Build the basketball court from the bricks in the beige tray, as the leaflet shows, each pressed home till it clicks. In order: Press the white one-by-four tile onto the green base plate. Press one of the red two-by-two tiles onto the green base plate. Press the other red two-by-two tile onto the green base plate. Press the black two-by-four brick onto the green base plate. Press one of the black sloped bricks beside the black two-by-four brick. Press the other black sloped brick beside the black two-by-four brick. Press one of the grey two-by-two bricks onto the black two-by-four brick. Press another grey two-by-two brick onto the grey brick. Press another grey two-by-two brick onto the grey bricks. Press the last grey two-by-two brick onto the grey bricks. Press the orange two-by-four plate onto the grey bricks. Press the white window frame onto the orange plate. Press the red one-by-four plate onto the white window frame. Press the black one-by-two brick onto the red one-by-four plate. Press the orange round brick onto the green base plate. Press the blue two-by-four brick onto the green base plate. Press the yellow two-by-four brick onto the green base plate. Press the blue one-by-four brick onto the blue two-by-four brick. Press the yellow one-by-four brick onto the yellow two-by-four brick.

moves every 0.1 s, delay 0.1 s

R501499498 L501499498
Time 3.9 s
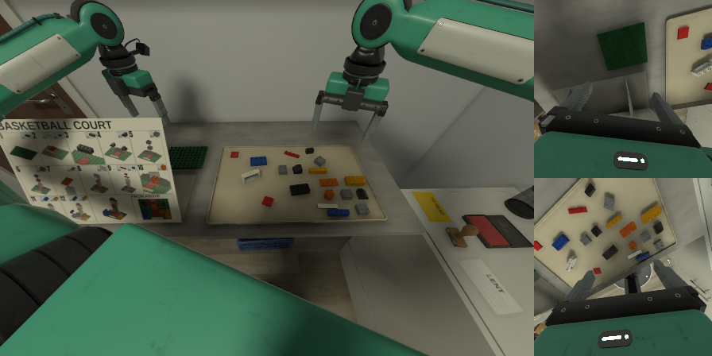C550 R546570342500600500593500463110e619529286 L414577370500600499593500464110e356549302 E521549

R500497498 L501497498
R500491499e499493501 L500491499e501490501
R500484499e499485501 L500483499e501482501
R501476498e499479501 L501475498e501477501
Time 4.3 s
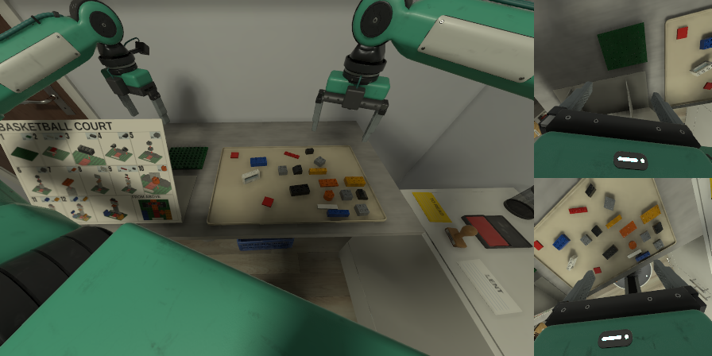C550 R545569342500600500593500463110e619528286 L414576370500600499593500464110e356548302 E521549

R501473498e499478501 L501472498e501476502
R501473498e499477501 L501473498e501474502
R500476499e499478501 L500476499e501475501
R501477499e499479501 L500476499e501476501
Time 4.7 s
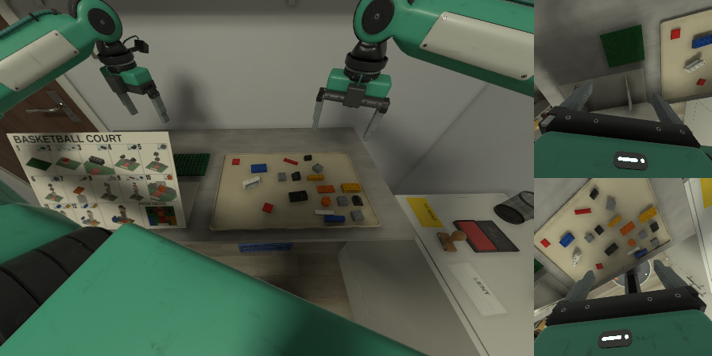C550 R545568342500600500593500464110e619528286 L414575370500600499593500464110e357548302 E521549

R501479499e499480501 L501478498e501477501
R501479498e499480501 L501479498e501477501
R501479498e499481501 L501479498e501478501
R500480498e499482501 L500479499e501479501
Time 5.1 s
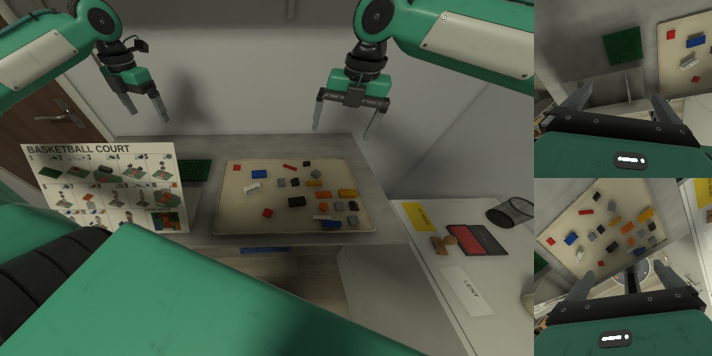C550 R546568342500600500593500464110e619528286 L414575370500600499593500464110e357548302 E521549

R500484498e499484502 L500483499e500481501
R500490498e500488502 L501490498e500485500
hold
R501500499
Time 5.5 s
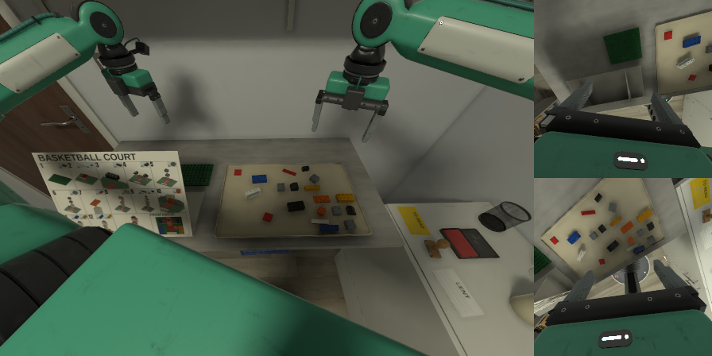C550 R545570342500600500593500464110e619529287 L414577370500600499593500464110e356549302 E521549

hold
hold
hold
B500502504
B500505513
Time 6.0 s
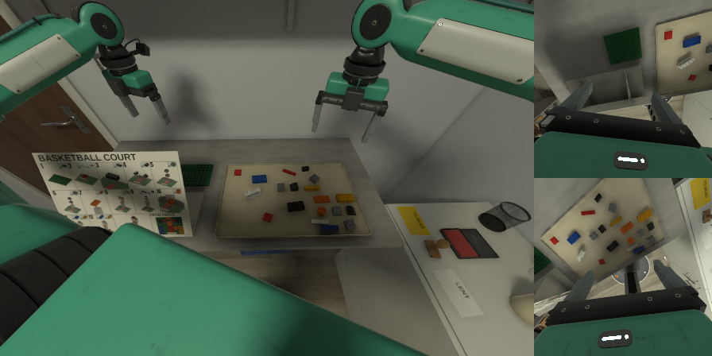C550 R545570342500600500593500464110e619529287 L414577370500600499593500464110e356548301 E521549

L499499499 B500510525
B500515537
B500519548
B500523558
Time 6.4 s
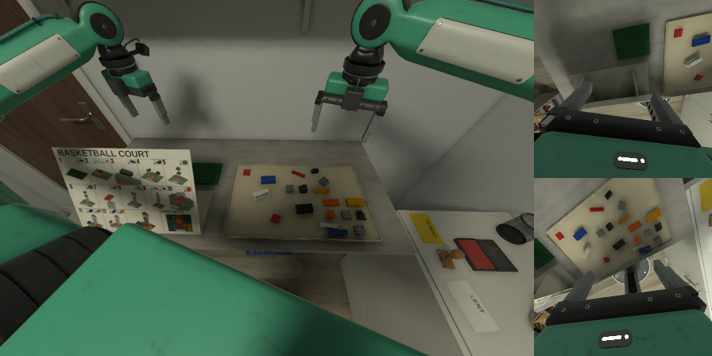C550 R545570342500600500593501464110e616529290 L413577370500600499593500464110e353549299 E521549

B500526566
B500529573
B499531578
B499532580
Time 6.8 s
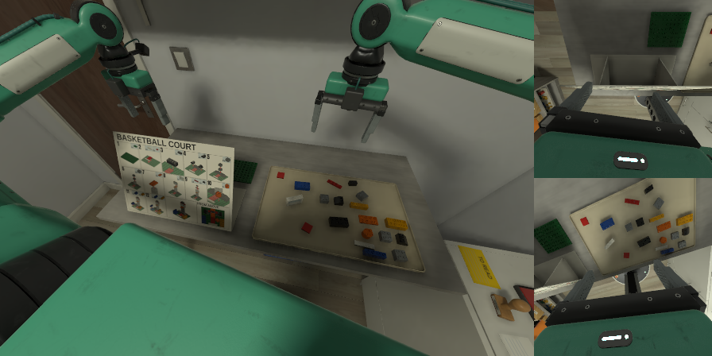C550 R545570342500600500593500464110e615529291 L413577370500600499593500464110e352549298 E521549

B499532581
B499532580
B499531578
B500529572
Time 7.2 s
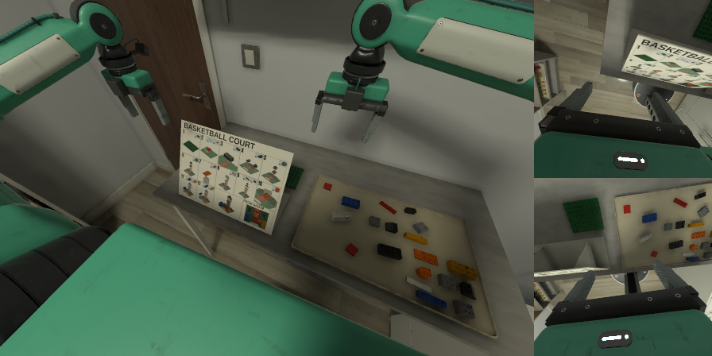C550 R545570342500600500593500464110e616529290 L414577369500600499593500464110e353549298 E521549

B500526566
B500523557
B500519548
B500515537
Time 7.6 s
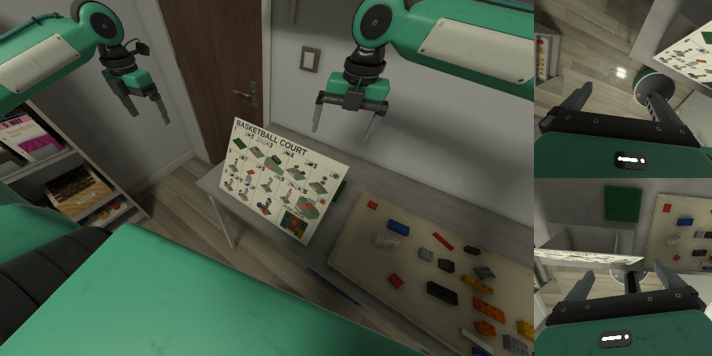C550 R546570342500600500593500464110e618529288 L414577369500600499593500464110e355548300 E521549

B500510525
B500505513
hold
hold
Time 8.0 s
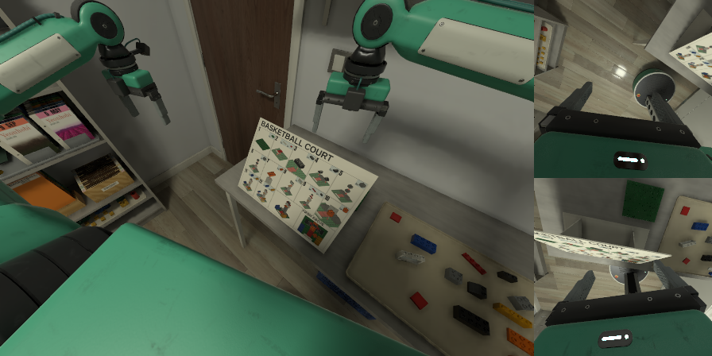C550 R546570342500600500593500464110e620529286 L414577369500600499593500464110e357548302 E521549

hold
hold
hold
hold
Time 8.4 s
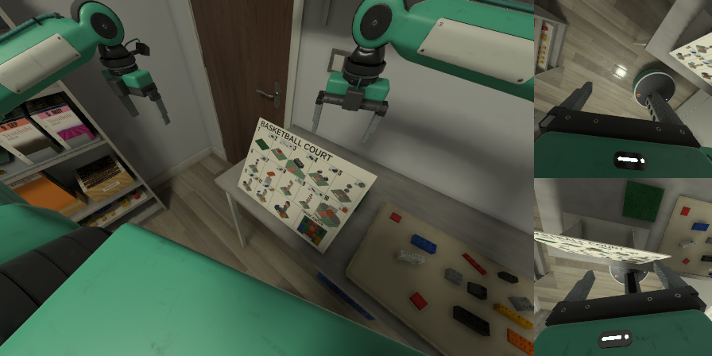C550 R545570342500600500593500464110e619529287 L414577370500600499593500464110e356549302 E521549

hold
hold
E496500
E476500
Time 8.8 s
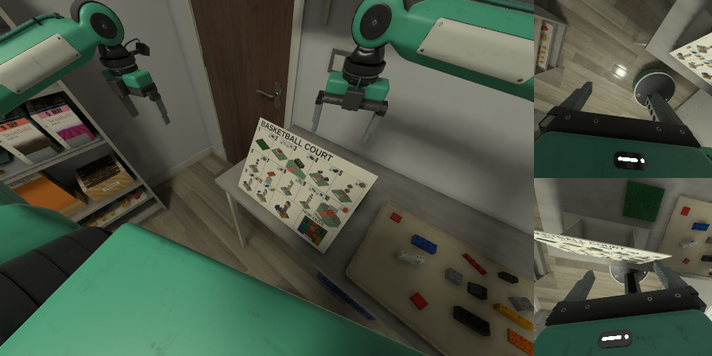C550 R545570342500600500593500464110e619529286 L414577370500600499593500464110e356548302 E521549

E444499
E411498
E390498
E388498
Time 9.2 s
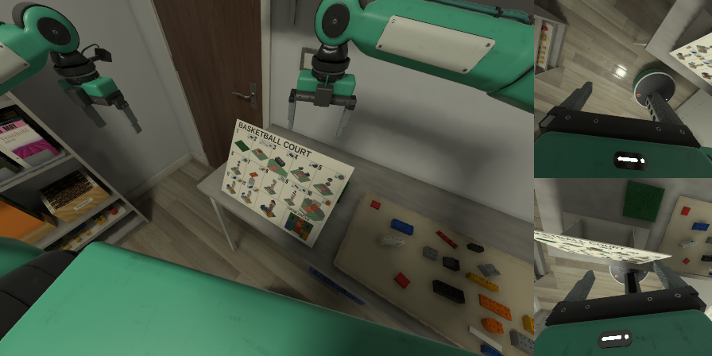C549 R510570350500600500600500493110e597529319 L376577337500600499600500493110e342549256 E504549

E406498
E439499
hold
L501499499
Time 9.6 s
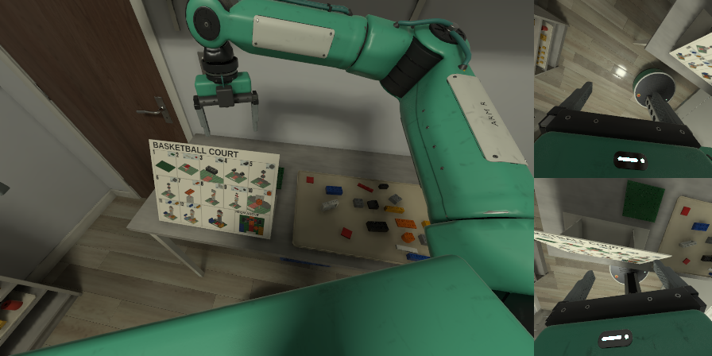C549 R473570347500600500597500524110e565529344 L349577294500600499597500524110e342549206 E486549

hold
hold
hold
hold
R508497497500497500466
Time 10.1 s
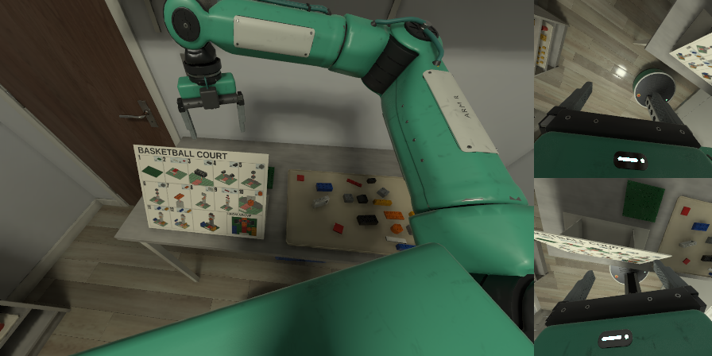C549 R470570347500600500597500526110e563529345 L348577290500600499597500526110e342549202 E485549

R517496495500493500500
R529501493500489500500
R539507490500485500500
R543512489500482500500
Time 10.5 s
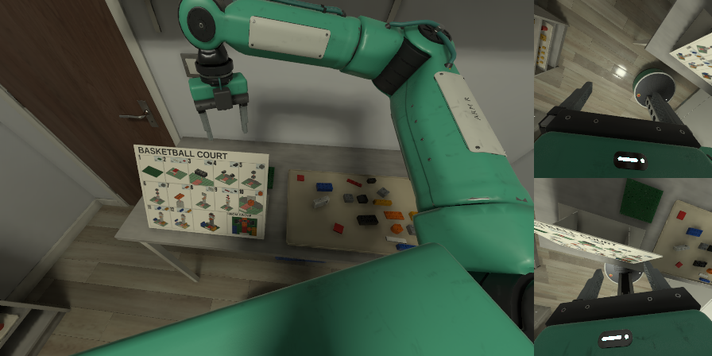C549 R481571344500600500592500540076e573531345 L348577290501600499597500526110e342549202 E485549

R543514489500481500500
R541515489499481500500
R539515490499481500500e535514494
R537515490500481500500e535512492
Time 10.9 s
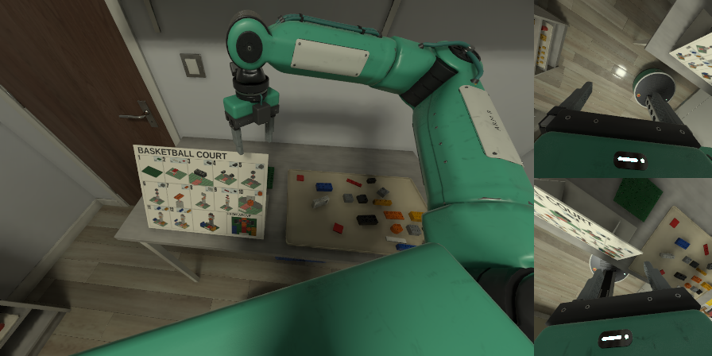C549 R499578340499600500575500567076e589538344 L348577290500600499597500526110e342549202 E485549

R537515490500481500500
R536515490500481500500
R536515491500481499500
R535515491499481499500
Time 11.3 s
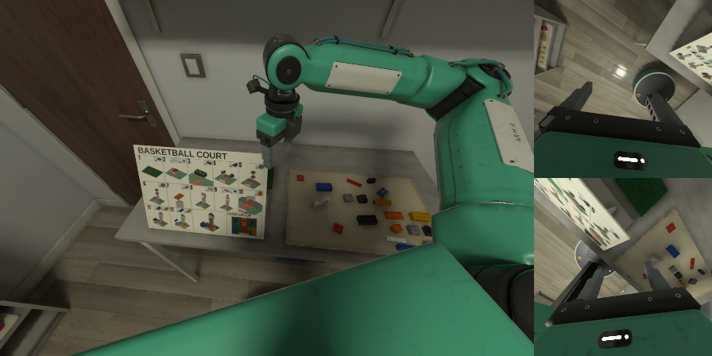C549 R512584336499600501556500583076e604544339 L348577291500600499597500526110e342549202 E485549

R534515491499481500500
R534515491500481500500
R534515491500481500500
R533515491500481500500
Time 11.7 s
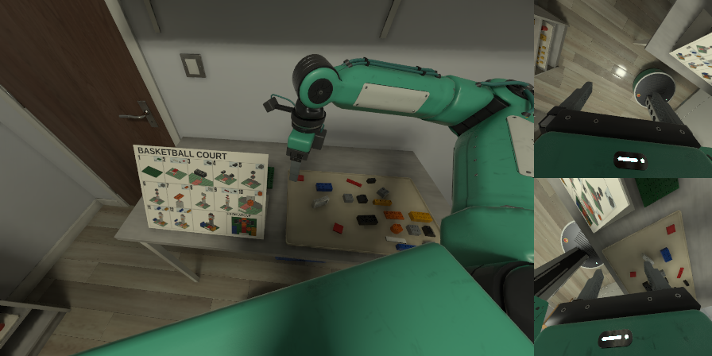C549 R525591333499600500531500595076e618550332 L348577291500600499597500526110e342549202 E485549

R533515491500481500500
R533515491500481500500
R533515491500481500500e530509473
R532515491500481500500e528508472
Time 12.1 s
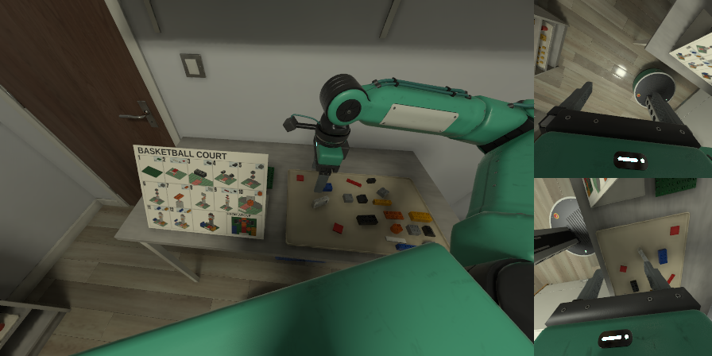C549 R539597330499600500504500600076e631556321 L348577291500600499597500526110e342549202 E485549

R531515492500481499500e527507472
R532516492500480499500
R531516492500481500500
R532516491500481500500
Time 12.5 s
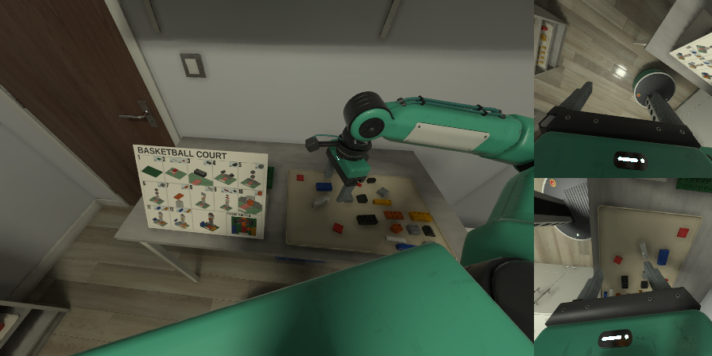C549 R551604327500600500476500597076e642558308 L348577291500600499597500526110e342549202 E485549

R532516491500481500500
R532516491500481500500
R532517491500481500500
R532517491500481500500
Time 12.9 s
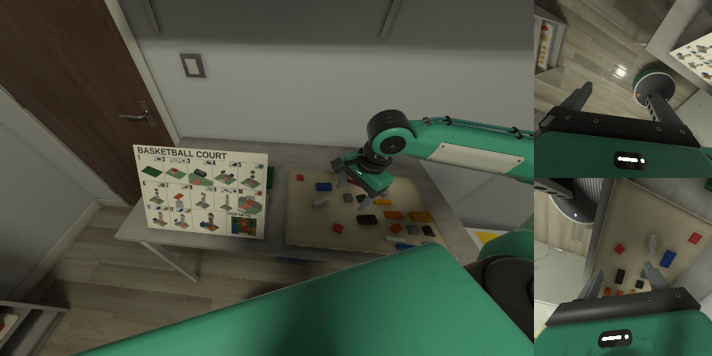C549 R564611324500600500450500587076e652560291 L348577291500600499597500526110e342549202 E485549

R532517491500481500500
R533517491500481500500
R534518491500480500500
R534518491500481500500
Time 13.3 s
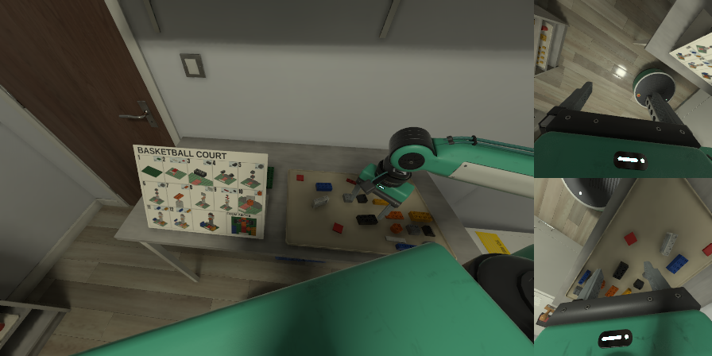C549 R578619320500600500428500569076e658559273 L348577291500600499597500526110e341549202 E485549

R534519491500481500500
R535520491501481500500e505495459
R535521490501481500500e503495460
R536522490500481500500e502492463
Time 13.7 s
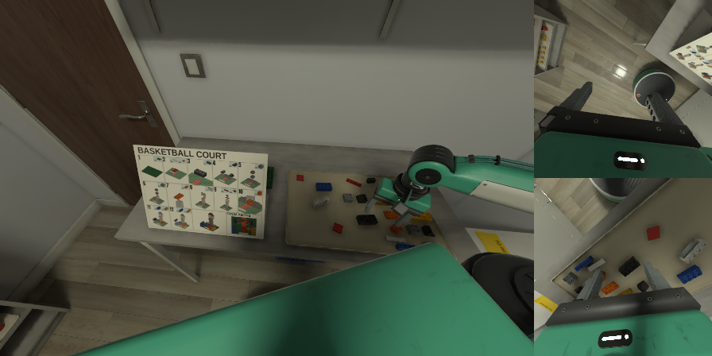C549 R592628317500600500412500547076e660557255 L347577291500600499597500526110e341548202 E485549

R536523490500481500500e500491467
R537524491500481500500e499493470
R535525491500482500500
R526522492500487500500
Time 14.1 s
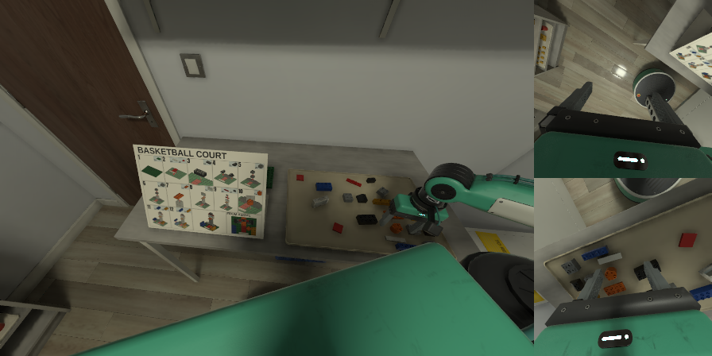C549 R609639313500600499402500520076e660554243 L347577291500600499597500526110e341548203 E485549

R516517494501493500500
R507508498501497500500
hold
hold
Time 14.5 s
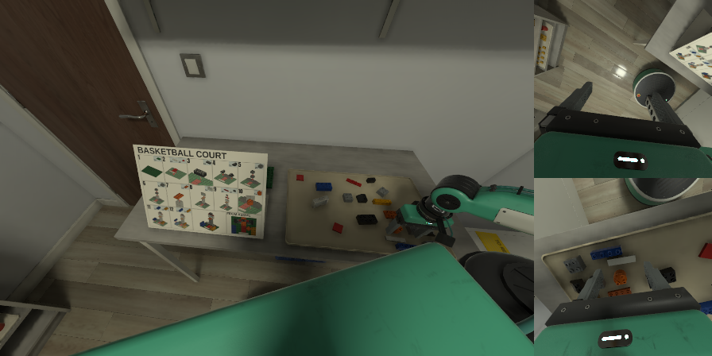C549 R611642312500600500401500515076e660552241 L347577291500600499597500526110e341548203 E485549

hold
hold
hold
R500499498
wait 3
R502506501
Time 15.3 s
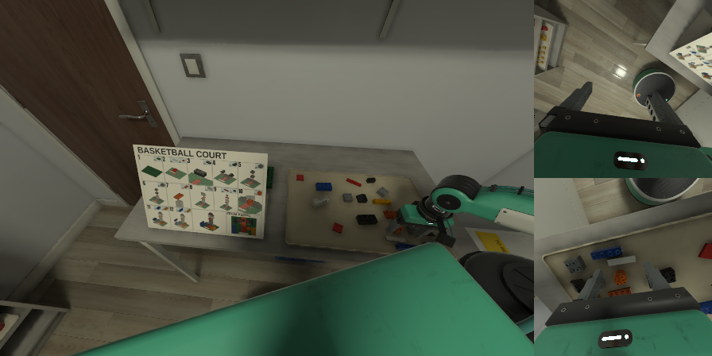C549 R611642312500600500401500515076e660552241 L347577291500600499597500526110e341548203 E485549

R503513502
R502520501
R501522500500500499500
R501519499
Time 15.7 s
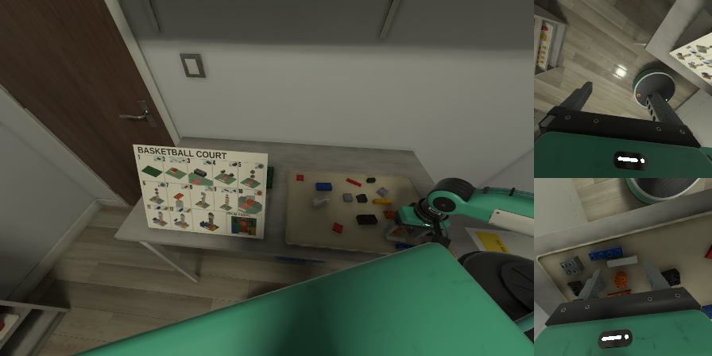C549 R612649313500600500401500516076e660552246 L347577291500600499597500526110e341548203 E485549

R500512499
R500506499
hold
hold
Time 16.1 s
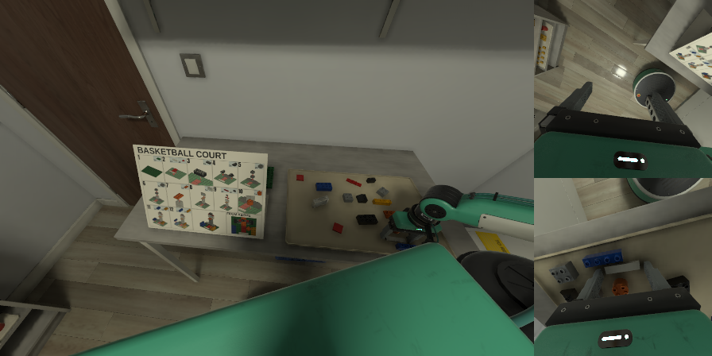C549 R612653313501600500401501516076e660553248 L347577291500600499597500526110e341548203 E485549

R500499499
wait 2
R500499499500500500495
hold
R500499499500500500495
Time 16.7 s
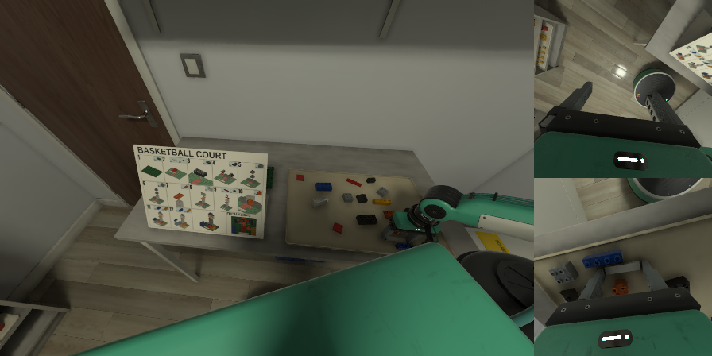C549 R612653313501600500401501516071e660553248 L347577291500600499597500526110e341548203 E485549

hold
R501499499500500500495
hold
R500500499500500500495
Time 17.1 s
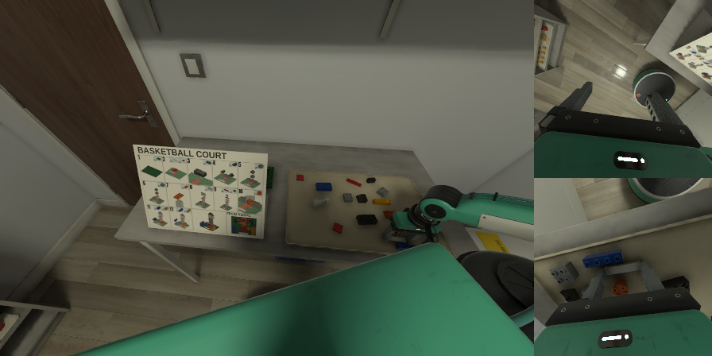C549 R612653313501600500401501516063e660553248 L347577291500600499597500526110e341548203 E485549

R500500499
R500498499e501503496
R501489500
R500479500
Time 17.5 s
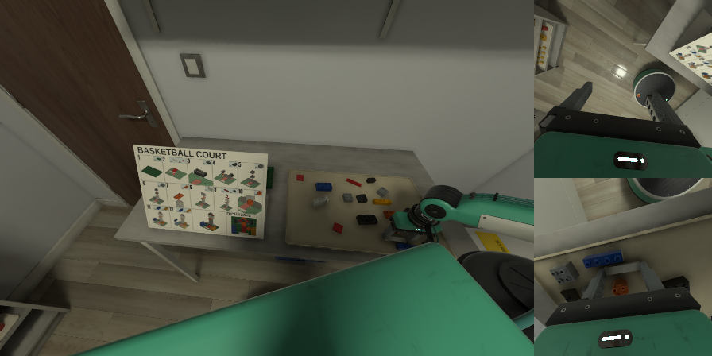C549 R612652313501600500401501516064e660553246 L347577291500600499597500526110e341548203 E485549

R500474499
R500476499
R500485499
hold
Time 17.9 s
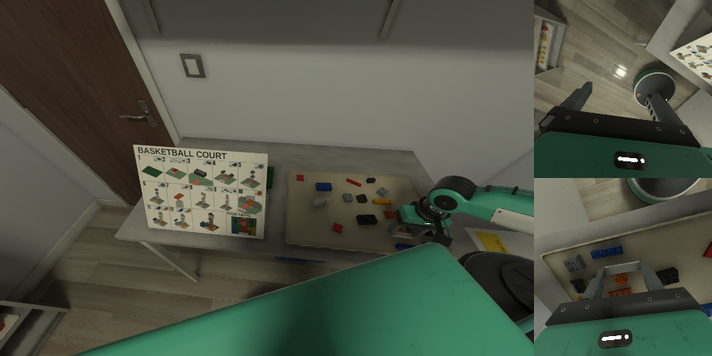C549 R612643313501600500401501516064e660552242 L347577291500600499597500526110e342548203 E485549

hold
hold
hold
R501499499
R498495500500500501490
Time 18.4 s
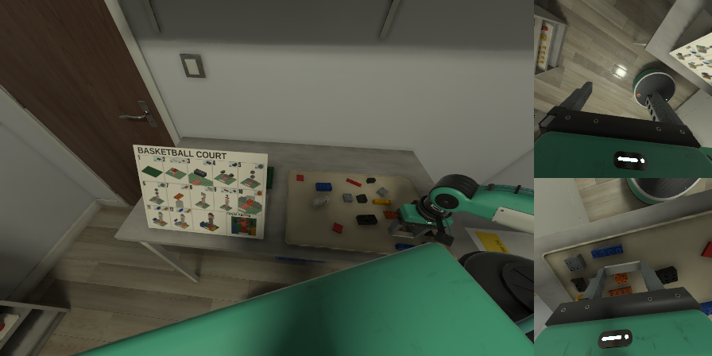C549 R612643313501600500401501516064e660552242 L347577291500600499597500526110e341548203 E485549

R494488502
R486480507
R476472512e502511517
R467467516
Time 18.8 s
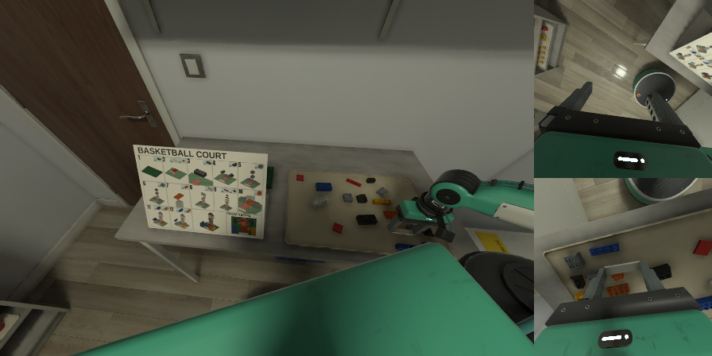C549 R608637315500600500401500516063e660554245 L347577291500600499597500526110e341548203 E485549

R461465518
R458466519
R456466520500499500500
R456468520
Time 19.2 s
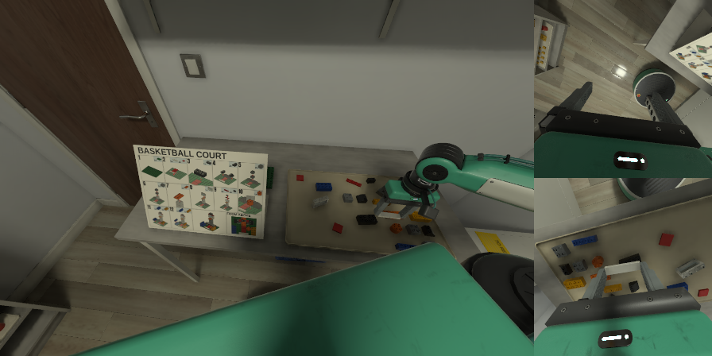C549 R591623323500600500401500515063e660558264 L347577291500600499597500526110e341548203 E485549

R456470520
R455471520
R454472521
R453474521500499501500
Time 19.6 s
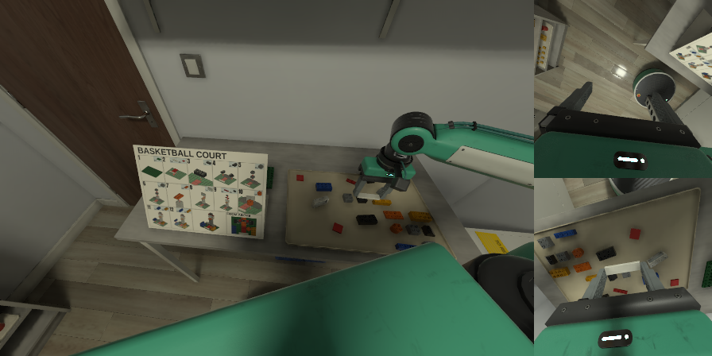C549 R573610331500600500401500515063e652560290 L347577291500600499597500526110e341548202 E485549

R452475522e468496561 Le500499502
R452477522e464492557
R451478522
R450481522501499501500
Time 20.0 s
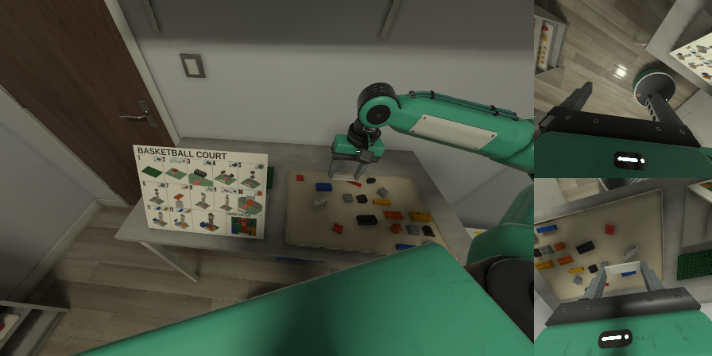C549 R553600341500600499401500514063e638558314 L348577291500600499597500526110e342549202 E485549

R450483523
R450486523
R449490523
R449496524e450494534
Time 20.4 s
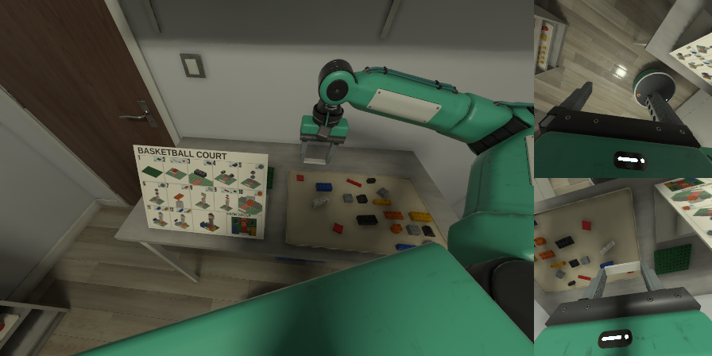C549 R531593350499600500401499513063e618556332 L348577291500600499597500526110e342549202 E485549

R449501524e449495530
R450508523501499501500e452500525
R452516522
R456525521
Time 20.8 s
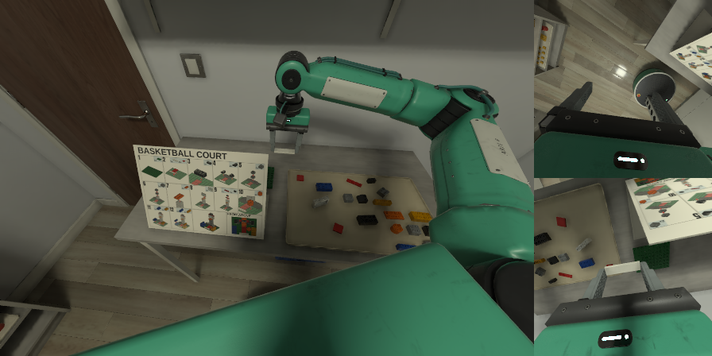C549 R510594360499600500401499512063e598555343 L348577290500600499597500526110e342549202 E485549

R461534519
R467543516501499501500
R474549512
R481552509e479523504
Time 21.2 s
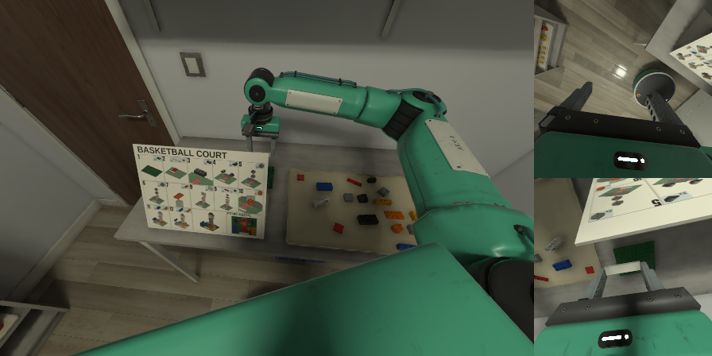C549 R493609368499600500401499512063e584563348 L348576290500600499597500526110e342549202 E485549

R487555507
R492556504
R496554502
R499545501
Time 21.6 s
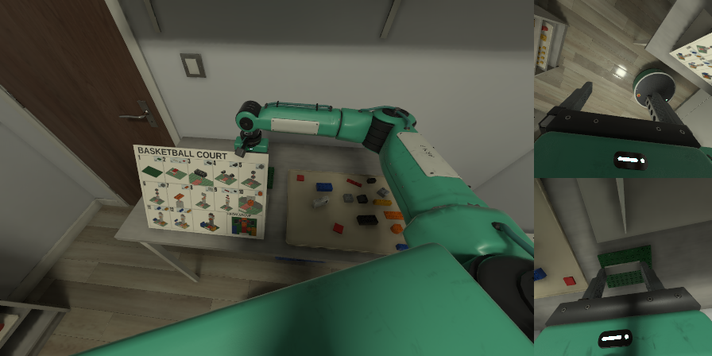C549 R487632371499600500401499511063e578574348 L348577290500600499597500526110e342549202 E485549

R500532500500499501500
R501518499
hold
R501501499501500500500
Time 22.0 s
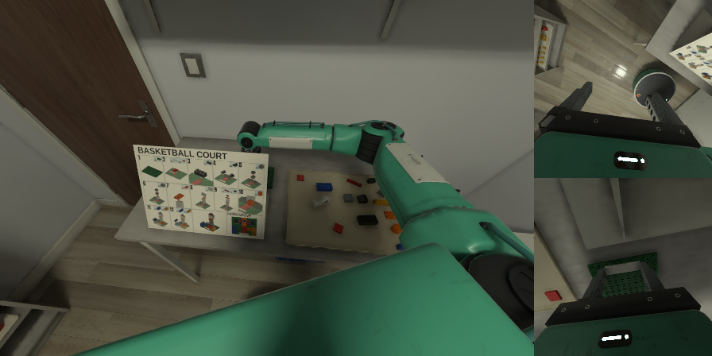C549 R487644371498600500401498511063e577579347 L348577290500600499597500526110e342549202 E485549

R501499499
hold
hold
hold
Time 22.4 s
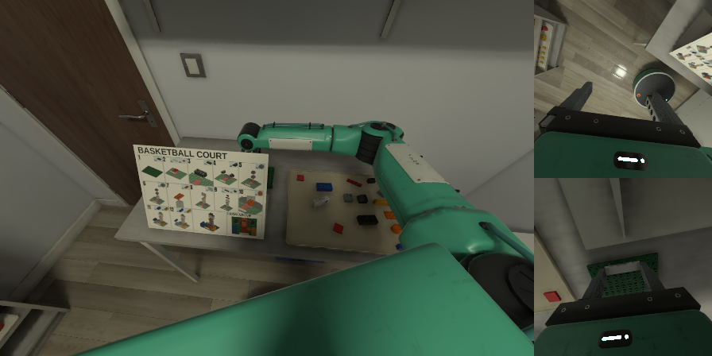C549 R487644371498600500401498511063e577579347 L348577290500600499597500526110e342549202 E485549

R502499499
hold
R502499499
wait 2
R502505503
R503512506
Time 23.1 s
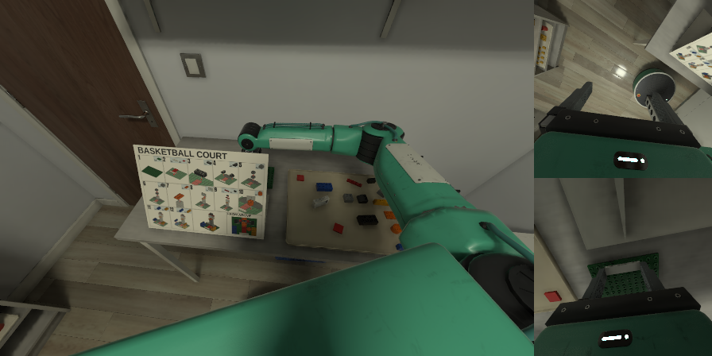C549 R487645371498600500401498511063e577579347 L348577290500600499597500526110e342549202 E485549

R502516505e495505500
R501516502
R501511499
R502507497
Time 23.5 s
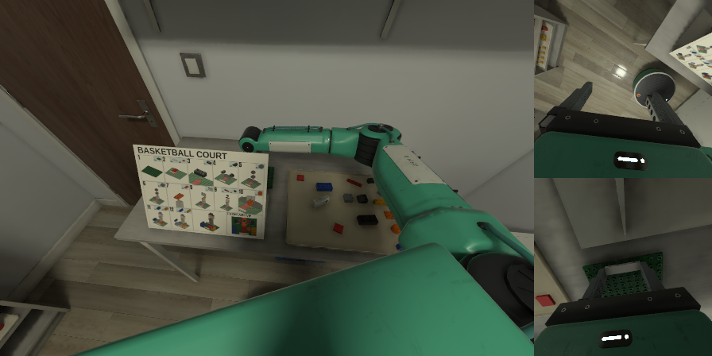C549 R487652373498600500401498511063e577582347 L348577290500600499597500526110e342549202 E485549

hold
hold
hold
R501500499
R502499499
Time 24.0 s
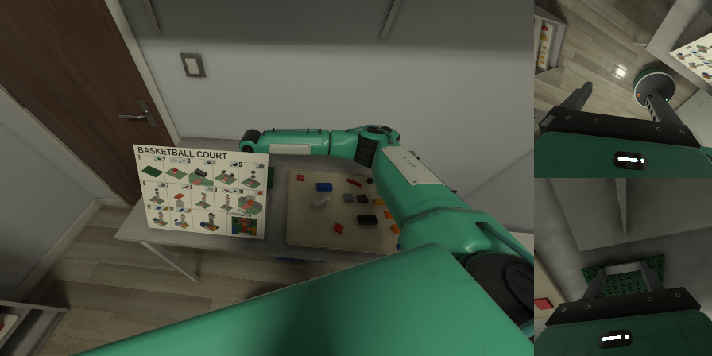C549 R487652373498600500401498510063e576582347 L348577290500600499597500526110e342549202 E485549

hold
R503500499
R502500500
R501499501
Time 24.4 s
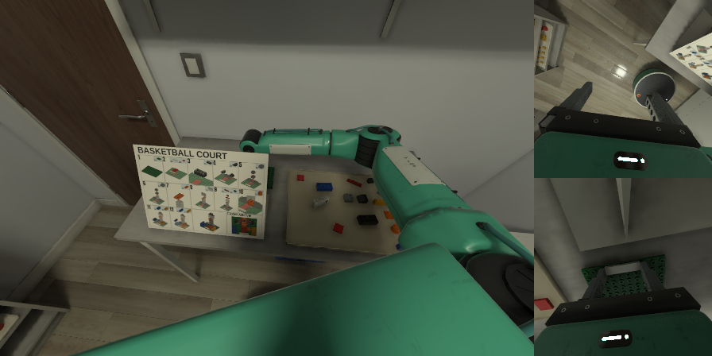C549 R488652373498600500401498511063e577582347 L348577290500600499597500526110e342549202 E485549

R500499499
R500499497
R501500498
hold
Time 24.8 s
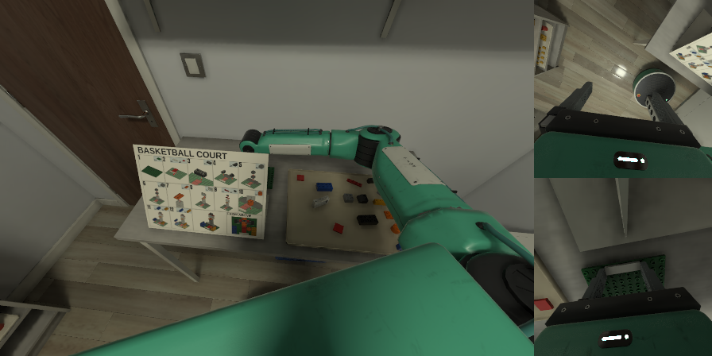C549 R487652373498600500401498511063e577582347 L348577290500600499597500526110e342549202 E485549

hold
R501500500
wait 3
R501501500500499500510
R501501500500499500505
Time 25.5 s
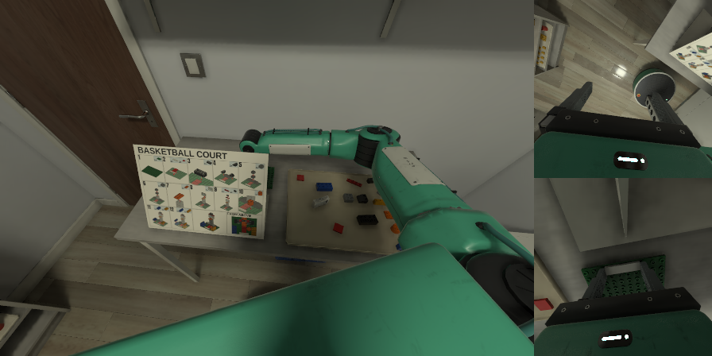C549 R487652373498600500401498510074e577582347 L348577290500600499597500526110e342549202 E485549

R501499500500500500500
R502496499
R501492499
R501492498
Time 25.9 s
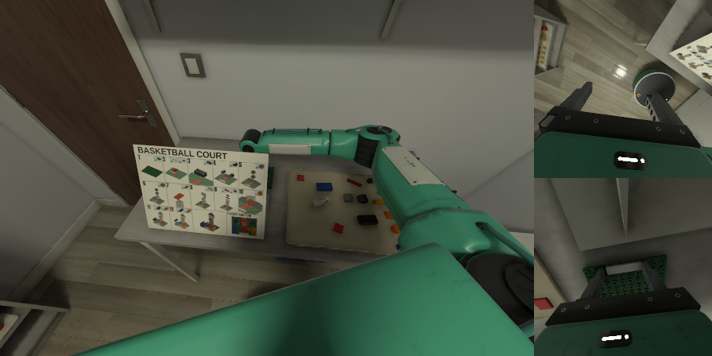C549 R487651373498600500401498510068e577581347 L348577290500600499597500526110e342549202 E485549

R500496496
hold
R500499498
hold
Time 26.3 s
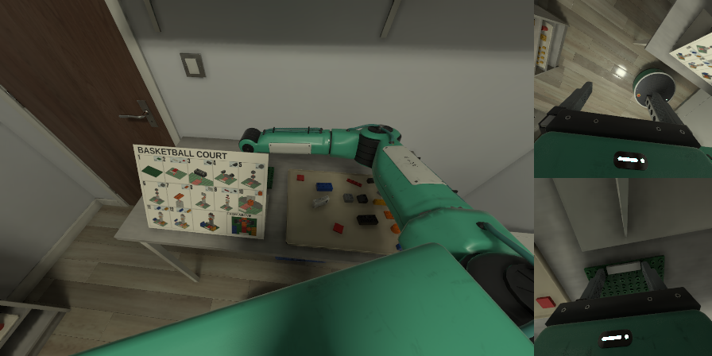C549 R487650372498600500401498510068e577581347 L348577290500600499597500526110e342549202 E485549

R501499499500500500470
hold
hold
hold
R501501500
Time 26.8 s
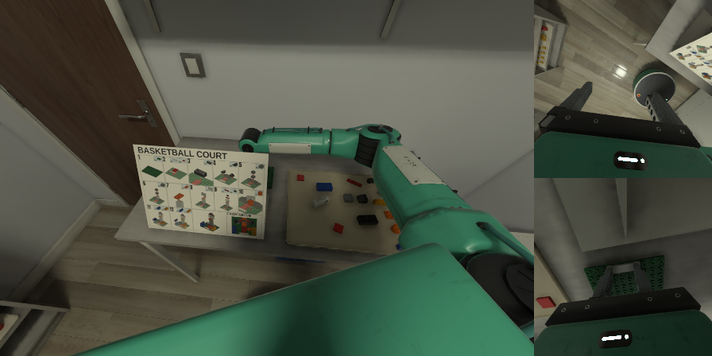C549 R487650372499600500401499510038e577581347 L348577290500600499597500526110e342549202 E485549

R501503500
R501507499
R501510499
R501511499
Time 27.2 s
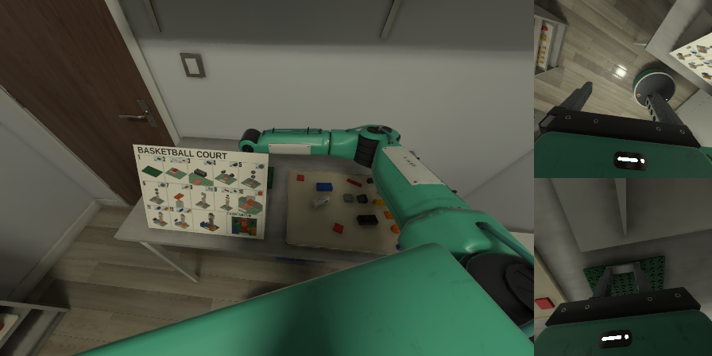C549 R487651372498600500401498510038e576582347 L348577290500600499597500526110e342549202 E485549

R501509499
R502507499
R502502499
R502500499
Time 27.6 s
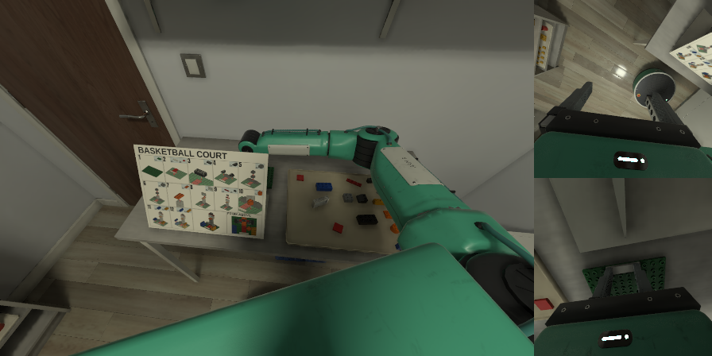C549 R487652373499600500401499510039e576582347 L348577291500600499597500526110e342549202 E485549

R502499499
hold
hold
hold
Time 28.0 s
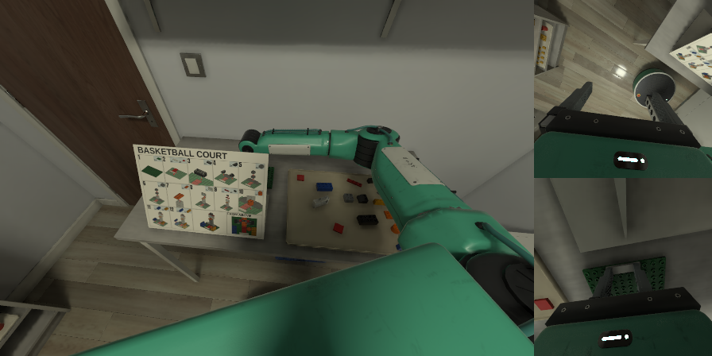C549 R487652372499600500401499510038e577582347 L348577290500600499597500526110e342549202 E485549

R502493499
R506486500
R517481503
R529481505e525488497
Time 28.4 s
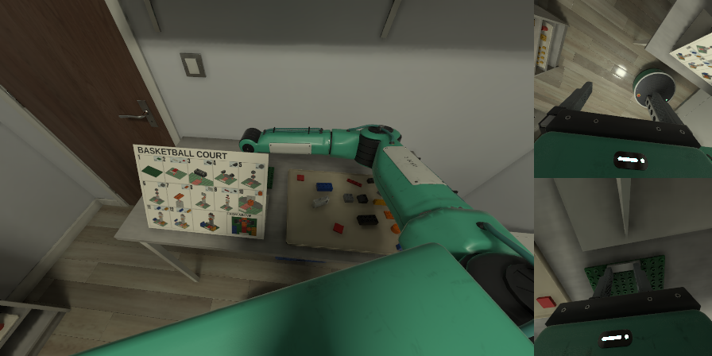C549 R489648372499600500401499510038e580580346 L348577290500600499597500526110e342549202 E485549

R541483508500501500500e534487494
R547486509e536488492
R551488510500501499500
R552490510499501499506
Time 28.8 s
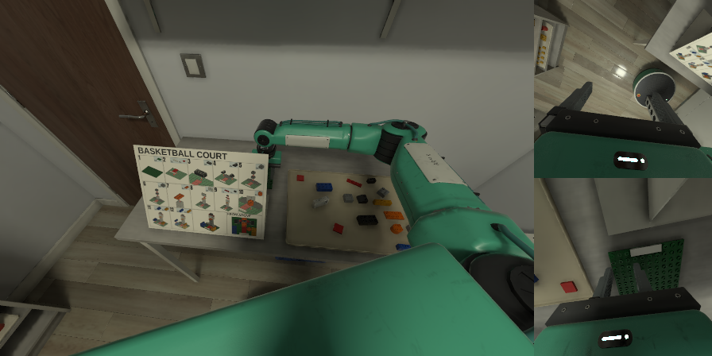C549 R505642376499600501401499511038e595575343 L348577290500600499597500526110e342549202 E485549

R552492510
R551494510500501500500
R548497508500501499500
R544499508
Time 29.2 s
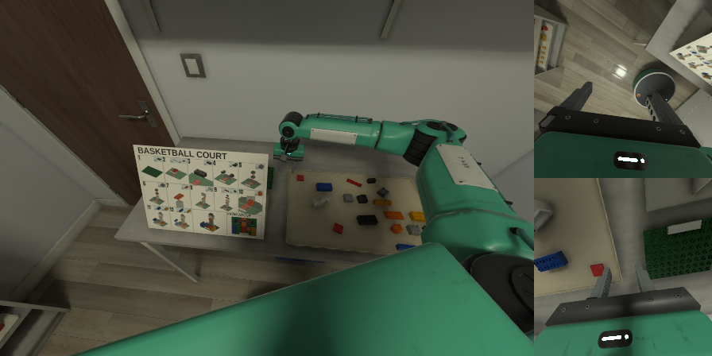C549 R529639381500600500401500513044e610573336 L348577290500600499597500526110e342549202 E485549

R532501506e517497490
R521503504e510497494
R510502501
hold
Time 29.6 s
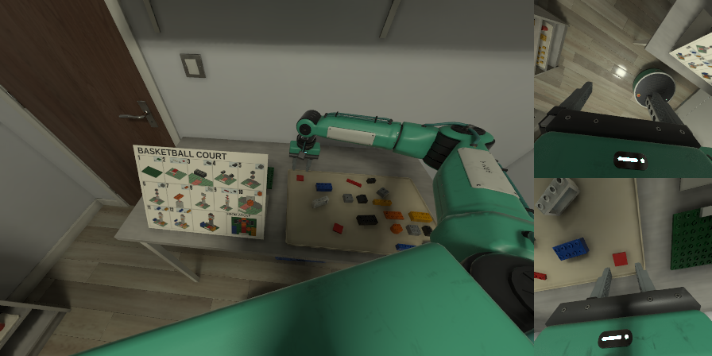C549 R538640383500600500401500513044e616572333 L348577290500600499597500526110e342549202 E485549

hold
hold
hold
R501507499
R501516499
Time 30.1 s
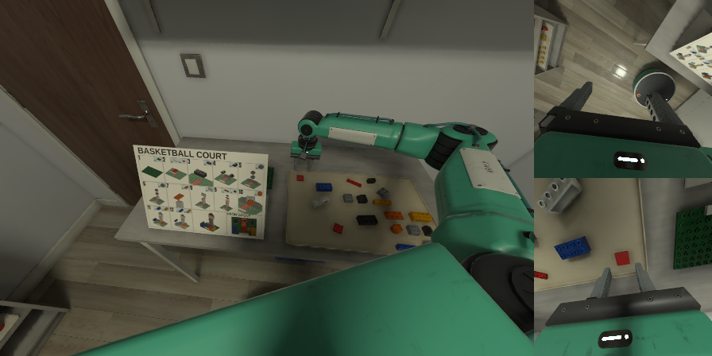C549 R538641383500600500401500513044e616573333 L348577290500600499597500526110e342549202 E485549

R501524498500500501500
R501526499
R501523499
R500515499
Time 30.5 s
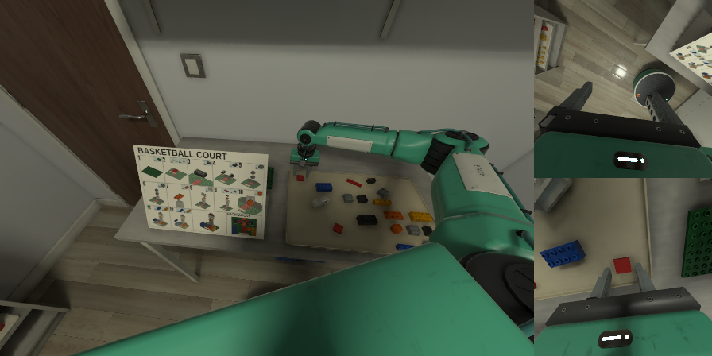C549 R538651383499600500401499513044e615577332 L348577290500600499597500526110e342549202 E485549

R500507499
hold
hold
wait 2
R501499499500500500495
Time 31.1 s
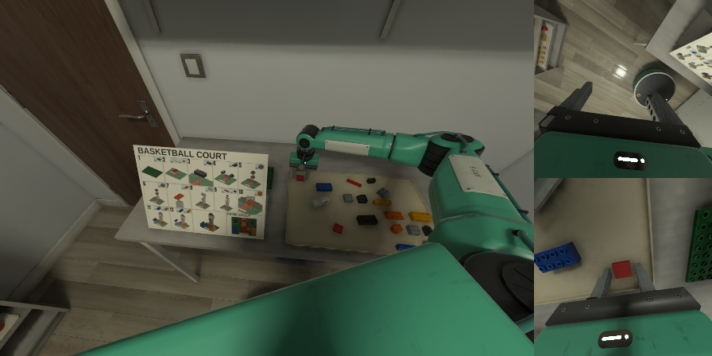C549 R538653383499600500401499513044e615578333 L348577290500600499597500526110e342549202 E485549

hold
R501499499500500500495
hold
R501499499500500500495
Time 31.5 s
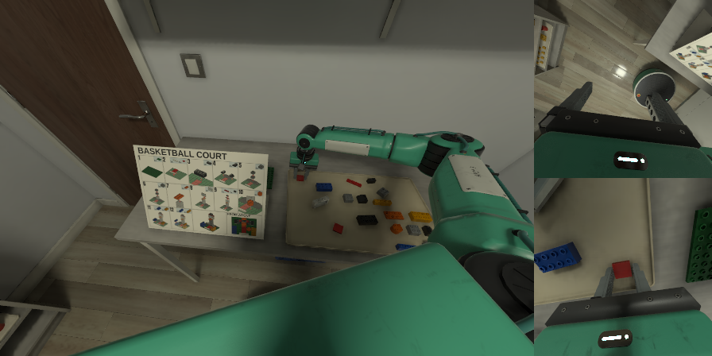C549 R538653383499600500401500513035e615578333 L348577290500600499597500526110e342549202 E485549

hold
R501499500500500500495
hold
R500498499
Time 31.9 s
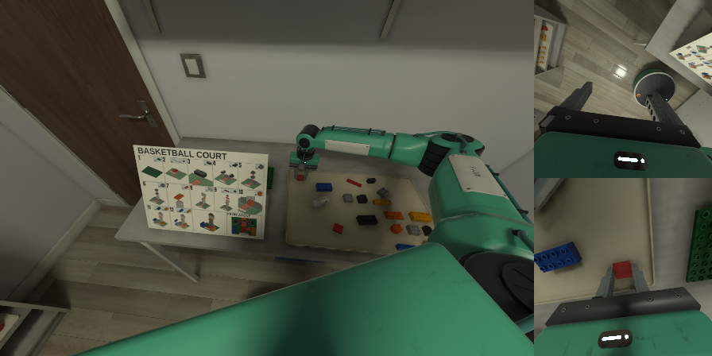C549 R538653383500600500401500513031e615578333 L348577290500600499597500526110e342549202 E485549

R501493499
R501485499
R501476499
R501471499e502488501
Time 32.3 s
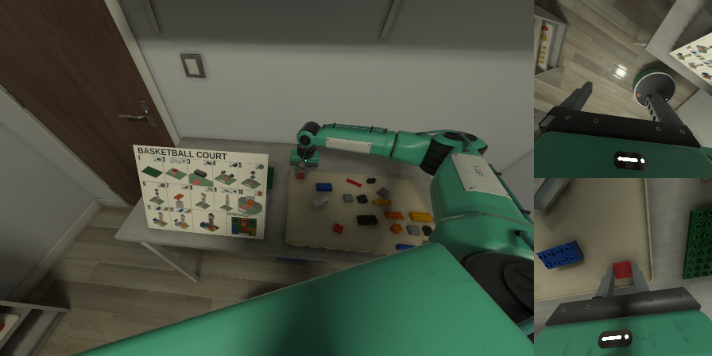C549 R538648382499600500401500513031e615576332 L348577290500600499597500526110e342549202 E485549

R501474499e502487501
R501481499500500500500
R501490500
hold
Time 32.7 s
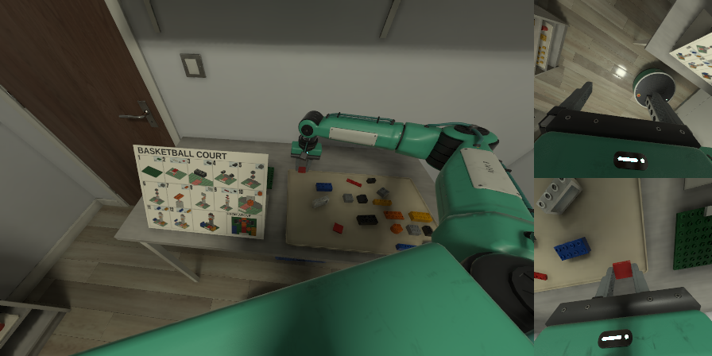C549 R538640383499600500401499513031e616572333 L348577290500600499597500526110e342549202 E485549

hold
hold
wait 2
R493498498500500500490
R483496498
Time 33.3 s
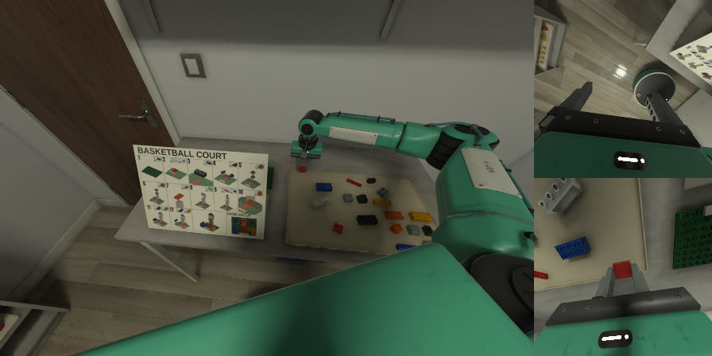C549 R538640383500600500401500513031e616572333 L348577290500600499597500526110e342549202 E485549

R469498497
R457501496501499501500
R449505495
R445506495e458505519
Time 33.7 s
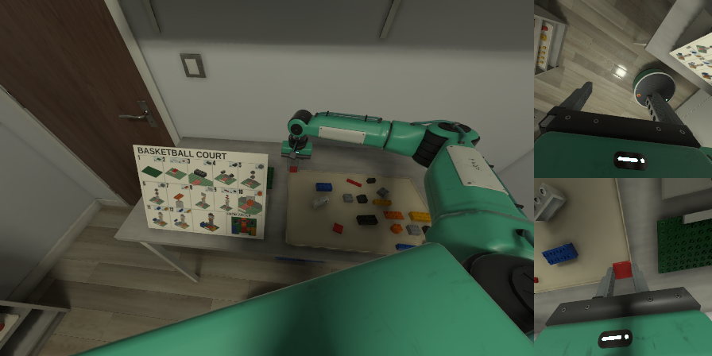C549 R524640381499600500401499512031e604574339 L348577290500600499597500526110e342549202 E485549

R445508495500500501500
R446508495500499502500
R449510494
R455510495
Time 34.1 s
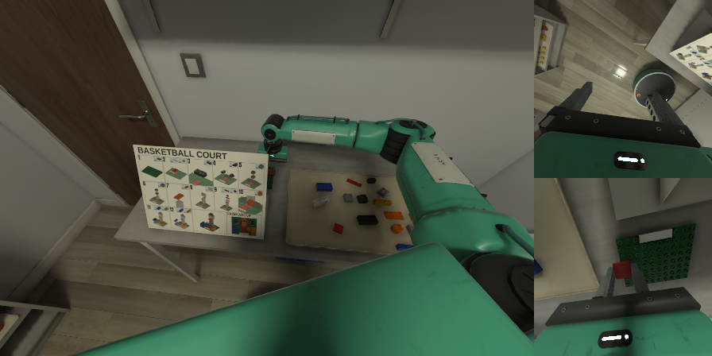C549 R501643380498600500401498511031e586577346 L348577290500600499597500526110e342549202 E485549

R466509496501500501500
R479507498
R491505499
hold
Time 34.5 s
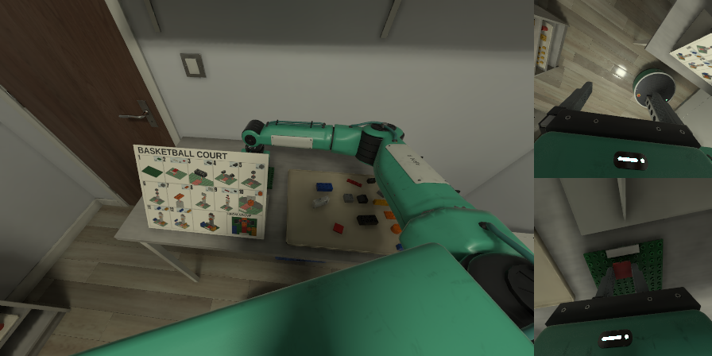C549 R488647379497600500401497511031e576580347 L348577290500600499597500526110e342549202 E485549

hold
hold
R501503499
R502507499e498501500
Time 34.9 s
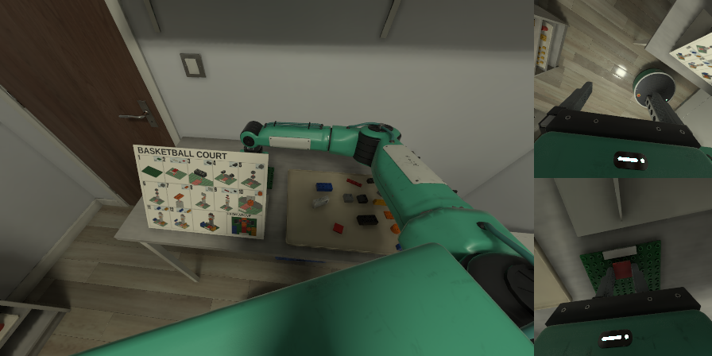C549 R487647379497600500401497511031e576581347 L348577290500600499597500526110e342549202 E485549

R502510500
R502509500
R501507499
R501503499
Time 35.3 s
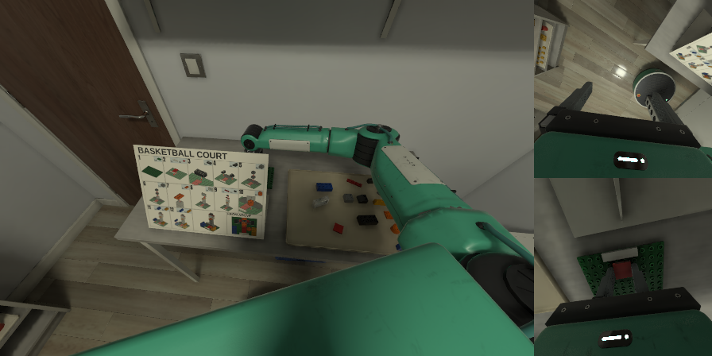C549 R488652379497600500401497511031e576582347 L348577290500600499597500526110e342549202 E485549

hold
R501500499
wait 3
R501499498
R501499497
R502499497
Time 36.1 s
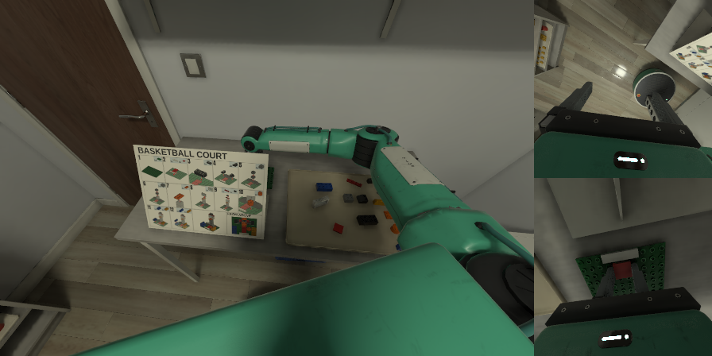C549 R487652378497600500401497511031e576582347 L348577290500600499597500526110e342549202 E485549

R503500498
hold
R500500499
R498499499
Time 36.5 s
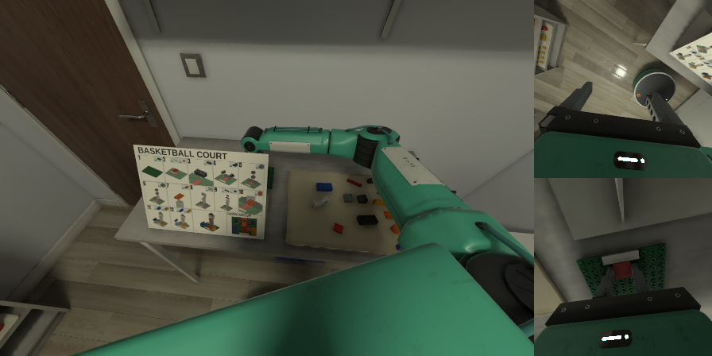C549 R488652378497600500401497511031e576582347 L348577290500600499597500526110e342549202 E485549

R499499499
R502500499
hold
hold
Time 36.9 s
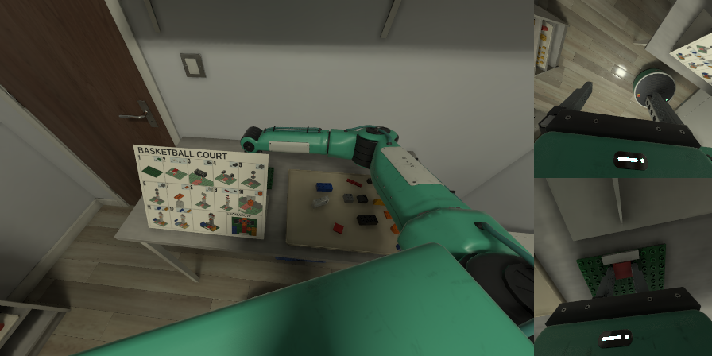C549 R487652378497600500401497511031e576582347 L348577290500600499597500526110e342549202 E485549

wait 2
R501500500
R501501500500500500510
R501501500500500500506
hold
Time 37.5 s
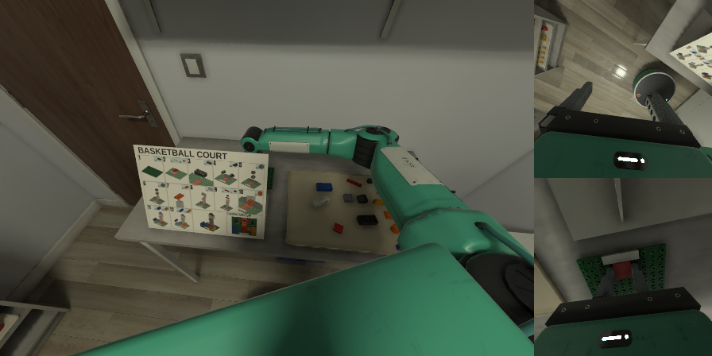C549 R487652378497600500401497511040e576582347 L348577290500600499597500526110e342549202 E485549

hold
R501500499
R501496499
R501492499
R501492499
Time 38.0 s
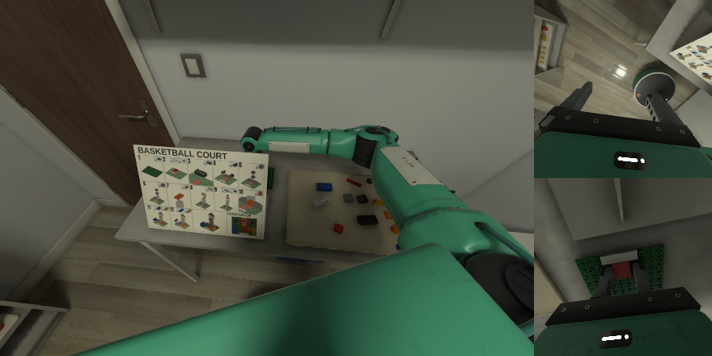C549 R488652378497600500401497511037e576582347 L348577290500600499597500526110e342549202 E485549

R500495499
hold
R500498499500500500471
R501499499
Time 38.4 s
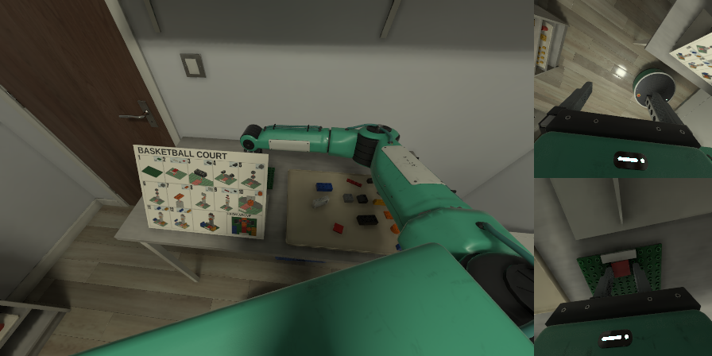C549 R487650378497600500401497511036e576581347 L348577290500600499597500526110e342549202 E485549

hold
hold
hold
R502502500
R502505500
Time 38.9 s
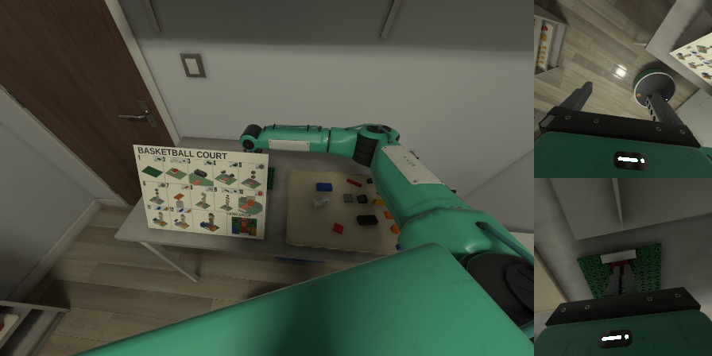C549 R487650378497600500401497511006e576581347 L348577290500600499597500526110e342549202 E485549

R501509499
R501511499
R501511499
R501508499
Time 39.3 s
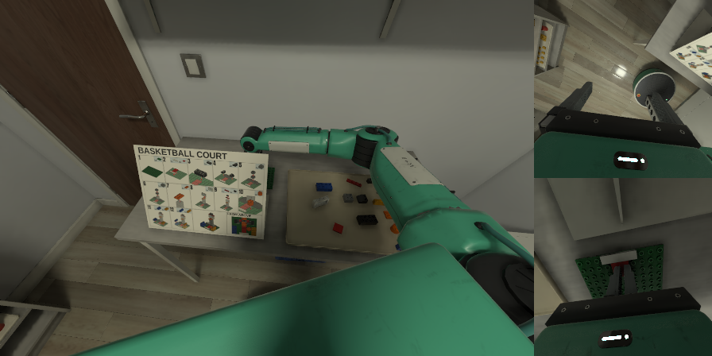C549 R487652378497600501401497511006e575582347 L348577291500600499597500526110e342549202 E485549

R501504499
R501500499
R501499499
hold
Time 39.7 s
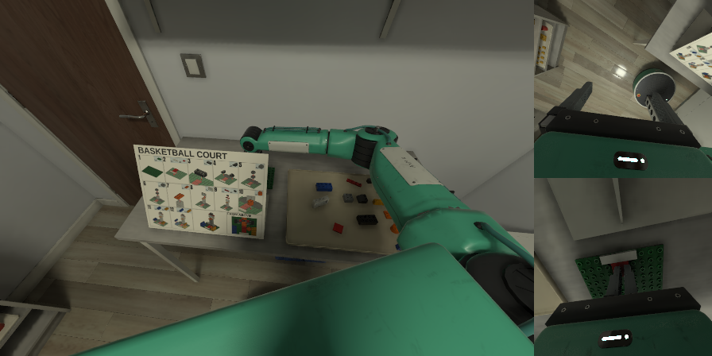C549 R487652378498600500401498511006e575582347 L348577291500600499597500526110e342549202 E485549

hold
hold
hold
R501491499
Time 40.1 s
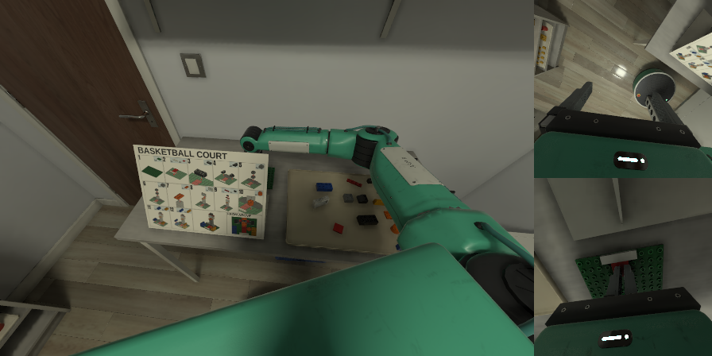C549 R487652378497600500401497511006e576582347 L348577290500600499597500526110e342549202 E485549

R502481499
R503467499e503482503
R504456497500502500500
R507449495500503500500
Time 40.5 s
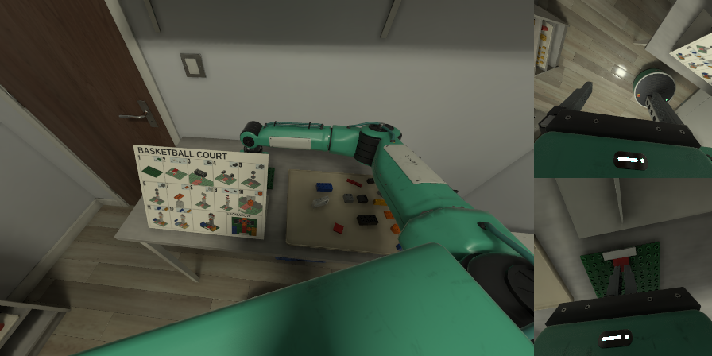C549 R488643377497600501401497511006e578576347 L348577290500600499597500526110e342549202 E485549

R510447492500504500538
R516447489500504500500
R521449486500504500500e519474498
R527454481499504500500
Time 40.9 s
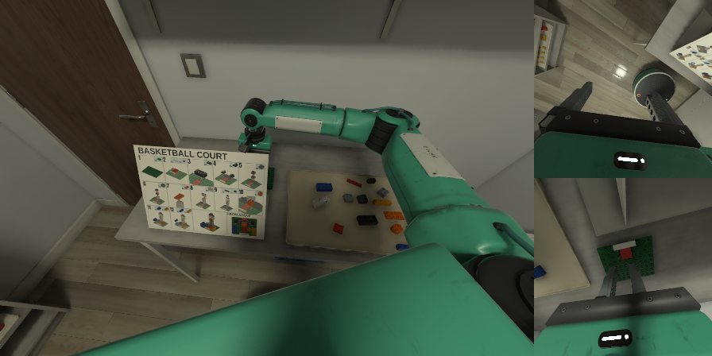C549 R493621374497600501401497517044e585566347 L348577290500600499597500526110e342549202 E485549

R533460477499505499500
R538468474499505499500
R542475471499505499500
R544484468499505500500
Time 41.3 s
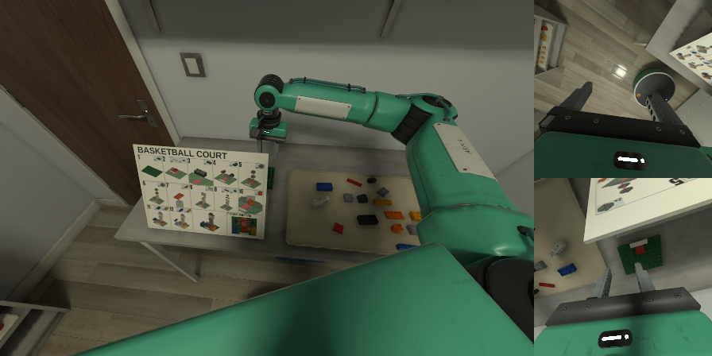C549 R506605364498600501403498523044e600559342 L348577290500600499597500526110e342549202 E485549

R546492467499505500500
R547500467499505499500e545498475
R547505467499504499500
R547510467499504499500
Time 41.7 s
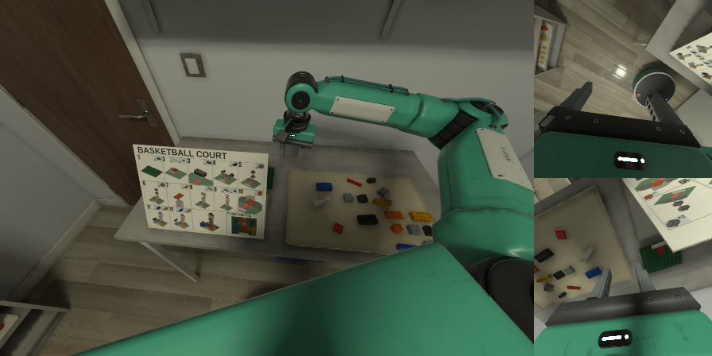C549 R524603351498600501405498530044e619559332 L348577290500600499597500526110e342549202 E485549

R545515467499505499500
R544520468499505500500
R543523469500505500500
R542527471500504499500
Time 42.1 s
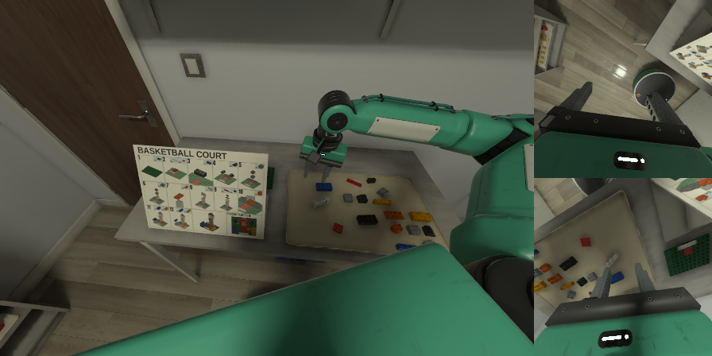C549 R543610338499600501407499537044e636562316 L348577291500600499597500526110e342549202 E485549

R539530472499504499500
R536534474499504500500
R533537476500504500500
R527539480500504500500
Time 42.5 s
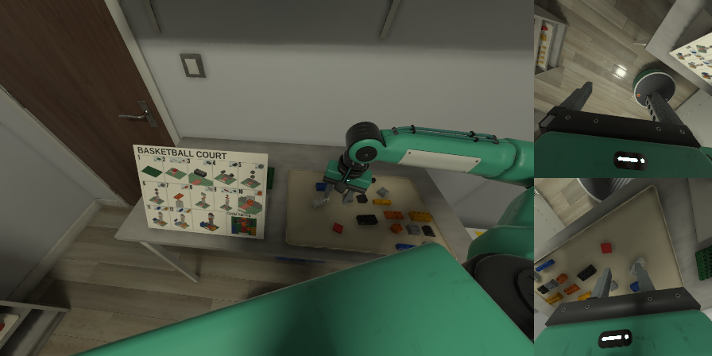C549 R560625327499600500410499543044e648564298 L348577291500600499597500526110e342549202 E485549

R520539485500503499500
R512532491
R506522495500501500500
R502510498
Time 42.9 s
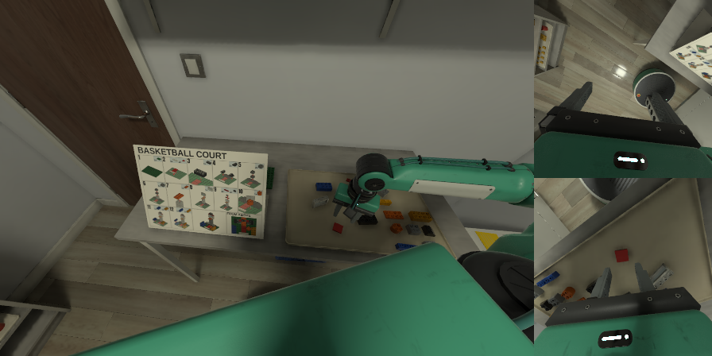C549 R565638323500600500411500545044e651566292 L347577291500600499597500526110e341549202 E485549

hold
hold
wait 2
R500500500
R499500500
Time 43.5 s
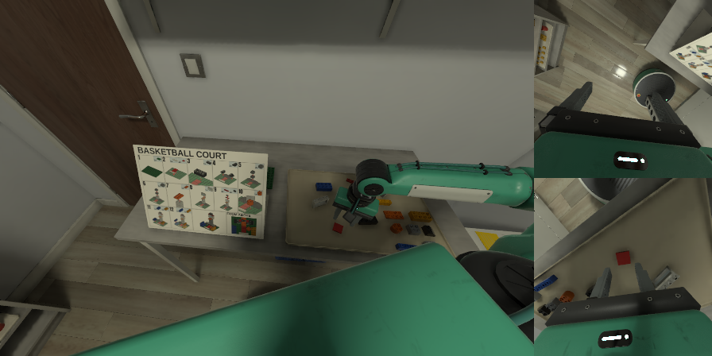C549 R565640322500600500411500546044e651566292 L348577291500600499597500526110e342549202 E485549

hold
hold
hold
R501508499
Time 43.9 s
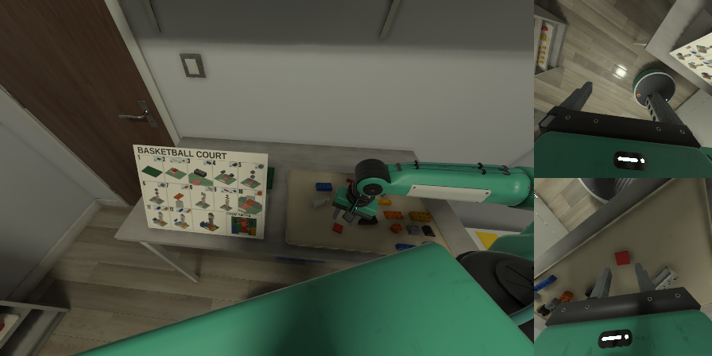C549 R565640323500600500411500546044e651566292 L348577291500600499597500526110e342549202 E485549

R501516499
R501525499
R501528499e495504509
R500523499e495503509
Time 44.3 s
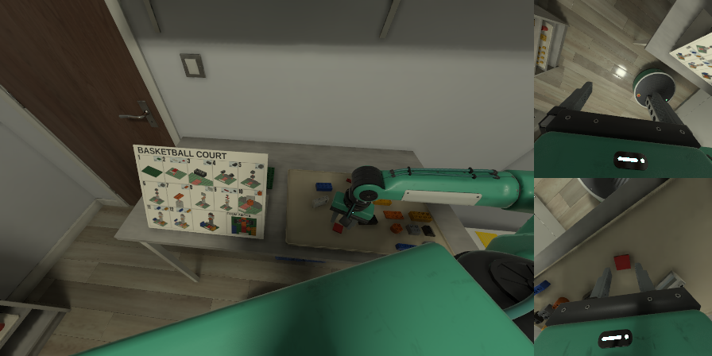C549 R565649322500600500411500546044e650568295 L348577291500600499597500526110e342549202 E485549

R500514499500500500500e496504506
R501507498
R501502499
hold
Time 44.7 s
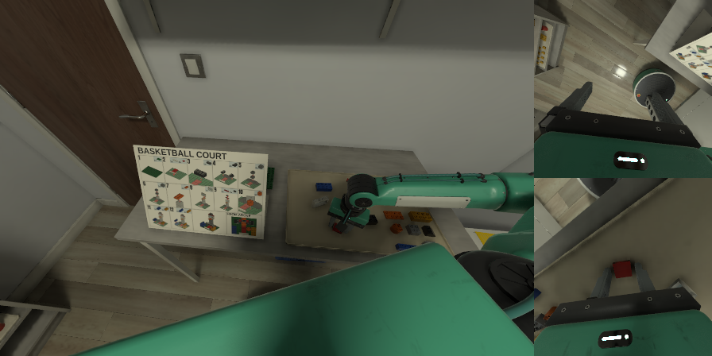C549 R565653323500600500411500546044e649569296 L348577291500600499597500526110e342549202 E485549

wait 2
R501499500500500500495
hold
R501499499500500500495
hold
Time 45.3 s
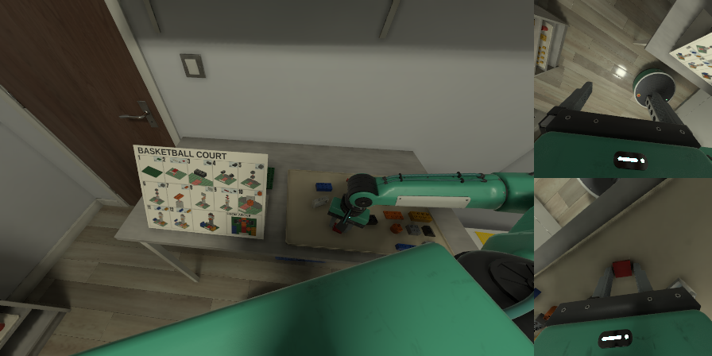C549 R565653323500600500411500546035e649569296 L348577291500600499597500526110e342549202 E485549

R500499499500500500495
hold
R500500500500500500495
hold
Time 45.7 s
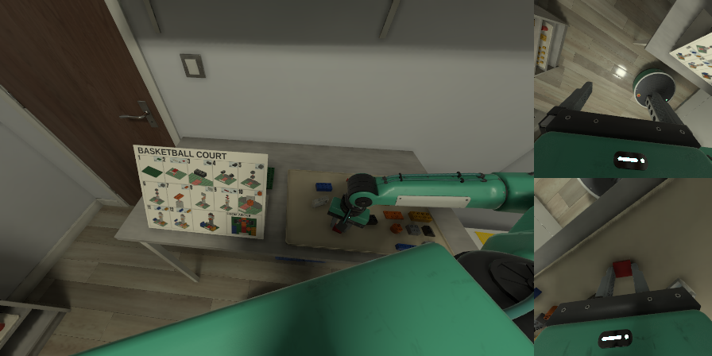C549 R565653323500600499411500546031e649569296 L348577291500600499597500526110e342549202 E485549

R501499499
R501493499
R501486499
R500477499
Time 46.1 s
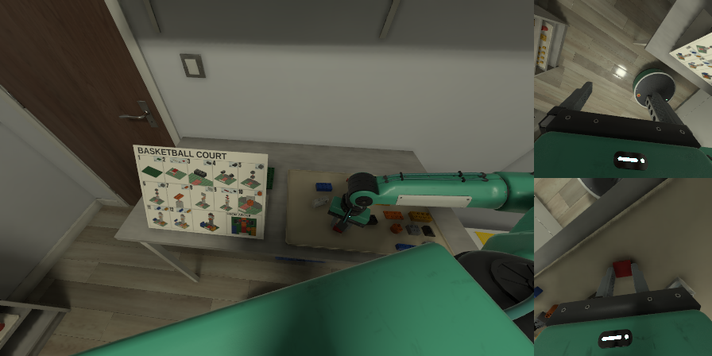C549 R565650323500600500411500546031e650569295 L348577291500600499597500526110e342549202 E485549

R500472499
R500474499
R501482499
R501491499
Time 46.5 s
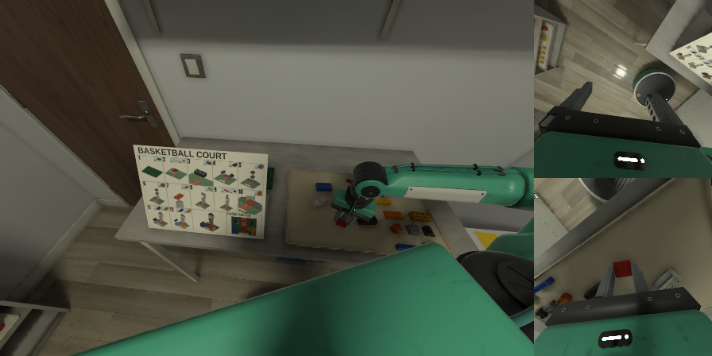C549 R565641323500600500411500546031e651566293 L348577291500600499597500526110e342549202 E485549

hold
hold
R498492502500500500490
R494483505500499500500
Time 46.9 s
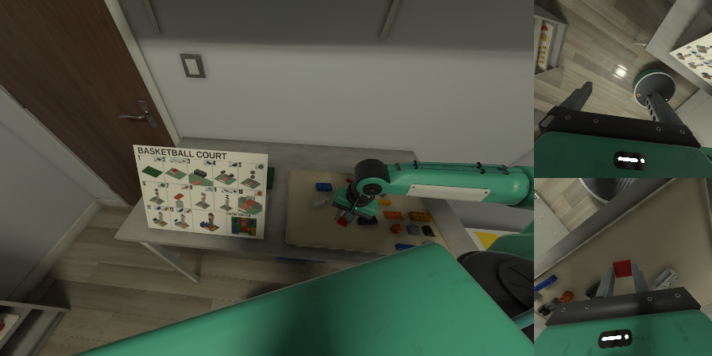C549 R565639323500600499411500546031e651566293 L348577291500600499597500526110e341549202 E485549

R484476513500498500500
R475474520500497500500
R467474527500496500500
R463477531500495500500e469498547
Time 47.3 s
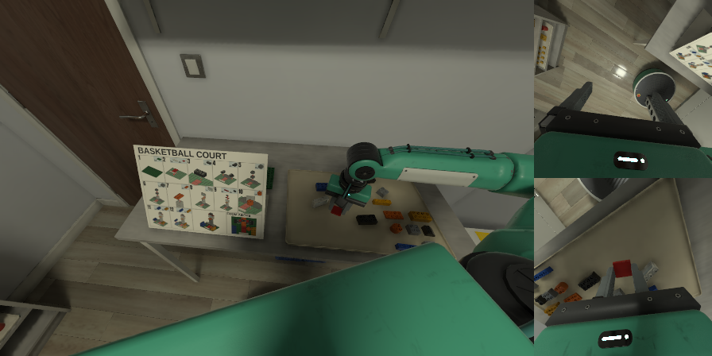C549 R555629331500600499409500542031e644567305 L348577291500600499597500526110e341549202 E485549

R460480532501495501500e465497546
R459482533501495501500
R459485533500495501500
R459488534500495500500
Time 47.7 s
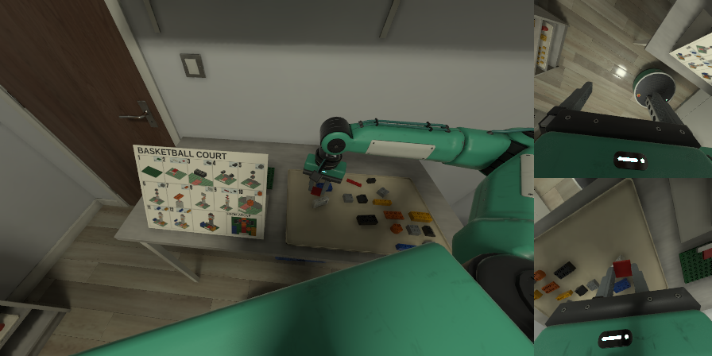C549 R536621346500600499406500534031e629566323 L348577291500600499597500526110e342549202 E485549

R458491535501495500500
R457494535501494501500
R458496535501494501500
R458499535501494501500e454499526
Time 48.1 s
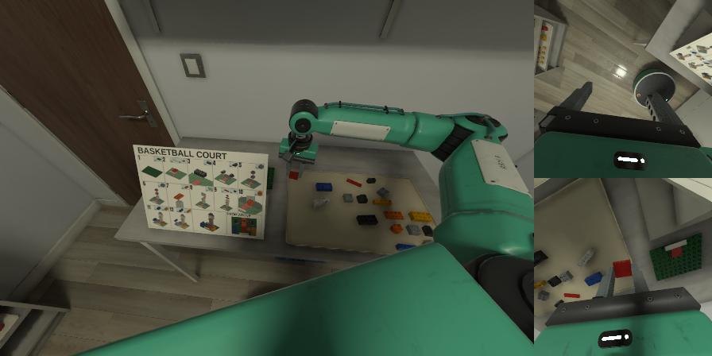C549 R520618359500600499404500527031e611566337 L348577291500600499597500526110e342549202 E485549

R459504535501495501500e453501523
R459509534501495501500e453503520
R461515533501495501500
R463521532501495501500
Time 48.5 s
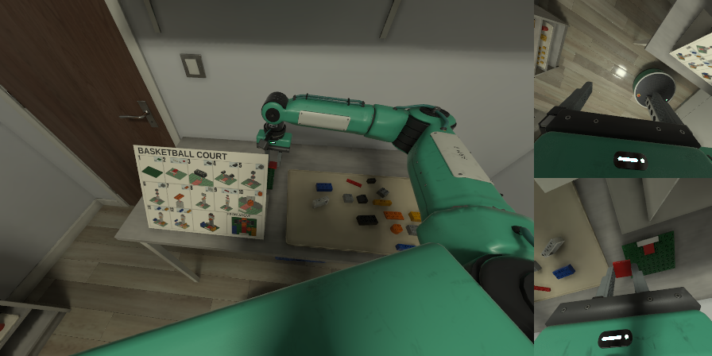C549 R503622374499600499402499520031e592567345 L348577290500600499597500526110e342549202 E485549

R467530529501495501500
R472538524501495501500
R481543517502496501500
R489543510501497500500
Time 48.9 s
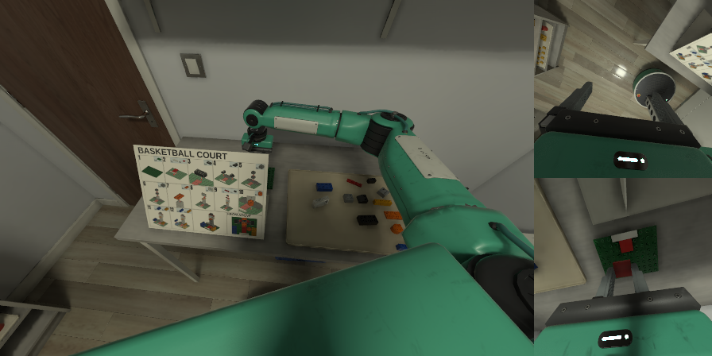C549 R490636384498600499401499513031e577575348 L348577290500600499597500526110e342549202 E485549

R496535505501498500500e488515499
R500524502
R501511500501499501500
hold
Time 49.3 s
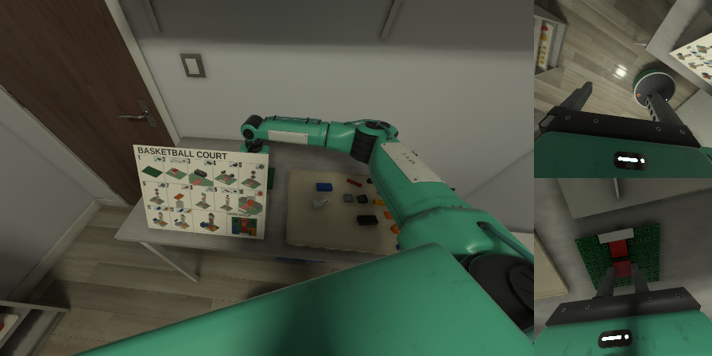C549 R489647386498600500401498511031e574579347 L348577290500600499597500526110e342549202 E485549

hold
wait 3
R502499499
hold
R502499499
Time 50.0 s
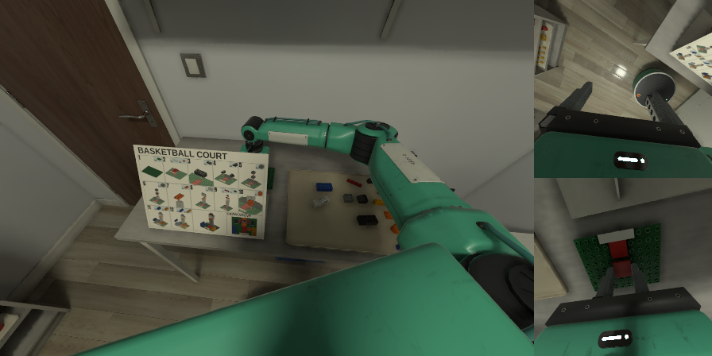C549 R489647386498600500401498511031e574579347 L348577290500600499597500526110e342549202 E485549

hold
hold
R501504500
R502508500
R502510500
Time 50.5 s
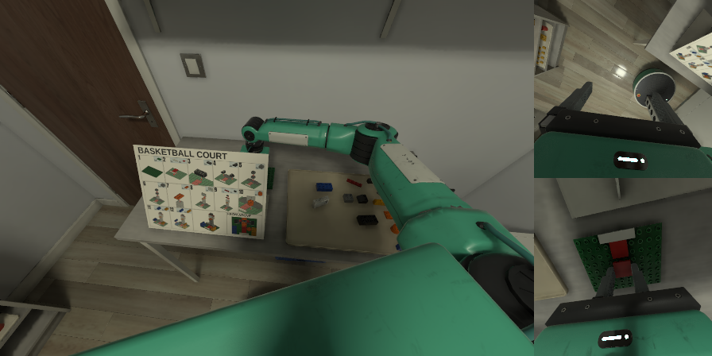C549 R489649386498600500401498511031e574580347 L348577290500600499597500526110e342549202 E485549

R501509500
R501506499
R501503499
hold
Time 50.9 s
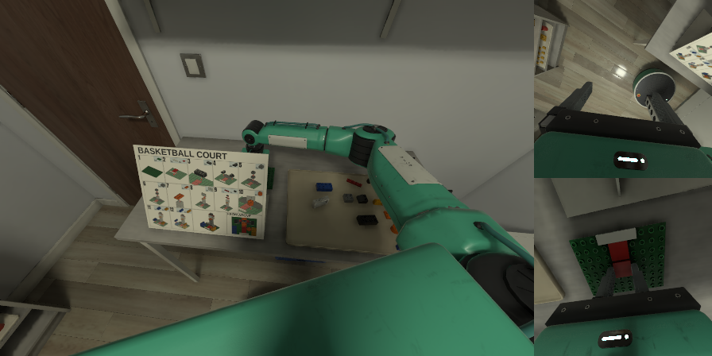C549 R489651386498600500401498511031e573582347 L348577290500600499597500526110e342549202 E485549

hold
R501503499500500500500
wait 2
R501501499
R501500498
R501500497
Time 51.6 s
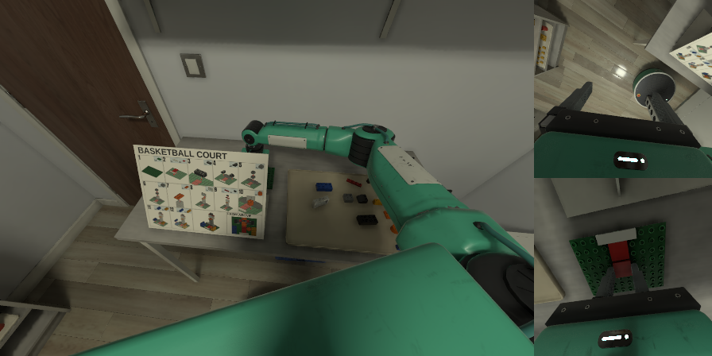C549 R489651386499600500401499511031e573581347 L348577290500600499597500526110e342549202 E485549

R502500497
R503500497
hold
R501500499
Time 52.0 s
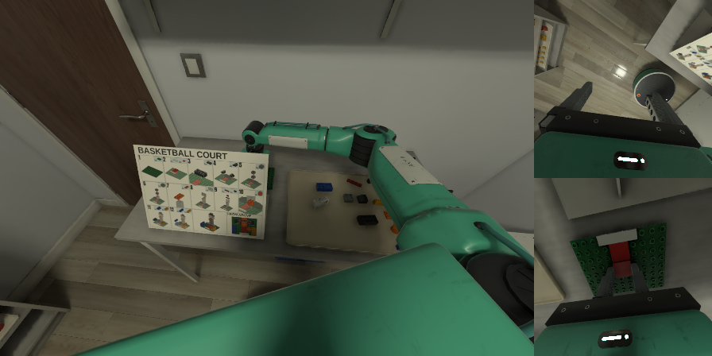C549 R489651385498600500401498511031e574582347 L348577290500600499597500526110e342549202 E485549

R499500499
hold
R501500499
hold
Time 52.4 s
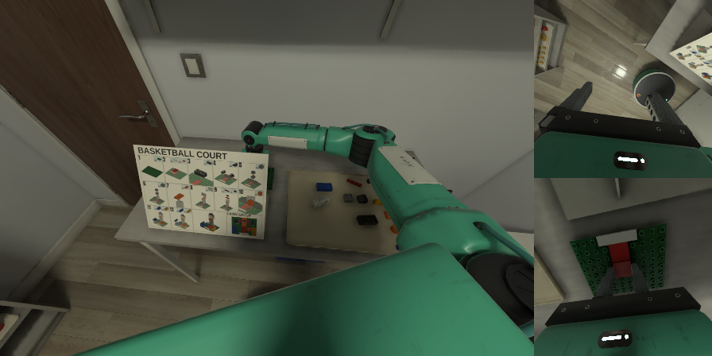C549 R489651385498600500401498511031e574582347 L348577290500600499597500526110e342549202 E485549

hold
hold
R502501499500500500510
R502501500500500500506
hold
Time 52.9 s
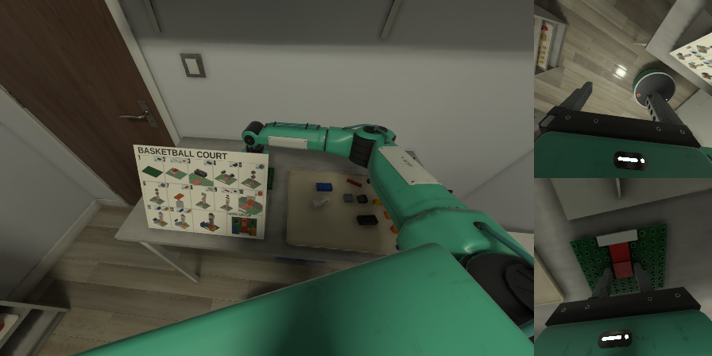C549 R489652385498600500401498511036e574582347 L348577290500600499597500526110e342549202 E485549

R501496499
R501493499
R500493499
R499496499
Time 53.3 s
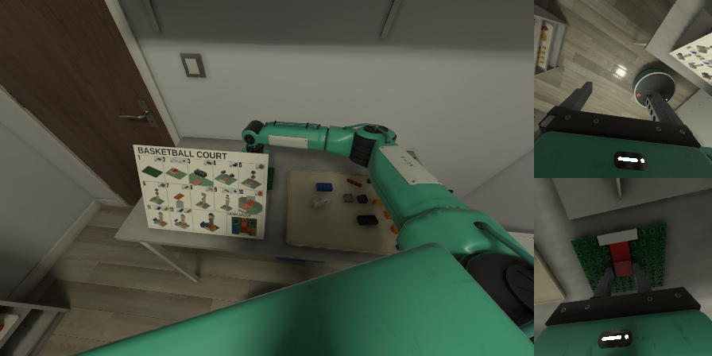C549 R489650385498600500401498511037e574581347 L348577290500600499597500526110e342549202 E485549

hold
hold
R501499499500500500471
hold
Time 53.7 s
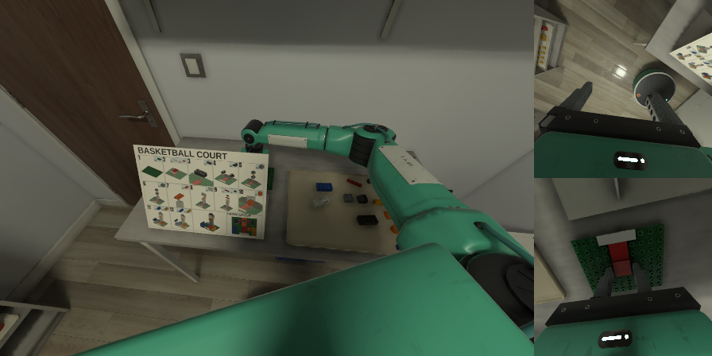C549 R488650385499600500401499511034e574581347 L348577290500600499597500526110e342549202 E485549

hold
hold
R501500500
R501502500
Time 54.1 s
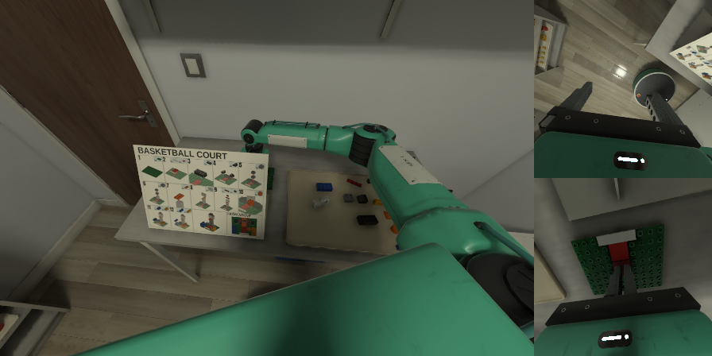C549 R488650385499600500401499511005e573581347 L348577290500600499597500526110e342549202 E485549

R502505499
R502509499
R502511499
R502511499
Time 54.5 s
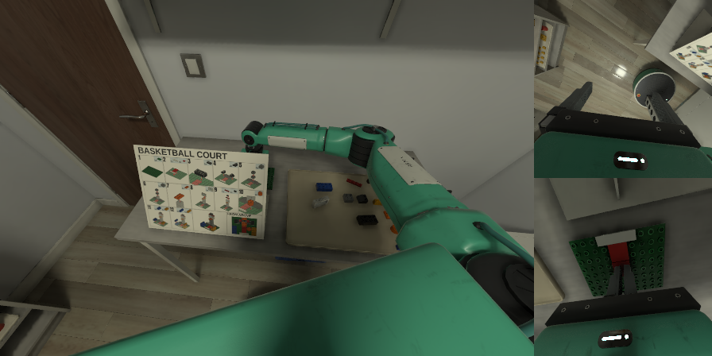C549 R488652386498600500401498511005e573582347 L348577291500600499597500526110e342549202 E485549

R502508499
R502504499
R502500499
R502499499
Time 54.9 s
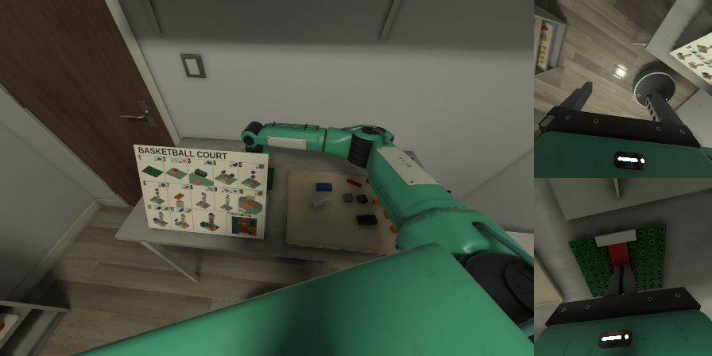C549 R488652386499600500401499511005e573582347 L348577291500600499597500526110e342549202 E485549

hold
hold
hold
hold
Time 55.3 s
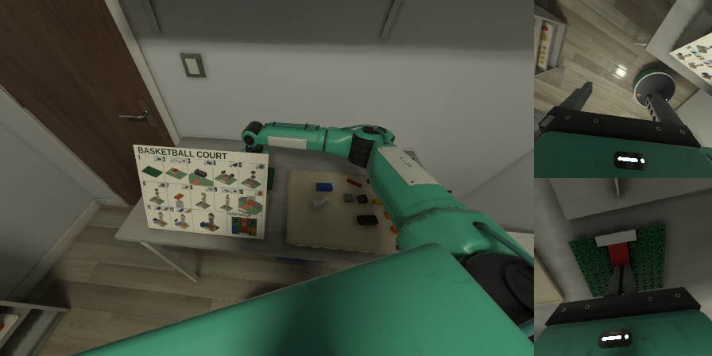C549 R489652385499600500401499511005e573582347 L348577290500600499597500526110e342549202 E485549

R503493498
R507486496500501500500e506491501
R518481490500505500500e520488499
R531481483500509500500
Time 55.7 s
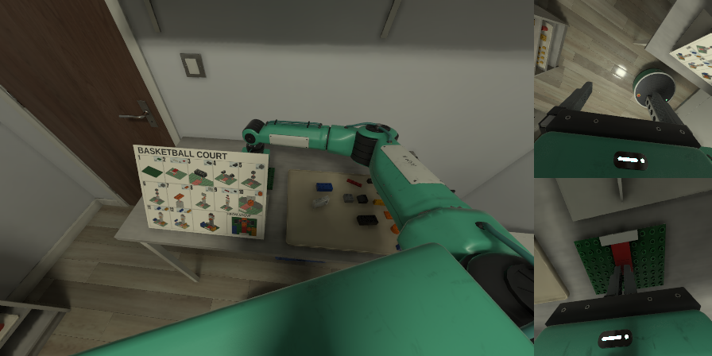C549 R492647383499600500401499514005e578579347 L348577290500600499597500526110e342549202 E485549

R543484478500514500500
R548487476500517500539
R549490475500518500500
R548492474500518500500
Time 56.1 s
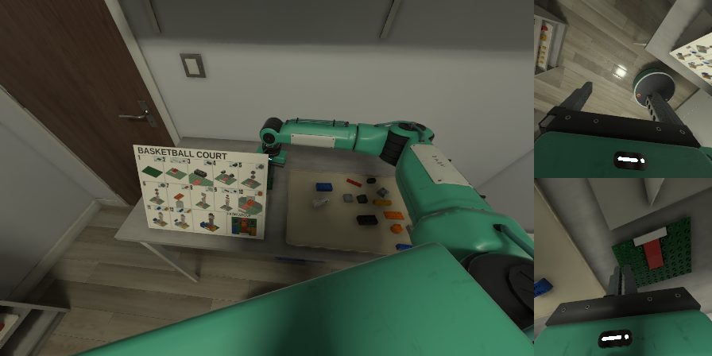C549 R512642373498600501408498538039e598577342 L348577290500600499597500526110e342549202 E485549

R547494474499519499500
R546495475499519499500e541493479
R545496476499519500500
R545496477499519500500
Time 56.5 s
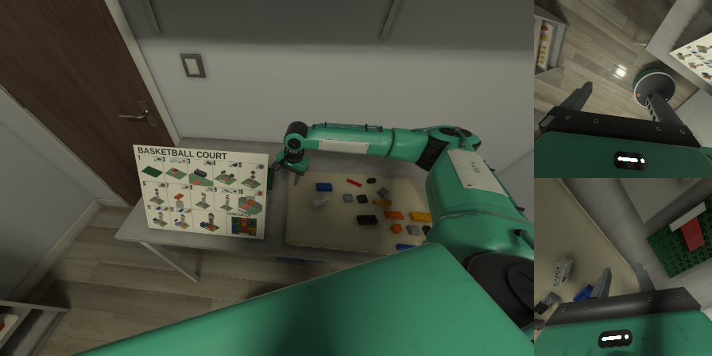C549 R529640364499600501420498559044e617574332 L348577290500600499597500526110e342549202 E485549

R543497477499519500500
R543497477499519499500
R543497477500519499500
R544498477500519500500
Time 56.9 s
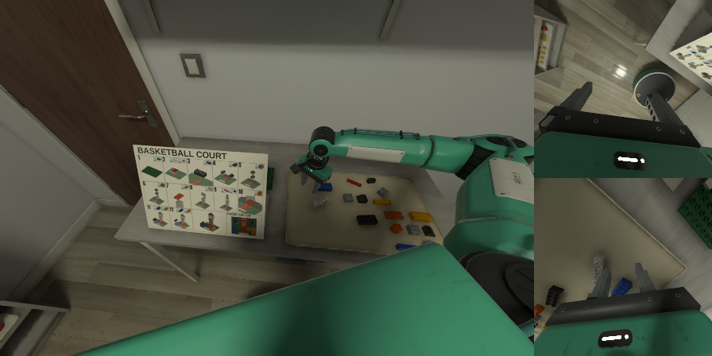C549 R546639355500600501439499579044e632572320 L348577291500600499597500526110e342549202 E485549

R545499476500519500500
R545499476499519500500
R545499475499518500500
R547500475499518500500
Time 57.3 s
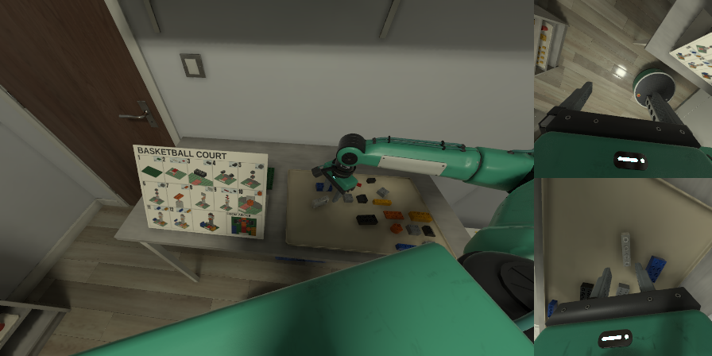C549 R564639345499600501462499593044e646568302 L348577291500600499597500526110e342549202 E485549

R548501474500519499500
R549502474500519499500
R547503474499517500500
R542505477499514500500
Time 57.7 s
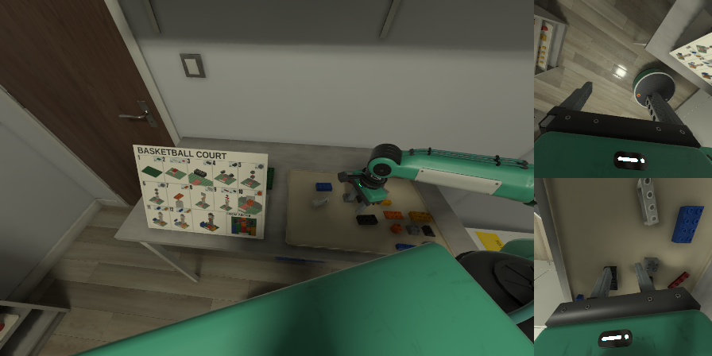C549 R584640335500600500488500599044e656561280 L348577291500600499597500526110e341549202 E485549

R530507483500509500500
R519507490500505500500
R509504495
hold
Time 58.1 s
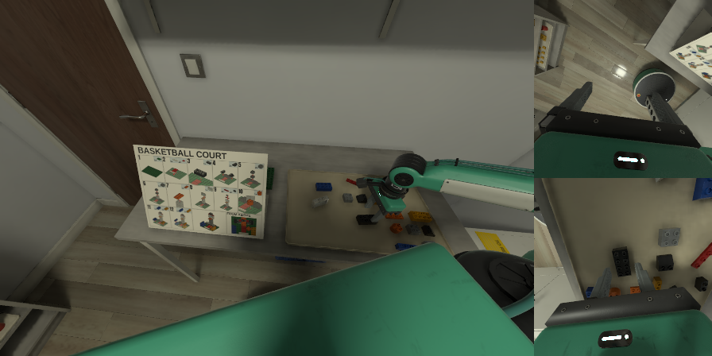C549 R593642330499600500497500600044e658558271 L347577291500600499597500526110e341549203 E485549

hold
R500500499
R500501499
R500505499
R500510499
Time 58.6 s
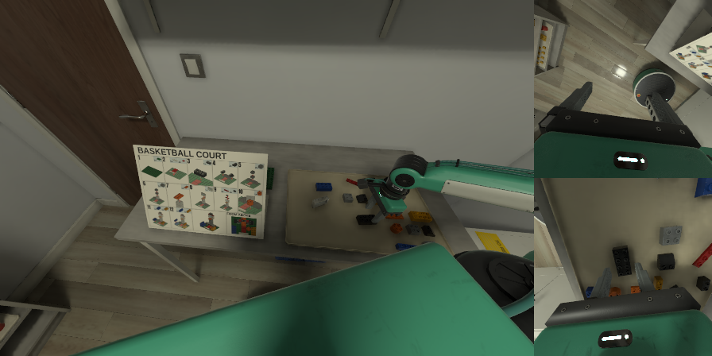C549 R593643330500600500497500600044e658558271 L347577291500600499597500526110e341549202 E485549

R500516499
R501518499
R501515499
R500510499
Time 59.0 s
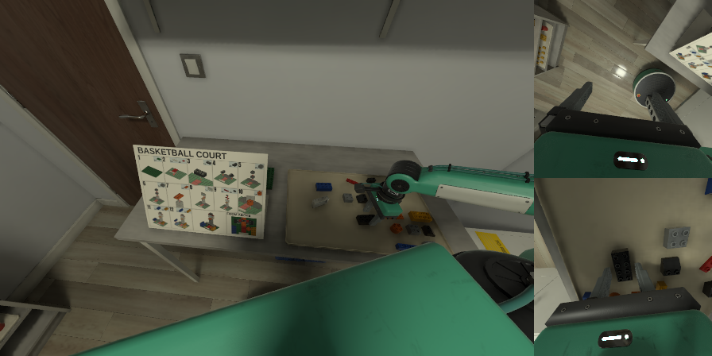C549 R593650330500600500497500600044e658559273 L347577291500600499597500526110e341549202 E485549

R500505499
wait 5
R500499499
hold
hold
R500500499500500500460
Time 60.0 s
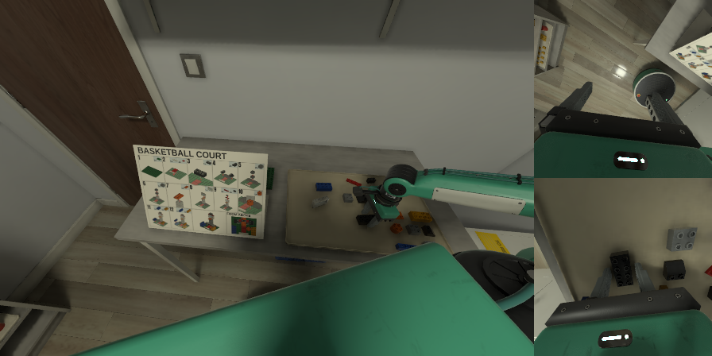C549 R593651330500600500497500600044e658559274 L347577291500600499597500526110e341549202 E485549

R500500499500500500460
R500500499500500500466
hold
R500494499
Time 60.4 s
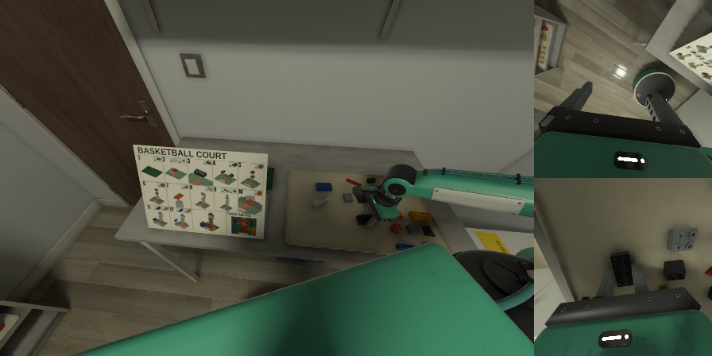C549 R593652330500600500497500600031e658559274 L347577291500600499597500526110e341549202 E485549

R500486499
R500480499
R501478499
R500483499
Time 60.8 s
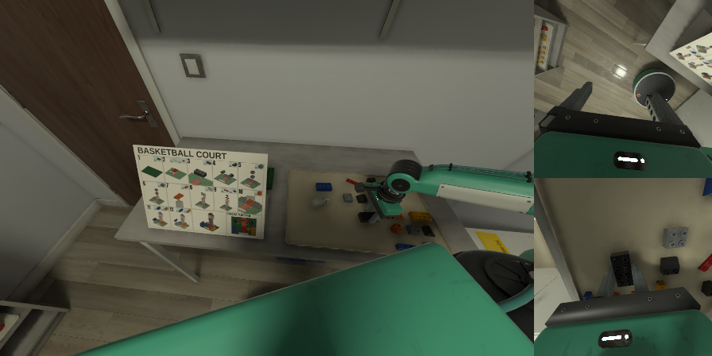C549 R593645330500600500497500600031e658558271 L348577291500600499597500526110e341549202 E485549

R500491500
hold
hold
hold
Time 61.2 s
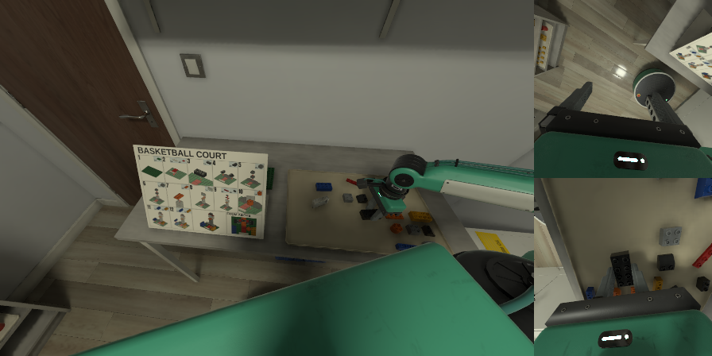C549 R593643330500600500497500600031e658558271 L347577291500600499597500526110e341549202 E485549

R497492501
R492484504
R479480512500501500500
R467482520500502500500
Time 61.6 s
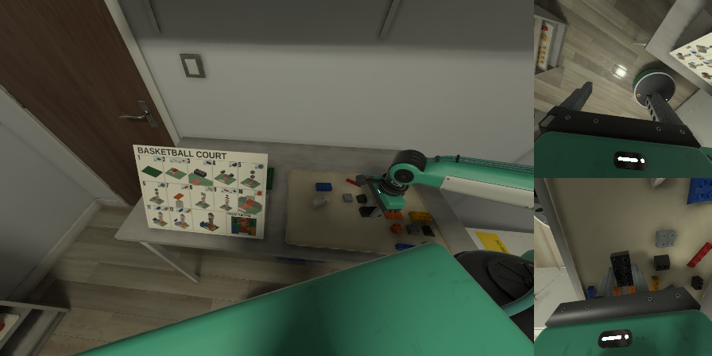C549 R587636334500600500498500600031e658559275 L347577291500600499597500526110e341549203 E485549

R457487527
R452491529500502500500e478516559
R450494529500502500500
R450495530501502500500
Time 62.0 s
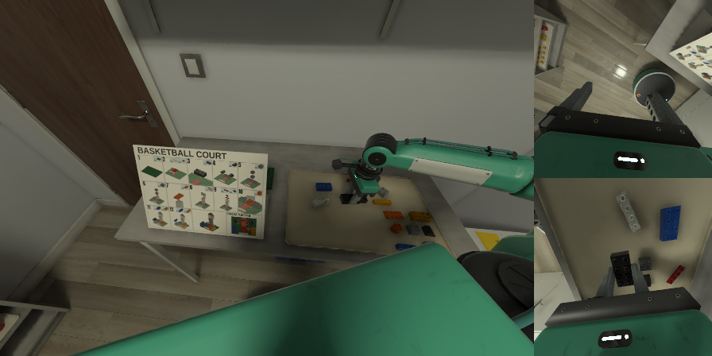C549 R570633344500600500500500600031e649565297 L348577291500600499597500526110e341549202 E485549

R451499529501502500500
R451500529501502500500
R451502529501502500500
R451503529500502501500
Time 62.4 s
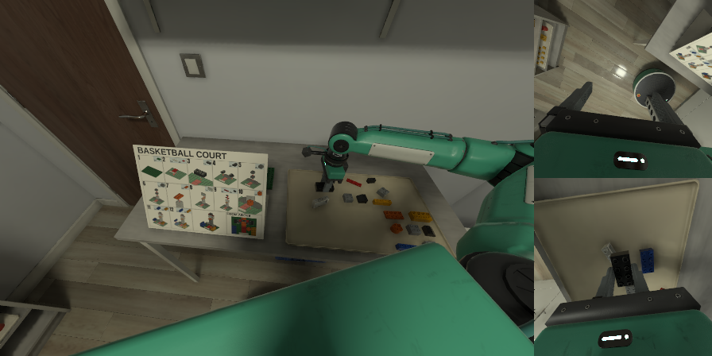C549 R546634358500600500504500600031e633571318 L348577291500600499597500526110e342549202 E485549

R452503529500502501500e455506540
R451504529501502500500
R451505530501502500500
R452506529501503500500
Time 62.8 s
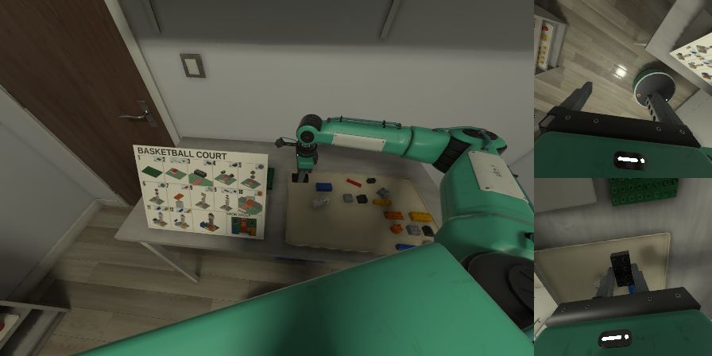C549 R526636371500600499507501600031e614574334 L348577291500600499597500526110e342549202 E485549

R452507529
R452508529501502501500
R453509529501502501500
R454510528501502501500e446506517
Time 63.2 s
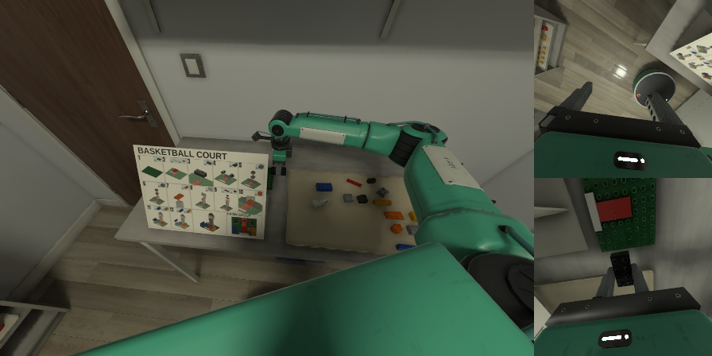C549 R505639383500600499510501599031e593578343 L348577290500600499597500526110e342549202 E485549

R456511527e446504514
R461512524501501500500
R471512518
R484511511501501501500
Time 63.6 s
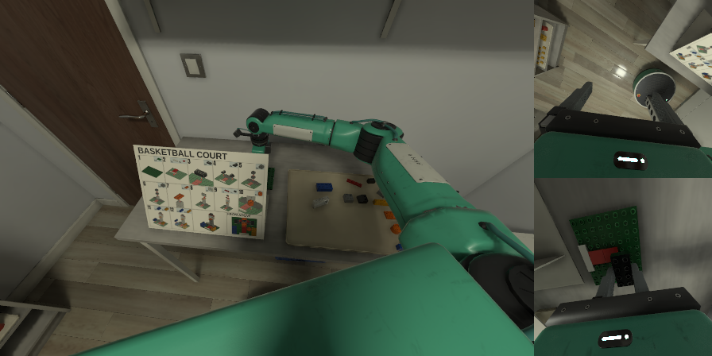C549 R490644392500600500511500599031e573579347 L348577290500600499597500526110e342549201 E485549

R494506505
R500502501
hold
hold
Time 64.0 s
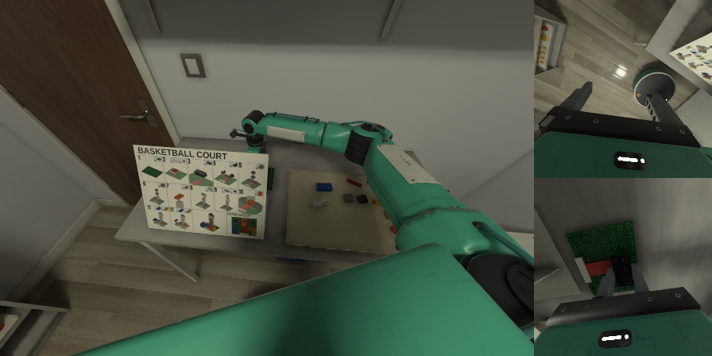C549 R489645393499600500512500599031e571581348 L348577290500600499597500526110e342549202 E485549

R502504500
R503508500
R503510500
R502508500
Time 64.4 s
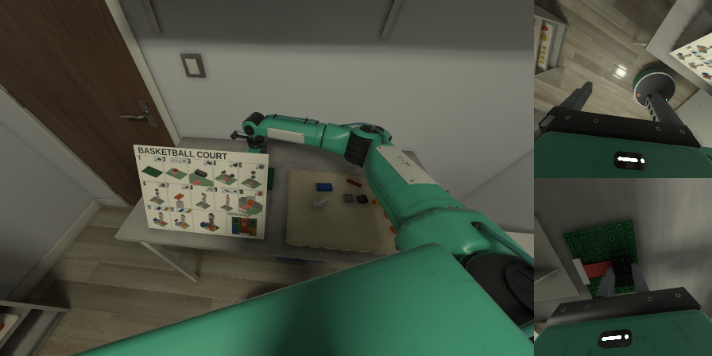C549 R490648393499600500512500599031e571582347 L348577290500600499597500526110e342549202 E485549

R501506499
R500504499
hold
hold
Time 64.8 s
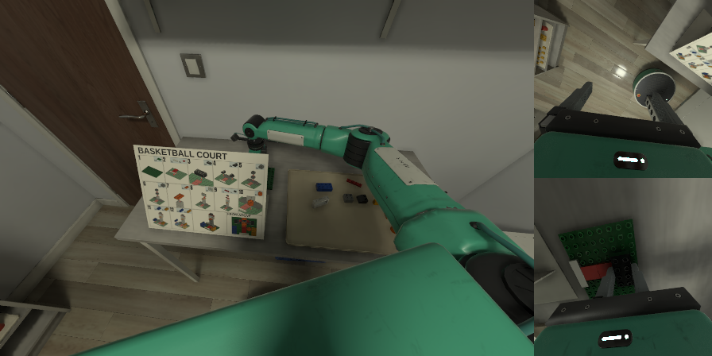C549 R489650394499600500512500599031e570583347 L348577290500600499597500526110e342549202 E485549

hold
R501500499
R501500498
R501500497
hold
R503500497
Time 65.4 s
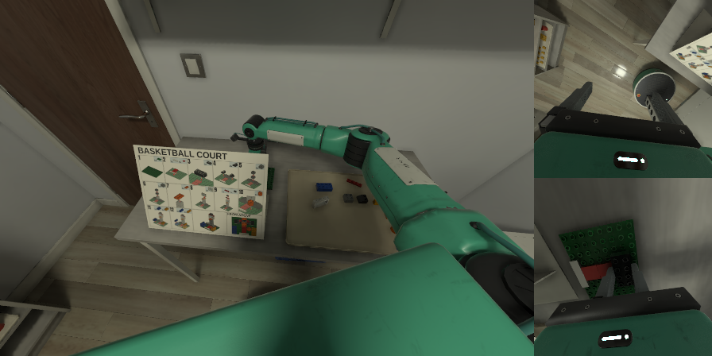C549 R489650393499600500512500599031e571583347 L348577290500600499597500526110e342549202 E485549

hold
R501500499
R498500499
R499500499
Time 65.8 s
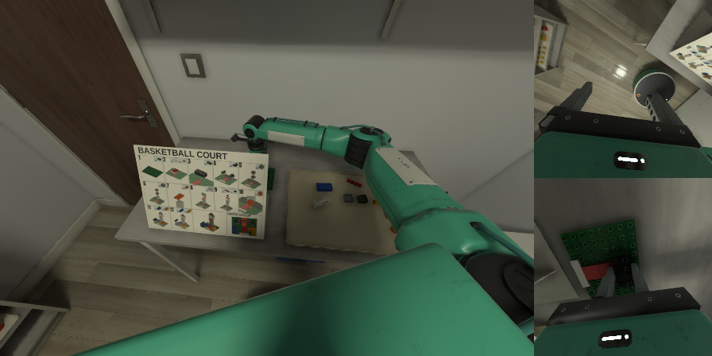C549 R490650393499600500512500599031e571583347 L348577290500600499597500526110e342549202 E485549

hold
R502501500
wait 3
R502500500
hold
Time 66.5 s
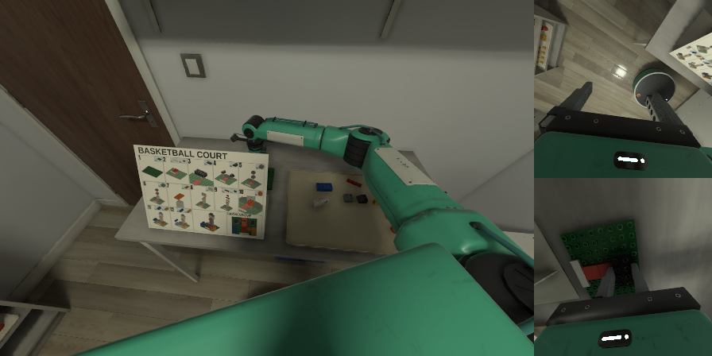C549 R489650393499600500512500599031e571583347 L348577290500600499597500526110e342549202 E485549

R501500499
R500499498
R499499498
hold
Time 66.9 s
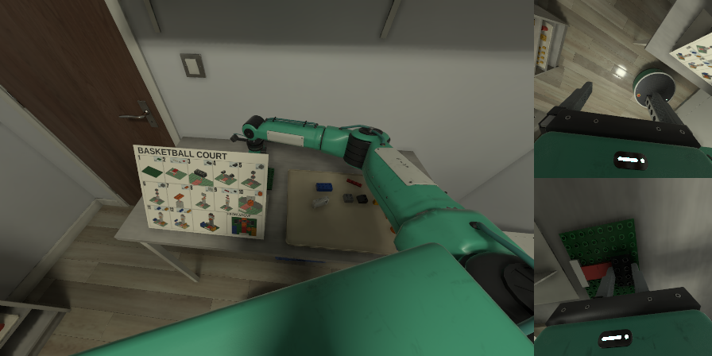C549 R489650392499600500512500599031e571583347 L348577290500600499597500526110e342549202 E485549

R502500499
R505500499
R504500499
R501500499
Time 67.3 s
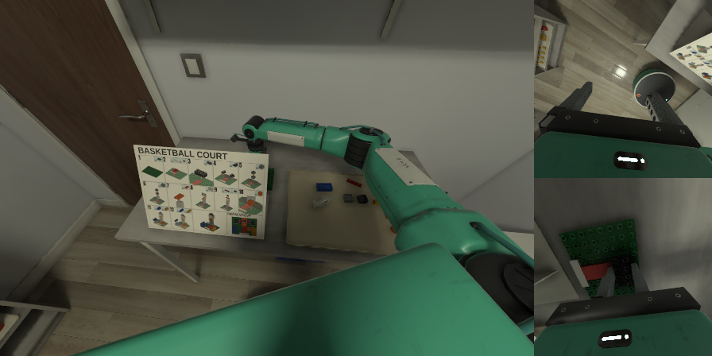C549 R490650392499600500512500599031e571583347 L348577290500600499597500526110e342549202 E485549

R499500499
hold
hold
hold
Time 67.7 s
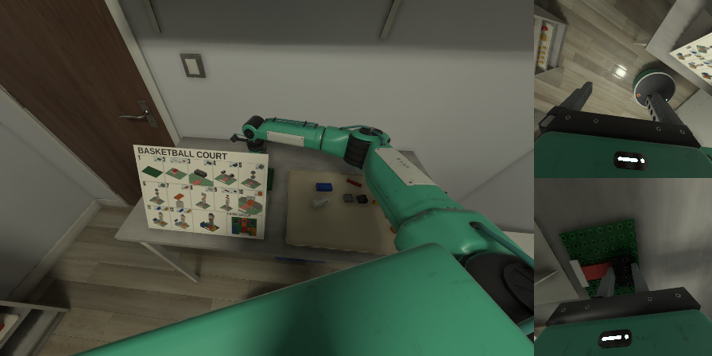C549 R489650392499600500512500599031e571583347 L348577290500600499597500526110e342549202 E485549

R501508499
R501514499
R501515499
R501514499
R501506499
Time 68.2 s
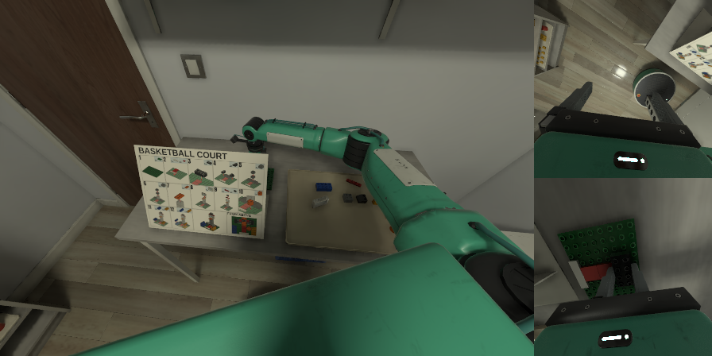C549 R489651393499600501512499599031e570584348 L348577291500600500597500526110e342549203 E485549

R501501499e499497501
R501500499
hold
hold
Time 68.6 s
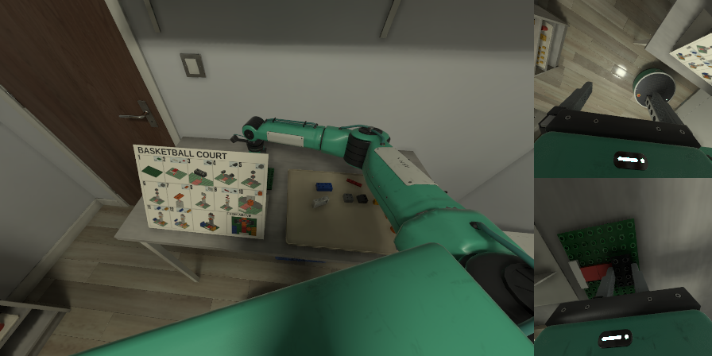C549 R489651392499600501512499599031e571583347 L348577291500600499597500526110e342549202 E485549

hold
R501500498499500500510
R501500499499500500506
hold
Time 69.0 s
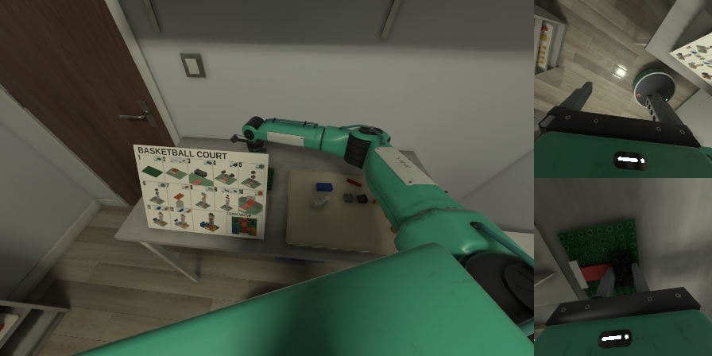C549 R489651392499600500512500599040e571583347 L348577290500600499597500526110e342549202 E485549

hold
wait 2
R502499499
hold
hold
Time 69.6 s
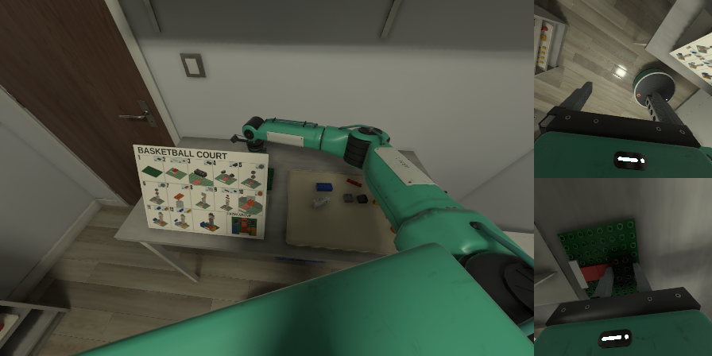C549 R489651392499600500512500599037e571583347 L348577290500600499597500526110e342549202 E485549

hold
R501491499
R502484499
R506480498
R513481495
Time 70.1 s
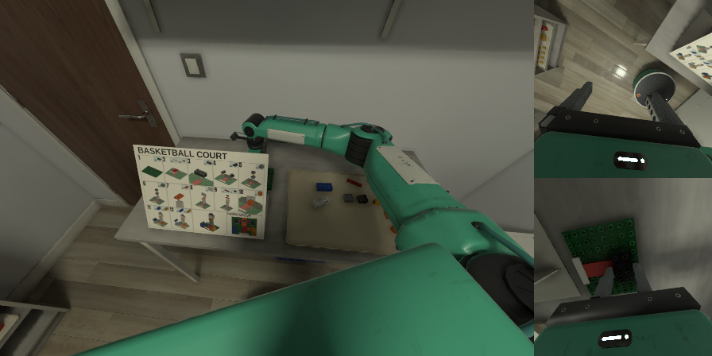C549 R490646392499600500512500599037e572581347 L348577290500600499597500526110e342549202 E485549

R527483491500499500500
R539487486
R548491483500499500500
R551493481500499500507e548494487
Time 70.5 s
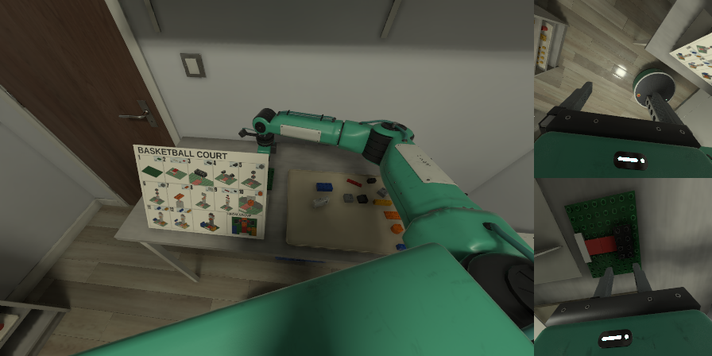C549 R504640387499600500511500599037e588578345 L348577290500600499597500526110e342549202 E485549

R552494481e549492484
R552494481499498500500
R552496481
R552497481499498500500
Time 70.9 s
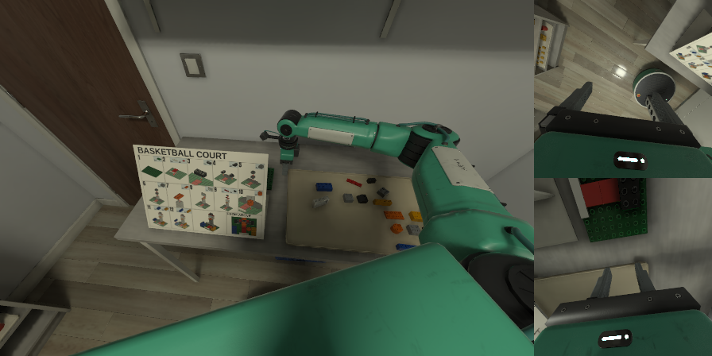C549 R528638378499600500509500600044e608576337 L348577290500600499597500526110e342549202 E485549

R553498480
R552498481500498499500
R552498481
R552499481500498500500e538490467
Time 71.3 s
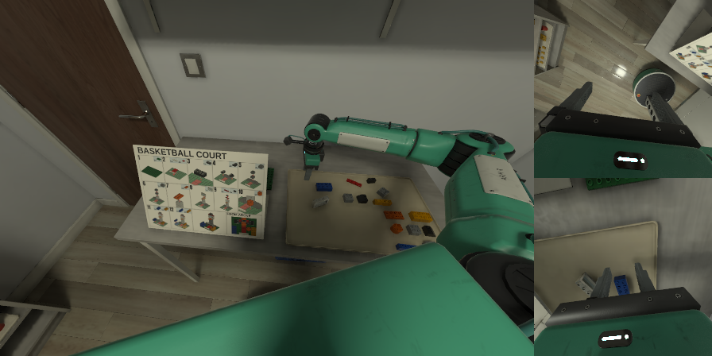C549 R546638372500600501506499600044e626573324 L348577290500600499597500526110e342549202 E485549

R553500481
R552500481499499500500
R552501480499499500500
R552501480500498500500
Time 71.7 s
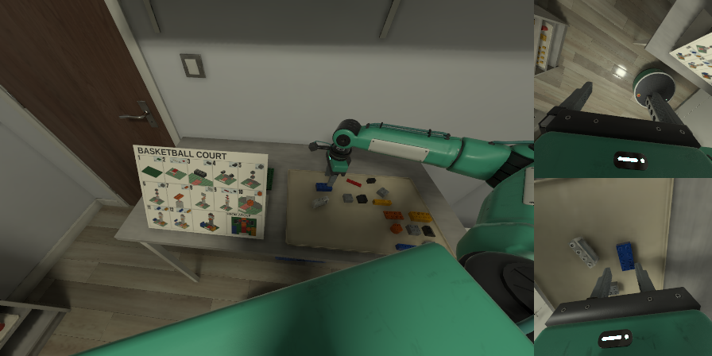C549 R568638364499600500505500600044e642570308 L348577291500600499597500526110e342549202 E485549

R552502481
R551503481500499499500
R547504483500499499500
R543506484
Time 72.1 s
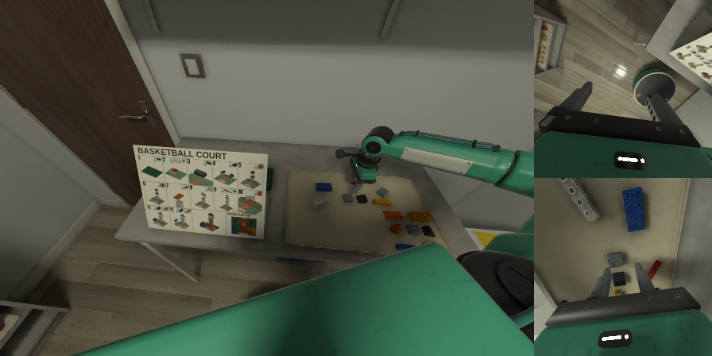C549 R591640356500600501502499600044e652565291 L348577291500600499597500526110e341549202 E485549

R531507488500499500500
R520507492
R509505496
hold
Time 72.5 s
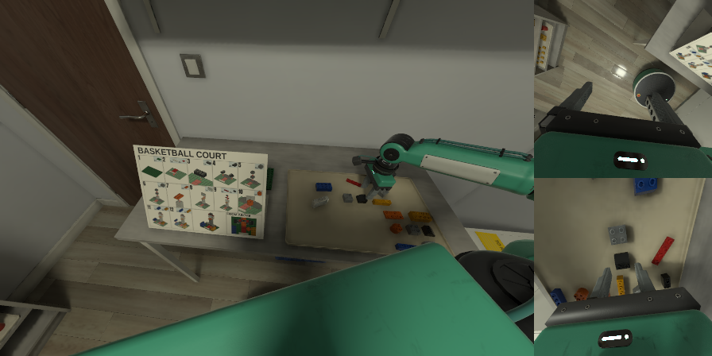C549 R598643354500600501502499600044e655563284 L347577291500600499597500526110e341549202 E485549

hold
hold
R500505499
R500511499
R500517499500501500500
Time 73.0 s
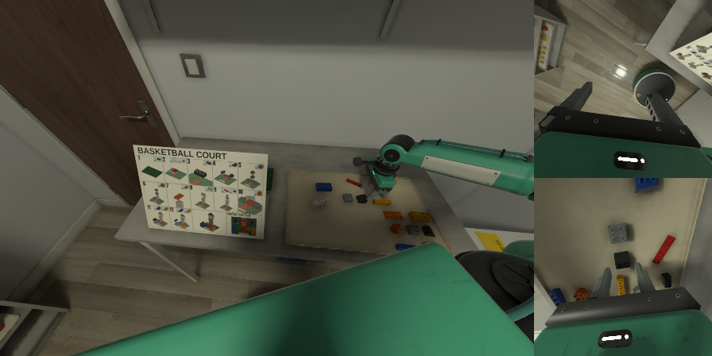C549 R598644354500600501502499600044e655563284 L348577291500600499597500526110e341549202 E485549

R500518499
R500515499
R500510499
R500505499
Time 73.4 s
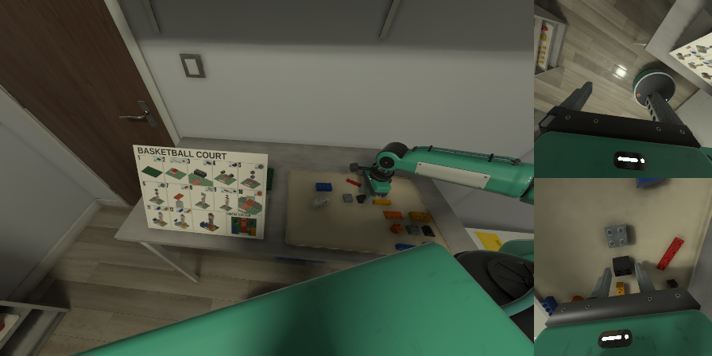C549 R598651353500600500503500600044e654565286 L348577291500600499597500526110e341549202 E485549

hold
R501500499
hold
R500499499500500500460
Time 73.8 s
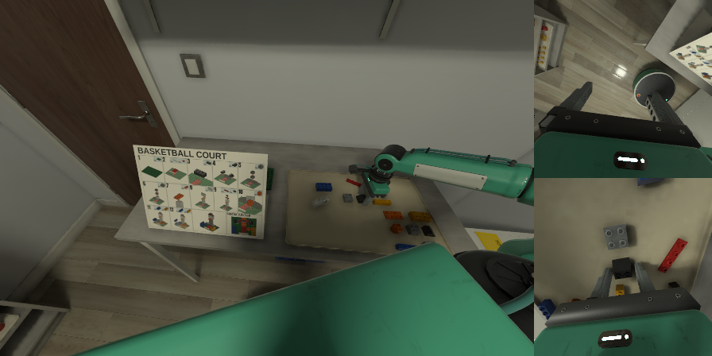C549 R598652354500600501503499600044e654565286 L348577291500600499597500526110e341549202 E485549

R500499499500500500460
R500499499500500500460
R500499499500500500490
R500497499500500500490
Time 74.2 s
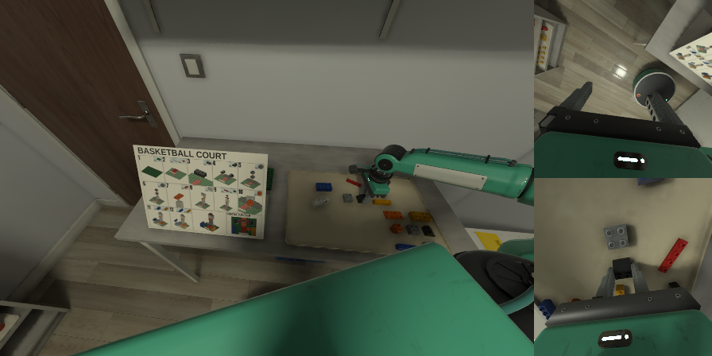C549 R598652353500600500503500600031e654565286 L348577291500600499597500526110e341549202 E485549

R500490500500500500490
R501482500
R501477499
R500478499
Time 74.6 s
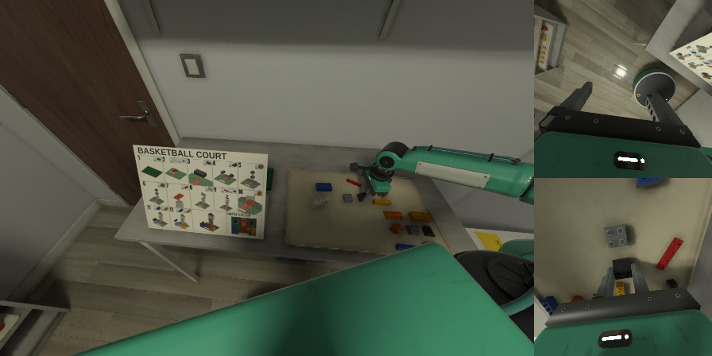C549 R598647354500600500503500600031e654563284 L348577291500600499597500526110e341549202 E485549

R500486499
hold
hold
hold
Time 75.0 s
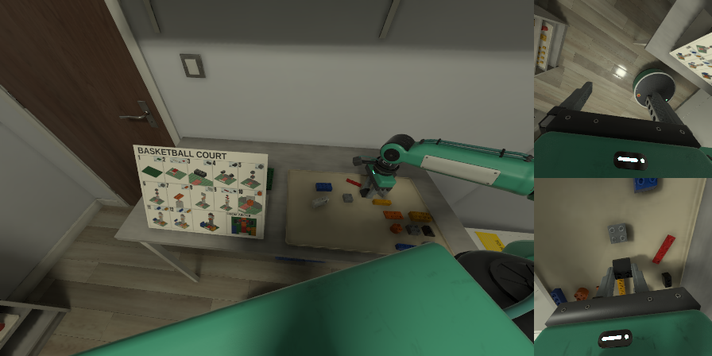C549 R598643354500600500503500600031e655563284 L348577291500600499597500526110e341549202 E485549

R495494501
R487490503
R475488508500501500500
R464490512
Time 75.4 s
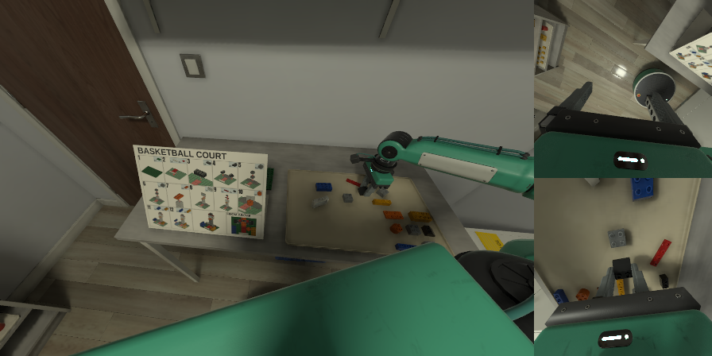C549 R593640355500600500503500600031e653564288 L347577291500600499597500526110e341549202 E485549

R454491515e482508539
R450492516500501500500
R449493517
R449496516
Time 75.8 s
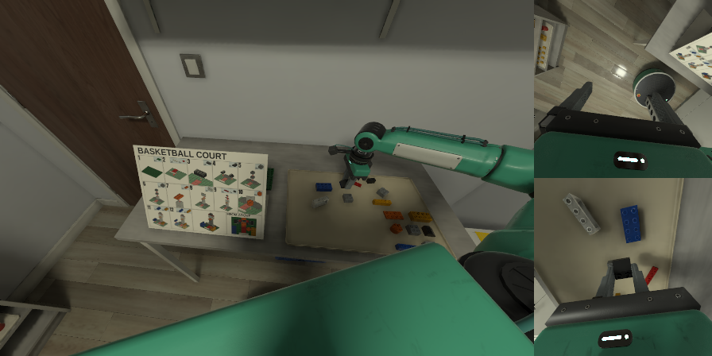C549 R573637362500600500504500600031e644568304 L348577291500600499597500526110e342549202 E485549

R449496516501501501500
R448497517501502501500e465507541
R449498516
R450498516500501500500
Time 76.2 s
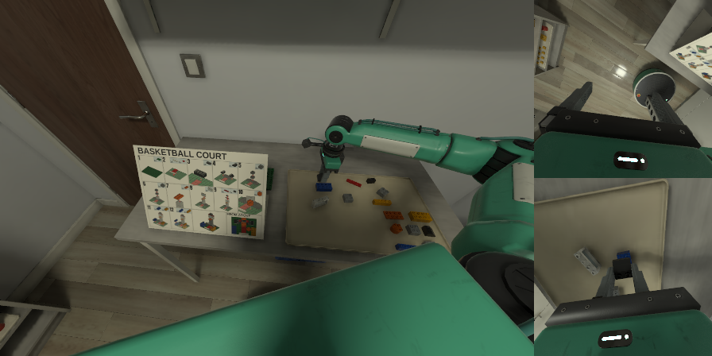C549 R551636369500600500506500600031e631572321 L348577291500600499597500526110e342549202 E485549

R449498516
R449498517501501500500
R450499517501502500500
R449500517e453503528
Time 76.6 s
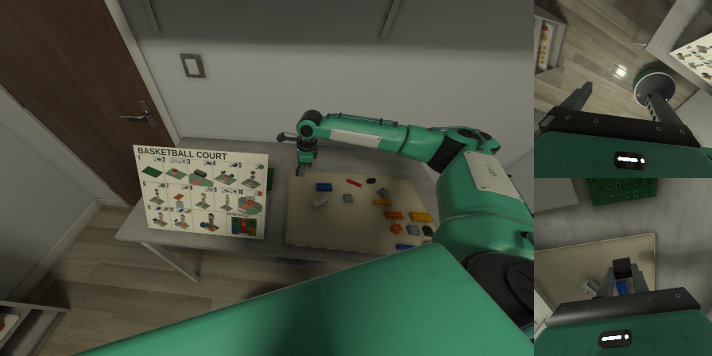C549 R530635377500600500508500600031e613575334 L348577290500600499597500526110e342549202 E485549

R449501516
R449501516500501501500
R449501516
R450501517501501500500
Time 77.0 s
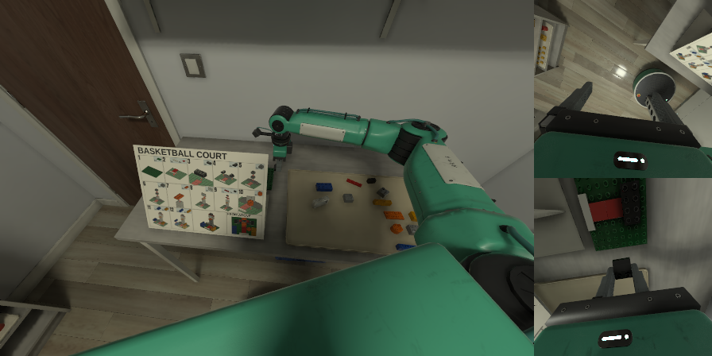C549 R508636384500600499510501600031e593576344 L348577290500600499597500526110e342549202 E485549

R450502517501501500500
R451504516e445501511
R455505515501501501500
R460506514
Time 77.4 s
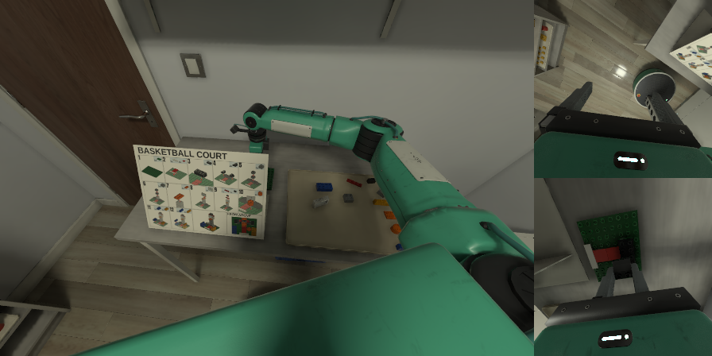C549 R487637391500600500511500599031e571577348 L348577290500600499597500526110e342549202 E485549

R471508510501501500500
R483508505
R494505502
hold
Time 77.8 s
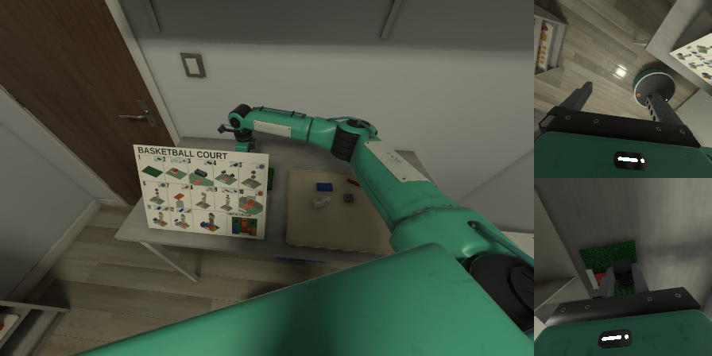C549 R478641394500600500512500599031e560578348 L348577290500600499597500526110e342549202 E485549

hold
hold
hold
hold
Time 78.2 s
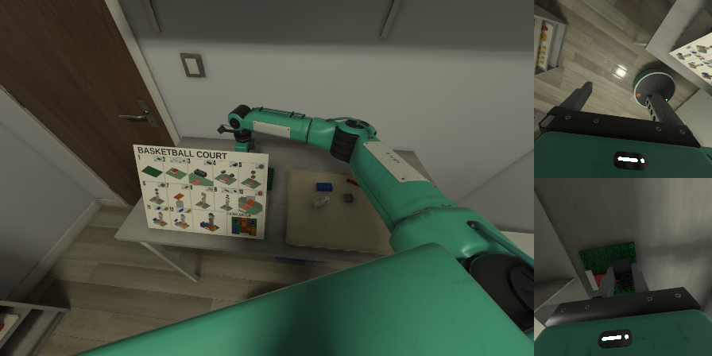C549 R478641394500600500512500599031e560578348 L348577290500600499597500526110e342549202 E485549

hold
R502499499
hold
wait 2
R501508499
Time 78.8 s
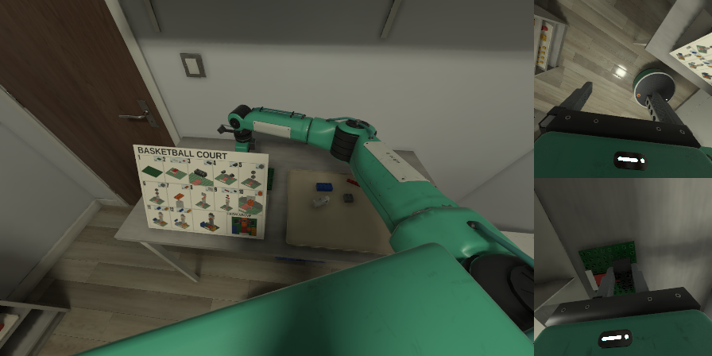C549 R478641394500600500512500599031e560578348 L348577290500600499597500526110e342549202 E485549

R500517499
R500523499
R501520499
R502514499
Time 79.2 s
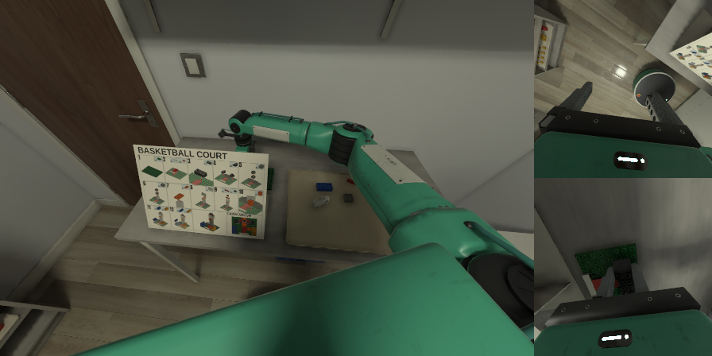C549 R478648394500600500512500599031e559583348 L348577290500600499597500526110e342549202 E485549

R503507499
hold
hold
hold
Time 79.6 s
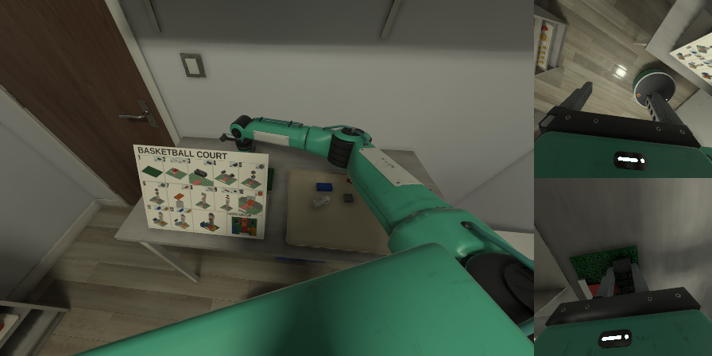C549 R479651394500600500512500599031e559584347 L348577290500600499597500526110e342549202 E485549

R501500499
R502499499
hold
R503500499
hold
R503500500
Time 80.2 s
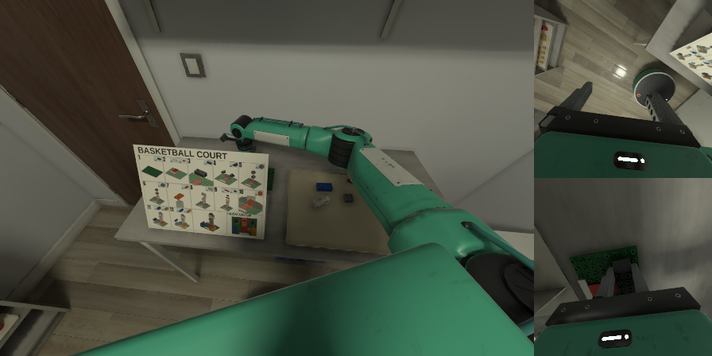C549 R479650394500600500512500599031e560584347 L348577290500600499597500526110e342549202 E485549

R502500499
R501500497
R501500497
R501500499
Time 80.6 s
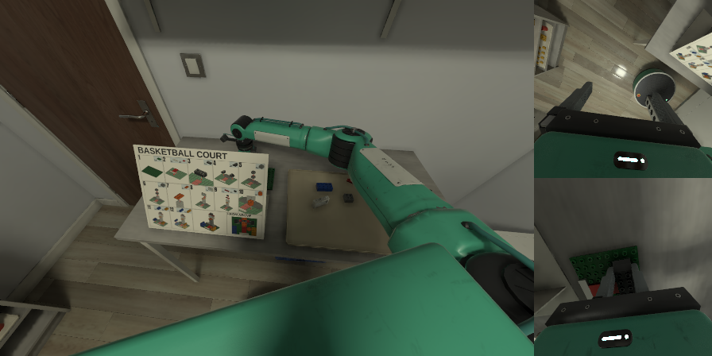C549 R479651393500600500512500599031e560584347 L348577290500600499597500526110e342549202 E485549

hold
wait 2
R501505500e495500500
R501510500e495502499
R501510500
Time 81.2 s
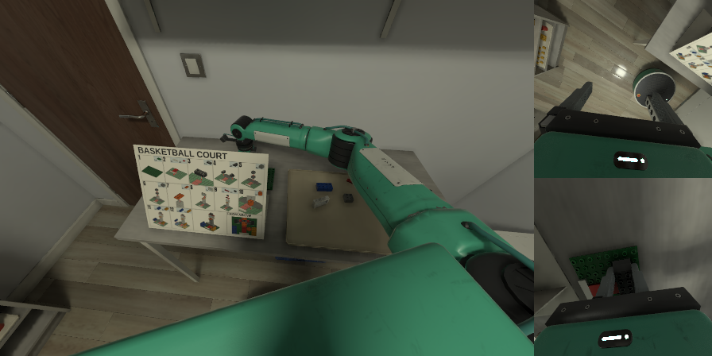C549 R479651394500600500512500599031e559584348 L348577291500600499597500526110e342549202 E485549

hold
R502504500
R502501500
R502500500
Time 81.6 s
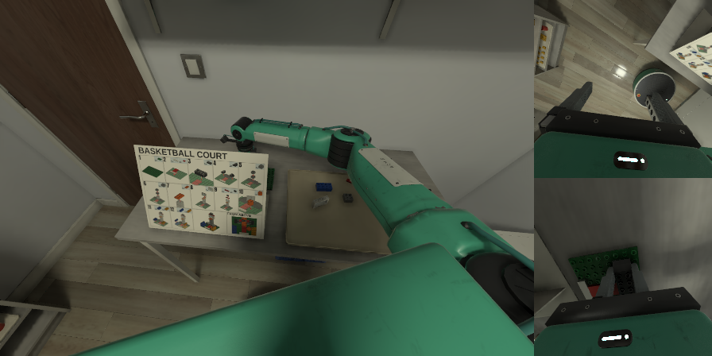C549 R479652394500600500512500599031e559584348 L348577291500600499597500526110e342549202 E485549

hold
hold
hold
R501500499500500500510
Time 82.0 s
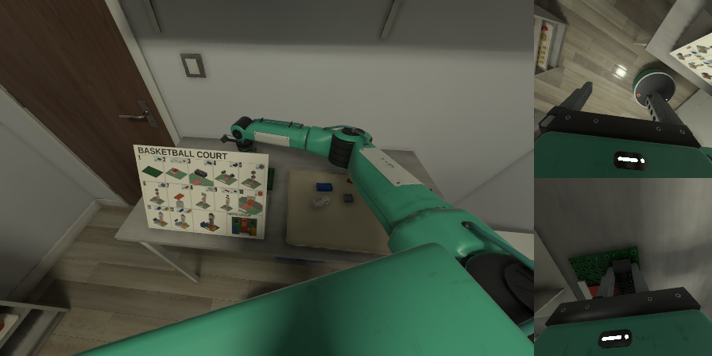C549 R479652394500600500512500599031e560584347 L348577290500600499597500526110e342549202 E485549

R501500499500500500506
R501499499
hold
hold
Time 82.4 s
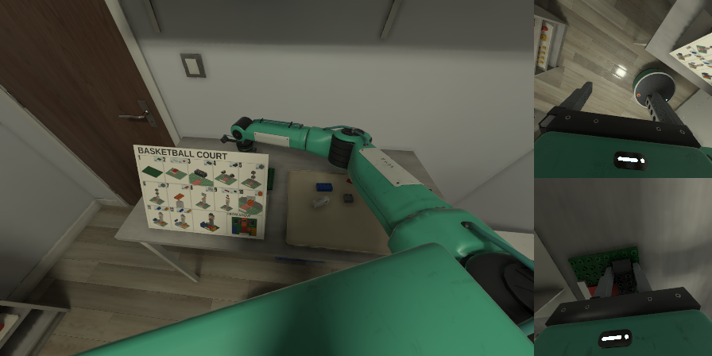C549 R479652394500600500512500599037e560584347 L348577290500600499597500526110e342549202 E485549

hold
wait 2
R501491499
R502482499
R507476497
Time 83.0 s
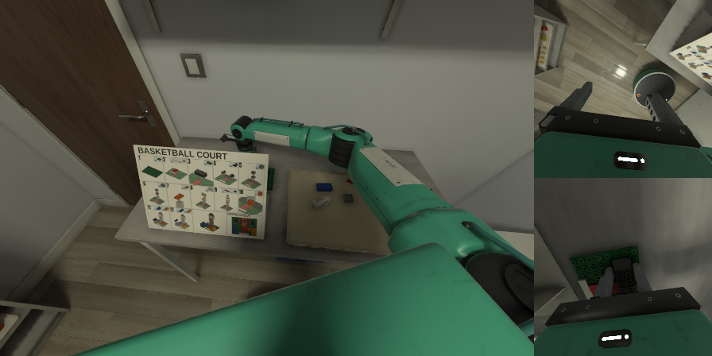C549 R479649393500600500512500599037e560582348 L348577290500600499597500526110e342549202 E485549

R514477493
R528480487
R540484482e543492498
R549487479e550492495
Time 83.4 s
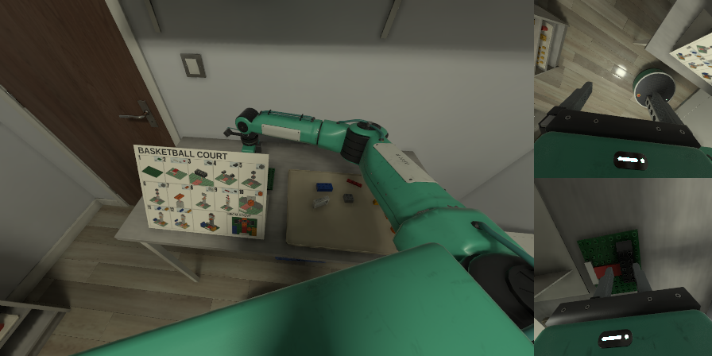C549 R489641389500600501512499599037e573579348 L348577290501600499597500526110e342549202 E485549

R553489476499500500507e553494491
R553492475e553496487
R553494476
R553495476
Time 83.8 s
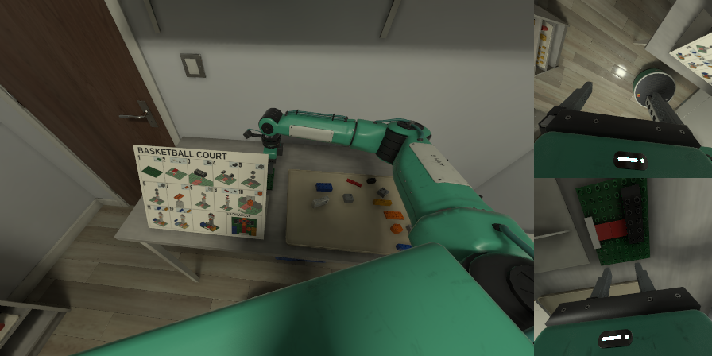C549 R510637379500600501512499599044e596576342 L348577290500600499597500526110e342549202 E485549

R553495476
R554496475
R554497475
R553498475499501500500
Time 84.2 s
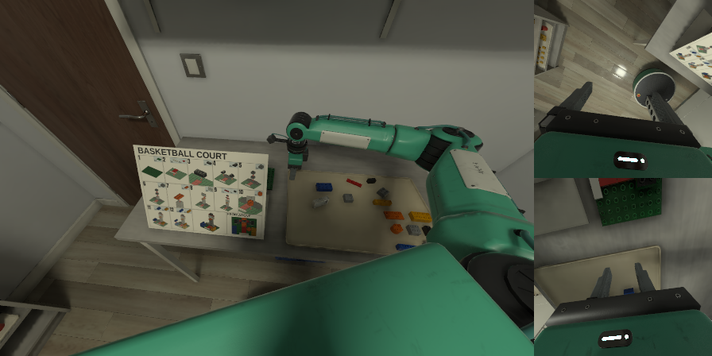C549 R534635368500600501512500599044e617575332 L348577290500600499597500526110e342549202 E485549

R553498476e543491467
R553498476e542489464
R554498476e541488460
R553498475
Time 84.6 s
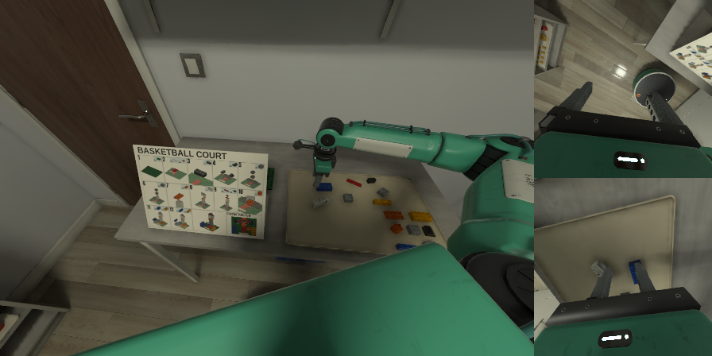C549 R554635360500600500513500599044e635570316 L348577291500600499597500526110e342549202 E485549

R553498475
R553499475
R552500476
R553500476
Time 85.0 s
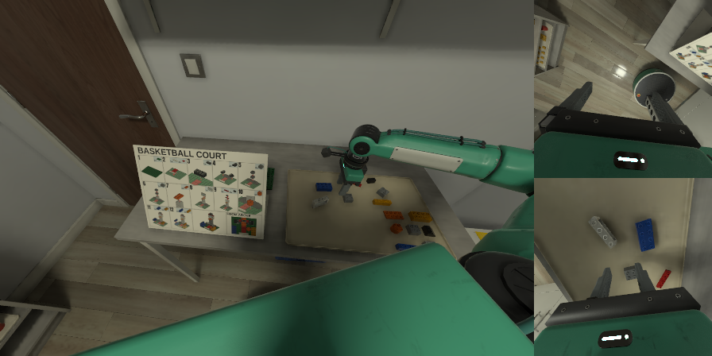C549 R575635350500600500513500599044e650566295 L348577291500600499597500526110e342549202 E485549

R552500476
R552501475
R552501475
R553501475
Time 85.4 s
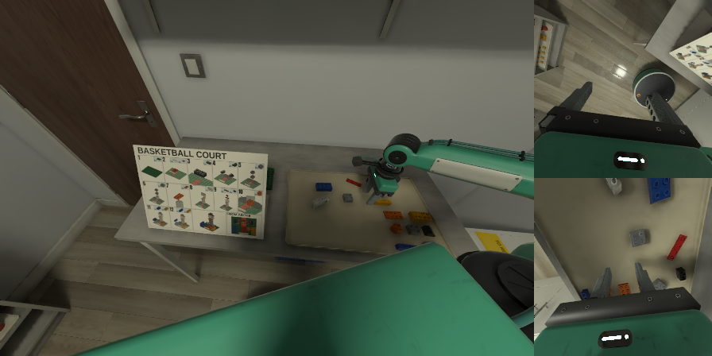C549 R597635340500600500512500599044e658559273 L348577291500600499597500526110e341549202 E485549

R552502476e507486452
R552503476e505486452
R552503476e502489454
R552504476
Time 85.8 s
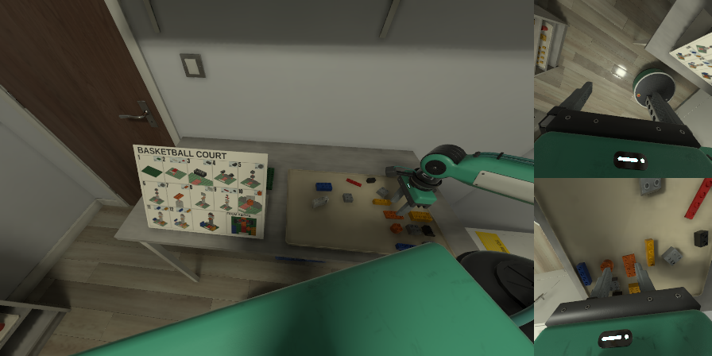C549 R619637331500600500512500599044e660553253 L347577291500600499597500526110e341549203 E485549

R552506476
R549507477
R542508479
R532510485
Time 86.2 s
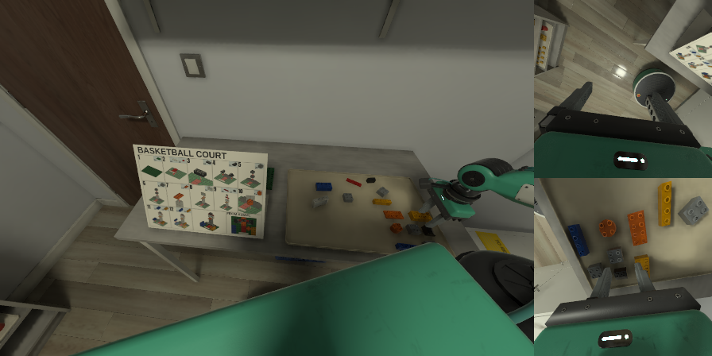C549 R639639322500600500512500599044e659547239 L347577291500600499597500526110e341548203 E485549

R520510491
R509506496
hold
hold
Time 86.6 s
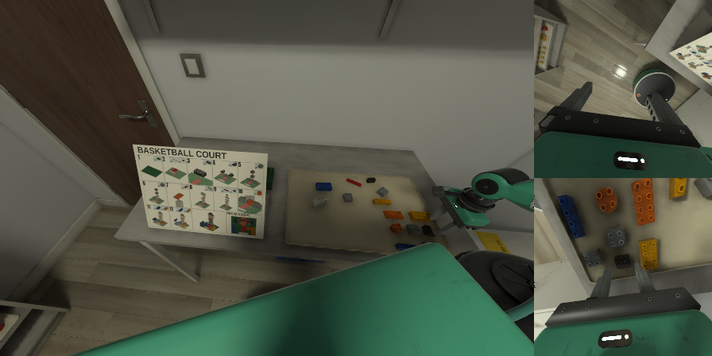C549 R644642319500600500513500599044e659546237 L347577291500600499597500526110e341548203 E485549

hold
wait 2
R499499499
hold
R499499499
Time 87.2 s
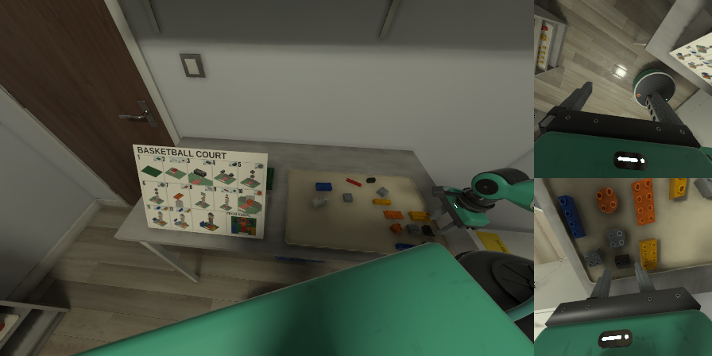C549 R644642319500600500513500599044e659546237 L347577291500600499597500526110e341548203 E485549

hold
hold
R500506499e501505502
R500512499
R500518500
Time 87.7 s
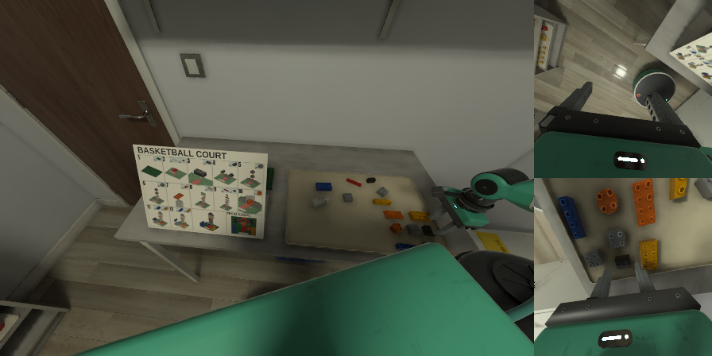C549 R643645319500600500513500599044e659548238 L347577291500600499597500526110e341549203 E485549

R500520499500501500500
R500517499
R500511499
hold
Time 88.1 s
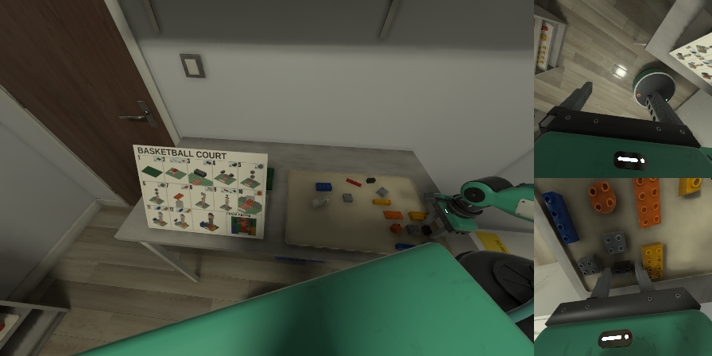C549 R643652319500600500513500599044e659549242 L347577291500600499597500526110e341549203 E485549

R500501499
hold
hold
R500499499500500500460
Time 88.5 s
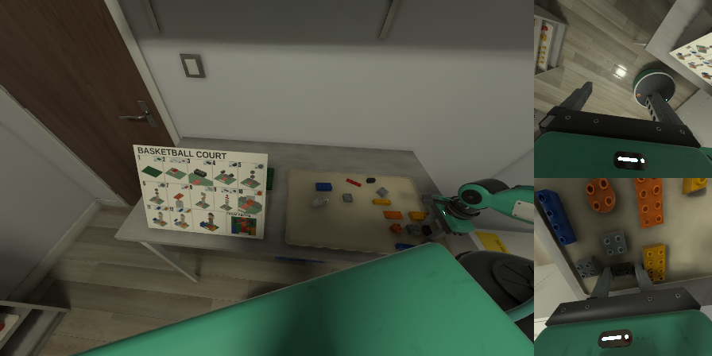C549 R643653320500600500513500599044e659549242 L347577291500600499597500526110e341549203 E485549

R500499499500500500460
R500499499500500500460
R500499499500500500490
R500498499500500500490
R500490499500500500490
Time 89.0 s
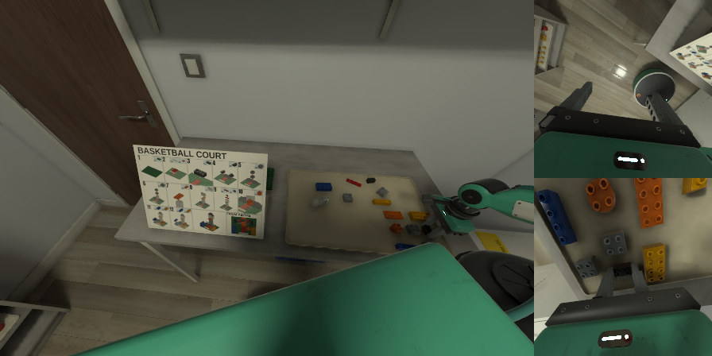C549 R643652319500600500513500599031e659549242 L347577291500600499597500526110e341549203 E485549

R500481499
R500476499
R501478499e499500488
R500486500
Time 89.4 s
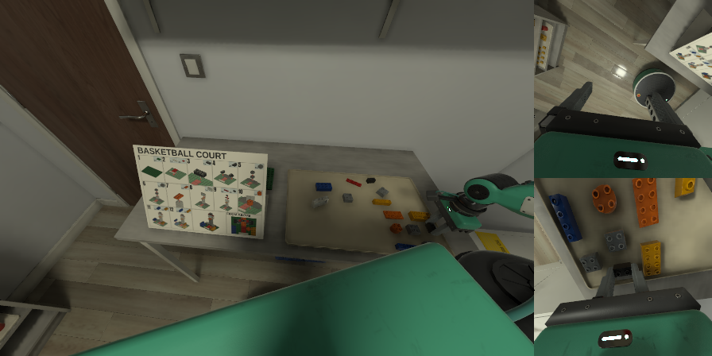C549 R643645319500600500513500599031e659548238 L347577291500600499597500526110e341548203 E485549

R500495500
hold
hold
R494494502
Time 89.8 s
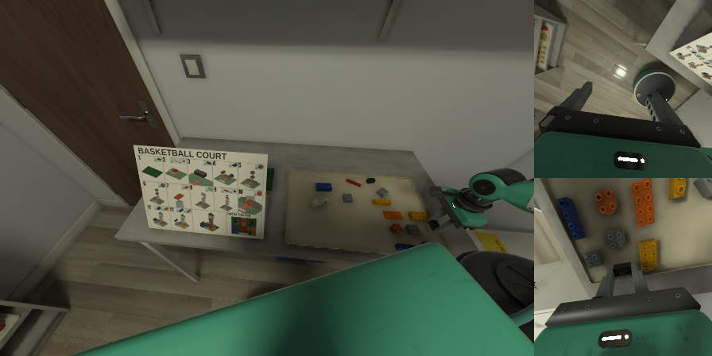C549 R643643320500600499513500599031e659548237 L347577291500600499597500526110e341549203 E485549

R487489505
R474487512
R462488519
R453490523
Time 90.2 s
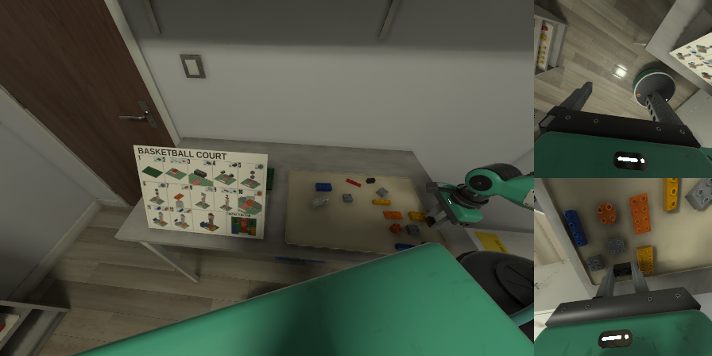C549 R636639324500600500513500599031e659549243 L347577291500600499597500526110e341549203 E485549

R450491525
R449493525
R448494526501499501500
R449496525
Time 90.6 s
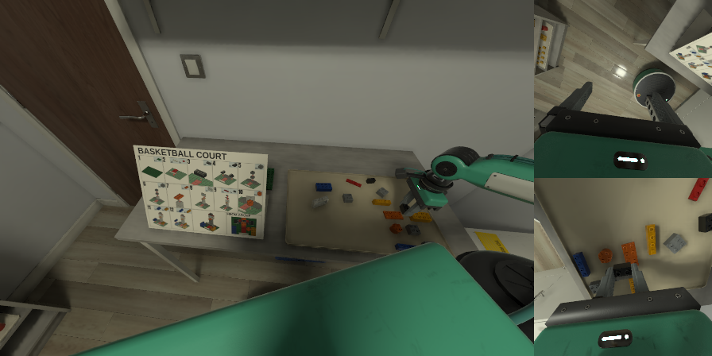C549 R615636334500600499513500599031e660554260 L347577291500600499597500526110e341549202 E485549

R448497525
R448497525500500500500
R448498526
R449498526
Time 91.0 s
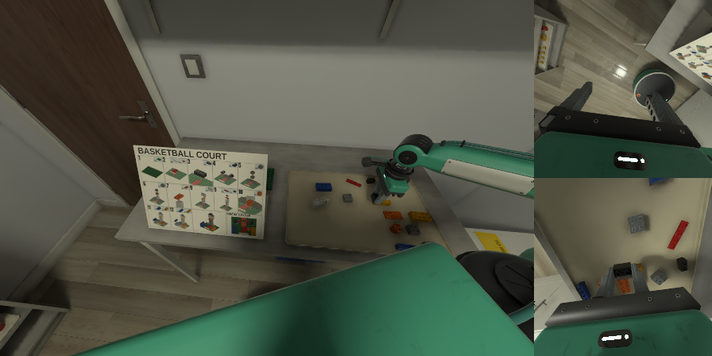C549 R591635346500600500513500599031e655562282 L347577291500600499597500526110e341549202 E485549

R448498525
R449498525e473513554
R448499525
R448499526
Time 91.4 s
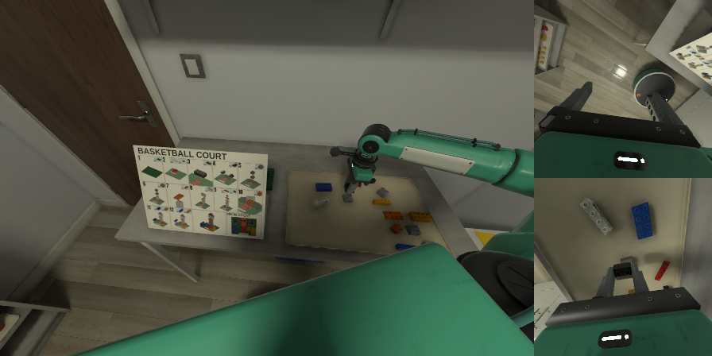C549 R572634356500600500513500599031e644567304 L348577291500600499597500526110e341549202 E485549

R448500525
R449501525
R449501525501499501500
R450501525
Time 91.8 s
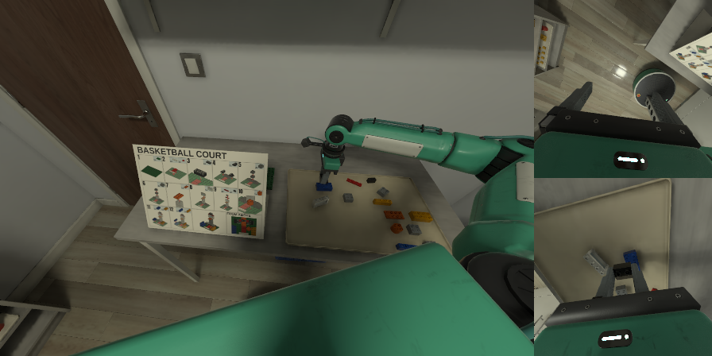C549 R550634366500600499513501599031e628572323 L348577291500600499597500526110e342549202 E485549

R449502525
R449503525
R449503525
R449504525e448504527
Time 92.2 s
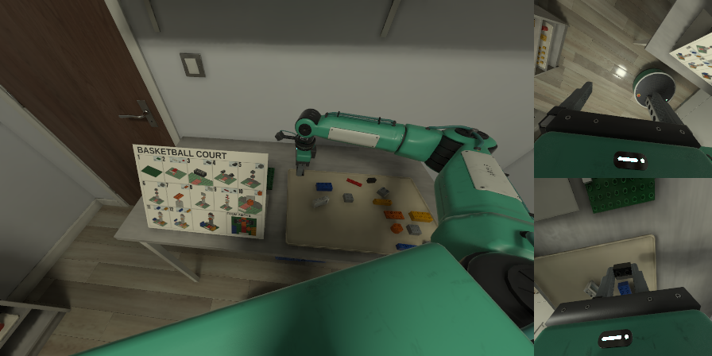C549 R528635377499600499512501599031e609575337 L348577291500600499597500526110e342549202 E485549

R450505525e447502524
R453507523
R458508521
R470509516
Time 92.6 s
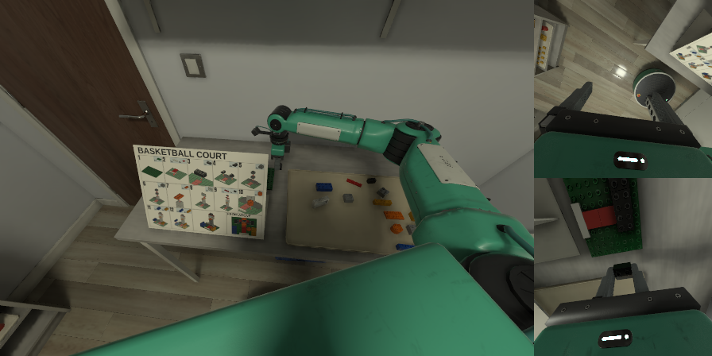C549 R507638387500600499512501599031e588577345 L348577290500600499597500526110e342549202 E485549

R482509510
R494506504
hold
hold
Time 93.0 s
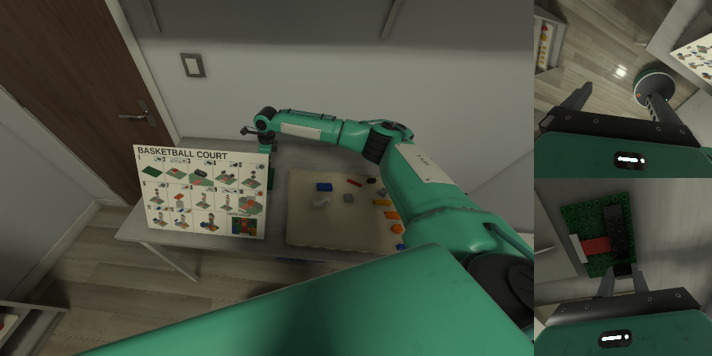C549 R500641391499600500512500599031e582579346 L348577290500600499597500526110e342549202 E485549

hold
R501499499
hold
hold
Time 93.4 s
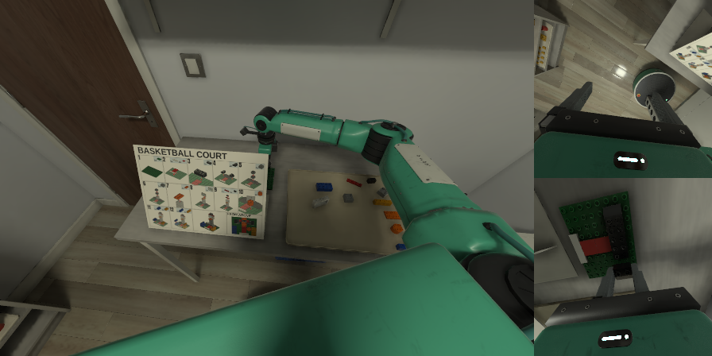C549 R500641391499600500512500599031e582579346 L348577290500600499597500526110e342549202 E485549

R502499499
hold
R502499499
hold
hold
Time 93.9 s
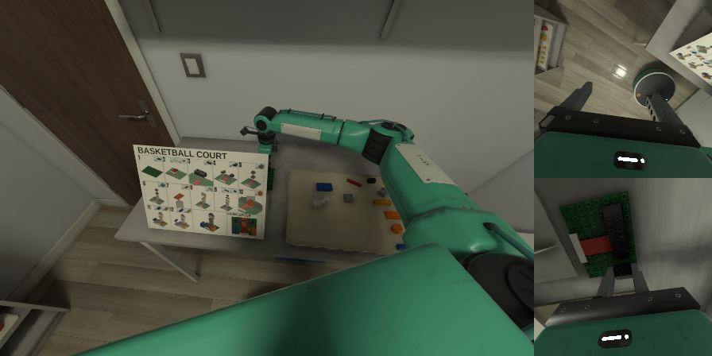C549 R500641391499600500512500599031e582579346 L348577290500600499597500526110e342549202 E485549

R502508499
R503517499500499500500
R503522498
R502519499
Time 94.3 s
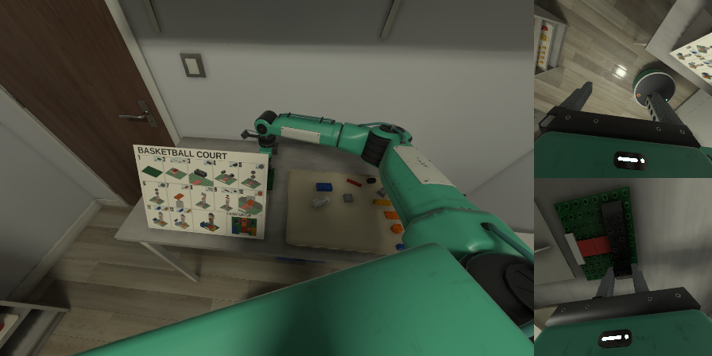C549 R501647391499600500511500599031e582582346 L348577290500600499597500526110e342549202 E485549

R500514499
R499507500
R499502500501500500500
hold
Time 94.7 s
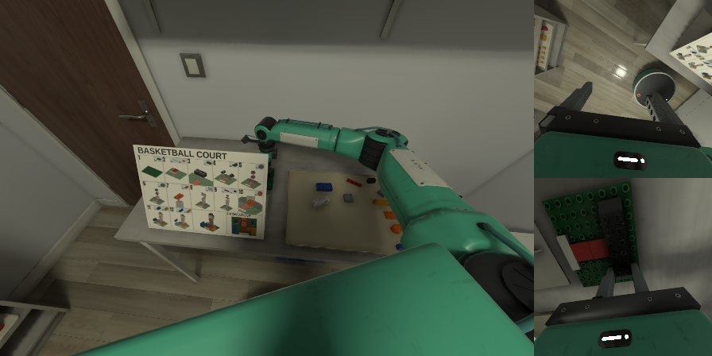C549 R500651391500600500511500599031e581584345 L348577290500600499597500526110e342549202 E485549

hold
hold
R501506499
R501511499
hold
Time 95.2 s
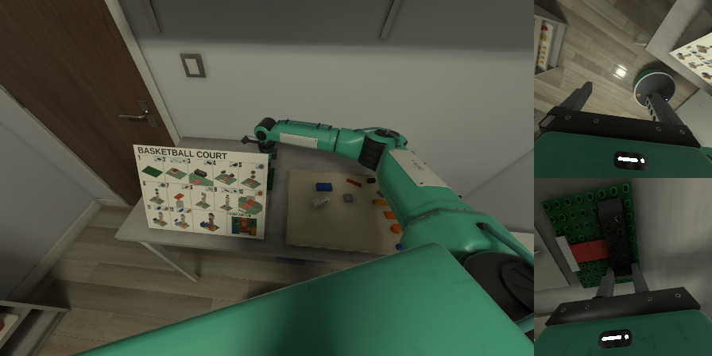C549 R500652392500600501511499599031e581584346 L348577291500600499597500526110e342549202 E485549

hold
R501505499
R501501499
hold
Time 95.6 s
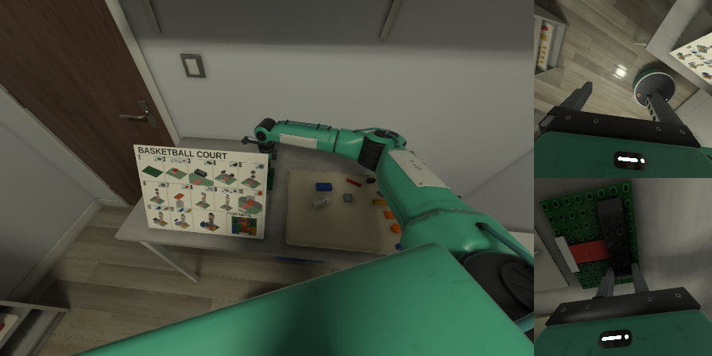C549 R500652392500600501511500599031e581584346 L348577291500600499597500526110e342549202 E485549

hold
hold
hold
R501501499500500500510
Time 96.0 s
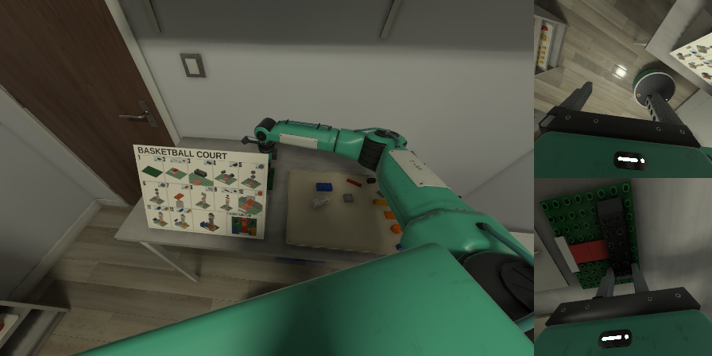C549 R500652392500600501511499599031e581584345 L348577290500600499597500526110e342549202 E485549

R501501499500500500506
hold
R501499499
hold
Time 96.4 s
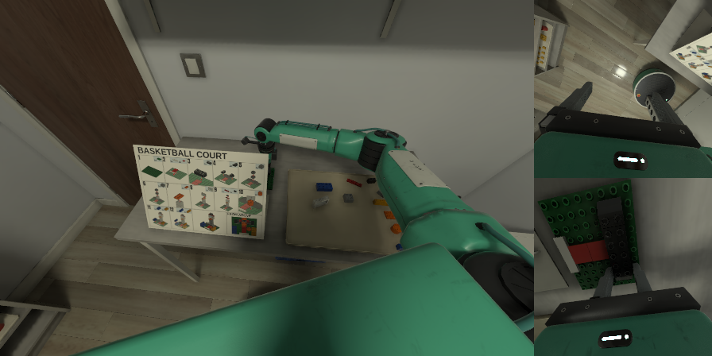C549 R500652391500600500511500599037e581584345 L348577290500600499597500526110e342549202 E485549

hold
R501491499e499493502
R502483499
R505478498
R510479495
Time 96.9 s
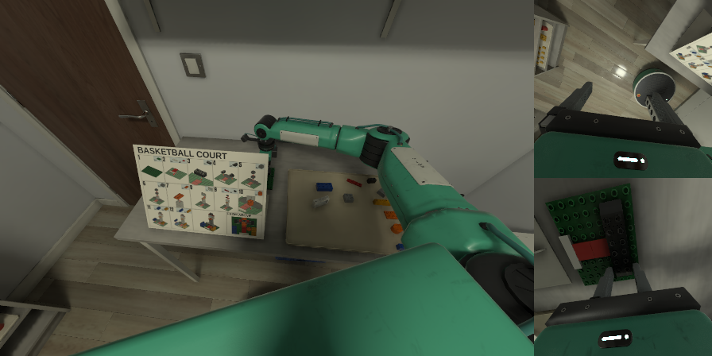C549 R501647391500600501511499599037e583581346 L348577290500600499597500526110e342549202 E485549

R521481491
R533484486
R543488481499499500500
R548490478
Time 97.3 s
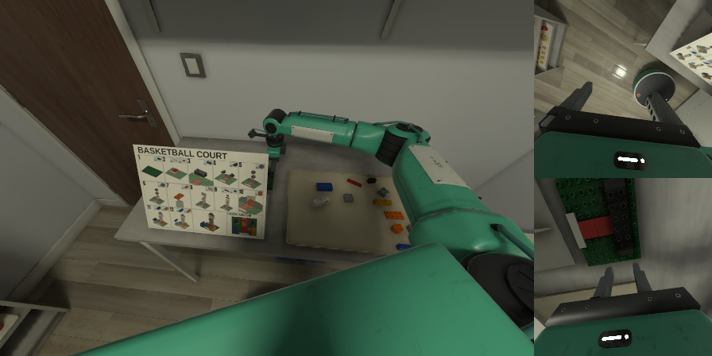C549 R515640385500600500510500599037e596578342 L348577290500600499597500526110e342549202 E485549

R551493477499499500500e547492480
R551494477500499500507
R550495477500498500500
R550496477
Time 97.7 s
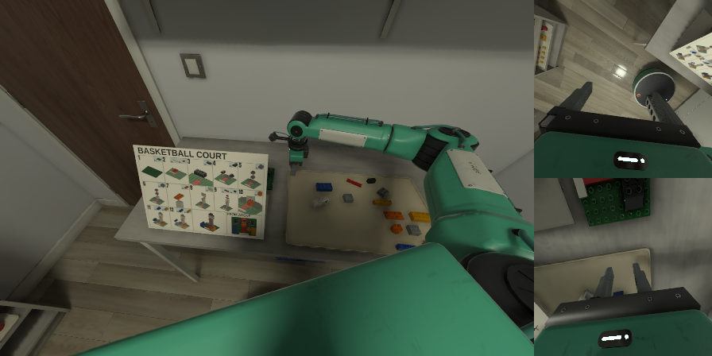C549 R533638377499600501509499600044e616575333 L348577290500600499597500526110e342549202 E485549

R550496477499499500500
R551497477499499500500
R551499477499498499500
R551500477
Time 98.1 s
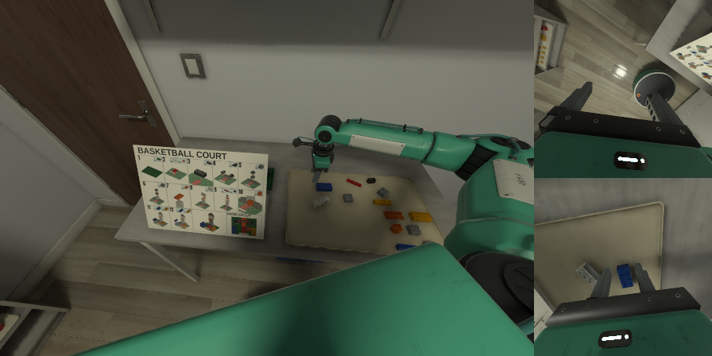C549 R556637366500600500506500600044e633572318 L348577291500600499597500526110e342549202 E485549

R550500477
R550500477500499500500
R546502478
R541504480499499500500
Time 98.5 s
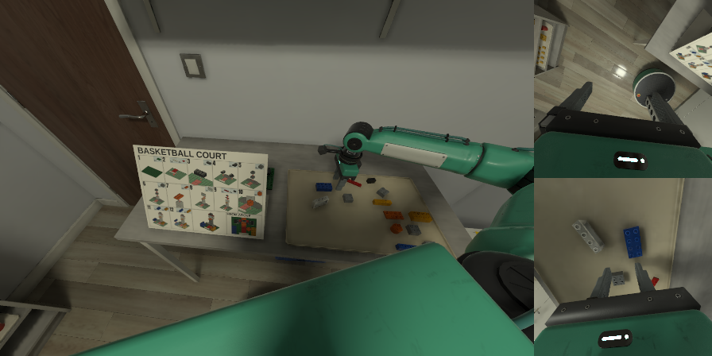C549 R574638358500600500505500600044e646568301 L348577291500600499597500526110e341549202 E485549

R530506486
R519506491
R509504496
R503501498
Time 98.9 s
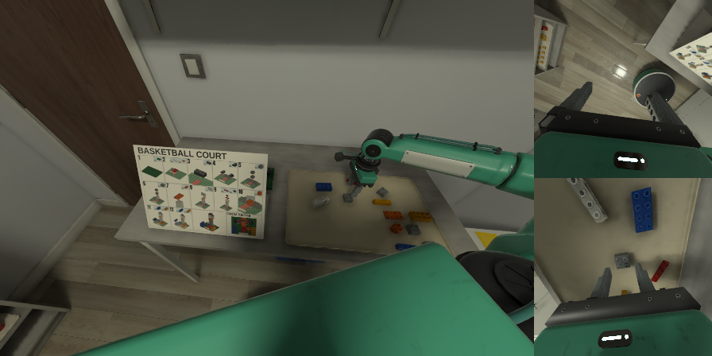C549 R583640355500600499505501600044e651566294 L348577291500600499597500526110e341549202 E485549

hold
hold
R501506498
R500515498501499500500
R500523498
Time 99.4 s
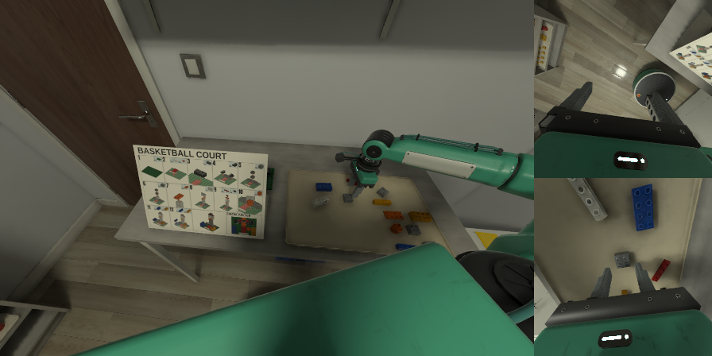C549 R583642354500600499505501600044e651567294 L348577291500600499597500526110e342549202 E485549

R500525499
R501521499
R501513499
R500506499
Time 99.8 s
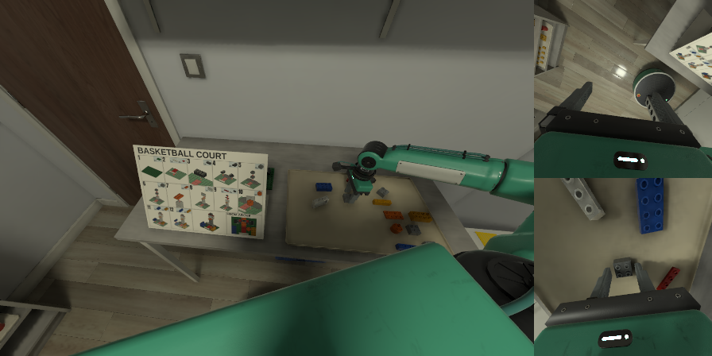C549 R583651354500600500504500600044e650569295 L348577291500600499597500526110e341549202 E485549

hold
hold
hold
R501499499500500500460
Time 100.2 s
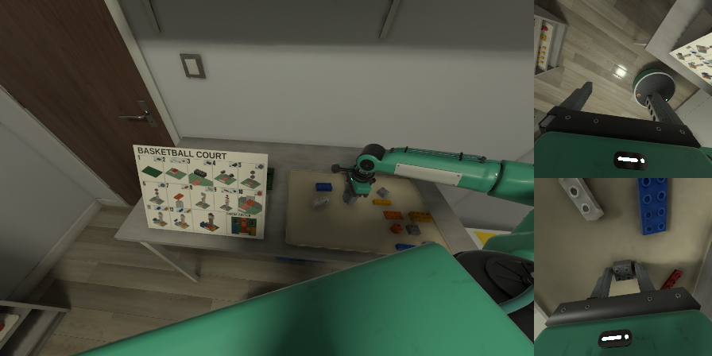C549 R583652354500600500504500600042e650569295 L348577291500600499597500526110e342549202 E485549

R501499499500500500460
R500499499500500500468
hold
R500493499
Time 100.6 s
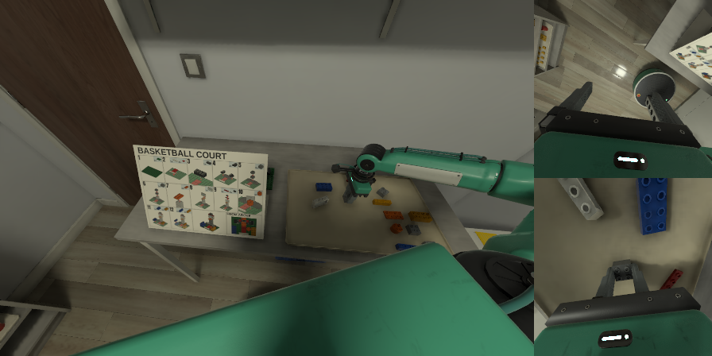C549 R583652354500600500504500600031e650569295 L348577291500600499597500526110e341549202 E485549

R501481500
R501472500
R500470499
R500477499
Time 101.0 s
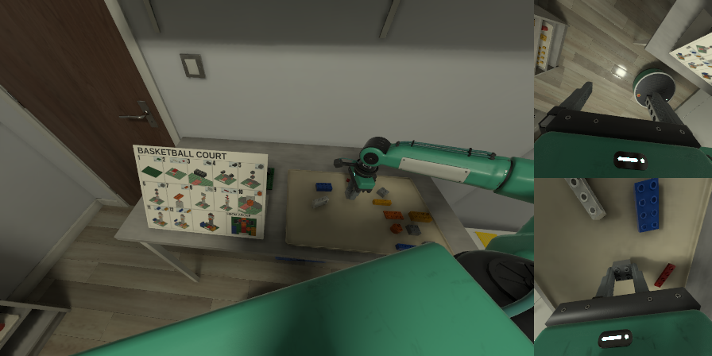C549 R583643354500600500504500600031e651567293 L348577291500600499597500526110e341549202 E485549

R500488499
hold
hold
hold
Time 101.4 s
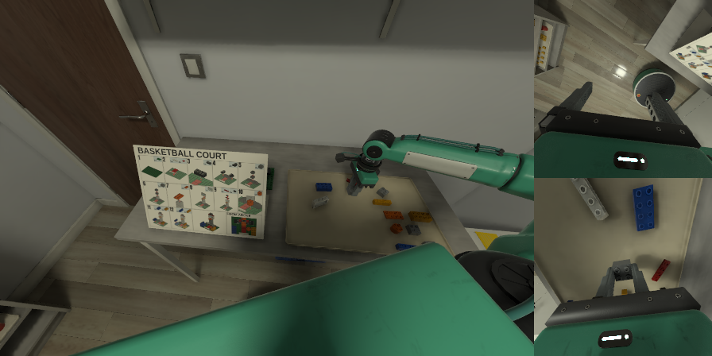C549 R583640354500600500504500600031e651566293 L348577291500600499597500526110e341549202 E485549

hold
R495496501e497498507
R488492505
R475490510
R464491514500501500500
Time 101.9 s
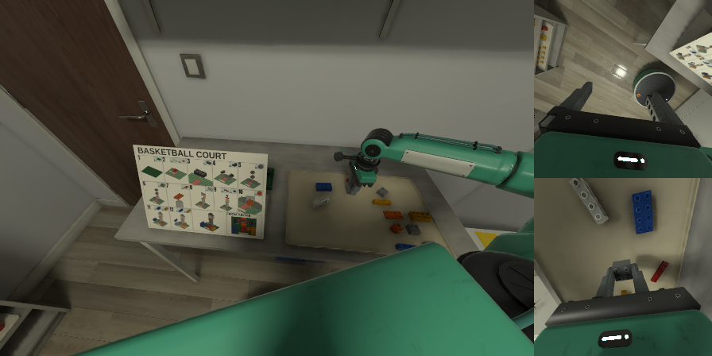C549 R580638356500600500504500600031e648567298 L348577291500600499597500526110e341549202 E485549

R456493517
R452494519501501500500
R451496520501501500500
R451497520e464506541
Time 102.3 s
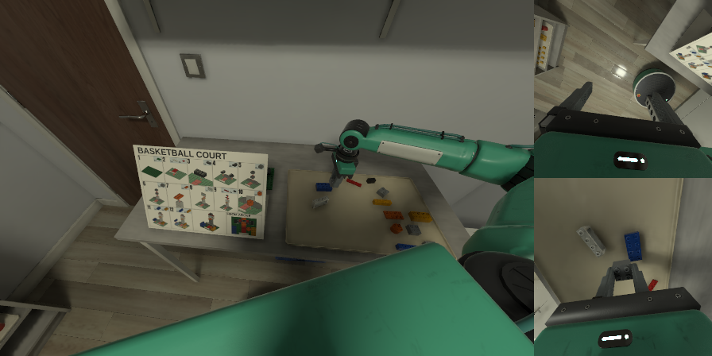C549 R561635363500600500505500600031e637571314 L348577291500600499597500526110e342549202 E485549

R451497519500501501500
R451498519500502501500
R451499519
R451499520501501500500
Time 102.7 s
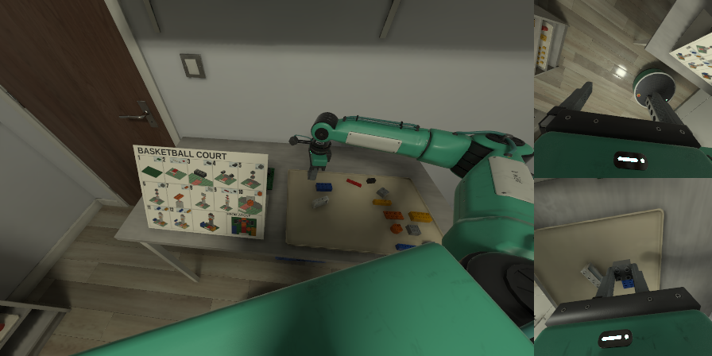C549 R540635372500600499507501600031e620574329 L348577291500600499597500526110e342549202 E485549

R451499520501501500500
R451500519e452503527
R452501519500501501500e451503524
R451502519501502501500e451502521
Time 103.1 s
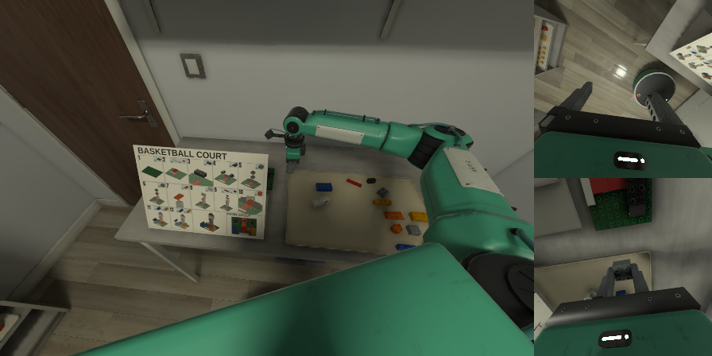C549 R520635380500600500509500600031e601575340 L348577290500600499597500526110e342549202 E485549

R452502520
R453503519501501500500
R456504518
R461506516
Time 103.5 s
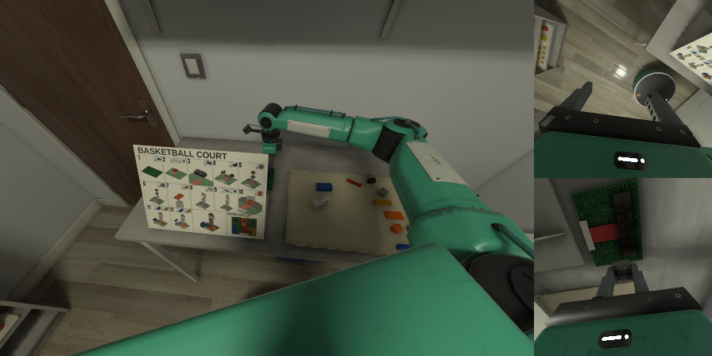C549 R499636388500600499511501599031e580577347 L348577290500600499597500526110e342549202 E485549

R472507511501501501500
R483507506
R494504503
hold
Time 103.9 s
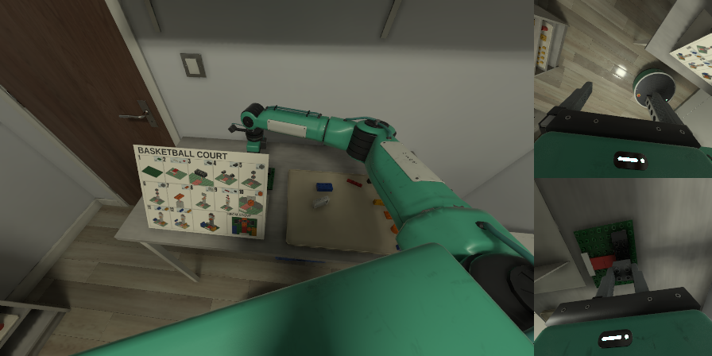C549 R488639393500600500512500599031e571578348 L348577290500600499597500526110e342549202 E485549

hold
hold
R504504498
R507510498
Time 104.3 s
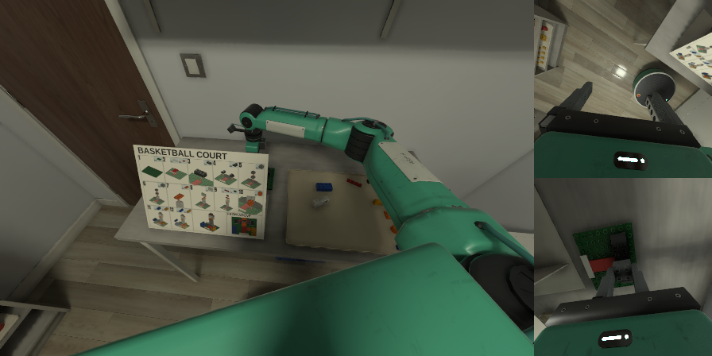C549 R488639393499600500512500599031e571579348 L348577290500600499597500526110e342549202 E485549

R507513498
R505513499
R501510499
R499507499
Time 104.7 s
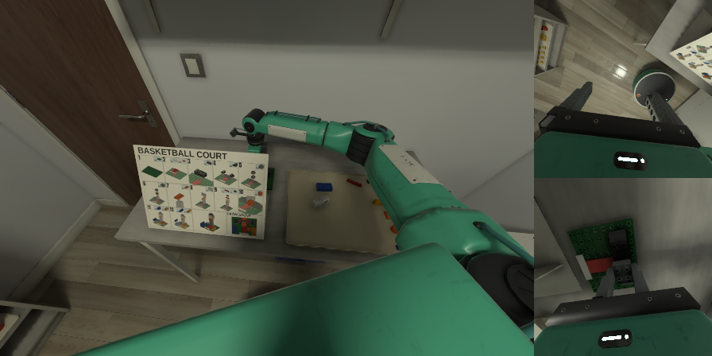C549 R490645393499600500512500599031e572582347 L348577290500600499597500526110e342549202 E485549

hold
hold
hold
R502506499
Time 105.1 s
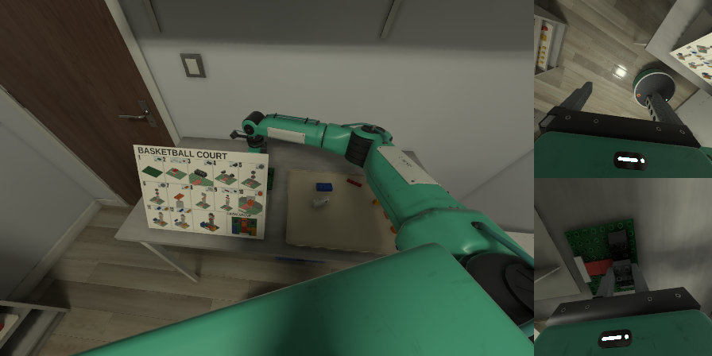C549 R490646393499600500511500599031e571582347 L348577290500600499597500526110e342549202 E485549

R502510499e495501501
R502510499e495501501
Re495503500
R502504499
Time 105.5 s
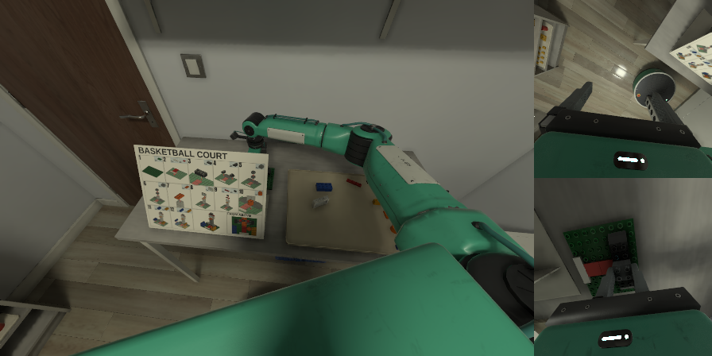C549 R490647393499600500512500599031e571581348 L348577291500600499597500526110e342549203 E485549

R502501499
R502500499
hold
hold
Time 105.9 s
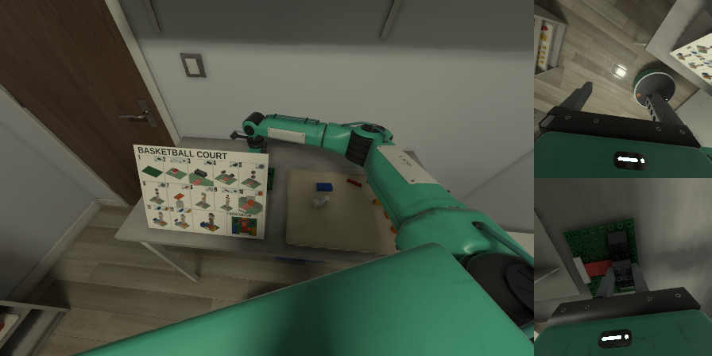C549 R490647393499600500512500599031e572581347 L348577290500600499597500526110e342549202 E485549

hold
R501500499499500500510
R501500499499500500506
hold
hold
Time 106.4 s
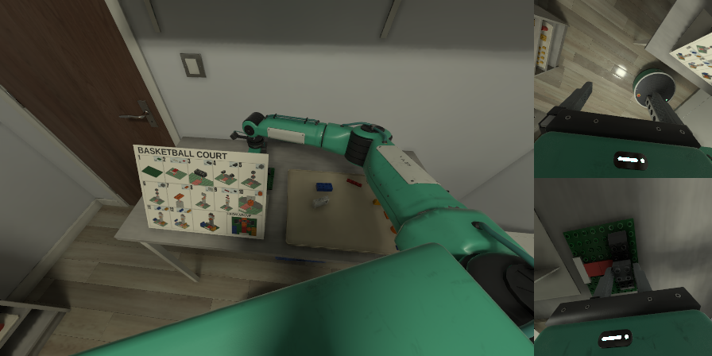C549 R490647393499600499512501599037e571581347 L348577290500600499597500526110e342549202 E485549

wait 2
R501490500
R502482500
R507478498
R515481496
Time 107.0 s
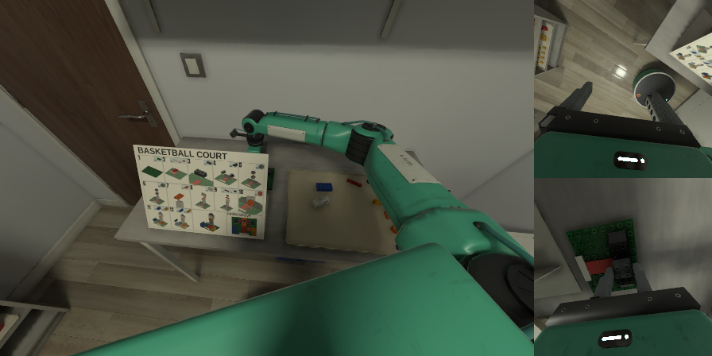C549 R490642393499600500511500599037e573579348 L348577290500600499597500526110e342549202 E485549

R529484493500503500500
R543488490500507500500
R552492487500509500500
R556494486500510500507e550494486
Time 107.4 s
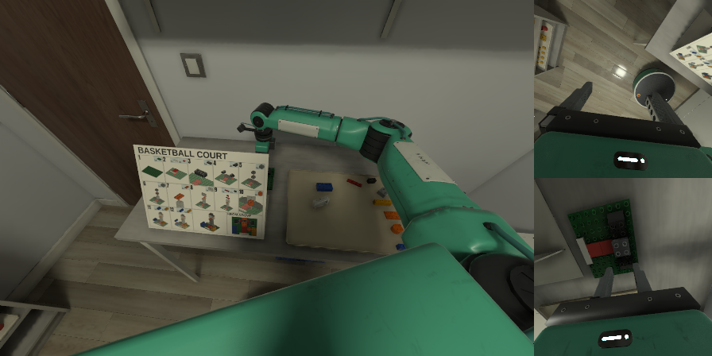C549 R506636389499600500519500598037e589577345 L348577290500600499597500526110e342549202 E485549

R558496485500510500500
R557496486499510500500
R557498486499511500500
R557498486499512499500
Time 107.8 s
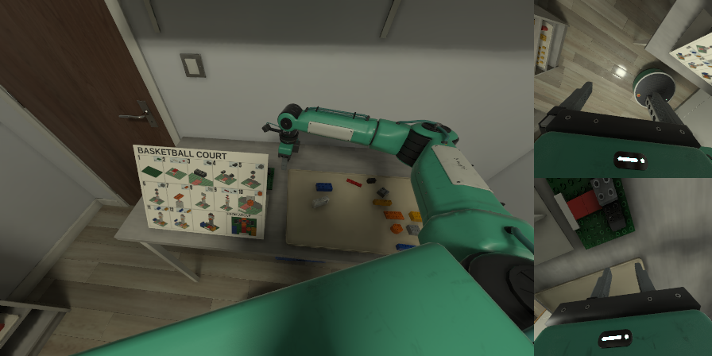C549 R529635383499600500534500594044e610575336 L348577290500600499597500526110e342549202 E485549

R557499485500512499500
R557499486500512500500
R558500486500512500500e541492467
R557501486499512500500e537489467
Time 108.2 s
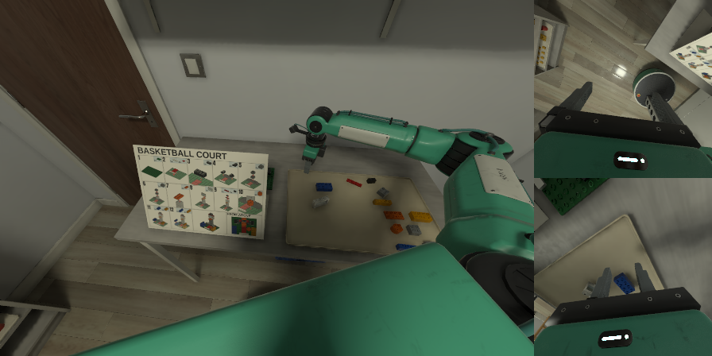C549 R550635378499600501548500588044e628573323 L348577290500600499597500526110e342549202 E485549

R558501485499512500500
R556501486500512500500
R556501485500512499500
R557502486500512499500
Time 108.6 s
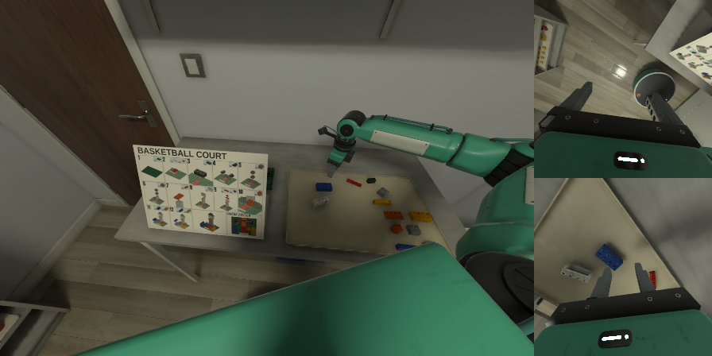C549 R573636373500600500562500578044e642569307 L348577291500600499597500526110e342549202 E485549

R557502486500511500500
R557503485500511500500
R556504485500511500500
R556506485500510500500
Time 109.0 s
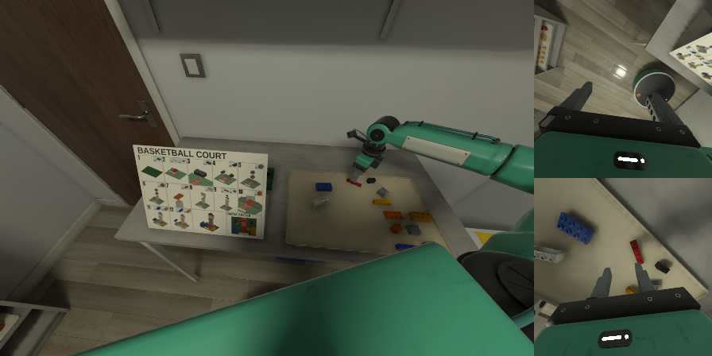C549 R597637367500600500575500567044e652565291 L348577291500600499597500526110e341549202 E485549

R552507487500509500500
R547508488500508499500
R535509491500506499500
R522509494
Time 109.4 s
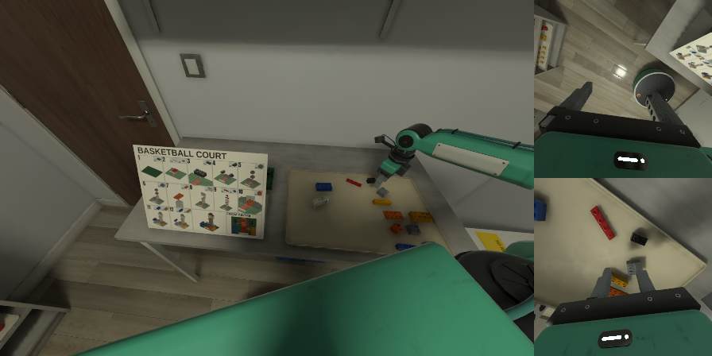C549 R617641362500600500582500557044e656561280 L347577291500600499597500526110e341549202 E485549

R510505497500501500500
hold
hold
hold
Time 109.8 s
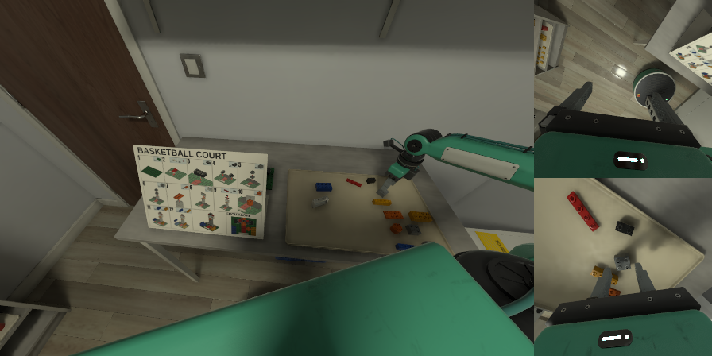C549 R621643361500600500583500555044e656561279 L347577291500600499597500526110e341549202 E485549

hold
hold
R499499499
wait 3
R500505499
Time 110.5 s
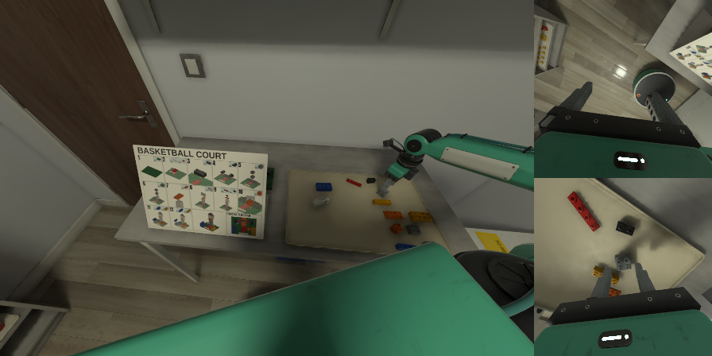C549 R621643361500600500583500555044e656561279 L348577291500600499597500526110e341549202 E485549

R501512499
R501518499
R500519499
R500515499
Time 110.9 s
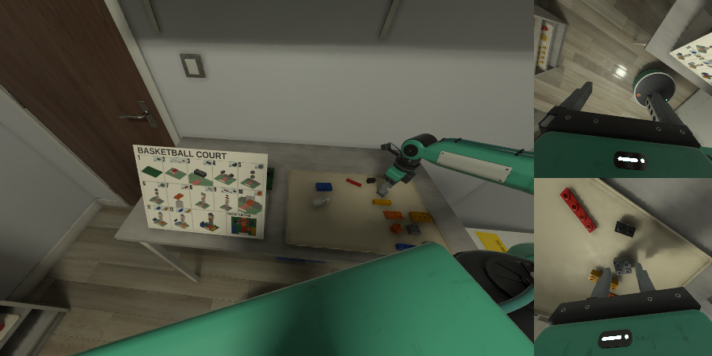C549 R621649361500600500583500555044e656562281 L347577291500600499597500526110e341549202 E485549

R500510499
R500505499
hold
hold
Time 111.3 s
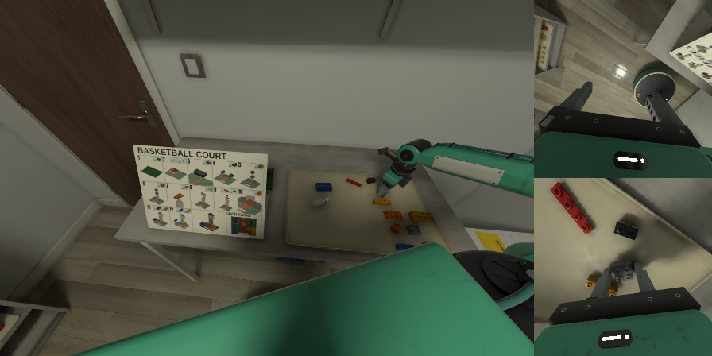C549 R621652361500600500583500555044e655563282 L348577291500600499597500526110e341549202 E485549

hold
R501499500500500500460
R500499500500500500460
R500499499500500500460
R500499499500500500490
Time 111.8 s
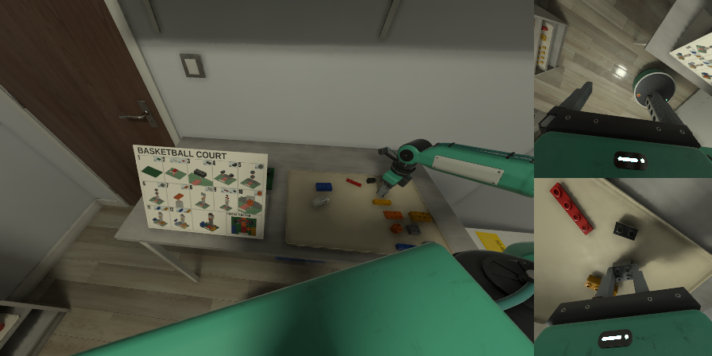C549 R621652362500600500583500555031e655563282 L347577291500600499597500526110e341549202 E485549

R501494499500500500490
R500484499500500500490
R500477499
R500476499
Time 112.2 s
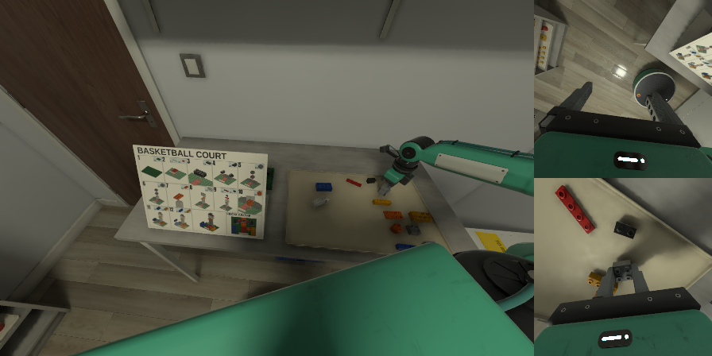C549 R621646362500600500583500555031e656562280 L348577291500600499597500526110e341549202 E485549

R500482499
R500491499
R500497499
hold
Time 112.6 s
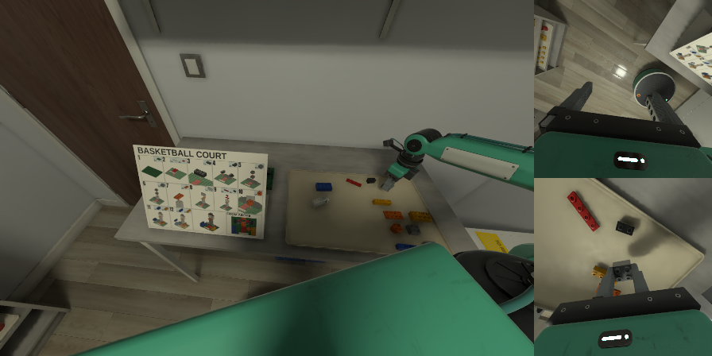C549 R621642361500600500583500555031e656561279 L347577291500600499597500526110e341549202 E485549

hold
R495493501500501500500
R487487503500503500500
R472484506500504500500
R459484509500505500500
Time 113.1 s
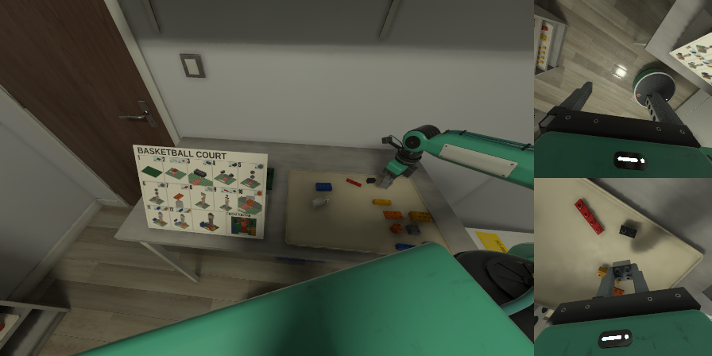C549 R616638363500600500585500552031e655562282 L347577291500600499597500526110e341549202 E485549

R449486512500507500500
R446488513500508500500e486509535
R445491513500508500500e482506539
R444492514501508501500e479509539
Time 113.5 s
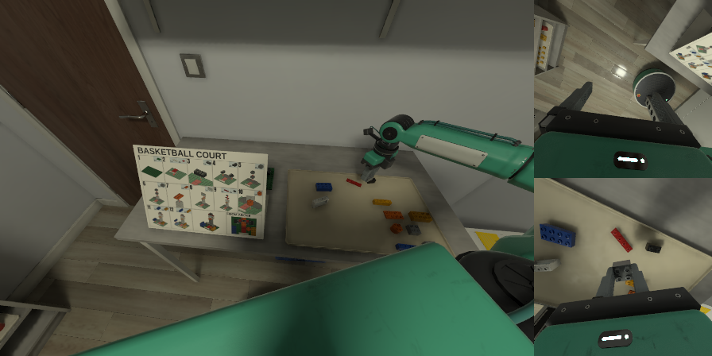C549 R591633369500600500591500542031e650565295 L348577291500600499597500526110e341549202 E485549

R444494513500508501500e476511540
R444495513500509501500e473509541
R444495514500509500500
R443495514500509500500
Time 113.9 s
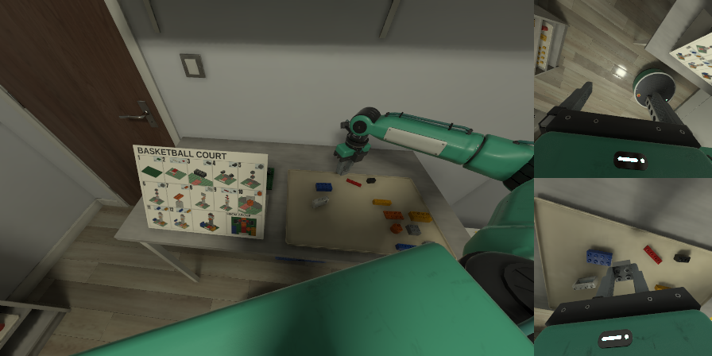C549 R570631374500600500595500531031e639569312 L348577291500600499597500526110e341549202 E485549

R444496513501510500500
R444497513501510500500
R445498513500509500500
R444498513500509501500
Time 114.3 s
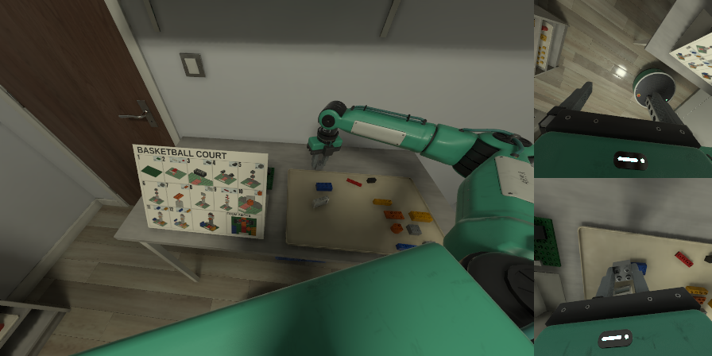C549 R547630380500600499598500518031e623572327 L348576291500600499597500526110e342549202 E485549

R444498513501509501500e455504531
R444499513501509501500e451502530
R444499513501509500500
R445501513500509500500
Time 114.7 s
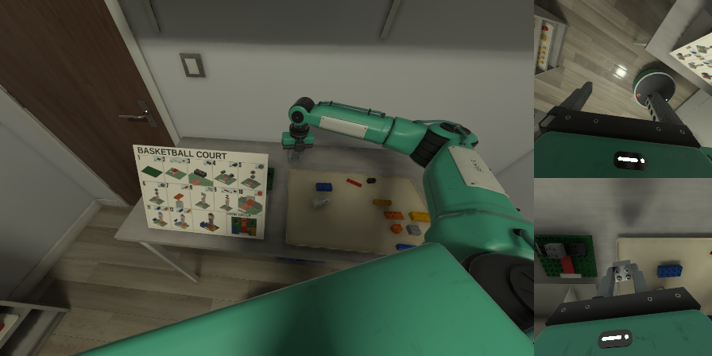C549 R523630386500600500600500504031e604574339 L348577290500600499597500526110e342549202 E485549

R445502514501508501500
R445503514501507501500
R448504513501507501500
R453505511501506500500e449500511
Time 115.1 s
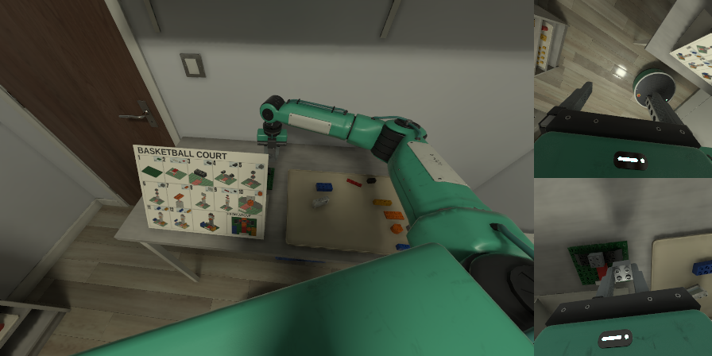C549 R498632392499600499600501492031e582577346 L348577290500600499597500526110e342549202 E485549

R466507508501504500500
R480507505501502501500
R493506502500501501500
hold
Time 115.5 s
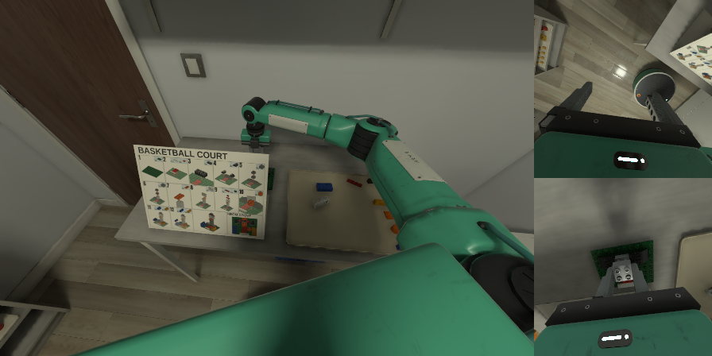C549 R490635395499600500599501489031e572577348 L348577290500600499597500526110e342549202 E485549

R501499499
hold
hold
hold
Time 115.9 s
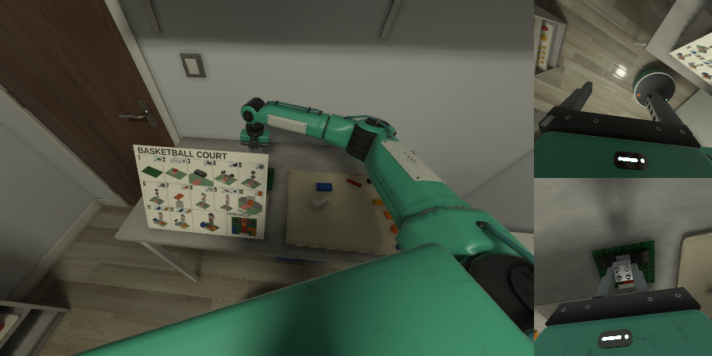C549 R490635395499600500599501489031e571577348 L348577290500600499597500526110e342549202 E485549

R502499499
R503499499
hold
hold
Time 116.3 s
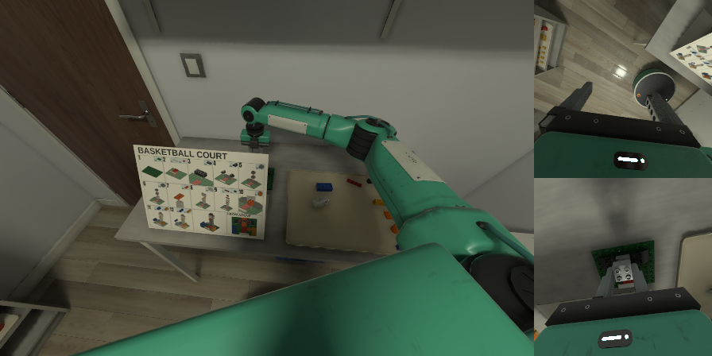C549 R490635394499600500599501489031e572577348 L348577290500600499597500526110e342549202 E485549

hold
R501504496
R500510493
R501514493
R501513496
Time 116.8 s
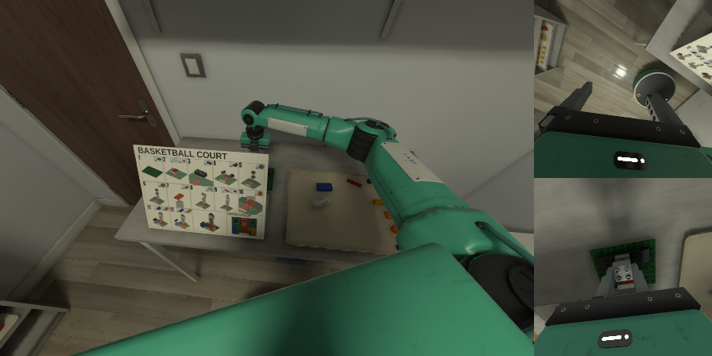C549 R490638393499600500599501489031e572579348 L348577290500600499597500526110e342549202 E485549

R502510499500501500500
R501506500
R501502500
hold
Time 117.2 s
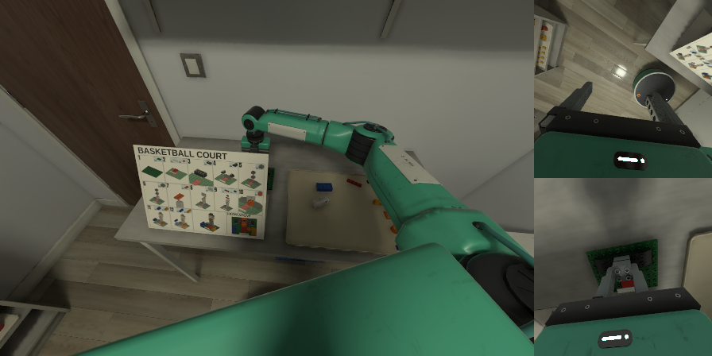C549 R490641393499600500599501488031e572581347 L348577290500600499597500526110e342549202 E485549

hold
R501506500
R501510500
R501510500
hold
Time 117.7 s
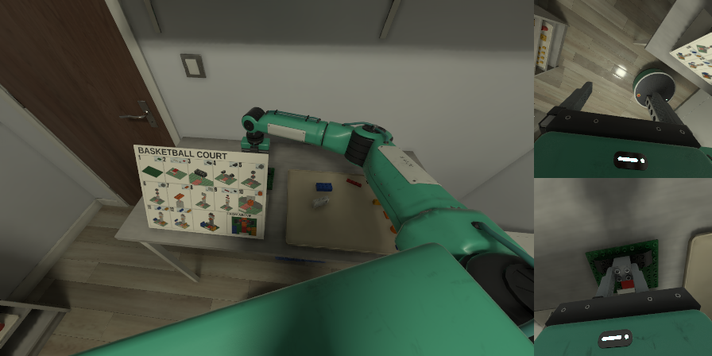C549 R490642394499600500599501488031e571582348 L348577291500600500597500526110e342549202 E485549

R502504500
R502501500
hold
R501500499
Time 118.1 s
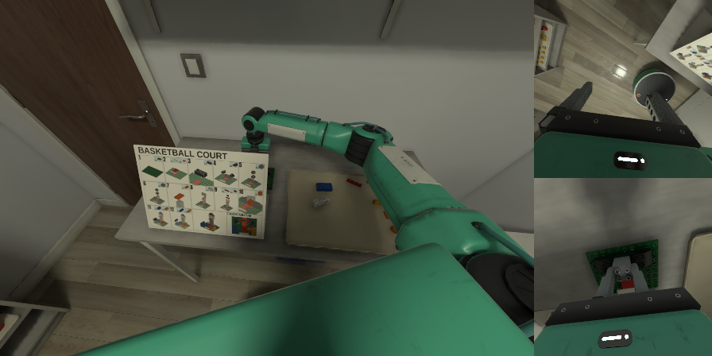C549 R490642393499600500599501488031e572582347 L348577291500600499597500526110e342549202 E485549

hold
hold
R501500499500500500510
R501500499500500500506
hold
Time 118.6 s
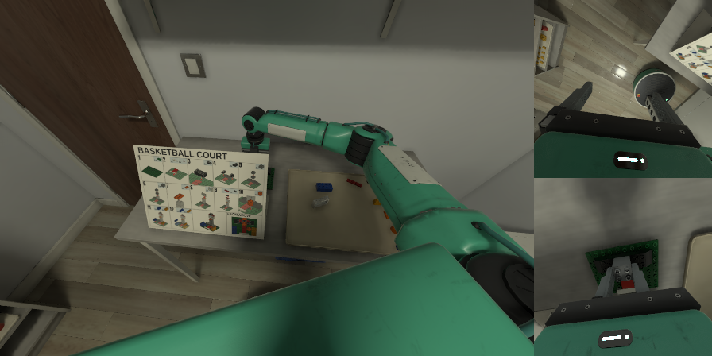C549 R490643393499600500599501488036e572582347 L348577290500600499597500526110e342549202 E485549

hold
hold
hold
R502491499
R503482499
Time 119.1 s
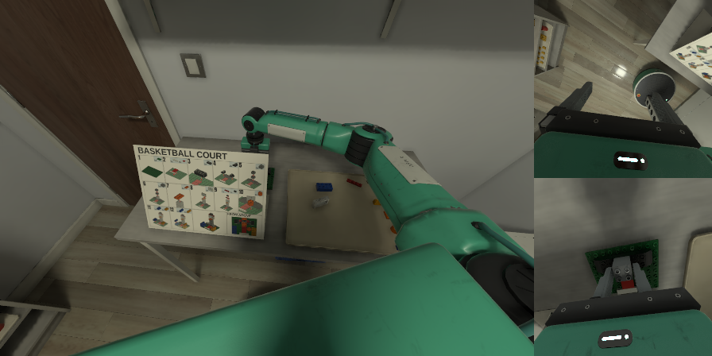C549 R490642393499600500599501488037e572581347 L348577290500600499597500526110e342549202 E485549

R507477497
R514479493
R527484486e528492497
R539489479e541493493
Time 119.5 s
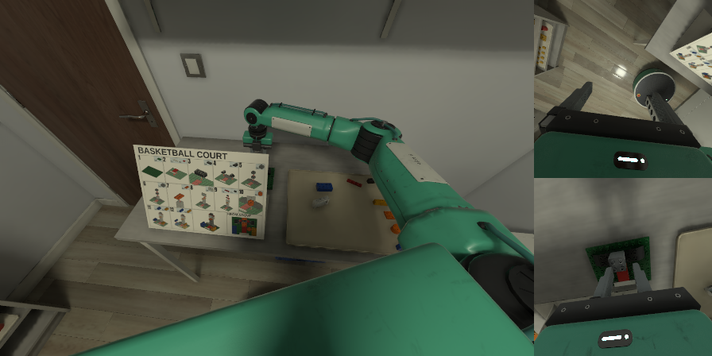C549 R498633389499600500599501488037e579578347 L348577290501600499597500526110e342549202 E485549

R549492475e551494488
R552494473500499500507
R553496473
R553498472
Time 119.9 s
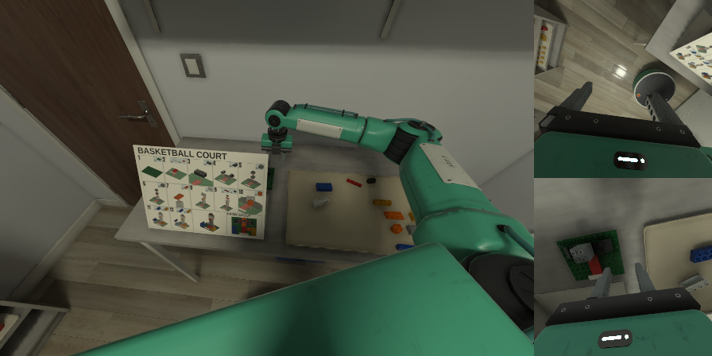C549 R515631380499600501599501489044e601576341 L348577290500600499597500526110e342549202 E485549

R553499472
R553500472
R553500472
R553500472
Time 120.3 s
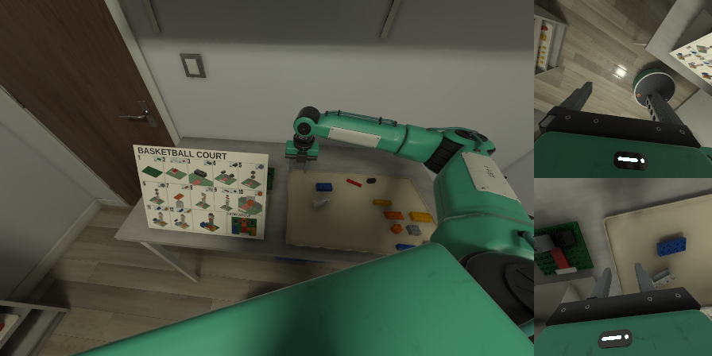C549 R537631369499600501599501489044e622575328 L348577290500600499597500526110e342549202 E485549

R552501473
R553501473e541489460
R553501472e539486457
R552502472
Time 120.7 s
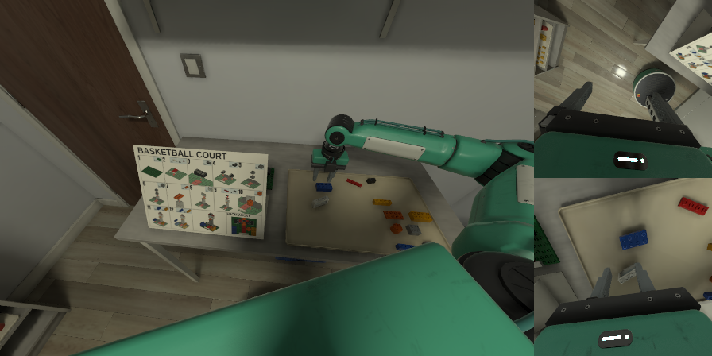C549 R558631358499600501599501489044e639570311 L348577291500600499597500526110e342549202 E485549

R552502473
R552503473
R552503473
R551503472
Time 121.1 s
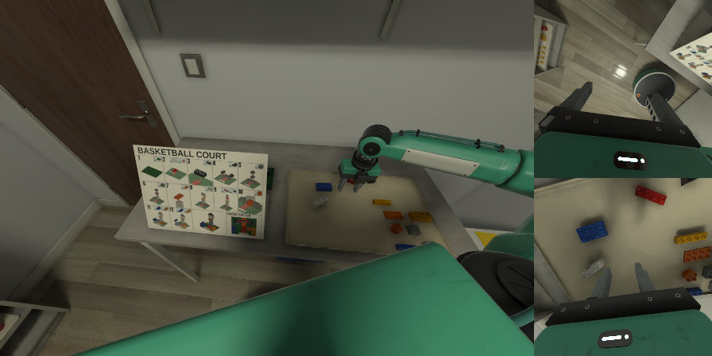C549 R580633347499600501599501489044e652564289 L348577291500600499597500526110e341549202 E485549

R551503472
R551504473499499499500
R552505473
R551506473e508481449
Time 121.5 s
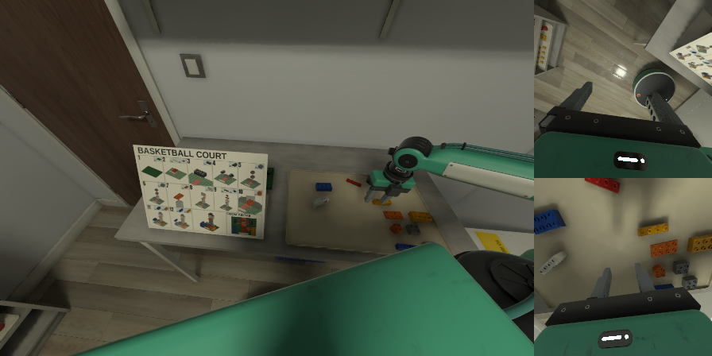C549 R601635336500600500600500490044e659556267 L347577291500600499597500526110e341549202 E485549

R551506473e504483451
R551507473e501484454
R548509474e499484460
R542510477e498487467
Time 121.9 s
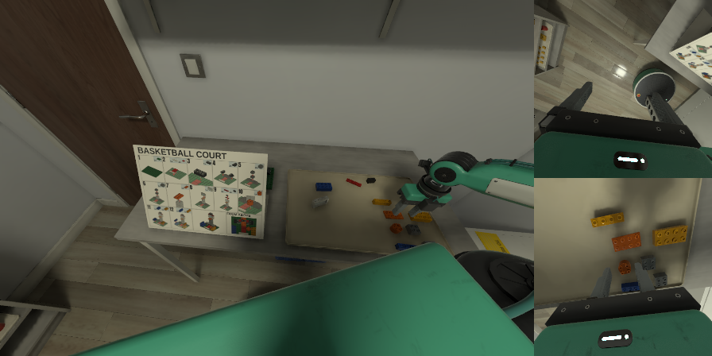C549 R622638325500600500599500490044e660549248 L347577291500600499597500526110e341549203 E485549

R531511483
R520510489
R509506495
hold
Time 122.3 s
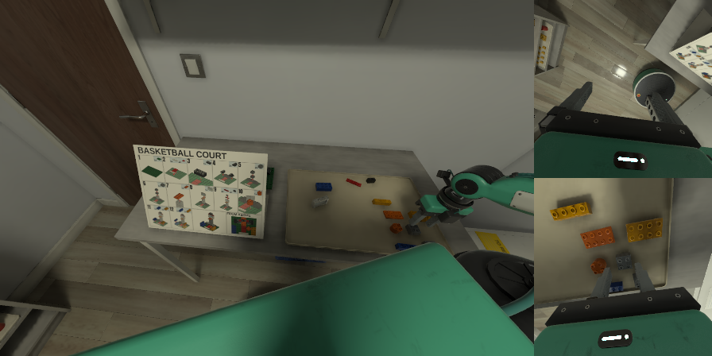C549 R631642320500600500599500490044e659546242 L347577291500600499597500526110e341548203 E485549

hold
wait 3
R499500499
hold
hold
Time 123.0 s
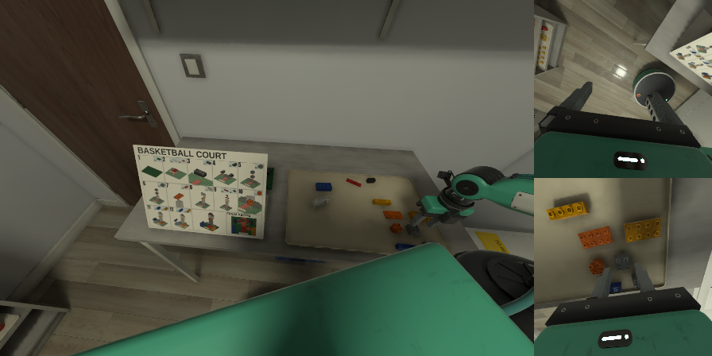C549 R631642320500600500599500490044e659546242 L347577291500600499597500526110e341549203 E485549

hold
R501505499
R501512499
R500518499
R500520499501501500500
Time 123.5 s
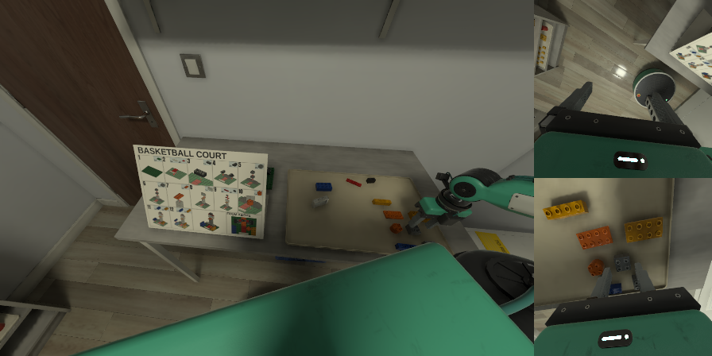C549 R631646320500600500599500490044e659547245 L347577291500600499597500526110e341549203 E485549

R500516499
R500511499
R500505499
hold
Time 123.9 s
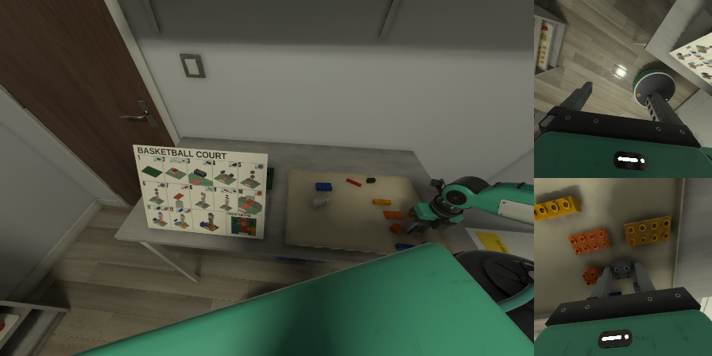C549 R631652320500600500599500489044e659547247 L347577291500600499597500526110e341549203 E485549

hold
R500499499500500500460
R500499499500500500460
R500500499500500500468
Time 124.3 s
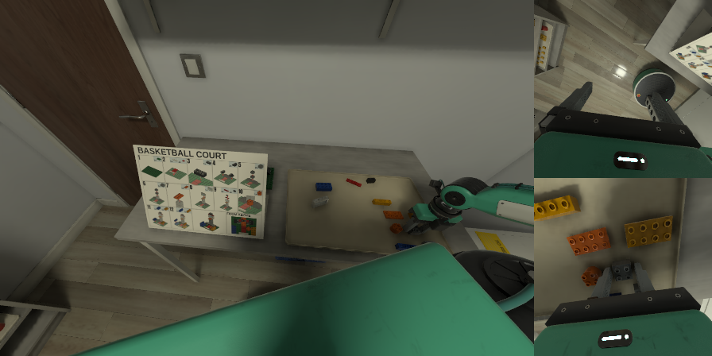C549 R631652320500600500599500489031e660547247 L347577291500600499597500526110e341549203 E485549

hold
R500494500
R500485500
R500478499e499499488
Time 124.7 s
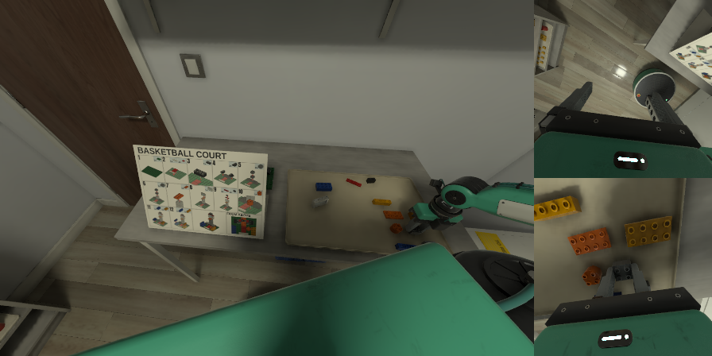C549 R631650320500600501599500489031e659547246 L347577291500600499597500526110e341549203 E485549

R501477498
R500482499
R500491499
hold
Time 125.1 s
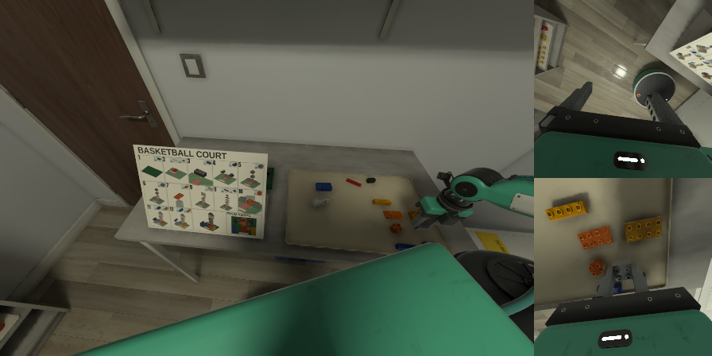C549 R631643320500600501599500489031e659546242 L347577291500600499597500526110e341549203 E485549

hold
hold
R496493501
R490485505
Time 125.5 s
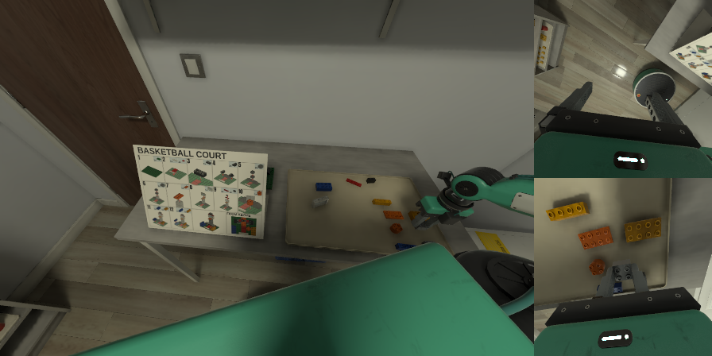C549 R630642321500600500599500489031e659546242 L347577291500600499597500526110e341549203 E485549

R477480512
R465480518
R455483524
R451486526
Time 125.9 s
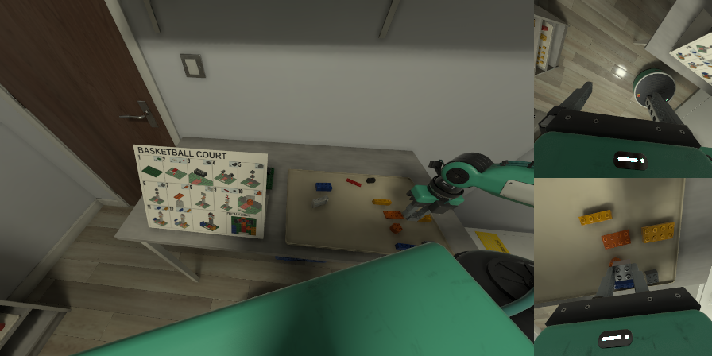C549 R617634328500600500599500489031e660549251 L347577291500600499597500526110e341548203 E485549

R450488526
R449489526
R449491526
R449492526
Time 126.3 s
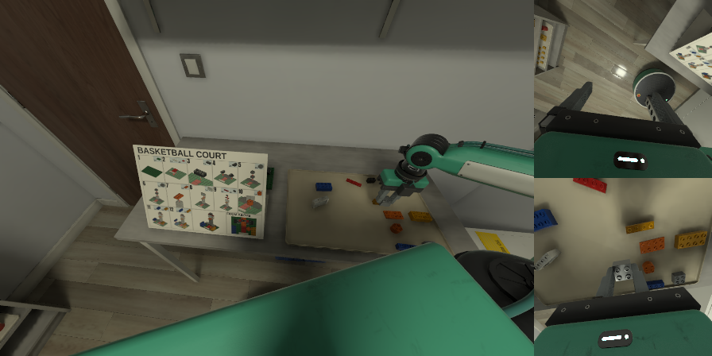C549 R593629340500600500599500489031e658557272 L347577291500600499597500526110e341549202 E485549

R449493527
R448494527
R448495526e475516557
R449495526
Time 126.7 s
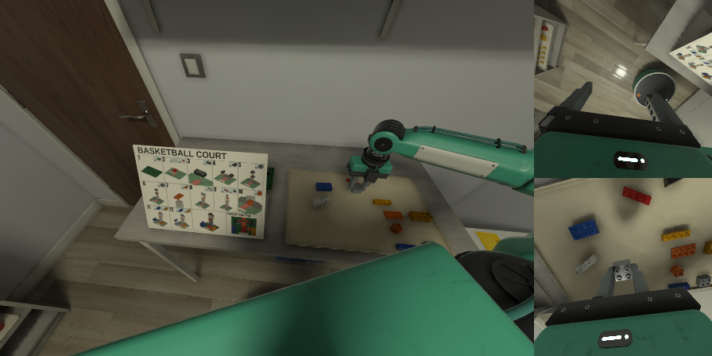C549 R574627350500600500599500489031e650566296 L348577291500600499597500526110e341549202 E485549

R449495527
R449496526
R448496526
R449497526
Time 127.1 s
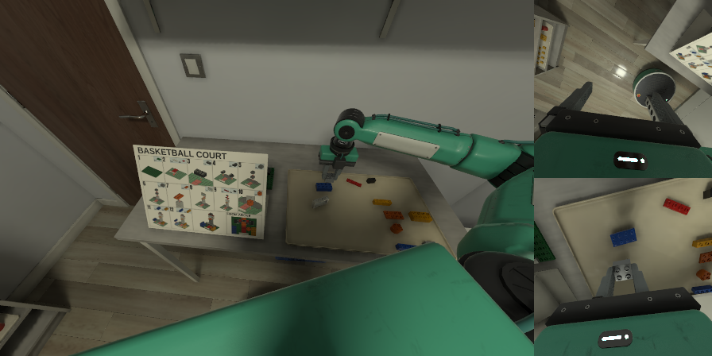C549 R553626361500600500599500489031e635571317 L348577291500600499597500526110e342549202 E485549

R448497527501500501500e455506542
R449498527
R449499526
R449500526
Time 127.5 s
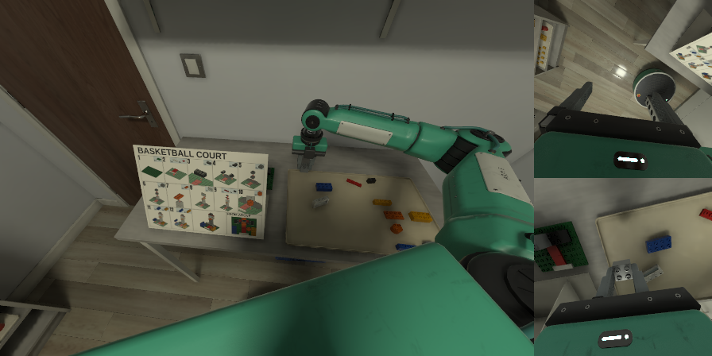C549 R531625373500600500599500489031e616574333 L348577291500600499597500526110e342549202 E485549

R449500526
R450500526
R450501527e446501522
R451503527e447499518
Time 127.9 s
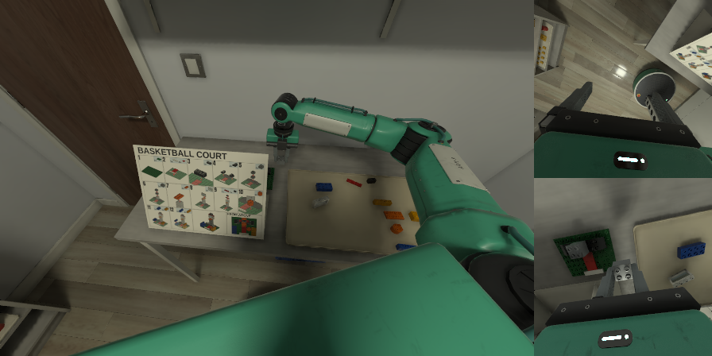C549 R510625384500600500599500489031e594575343 L348577290500600499597500526110e342549202 E485549

R453505525e446500515
R458507522e449502511
R469508517501501501500
R482508511
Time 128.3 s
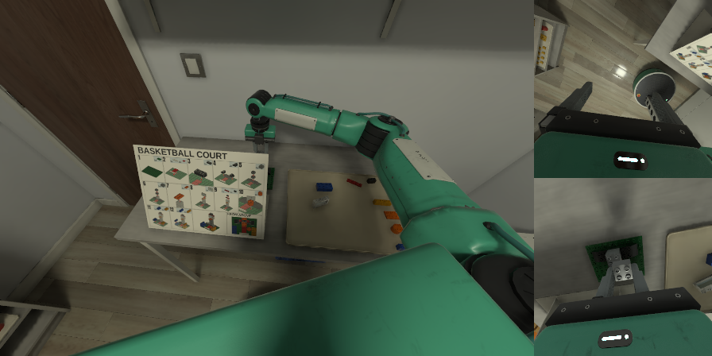C549 R491629394499600500599501488031e574575348 L348577290500600499597500526110e342549202 E485549

R494506505
R500502501
hold
hold
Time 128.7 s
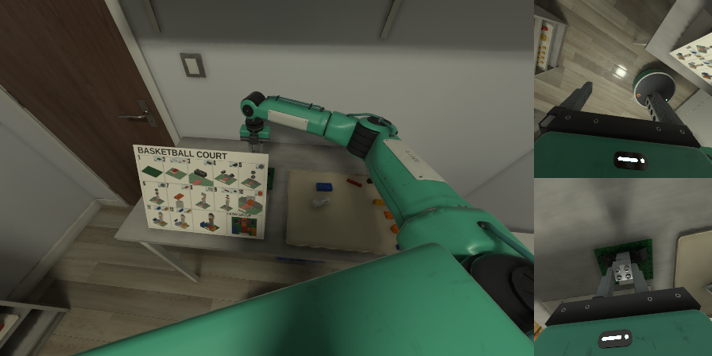C549 R490630395499600500599501488031e572576348 L348577290500600499597500526110e342549202 E485549

hold
hold
R502499499
hold
hold
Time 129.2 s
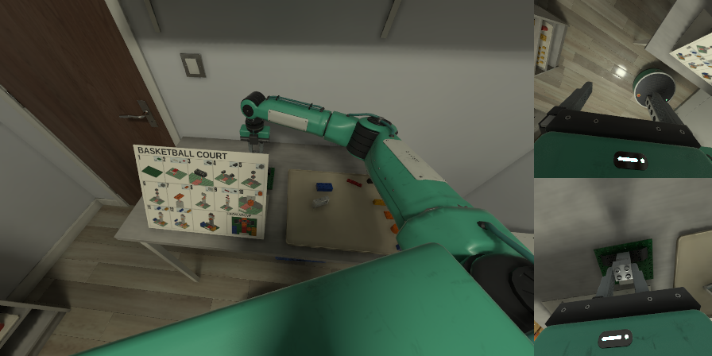C549 R490630395499600500599501488031e572576348 L348577290500600499597500526110e342549202 E485549

R502499499
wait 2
R501504495
R501510492
R501514493
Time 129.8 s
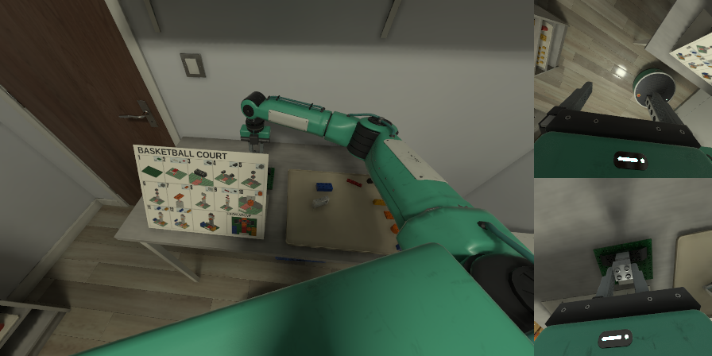C549 R490631394499600500599501488031e573577348 L348577290500600499597500526110e342549202 E485549

R501513497
R501509500
R501506500
hold
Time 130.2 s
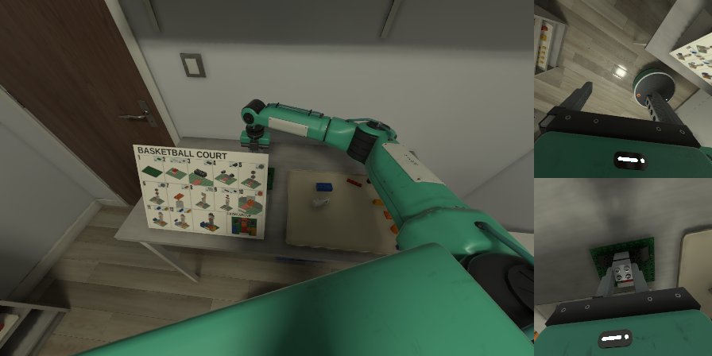C549 R490636393499600500599501488031e572580348 L348577290500600499597500526110e342549202 E485549

R502501499
R502501499500499500500
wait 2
R502500500
hold
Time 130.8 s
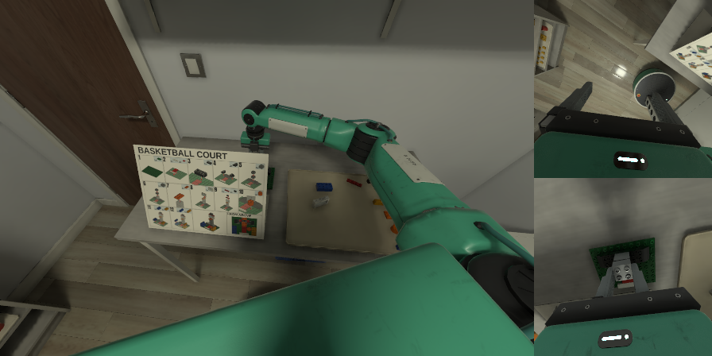C549 R490636393499600501599501488031e573580348 L348577290500600499597500526110e342549202 E485549

R501500501
R501500501
R500500500
R500500499
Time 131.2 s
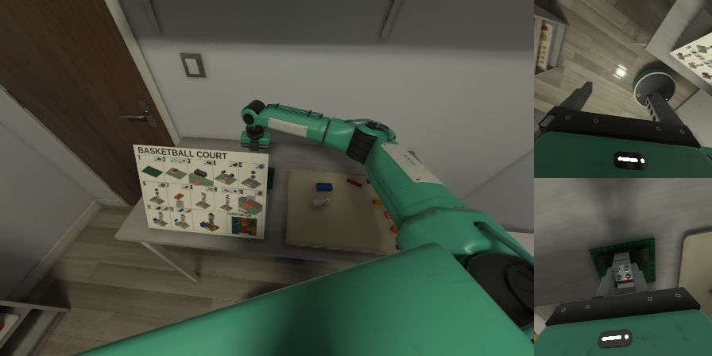C549 R490636394499600500599501489031e572580348 L348577290500600499597500526110e342549202 E485549

R502501498
R504501498
R503501499
R501502499
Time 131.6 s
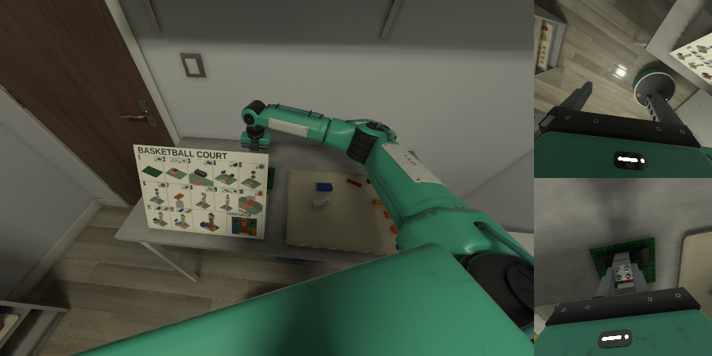C549 R490636393499600500599501489031e573580348 L348577290500600499597500526110e342549202 E485549

R500506499
R501511499
R501511499500500500500
hold
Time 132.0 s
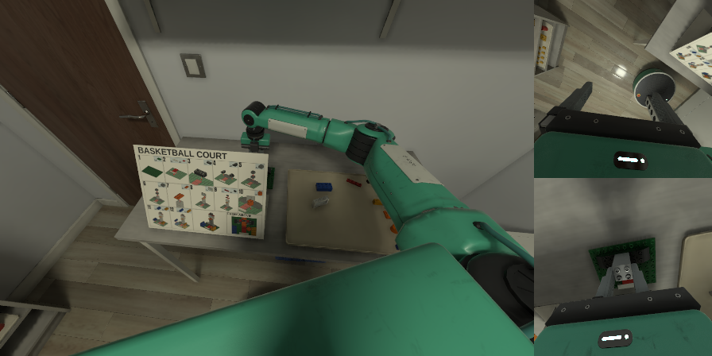C549 R490637394499600501599501489031e572581348 L348577291500600500597500526110e342549203 E485549

R501505499
R501502499
hold
hold
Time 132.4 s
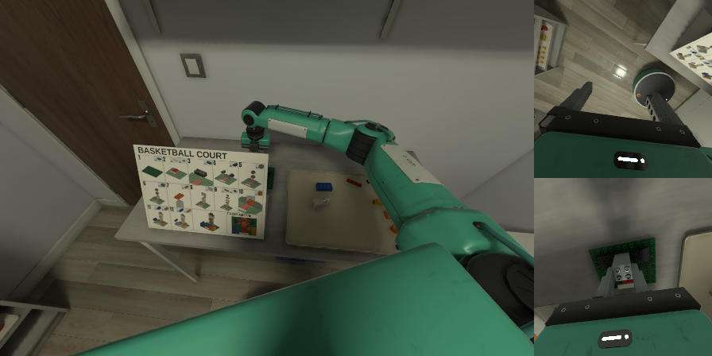C549 R490637393499600501599501489031e572580348 L348577291500600499597500526110e342549202 E485549

R501501499
hold
R501501499500500500510
R501501499500500500506
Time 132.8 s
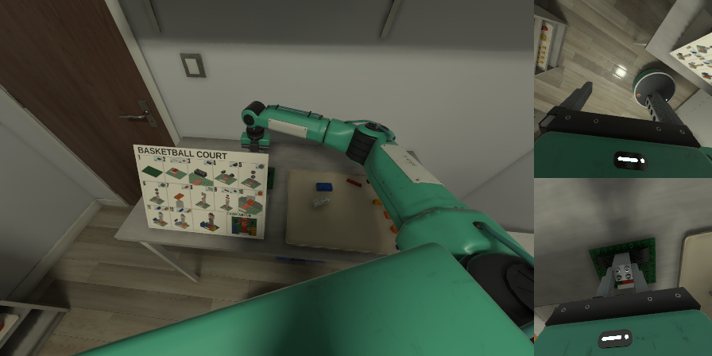C549 R490637393499600501599501489038e572580348 L348577291500600499597500526110e342549202 E485549

hold
hold
hold
R501499499
hold
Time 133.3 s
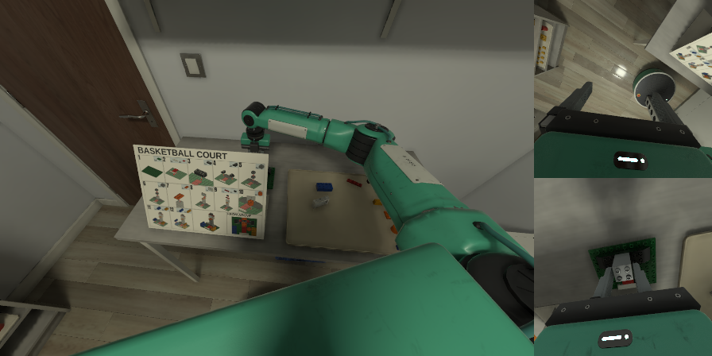C549 R490638393499600501599501489037e572581347 L348577290500600499597500526110e342549202 E485549

hold
R501491499
R502482499e500489502
R507477496
R515480492
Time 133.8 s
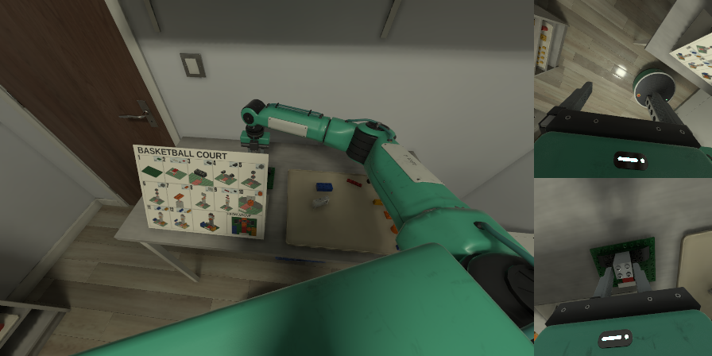C549 R490633393499600501599501489037e574577348 L348577290500600499597500526110e342549202 E485549

R528484484
R539489477
R547493472
R550496470500499500507
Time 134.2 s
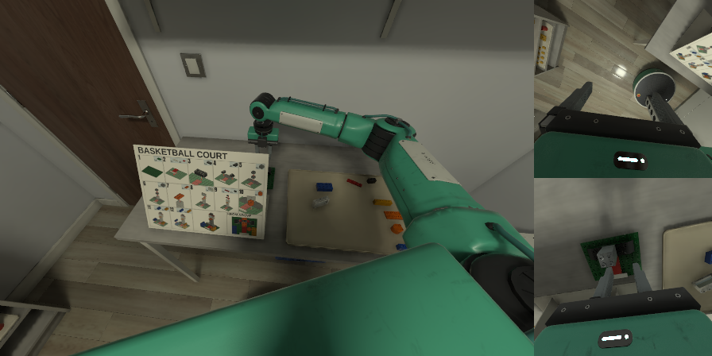C549 R502627386499600501599501489037e590576344 L348577290500600499597500526110e342549202 E485549

R551498469e550498481
R552499469e552495477
R552500469499499500500
R551501469
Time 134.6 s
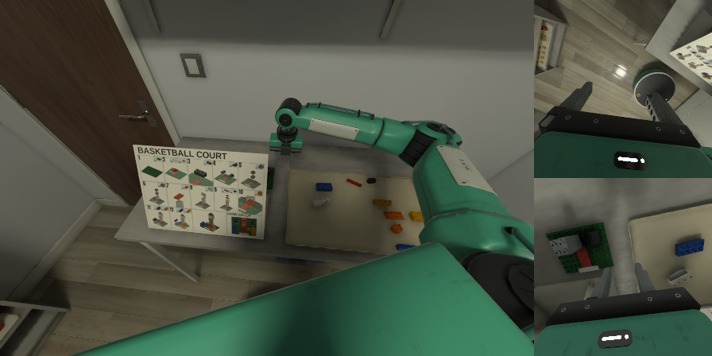C549 R523627374499600502599501490044e612575335 L348577290500600499597500526110e342549202 E485549

R551501469
R552501469499499499500
R551502469
R551503469
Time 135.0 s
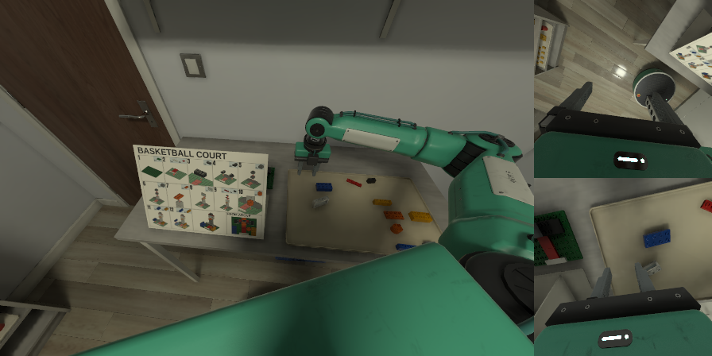C549 R544627361500600501600500491044e631573320 L348577290500600499597500526110e342549202 E485549

R551503469
R550503469499499500500
R551503469
R551504469
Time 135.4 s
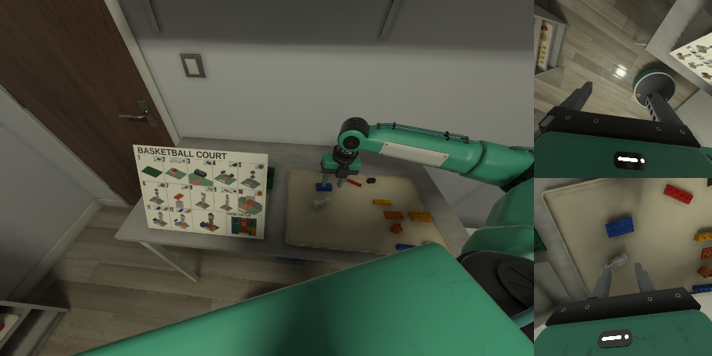C549 R564629349500600501600500492044e647568299 L348577291500600499597500526110e342549202 E485549

R550504470500499500500
R550504469
R549504469
R549505469499499499500
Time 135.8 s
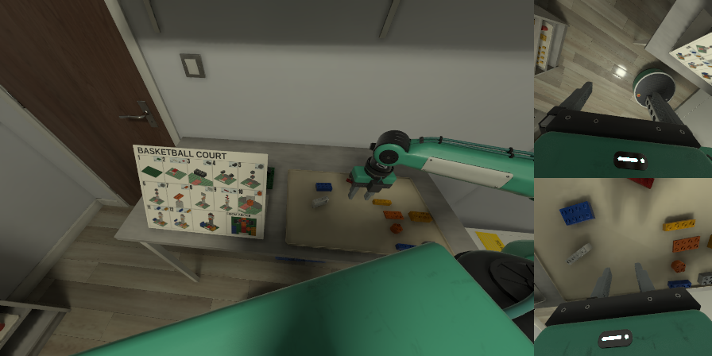C549 R585631336499600501600501493044e657559275 L348577291500600499597500526110e341549202 E485549

R550506470e510479443
R549506470e505480444
R549506470e502479443
R549507469500499500500e497479448
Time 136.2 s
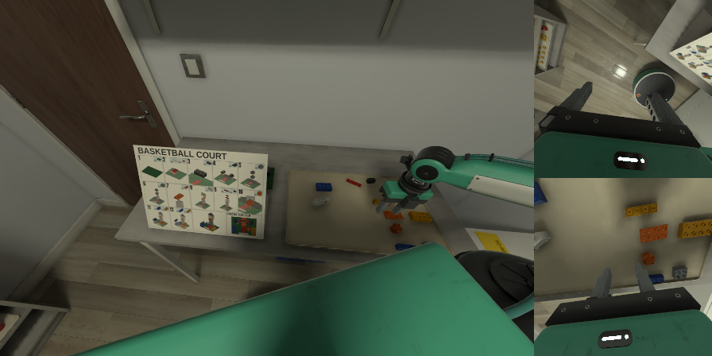C549 R608634323500600500600500494044e660549251 L347577291500600499597500526110e341549203 E485549

R549508470e495480451
R549509470e492481458
R547511472e492484464
R542512474e492489472
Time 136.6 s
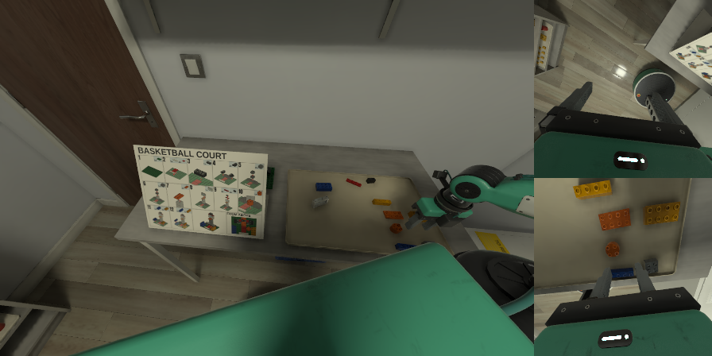C549 R626637312500600500600500495044e657541233 L347577291500600499597500526110e341549203 E485549

R530512481500499499500
R519511488
R509507494
hold
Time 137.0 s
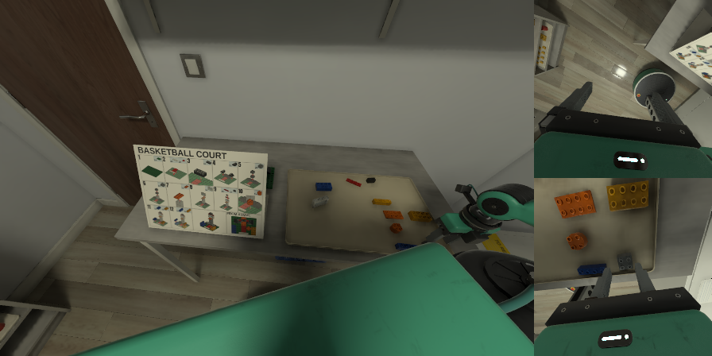C549 R637642306501600500600499496044e655539228 L347577291500600499597500526110e341548203 E485549

hold
hold
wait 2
R499499500
hold
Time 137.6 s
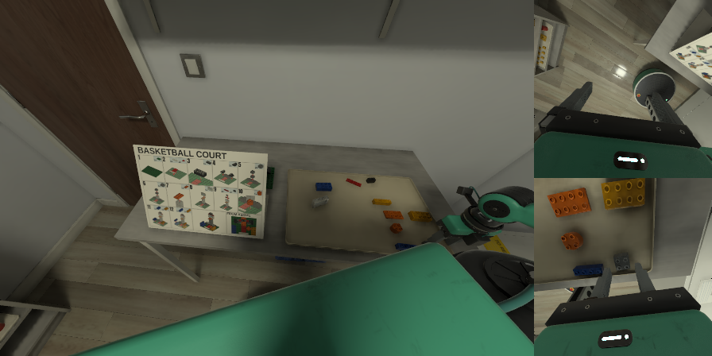C549 R637643305501600500600499496044e655539228 L347577291500600499597500526110e341548203 E485549

hold
hold
R501506499500500501500
R501512499
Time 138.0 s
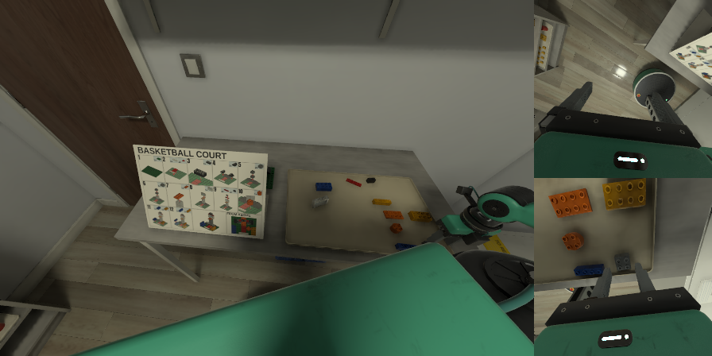C549 R637643305501600500600499496044e656540228 L347577291500600499597500526110e341548203 E485549

R501518499
R500520499
R500516499500501500500
R500511498
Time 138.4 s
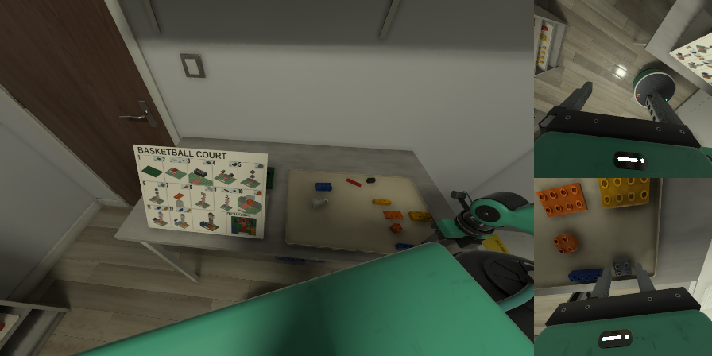C549 R637650305500600500600500496044e657541233 L347577291500600499597500526110e341548203 E485549

R500505499500500500500
hold
hold
hold
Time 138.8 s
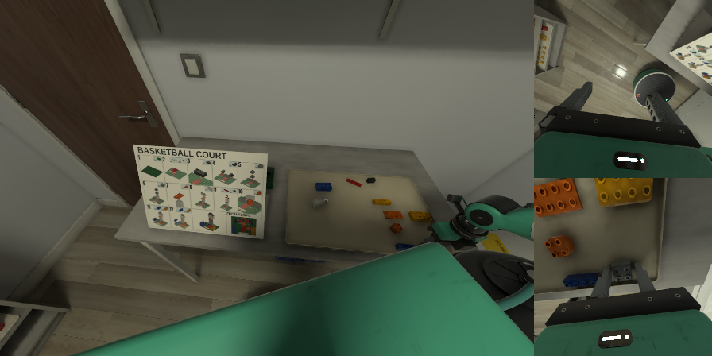C549 R637652305500600500600500495044e657541234 L347577291500600499597500526110e341548203 E485549

R500499499500500500460
R500499499500500500460
R500499499500500500464
R500500499e500504499
R500495499
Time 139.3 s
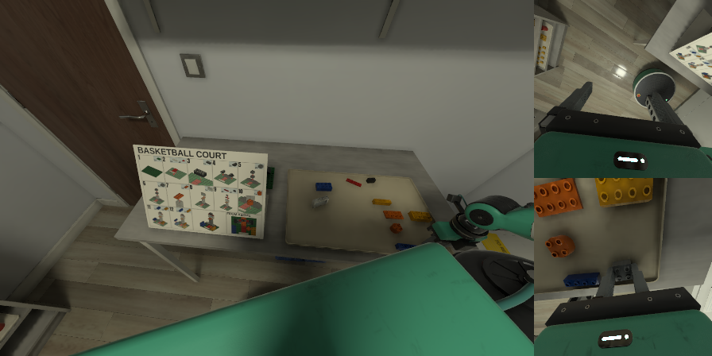C549 R637652305500600500600500495031e657542234 L347577291500600499597500526110e341548203 E485549

R500485499
R500477499
R500476499
R500482499
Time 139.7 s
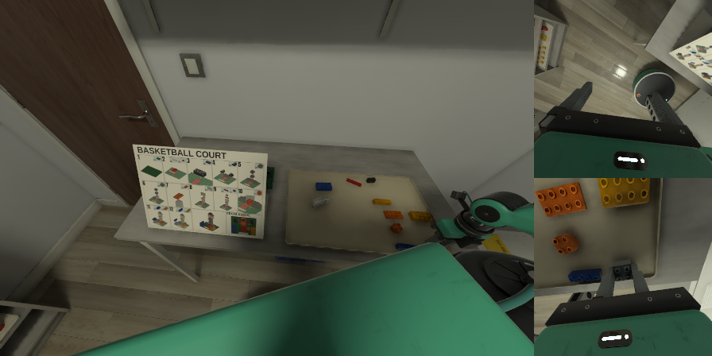C549 R637646305500600500600500495031e656539229 L347576291500600499597500526110e341548203 E485549

R500491500
hold
hold
hold
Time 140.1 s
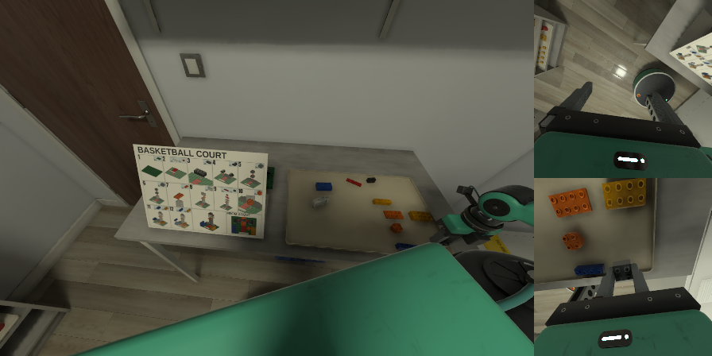C549 R637642305500600500600500495031e656539229 L347577291500600499597500526110e341548203 E485549

R498493500
R493485504e500502498
R481479511e502504504
R470478518e505507514
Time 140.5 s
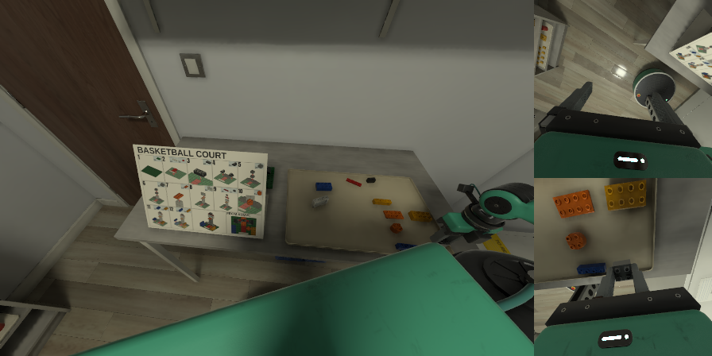C549 R635639307500600500600500495031e656540229 L347577291500600499597500526110e341548203 E485549

R462480523500501500500e507510525
R457483526e509514532
R454486528
R454488528
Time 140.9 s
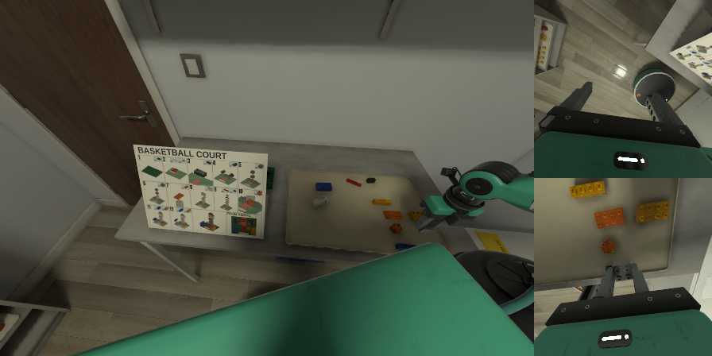C549 R619631317500600500600500494031e659545242 L347577291500600499597500526110e341548203 E485549

R454490527
R454490527
R453491528501501501500
R454492528
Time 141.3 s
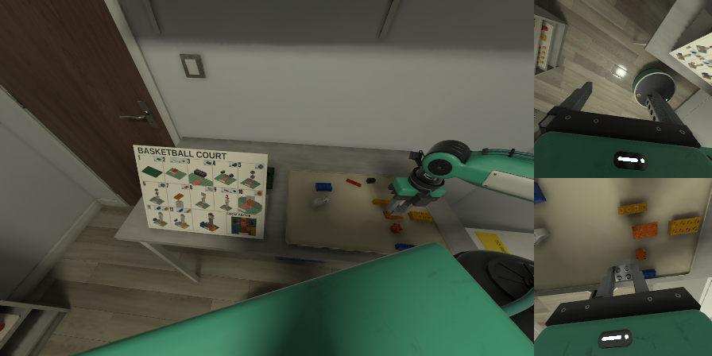C549 R599627329500600500600500494031e659554264 L347577291500600499597500526110e341549203 E485549

R454493528
R453493528500500500500
R453494528500501500500
R453495528
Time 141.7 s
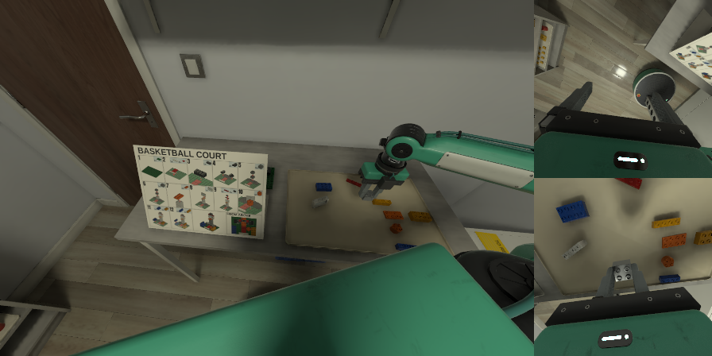C549 R580624340500600500600500493031e653564288 L347577291500600499597500526110e341549202 E485549

R453495528
R453495528e467514554
R453495528501501500500
R454496528
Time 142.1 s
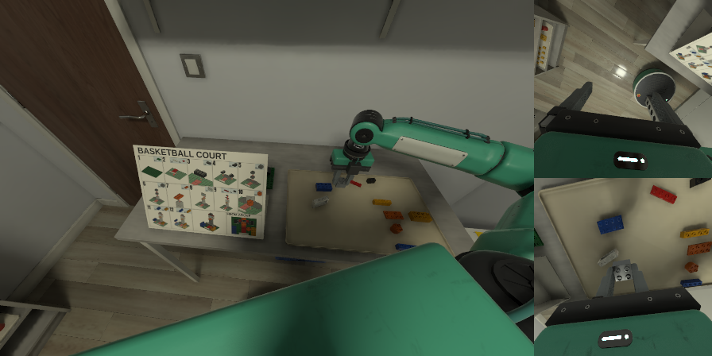C549 R560622352500600499600500492031e640570311 L348577291500600499597500526110e342549202 E485549

R453497528
R453497528
R453498528501501501500
R454498528e455504534
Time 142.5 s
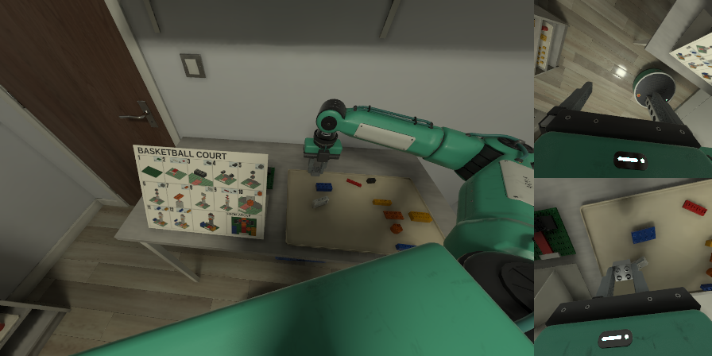C549 R538621366500600500600500491031e622575328 L348577291500600499597500526110e342549202 E485549

R454498528e453501532
R454499528
R453500528
R454501528501501500500
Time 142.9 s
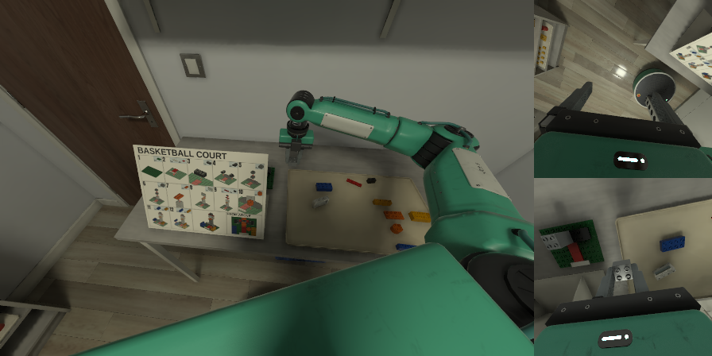C549 R520620376500600500600500491031e603575340 L348577290500600499597500526110e342549202 E485549

R454502528
R455503528
R458504526
R463506524e453499510
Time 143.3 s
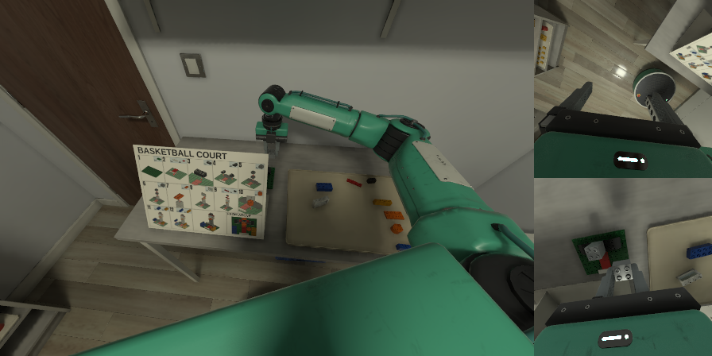C549 R501621388500600500599500490031e581576347 L348577290500600499597500526110e342549202 E485549

R473508517e465499506
R485509510
R495506504
hold
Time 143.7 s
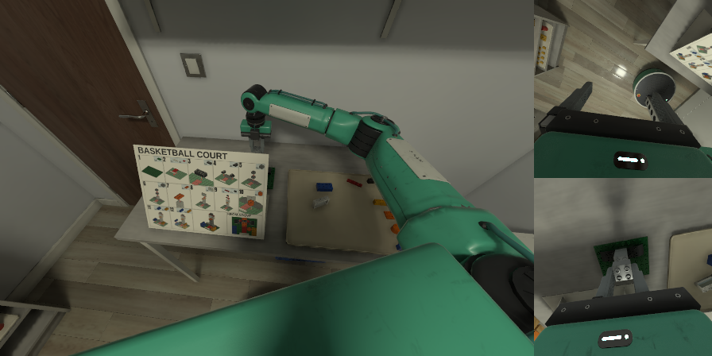C549 R491625395500600500599500490031e572576348 L348577290500600499597500526110e342549202 E485549

R501499500
hold
hold
R501504495
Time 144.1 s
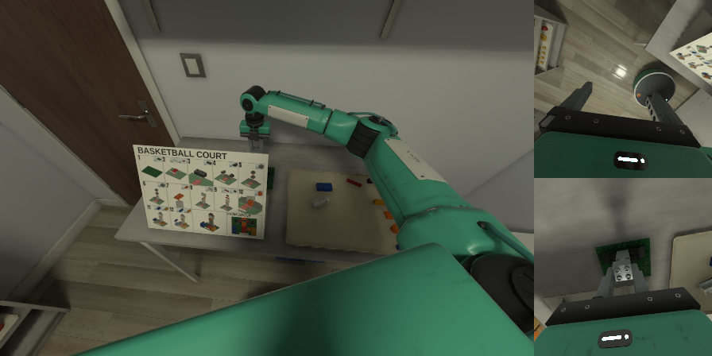C549 R490625395500600500599500490031e571576348 L348577290500600499597500526110e342549202 E485549

R501509492500501501500
R501513493
R502513497
R502510499
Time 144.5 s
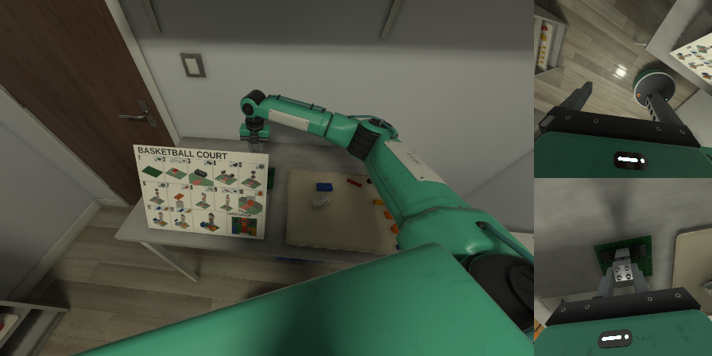C549 R490630393499600500599501489031e572579348 L348577290500600499597500526110e342549202 E485549

R502507500
hold
hold
hold
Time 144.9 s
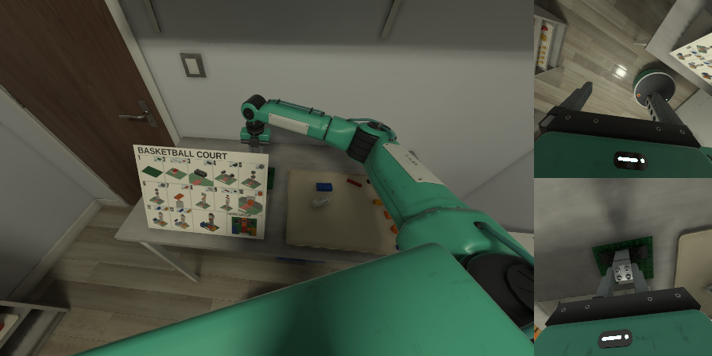C549 R490632393499600500599501489031e573580348 L348577290500600499597500526110e342549202 E485549

R501506500
R501511500
R501511499
R501508499
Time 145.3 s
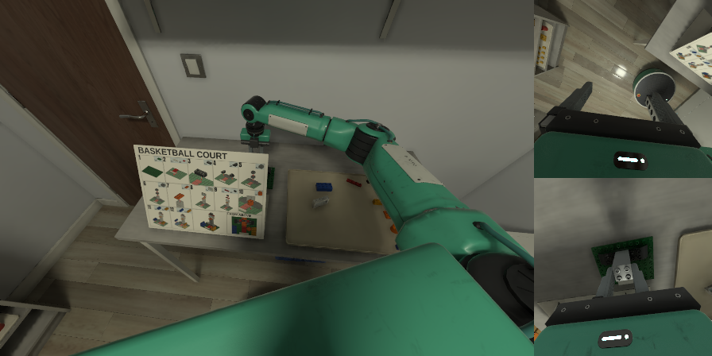C549 R490633394499600501599501489031e572580348 L348577291500600500597500526110e342549203 E485549

R501505500
R501502499
R502501499
hold
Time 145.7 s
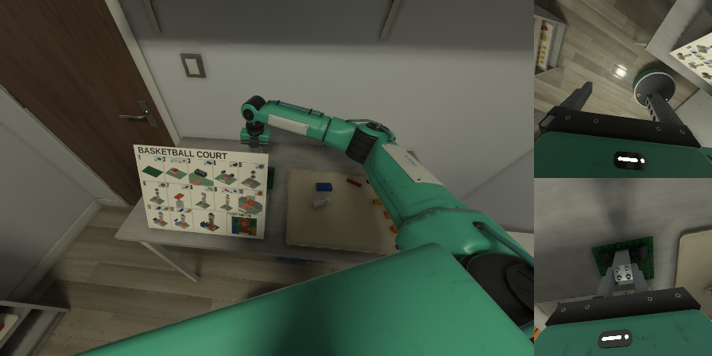C549 R490632393499600500599501489031e572580348 L348577291500600499597500526110e342549202 E485549

hold
R501501499500500500510
R501501499500500500506
hold
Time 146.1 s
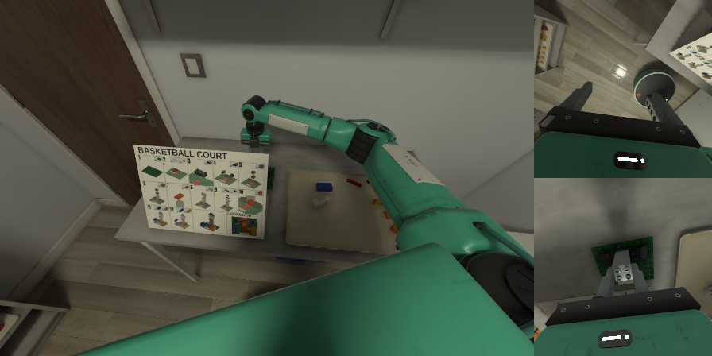C549 R490633393499600500599501489040e572580348 L348577290500600499597500526110e342549202 E485549

hold
hold
hold
hold
R502499500
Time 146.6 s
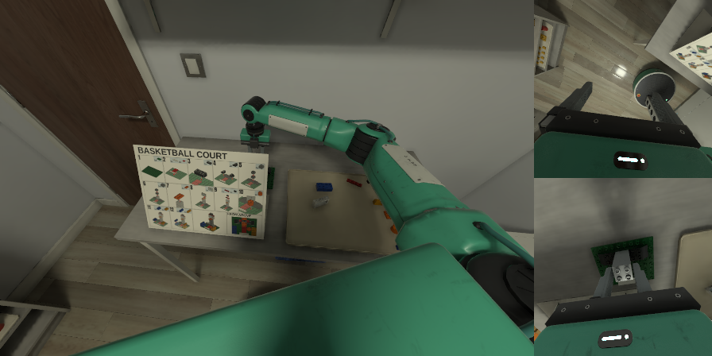C549 R490633393499600500599501489037e572580347 L348577290500600499597500526110e342549202 E485549

hold
hold
hold
R502490499
R502482499
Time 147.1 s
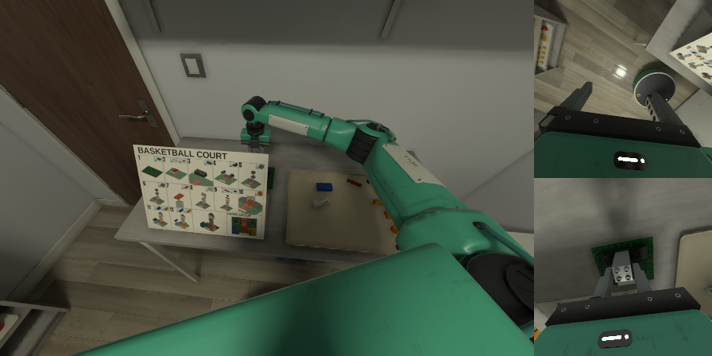C549 R490633393499600500599501489037e573580347 L348577290500600499597500526110e342549202 E485549

R506478497
R513481494500501500500e512490500
R527486488500505500500e526493497
R539492483500510500500e538497493
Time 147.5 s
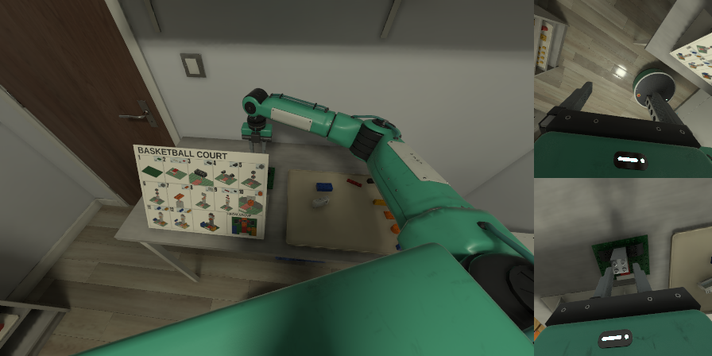C549 R494625392499600501599501488037e579576347 L348577290500600499597500526110e342549202 E485549

R549497478499514500500
R553499477499515500500
R554501476500516500500
R554502476500517500507
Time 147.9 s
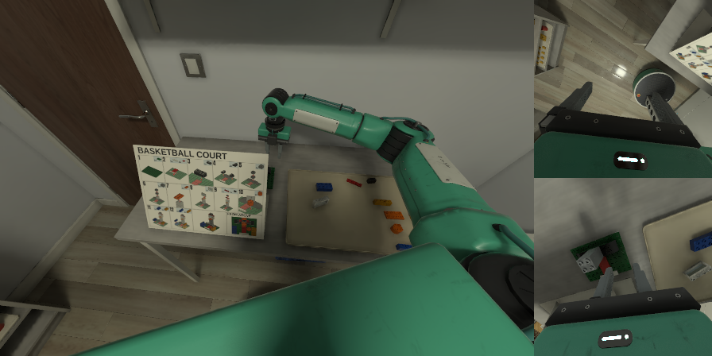C549 R513623383499600501595501469037e600577341 L348577290500600499597500526110e342549202 E485549

R554503476499518499500
R553504476499519499500
R553505476499519500500e545496470
R553505476499519500500
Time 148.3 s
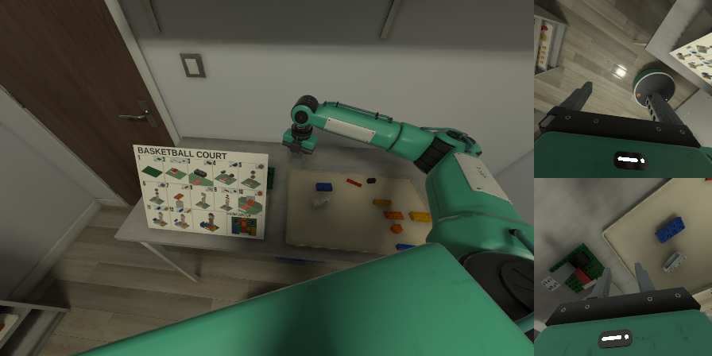C549 R535625374500600501583501445044e620577329 L348577290500600499597500526110e342549202 E485549

R554505476499519500500
R553506476500519500500
R552506477500519500500
R552506477499519499500
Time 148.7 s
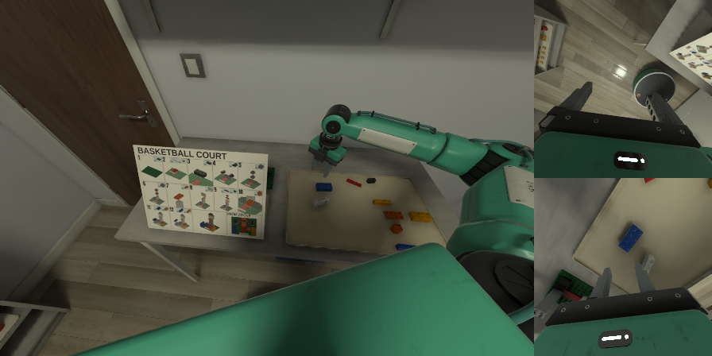C549 R557628364499600501565501424044e638574312 L348577291500600499597500526110e342549202 E485549

R551506477499519500500
R552507476500519500500
R552507476500519500500
R552508476500519500500
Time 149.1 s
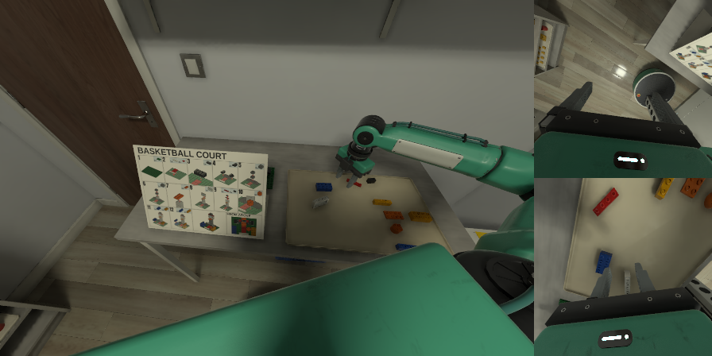C549 R578631355500600501542501409044e651567293 L348577291500600499597500526110e342549202 E485549

R552509477500518500500
R552509477499517499500
R551510477499517499500
R551511477500516500500e510479457
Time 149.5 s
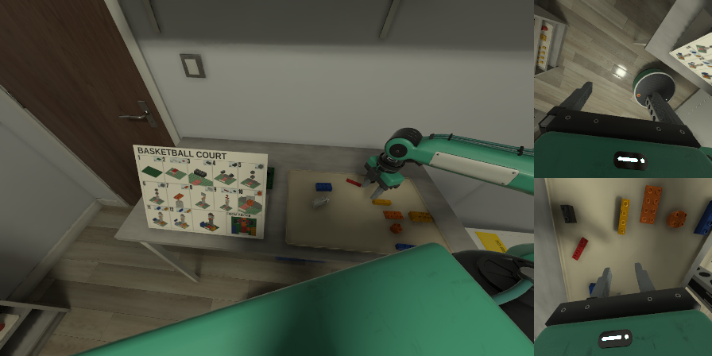C549 R602636345500600500514500401044e658557274 L348577291500600499597500526110e341549202 E485549

R548512478500514500500
R543513480500513500500
R532513485500509500500
R520511491500505500500
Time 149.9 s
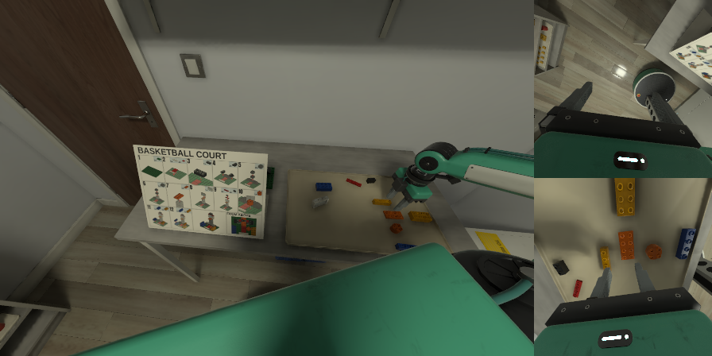C549 R618640338500600500497500400044e659550261 L347577291500600499597500526110e341549203 E485549

R509506495
hold
hold
hold
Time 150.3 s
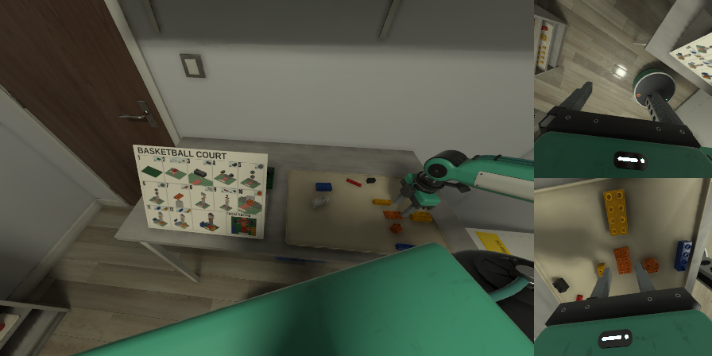C549 R622643336500600500494500400044e659550260 L347577291500600499597500526110e341549202 E485549

hold
hold
R499500500
hold
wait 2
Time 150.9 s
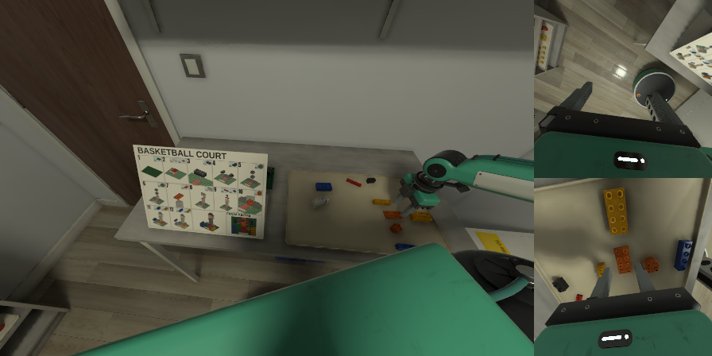C549 R621643336500600500494500400044e659550260 L347577291500600499597500526110e341549202 E485549

R500506498
R499513498
R499519498501500500500
R500521499
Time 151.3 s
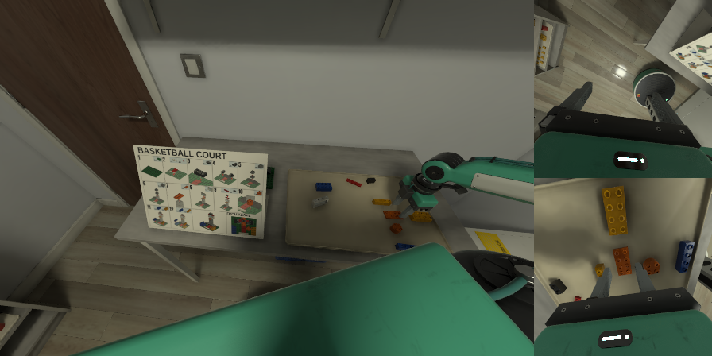C549 R621647336500600500494500400044e659551262 L347577291500600499597500526110e341549203 E485549

R500518499
R500512499
R500506498
hold
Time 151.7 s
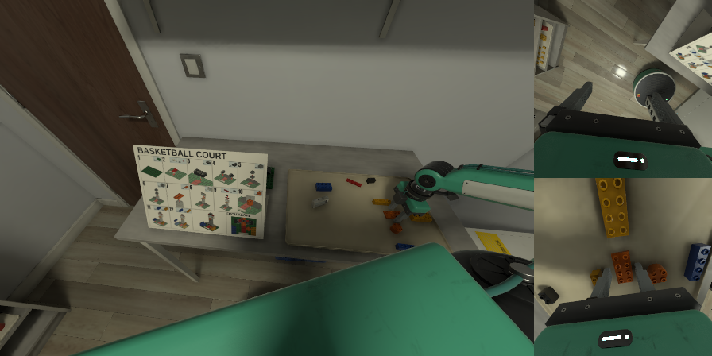C549 R621653336500600501494500400044e659552264 L347577291500600499597500526110e341549202 E485549

hold
hold
R501499500500500499460
R501499500500500499460
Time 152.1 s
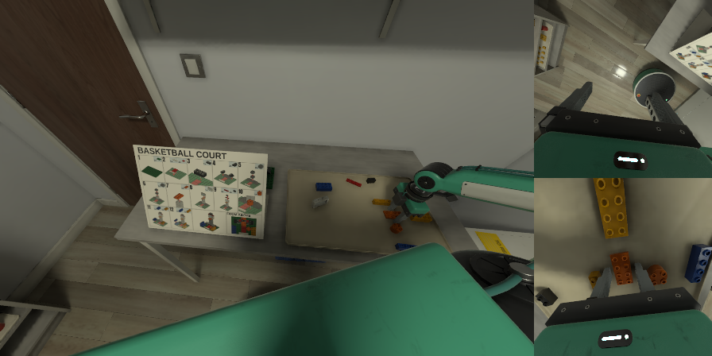C549 R621654336500600501494501400032e659552265 L347577291500600499597500526110e341549202 E485549

R500500499500500500460
R500500499500500500490
R500493499500500500490
R500483499500500500490
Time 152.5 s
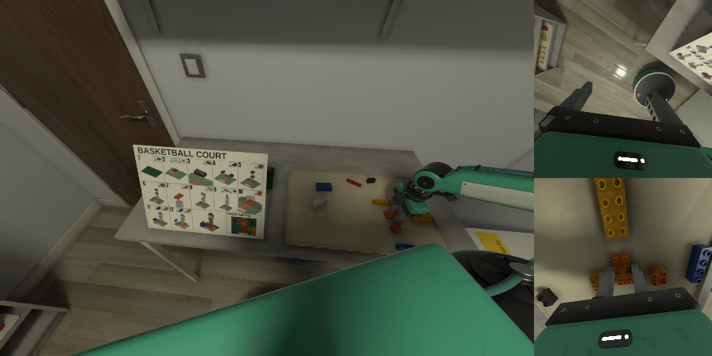C549 R621653336500600500494501400031e659552264 L347577291500600499597500526110e341549202 E485549

R500475499
R500473499
R500479499
R501489500
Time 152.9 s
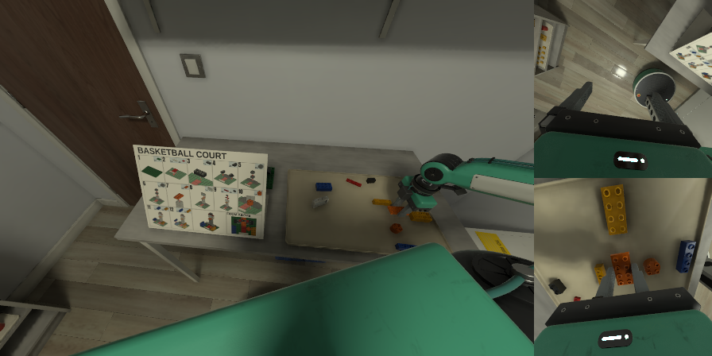C549 R621643336501600501494501400031e659549260 L347577291500600499597500526110e341549203 E485549

R500497500
hold
hold
R497492500501498500500
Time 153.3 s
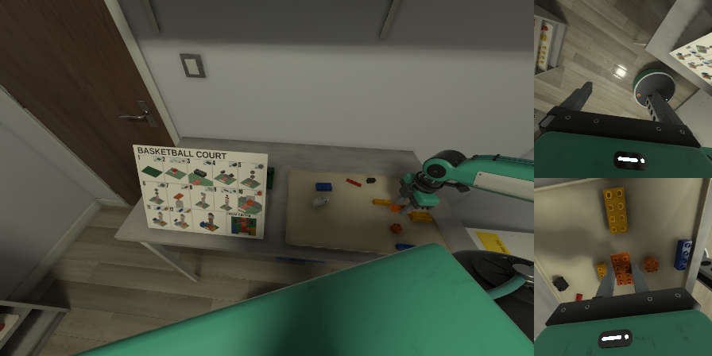C549 R621643336500600500494500400031e659549260 L347577291500600499597500526110e341549202 E485549

R492483503501496500500
R479477509500492500500
R466476514500489500500
R457478519500486500500
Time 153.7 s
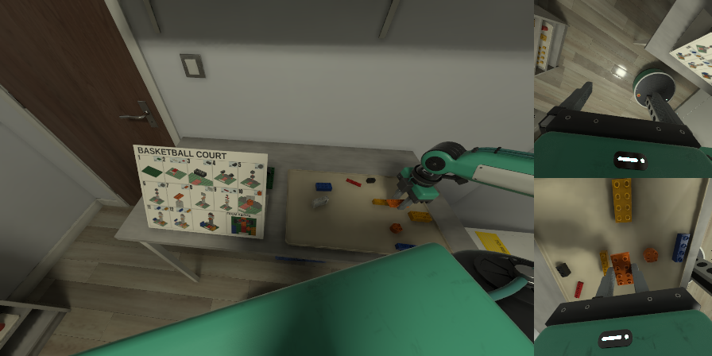C549 R613634340500600501505501400031e659551264 L347577291500600499597500526110e341549203 E485549

R453480521500485500500
R450484522500484501500
R450486523500484501500
R448487523500483500500
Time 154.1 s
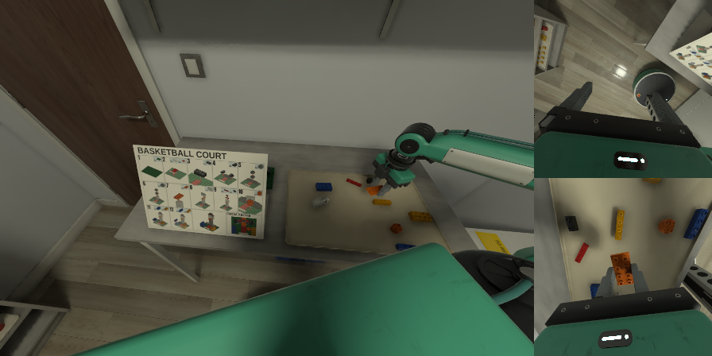C549 R593627349500600501527501404031e656561281 L347577291500600499597500526110e341549202 E485549

R448489523500482500500e478522554
R448490523501481500500
R448490523501481500500
R448492522500482501500
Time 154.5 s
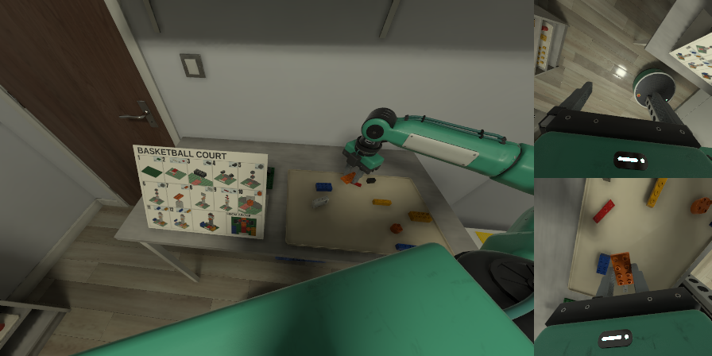C549 R571623359500600501552501415031e646569302 L348577291500600499597500526110e342549202 E485549

R449493522501482501500
R448493523501481501500
R449494522501481500500
R448494523501481500500
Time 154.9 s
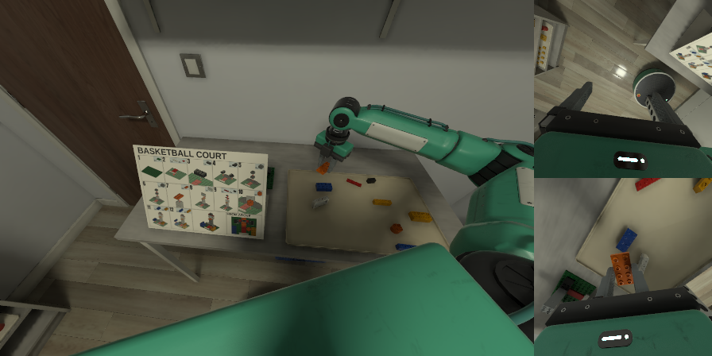C549 R546620370499600501575502434031e630575321 L348577291500600499597500526110e342549202 E485549

R448495523501481500500
R448496523500482501500e452502535
R448496523500482501500e451499532
R448497523501483501500
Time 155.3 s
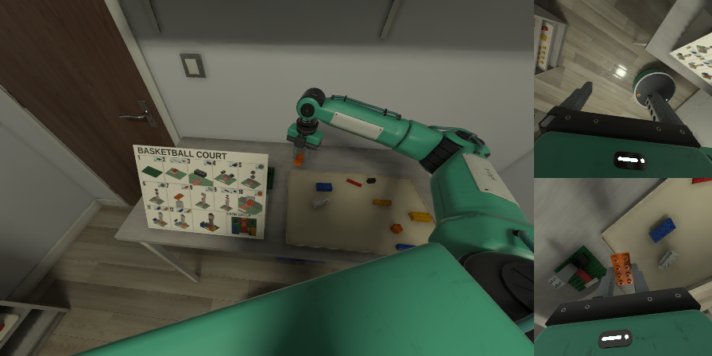C549 R527619378498600501588502453031e610576336 L348577290500600499597500526110e342549202 E485549

R449498523501483500500
R449499523501484500500
R449500522501485501500
R451502521501486501500
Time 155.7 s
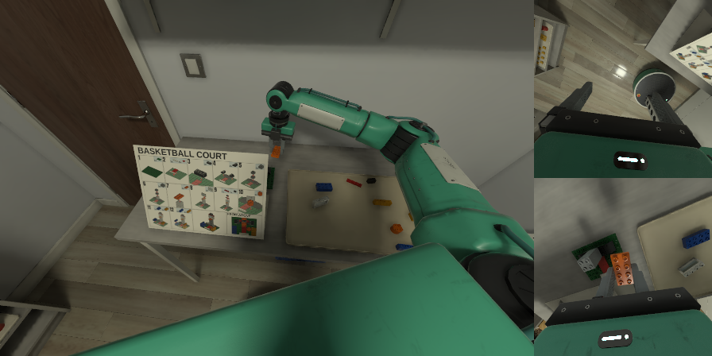C549 R505619388498600501597502475031e588576345 L348577290500600499597500526110e342549202 E485549

R457504520501488501500
R469506515501491501500
R482508509501495501500
R493505504
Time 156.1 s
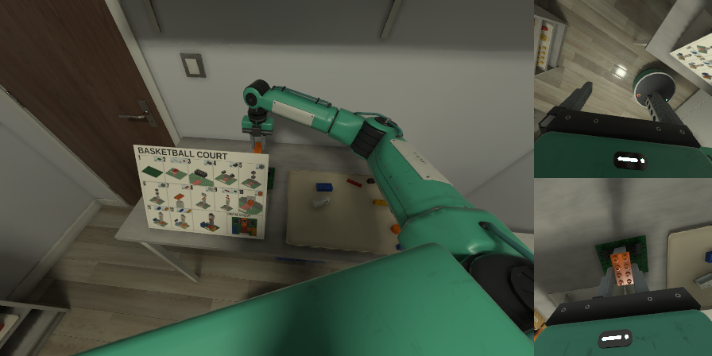C549 R491621395498600501599502489031e573577348 L348577290500600499597500526110e342549202 E485549

hold
hold
hold
hold
hold
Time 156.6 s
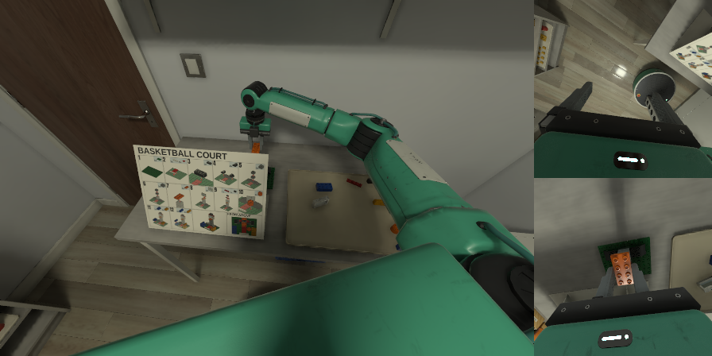C549 R490622395497600501599503489031e572577348 L348577290500600499597500526110e342549202 E485549

R503500499
Re499497501
hold
R502498499
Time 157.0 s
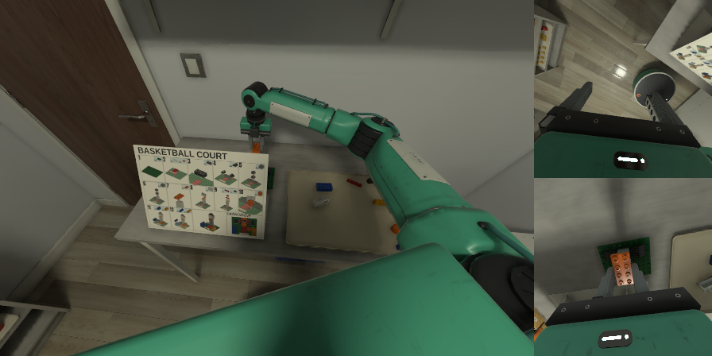C549 R490622395497600501599503489031e573576348 L348577290500600499597500526110e342549202 E485549

hold
hold
R501504495
R500510492
R500514493
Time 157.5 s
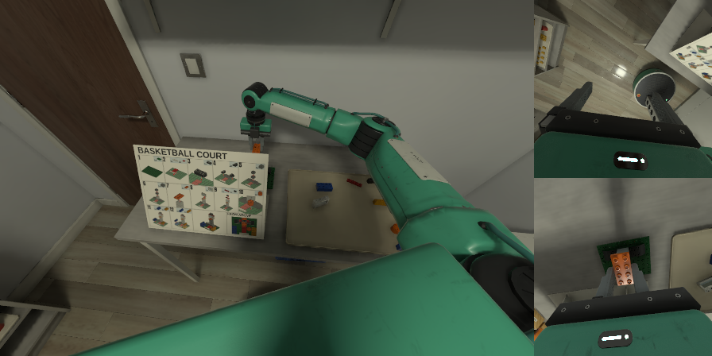C549 R490624394497600501599503489031e574577348 L348577290500600499597500526110e342549202 E485549

R500513496
R501510499
R502506500
R502502500
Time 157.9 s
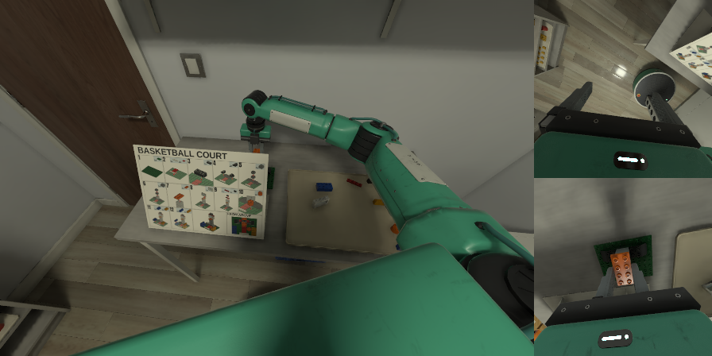C549 R490628393497600501599503489031e574579347 L348577290500600499597500526110e342549202 E485549

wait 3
R502500500
R502499500
R502500501
hold
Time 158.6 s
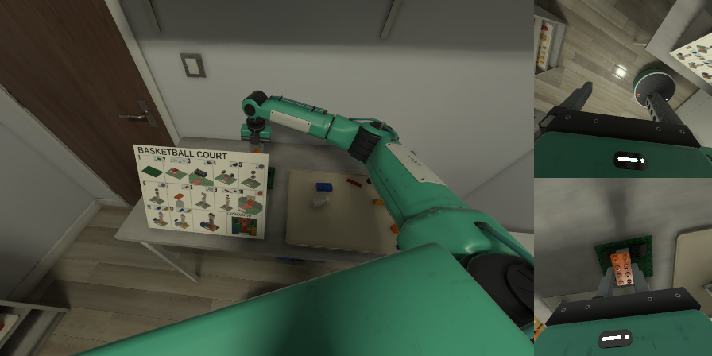C549 R490628394497600501599503489031e574579348 L348577290500600499597500526110e342549202 E485549

R500500500
R499500499
R501500498
R504500498
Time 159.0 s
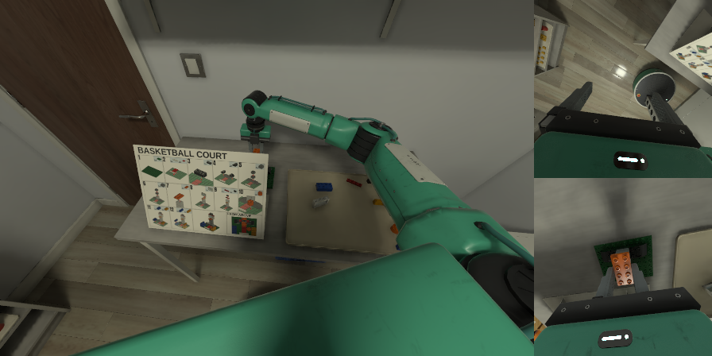C549 R490628393497600501599503489031e573579348 L348577290500600499597500526110e342549202 E485549

hold
R502502499
R500506499
R500511499
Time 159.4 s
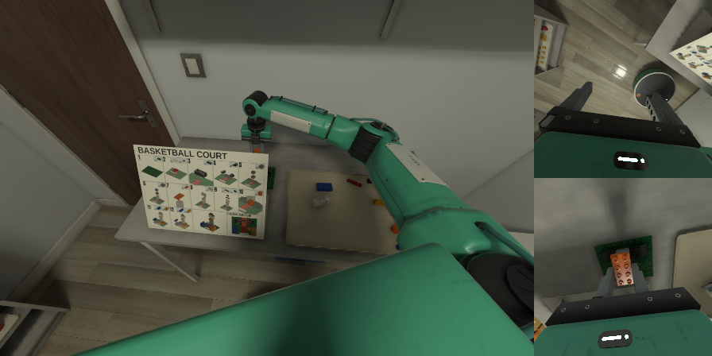C549 R491628394497600501599503489031e574580348 L348577290500600499597500526110e342549202 E485549

R500511499
R501508499500500500500
R501505499
R501502499
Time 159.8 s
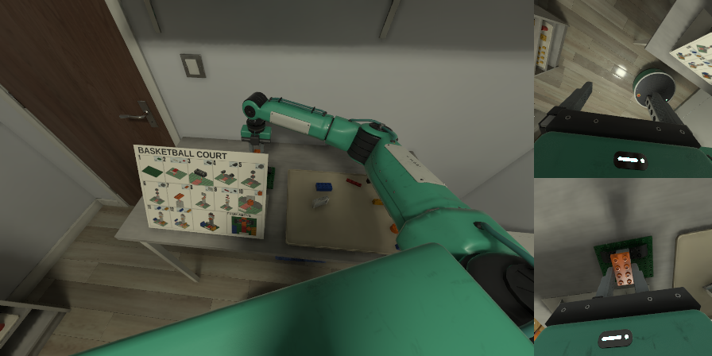C549 R490629394497600502599503489031e574580348 L348577291500600499597500526110e342549202 E485549

R500501499
hold
hold
R501501499
R501501499500500500510
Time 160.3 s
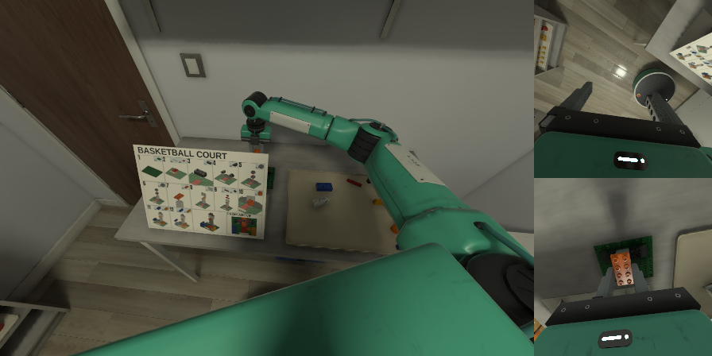C549 R490629393497600502599503489031e573580348 L348577290500600499597500526110e342549202 E485549

R501501499500500500506
hold
hold
hold
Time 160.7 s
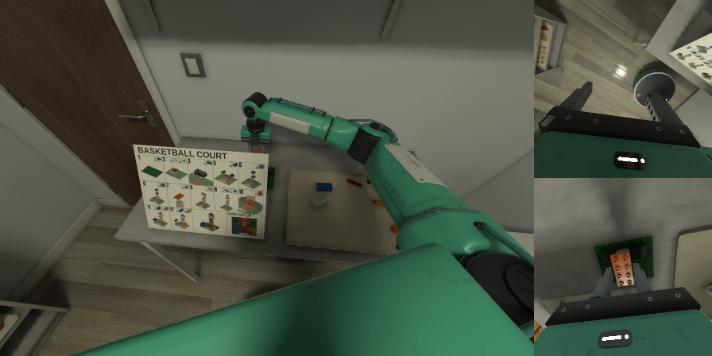C549 R490629393498600501599503489037e574580347 L348577290500600499597500526110e342549202 E485549

hold
hold
R501491500
R502482499
R506473495500499500500e504486502
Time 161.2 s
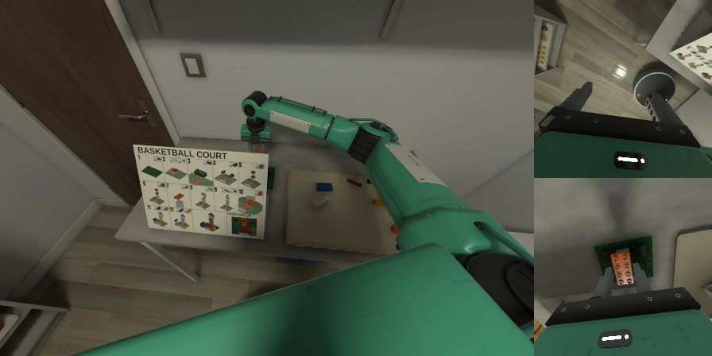C549 R491625393498600502599503489037e574579347 L348577290500600499597500526110e342549202 E485549

R513470490500497500500
R525473483500495500500
R536482475500494500500
R543492469499493500500
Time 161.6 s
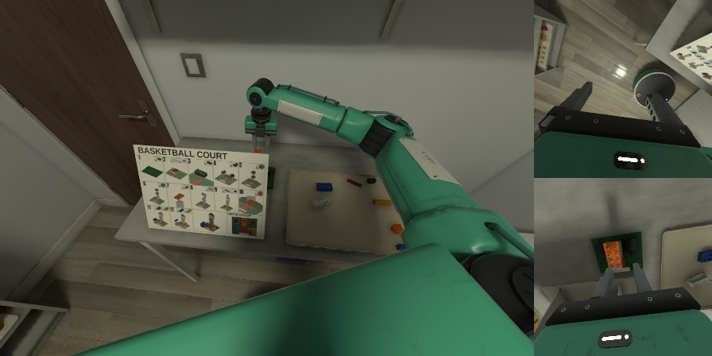C549 R499616387498600502600502495037e585575346 L348577290500600499597500526110e342549202 E485549

R546499467499492500539
R546506466499491499500e547503482
R546509466499491499500e545501480
R545512467499490499500e545502477
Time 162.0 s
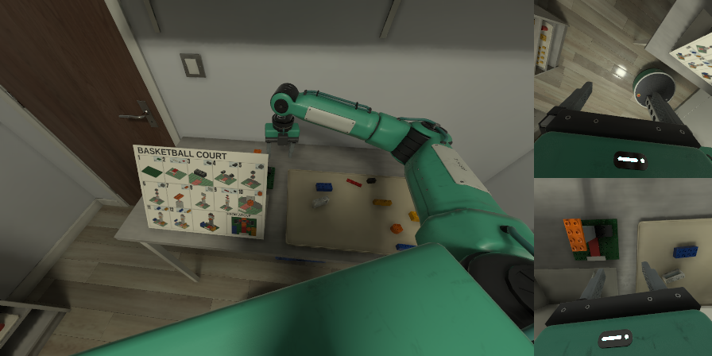C549 R518617373498600502600502507076e605575339 L348577290500600499597500526110e342549202 E485549

R545515468499490499500
R544517468499491499500
R544519468499491500500
R542521468499491500500
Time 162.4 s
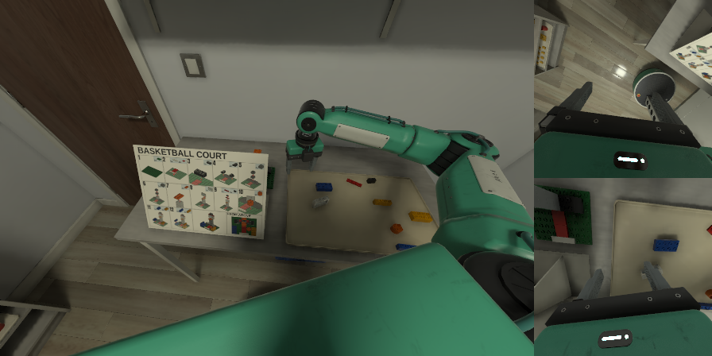C549 R535624361499600501598501521076e623577327 L348577290500600499597500526110e342549202 E485549

R541523469499492499500
R537526472499493499500
R532526477500494499500
R521523484500496500500
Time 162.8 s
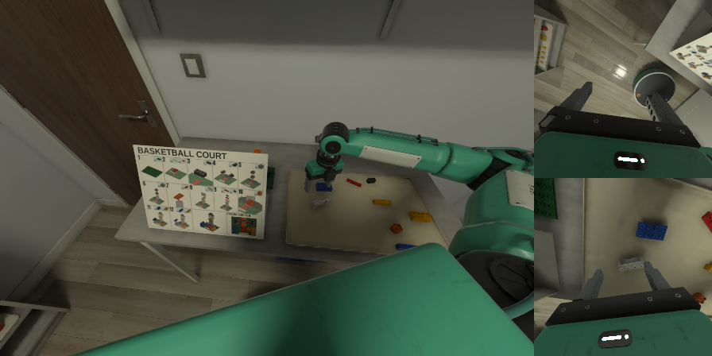C549 R551635350500600501595500531076e636577313 L348577291500600499597500526110e342549202 E485549

R511517492500497500500
R505510497
hold
hold
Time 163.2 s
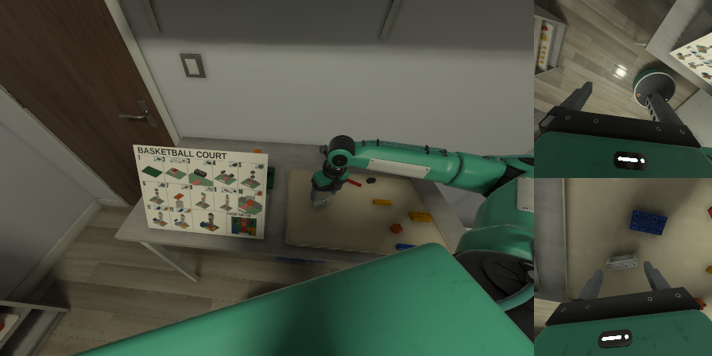C549 R554640347500600501594500534076e639577310 L348577291500600499597500526110e342549202 E485549

hold
hold
R500499499
hold
hold
R500499499
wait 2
R500506500
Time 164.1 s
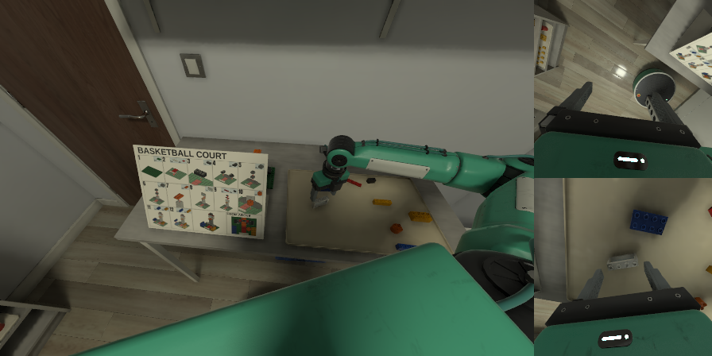C549 R553640348500600501594500533076e639577311 L348577291500600499597500526110e342549202 E485549

R500513500499500500500
R500519499
R501521499e497505502
R501518499e498502502
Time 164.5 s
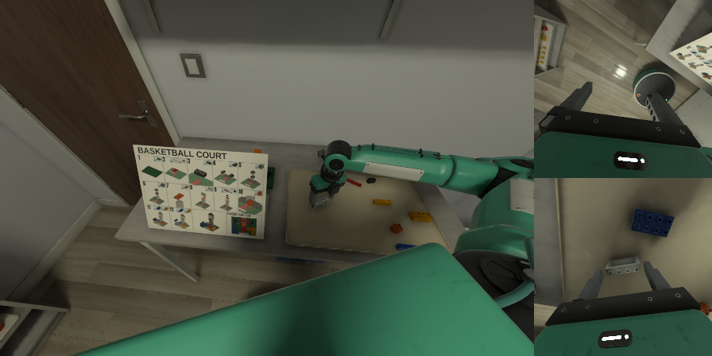C549 R553647347500600499594500534076e638580311 L348577291500600499597500526110e342549202 E485549

R501512499e499502501
R501505499
hold
hold
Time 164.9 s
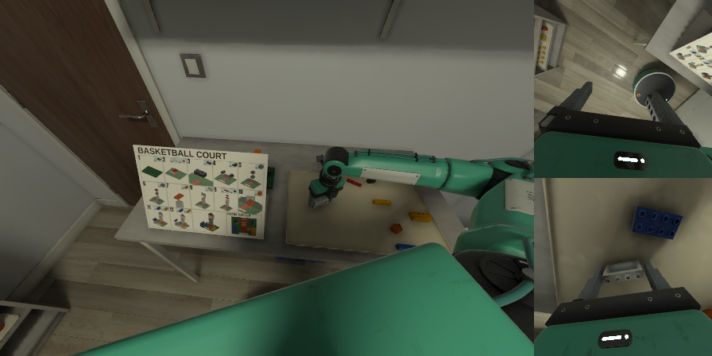C549 R553651348500600500594500533076e637580311 L348577291500600499597500526110e342549202 E485549

R500500499500500500460
R500500499500500500460
R501500499500500500460
R501499499500500500490
R501497499500500500490
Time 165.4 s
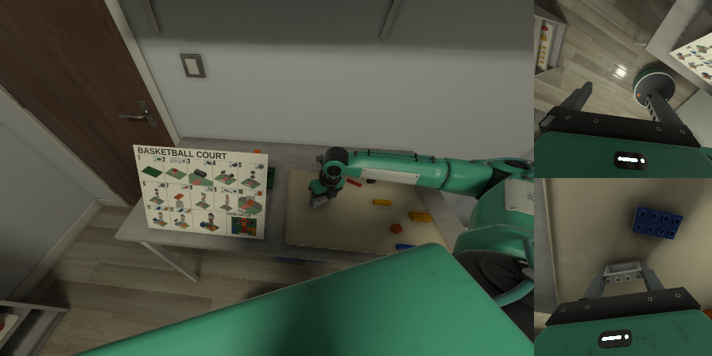C549 R553651348500600499594500533063e637580311 L348577291500600499597500526110e342549202 E485549

R500488500500500501490
R500479500
R501474500
R501476499
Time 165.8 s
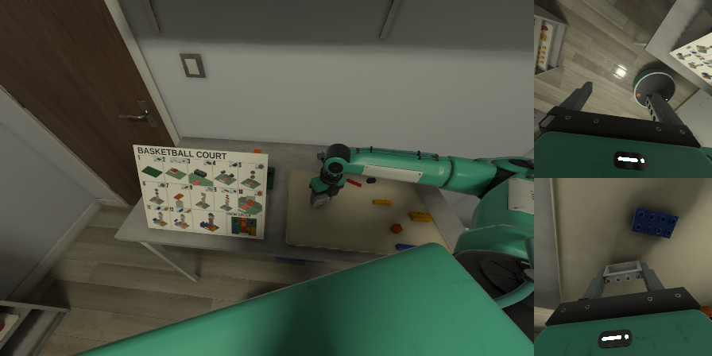C549 R553645348499600500594501533063e638578311 L348577291500600499597500526110e342549202 E485549

R501484499
hold
hold
hold
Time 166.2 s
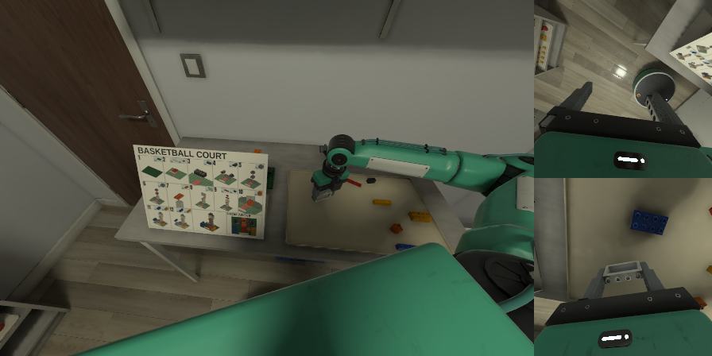C549 R553640348500600499594501533063e638577311 L348577291500600499597500526110e342549202 E485549

hold
R498492501501501500500
R495483504501502500500
R485476512500504500500
R475473520499506500500
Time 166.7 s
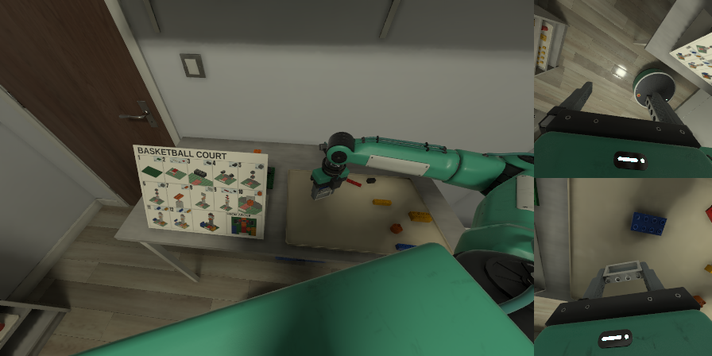C549 R551635349500600500595500532063e636576314 L348577291500600499597500526110e342549202 E485549

R466474527500507500500
R462477530500508500500e462501536
R460480531501509500500e457500536
R459482532501510500500e456498534
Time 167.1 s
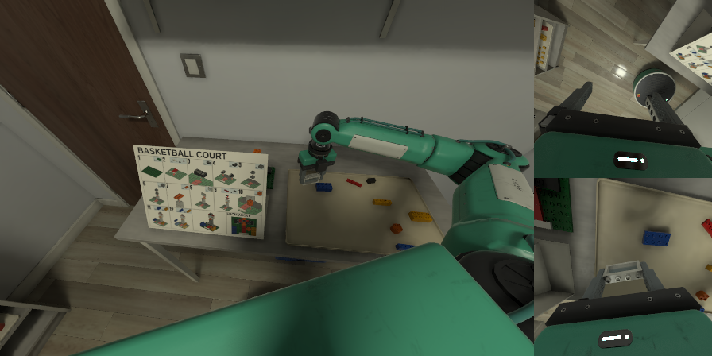C549 R535624362500600499598500519063e622577328 L348577291500600499597500526110e342549202 E485549

R458485533501510500500e455498531
R458487534501509500500
R457488534501509500500
R457490534501509501500
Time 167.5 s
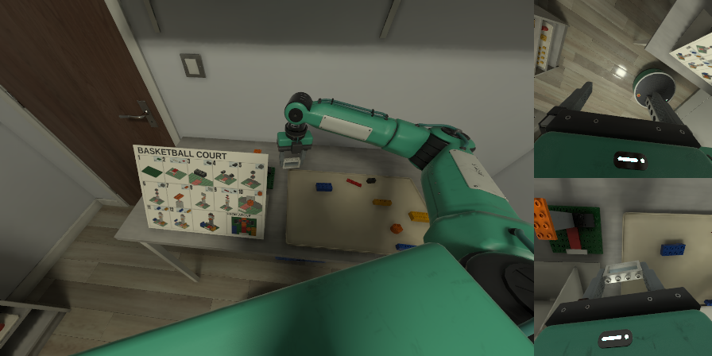C549 R519619374500600499600500507063e602576340 L348577291500600499597500526110e342549202 E485549

R457491534501509501500
R459493534501509500500
R461495532501508500500
R465498529501506501500e455493510
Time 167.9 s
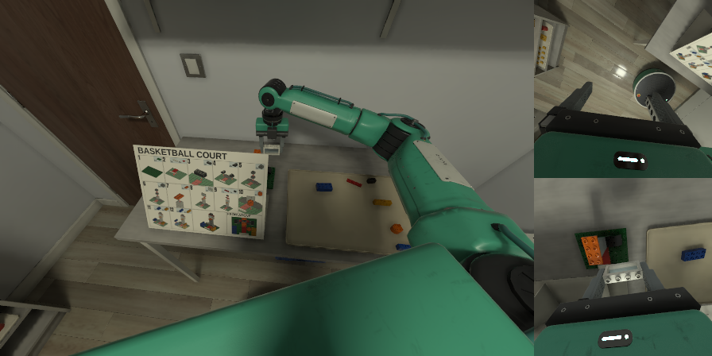C549 R501616389500600499600500494063e581574347 L348577290500600499597500526110e342549202 E485549

R474501522501504501500
R484503514
R494503506501501500500
hold
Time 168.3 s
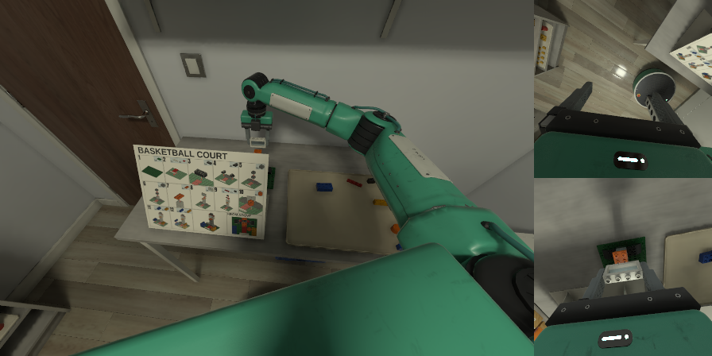C549 R491617397500600499599500489063e571573349 L348577290500600499597500526110e342549202 E485549

hold
hold
R501500499
hold
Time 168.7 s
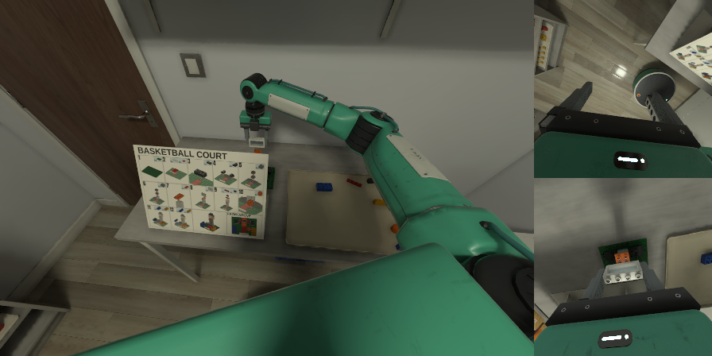C549 R491617397500600500599500489063e571573349 L348577290500600499597500526110e342549202 E485549

hold
R502500499
hold
hold
hold
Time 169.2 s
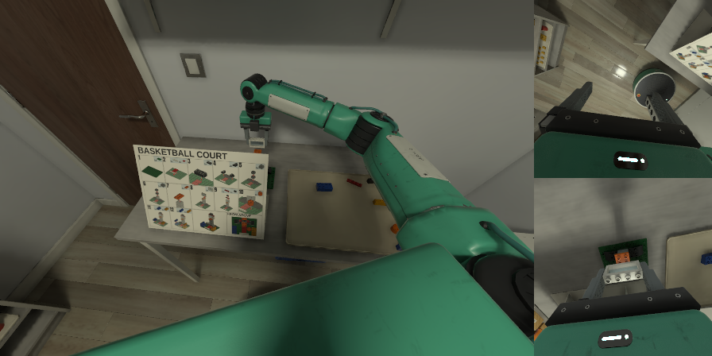C549 R491617397500600500599500489063e571573349 L348577290500600499597500526110e342549202 E485549

R501504495
R500509492
R500513493
R501513496
R502510499
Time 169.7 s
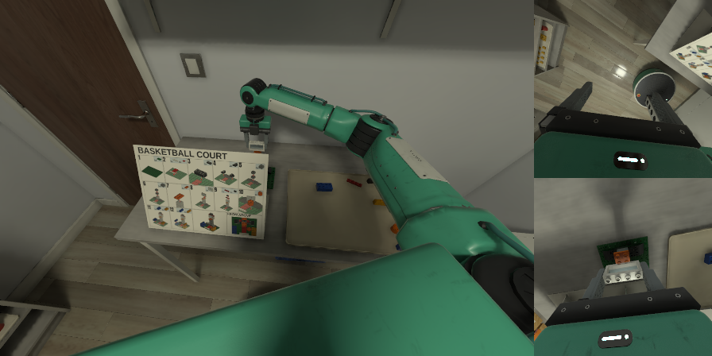C549 R491621395500600500599500489063e571576348 L348577290500600499597500526110e342549202 E485549

R502506500
R501502500
hold
hold
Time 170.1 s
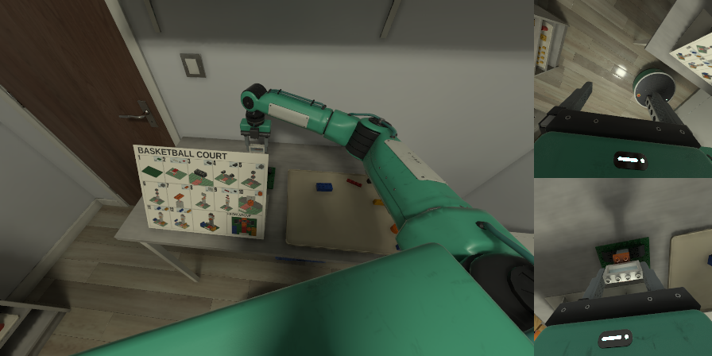C549 R491624395500600500599500489063e571577348 L348577290500600499597500526110e342549202 E485549

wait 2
R501500500
R502500500
R502500501
R501500500
R500500499
R501500498
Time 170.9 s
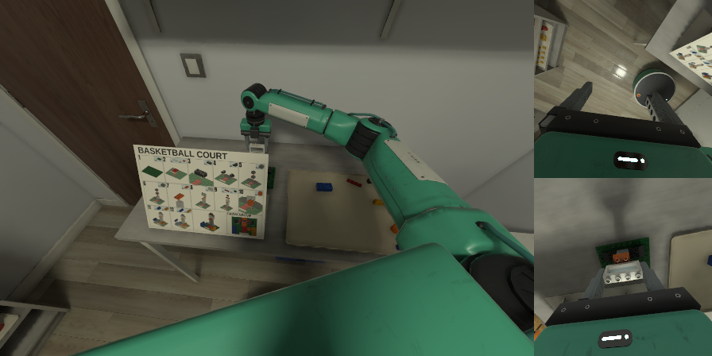C549 R491624396500600500599500489063e571577348 L348577290500600499597500526110e342549202 E485549

R503501498
hold
R502502499
R501505499
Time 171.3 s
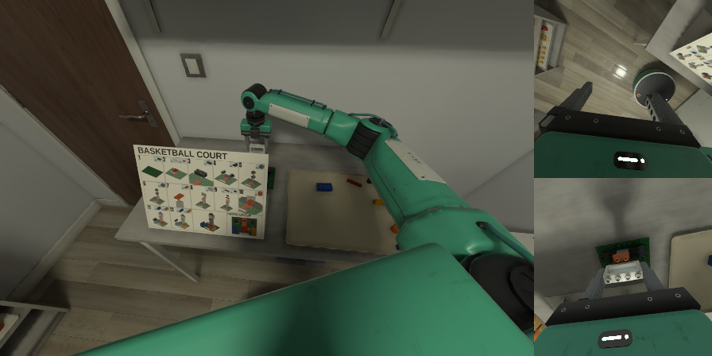C549 R491624395499600500599501489063e572577348 L348577290500600499597500526110e342549202 E485549

R501509499
R501508499
R501507499
R501505499
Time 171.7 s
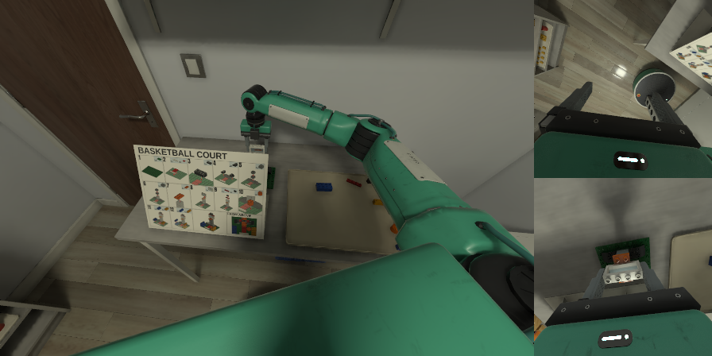C549 R491625396499600500599501489063e571578349 L348577291500600499597500526110e342549202 E485549

R501502499
hold
hold
hold
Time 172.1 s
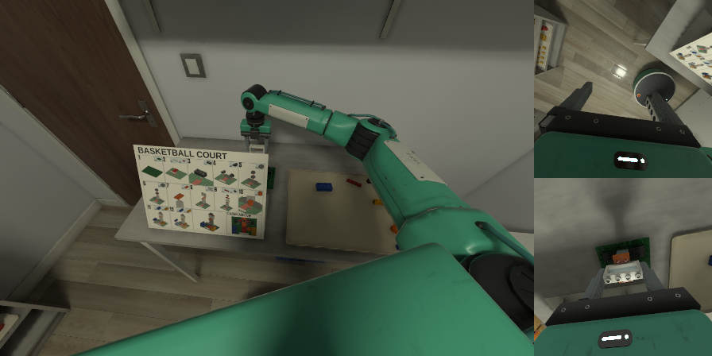C549 R491624396500600500599500489063e571577348 L348577291500600499597500526110e342549202 E485549

R501502499500500500510
R501502499500500500506
hold
hold
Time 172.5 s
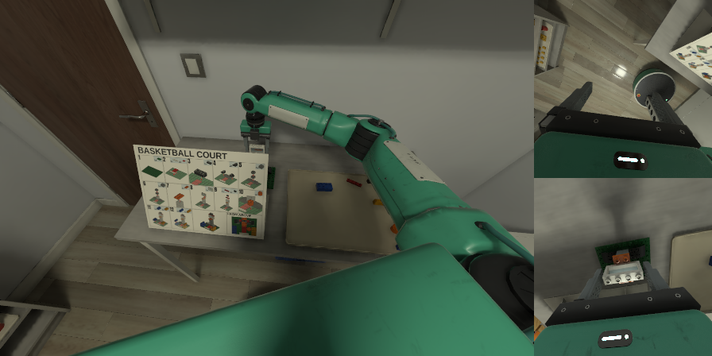C549 R491625395500600500599500489069e571578348 L348577290500600499597500526110e342549202 E485549

hold
hold
hold
hold
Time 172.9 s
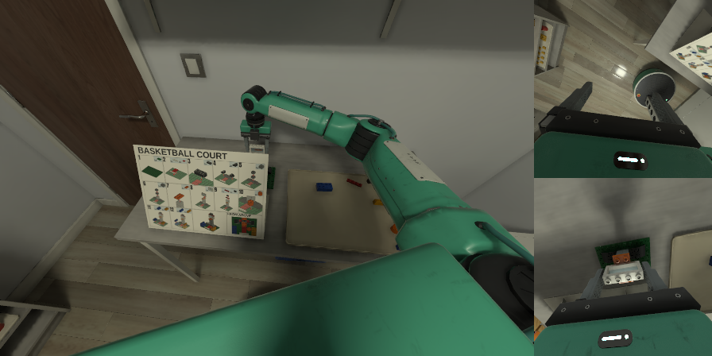C549 R491625395500600500599500489069e572578348 L348577290500600499597500526110e342549202 E485549

hold
hold
R502498499
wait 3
R501491499
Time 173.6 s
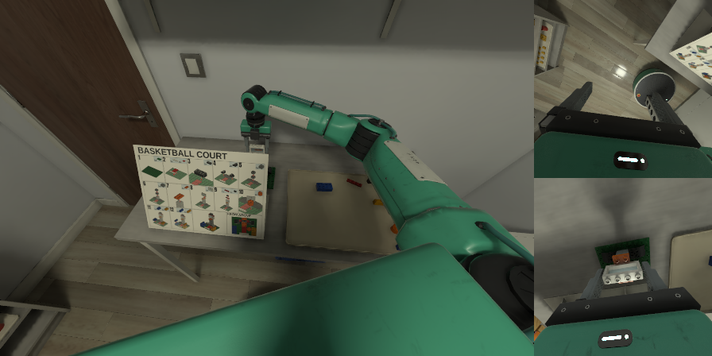C549 R491625395500600500599500489069e572578348 L348577290500600499597500526110e342549202 E485549

R501482499
R502473499
R505470499e501484502
R516474497500502500500e512487500
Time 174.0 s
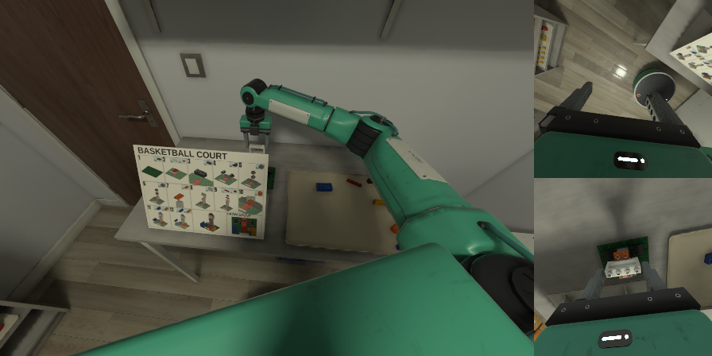C549 R492615395500600500599500489069e572573349 L348577290500600499597500526110e342549202 E485549

R528483494500503500500e524494497
R543493492500504500500e537501493
R552499490499505501500e546504489
R556505489499506500500e548504486
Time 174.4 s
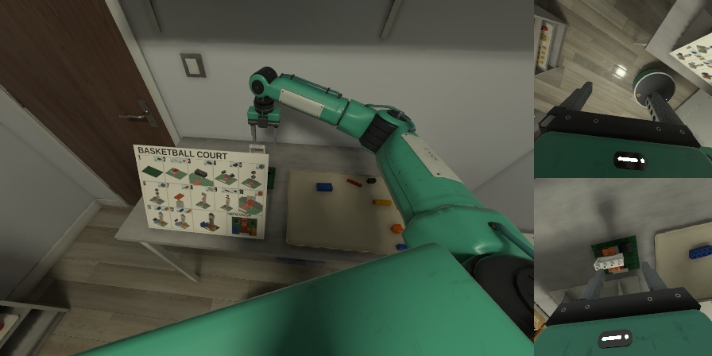C549 R504611393500600500599501484069e587572346 L348577290500600499597500526110e342549202 E485549

R555508489500507500507
R554510489500507500500
R554512489500507500500
R554514489499507499500
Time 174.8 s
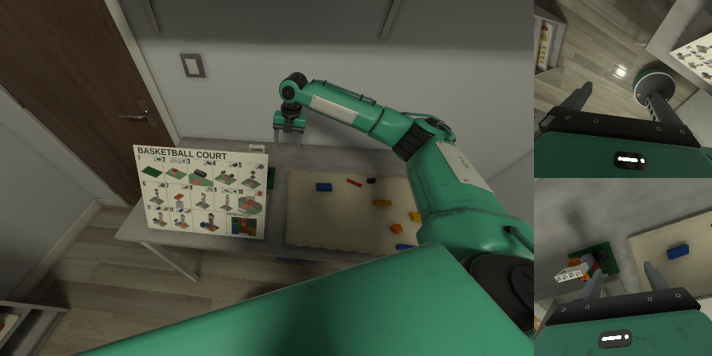C549 R526615389499600500597501475076e607574338 L348577290500600499597500526110e342549202 E485549

R554514489499508499500
R554515489500508500500e538500474
R553516489500507500500e537499472
R554516489500507500500e536498470
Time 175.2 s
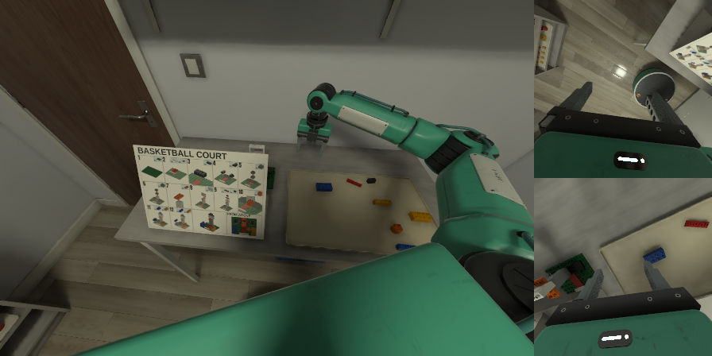C549 R548621385500600500593501464076e624575326 L348577290500600499597500526110e342549202 E485549

R553517489500508500500
R552518490500508500500
R552519490500507500500
R552520489500506499500
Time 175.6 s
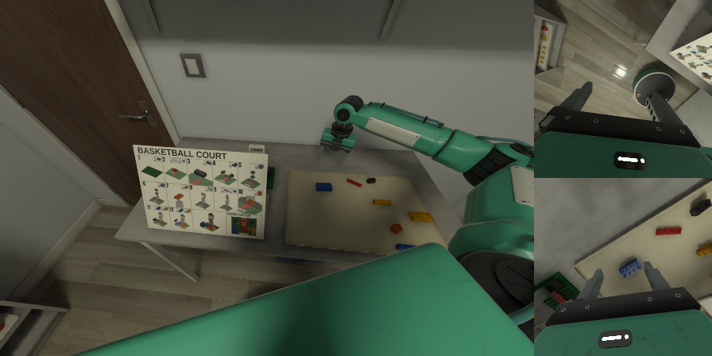C549 R570629381499600500589501454076e638574313 L348577291500600499597500526110e342549202 E485549

R551520489500506499500
R546520490500506500500
R542520491500505500500
R530517493500503500500
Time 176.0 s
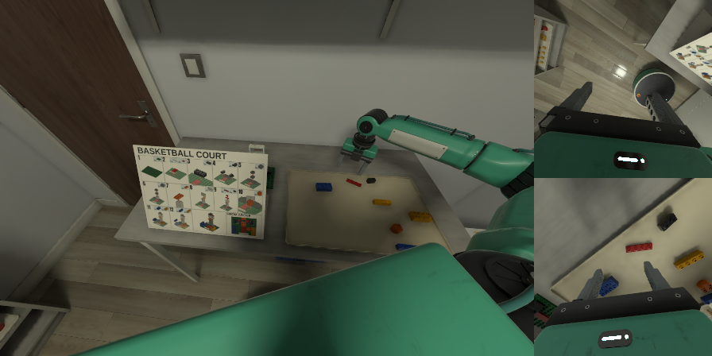C549 R590638377500600500585500447076e646572301 L348577291500600499597500526110e341549202 E485549

R519513496500502500500
R509507498
hold
hold
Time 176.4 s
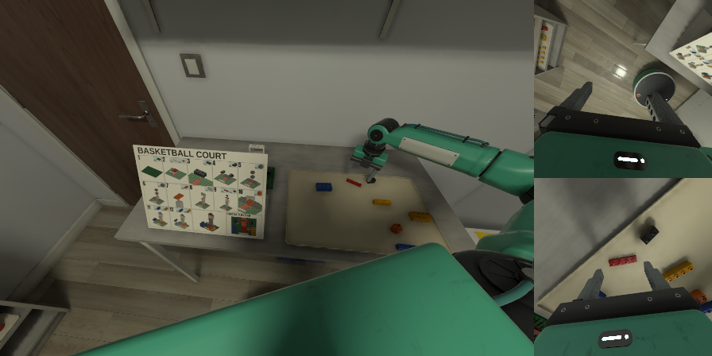C549 R597643376500600500583500445076e647572299 L348577291500600499597500526110e341549202 E485549

hold
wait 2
R498499499
hold
hold
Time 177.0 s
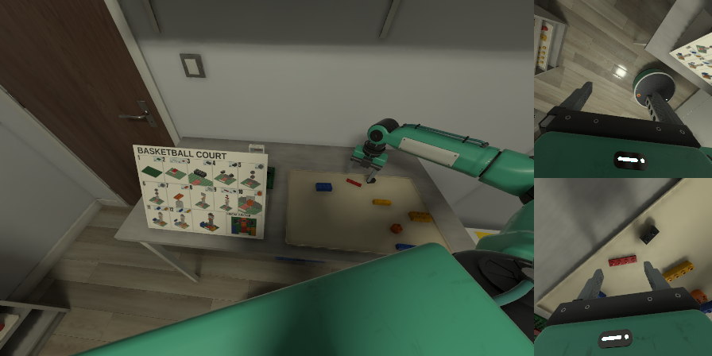C549 R597643376500600500583500445076e647572299 L348577291500600499597500526110e341549202 E485549

hold
R501506499
R501514499
R500520499
R500522499
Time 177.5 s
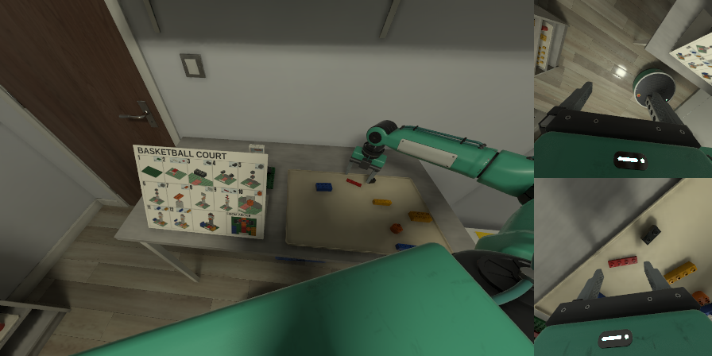C549 R597646376500600500583500445076e647573299 L348577291500600499597500526110e341549202 E485549

R500518499
R500512499
R500505499
hold
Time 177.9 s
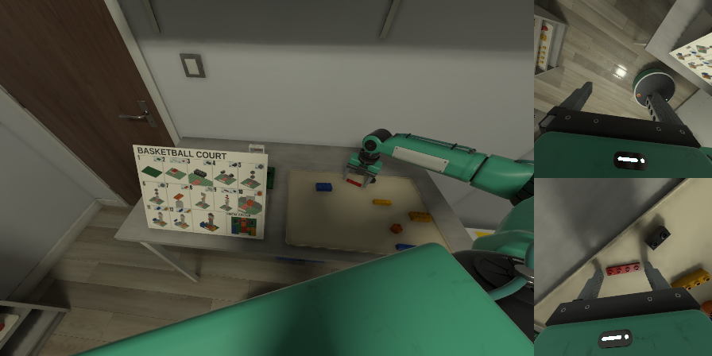C549 R596653376500600500583500445076e646575300 L348577291500600499597500526110e341549202 E485549

hold
R501499499500500500460
R501500499500500500460
R500500499500500500460
R500499499500500500490
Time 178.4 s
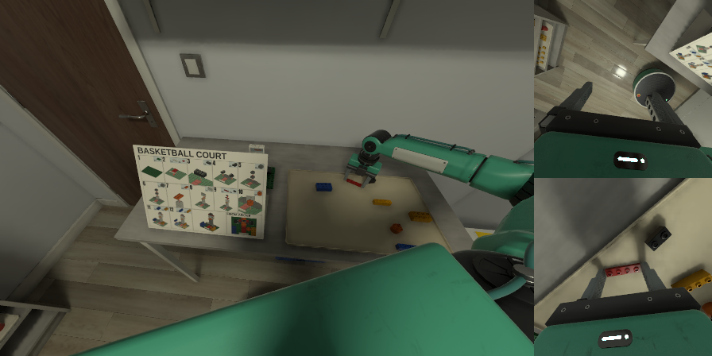C549 R597654376500600500583500445063e646575300 L348577291500600499597500526110e341549202 E485549

R500497499500500500490
R500488499500500500490e501494500
R500478499
R500473500
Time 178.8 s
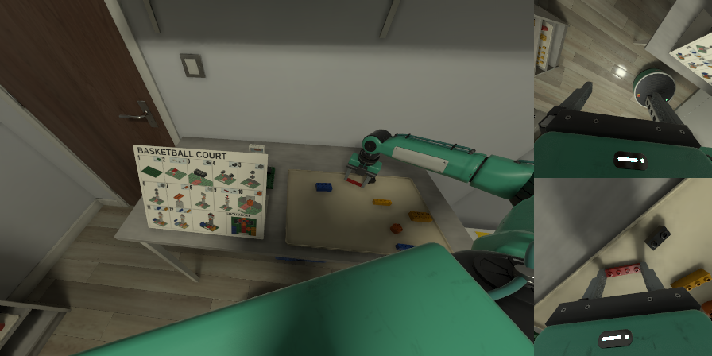C549 R596651376500600500583500445063e647573300 L348577291500600499597500526110e341549202 E485549

R500475499
R501484499
hold
hold
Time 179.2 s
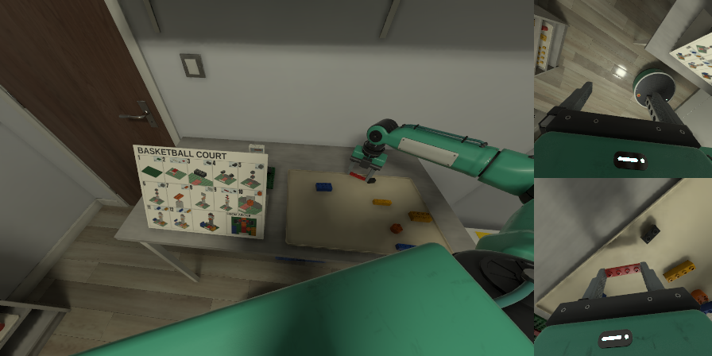C549 R597642376500600500583500445063e647571299 L348577291500600499597500526110e342549202 E485549

hold
R500499499
R500498499
R498491500
R495484500500499500500
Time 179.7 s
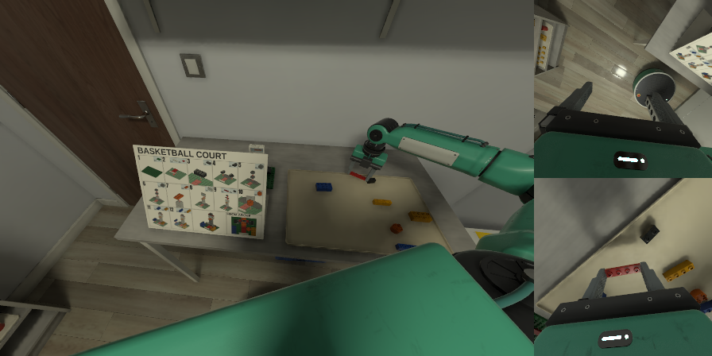C549 R596641376500600500583500445063e647571299 L348577291500600499597500526110e341549202 E485549

R485475502500497500500
R474470505500496500500
R463469508500495500500
R456472509500494500500
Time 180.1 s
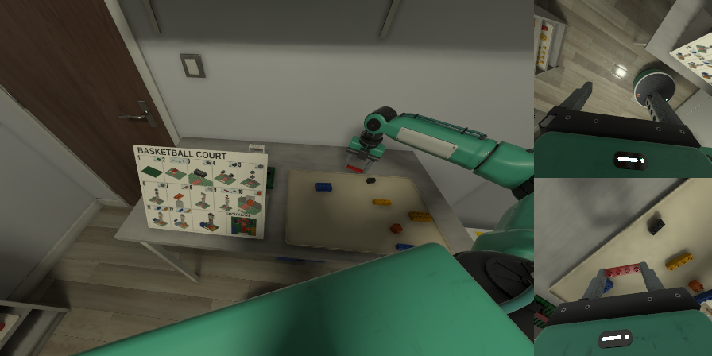C549 R584629378500600500587500450063e644572305 L348577291500600499597500526110e341549202 E485549

R452475509500493500500e476502533
R451478509500493500500
R450481509500493500500
R449483510500493500500
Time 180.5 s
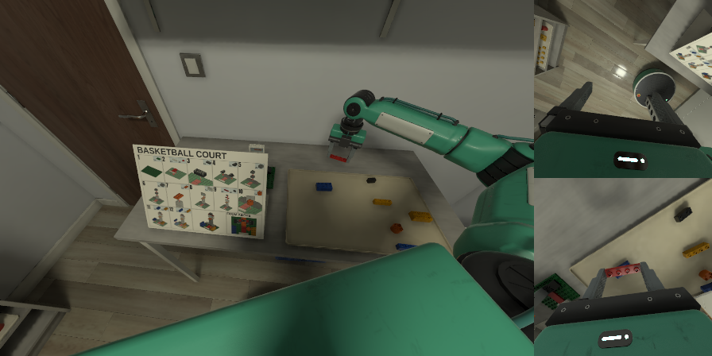C549 R566621382500600500591500458063e633572318 L348577291500600499597500526110e342549202 E485549

R449484510501493500500
R449486510501493500500
R449487510501493501500
R448487510500493501500e459496529
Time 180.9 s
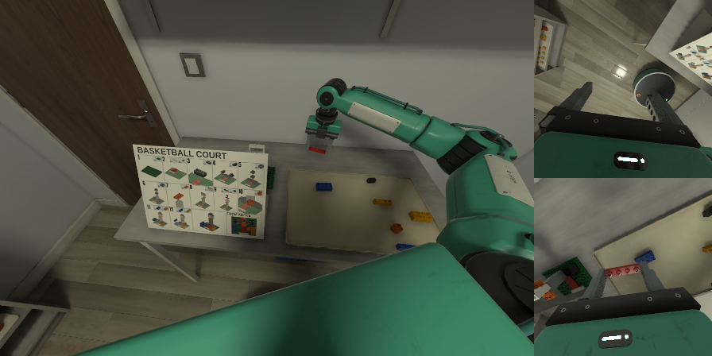C549 R544615386500600500595500468063e618574331 L348577291500600499597500526110e342549202 E485549

R449488510500493500500e457496527
R448490510500493500500e453498526
R448492509501493500500e453499523
R448492510501493500500e451496521
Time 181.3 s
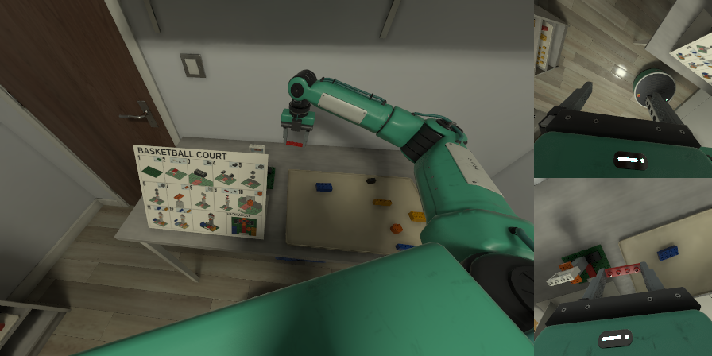C549 R523611391500600500597499477063e600572341 L348577290500600499597500526110e342549202 E485549

R448492510501494500500e450496518
R448494510500494501500e448494516
R452497509500495501500
R458499508501496500500
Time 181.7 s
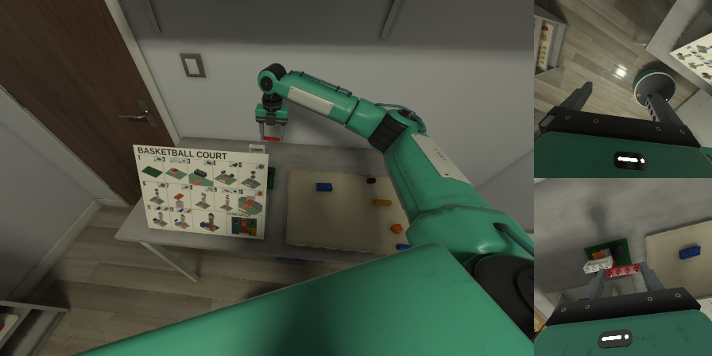C549 R499609396500600500599499486063e580570348 L348577290500600499597500526110e342549202 E485549

R469502506501497500500
R481504503
R493503501501499501500
hold
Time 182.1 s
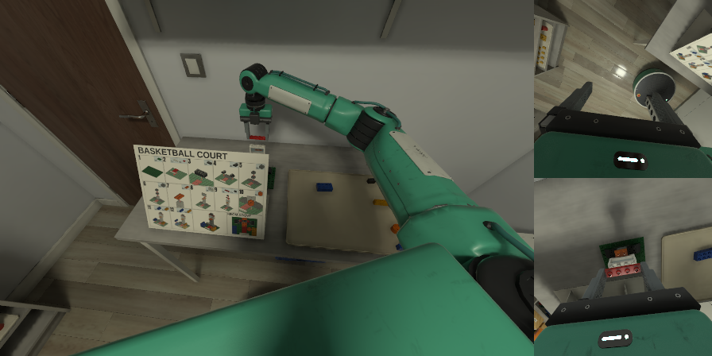C549 R491610397501600500599499489063e570570349 L348577290500600499597500526110e342549202 E485549

hold
R501499499
R500500499
R500504495
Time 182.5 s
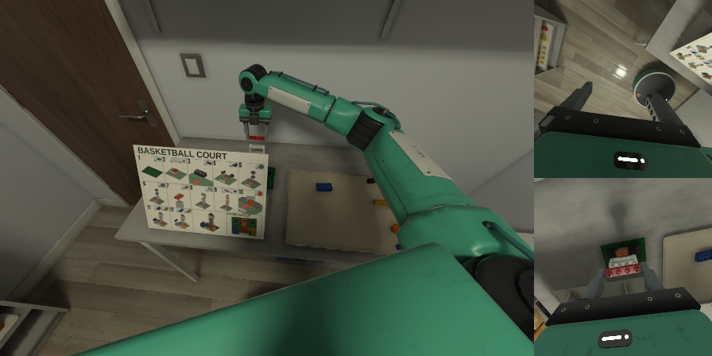C549 R491611397500600501599500489063e570570349 L348577290500600499597500526110e342549202 E485549

R500509492499500499500
R501513493
R501513497
R502511500
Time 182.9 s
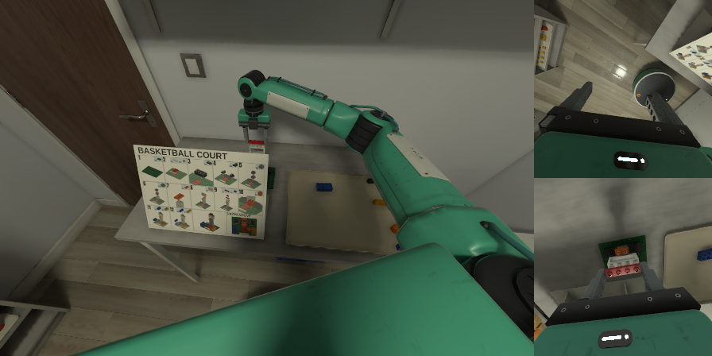C549 R491616395501600500599499489063e570573349 L348577290500600499597500526110e342549202 E485549

R502506500
R502502500
hold
hold
hold
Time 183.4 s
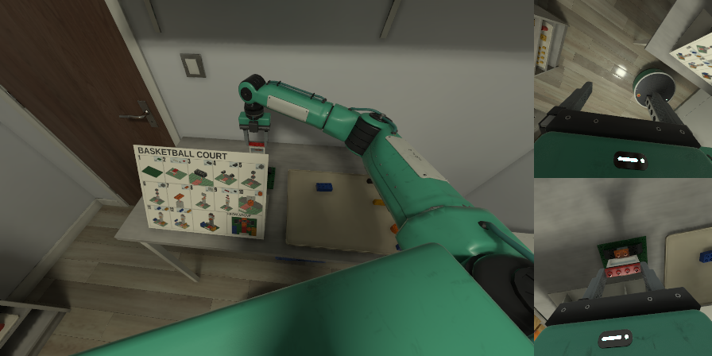C549 R491617396501600500599499489063e570574349 L348577290500600499597500526110e342549202 E485549

R501500499
R501499499
R502499499
hold
R502500500
hold
R500500499
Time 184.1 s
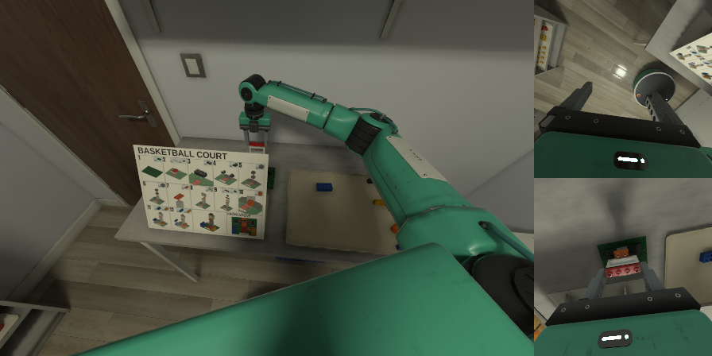C549 R491617396501600500599499489063e570574349 L348577290500600499597500526110e342549202 E485549

R500499497
hold
R502500499
hold
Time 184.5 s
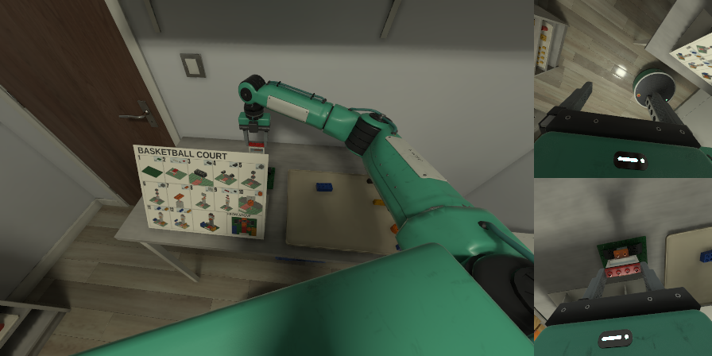C549 R491617395501600500599499489063e571574349 L348577290500600499597500526110e342549202 E485549

hold
hold
R501505500
R501510500
R502510499
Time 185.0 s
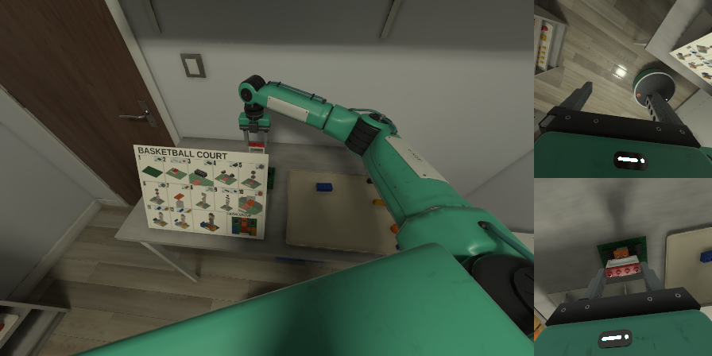C549 R491618396501600500599499489063e570575349 L348577290500600499597500526110e342549202 E485549

hold
R501504500
R501500500
hold
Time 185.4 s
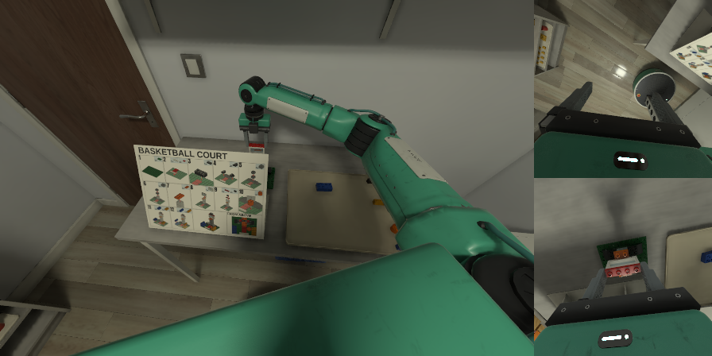C549 R491618396501600500599499489063e570575349 L348577291500600499597500526110e342549202 E485549

hold
hold
hold
R502500499500500500510
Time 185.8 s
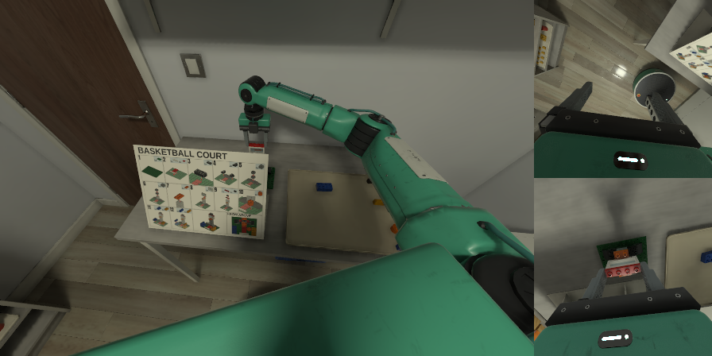C549 R491618396501600500599499489063e570575349 L348577290500600499597500526110e342549202 E485549

R502500499500500500505
hold
R501498499
hold
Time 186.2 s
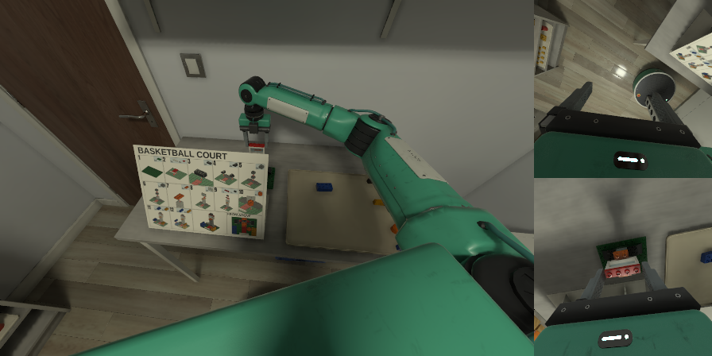C549 R491618395501600500599499489068e570575349 L348577290500600499597500526110e342549202 E485549

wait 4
R502499499
R503499499
hold
hold
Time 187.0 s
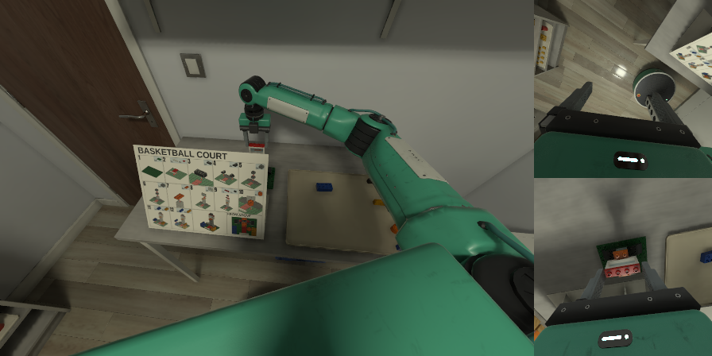C549 R491618395501600500599499489068e571575349 L348577290500600499597500526110e342549202 E485549

hold
R501492499
R502485499
R510483498e506489501
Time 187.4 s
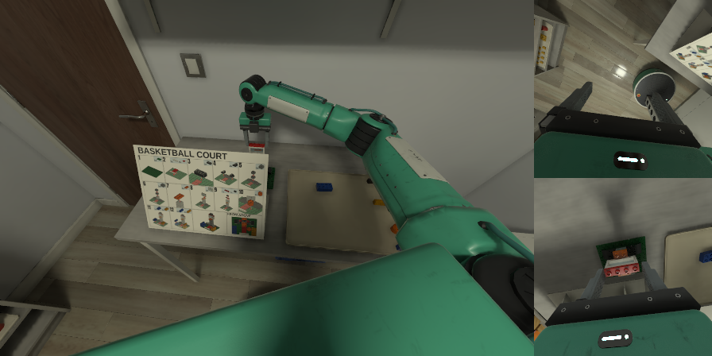C549 R491615395501600500599499489068e571573349 L348577290500600499597500526110e342549202 E485549

R520487496
R535491494
R547496493500499501500
R554500492500498501500
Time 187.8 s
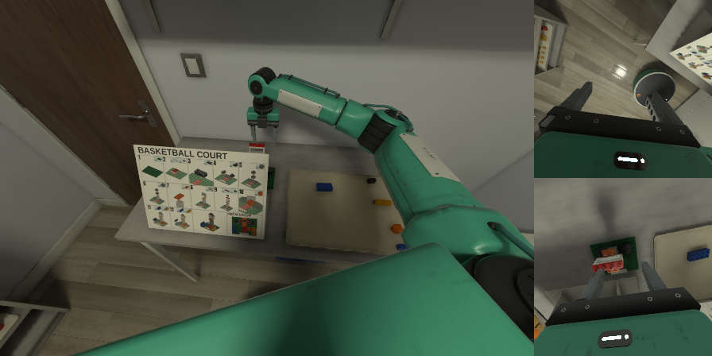C549 R504612394501600500599499490068e584572347 L348577290500600499597500526110e342549202 E485549

R556502491500498500476
R556503491499498500500
R555504491499497500500e545499481
R555506491
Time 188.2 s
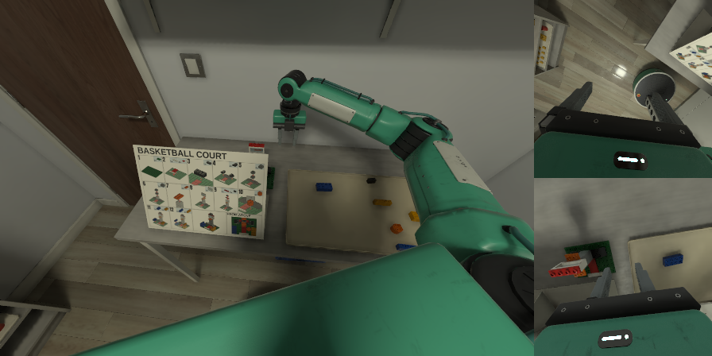C549 R527613390500600500600500493044e604573340 L348577290500600499597500526110e342549202 E485549

R555506491500498500500
R556507491500497500500
R557508492500497500500
R556510491499498500500
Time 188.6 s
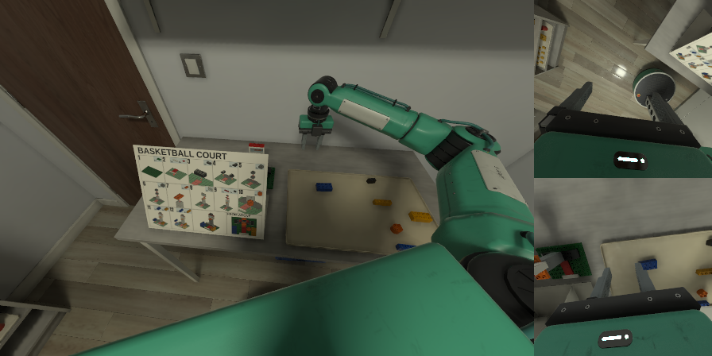C549 R549616387500600501600500497044e621573329 L348577290500600499597500526110e342549202 E485549

R555509491499498500500
R554510491500497500500
R554511491500497500500e530493470
R554512491500498500500
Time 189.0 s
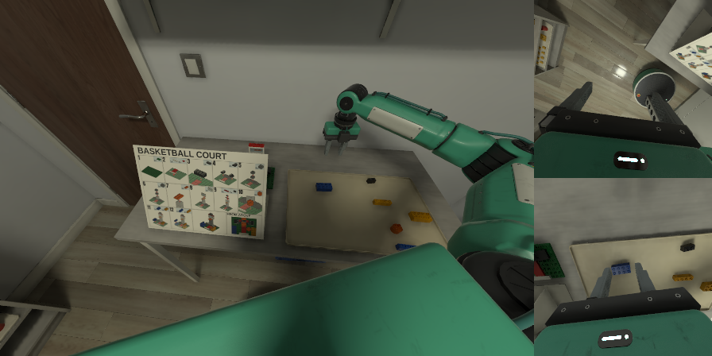C549 R572621384500600500600500501044e635572316 L348577291500600499597500526110e342549202 E485549

R554512492500498500500
R554515491500498500500
R553517491500498500500
R552519491500498500500
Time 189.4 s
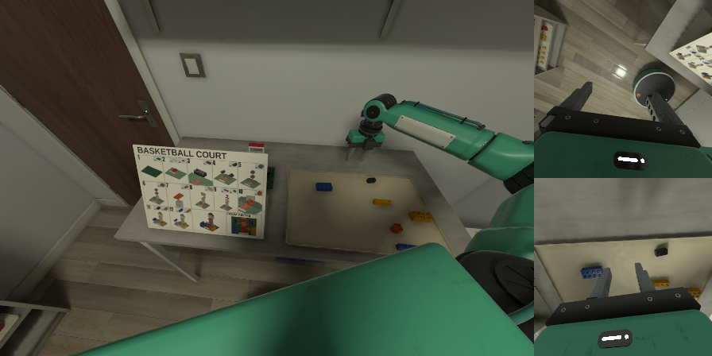C549 R594627381500600500600500504044e645569303 L348577291500600499597500526110e341549202 E485549

R550521492500497500500
R545523493
R538525493
R525523495500499500500
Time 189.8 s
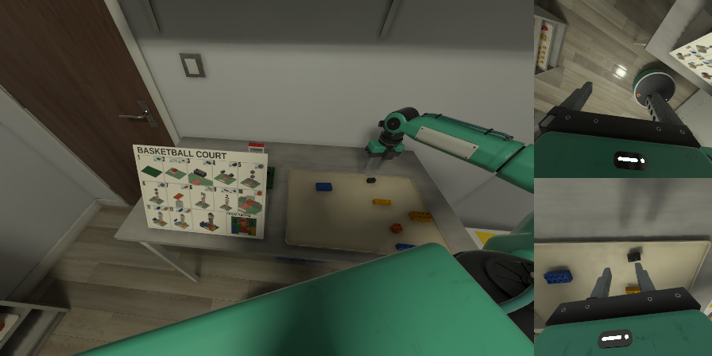C549 R614638378500600500600500506044e650568294 L348577291500600499597500526110e341549202 E485549

R512519497
R504510499
hold
hold
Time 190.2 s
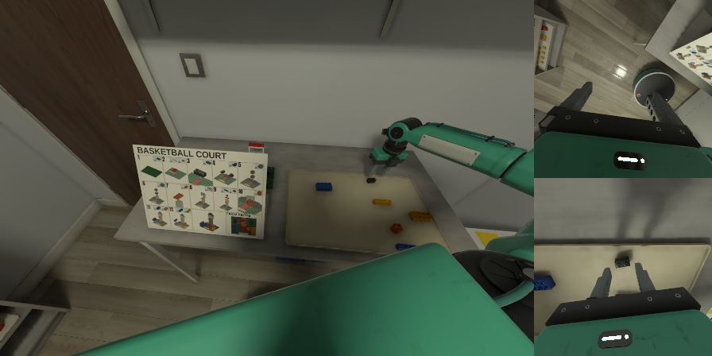C549 R616642377500600500600500507044e651568293 L348577291500600499597500526110e341549202 E485549

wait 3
R499499499
R498499499
hold
hold
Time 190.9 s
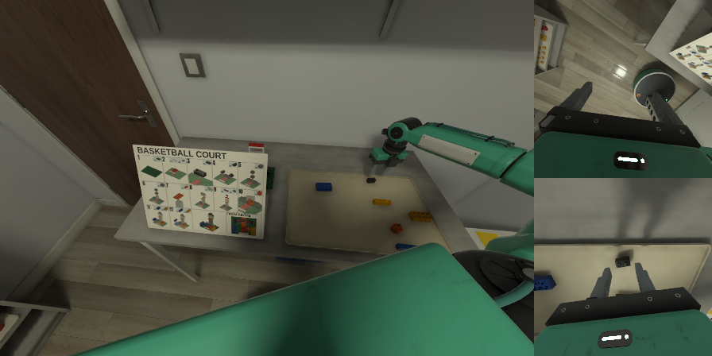C549 R615642377500600500600500507044e650568293 L348577291500600499597500526110e341549202 E485549

hold
R501505499
R501511498
R501517498
R500519499
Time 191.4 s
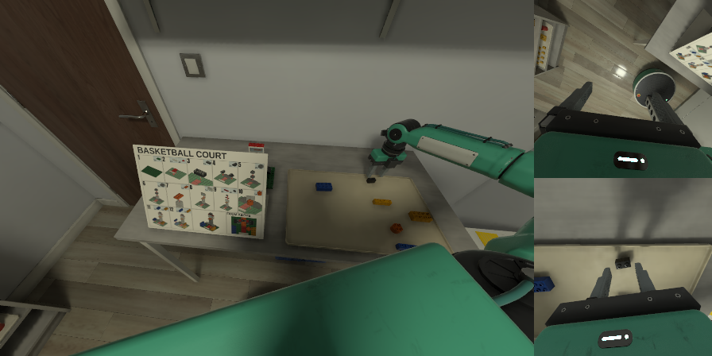C549 R615645377500600500600500507044e650569294 L348577291500600499597500526110e341549202 E485549

R500516499
R500511499501500499500
hold
R500501499
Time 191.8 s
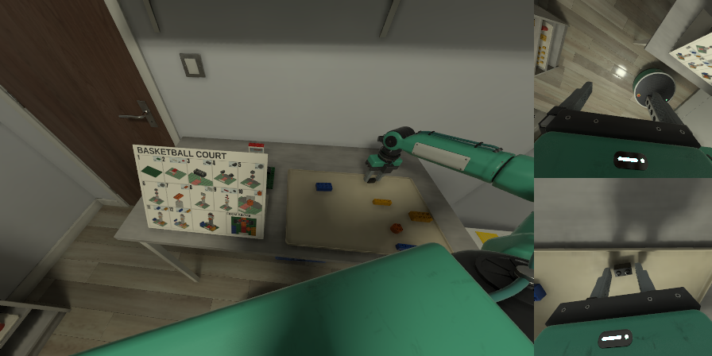C549 R615652377500600500600500507044e650571294 L348577291500600499597500526110e341549202 E485549

hold
hold
R501499499500500500460
R500499499500500500460
R500499499500500500466
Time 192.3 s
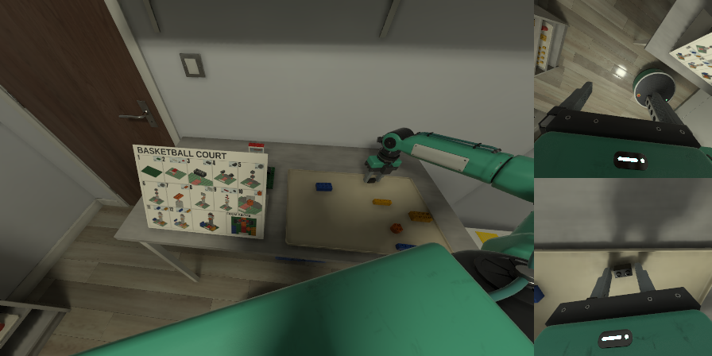C549 R616652377501600500600499507031e650571294 L348577291500600499597500526110e341549202 E485549

R500499499
R500497499
R500489499
R500481499
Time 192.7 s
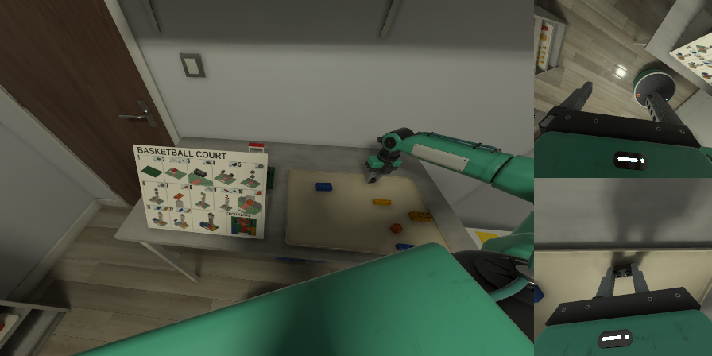C549 R615651377501600500600499507031e650570294 L348577291500600499597500526110e341549202 E485549

R501476499
R500478499
R500485499
hold
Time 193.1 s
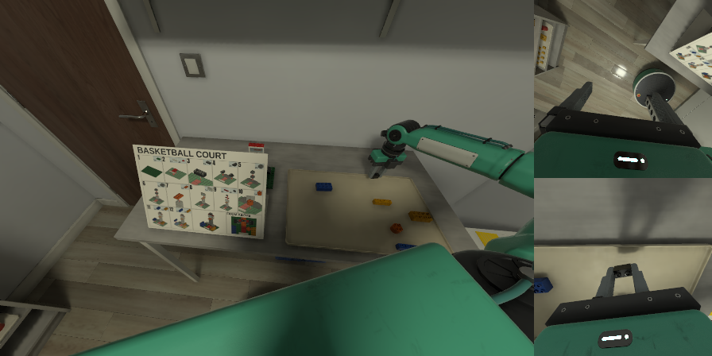C549 R615643377501600501600499507031e651568293 L348577291500600499597500526110e341549202 E485549

hold
hold
hold
R498491500
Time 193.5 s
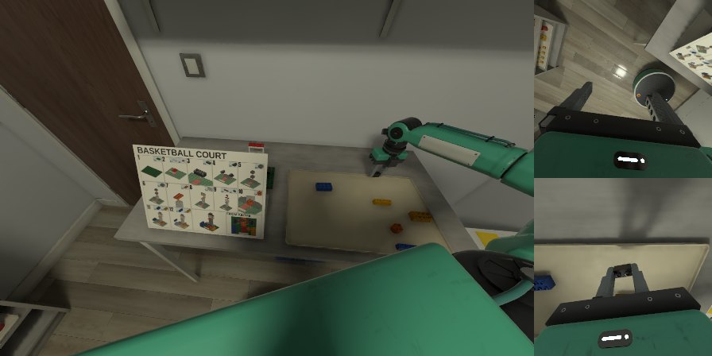C549 R616642377501600500600499507031e651568293 L348577291500600499597500526110e341549202 E485549

R494482500
R483472502500501500500e497496507
R471467504e494496513
R459467507500502500500e489501521
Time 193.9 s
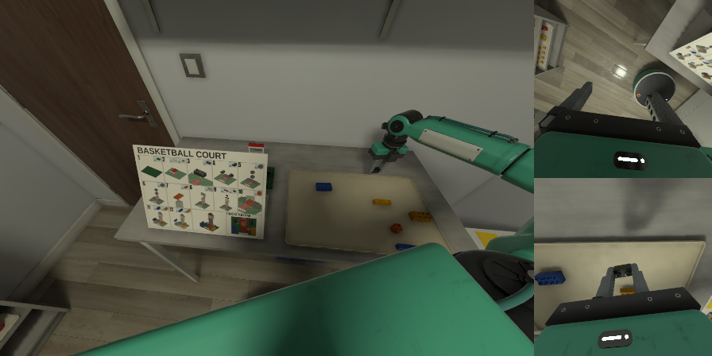C549 R609632378500600501600500506031e650567295 L347577291500600499597500526110e341549202 E485549

R452471507
R449475507500502501500
R448477508500502501500
R447480507500503500500
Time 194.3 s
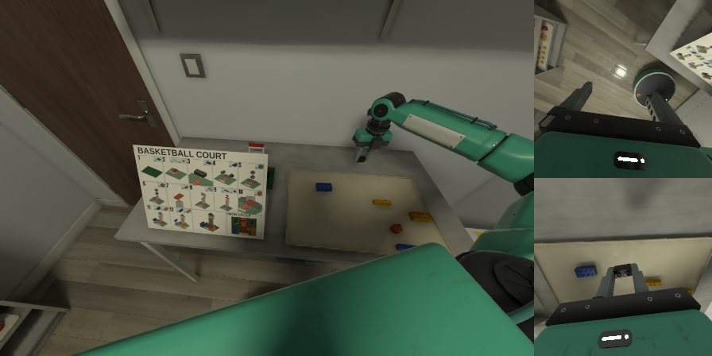C549 R585621382500600500600500503031e643569306 L348577291500600499597500526110e341549202 E485549

R446481508500503500500
R446484508e471501535
R446485508500502500500e468501535
R445486508500503500500e465503534
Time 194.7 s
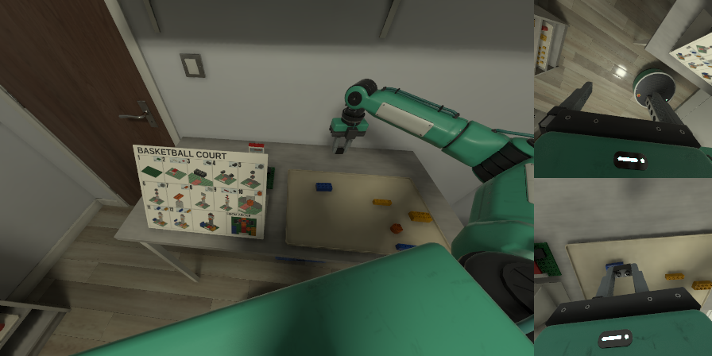C549 R566614385500600500600500500031e632570320 L348577291500600499597500526110e342549202 E485549

R444487508500503501500e463502533
R445488508501502501500
R445489508501502501500
R445489508501502500500
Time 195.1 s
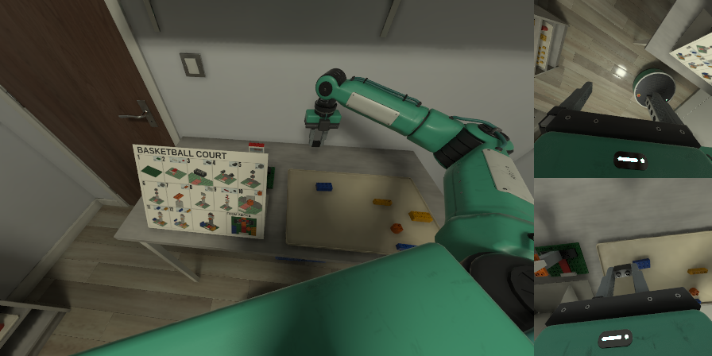C549 R542609389499600500600501496031e616571333 L348577290500600499597500526110e342549202 E485549

R445491508500502500500
R444492508500502500500
R445493508501502501500
R444494507501502501500e450493519
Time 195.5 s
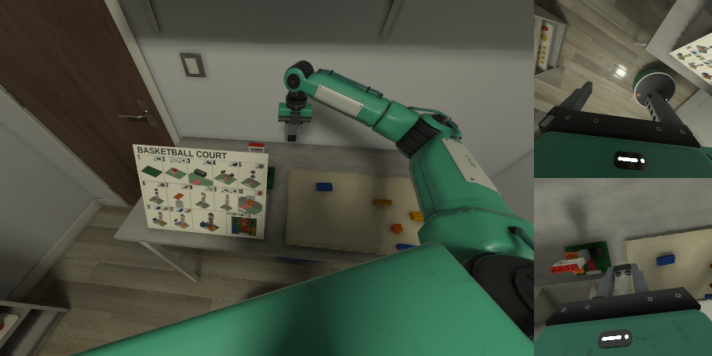C549 R519606393500600500600500493031e596570343 L348577290500600499597500526110e342549202 E485549

R445495507501502501500e449494516
R448496508501502500500e448496513
R453500507500502500500e452498509
R466503505
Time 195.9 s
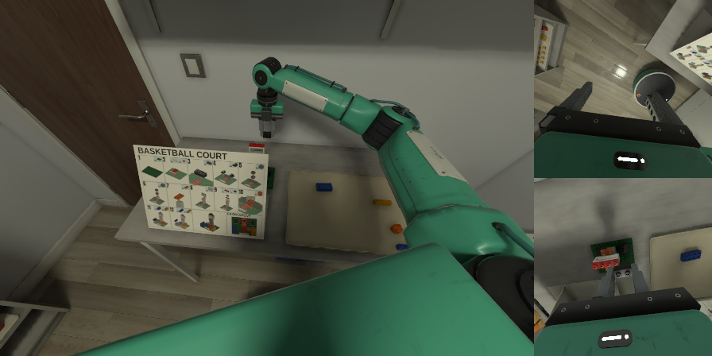C549 R497606396500600500599500490031e576569349 L348577290500600499597500526110e342549202 E485549

R479505503
R492504501501500501500
hold
hold
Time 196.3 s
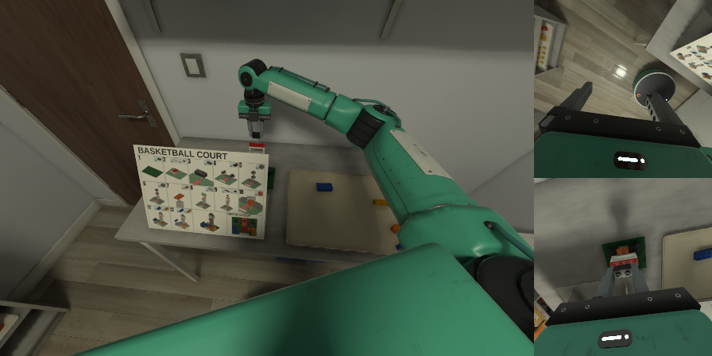C549 R491607397499600500599501490031e570569349 L348577290500600499597500526110e342549202 E485549

hold
hold
hold
R502499499
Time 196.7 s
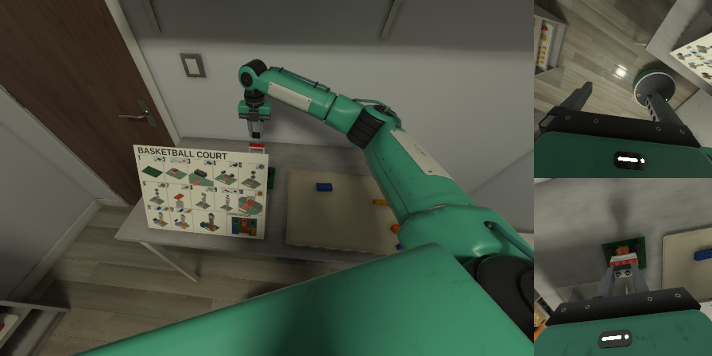C549 R491607397499600500599501490031e570569349 L348577290500600499597500526110e342549202 E485549

R503499499
hold
hold
hold
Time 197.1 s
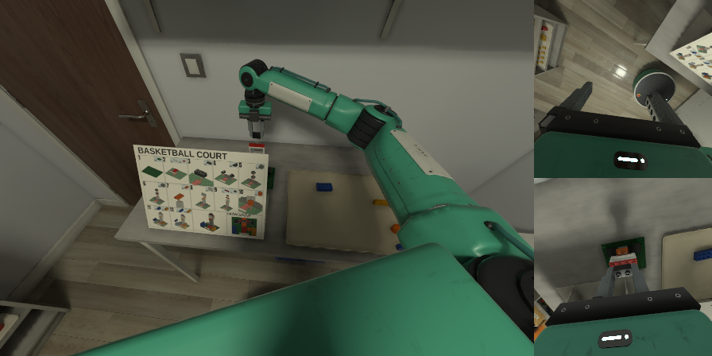C549 R491607397499600501599501490031e570569349 L348577290500600499597500526110e342549202 E485549

R500505495
R500510492
R501513493
R501513497
R501511499
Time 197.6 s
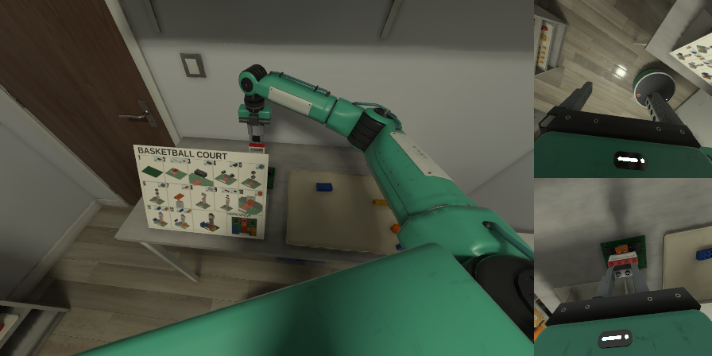C549 R491612395499600501599501490031e571572349 L348577290500600499597500526110e342549202 E485549

R501506500
R502502500
hold
hold
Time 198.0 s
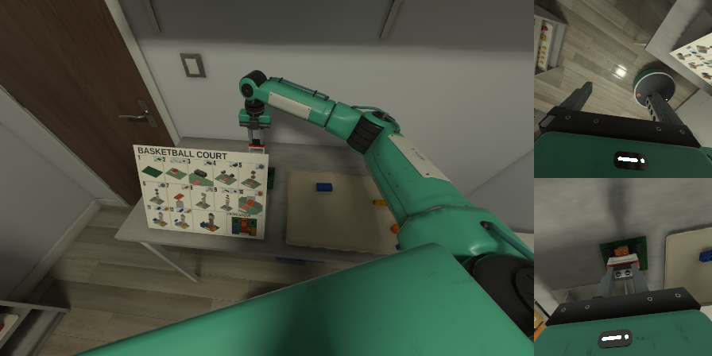C549 R491614395499600501599501490031e572573349 L348577290500600499597500526110e342549202 E485549

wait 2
R501499500
R501499501
R501500501
R500500500
R500500498
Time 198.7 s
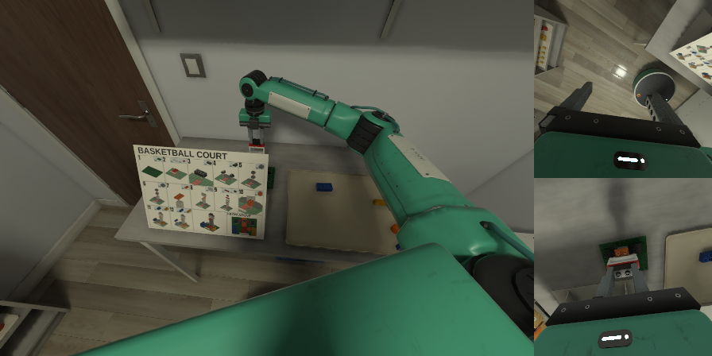C549 R491614396499600500599501490031e571573349 L348577290500600499597500526110e342549202 E485549

R502500498
R504500499
hold
R501500499
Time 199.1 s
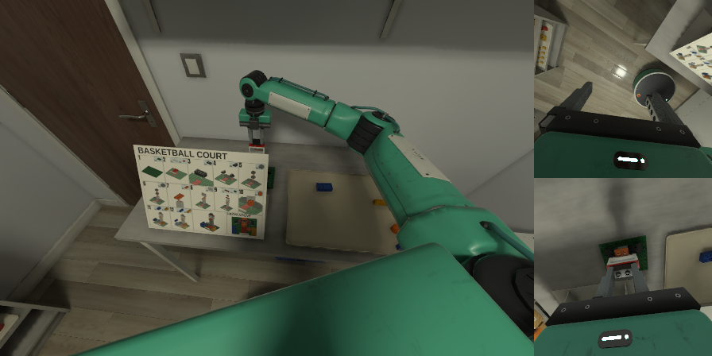C549 R491614396499600501599501490031e572573349 L348577290500600499597500526110e342549202 E485549

hold
hold
hold
R501505499
R501508499
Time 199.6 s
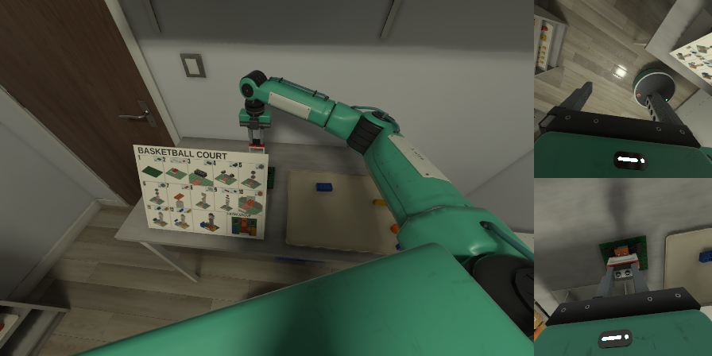C549 R491615396499600501599501490031e571573349 L348577290500600499597500526110e342549202 E485549

R501508499
R501506499
R501503499
R501501499
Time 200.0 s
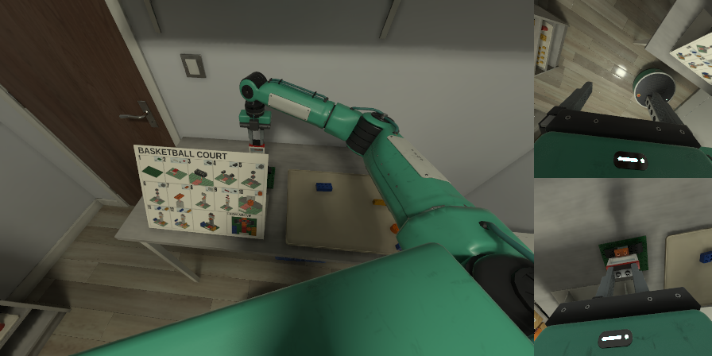C549 R491615396499600501599501490031e571574349 L348577291500600499597500526110e342549202 E485549

hold
hold
hold
hold
R501501499500500500510
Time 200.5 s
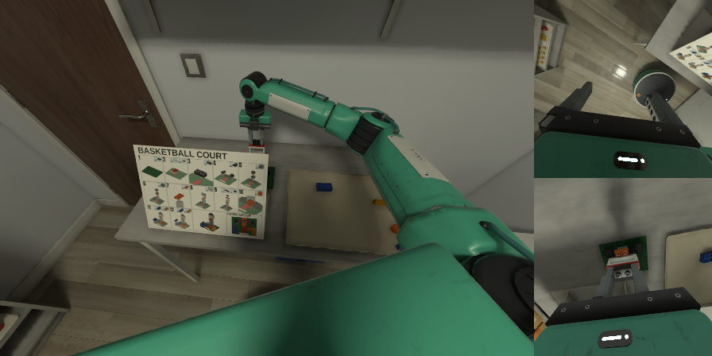C549 R491615396499600501599501490031e571573349 L348577290500600499597500526110e342549202 E485549

R501501499500500500506
hold
hold
hold
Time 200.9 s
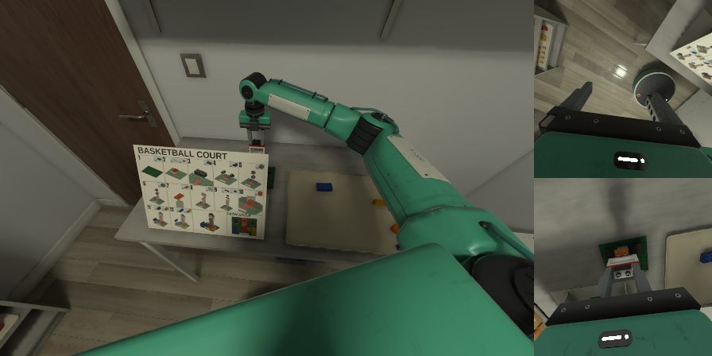C549 R491616396500600501599501490037e571574349 L348577290500600499597500526110e342549202 E485549

hold
R501491499
R502483499
R505479497
R510481494e508490500
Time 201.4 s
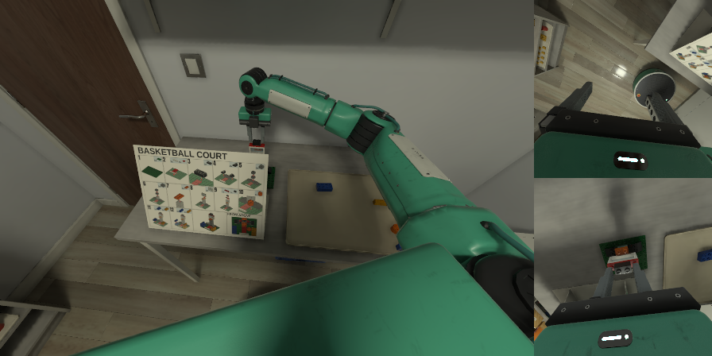C549 R492609395499600501599501490037e572571349 L348577290500600499597500526110e342549202 E485549

R521487487501497500500e521494498
R534494481502494500500e536500494
R543501475502492500500e548505489
R547504473503490500500
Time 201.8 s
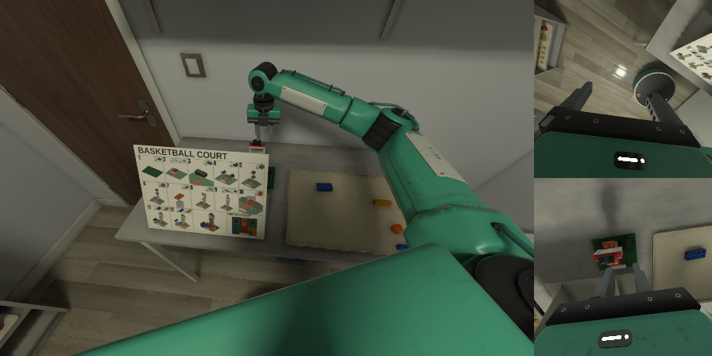C549 R503607388499600504600501497037e586570346 L348577290500600499597500526110e342549202 E485549

R548506471503489500500
R548507471503488500507
R549509471503488500500
R548509471504487501500
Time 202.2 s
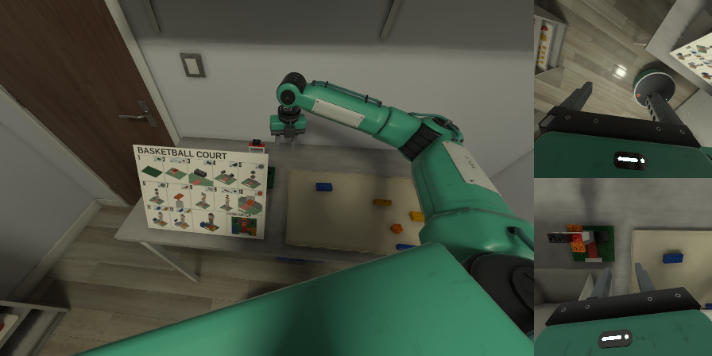C549 R525611375498600510599500515044e608573337 L348577290501600499597500526110e342549202 E485549

R549510471504487501500
R548510471504487501500
R548511471503487501500e550493458
R547511472503487501500e548490454
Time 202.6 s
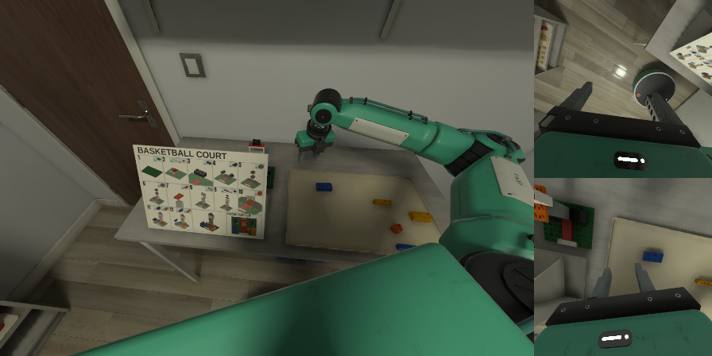C549 R542615365495599515595500532044e630572321 L348577290500600499597500526110e342549202 E485549

R547511472504486502500e544491449
R547511471504486502500
R547512471503487502500
R547512472503487502500
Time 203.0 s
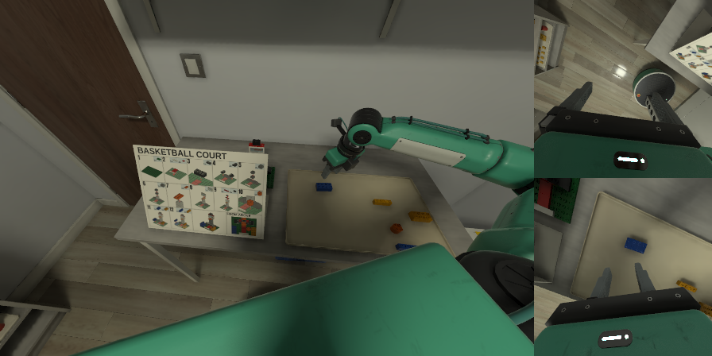C549 R564621352488597519585500552044e648567298 L348577291500600499597500526110e341549202 E485549

R546512472503487502500
R546513471504487503500
R546513471503487503500
R546513472503487503500
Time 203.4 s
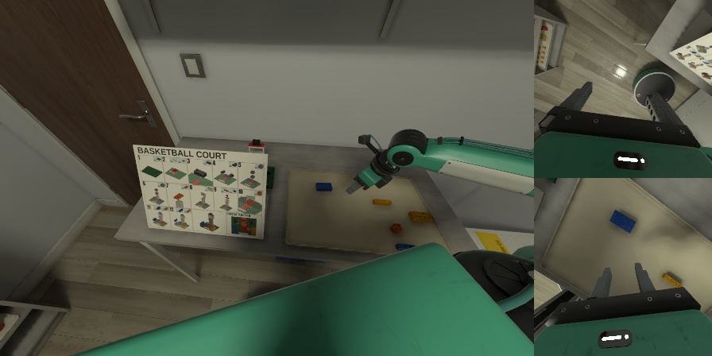C549 R580626342482596521576500566044e658555270 L348577291500600499597500526110e341549202 E485549

R546514472503487503500e505473441
R546515472503488503500
R546516472503488503500
R545517473502489503500
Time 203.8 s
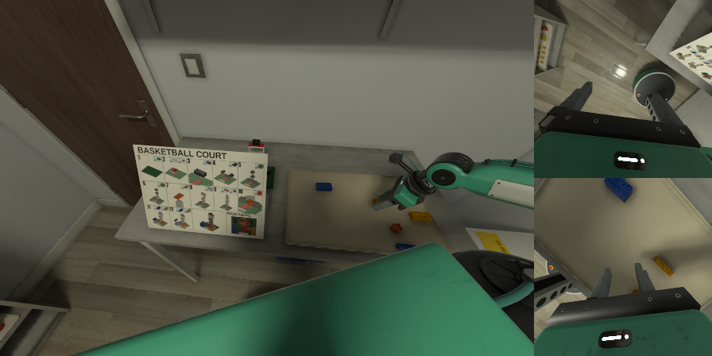C549 R599632331474594521563500578044e659544247 L347577291500600499597500526110e341549203 E485549

R542517475502490502500
R537517477501491502500e497495473
R527516483501494501500e498500484
R516513490501497501500
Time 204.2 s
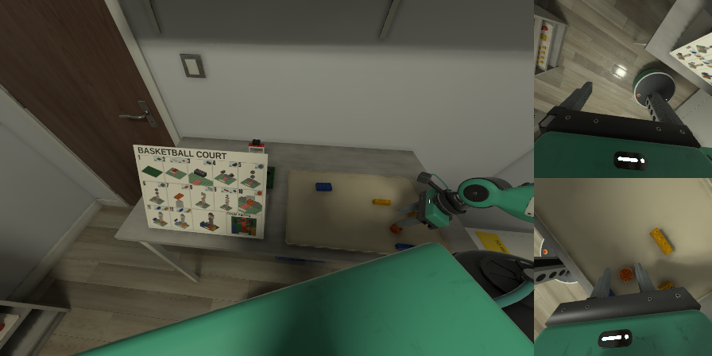C549 R614640323468593520553500585044e657541236 L347577291500600499597500526110e341549203 E485549

R507507495
R502501498
hold
hold
R500500499
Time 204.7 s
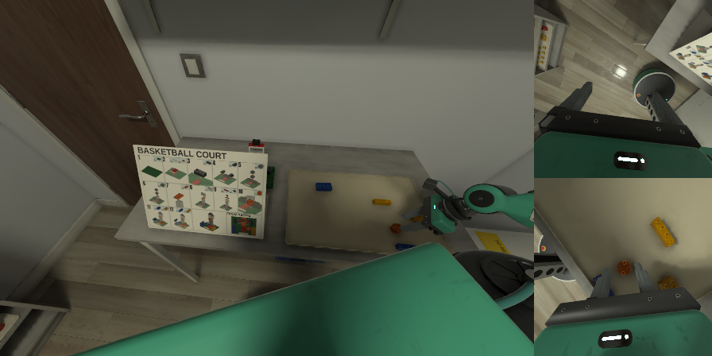C549 R616641321468593520552500585044e657541235 L347577291500600499597500526110e341548203 E485549

hold
R500503499
R500508500
R500515500
R500520499499499499500
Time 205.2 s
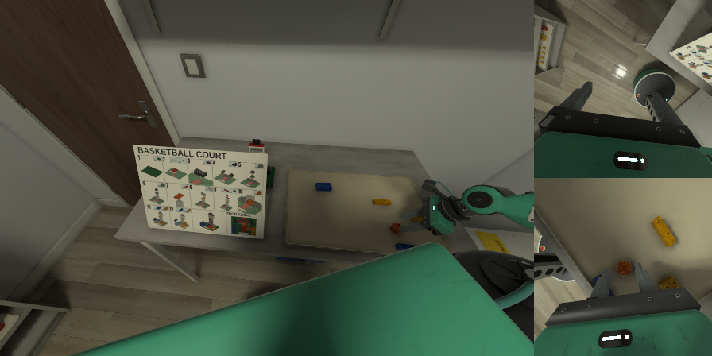C549 R616644322468593520552500585044e658542238 L347577291500600499597500526110e341549203 E485549

R501518499
R500514499500500500500
R501508499
hold
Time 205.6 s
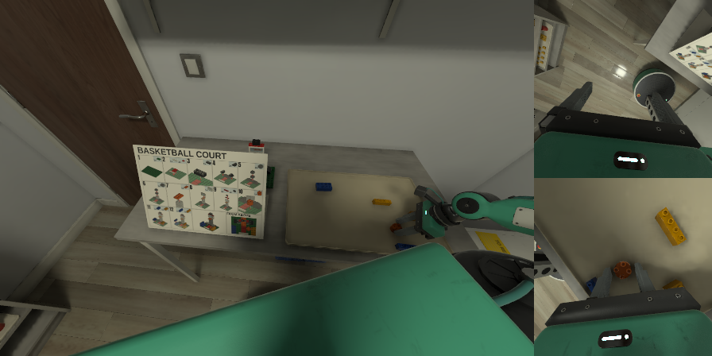C549 R616651322468593519552500586044e659543242 L347577291500600499597500526110e341549203 E485549

hold
hold
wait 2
R499499500
hold
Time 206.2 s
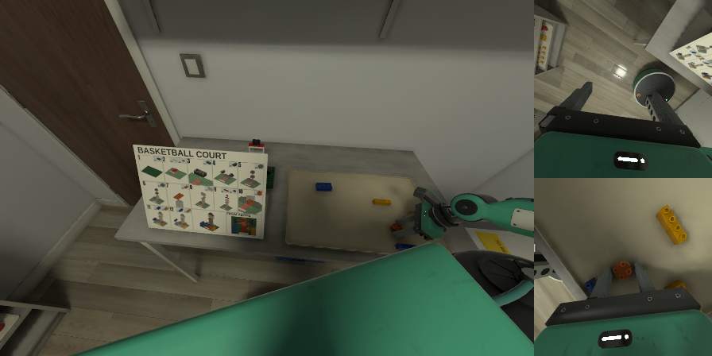C549 R616651322468593519552500586044e659543242 L347577291500600499597500526110e341549203 E485549

hold
hold
R500500499500500500460
R500500499500500500460
R500500499500500500462
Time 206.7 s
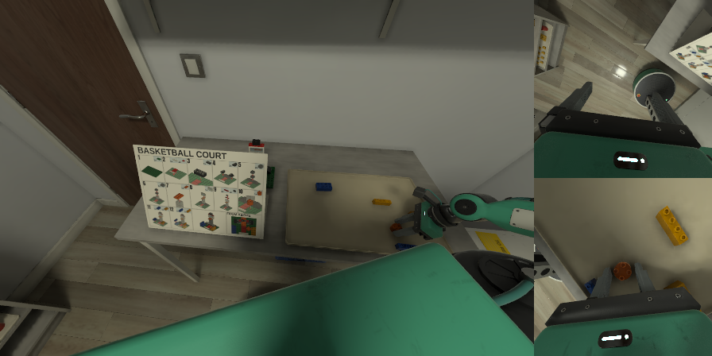C549 R616652322468593519552500586031e659543242 L347577291500600499597500526110e341548203 E485549

hold
R501494499
R501485499
R500478499
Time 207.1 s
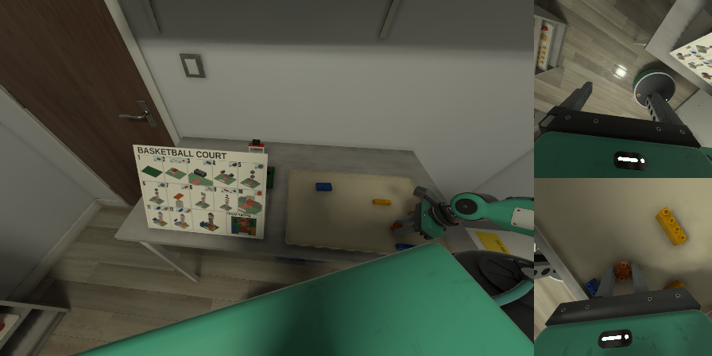C549 R616649322468593519552500586031e658542241 L347577291500600499597500526110e341548203 E485549

R500476499
R500481499
hold
hold
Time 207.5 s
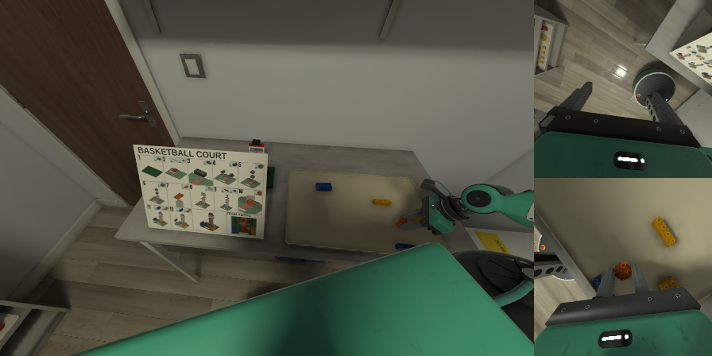C549 R616642322468593519552500586031e658540237 L347577291500600499597500526110e341549203 E485549

R500500500
hold
R497496500
R492492503e501503500
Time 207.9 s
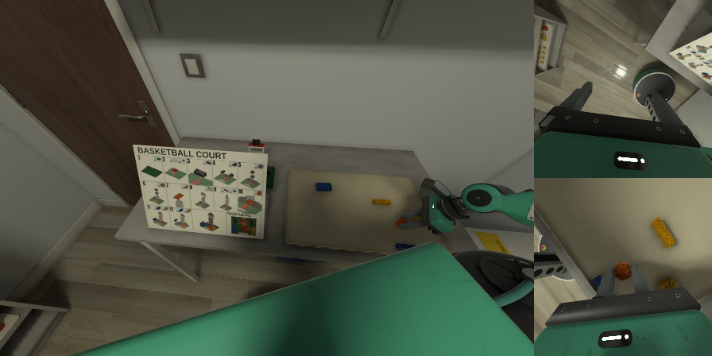C549 R615642322468593519552500586031e657540237 L347577291500600499597500526110e341548203 E485549

R482490508
R470491515
R460493520500501500500
R454494523
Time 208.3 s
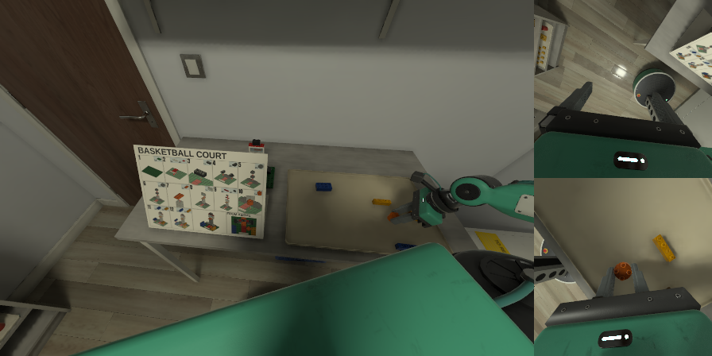C549 R604638328468593519552500585031e659543244 L347577291500600499597500526110e341548203 E485549

R451495524
R451496524501501500500
R451497524
R450497524501501501500
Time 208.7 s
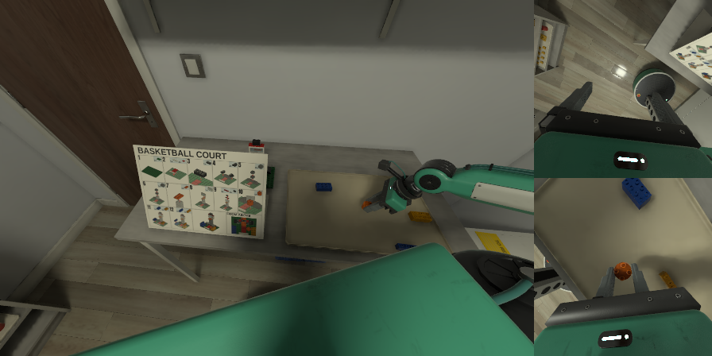C549 R584637338469593520553500585031e659552263 L347577291500600499597500526110e341549203 E485549

R451498524500501501500
R451499524
R452500524500501500500
R451500523501502500500
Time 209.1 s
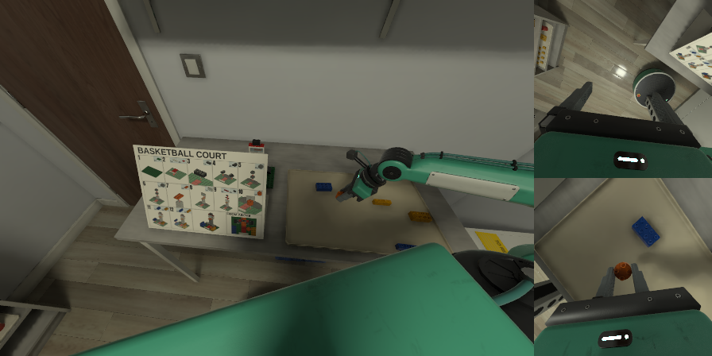C549 R563636348468593520554501584031e654564285 L347577291500600499597500526110e341549202 E485549

R451500524e474523554
R451500524e471521552
R452500524500501500500
R451502523
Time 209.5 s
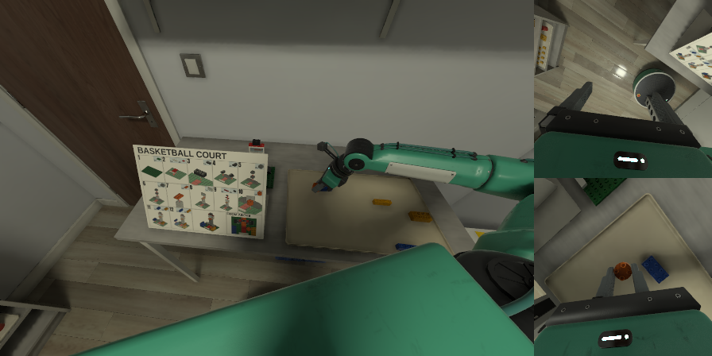C549 R543637358469593521556500583031e643573306 L348577291500600499597500526110e342549202 E485549

R451502524501501501500
R452503523501501501500
R452503523
R451504524500501500500e454512537
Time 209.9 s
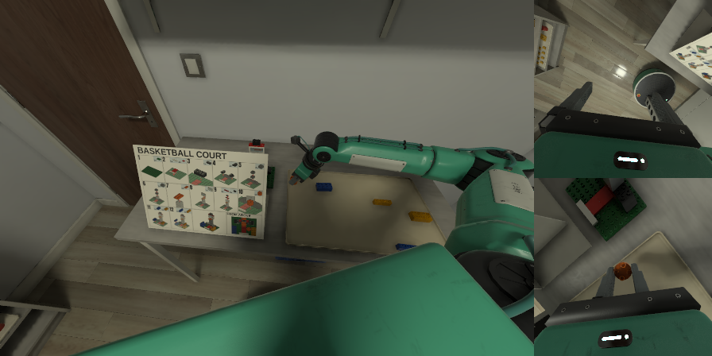C549 R520638370468593521557501582031e626581323 L348577291500600499597500526110e342549202 E485549

R453505523501502500500e454510533
R457507521e457510527
R467508516e465509519
R478508511
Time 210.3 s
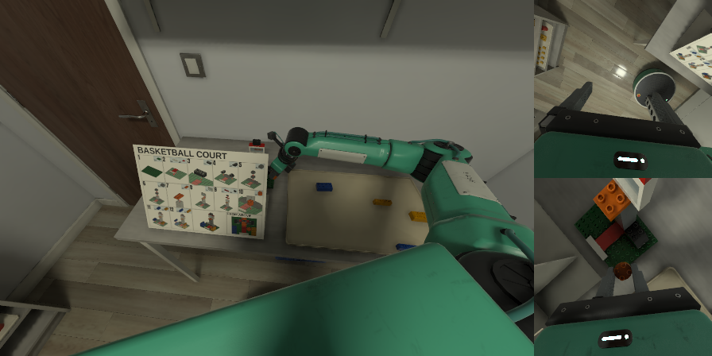C549 R504641377469593522559500581031e609585334 L348577290500600499597500526110e342549202 E485549

R489506505
R497503501
R501500500
hold
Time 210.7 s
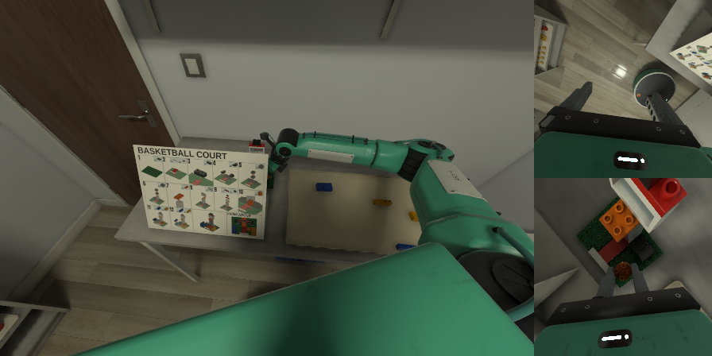C549 R501643379469592522559500581031e606586336 L348577290500600499597500526110e342549202 E485549

hold
hold
hold
R502499499
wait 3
R495504504
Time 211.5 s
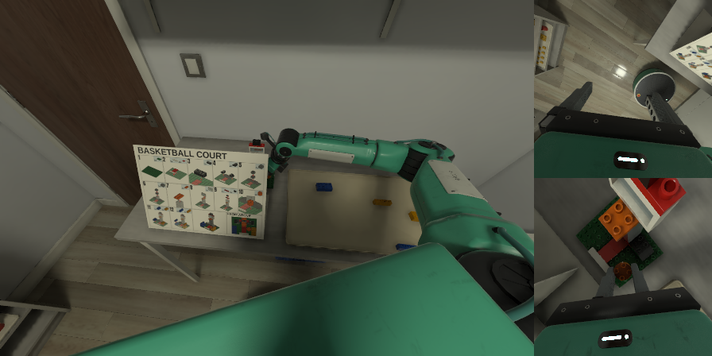C549 R501643379469592522559500581031e606586336 L348577290500600499597500526110e342549202 E485549

R490508507
R490514506
R495516503500501500500
R499513501
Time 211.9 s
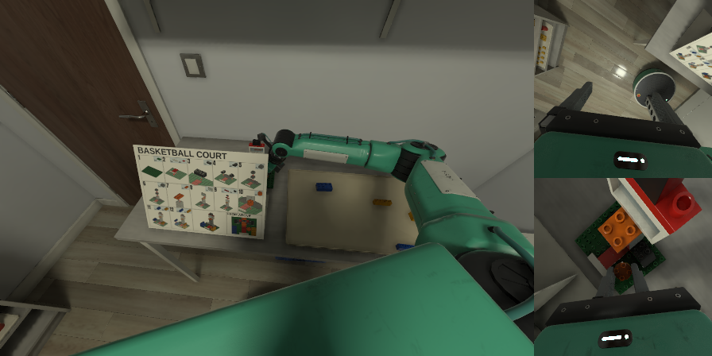C549 R498648382469593522559500581031e602589337 L348577290500600499597500526110e342549202 E485549

R501505500500500500500
R502501500
hold
hold
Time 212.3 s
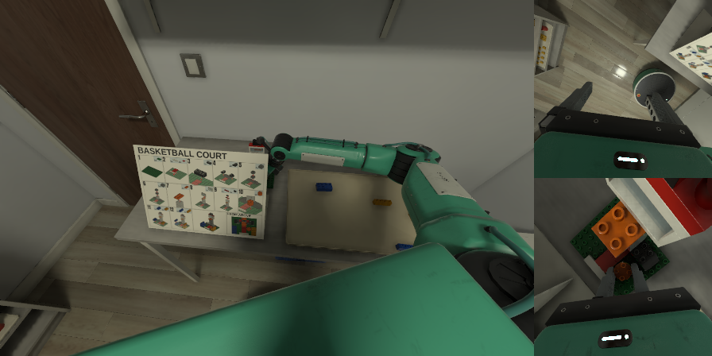C549 R497650382469593522559500581031e601590337 L348577291500600499597500526110e342549202 E485549

R501500499
R500499499
R499500499
R498500499
hold
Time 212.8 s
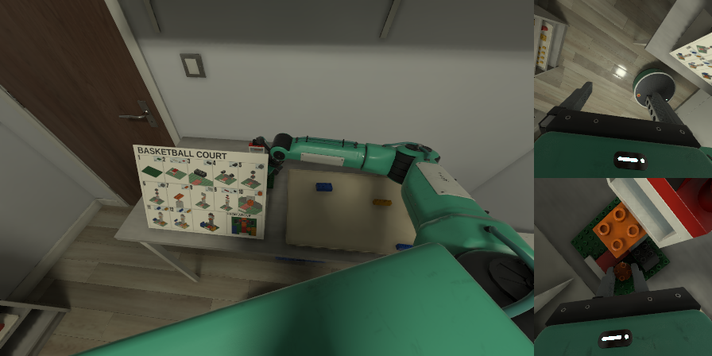C549 R497650382469593522559500581031e601590337 L348577290500600499597500526110e342549202 E485549

R500499498
R501499500
R501500502
hold
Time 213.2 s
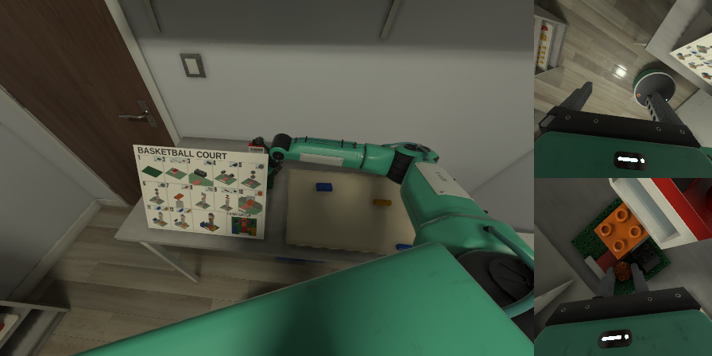C549 R497650382469593522559500581031e600590337 L348577290500600499597500526110e342549202 E485549

R501500499
hold
hold
hold
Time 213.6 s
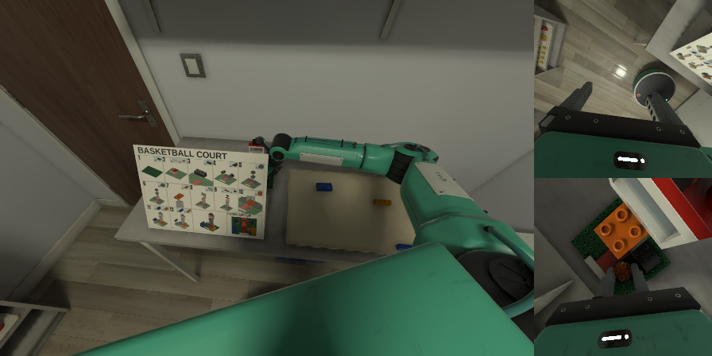C549 R496650382469593522559500581031e600590337 L348577290500600499597500526110e342549202 E485549

R501505499
R500510499
R500510499
hold
R501504499
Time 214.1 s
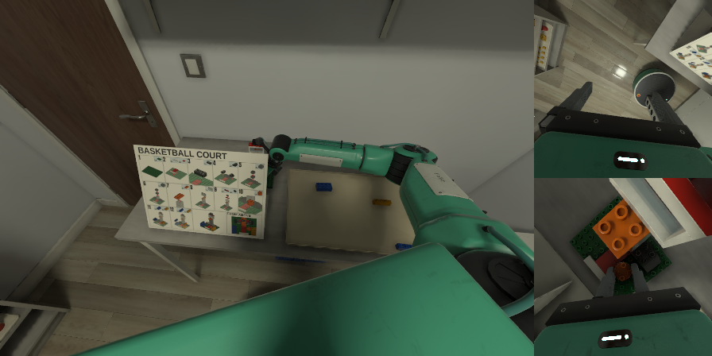C549 R496651383469592523559500581031e600591338 L348577291500600499597500526110e342549203 E485549

R502501499
R502500499
hold
hold
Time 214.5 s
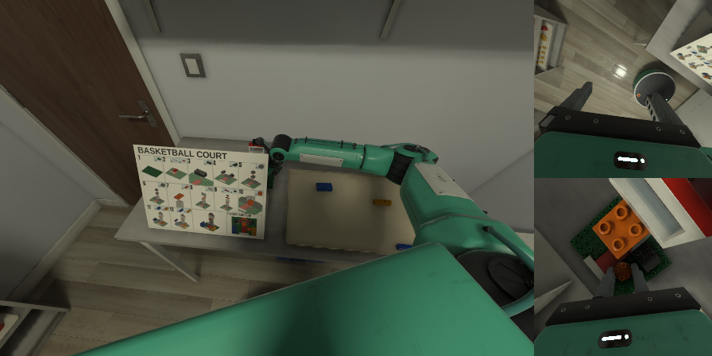C549 R497651382469592522559500581031e600590337 L348577291500600499597500526110e342549202 E485549

hold
R501500499500500500510
R501500499500500500506
hold
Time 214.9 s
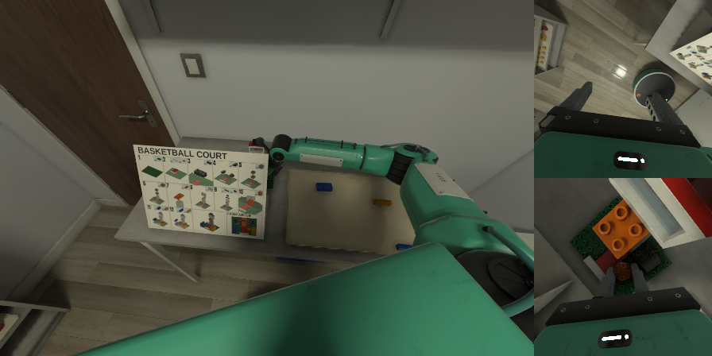C549 R497651382469592522559500581041e600591337 L348577290500600499597500526110e342549202 E485549

hold
hold
R501499499
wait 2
R501492499
R502484499
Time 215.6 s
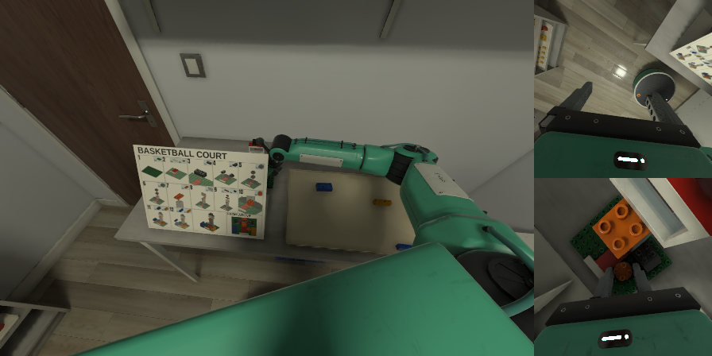C549 R497651382469593522559500581037e600590337 L348577290500600499597500526110e342549202 E485549

R504480499
R509482498499501500500
R520485496498505499500e514488497
R531489494498510497500
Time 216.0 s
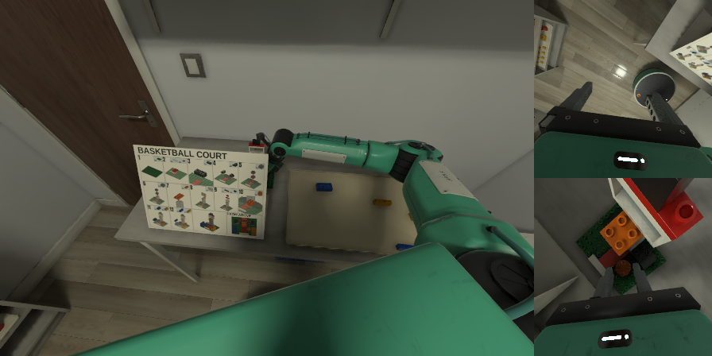C549 R500643381471593522561501579037e604586337 L348577290500600499597500526110e342549202 E485549

R538492492497514496500
R539495491495516495500
R539496491495516495500
R537497492495516495539
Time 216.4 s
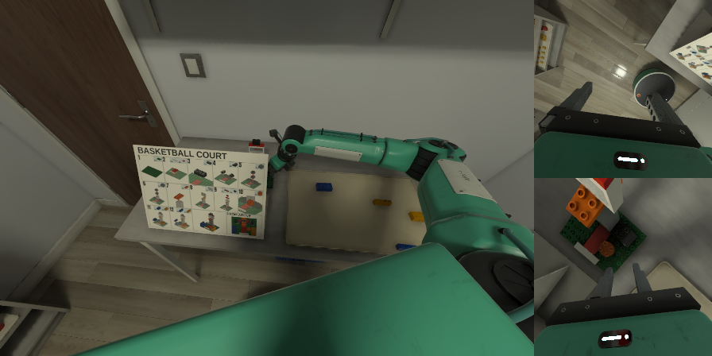C549 R514641378480595522575500566037e613583333 L348577290500600499597500526110e342549202 E485549

R537498492494517496500
R535498492494517496500
R535499492494517496500
R534499492494517497500e515494490
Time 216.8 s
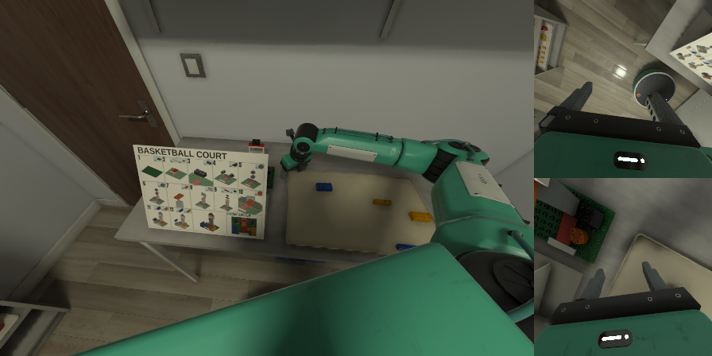C549 R528640375490598518589500546076e620581328 L348577291500600499597500526110e342549202 E485549

R535499493493517497500e517492489
R535499492493516498500
R537500492493516498500
R538501491494517498500
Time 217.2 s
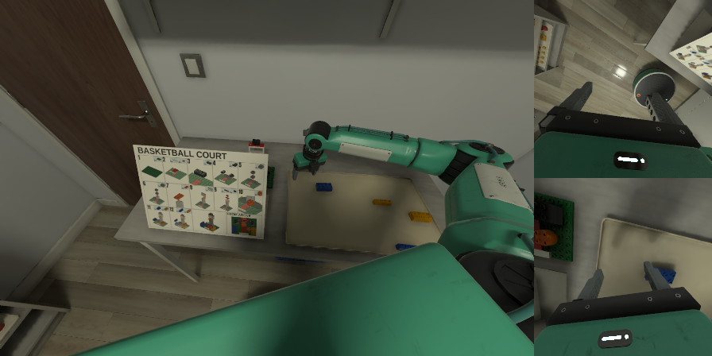C549 R543640372497599510597501524076e628578322 L348577291500600499597500526110e342549202 E485549

R539502492494517499500
R538503492494515499500
R531505493495510499500
R521505495497506500500
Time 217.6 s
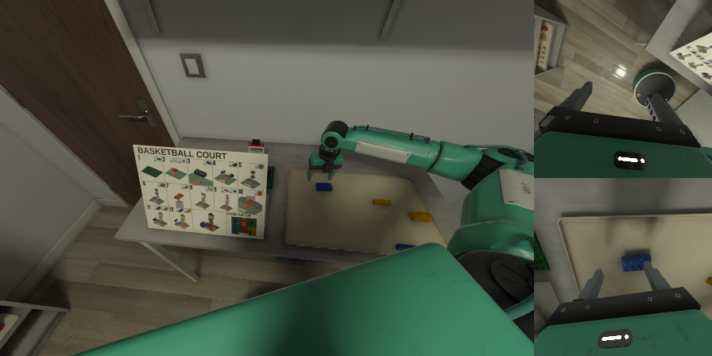C549 R558641369500600502600500501076e635577315 L348577291500600499597500526110e342549202 E485549

R510503497
hold
hold
hold
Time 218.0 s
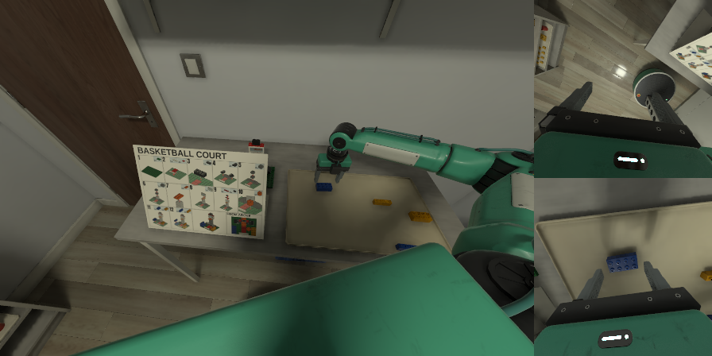C549 R562643369500600500600500498076e637577313 L348577291500600499597500526110e342549202 E485549

hold
hold
R499500499
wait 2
R501499499
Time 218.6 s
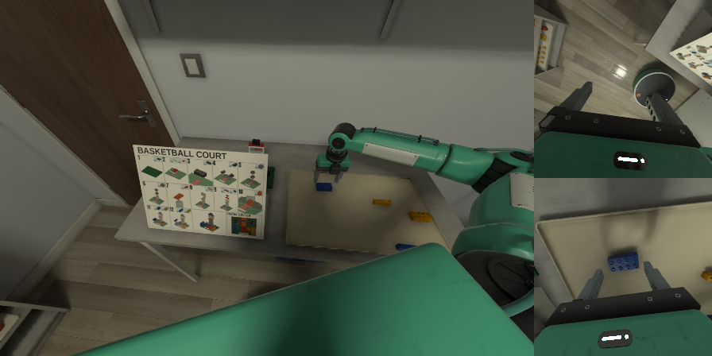C549 R561643368500600500600500498076e636577314 L348577291500600499597500526110e342549202 E485549

hold
R501500499
R501505499
R501511498
R501516498
R501518498
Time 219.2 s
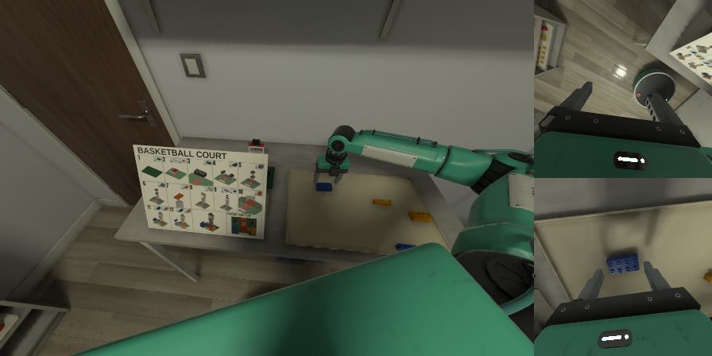C549 R562648368500600500600500498076e636578314 L348577291500600499597500526110e342549202 E485549

R501515499
R501510499e497501503
R501505499
hold
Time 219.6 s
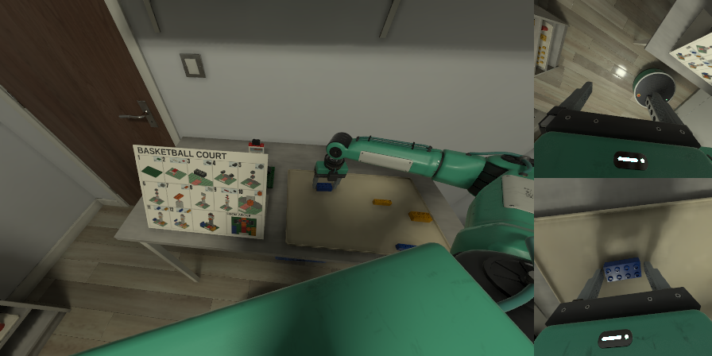C549 R562652368500600500600500498076e635579314 L348577291500600499597500526110e342549202 E485549

hold
hold
R500499500500500500460
R500499500500500500460
R500499499501500500460
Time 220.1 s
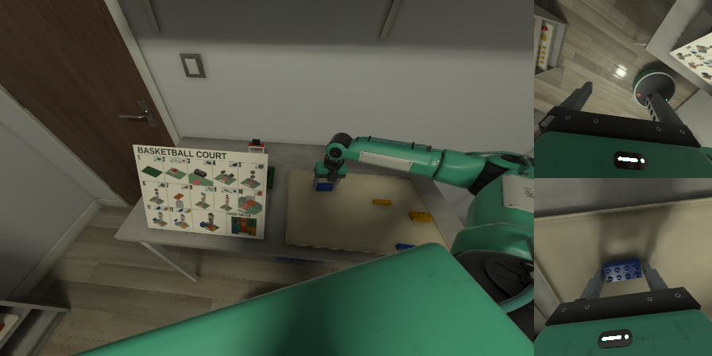C549 R562652368500600500600500498063e635579314 L348577291500600499597500526110e342549202 E485549

R501499499501500500490
R501494499500500500490
R501485499500500500490
R500479499500500500500
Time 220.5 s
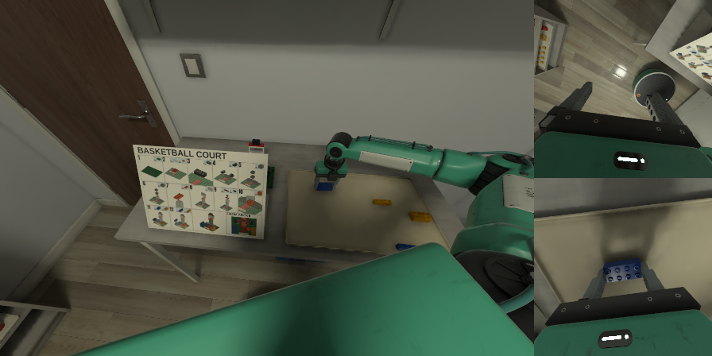C549 R562649368500600500600500498063e636578314 L348577291500600499597500526110e342549202 E485549

R501477500
R500481500
hold
hold
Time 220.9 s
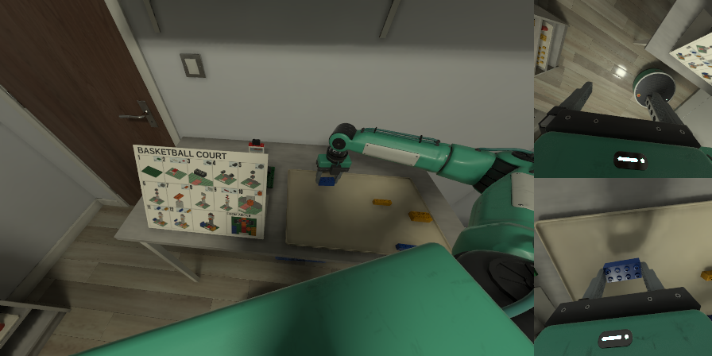C549 R562642368500600500600500498063e637576314 L348577291500600499597500526110e342549202 E485549

R501500499
hold
hold
R496492500500498500500
R489485501500495500500
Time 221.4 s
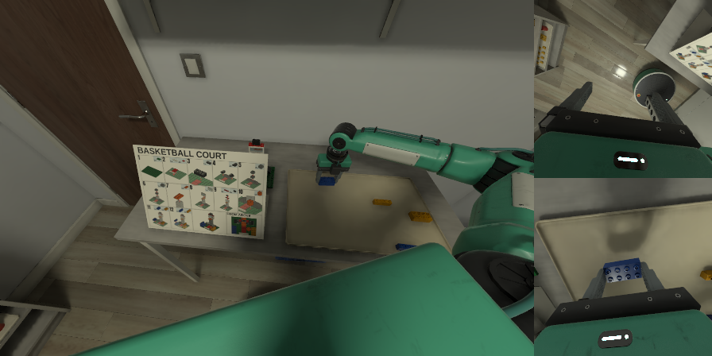C549 R561642368500600500600500499063e636576314 L348577291500600499597500526110e342549202 E485549

R478477502500491500500
R469472503500488500500
R460468505500485500500
R456468505500482500500e469494530
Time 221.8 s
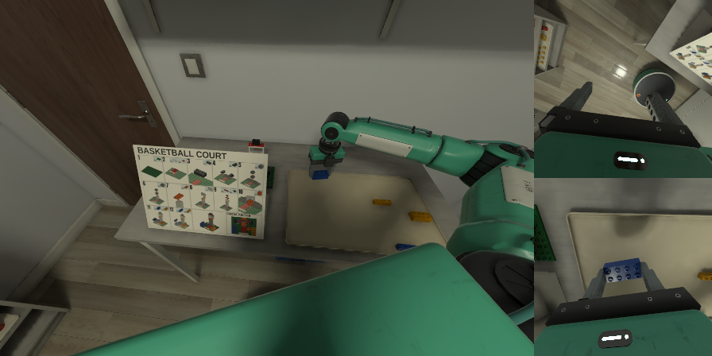C549 R549631370500600500599500515063e629575322 L348577291500600499597500526110e342549202 E485549

R455470505500481500500e465492531
R456472505500481500500
R456475505500482500500
R455477505500482501500
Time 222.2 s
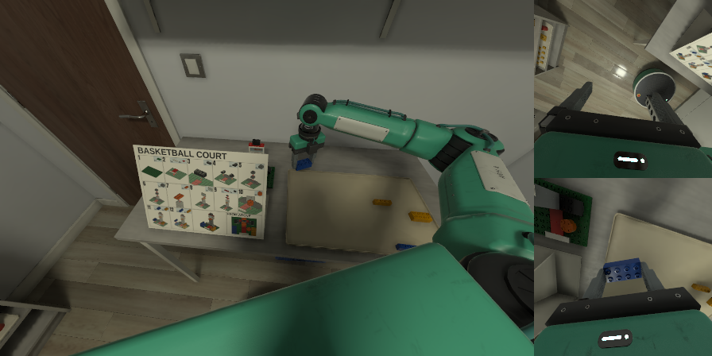C549 R528618373500600500590500544063e615573334 L348577291500600499597500526110e342549202 E485549

R455479505500481501500
R456481504500481500500
R455484505501481500500
R455487505501481500500e456491518
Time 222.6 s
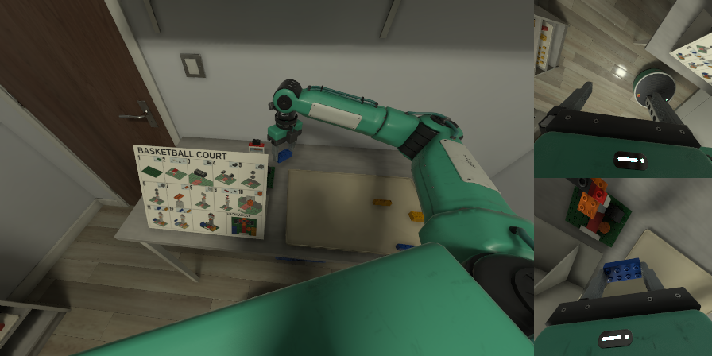C549 R511612374500600500576500565063e598570343 L348577290500600499597500526110e342549202 E485549

R453491505500481501500e454492516
R453495505500482501500
R453503505501481501500
R454510505501481500500
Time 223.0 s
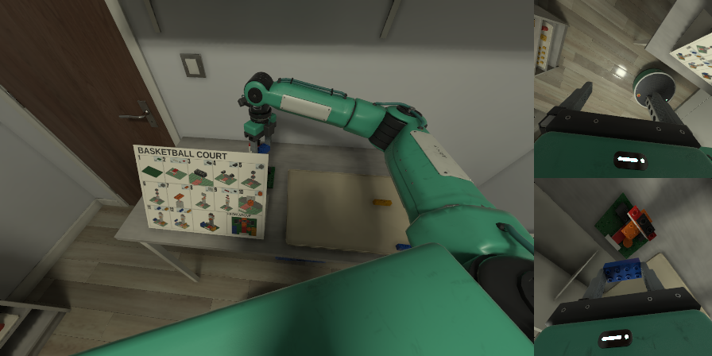C549 R491610377500600500556500583063e579568348 L348577290500600499597500526110e342549202 E485549

R458521505501481500500
R462531504501482501500
R470542503500482501500
R479548502500482501500e476519498
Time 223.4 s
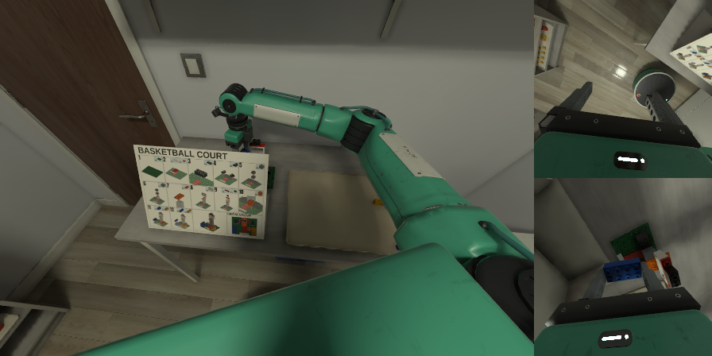C549 R473625379500600500528500596063e563574349 L348577290500600499597500526110e342549202 E485549

R488550501501484500500
R494546500501486500500
R498536499500491501500
R500523499500495501500
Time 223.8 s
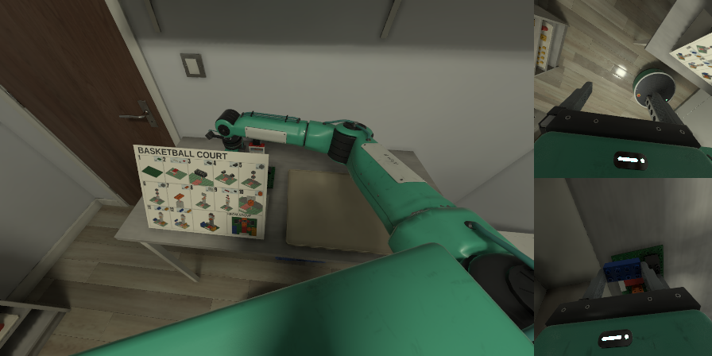C549 R470641379500600500512500599063e558582348 L348577290500600499597500526110e342549202 E485549

R502511499
R502503499
hold
hold
hold
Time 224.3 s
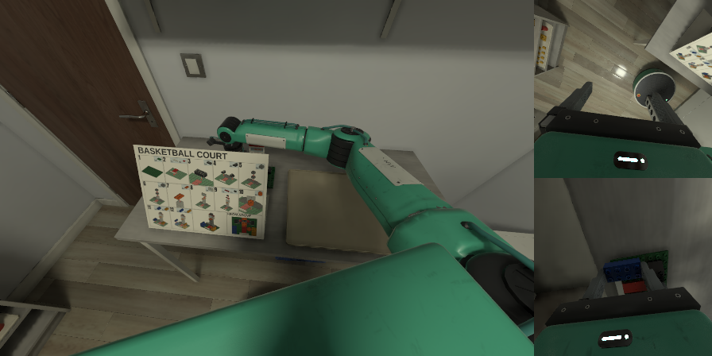C549 R470644380500600500511500599063e558583347 L348577290500600499597500526110e342549202 E485549

hold
hold
R502499499
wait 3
R505504501
R509509501500499500500
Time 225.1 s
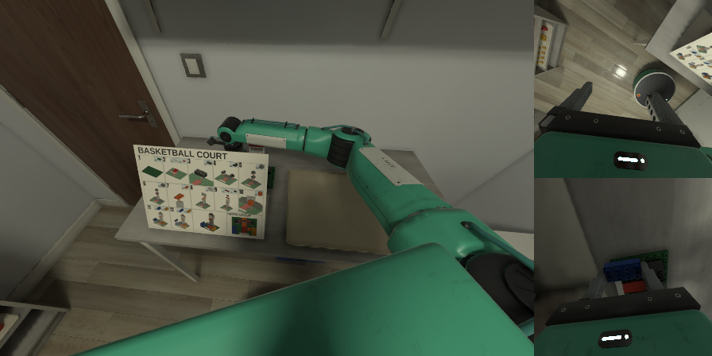C549 R471645380500600500511500599063e559583347 L348577290500600499597500526110e342549202 E485549

R509513501
R505514500
R502511500
R500506499
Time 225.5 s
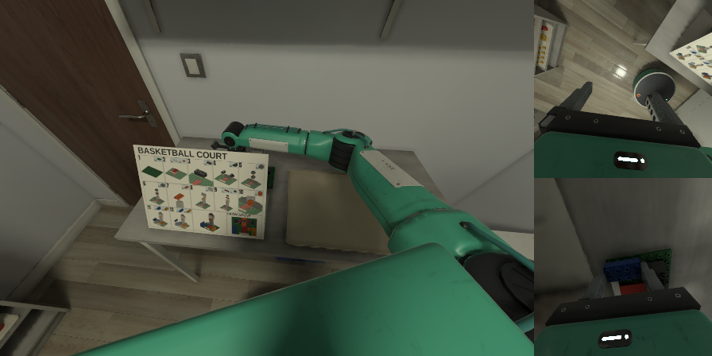C549 R473650380500600500510500600063e560586347 L348577290500600499597500526110e342549202 E485549

R499502499
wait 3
R501500499
R501499499
R502499498
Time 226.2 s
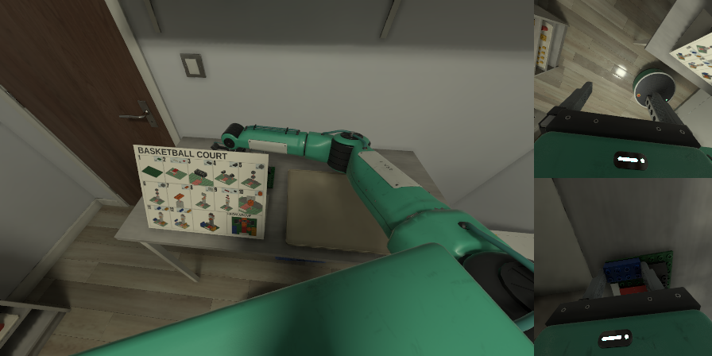C549 R473651380500600500510500600063e559587347 L348577290500600499597500526110e342549202 E485549

hold
hold
R502499500
R501500500
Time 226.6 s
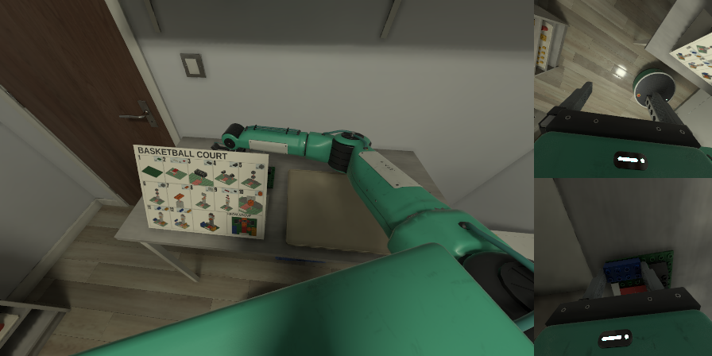C549 R473651380500600500510500600063e560587347 L348577290500600499597500526110e342549202 E485549

R499500499
hold
R501500499
R502500500500500500500
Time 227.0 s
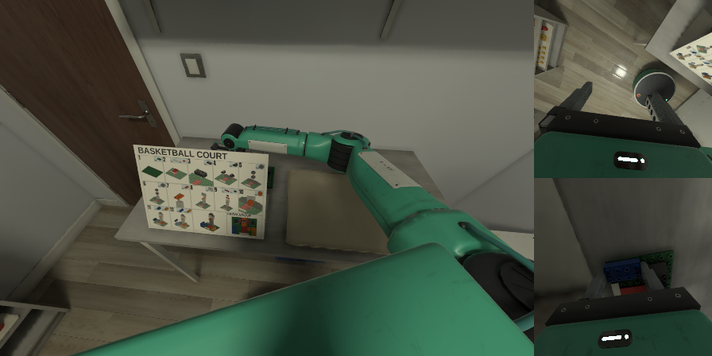C549 R473651380500600500510500600063e560587347 L348577290500600499597500526110e342549202 E485549

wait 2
R502507499
R502514499
R502515499
R502512499
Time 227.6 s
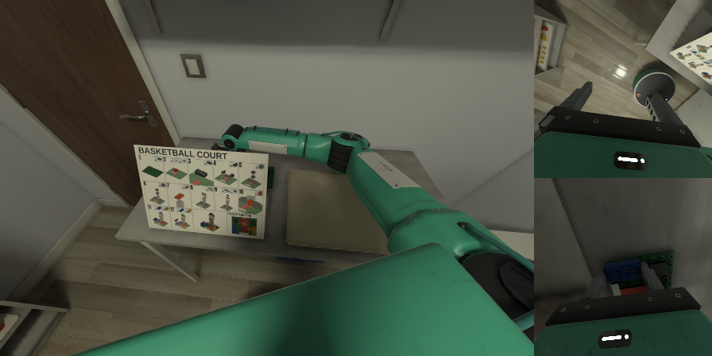C549 R472652381500600501510499600063e559588347 L348577291500600500597500526110e342549203 E485549

R502505499e499499500
R502500499
R502499499
hold
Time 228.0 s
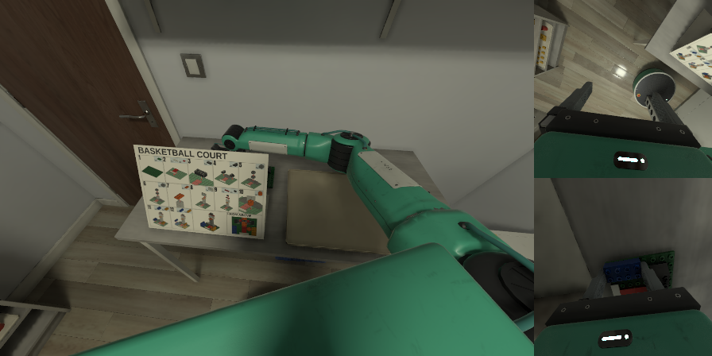C549 R473652380500600501510499600063e560586347 L348577291500600499597500526110e342549202 E485549

hold
hold
R502499499500500499510
R501499499500500499506
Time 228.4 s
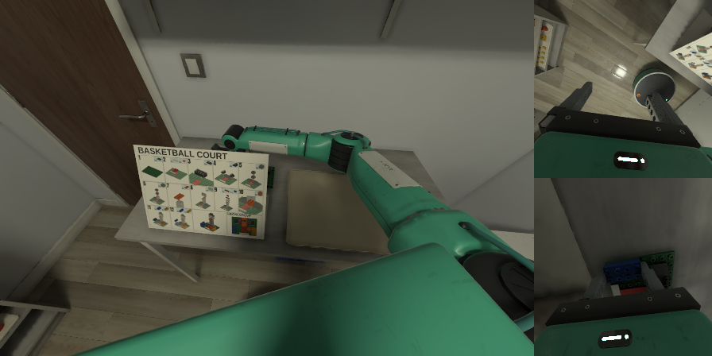C549 R473652380500600501510499600068e560586347 L348577290500600499597500526110e342549202 E485549

R501499499
hold
hold
hold
R501491499
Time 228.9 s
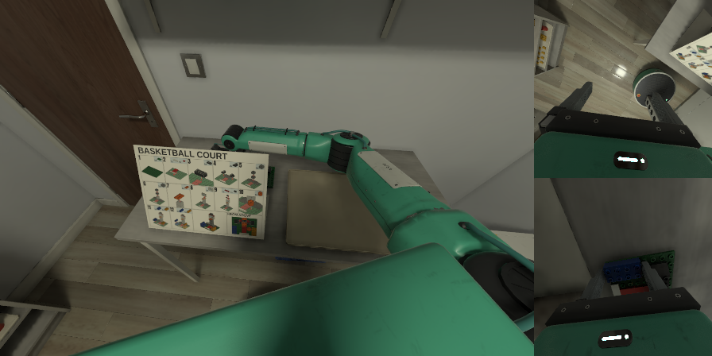C549 R473652380501600501510499600069e559586347 L348577290500600499597500526110e342549202 E485549

R501481499
R502467499500502501500
R504456499500504502500
R509448498500507502500e512477505
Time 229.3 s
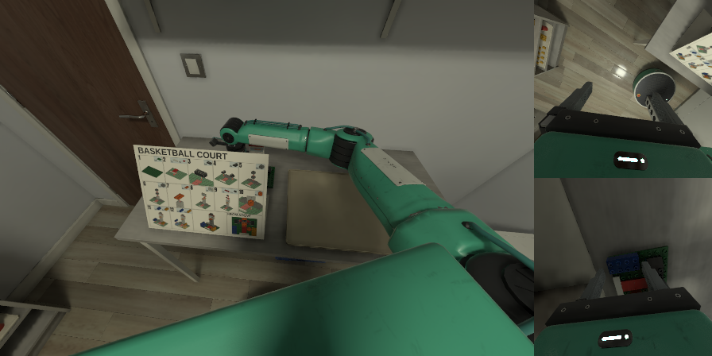C549 R474637380499600501514499599069e562581348 L348577290500600499597500526110e342549202 E485549

R515447496500509502500e517477504
R522449494500511502500e524478502
R528452492500511503505e530481500
R535457490501512503500e535483498
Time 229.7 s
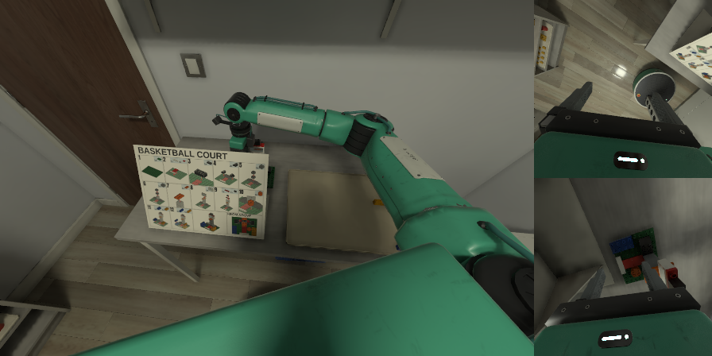C549 R481619378496600502527500596074e572572349 L348577290500600499597500526110e342549202 E485549

R542463488501512502500
R547471487500512502500
R550477486500512503500
R553483485501513503500
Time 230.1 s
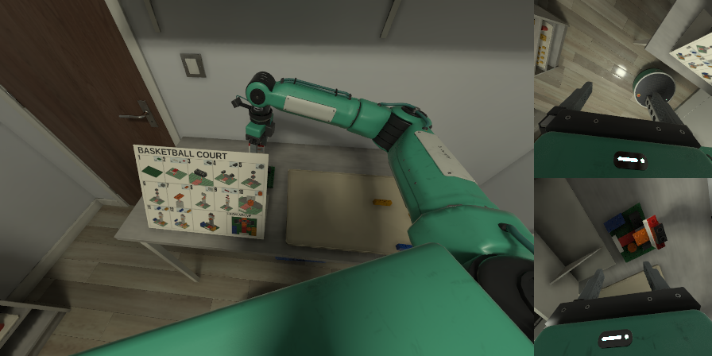C549 R502605372492600505545500589074e592568345 L348577290500600499597500526110e342549202 E485549

R554488485501513503500
R555492485501513502500e553498475
R556495484501514502500e553496471
R556499484501514502500
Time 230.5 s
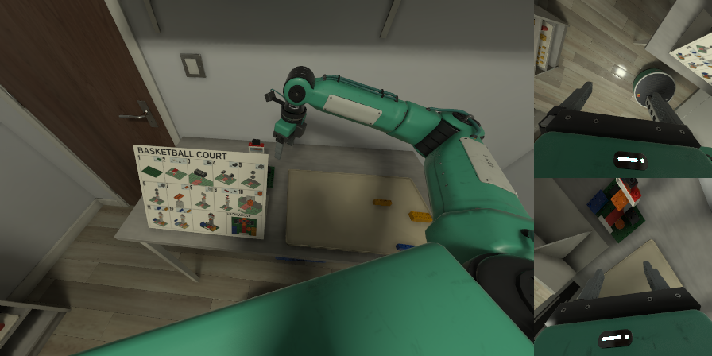C549 R524601366490599509562499579074e614566335 L348577290500600499597500526110e342549202 E485549

R556502484502514503500
R555504484502513503500
R555506484502514502500
R555507484502514502500
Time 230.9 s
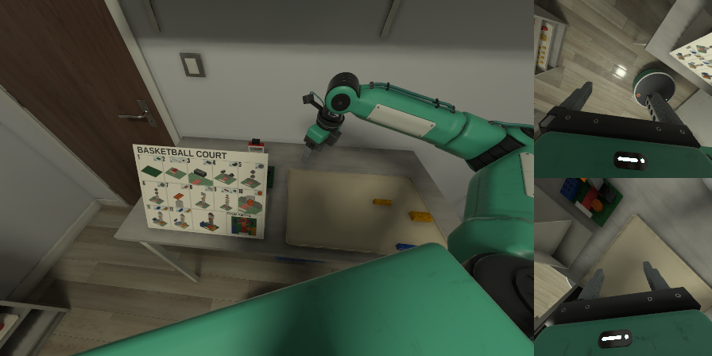C549 R544603360488598514575500567074e635566317 L348576291500600499597500526110e342549202 E485549

R554509484502514502500
R554510484502514502500
R554511484503514501500
R554513484503514501500
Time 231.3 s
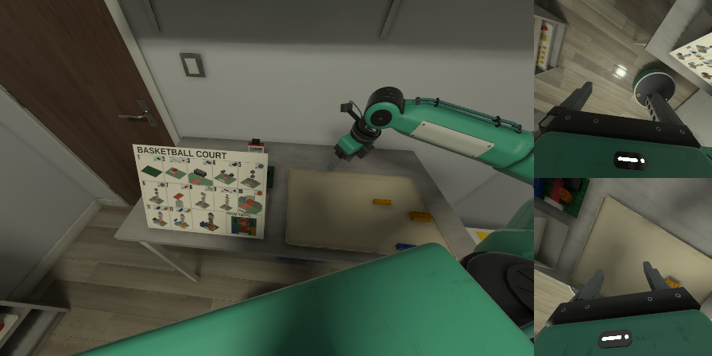C549 R566607354489597520587500550074e651563294 L348576291500600499597500526110e342549202 E485549

R552514484503513501500
R552515485503513501500
R552515485503513501500
R552516485503513501500
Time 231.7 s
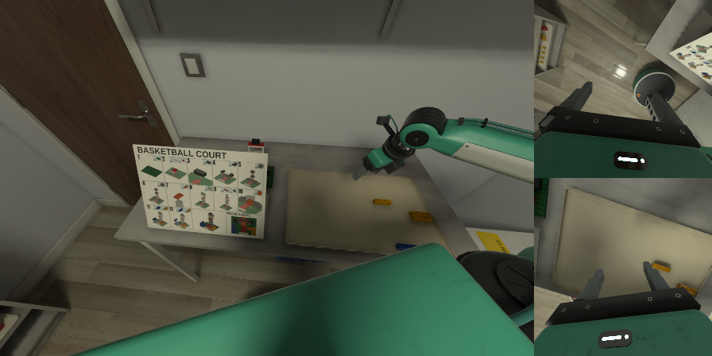C549 R588614348491596526595500532074e659556269 L348576291500600499597500526110e341549202 E485549

R552517485503513501500e505483449
R551518485503513501500e502487453
R551519485503513500500e500488458
R551521484503512500500
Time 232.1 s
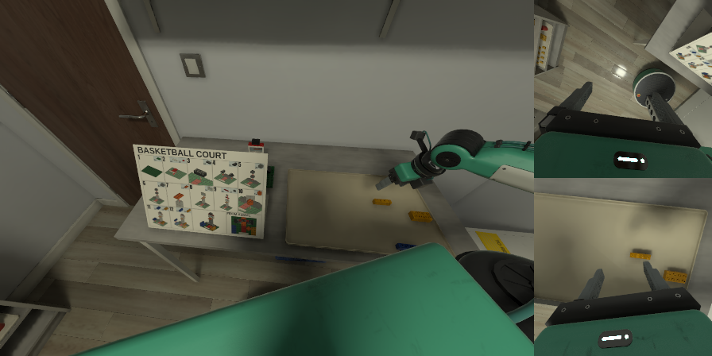C549 R612623342496595532599500512074e660550249 L347577291500600499597500526110e341549203 E485549

R549522485503511500500
R550523485503512500500
R548523485503511500500e496494476
R544524486502510500500
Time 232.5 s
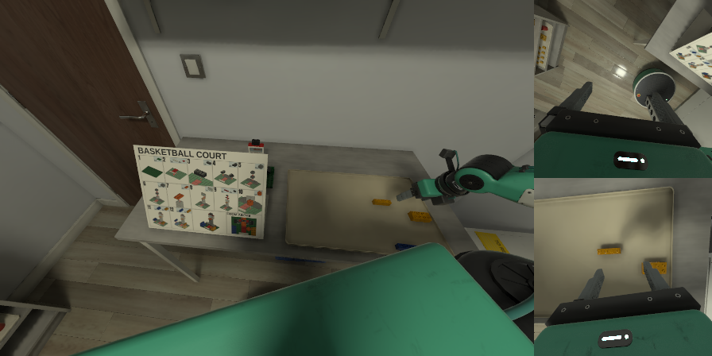C549 R630632337501593536600500498074e658545236 L347577291500600499597500526110e341549203 E485549

R539524488502509499500
R528520491501506499500
R517516494501503500500
R507508497
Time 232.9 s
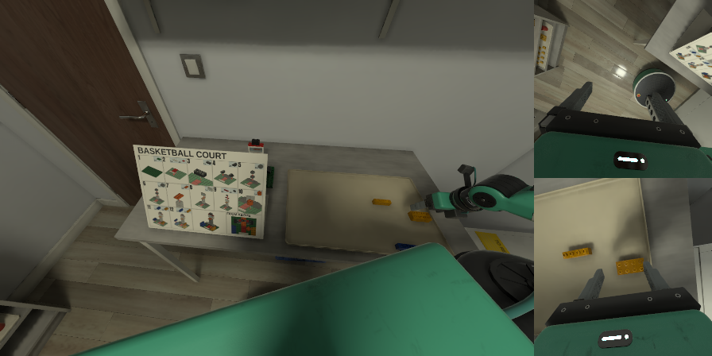C549 R642641334504593537599500489074e658544234 L347577291500600499597500526110e341549203 E485549

hold
R500499499
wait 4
R499500500
hold
hold
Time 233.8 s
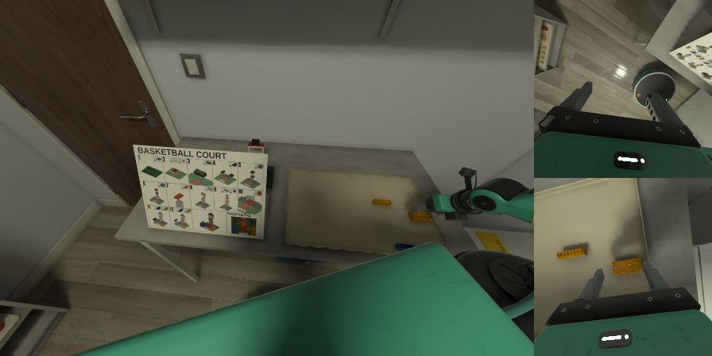C549 R642642334504593538599500489074e658545234 L347577291500600499597500526110e341549203 E485549

hold
R503504498500500500503
R506509498
R506515498
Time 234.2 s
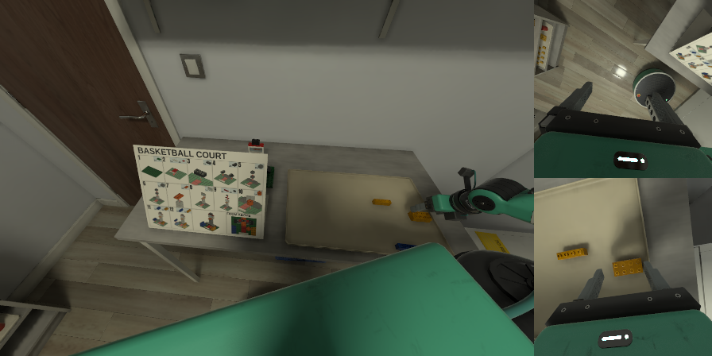C549 R643644333504593537599500488077e658545235 L347577291500600499597500526110e341549203 E485549

R503518499e502507508
R501516499
R500510499
R500505498
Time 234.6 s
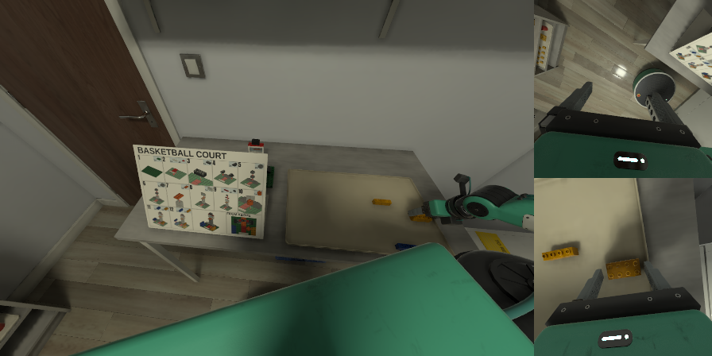C549 R644650333504593537599500489077e659547238 L347577291500600499597500526110e341548203 E485549

hold
hold
hold
R500499500500500500460
R500499500500500500460
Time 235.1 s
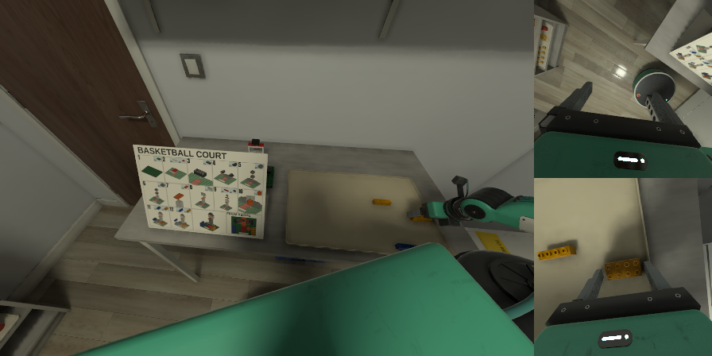C549 R644651333504593537599500489077e659547238 L347577291500600499597500526110e341548203 E485549

R500499499500500500460
R500499499500500500490
R500495499500500500490
R500487499500500500490
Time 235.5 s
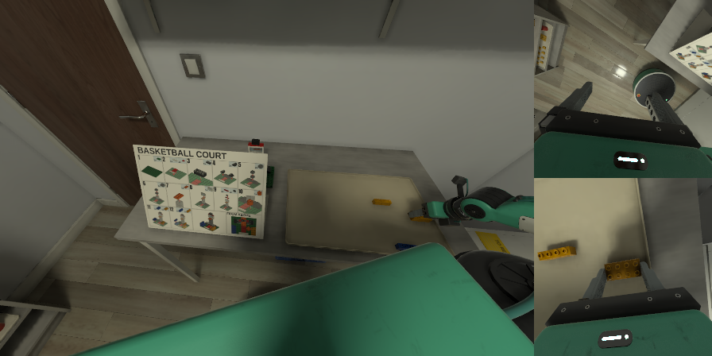C549 R644650333504593537599500489063e659547238 L347577291500600499597500526110e341548203 E485549

R500480499
R500478499
R500483499
R501491499
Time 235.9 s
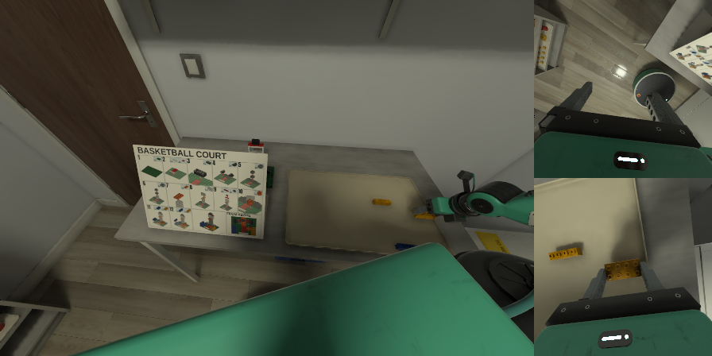C549 R644643333505593537599500488063e658544234 L347577291500600499597500526110e341548203 E485549

hold
hold
hold
R494494501500498500500
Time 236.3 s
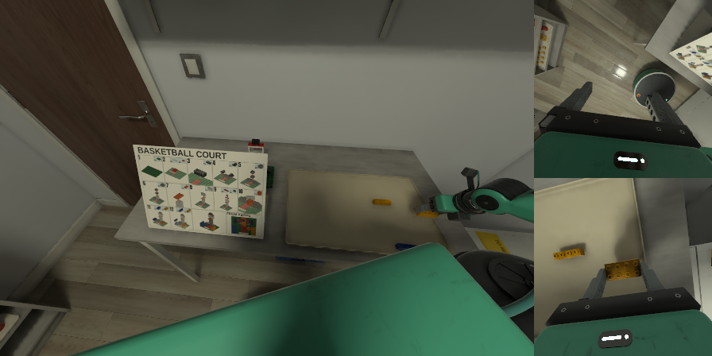C549 R644642333504593537599500489063e658544234 L347577291500600499597500526110e341548203 E485549

R485489504500495500500e501503499
R472487508500492500500
R460488513500489500500
R450490515500485500500
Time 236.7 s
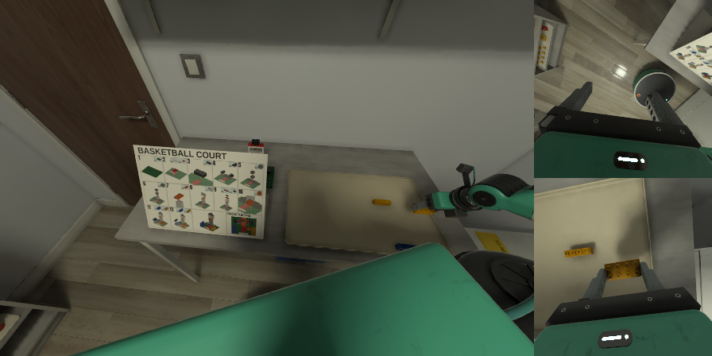C549 R636638336501593537600500497063e658546237 L347577291500600499597500526110e341549203 E485549

R446491517500483501500
R446493517500483501500e504513531
R446495517500483500500e504517534
R445496516501482500500
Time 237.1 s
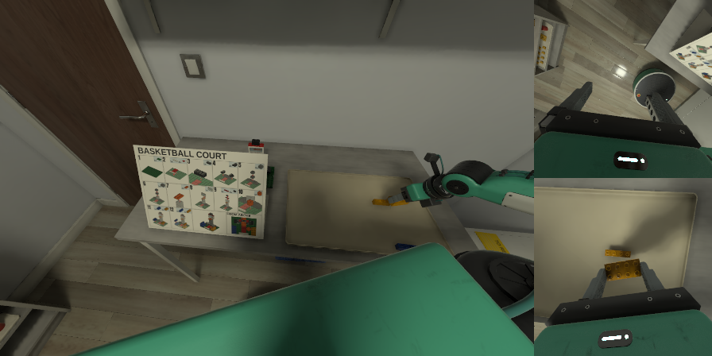C549 R614635343492593536598500521063e660550249 L347577291500600499597500526110e341549203 E485549

R445496517501481501500
R445497517500480501500
R446497517500480501500
R447498516500481500500
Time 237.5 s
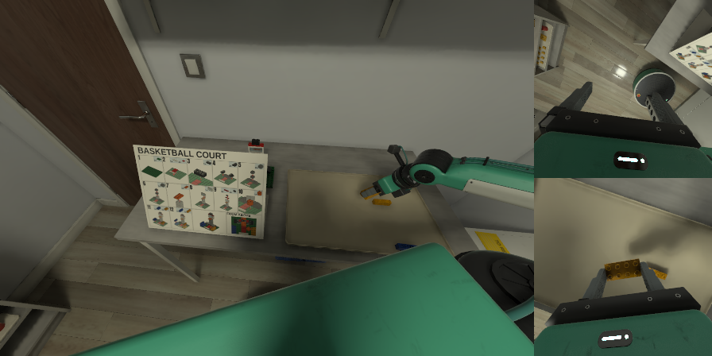C549 R588633351481593532587500550063e659557268 L347577291500600499597500526110e341549202 E485549

R446498516500481500500
R446499516500480500500
R447499516501480501500
R446500516501481501500
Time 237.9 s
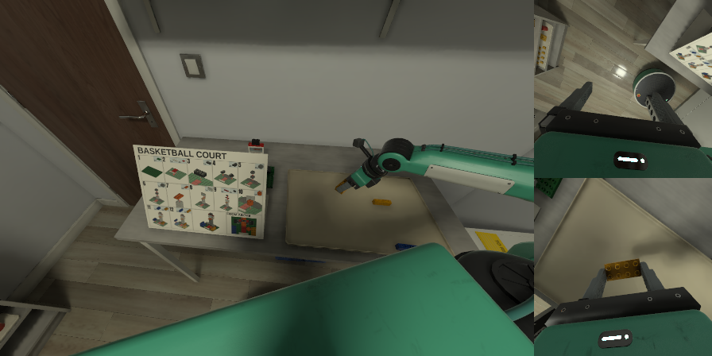C549 R565633358473593526569500572063e653564288 L348577291500600499597500526110e341549202 E485549

R446500517500481501500e473515552
R446500517500481500500
R445500517501481500500
R445502516501482500500
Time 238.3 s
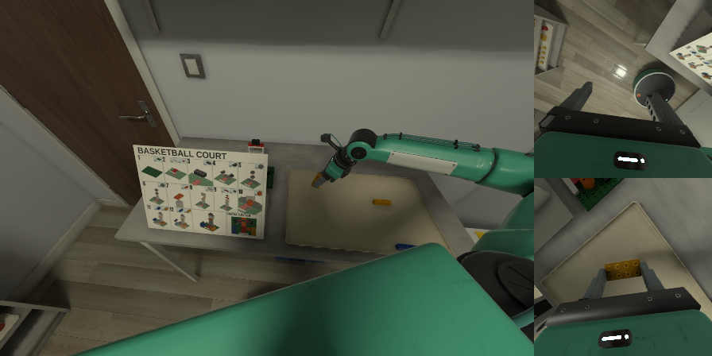C549 R545634365467593518550500587063e641571309 L348577291500600499597500526110e342549202 E485549

R445502516500482501500
R446503516500483501500e455511543
R446504516500484500500e454508540
R449506516501485500500
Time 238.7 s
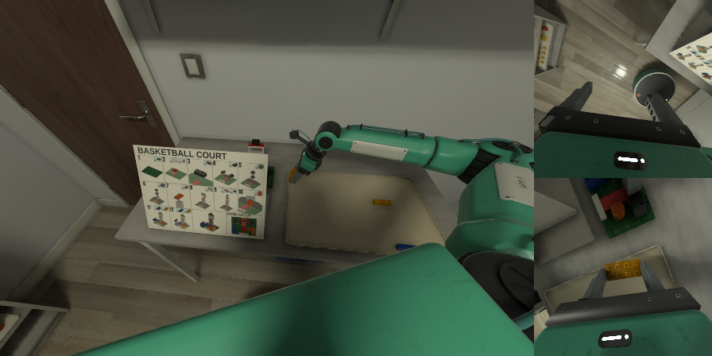C549 R522635372463593509526501597063e623575327 L348577291500600499597500526110e342549202 E485549

R455507514501487500500
R467508510501491501500
R480508506500495501500
R493505502
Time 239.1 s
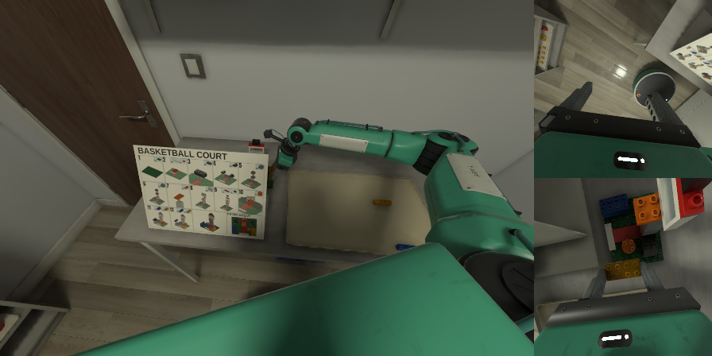C549 R505639377462593504510500600063e610579335 L348577290500600499597500526110e342549202 E485549

R499502500
hold
hold
R501499499
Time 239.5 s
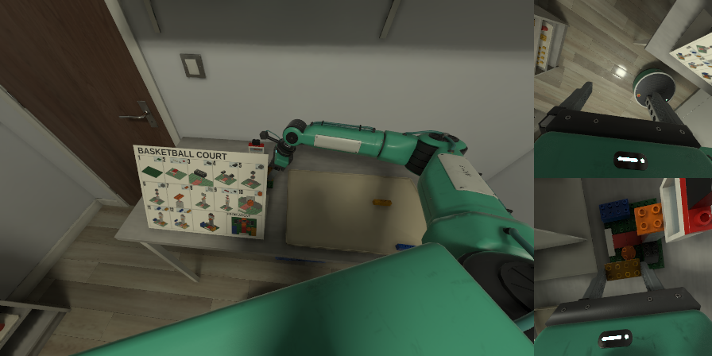C549 R504640378462592503509500600063e609580336 L348577290500600499597500526110e342549202 E485549

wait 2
R502499498
hold
R502499499
hold
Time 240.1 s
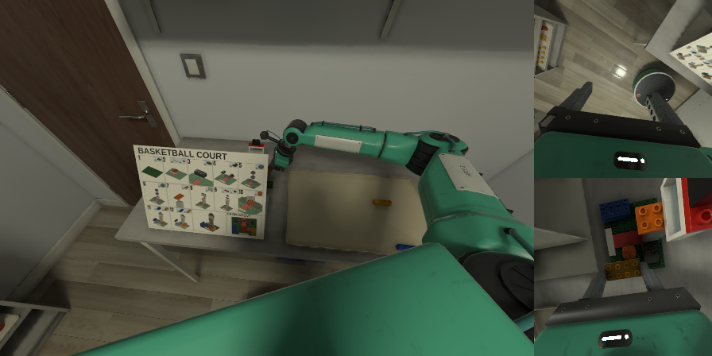C549 R504640377462592503509500600063e609580336 L348577290500600499597500526110e342549202 E485549

hold
R502508499501500499500
R502517499
R502521499501501500500
R501519500
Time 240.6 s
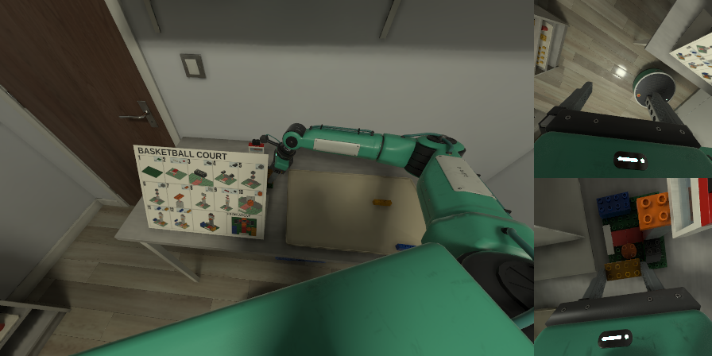C549 R505645377463593504510499600063e609582335 L348577290500600499597500526110e342549202 E485549

R501514499
R499507500
R499502500
hold
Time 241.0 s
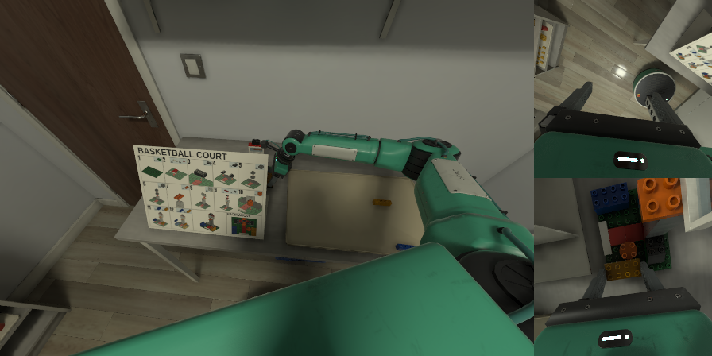C549 R504649378463593505510499599063e608584335 L348577290500600499597500526110e342549202 E485549

R501501499
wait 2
R501500499
R501499499
R500499499e497496503
R499500499e497496503
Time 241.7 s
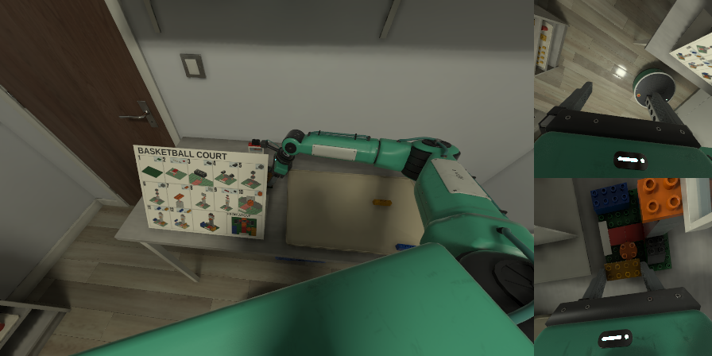C549 R504649378463593505510499599063e608583335 L348577290500600499597500526110e342549202 E485549

R499500498e497500502
hold
R501500500
R501499502
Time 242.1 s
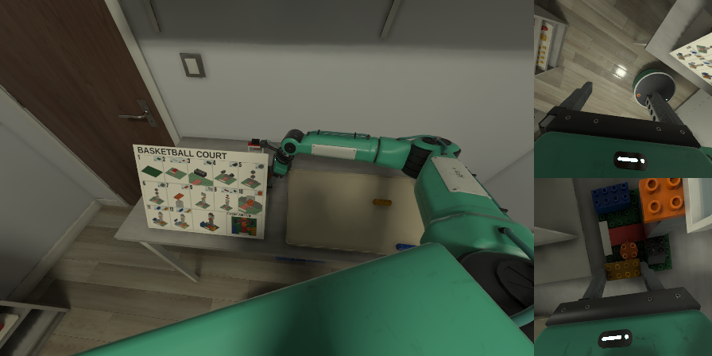C549 R504649377463593505510499599063e608583336 L348577290500600499597500526110e342549202 E485549

R501500501
R501500499
R501500498
hold
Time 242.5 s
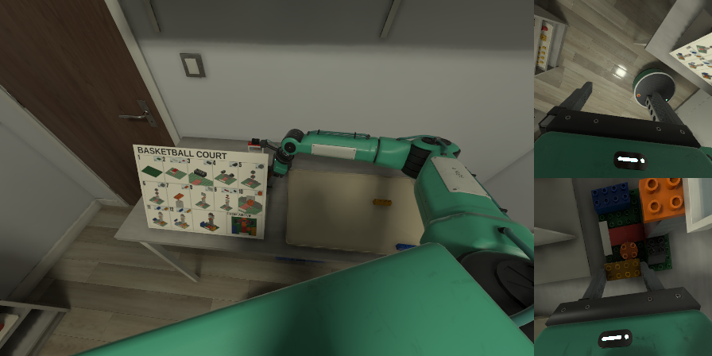C549 R504649378463593505510499599063e608583336 L348577290500600499597500526110e342549202 E485549

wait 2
R500507499
R499513499
R499514499
R499512499
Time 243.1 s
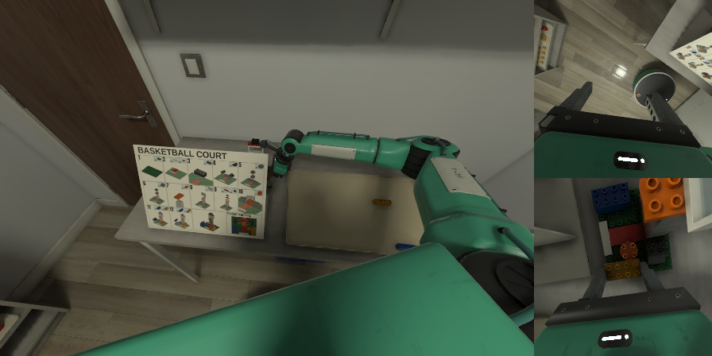C549 R503650379462592506510498599063e607584337 L348577291500600500597500526110e342549203 E485549

R500505499
R501501498
R501499498
hold
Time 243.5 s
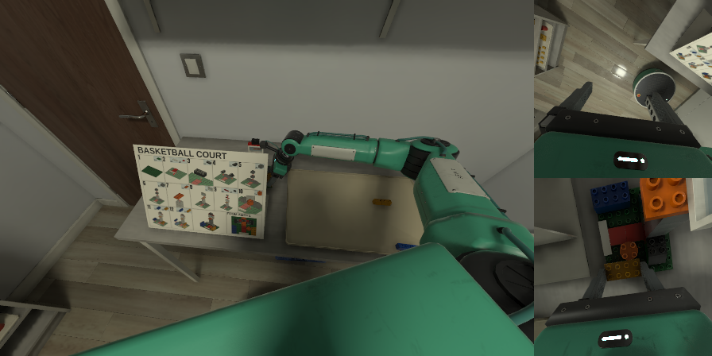C549 R504650378462592505510498599063e608584336 L348577291500600499597500526110e342549202 E485549

hold
hold
hold
R501500500499499500510
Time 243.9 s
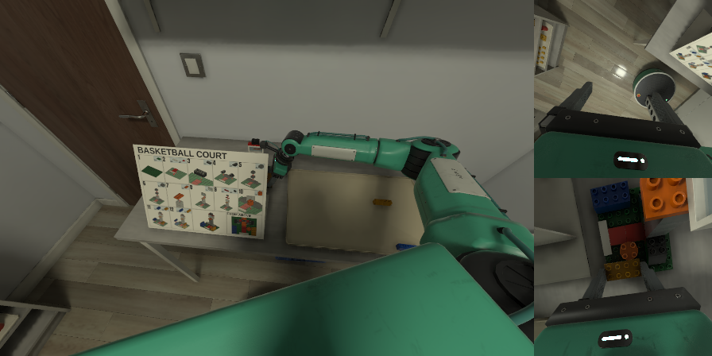C549 R503650378462592505510499599063e608584336 L348577290500600499597500526110e342549202 E485549

R501500500499499500506
R501499499
hold
hold
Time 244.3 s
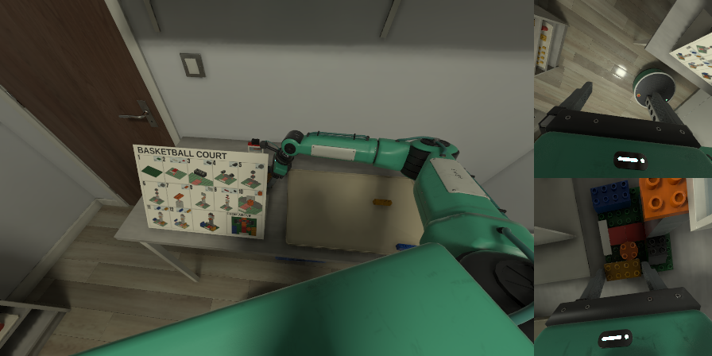C549 R503650377462593504509499600069e607584335 L348577290500600499597500526110e342549202 E485549

hold
R501492500
R502484499
R507479496501499499500
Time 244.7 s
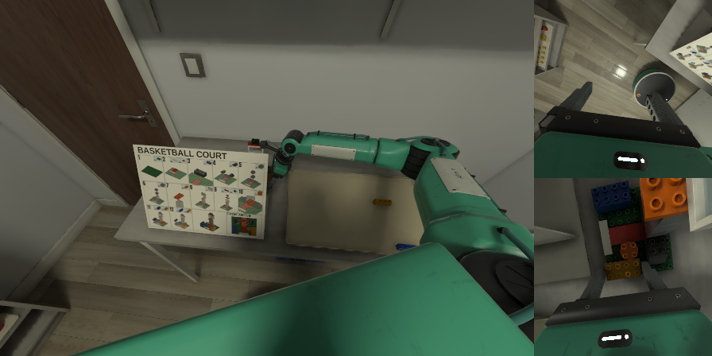C549 R504647378462593504509499600069e608583336 L348577290500600499597500526110e342549202 E485549

R515481490500497499500
R528484483500493498500
R538487476500489497500e529487484
R544490472500486497500e534486479
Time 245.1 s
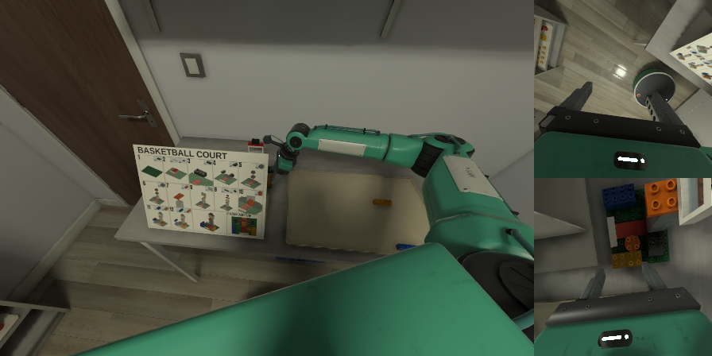C549 R514640371465594501500499600069e617578331 L348577290500600499597500526110e342549202 E485549

R547493470499483496507
R547495469499482496500
R546495469500482496500
R546496470501482495500
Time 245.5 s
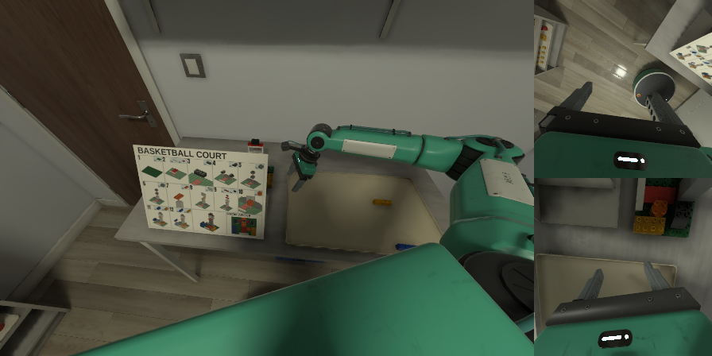C549 R530638361470595494479499598076e631574320 L348577291500600499597500526110e342549202 E485549

R545497471501481495500
R544498471501481496500
R543498472501482496500
R543498472502482496500
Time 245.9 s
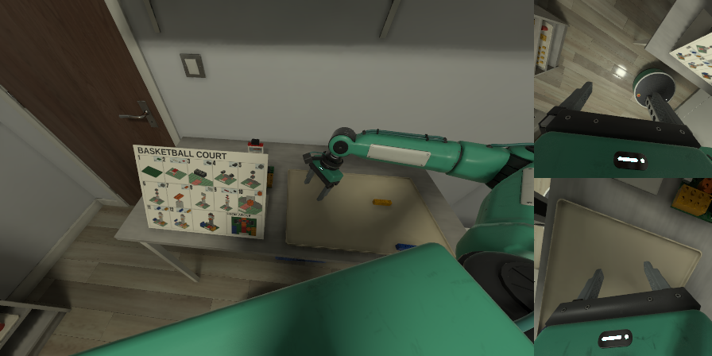C549 R548637349478597490454499589076e642570308 L348577291500600499597500526110e342549202 E485549

R542499473502482496500
R542499473502482496500
R542499472502482496500
R542500472503482496500
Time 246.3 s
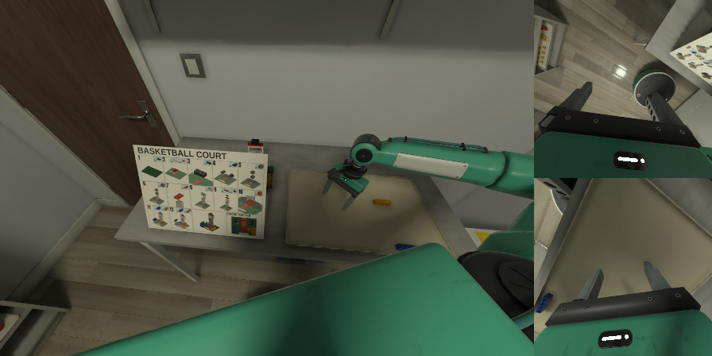C549 R566637338486598489432499574076e651565292 L348577291500600499597500526110e342549202 E485549

R542500472503482497500
R543500471503482497500
R544500471504482497500
R545502470504482497500e512484445
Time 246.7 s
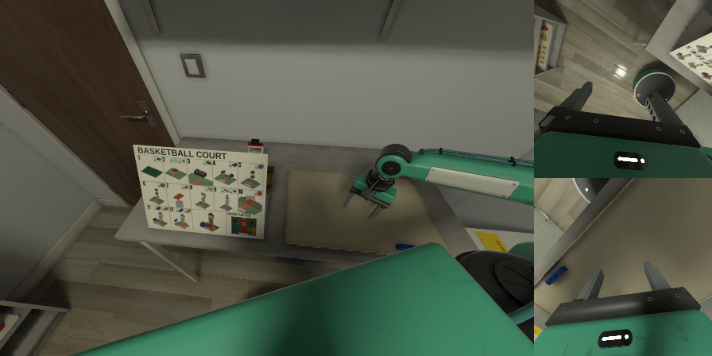C549 R583637326494599491416500554076e658558272 L348577291500600499597500526110e341549202 E485549

R546502470504482498500
R546503470504482499500
R546504469503483498500
R543505472503485499500e496480446
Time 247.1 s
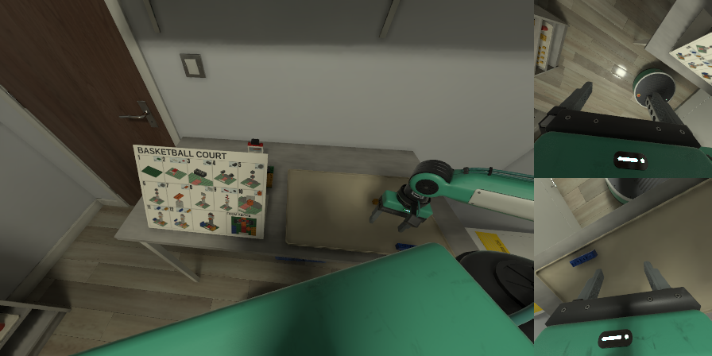C549 R602638314498600496405499530076e660550247 L347577291500600499597500526110e341549203 E485549

R539507475503487499500e494484452
R529508482503491499500e494488469
R518508488501495499500
R508505494500498500500
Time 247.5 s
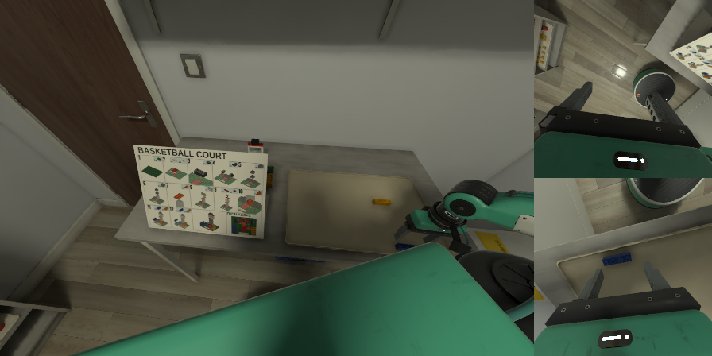C549 R616642306500600500401500514076e658545234 L347577291500600499597500526110e341549203 E485549

hold
hold
hold
R500506499
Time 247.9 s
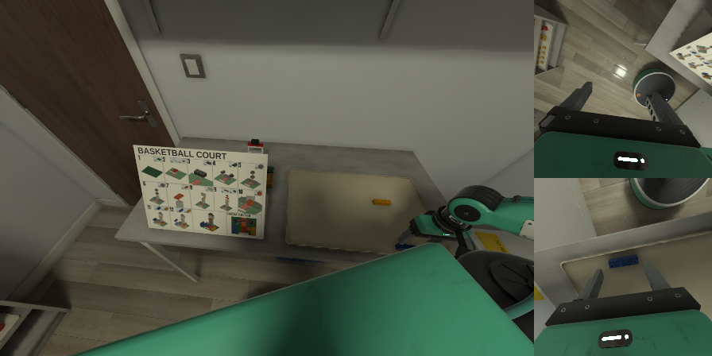C549 R618643304500600500401500513076e658544233 L347577291500600499597500526110e341549203 E485549

R499512500
R499518500
R500520500
R501516499e502506508
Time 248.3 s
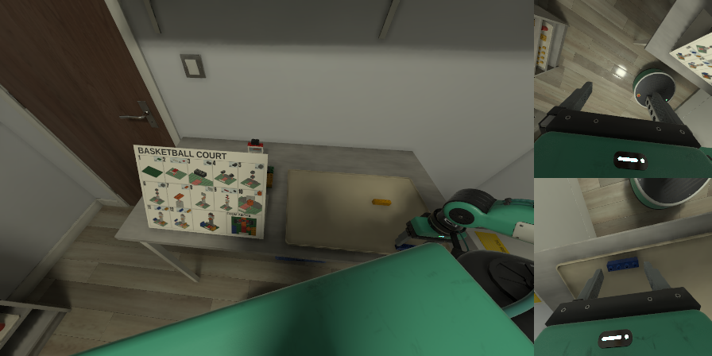C549 R617648305500600500401500513076e658545238 L347577291500600499597500526110e341549203 E485549

R500511499
R500505499
hold
hold
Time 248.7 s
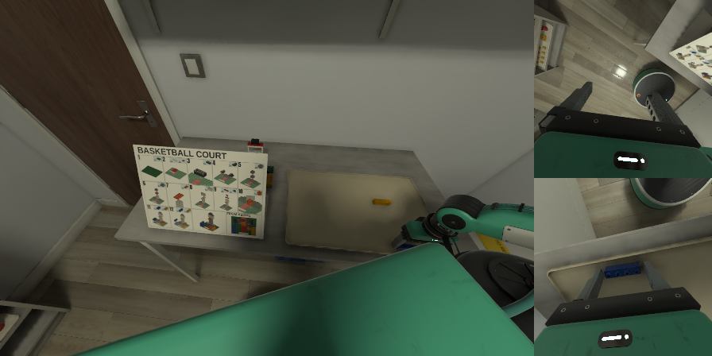C549 R617652305500600500401500513076e659546239 L347577291500600499597500526110e341548203 E485549

hold
hold
hold
R500500500
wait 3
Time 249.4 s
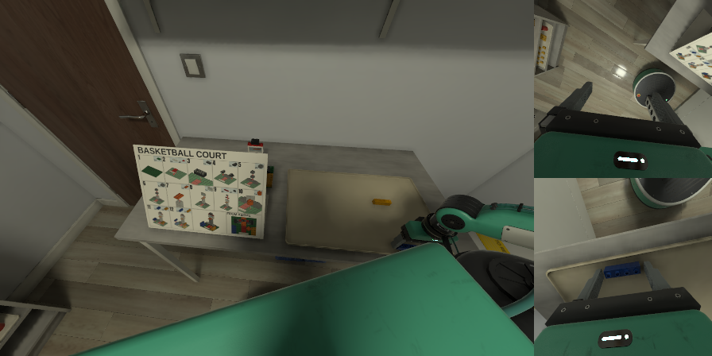C549 R617652305500600500401500513076e659547239 L347577291500600499597500526110e341548203 E485549

R500499499501500500460
R500499499501500500460
R500500499500500500460
R500500499500500500490
R501495499500500500490
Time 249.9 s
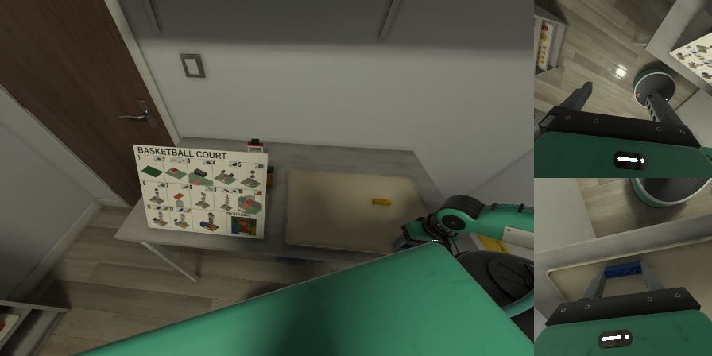C549 R617652305500600500401500513063e659546239 L347577291500600499597500526110e341548203 E485549

R501485499500500500490
R500478499
R500476499
R500482499
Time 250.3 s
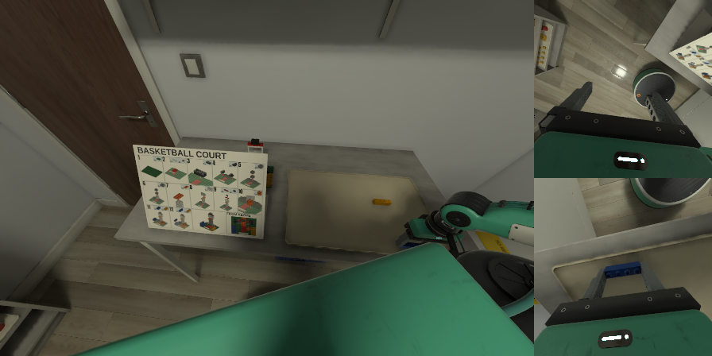C549 R617646305500600500401500513063e658544235 L347577291500600499597500526110e341548203 E485549

R500491499e499501495
Re500504498
hold
hold
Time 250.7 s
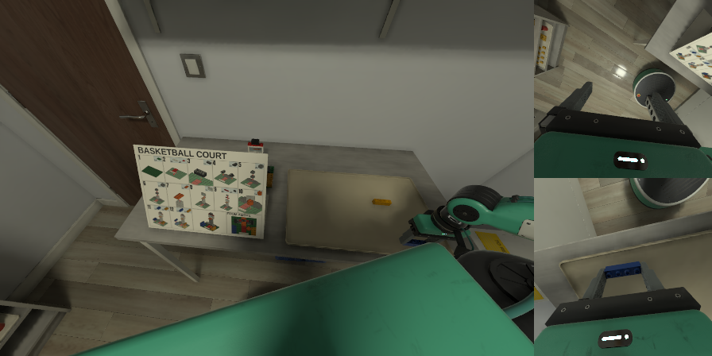C549 R617643305500600500401500513063e658545233 L347577291500600499597500526110e341548203 E485549

R497492501500502500500
R492484503500503500500
R483474508500505500500
R475468513500507500500
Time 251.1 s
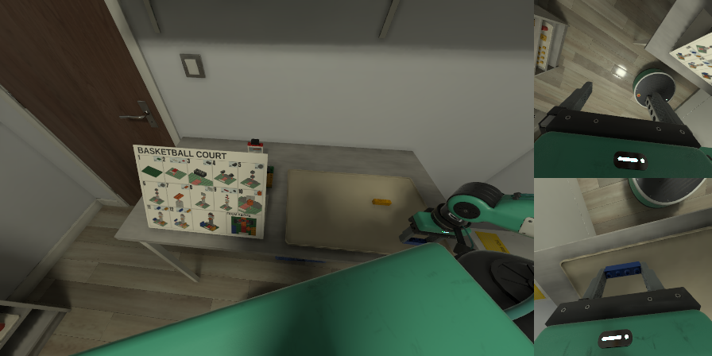C549 R615639306500600500401500516063e658545234 L347577291500600499597500526110e341549203 E485549

R467464517500508500500
R464464519500509501500e505517532
R461465520500510501500e506519539
R460465520500510500500e503518550
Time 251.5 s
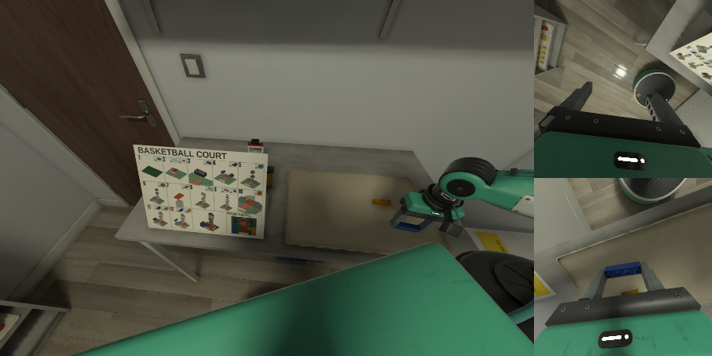C549 R599622314500600500405500530063e660551246 L347577291500600499597500526110e341549203 E485549

R459467520500510500500e499517558
R458468521500511500500
R458468522500511500500
R458469522500511500500
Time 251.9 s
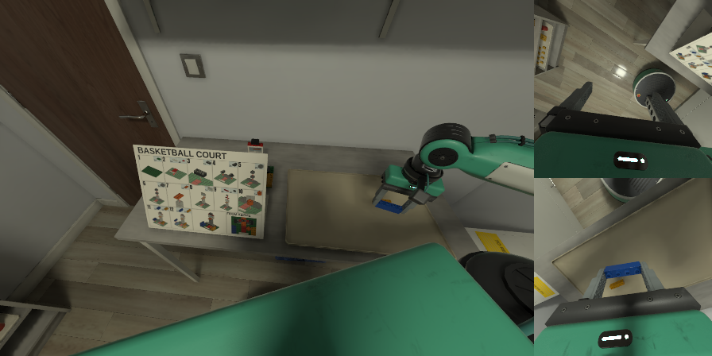C549 R584610322501600500409500542063e658557270 L347577291500600499597500526110e341549203 E485549

R456470522500511501500
R456472522500512501500
R456473522500512500500
R455473522500512500500e464500565
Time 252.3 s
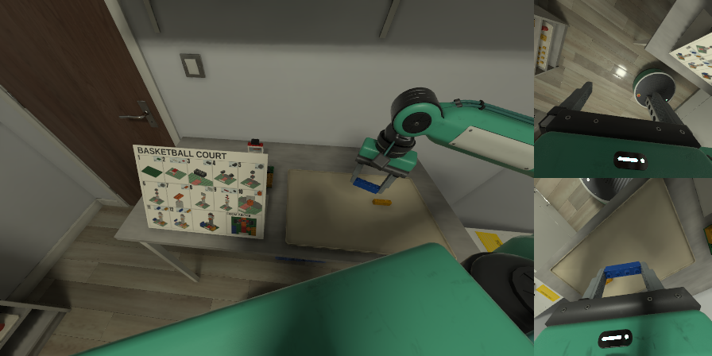C549 R566598331500600500418500557063e648562299 L348577291500600499597500526110e341549202 E485549

R455475522500512500500
R455476522500512500500
R454478523501512500500
R453479523501512500500e457482542
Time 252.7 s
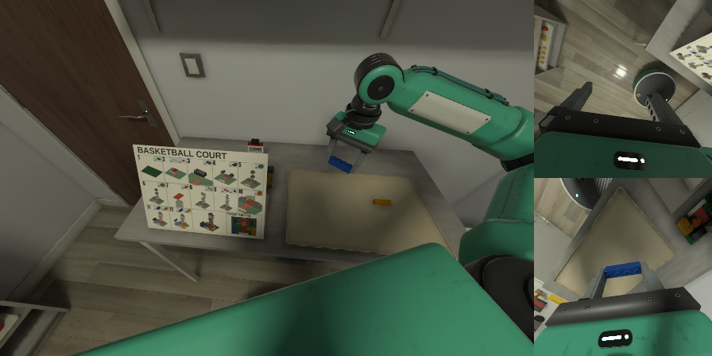C549 R547587341500600499429501570063e631559322 L348577291500600499597500526110e342549202 E485549

R453482523500512501500e459472534
R453483524501512501500e457471530
R453486525501512501500e455478528
R452489525501512500500e454479525
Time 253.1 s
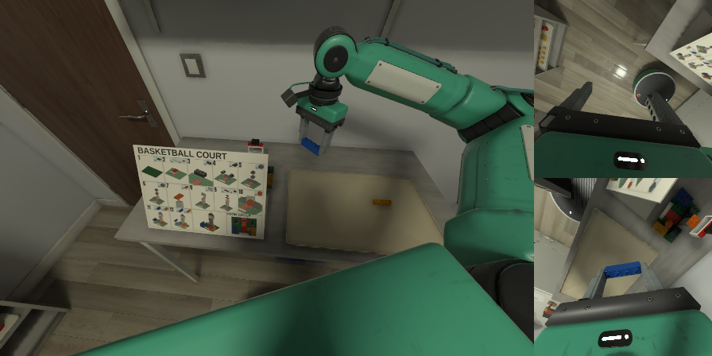C549 R527580351500600500442500582063e613549335 L348577291500600499597500526110e342549202 E485549

R451492525501512500500e454477521
R451496525501512501500e452483519
R452502525501512501500e451493518
R453508525501512501500e451499516
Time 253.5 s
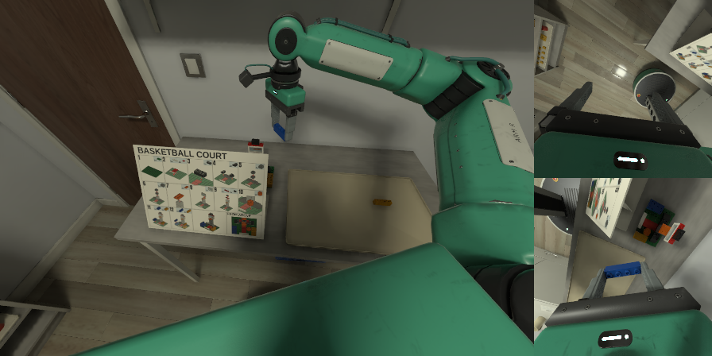C549 R506577361500600500458500591063e593542343 L348577290500600499597500526110e342549202 E485549

R454515524501512501500
R456521524501512501500
R460529521501511501500
R464536519501511501500
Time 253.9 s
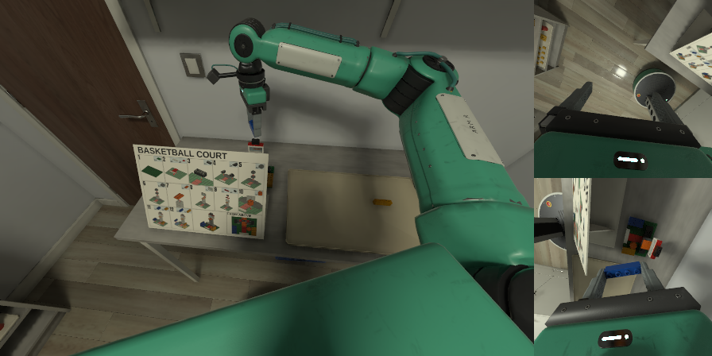C549 R487584372500600500474500597063e574544348 L348577290500600499597500526110e342549202 E485549

R470543516500511501500e466519506
R475548514500510501500
R481552511501510501500
R485554508501510500500
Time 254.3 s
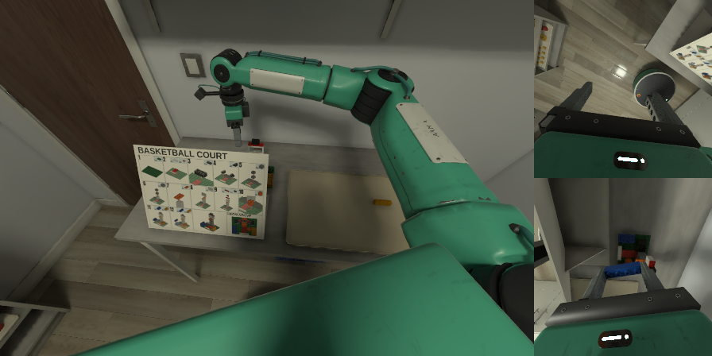C549 R473605379500600500491500600063e562553350 L348577290500600499597500526110e342549202 E485549

R490556506501510500500
R493555504501509501500
R496552502501508501500
R498548500500507500500
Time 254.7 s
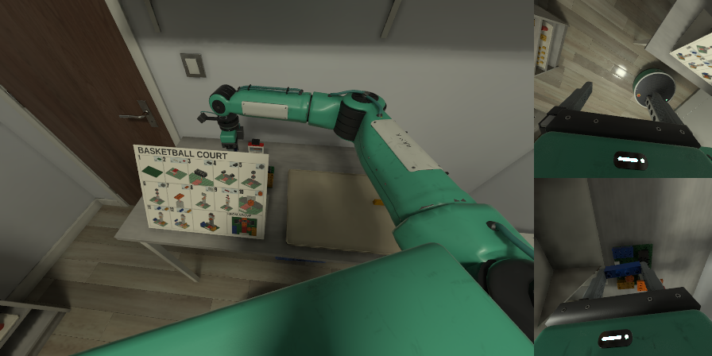C549 R469625381500600500503500600063e557566350 L348577290500600499597500526110e342549202 E485549

R500536500500505500500
R501524499500503501500
R502511499
hold
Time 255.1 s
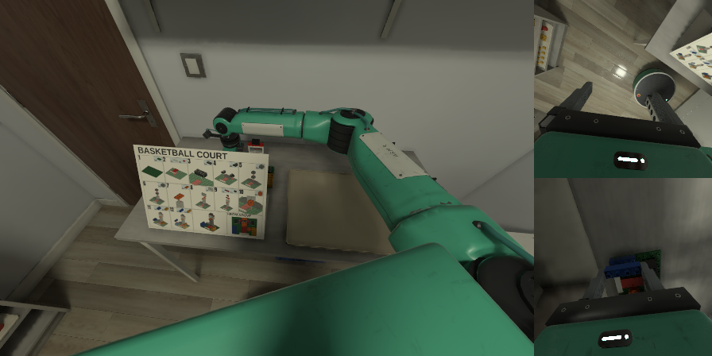C549 R468639381500600500510500599063e556572349 L348577290500600499597500526110e342549202 E485549

hold
R501499499
R501500499
R504505498
R507510497
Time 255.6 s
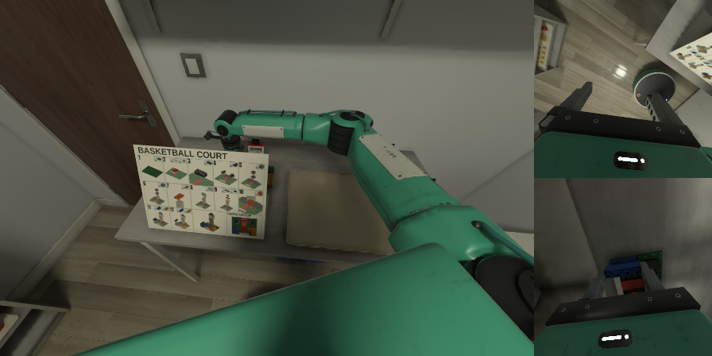C549 R468639381499600500510500600063e556573349 L348577290500600499597500526110e342549202 E485549

R507513498501501500500
R504513499
R501511499500500500500
R500507499
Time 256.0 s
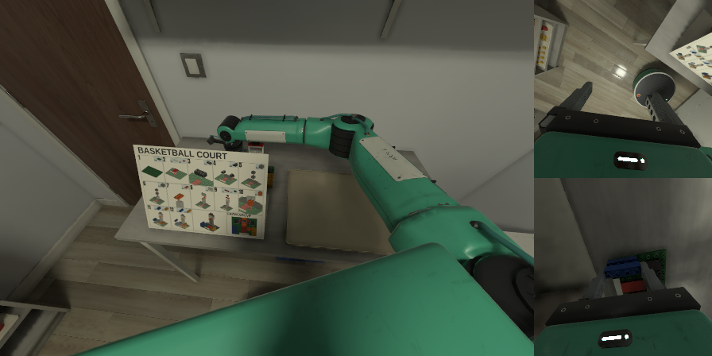C549 R470645381500600501511499599063e557576349 L348577290500600499597500526110e342549202 E485549

hold
hold
R501506500
R501511499
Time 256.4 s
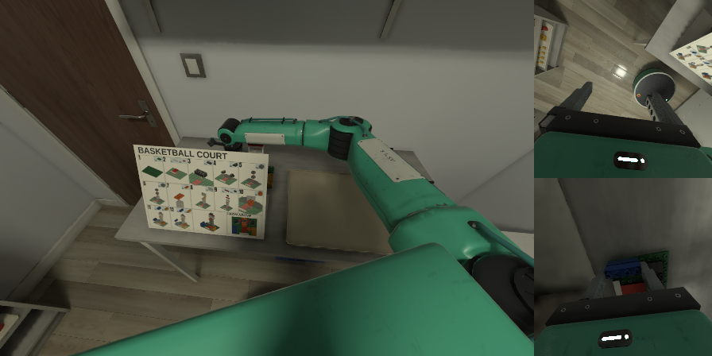C549 R470646381500600501511500599063e557577349 L348577290500600499597500526110e342549202 E485549

R501510499
hold
R501505499
R501501499
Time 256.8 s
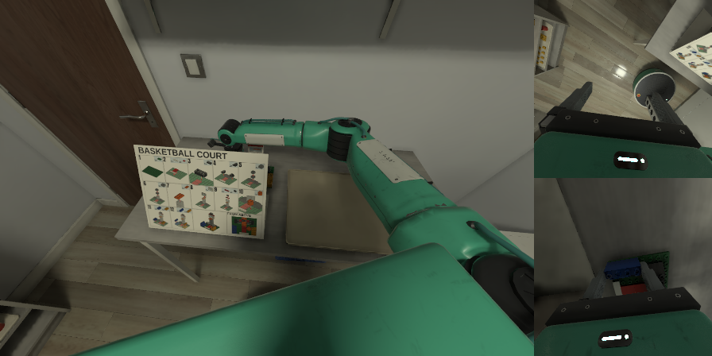C549 R470647382499600501511500599063e556577349 L348577291500600499597500526110e342549203 E485549

hold
hold
R501500499
hold
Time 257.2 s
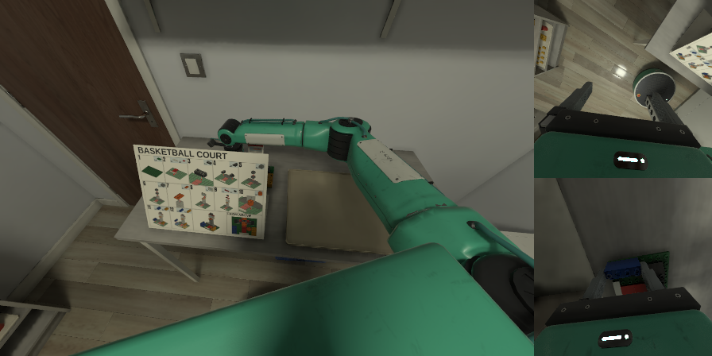C549 R470647381499600500511500599063e557577349 L348577291500600499597500526110e342549202 E485549

R501500499500500500510
R501500499500500500506
hold
hold
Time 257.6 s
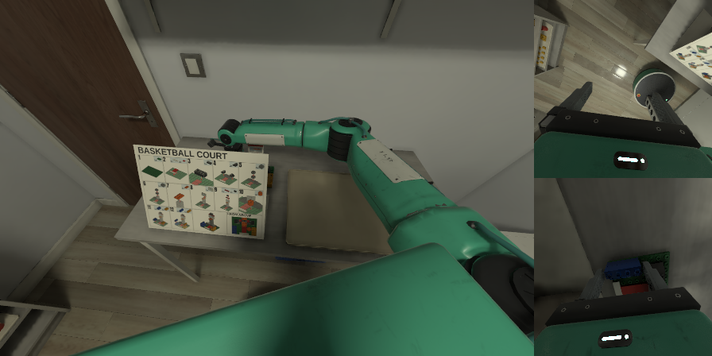C549 R470647381500600500511500599069e557577349 L348577290500600499597500526110e342549202 E485549

hold
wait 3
R502499499
hold
hold
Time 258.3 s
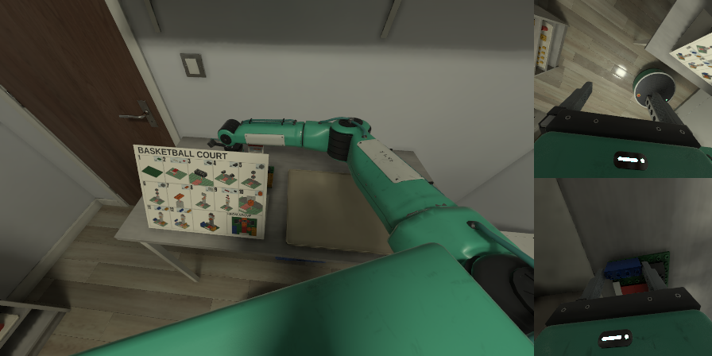C549 R470647381500600500511500599069e557577349 L348577290500600499597500526110e342549202 E485549

hold
R501491499e498493501
R501481499
R503466500
R505456499
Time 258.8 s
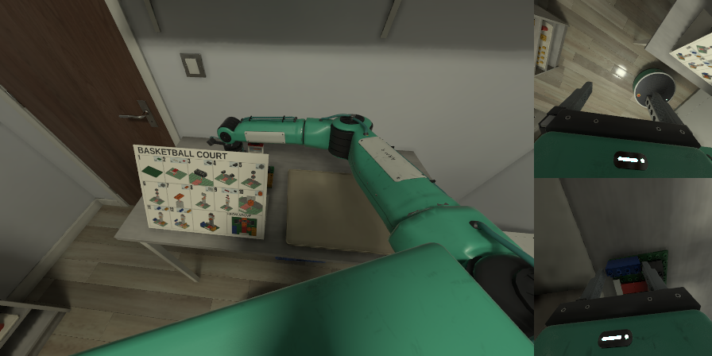C549 R470640381500600501511500599069e558573349 L348577290500600499597500526110e342549202 E485549

R511449497
R518448495e517472502
R529452494
R537458492500500500460
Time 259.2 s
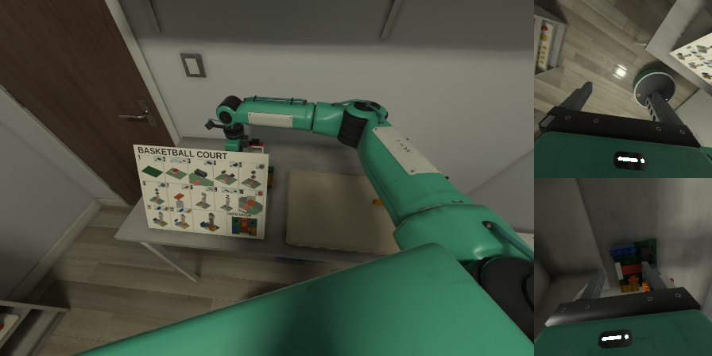C549 R475621380499600501511499599069e567562350 L348577290500600499597500526110e342549202 E485549

R545466490
R550474489
R554482488e547490490
R556488487
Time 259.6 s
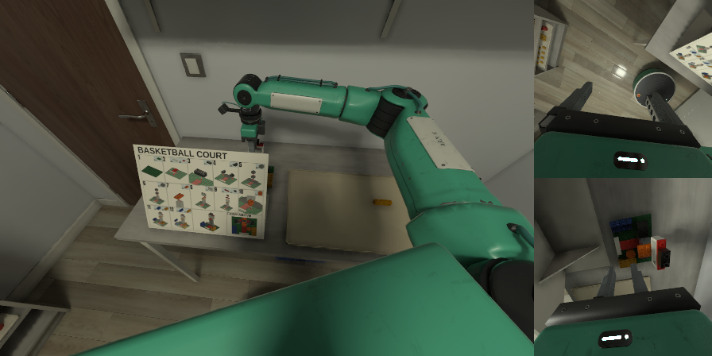C549 R494608376499600501511499599029e586556347 L348577290500600499597500526110e342549202 E485549

R556494487
R556498487
R556502487
R557505487499499499500
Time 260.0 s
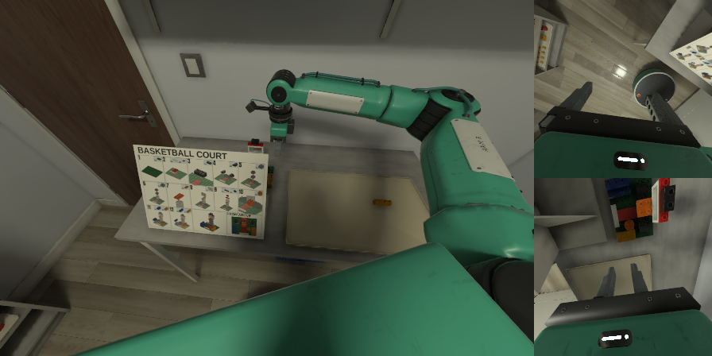C549 R516606371499600501511499599029e608557339 L348577290500600499597500526110e342549202 E485549

R557508487e546504472
R556509487e544502469
R555511487
R555513487
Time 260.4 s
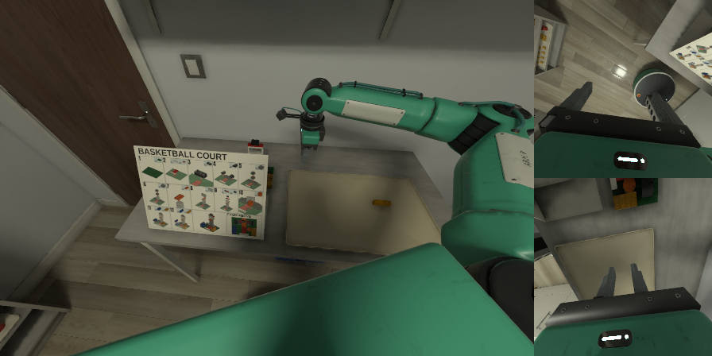C549 R539610366500600501510499600029e627559325 L348577290500600499597500526110e342549202 E485549

R555513487
R554514487
R553516487
R552517488
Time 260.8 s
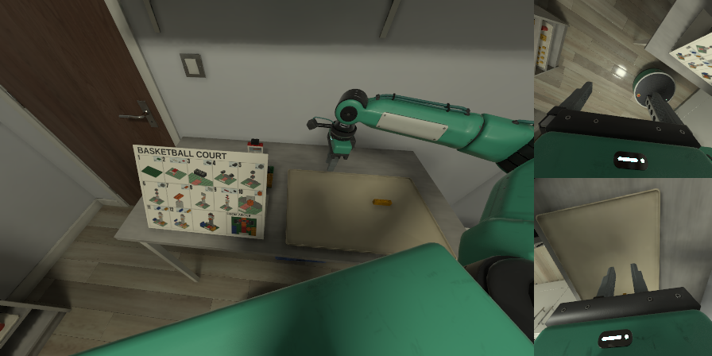C549 R562616361500600501510499600029e642561308 L348577291500600499597500526110e342549202 E485549

R552518488
R552519488
R552521488
R552522488
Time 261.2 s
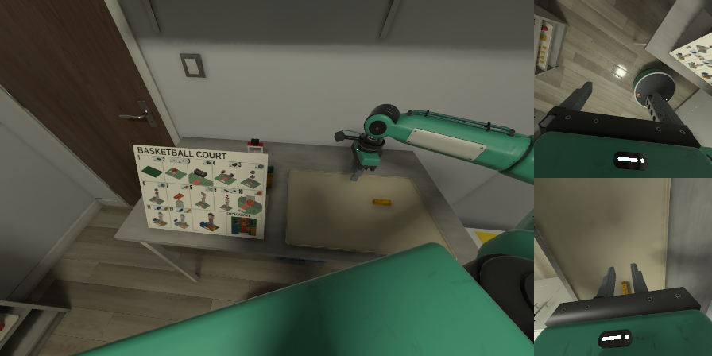C549 R583624356500600501510499600029e652562290 L348577291500600499597500526110e342549202 E485549

R551523488499500500500
R549524488
R546525489
R540524490
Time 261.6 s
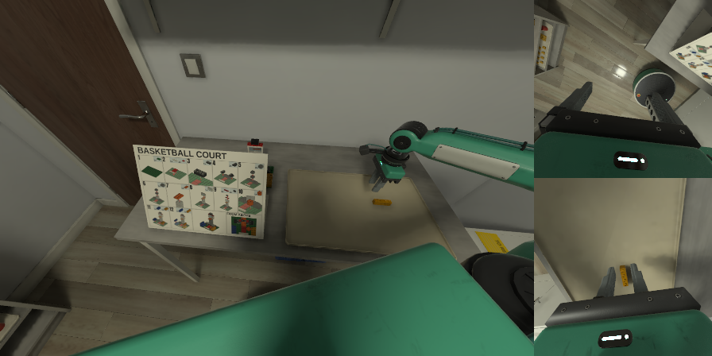C549 R604634352500600500510500600029e657560276 L347577291500600499597500526110e341549202 E485549

R529520492
R517514495
R508508498
hold
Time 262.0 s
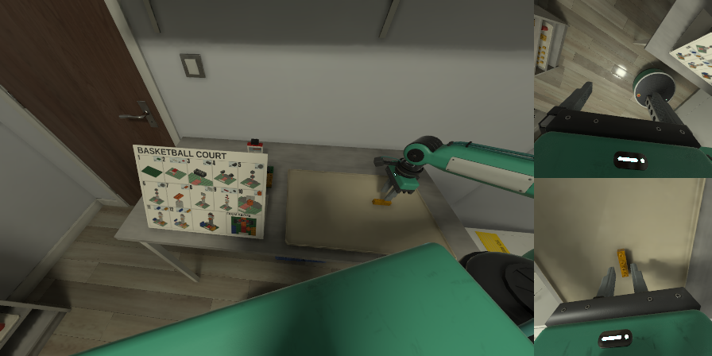C549 R615642349500600500510500600029e658559272 L347577291500600499597500526110e341549202 E485549

hold
hold
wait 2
R499499499
R498499499
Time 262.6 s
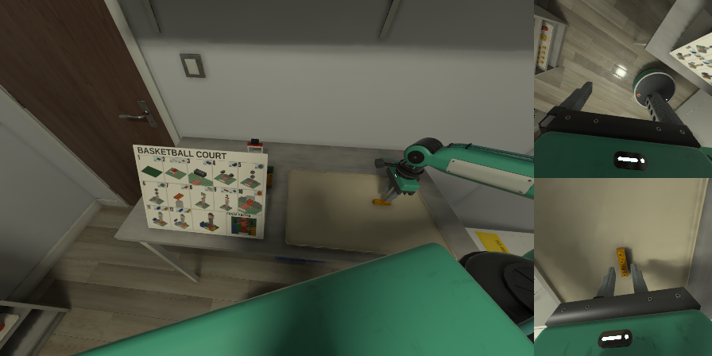C549 R615643349500600500510500600029e658559272 L347577291500600499597500526110e341549202 E485549

hold
hold
hold
R501505499
R501512499
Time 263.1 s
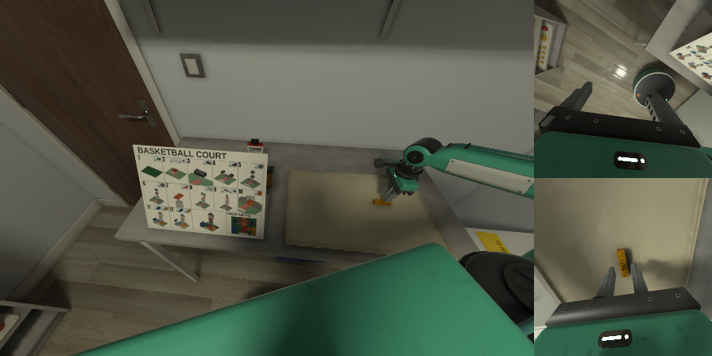C549 R614643349500600500510500600029e658560272 L347577291500600499597500526110e341549202 E485549

R501517499
R500519499
R500516498
R501511498
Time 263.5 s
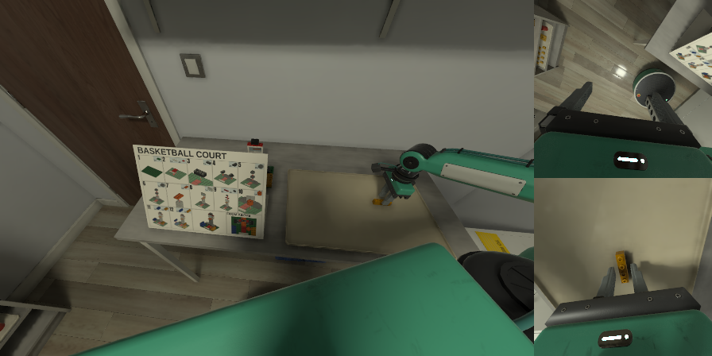C549 R614650349500600499510500600029e657560275 L347577291500600499597500526110e341549202 E485549

hold
hold
hold
R500499500501500500471
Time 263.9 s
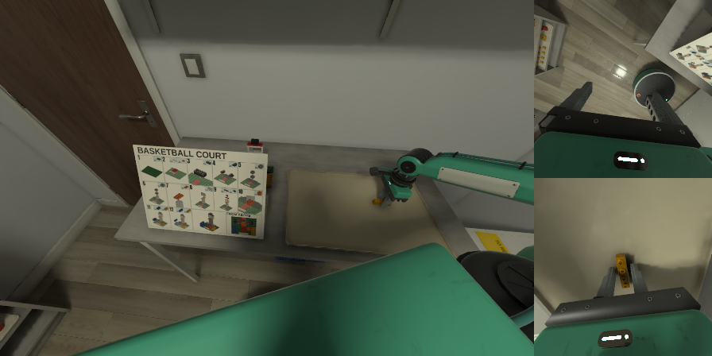C549 R615652349500600500510500600029e657560275 L347577291500600499597500526110e341549202 E485549

hold
hold
hold
R500494499
R500485499
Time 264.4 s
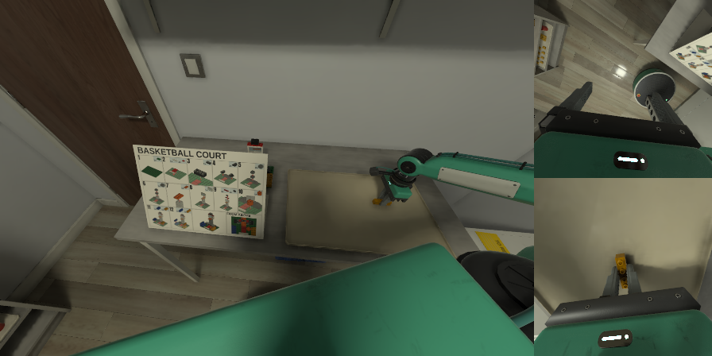C549 R615652349500600500510500600015e657560275 L347577291500600499597500526110e341549202 E485549

R500478499
R500476499
R500481499
hold
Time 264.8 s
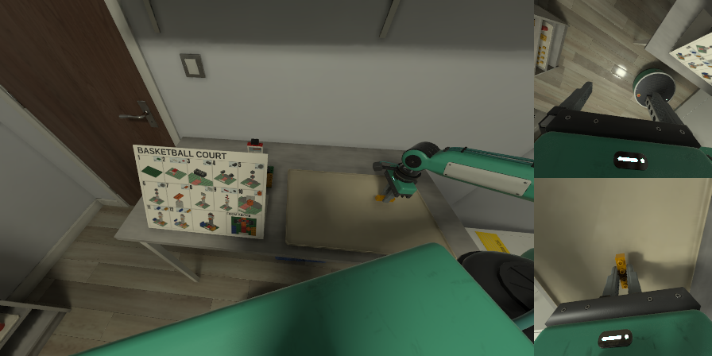C549 R615643349500600501510499600015e658559272 L348577291500600499597500526110e341549202 E485549

hold
hold
hold
R494494501500498500500
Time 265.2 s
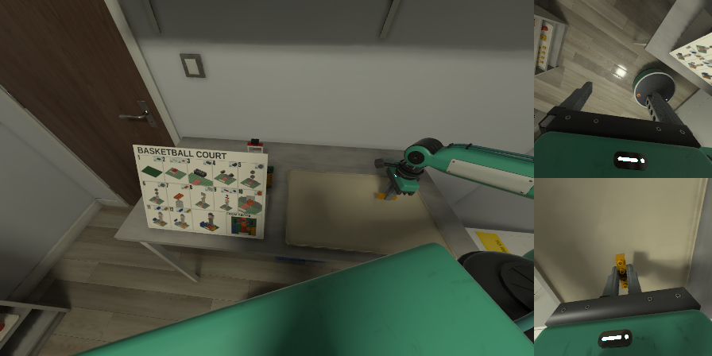C549 R615643349500600500510500600015e658559272 L347577291500600499597500526110e341549202 E485549

R486489502500494500500
R472487506500489500500
R460489509500486500500
R453491511500483500500
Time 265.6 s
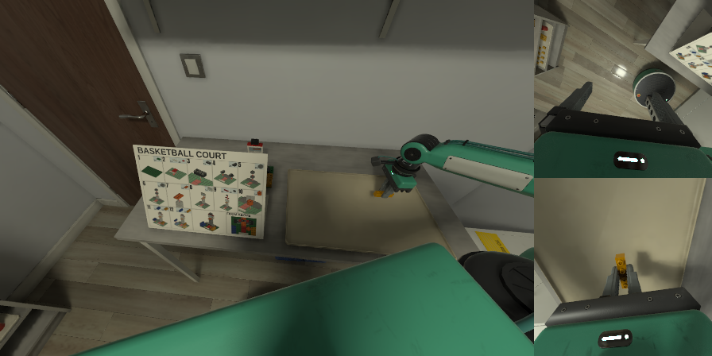C549 R606639351500600500499500600015e656561278 L347577291500600499597500526110e341549203 E485549

R452493511500481500500e487506538
R453494510500481500500e485504540
R454495509500481501500e483504539
R456496509500481501500e481504538
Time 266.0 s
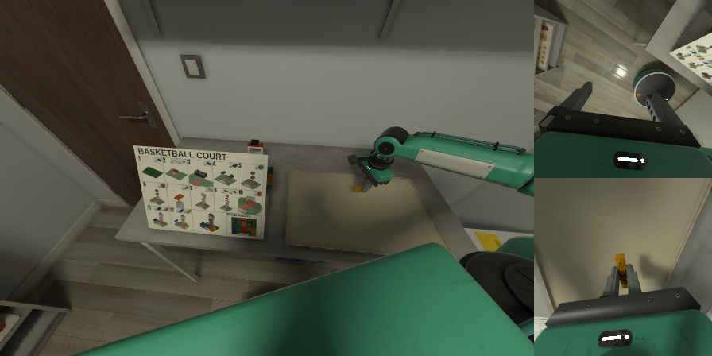C549 R587637356501600500473500596015e651564293 L348578291500600499597500526110e341549202 E485549

R456496509500481500500
R458498509500481500500
R458499509500481500500
R458498509500481501500
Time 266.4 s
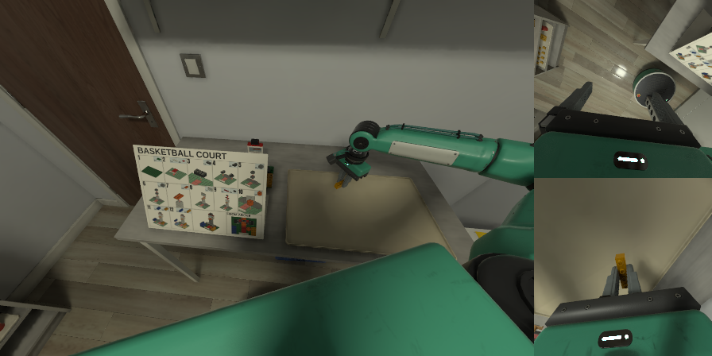C549 R569635360500600500447500585015e642565309 L348577291500600499597500526110e342549202 E485549

R458498509500481501500
R458499509500481500500
R458500509501481500500e468500533
R458500510501481500500
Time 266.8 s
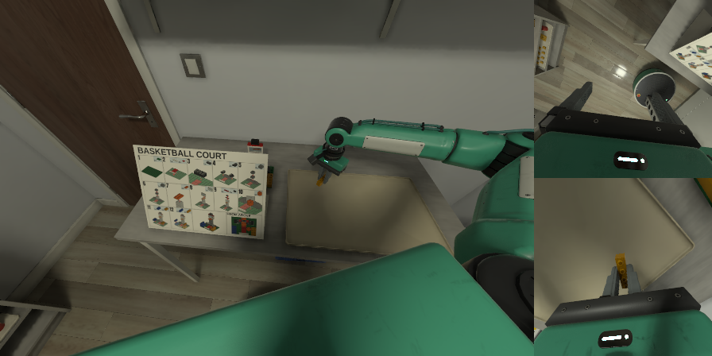C549 R551635364501600500426501567015e630566322 L348577291500600499597500526110e342549202 E485549

R458499510500481500500
R456500509500481500500
R455501510500481501500
R454502510500481501500
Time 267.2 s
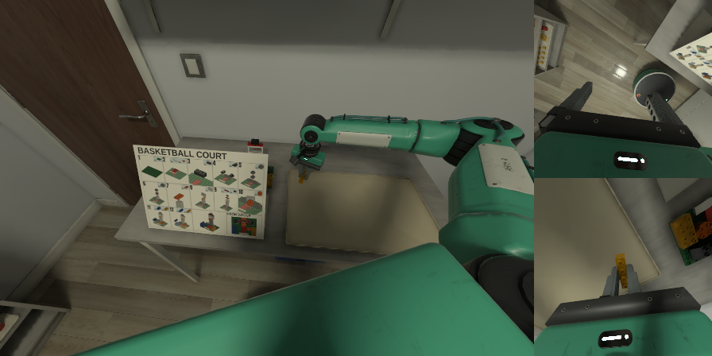C549 R532635368501600500410501544015e615567334 L348577291500600499597500526110e342549202 E485549

R453503511501481501500
R453504510501482500500e453502523
R456505510501484500500
R466506507501489501500
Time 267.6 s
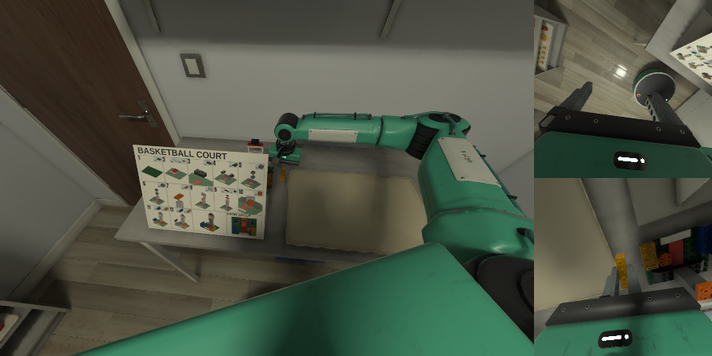C549 R513637373501600500402501519015e597568343 L348577290500600499597500526110e342549202 E485549

R480508504500494501500
R493505502
R499501500
hold
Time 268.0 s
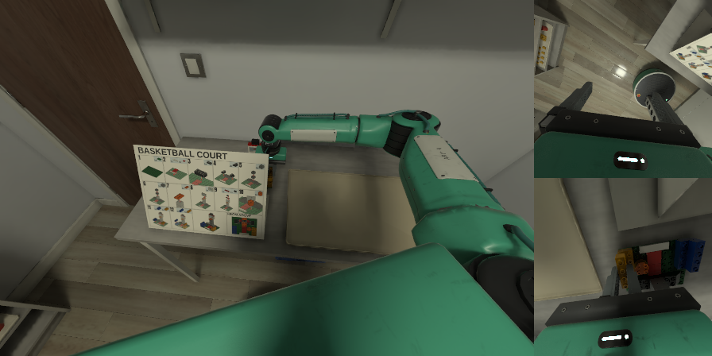C549 R505640375500600500401500510015e592570345 L348577290500600499597500526110e342549202 E485549

hold
hold
hold
hold
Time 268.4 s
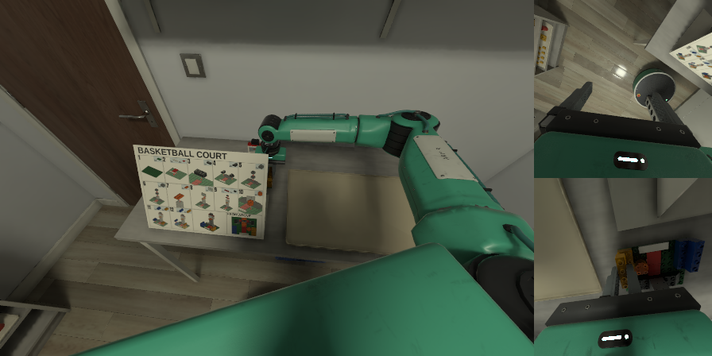C549 R505640375500600500401500511015e592570345 L348577290500600499597500526110e342549202 E485549

R503500499
hold
hold
hold
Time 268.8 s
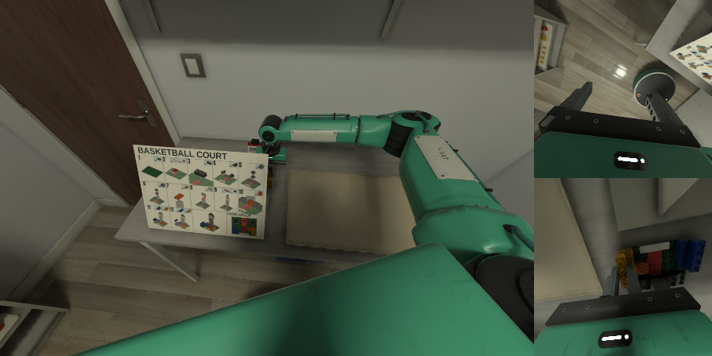C549 R505640375500600500401500511015e592570345 L348577290500600499597500526110e342549202 E485549

R501504503
R501509506500500499500
R501513505
R501513501501500500500
R502510499
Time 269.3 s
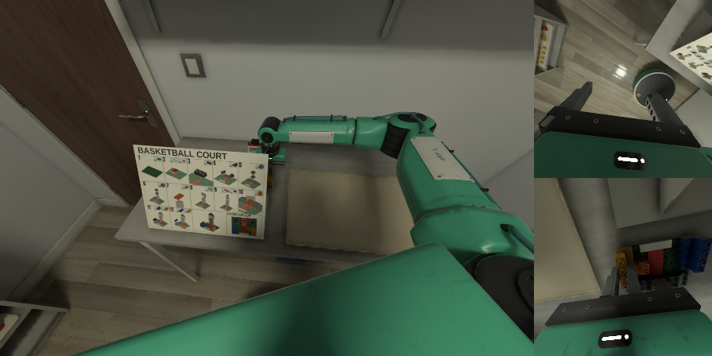C549 R505644377501600500401501511015e590573345 L348577290500600499597500526110e342549202 E485549

R502505498
R501502498
hold
hold
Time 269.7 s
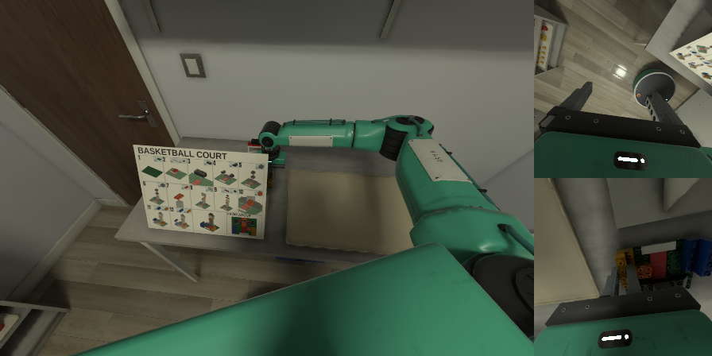C549 R505646377501600501401501511015e591573345 L348577290500600499597500526110e342549202 E485549

R501500499
R501499499
R502499498
hold
R503500499
R502500501
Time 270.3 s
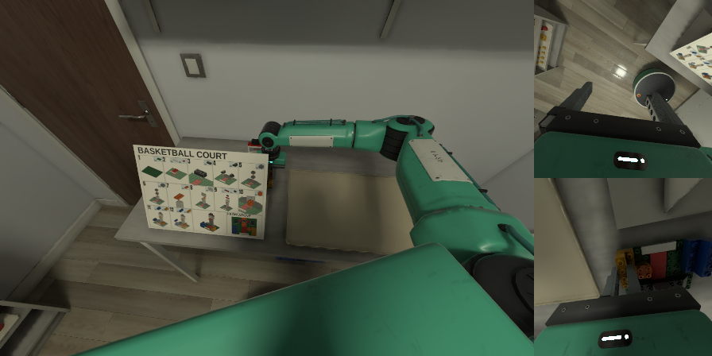C549 R505646376501600501401501511015e591573345 L348577290500600499597500526110e342549202 E485549

R500500500
R498500499
R499500498
R502501499
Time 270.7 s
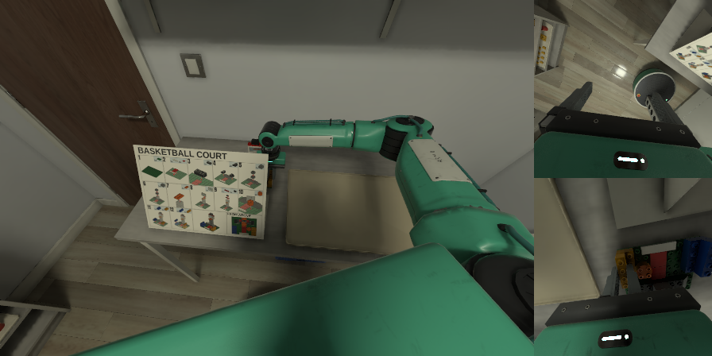C549 R505646376501600501401501511015e590573345 L348577290500600499597500526110e342549202 E485549

R502506500
R502511500
R502511500
R502508500
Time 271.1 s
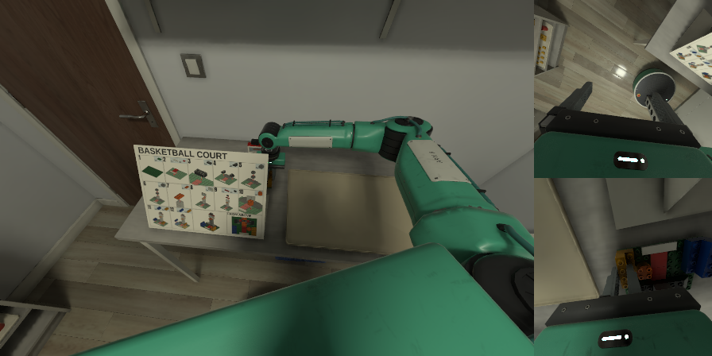C549 R505647377501600501401500511015e590574345 L348577291500600500597500526110e342549203 E485549

R502505500
R502502499e498498501
R502501499
hold
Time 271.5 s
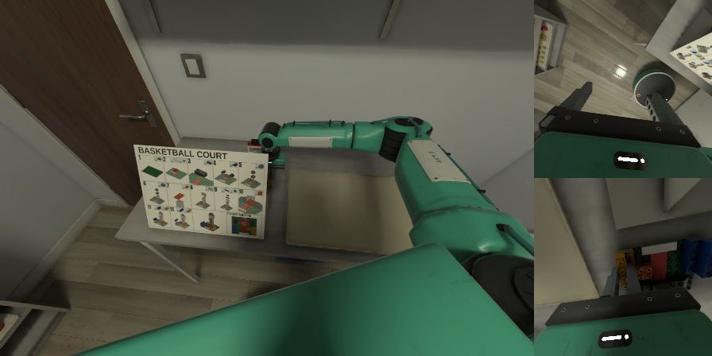C549 R505647377501600501401500511015e591573345 L348577291500600499597500526110e342549202 E485549

hold
R502501499500500499510
R502501499500500499506
R502500500500500500500
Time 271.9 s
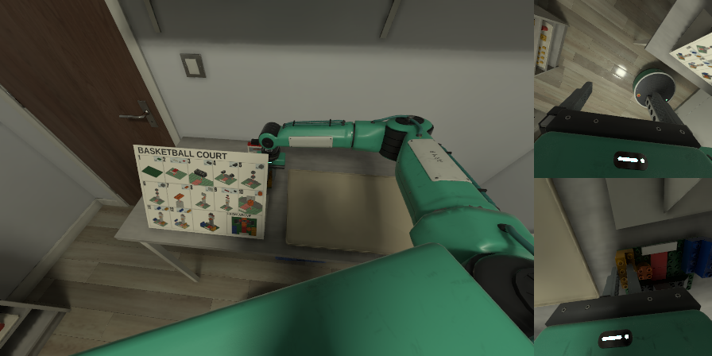C549 R505647376501600501401501511024e590573345 L348577291500600499597500526110e342549202 E485549

hold
hold
hold
R501492499
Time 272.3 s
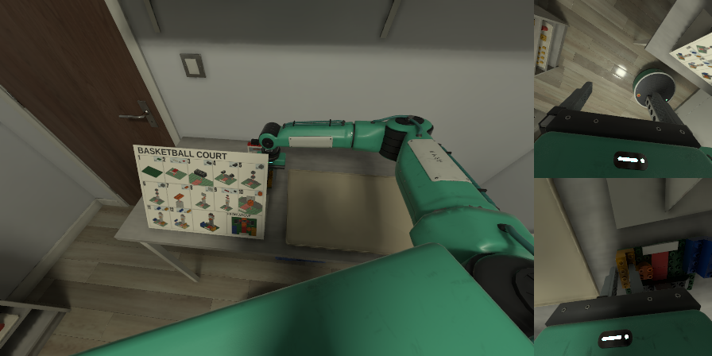C549 R505647377501600501401501511021e590573345 L348577290500600499597500526110e342549202 E485549

R501484499
R503473499500501500500
R506466499500503500500
R514461497500508500500
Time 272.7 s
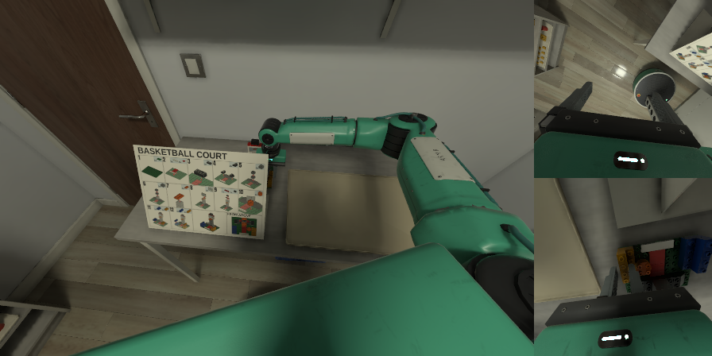C549 R506640376501600501401501512021e593569345 L348577290500600499597500526110e342549202 E485549

R522459496500512500500e520481494
R531461495499515501500e528481490
R536464494499516501540e532481487
R538471493499515500540e532488485
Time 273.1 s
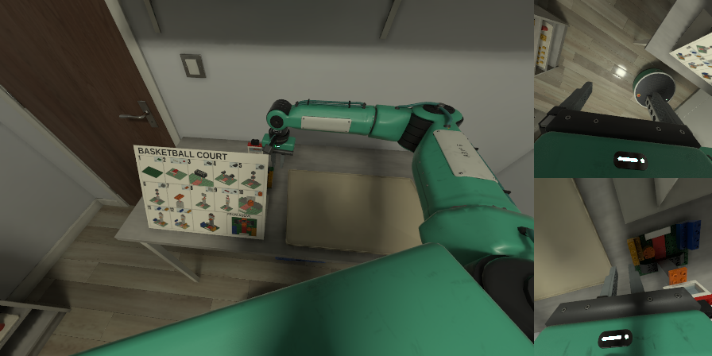C549 R517622374500600500405500532021e604561340 L348577290500600499597500526110e342549202 E485549

R535476494500512500540e528491485
R527486495500508500539
R519493497499504500500
R510497498
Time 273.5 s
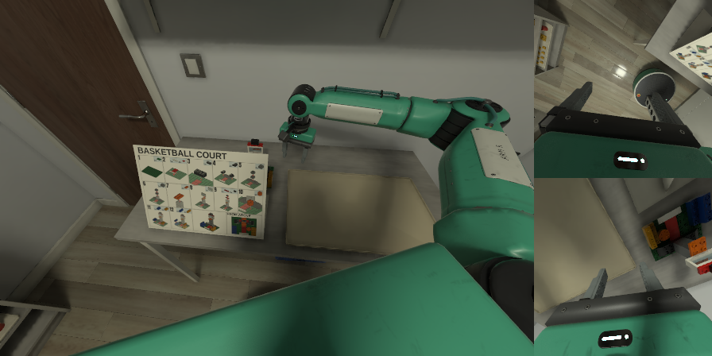C549 R528615373500600500410500544079e614559335 L348577290500600499597500526110e342549202 E485549

R504499499
hold
hold
hold
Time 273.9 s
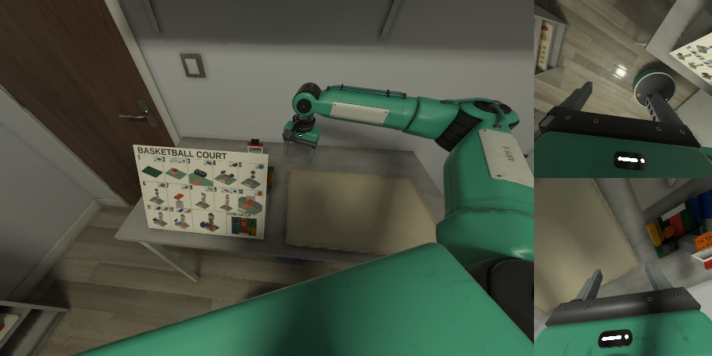C549 R529615373500600500410500544080e614559335 L348577290500600499597500526110e342549202 E485549

hold
hold
hold
hold
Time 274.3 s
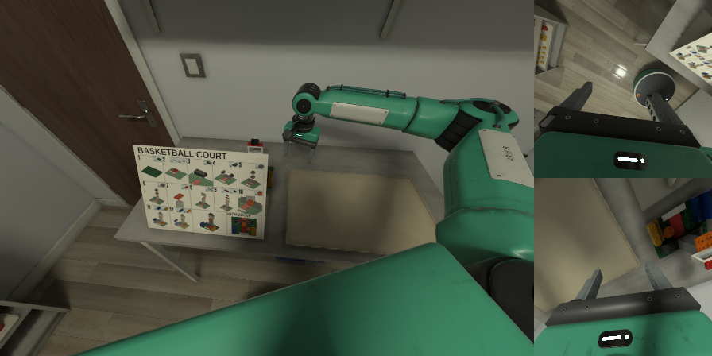C549 R529615373500600500410500544080e614559335 L348577290500600499597500526110e342549202 E485549

hold
hold
hold
hold
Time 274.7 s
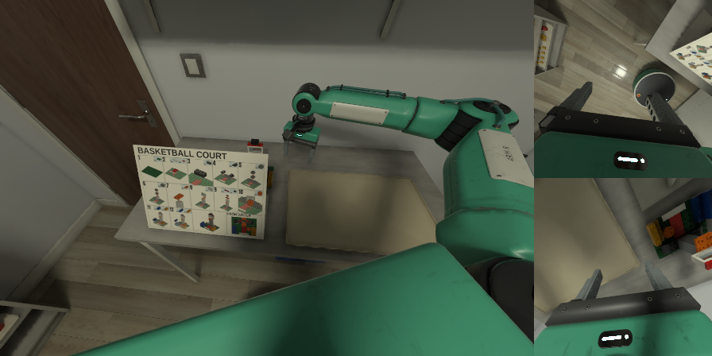C549 R529615373500600500410500544080e614559335 L348577290500600499597500526110e342549202 E485549

done
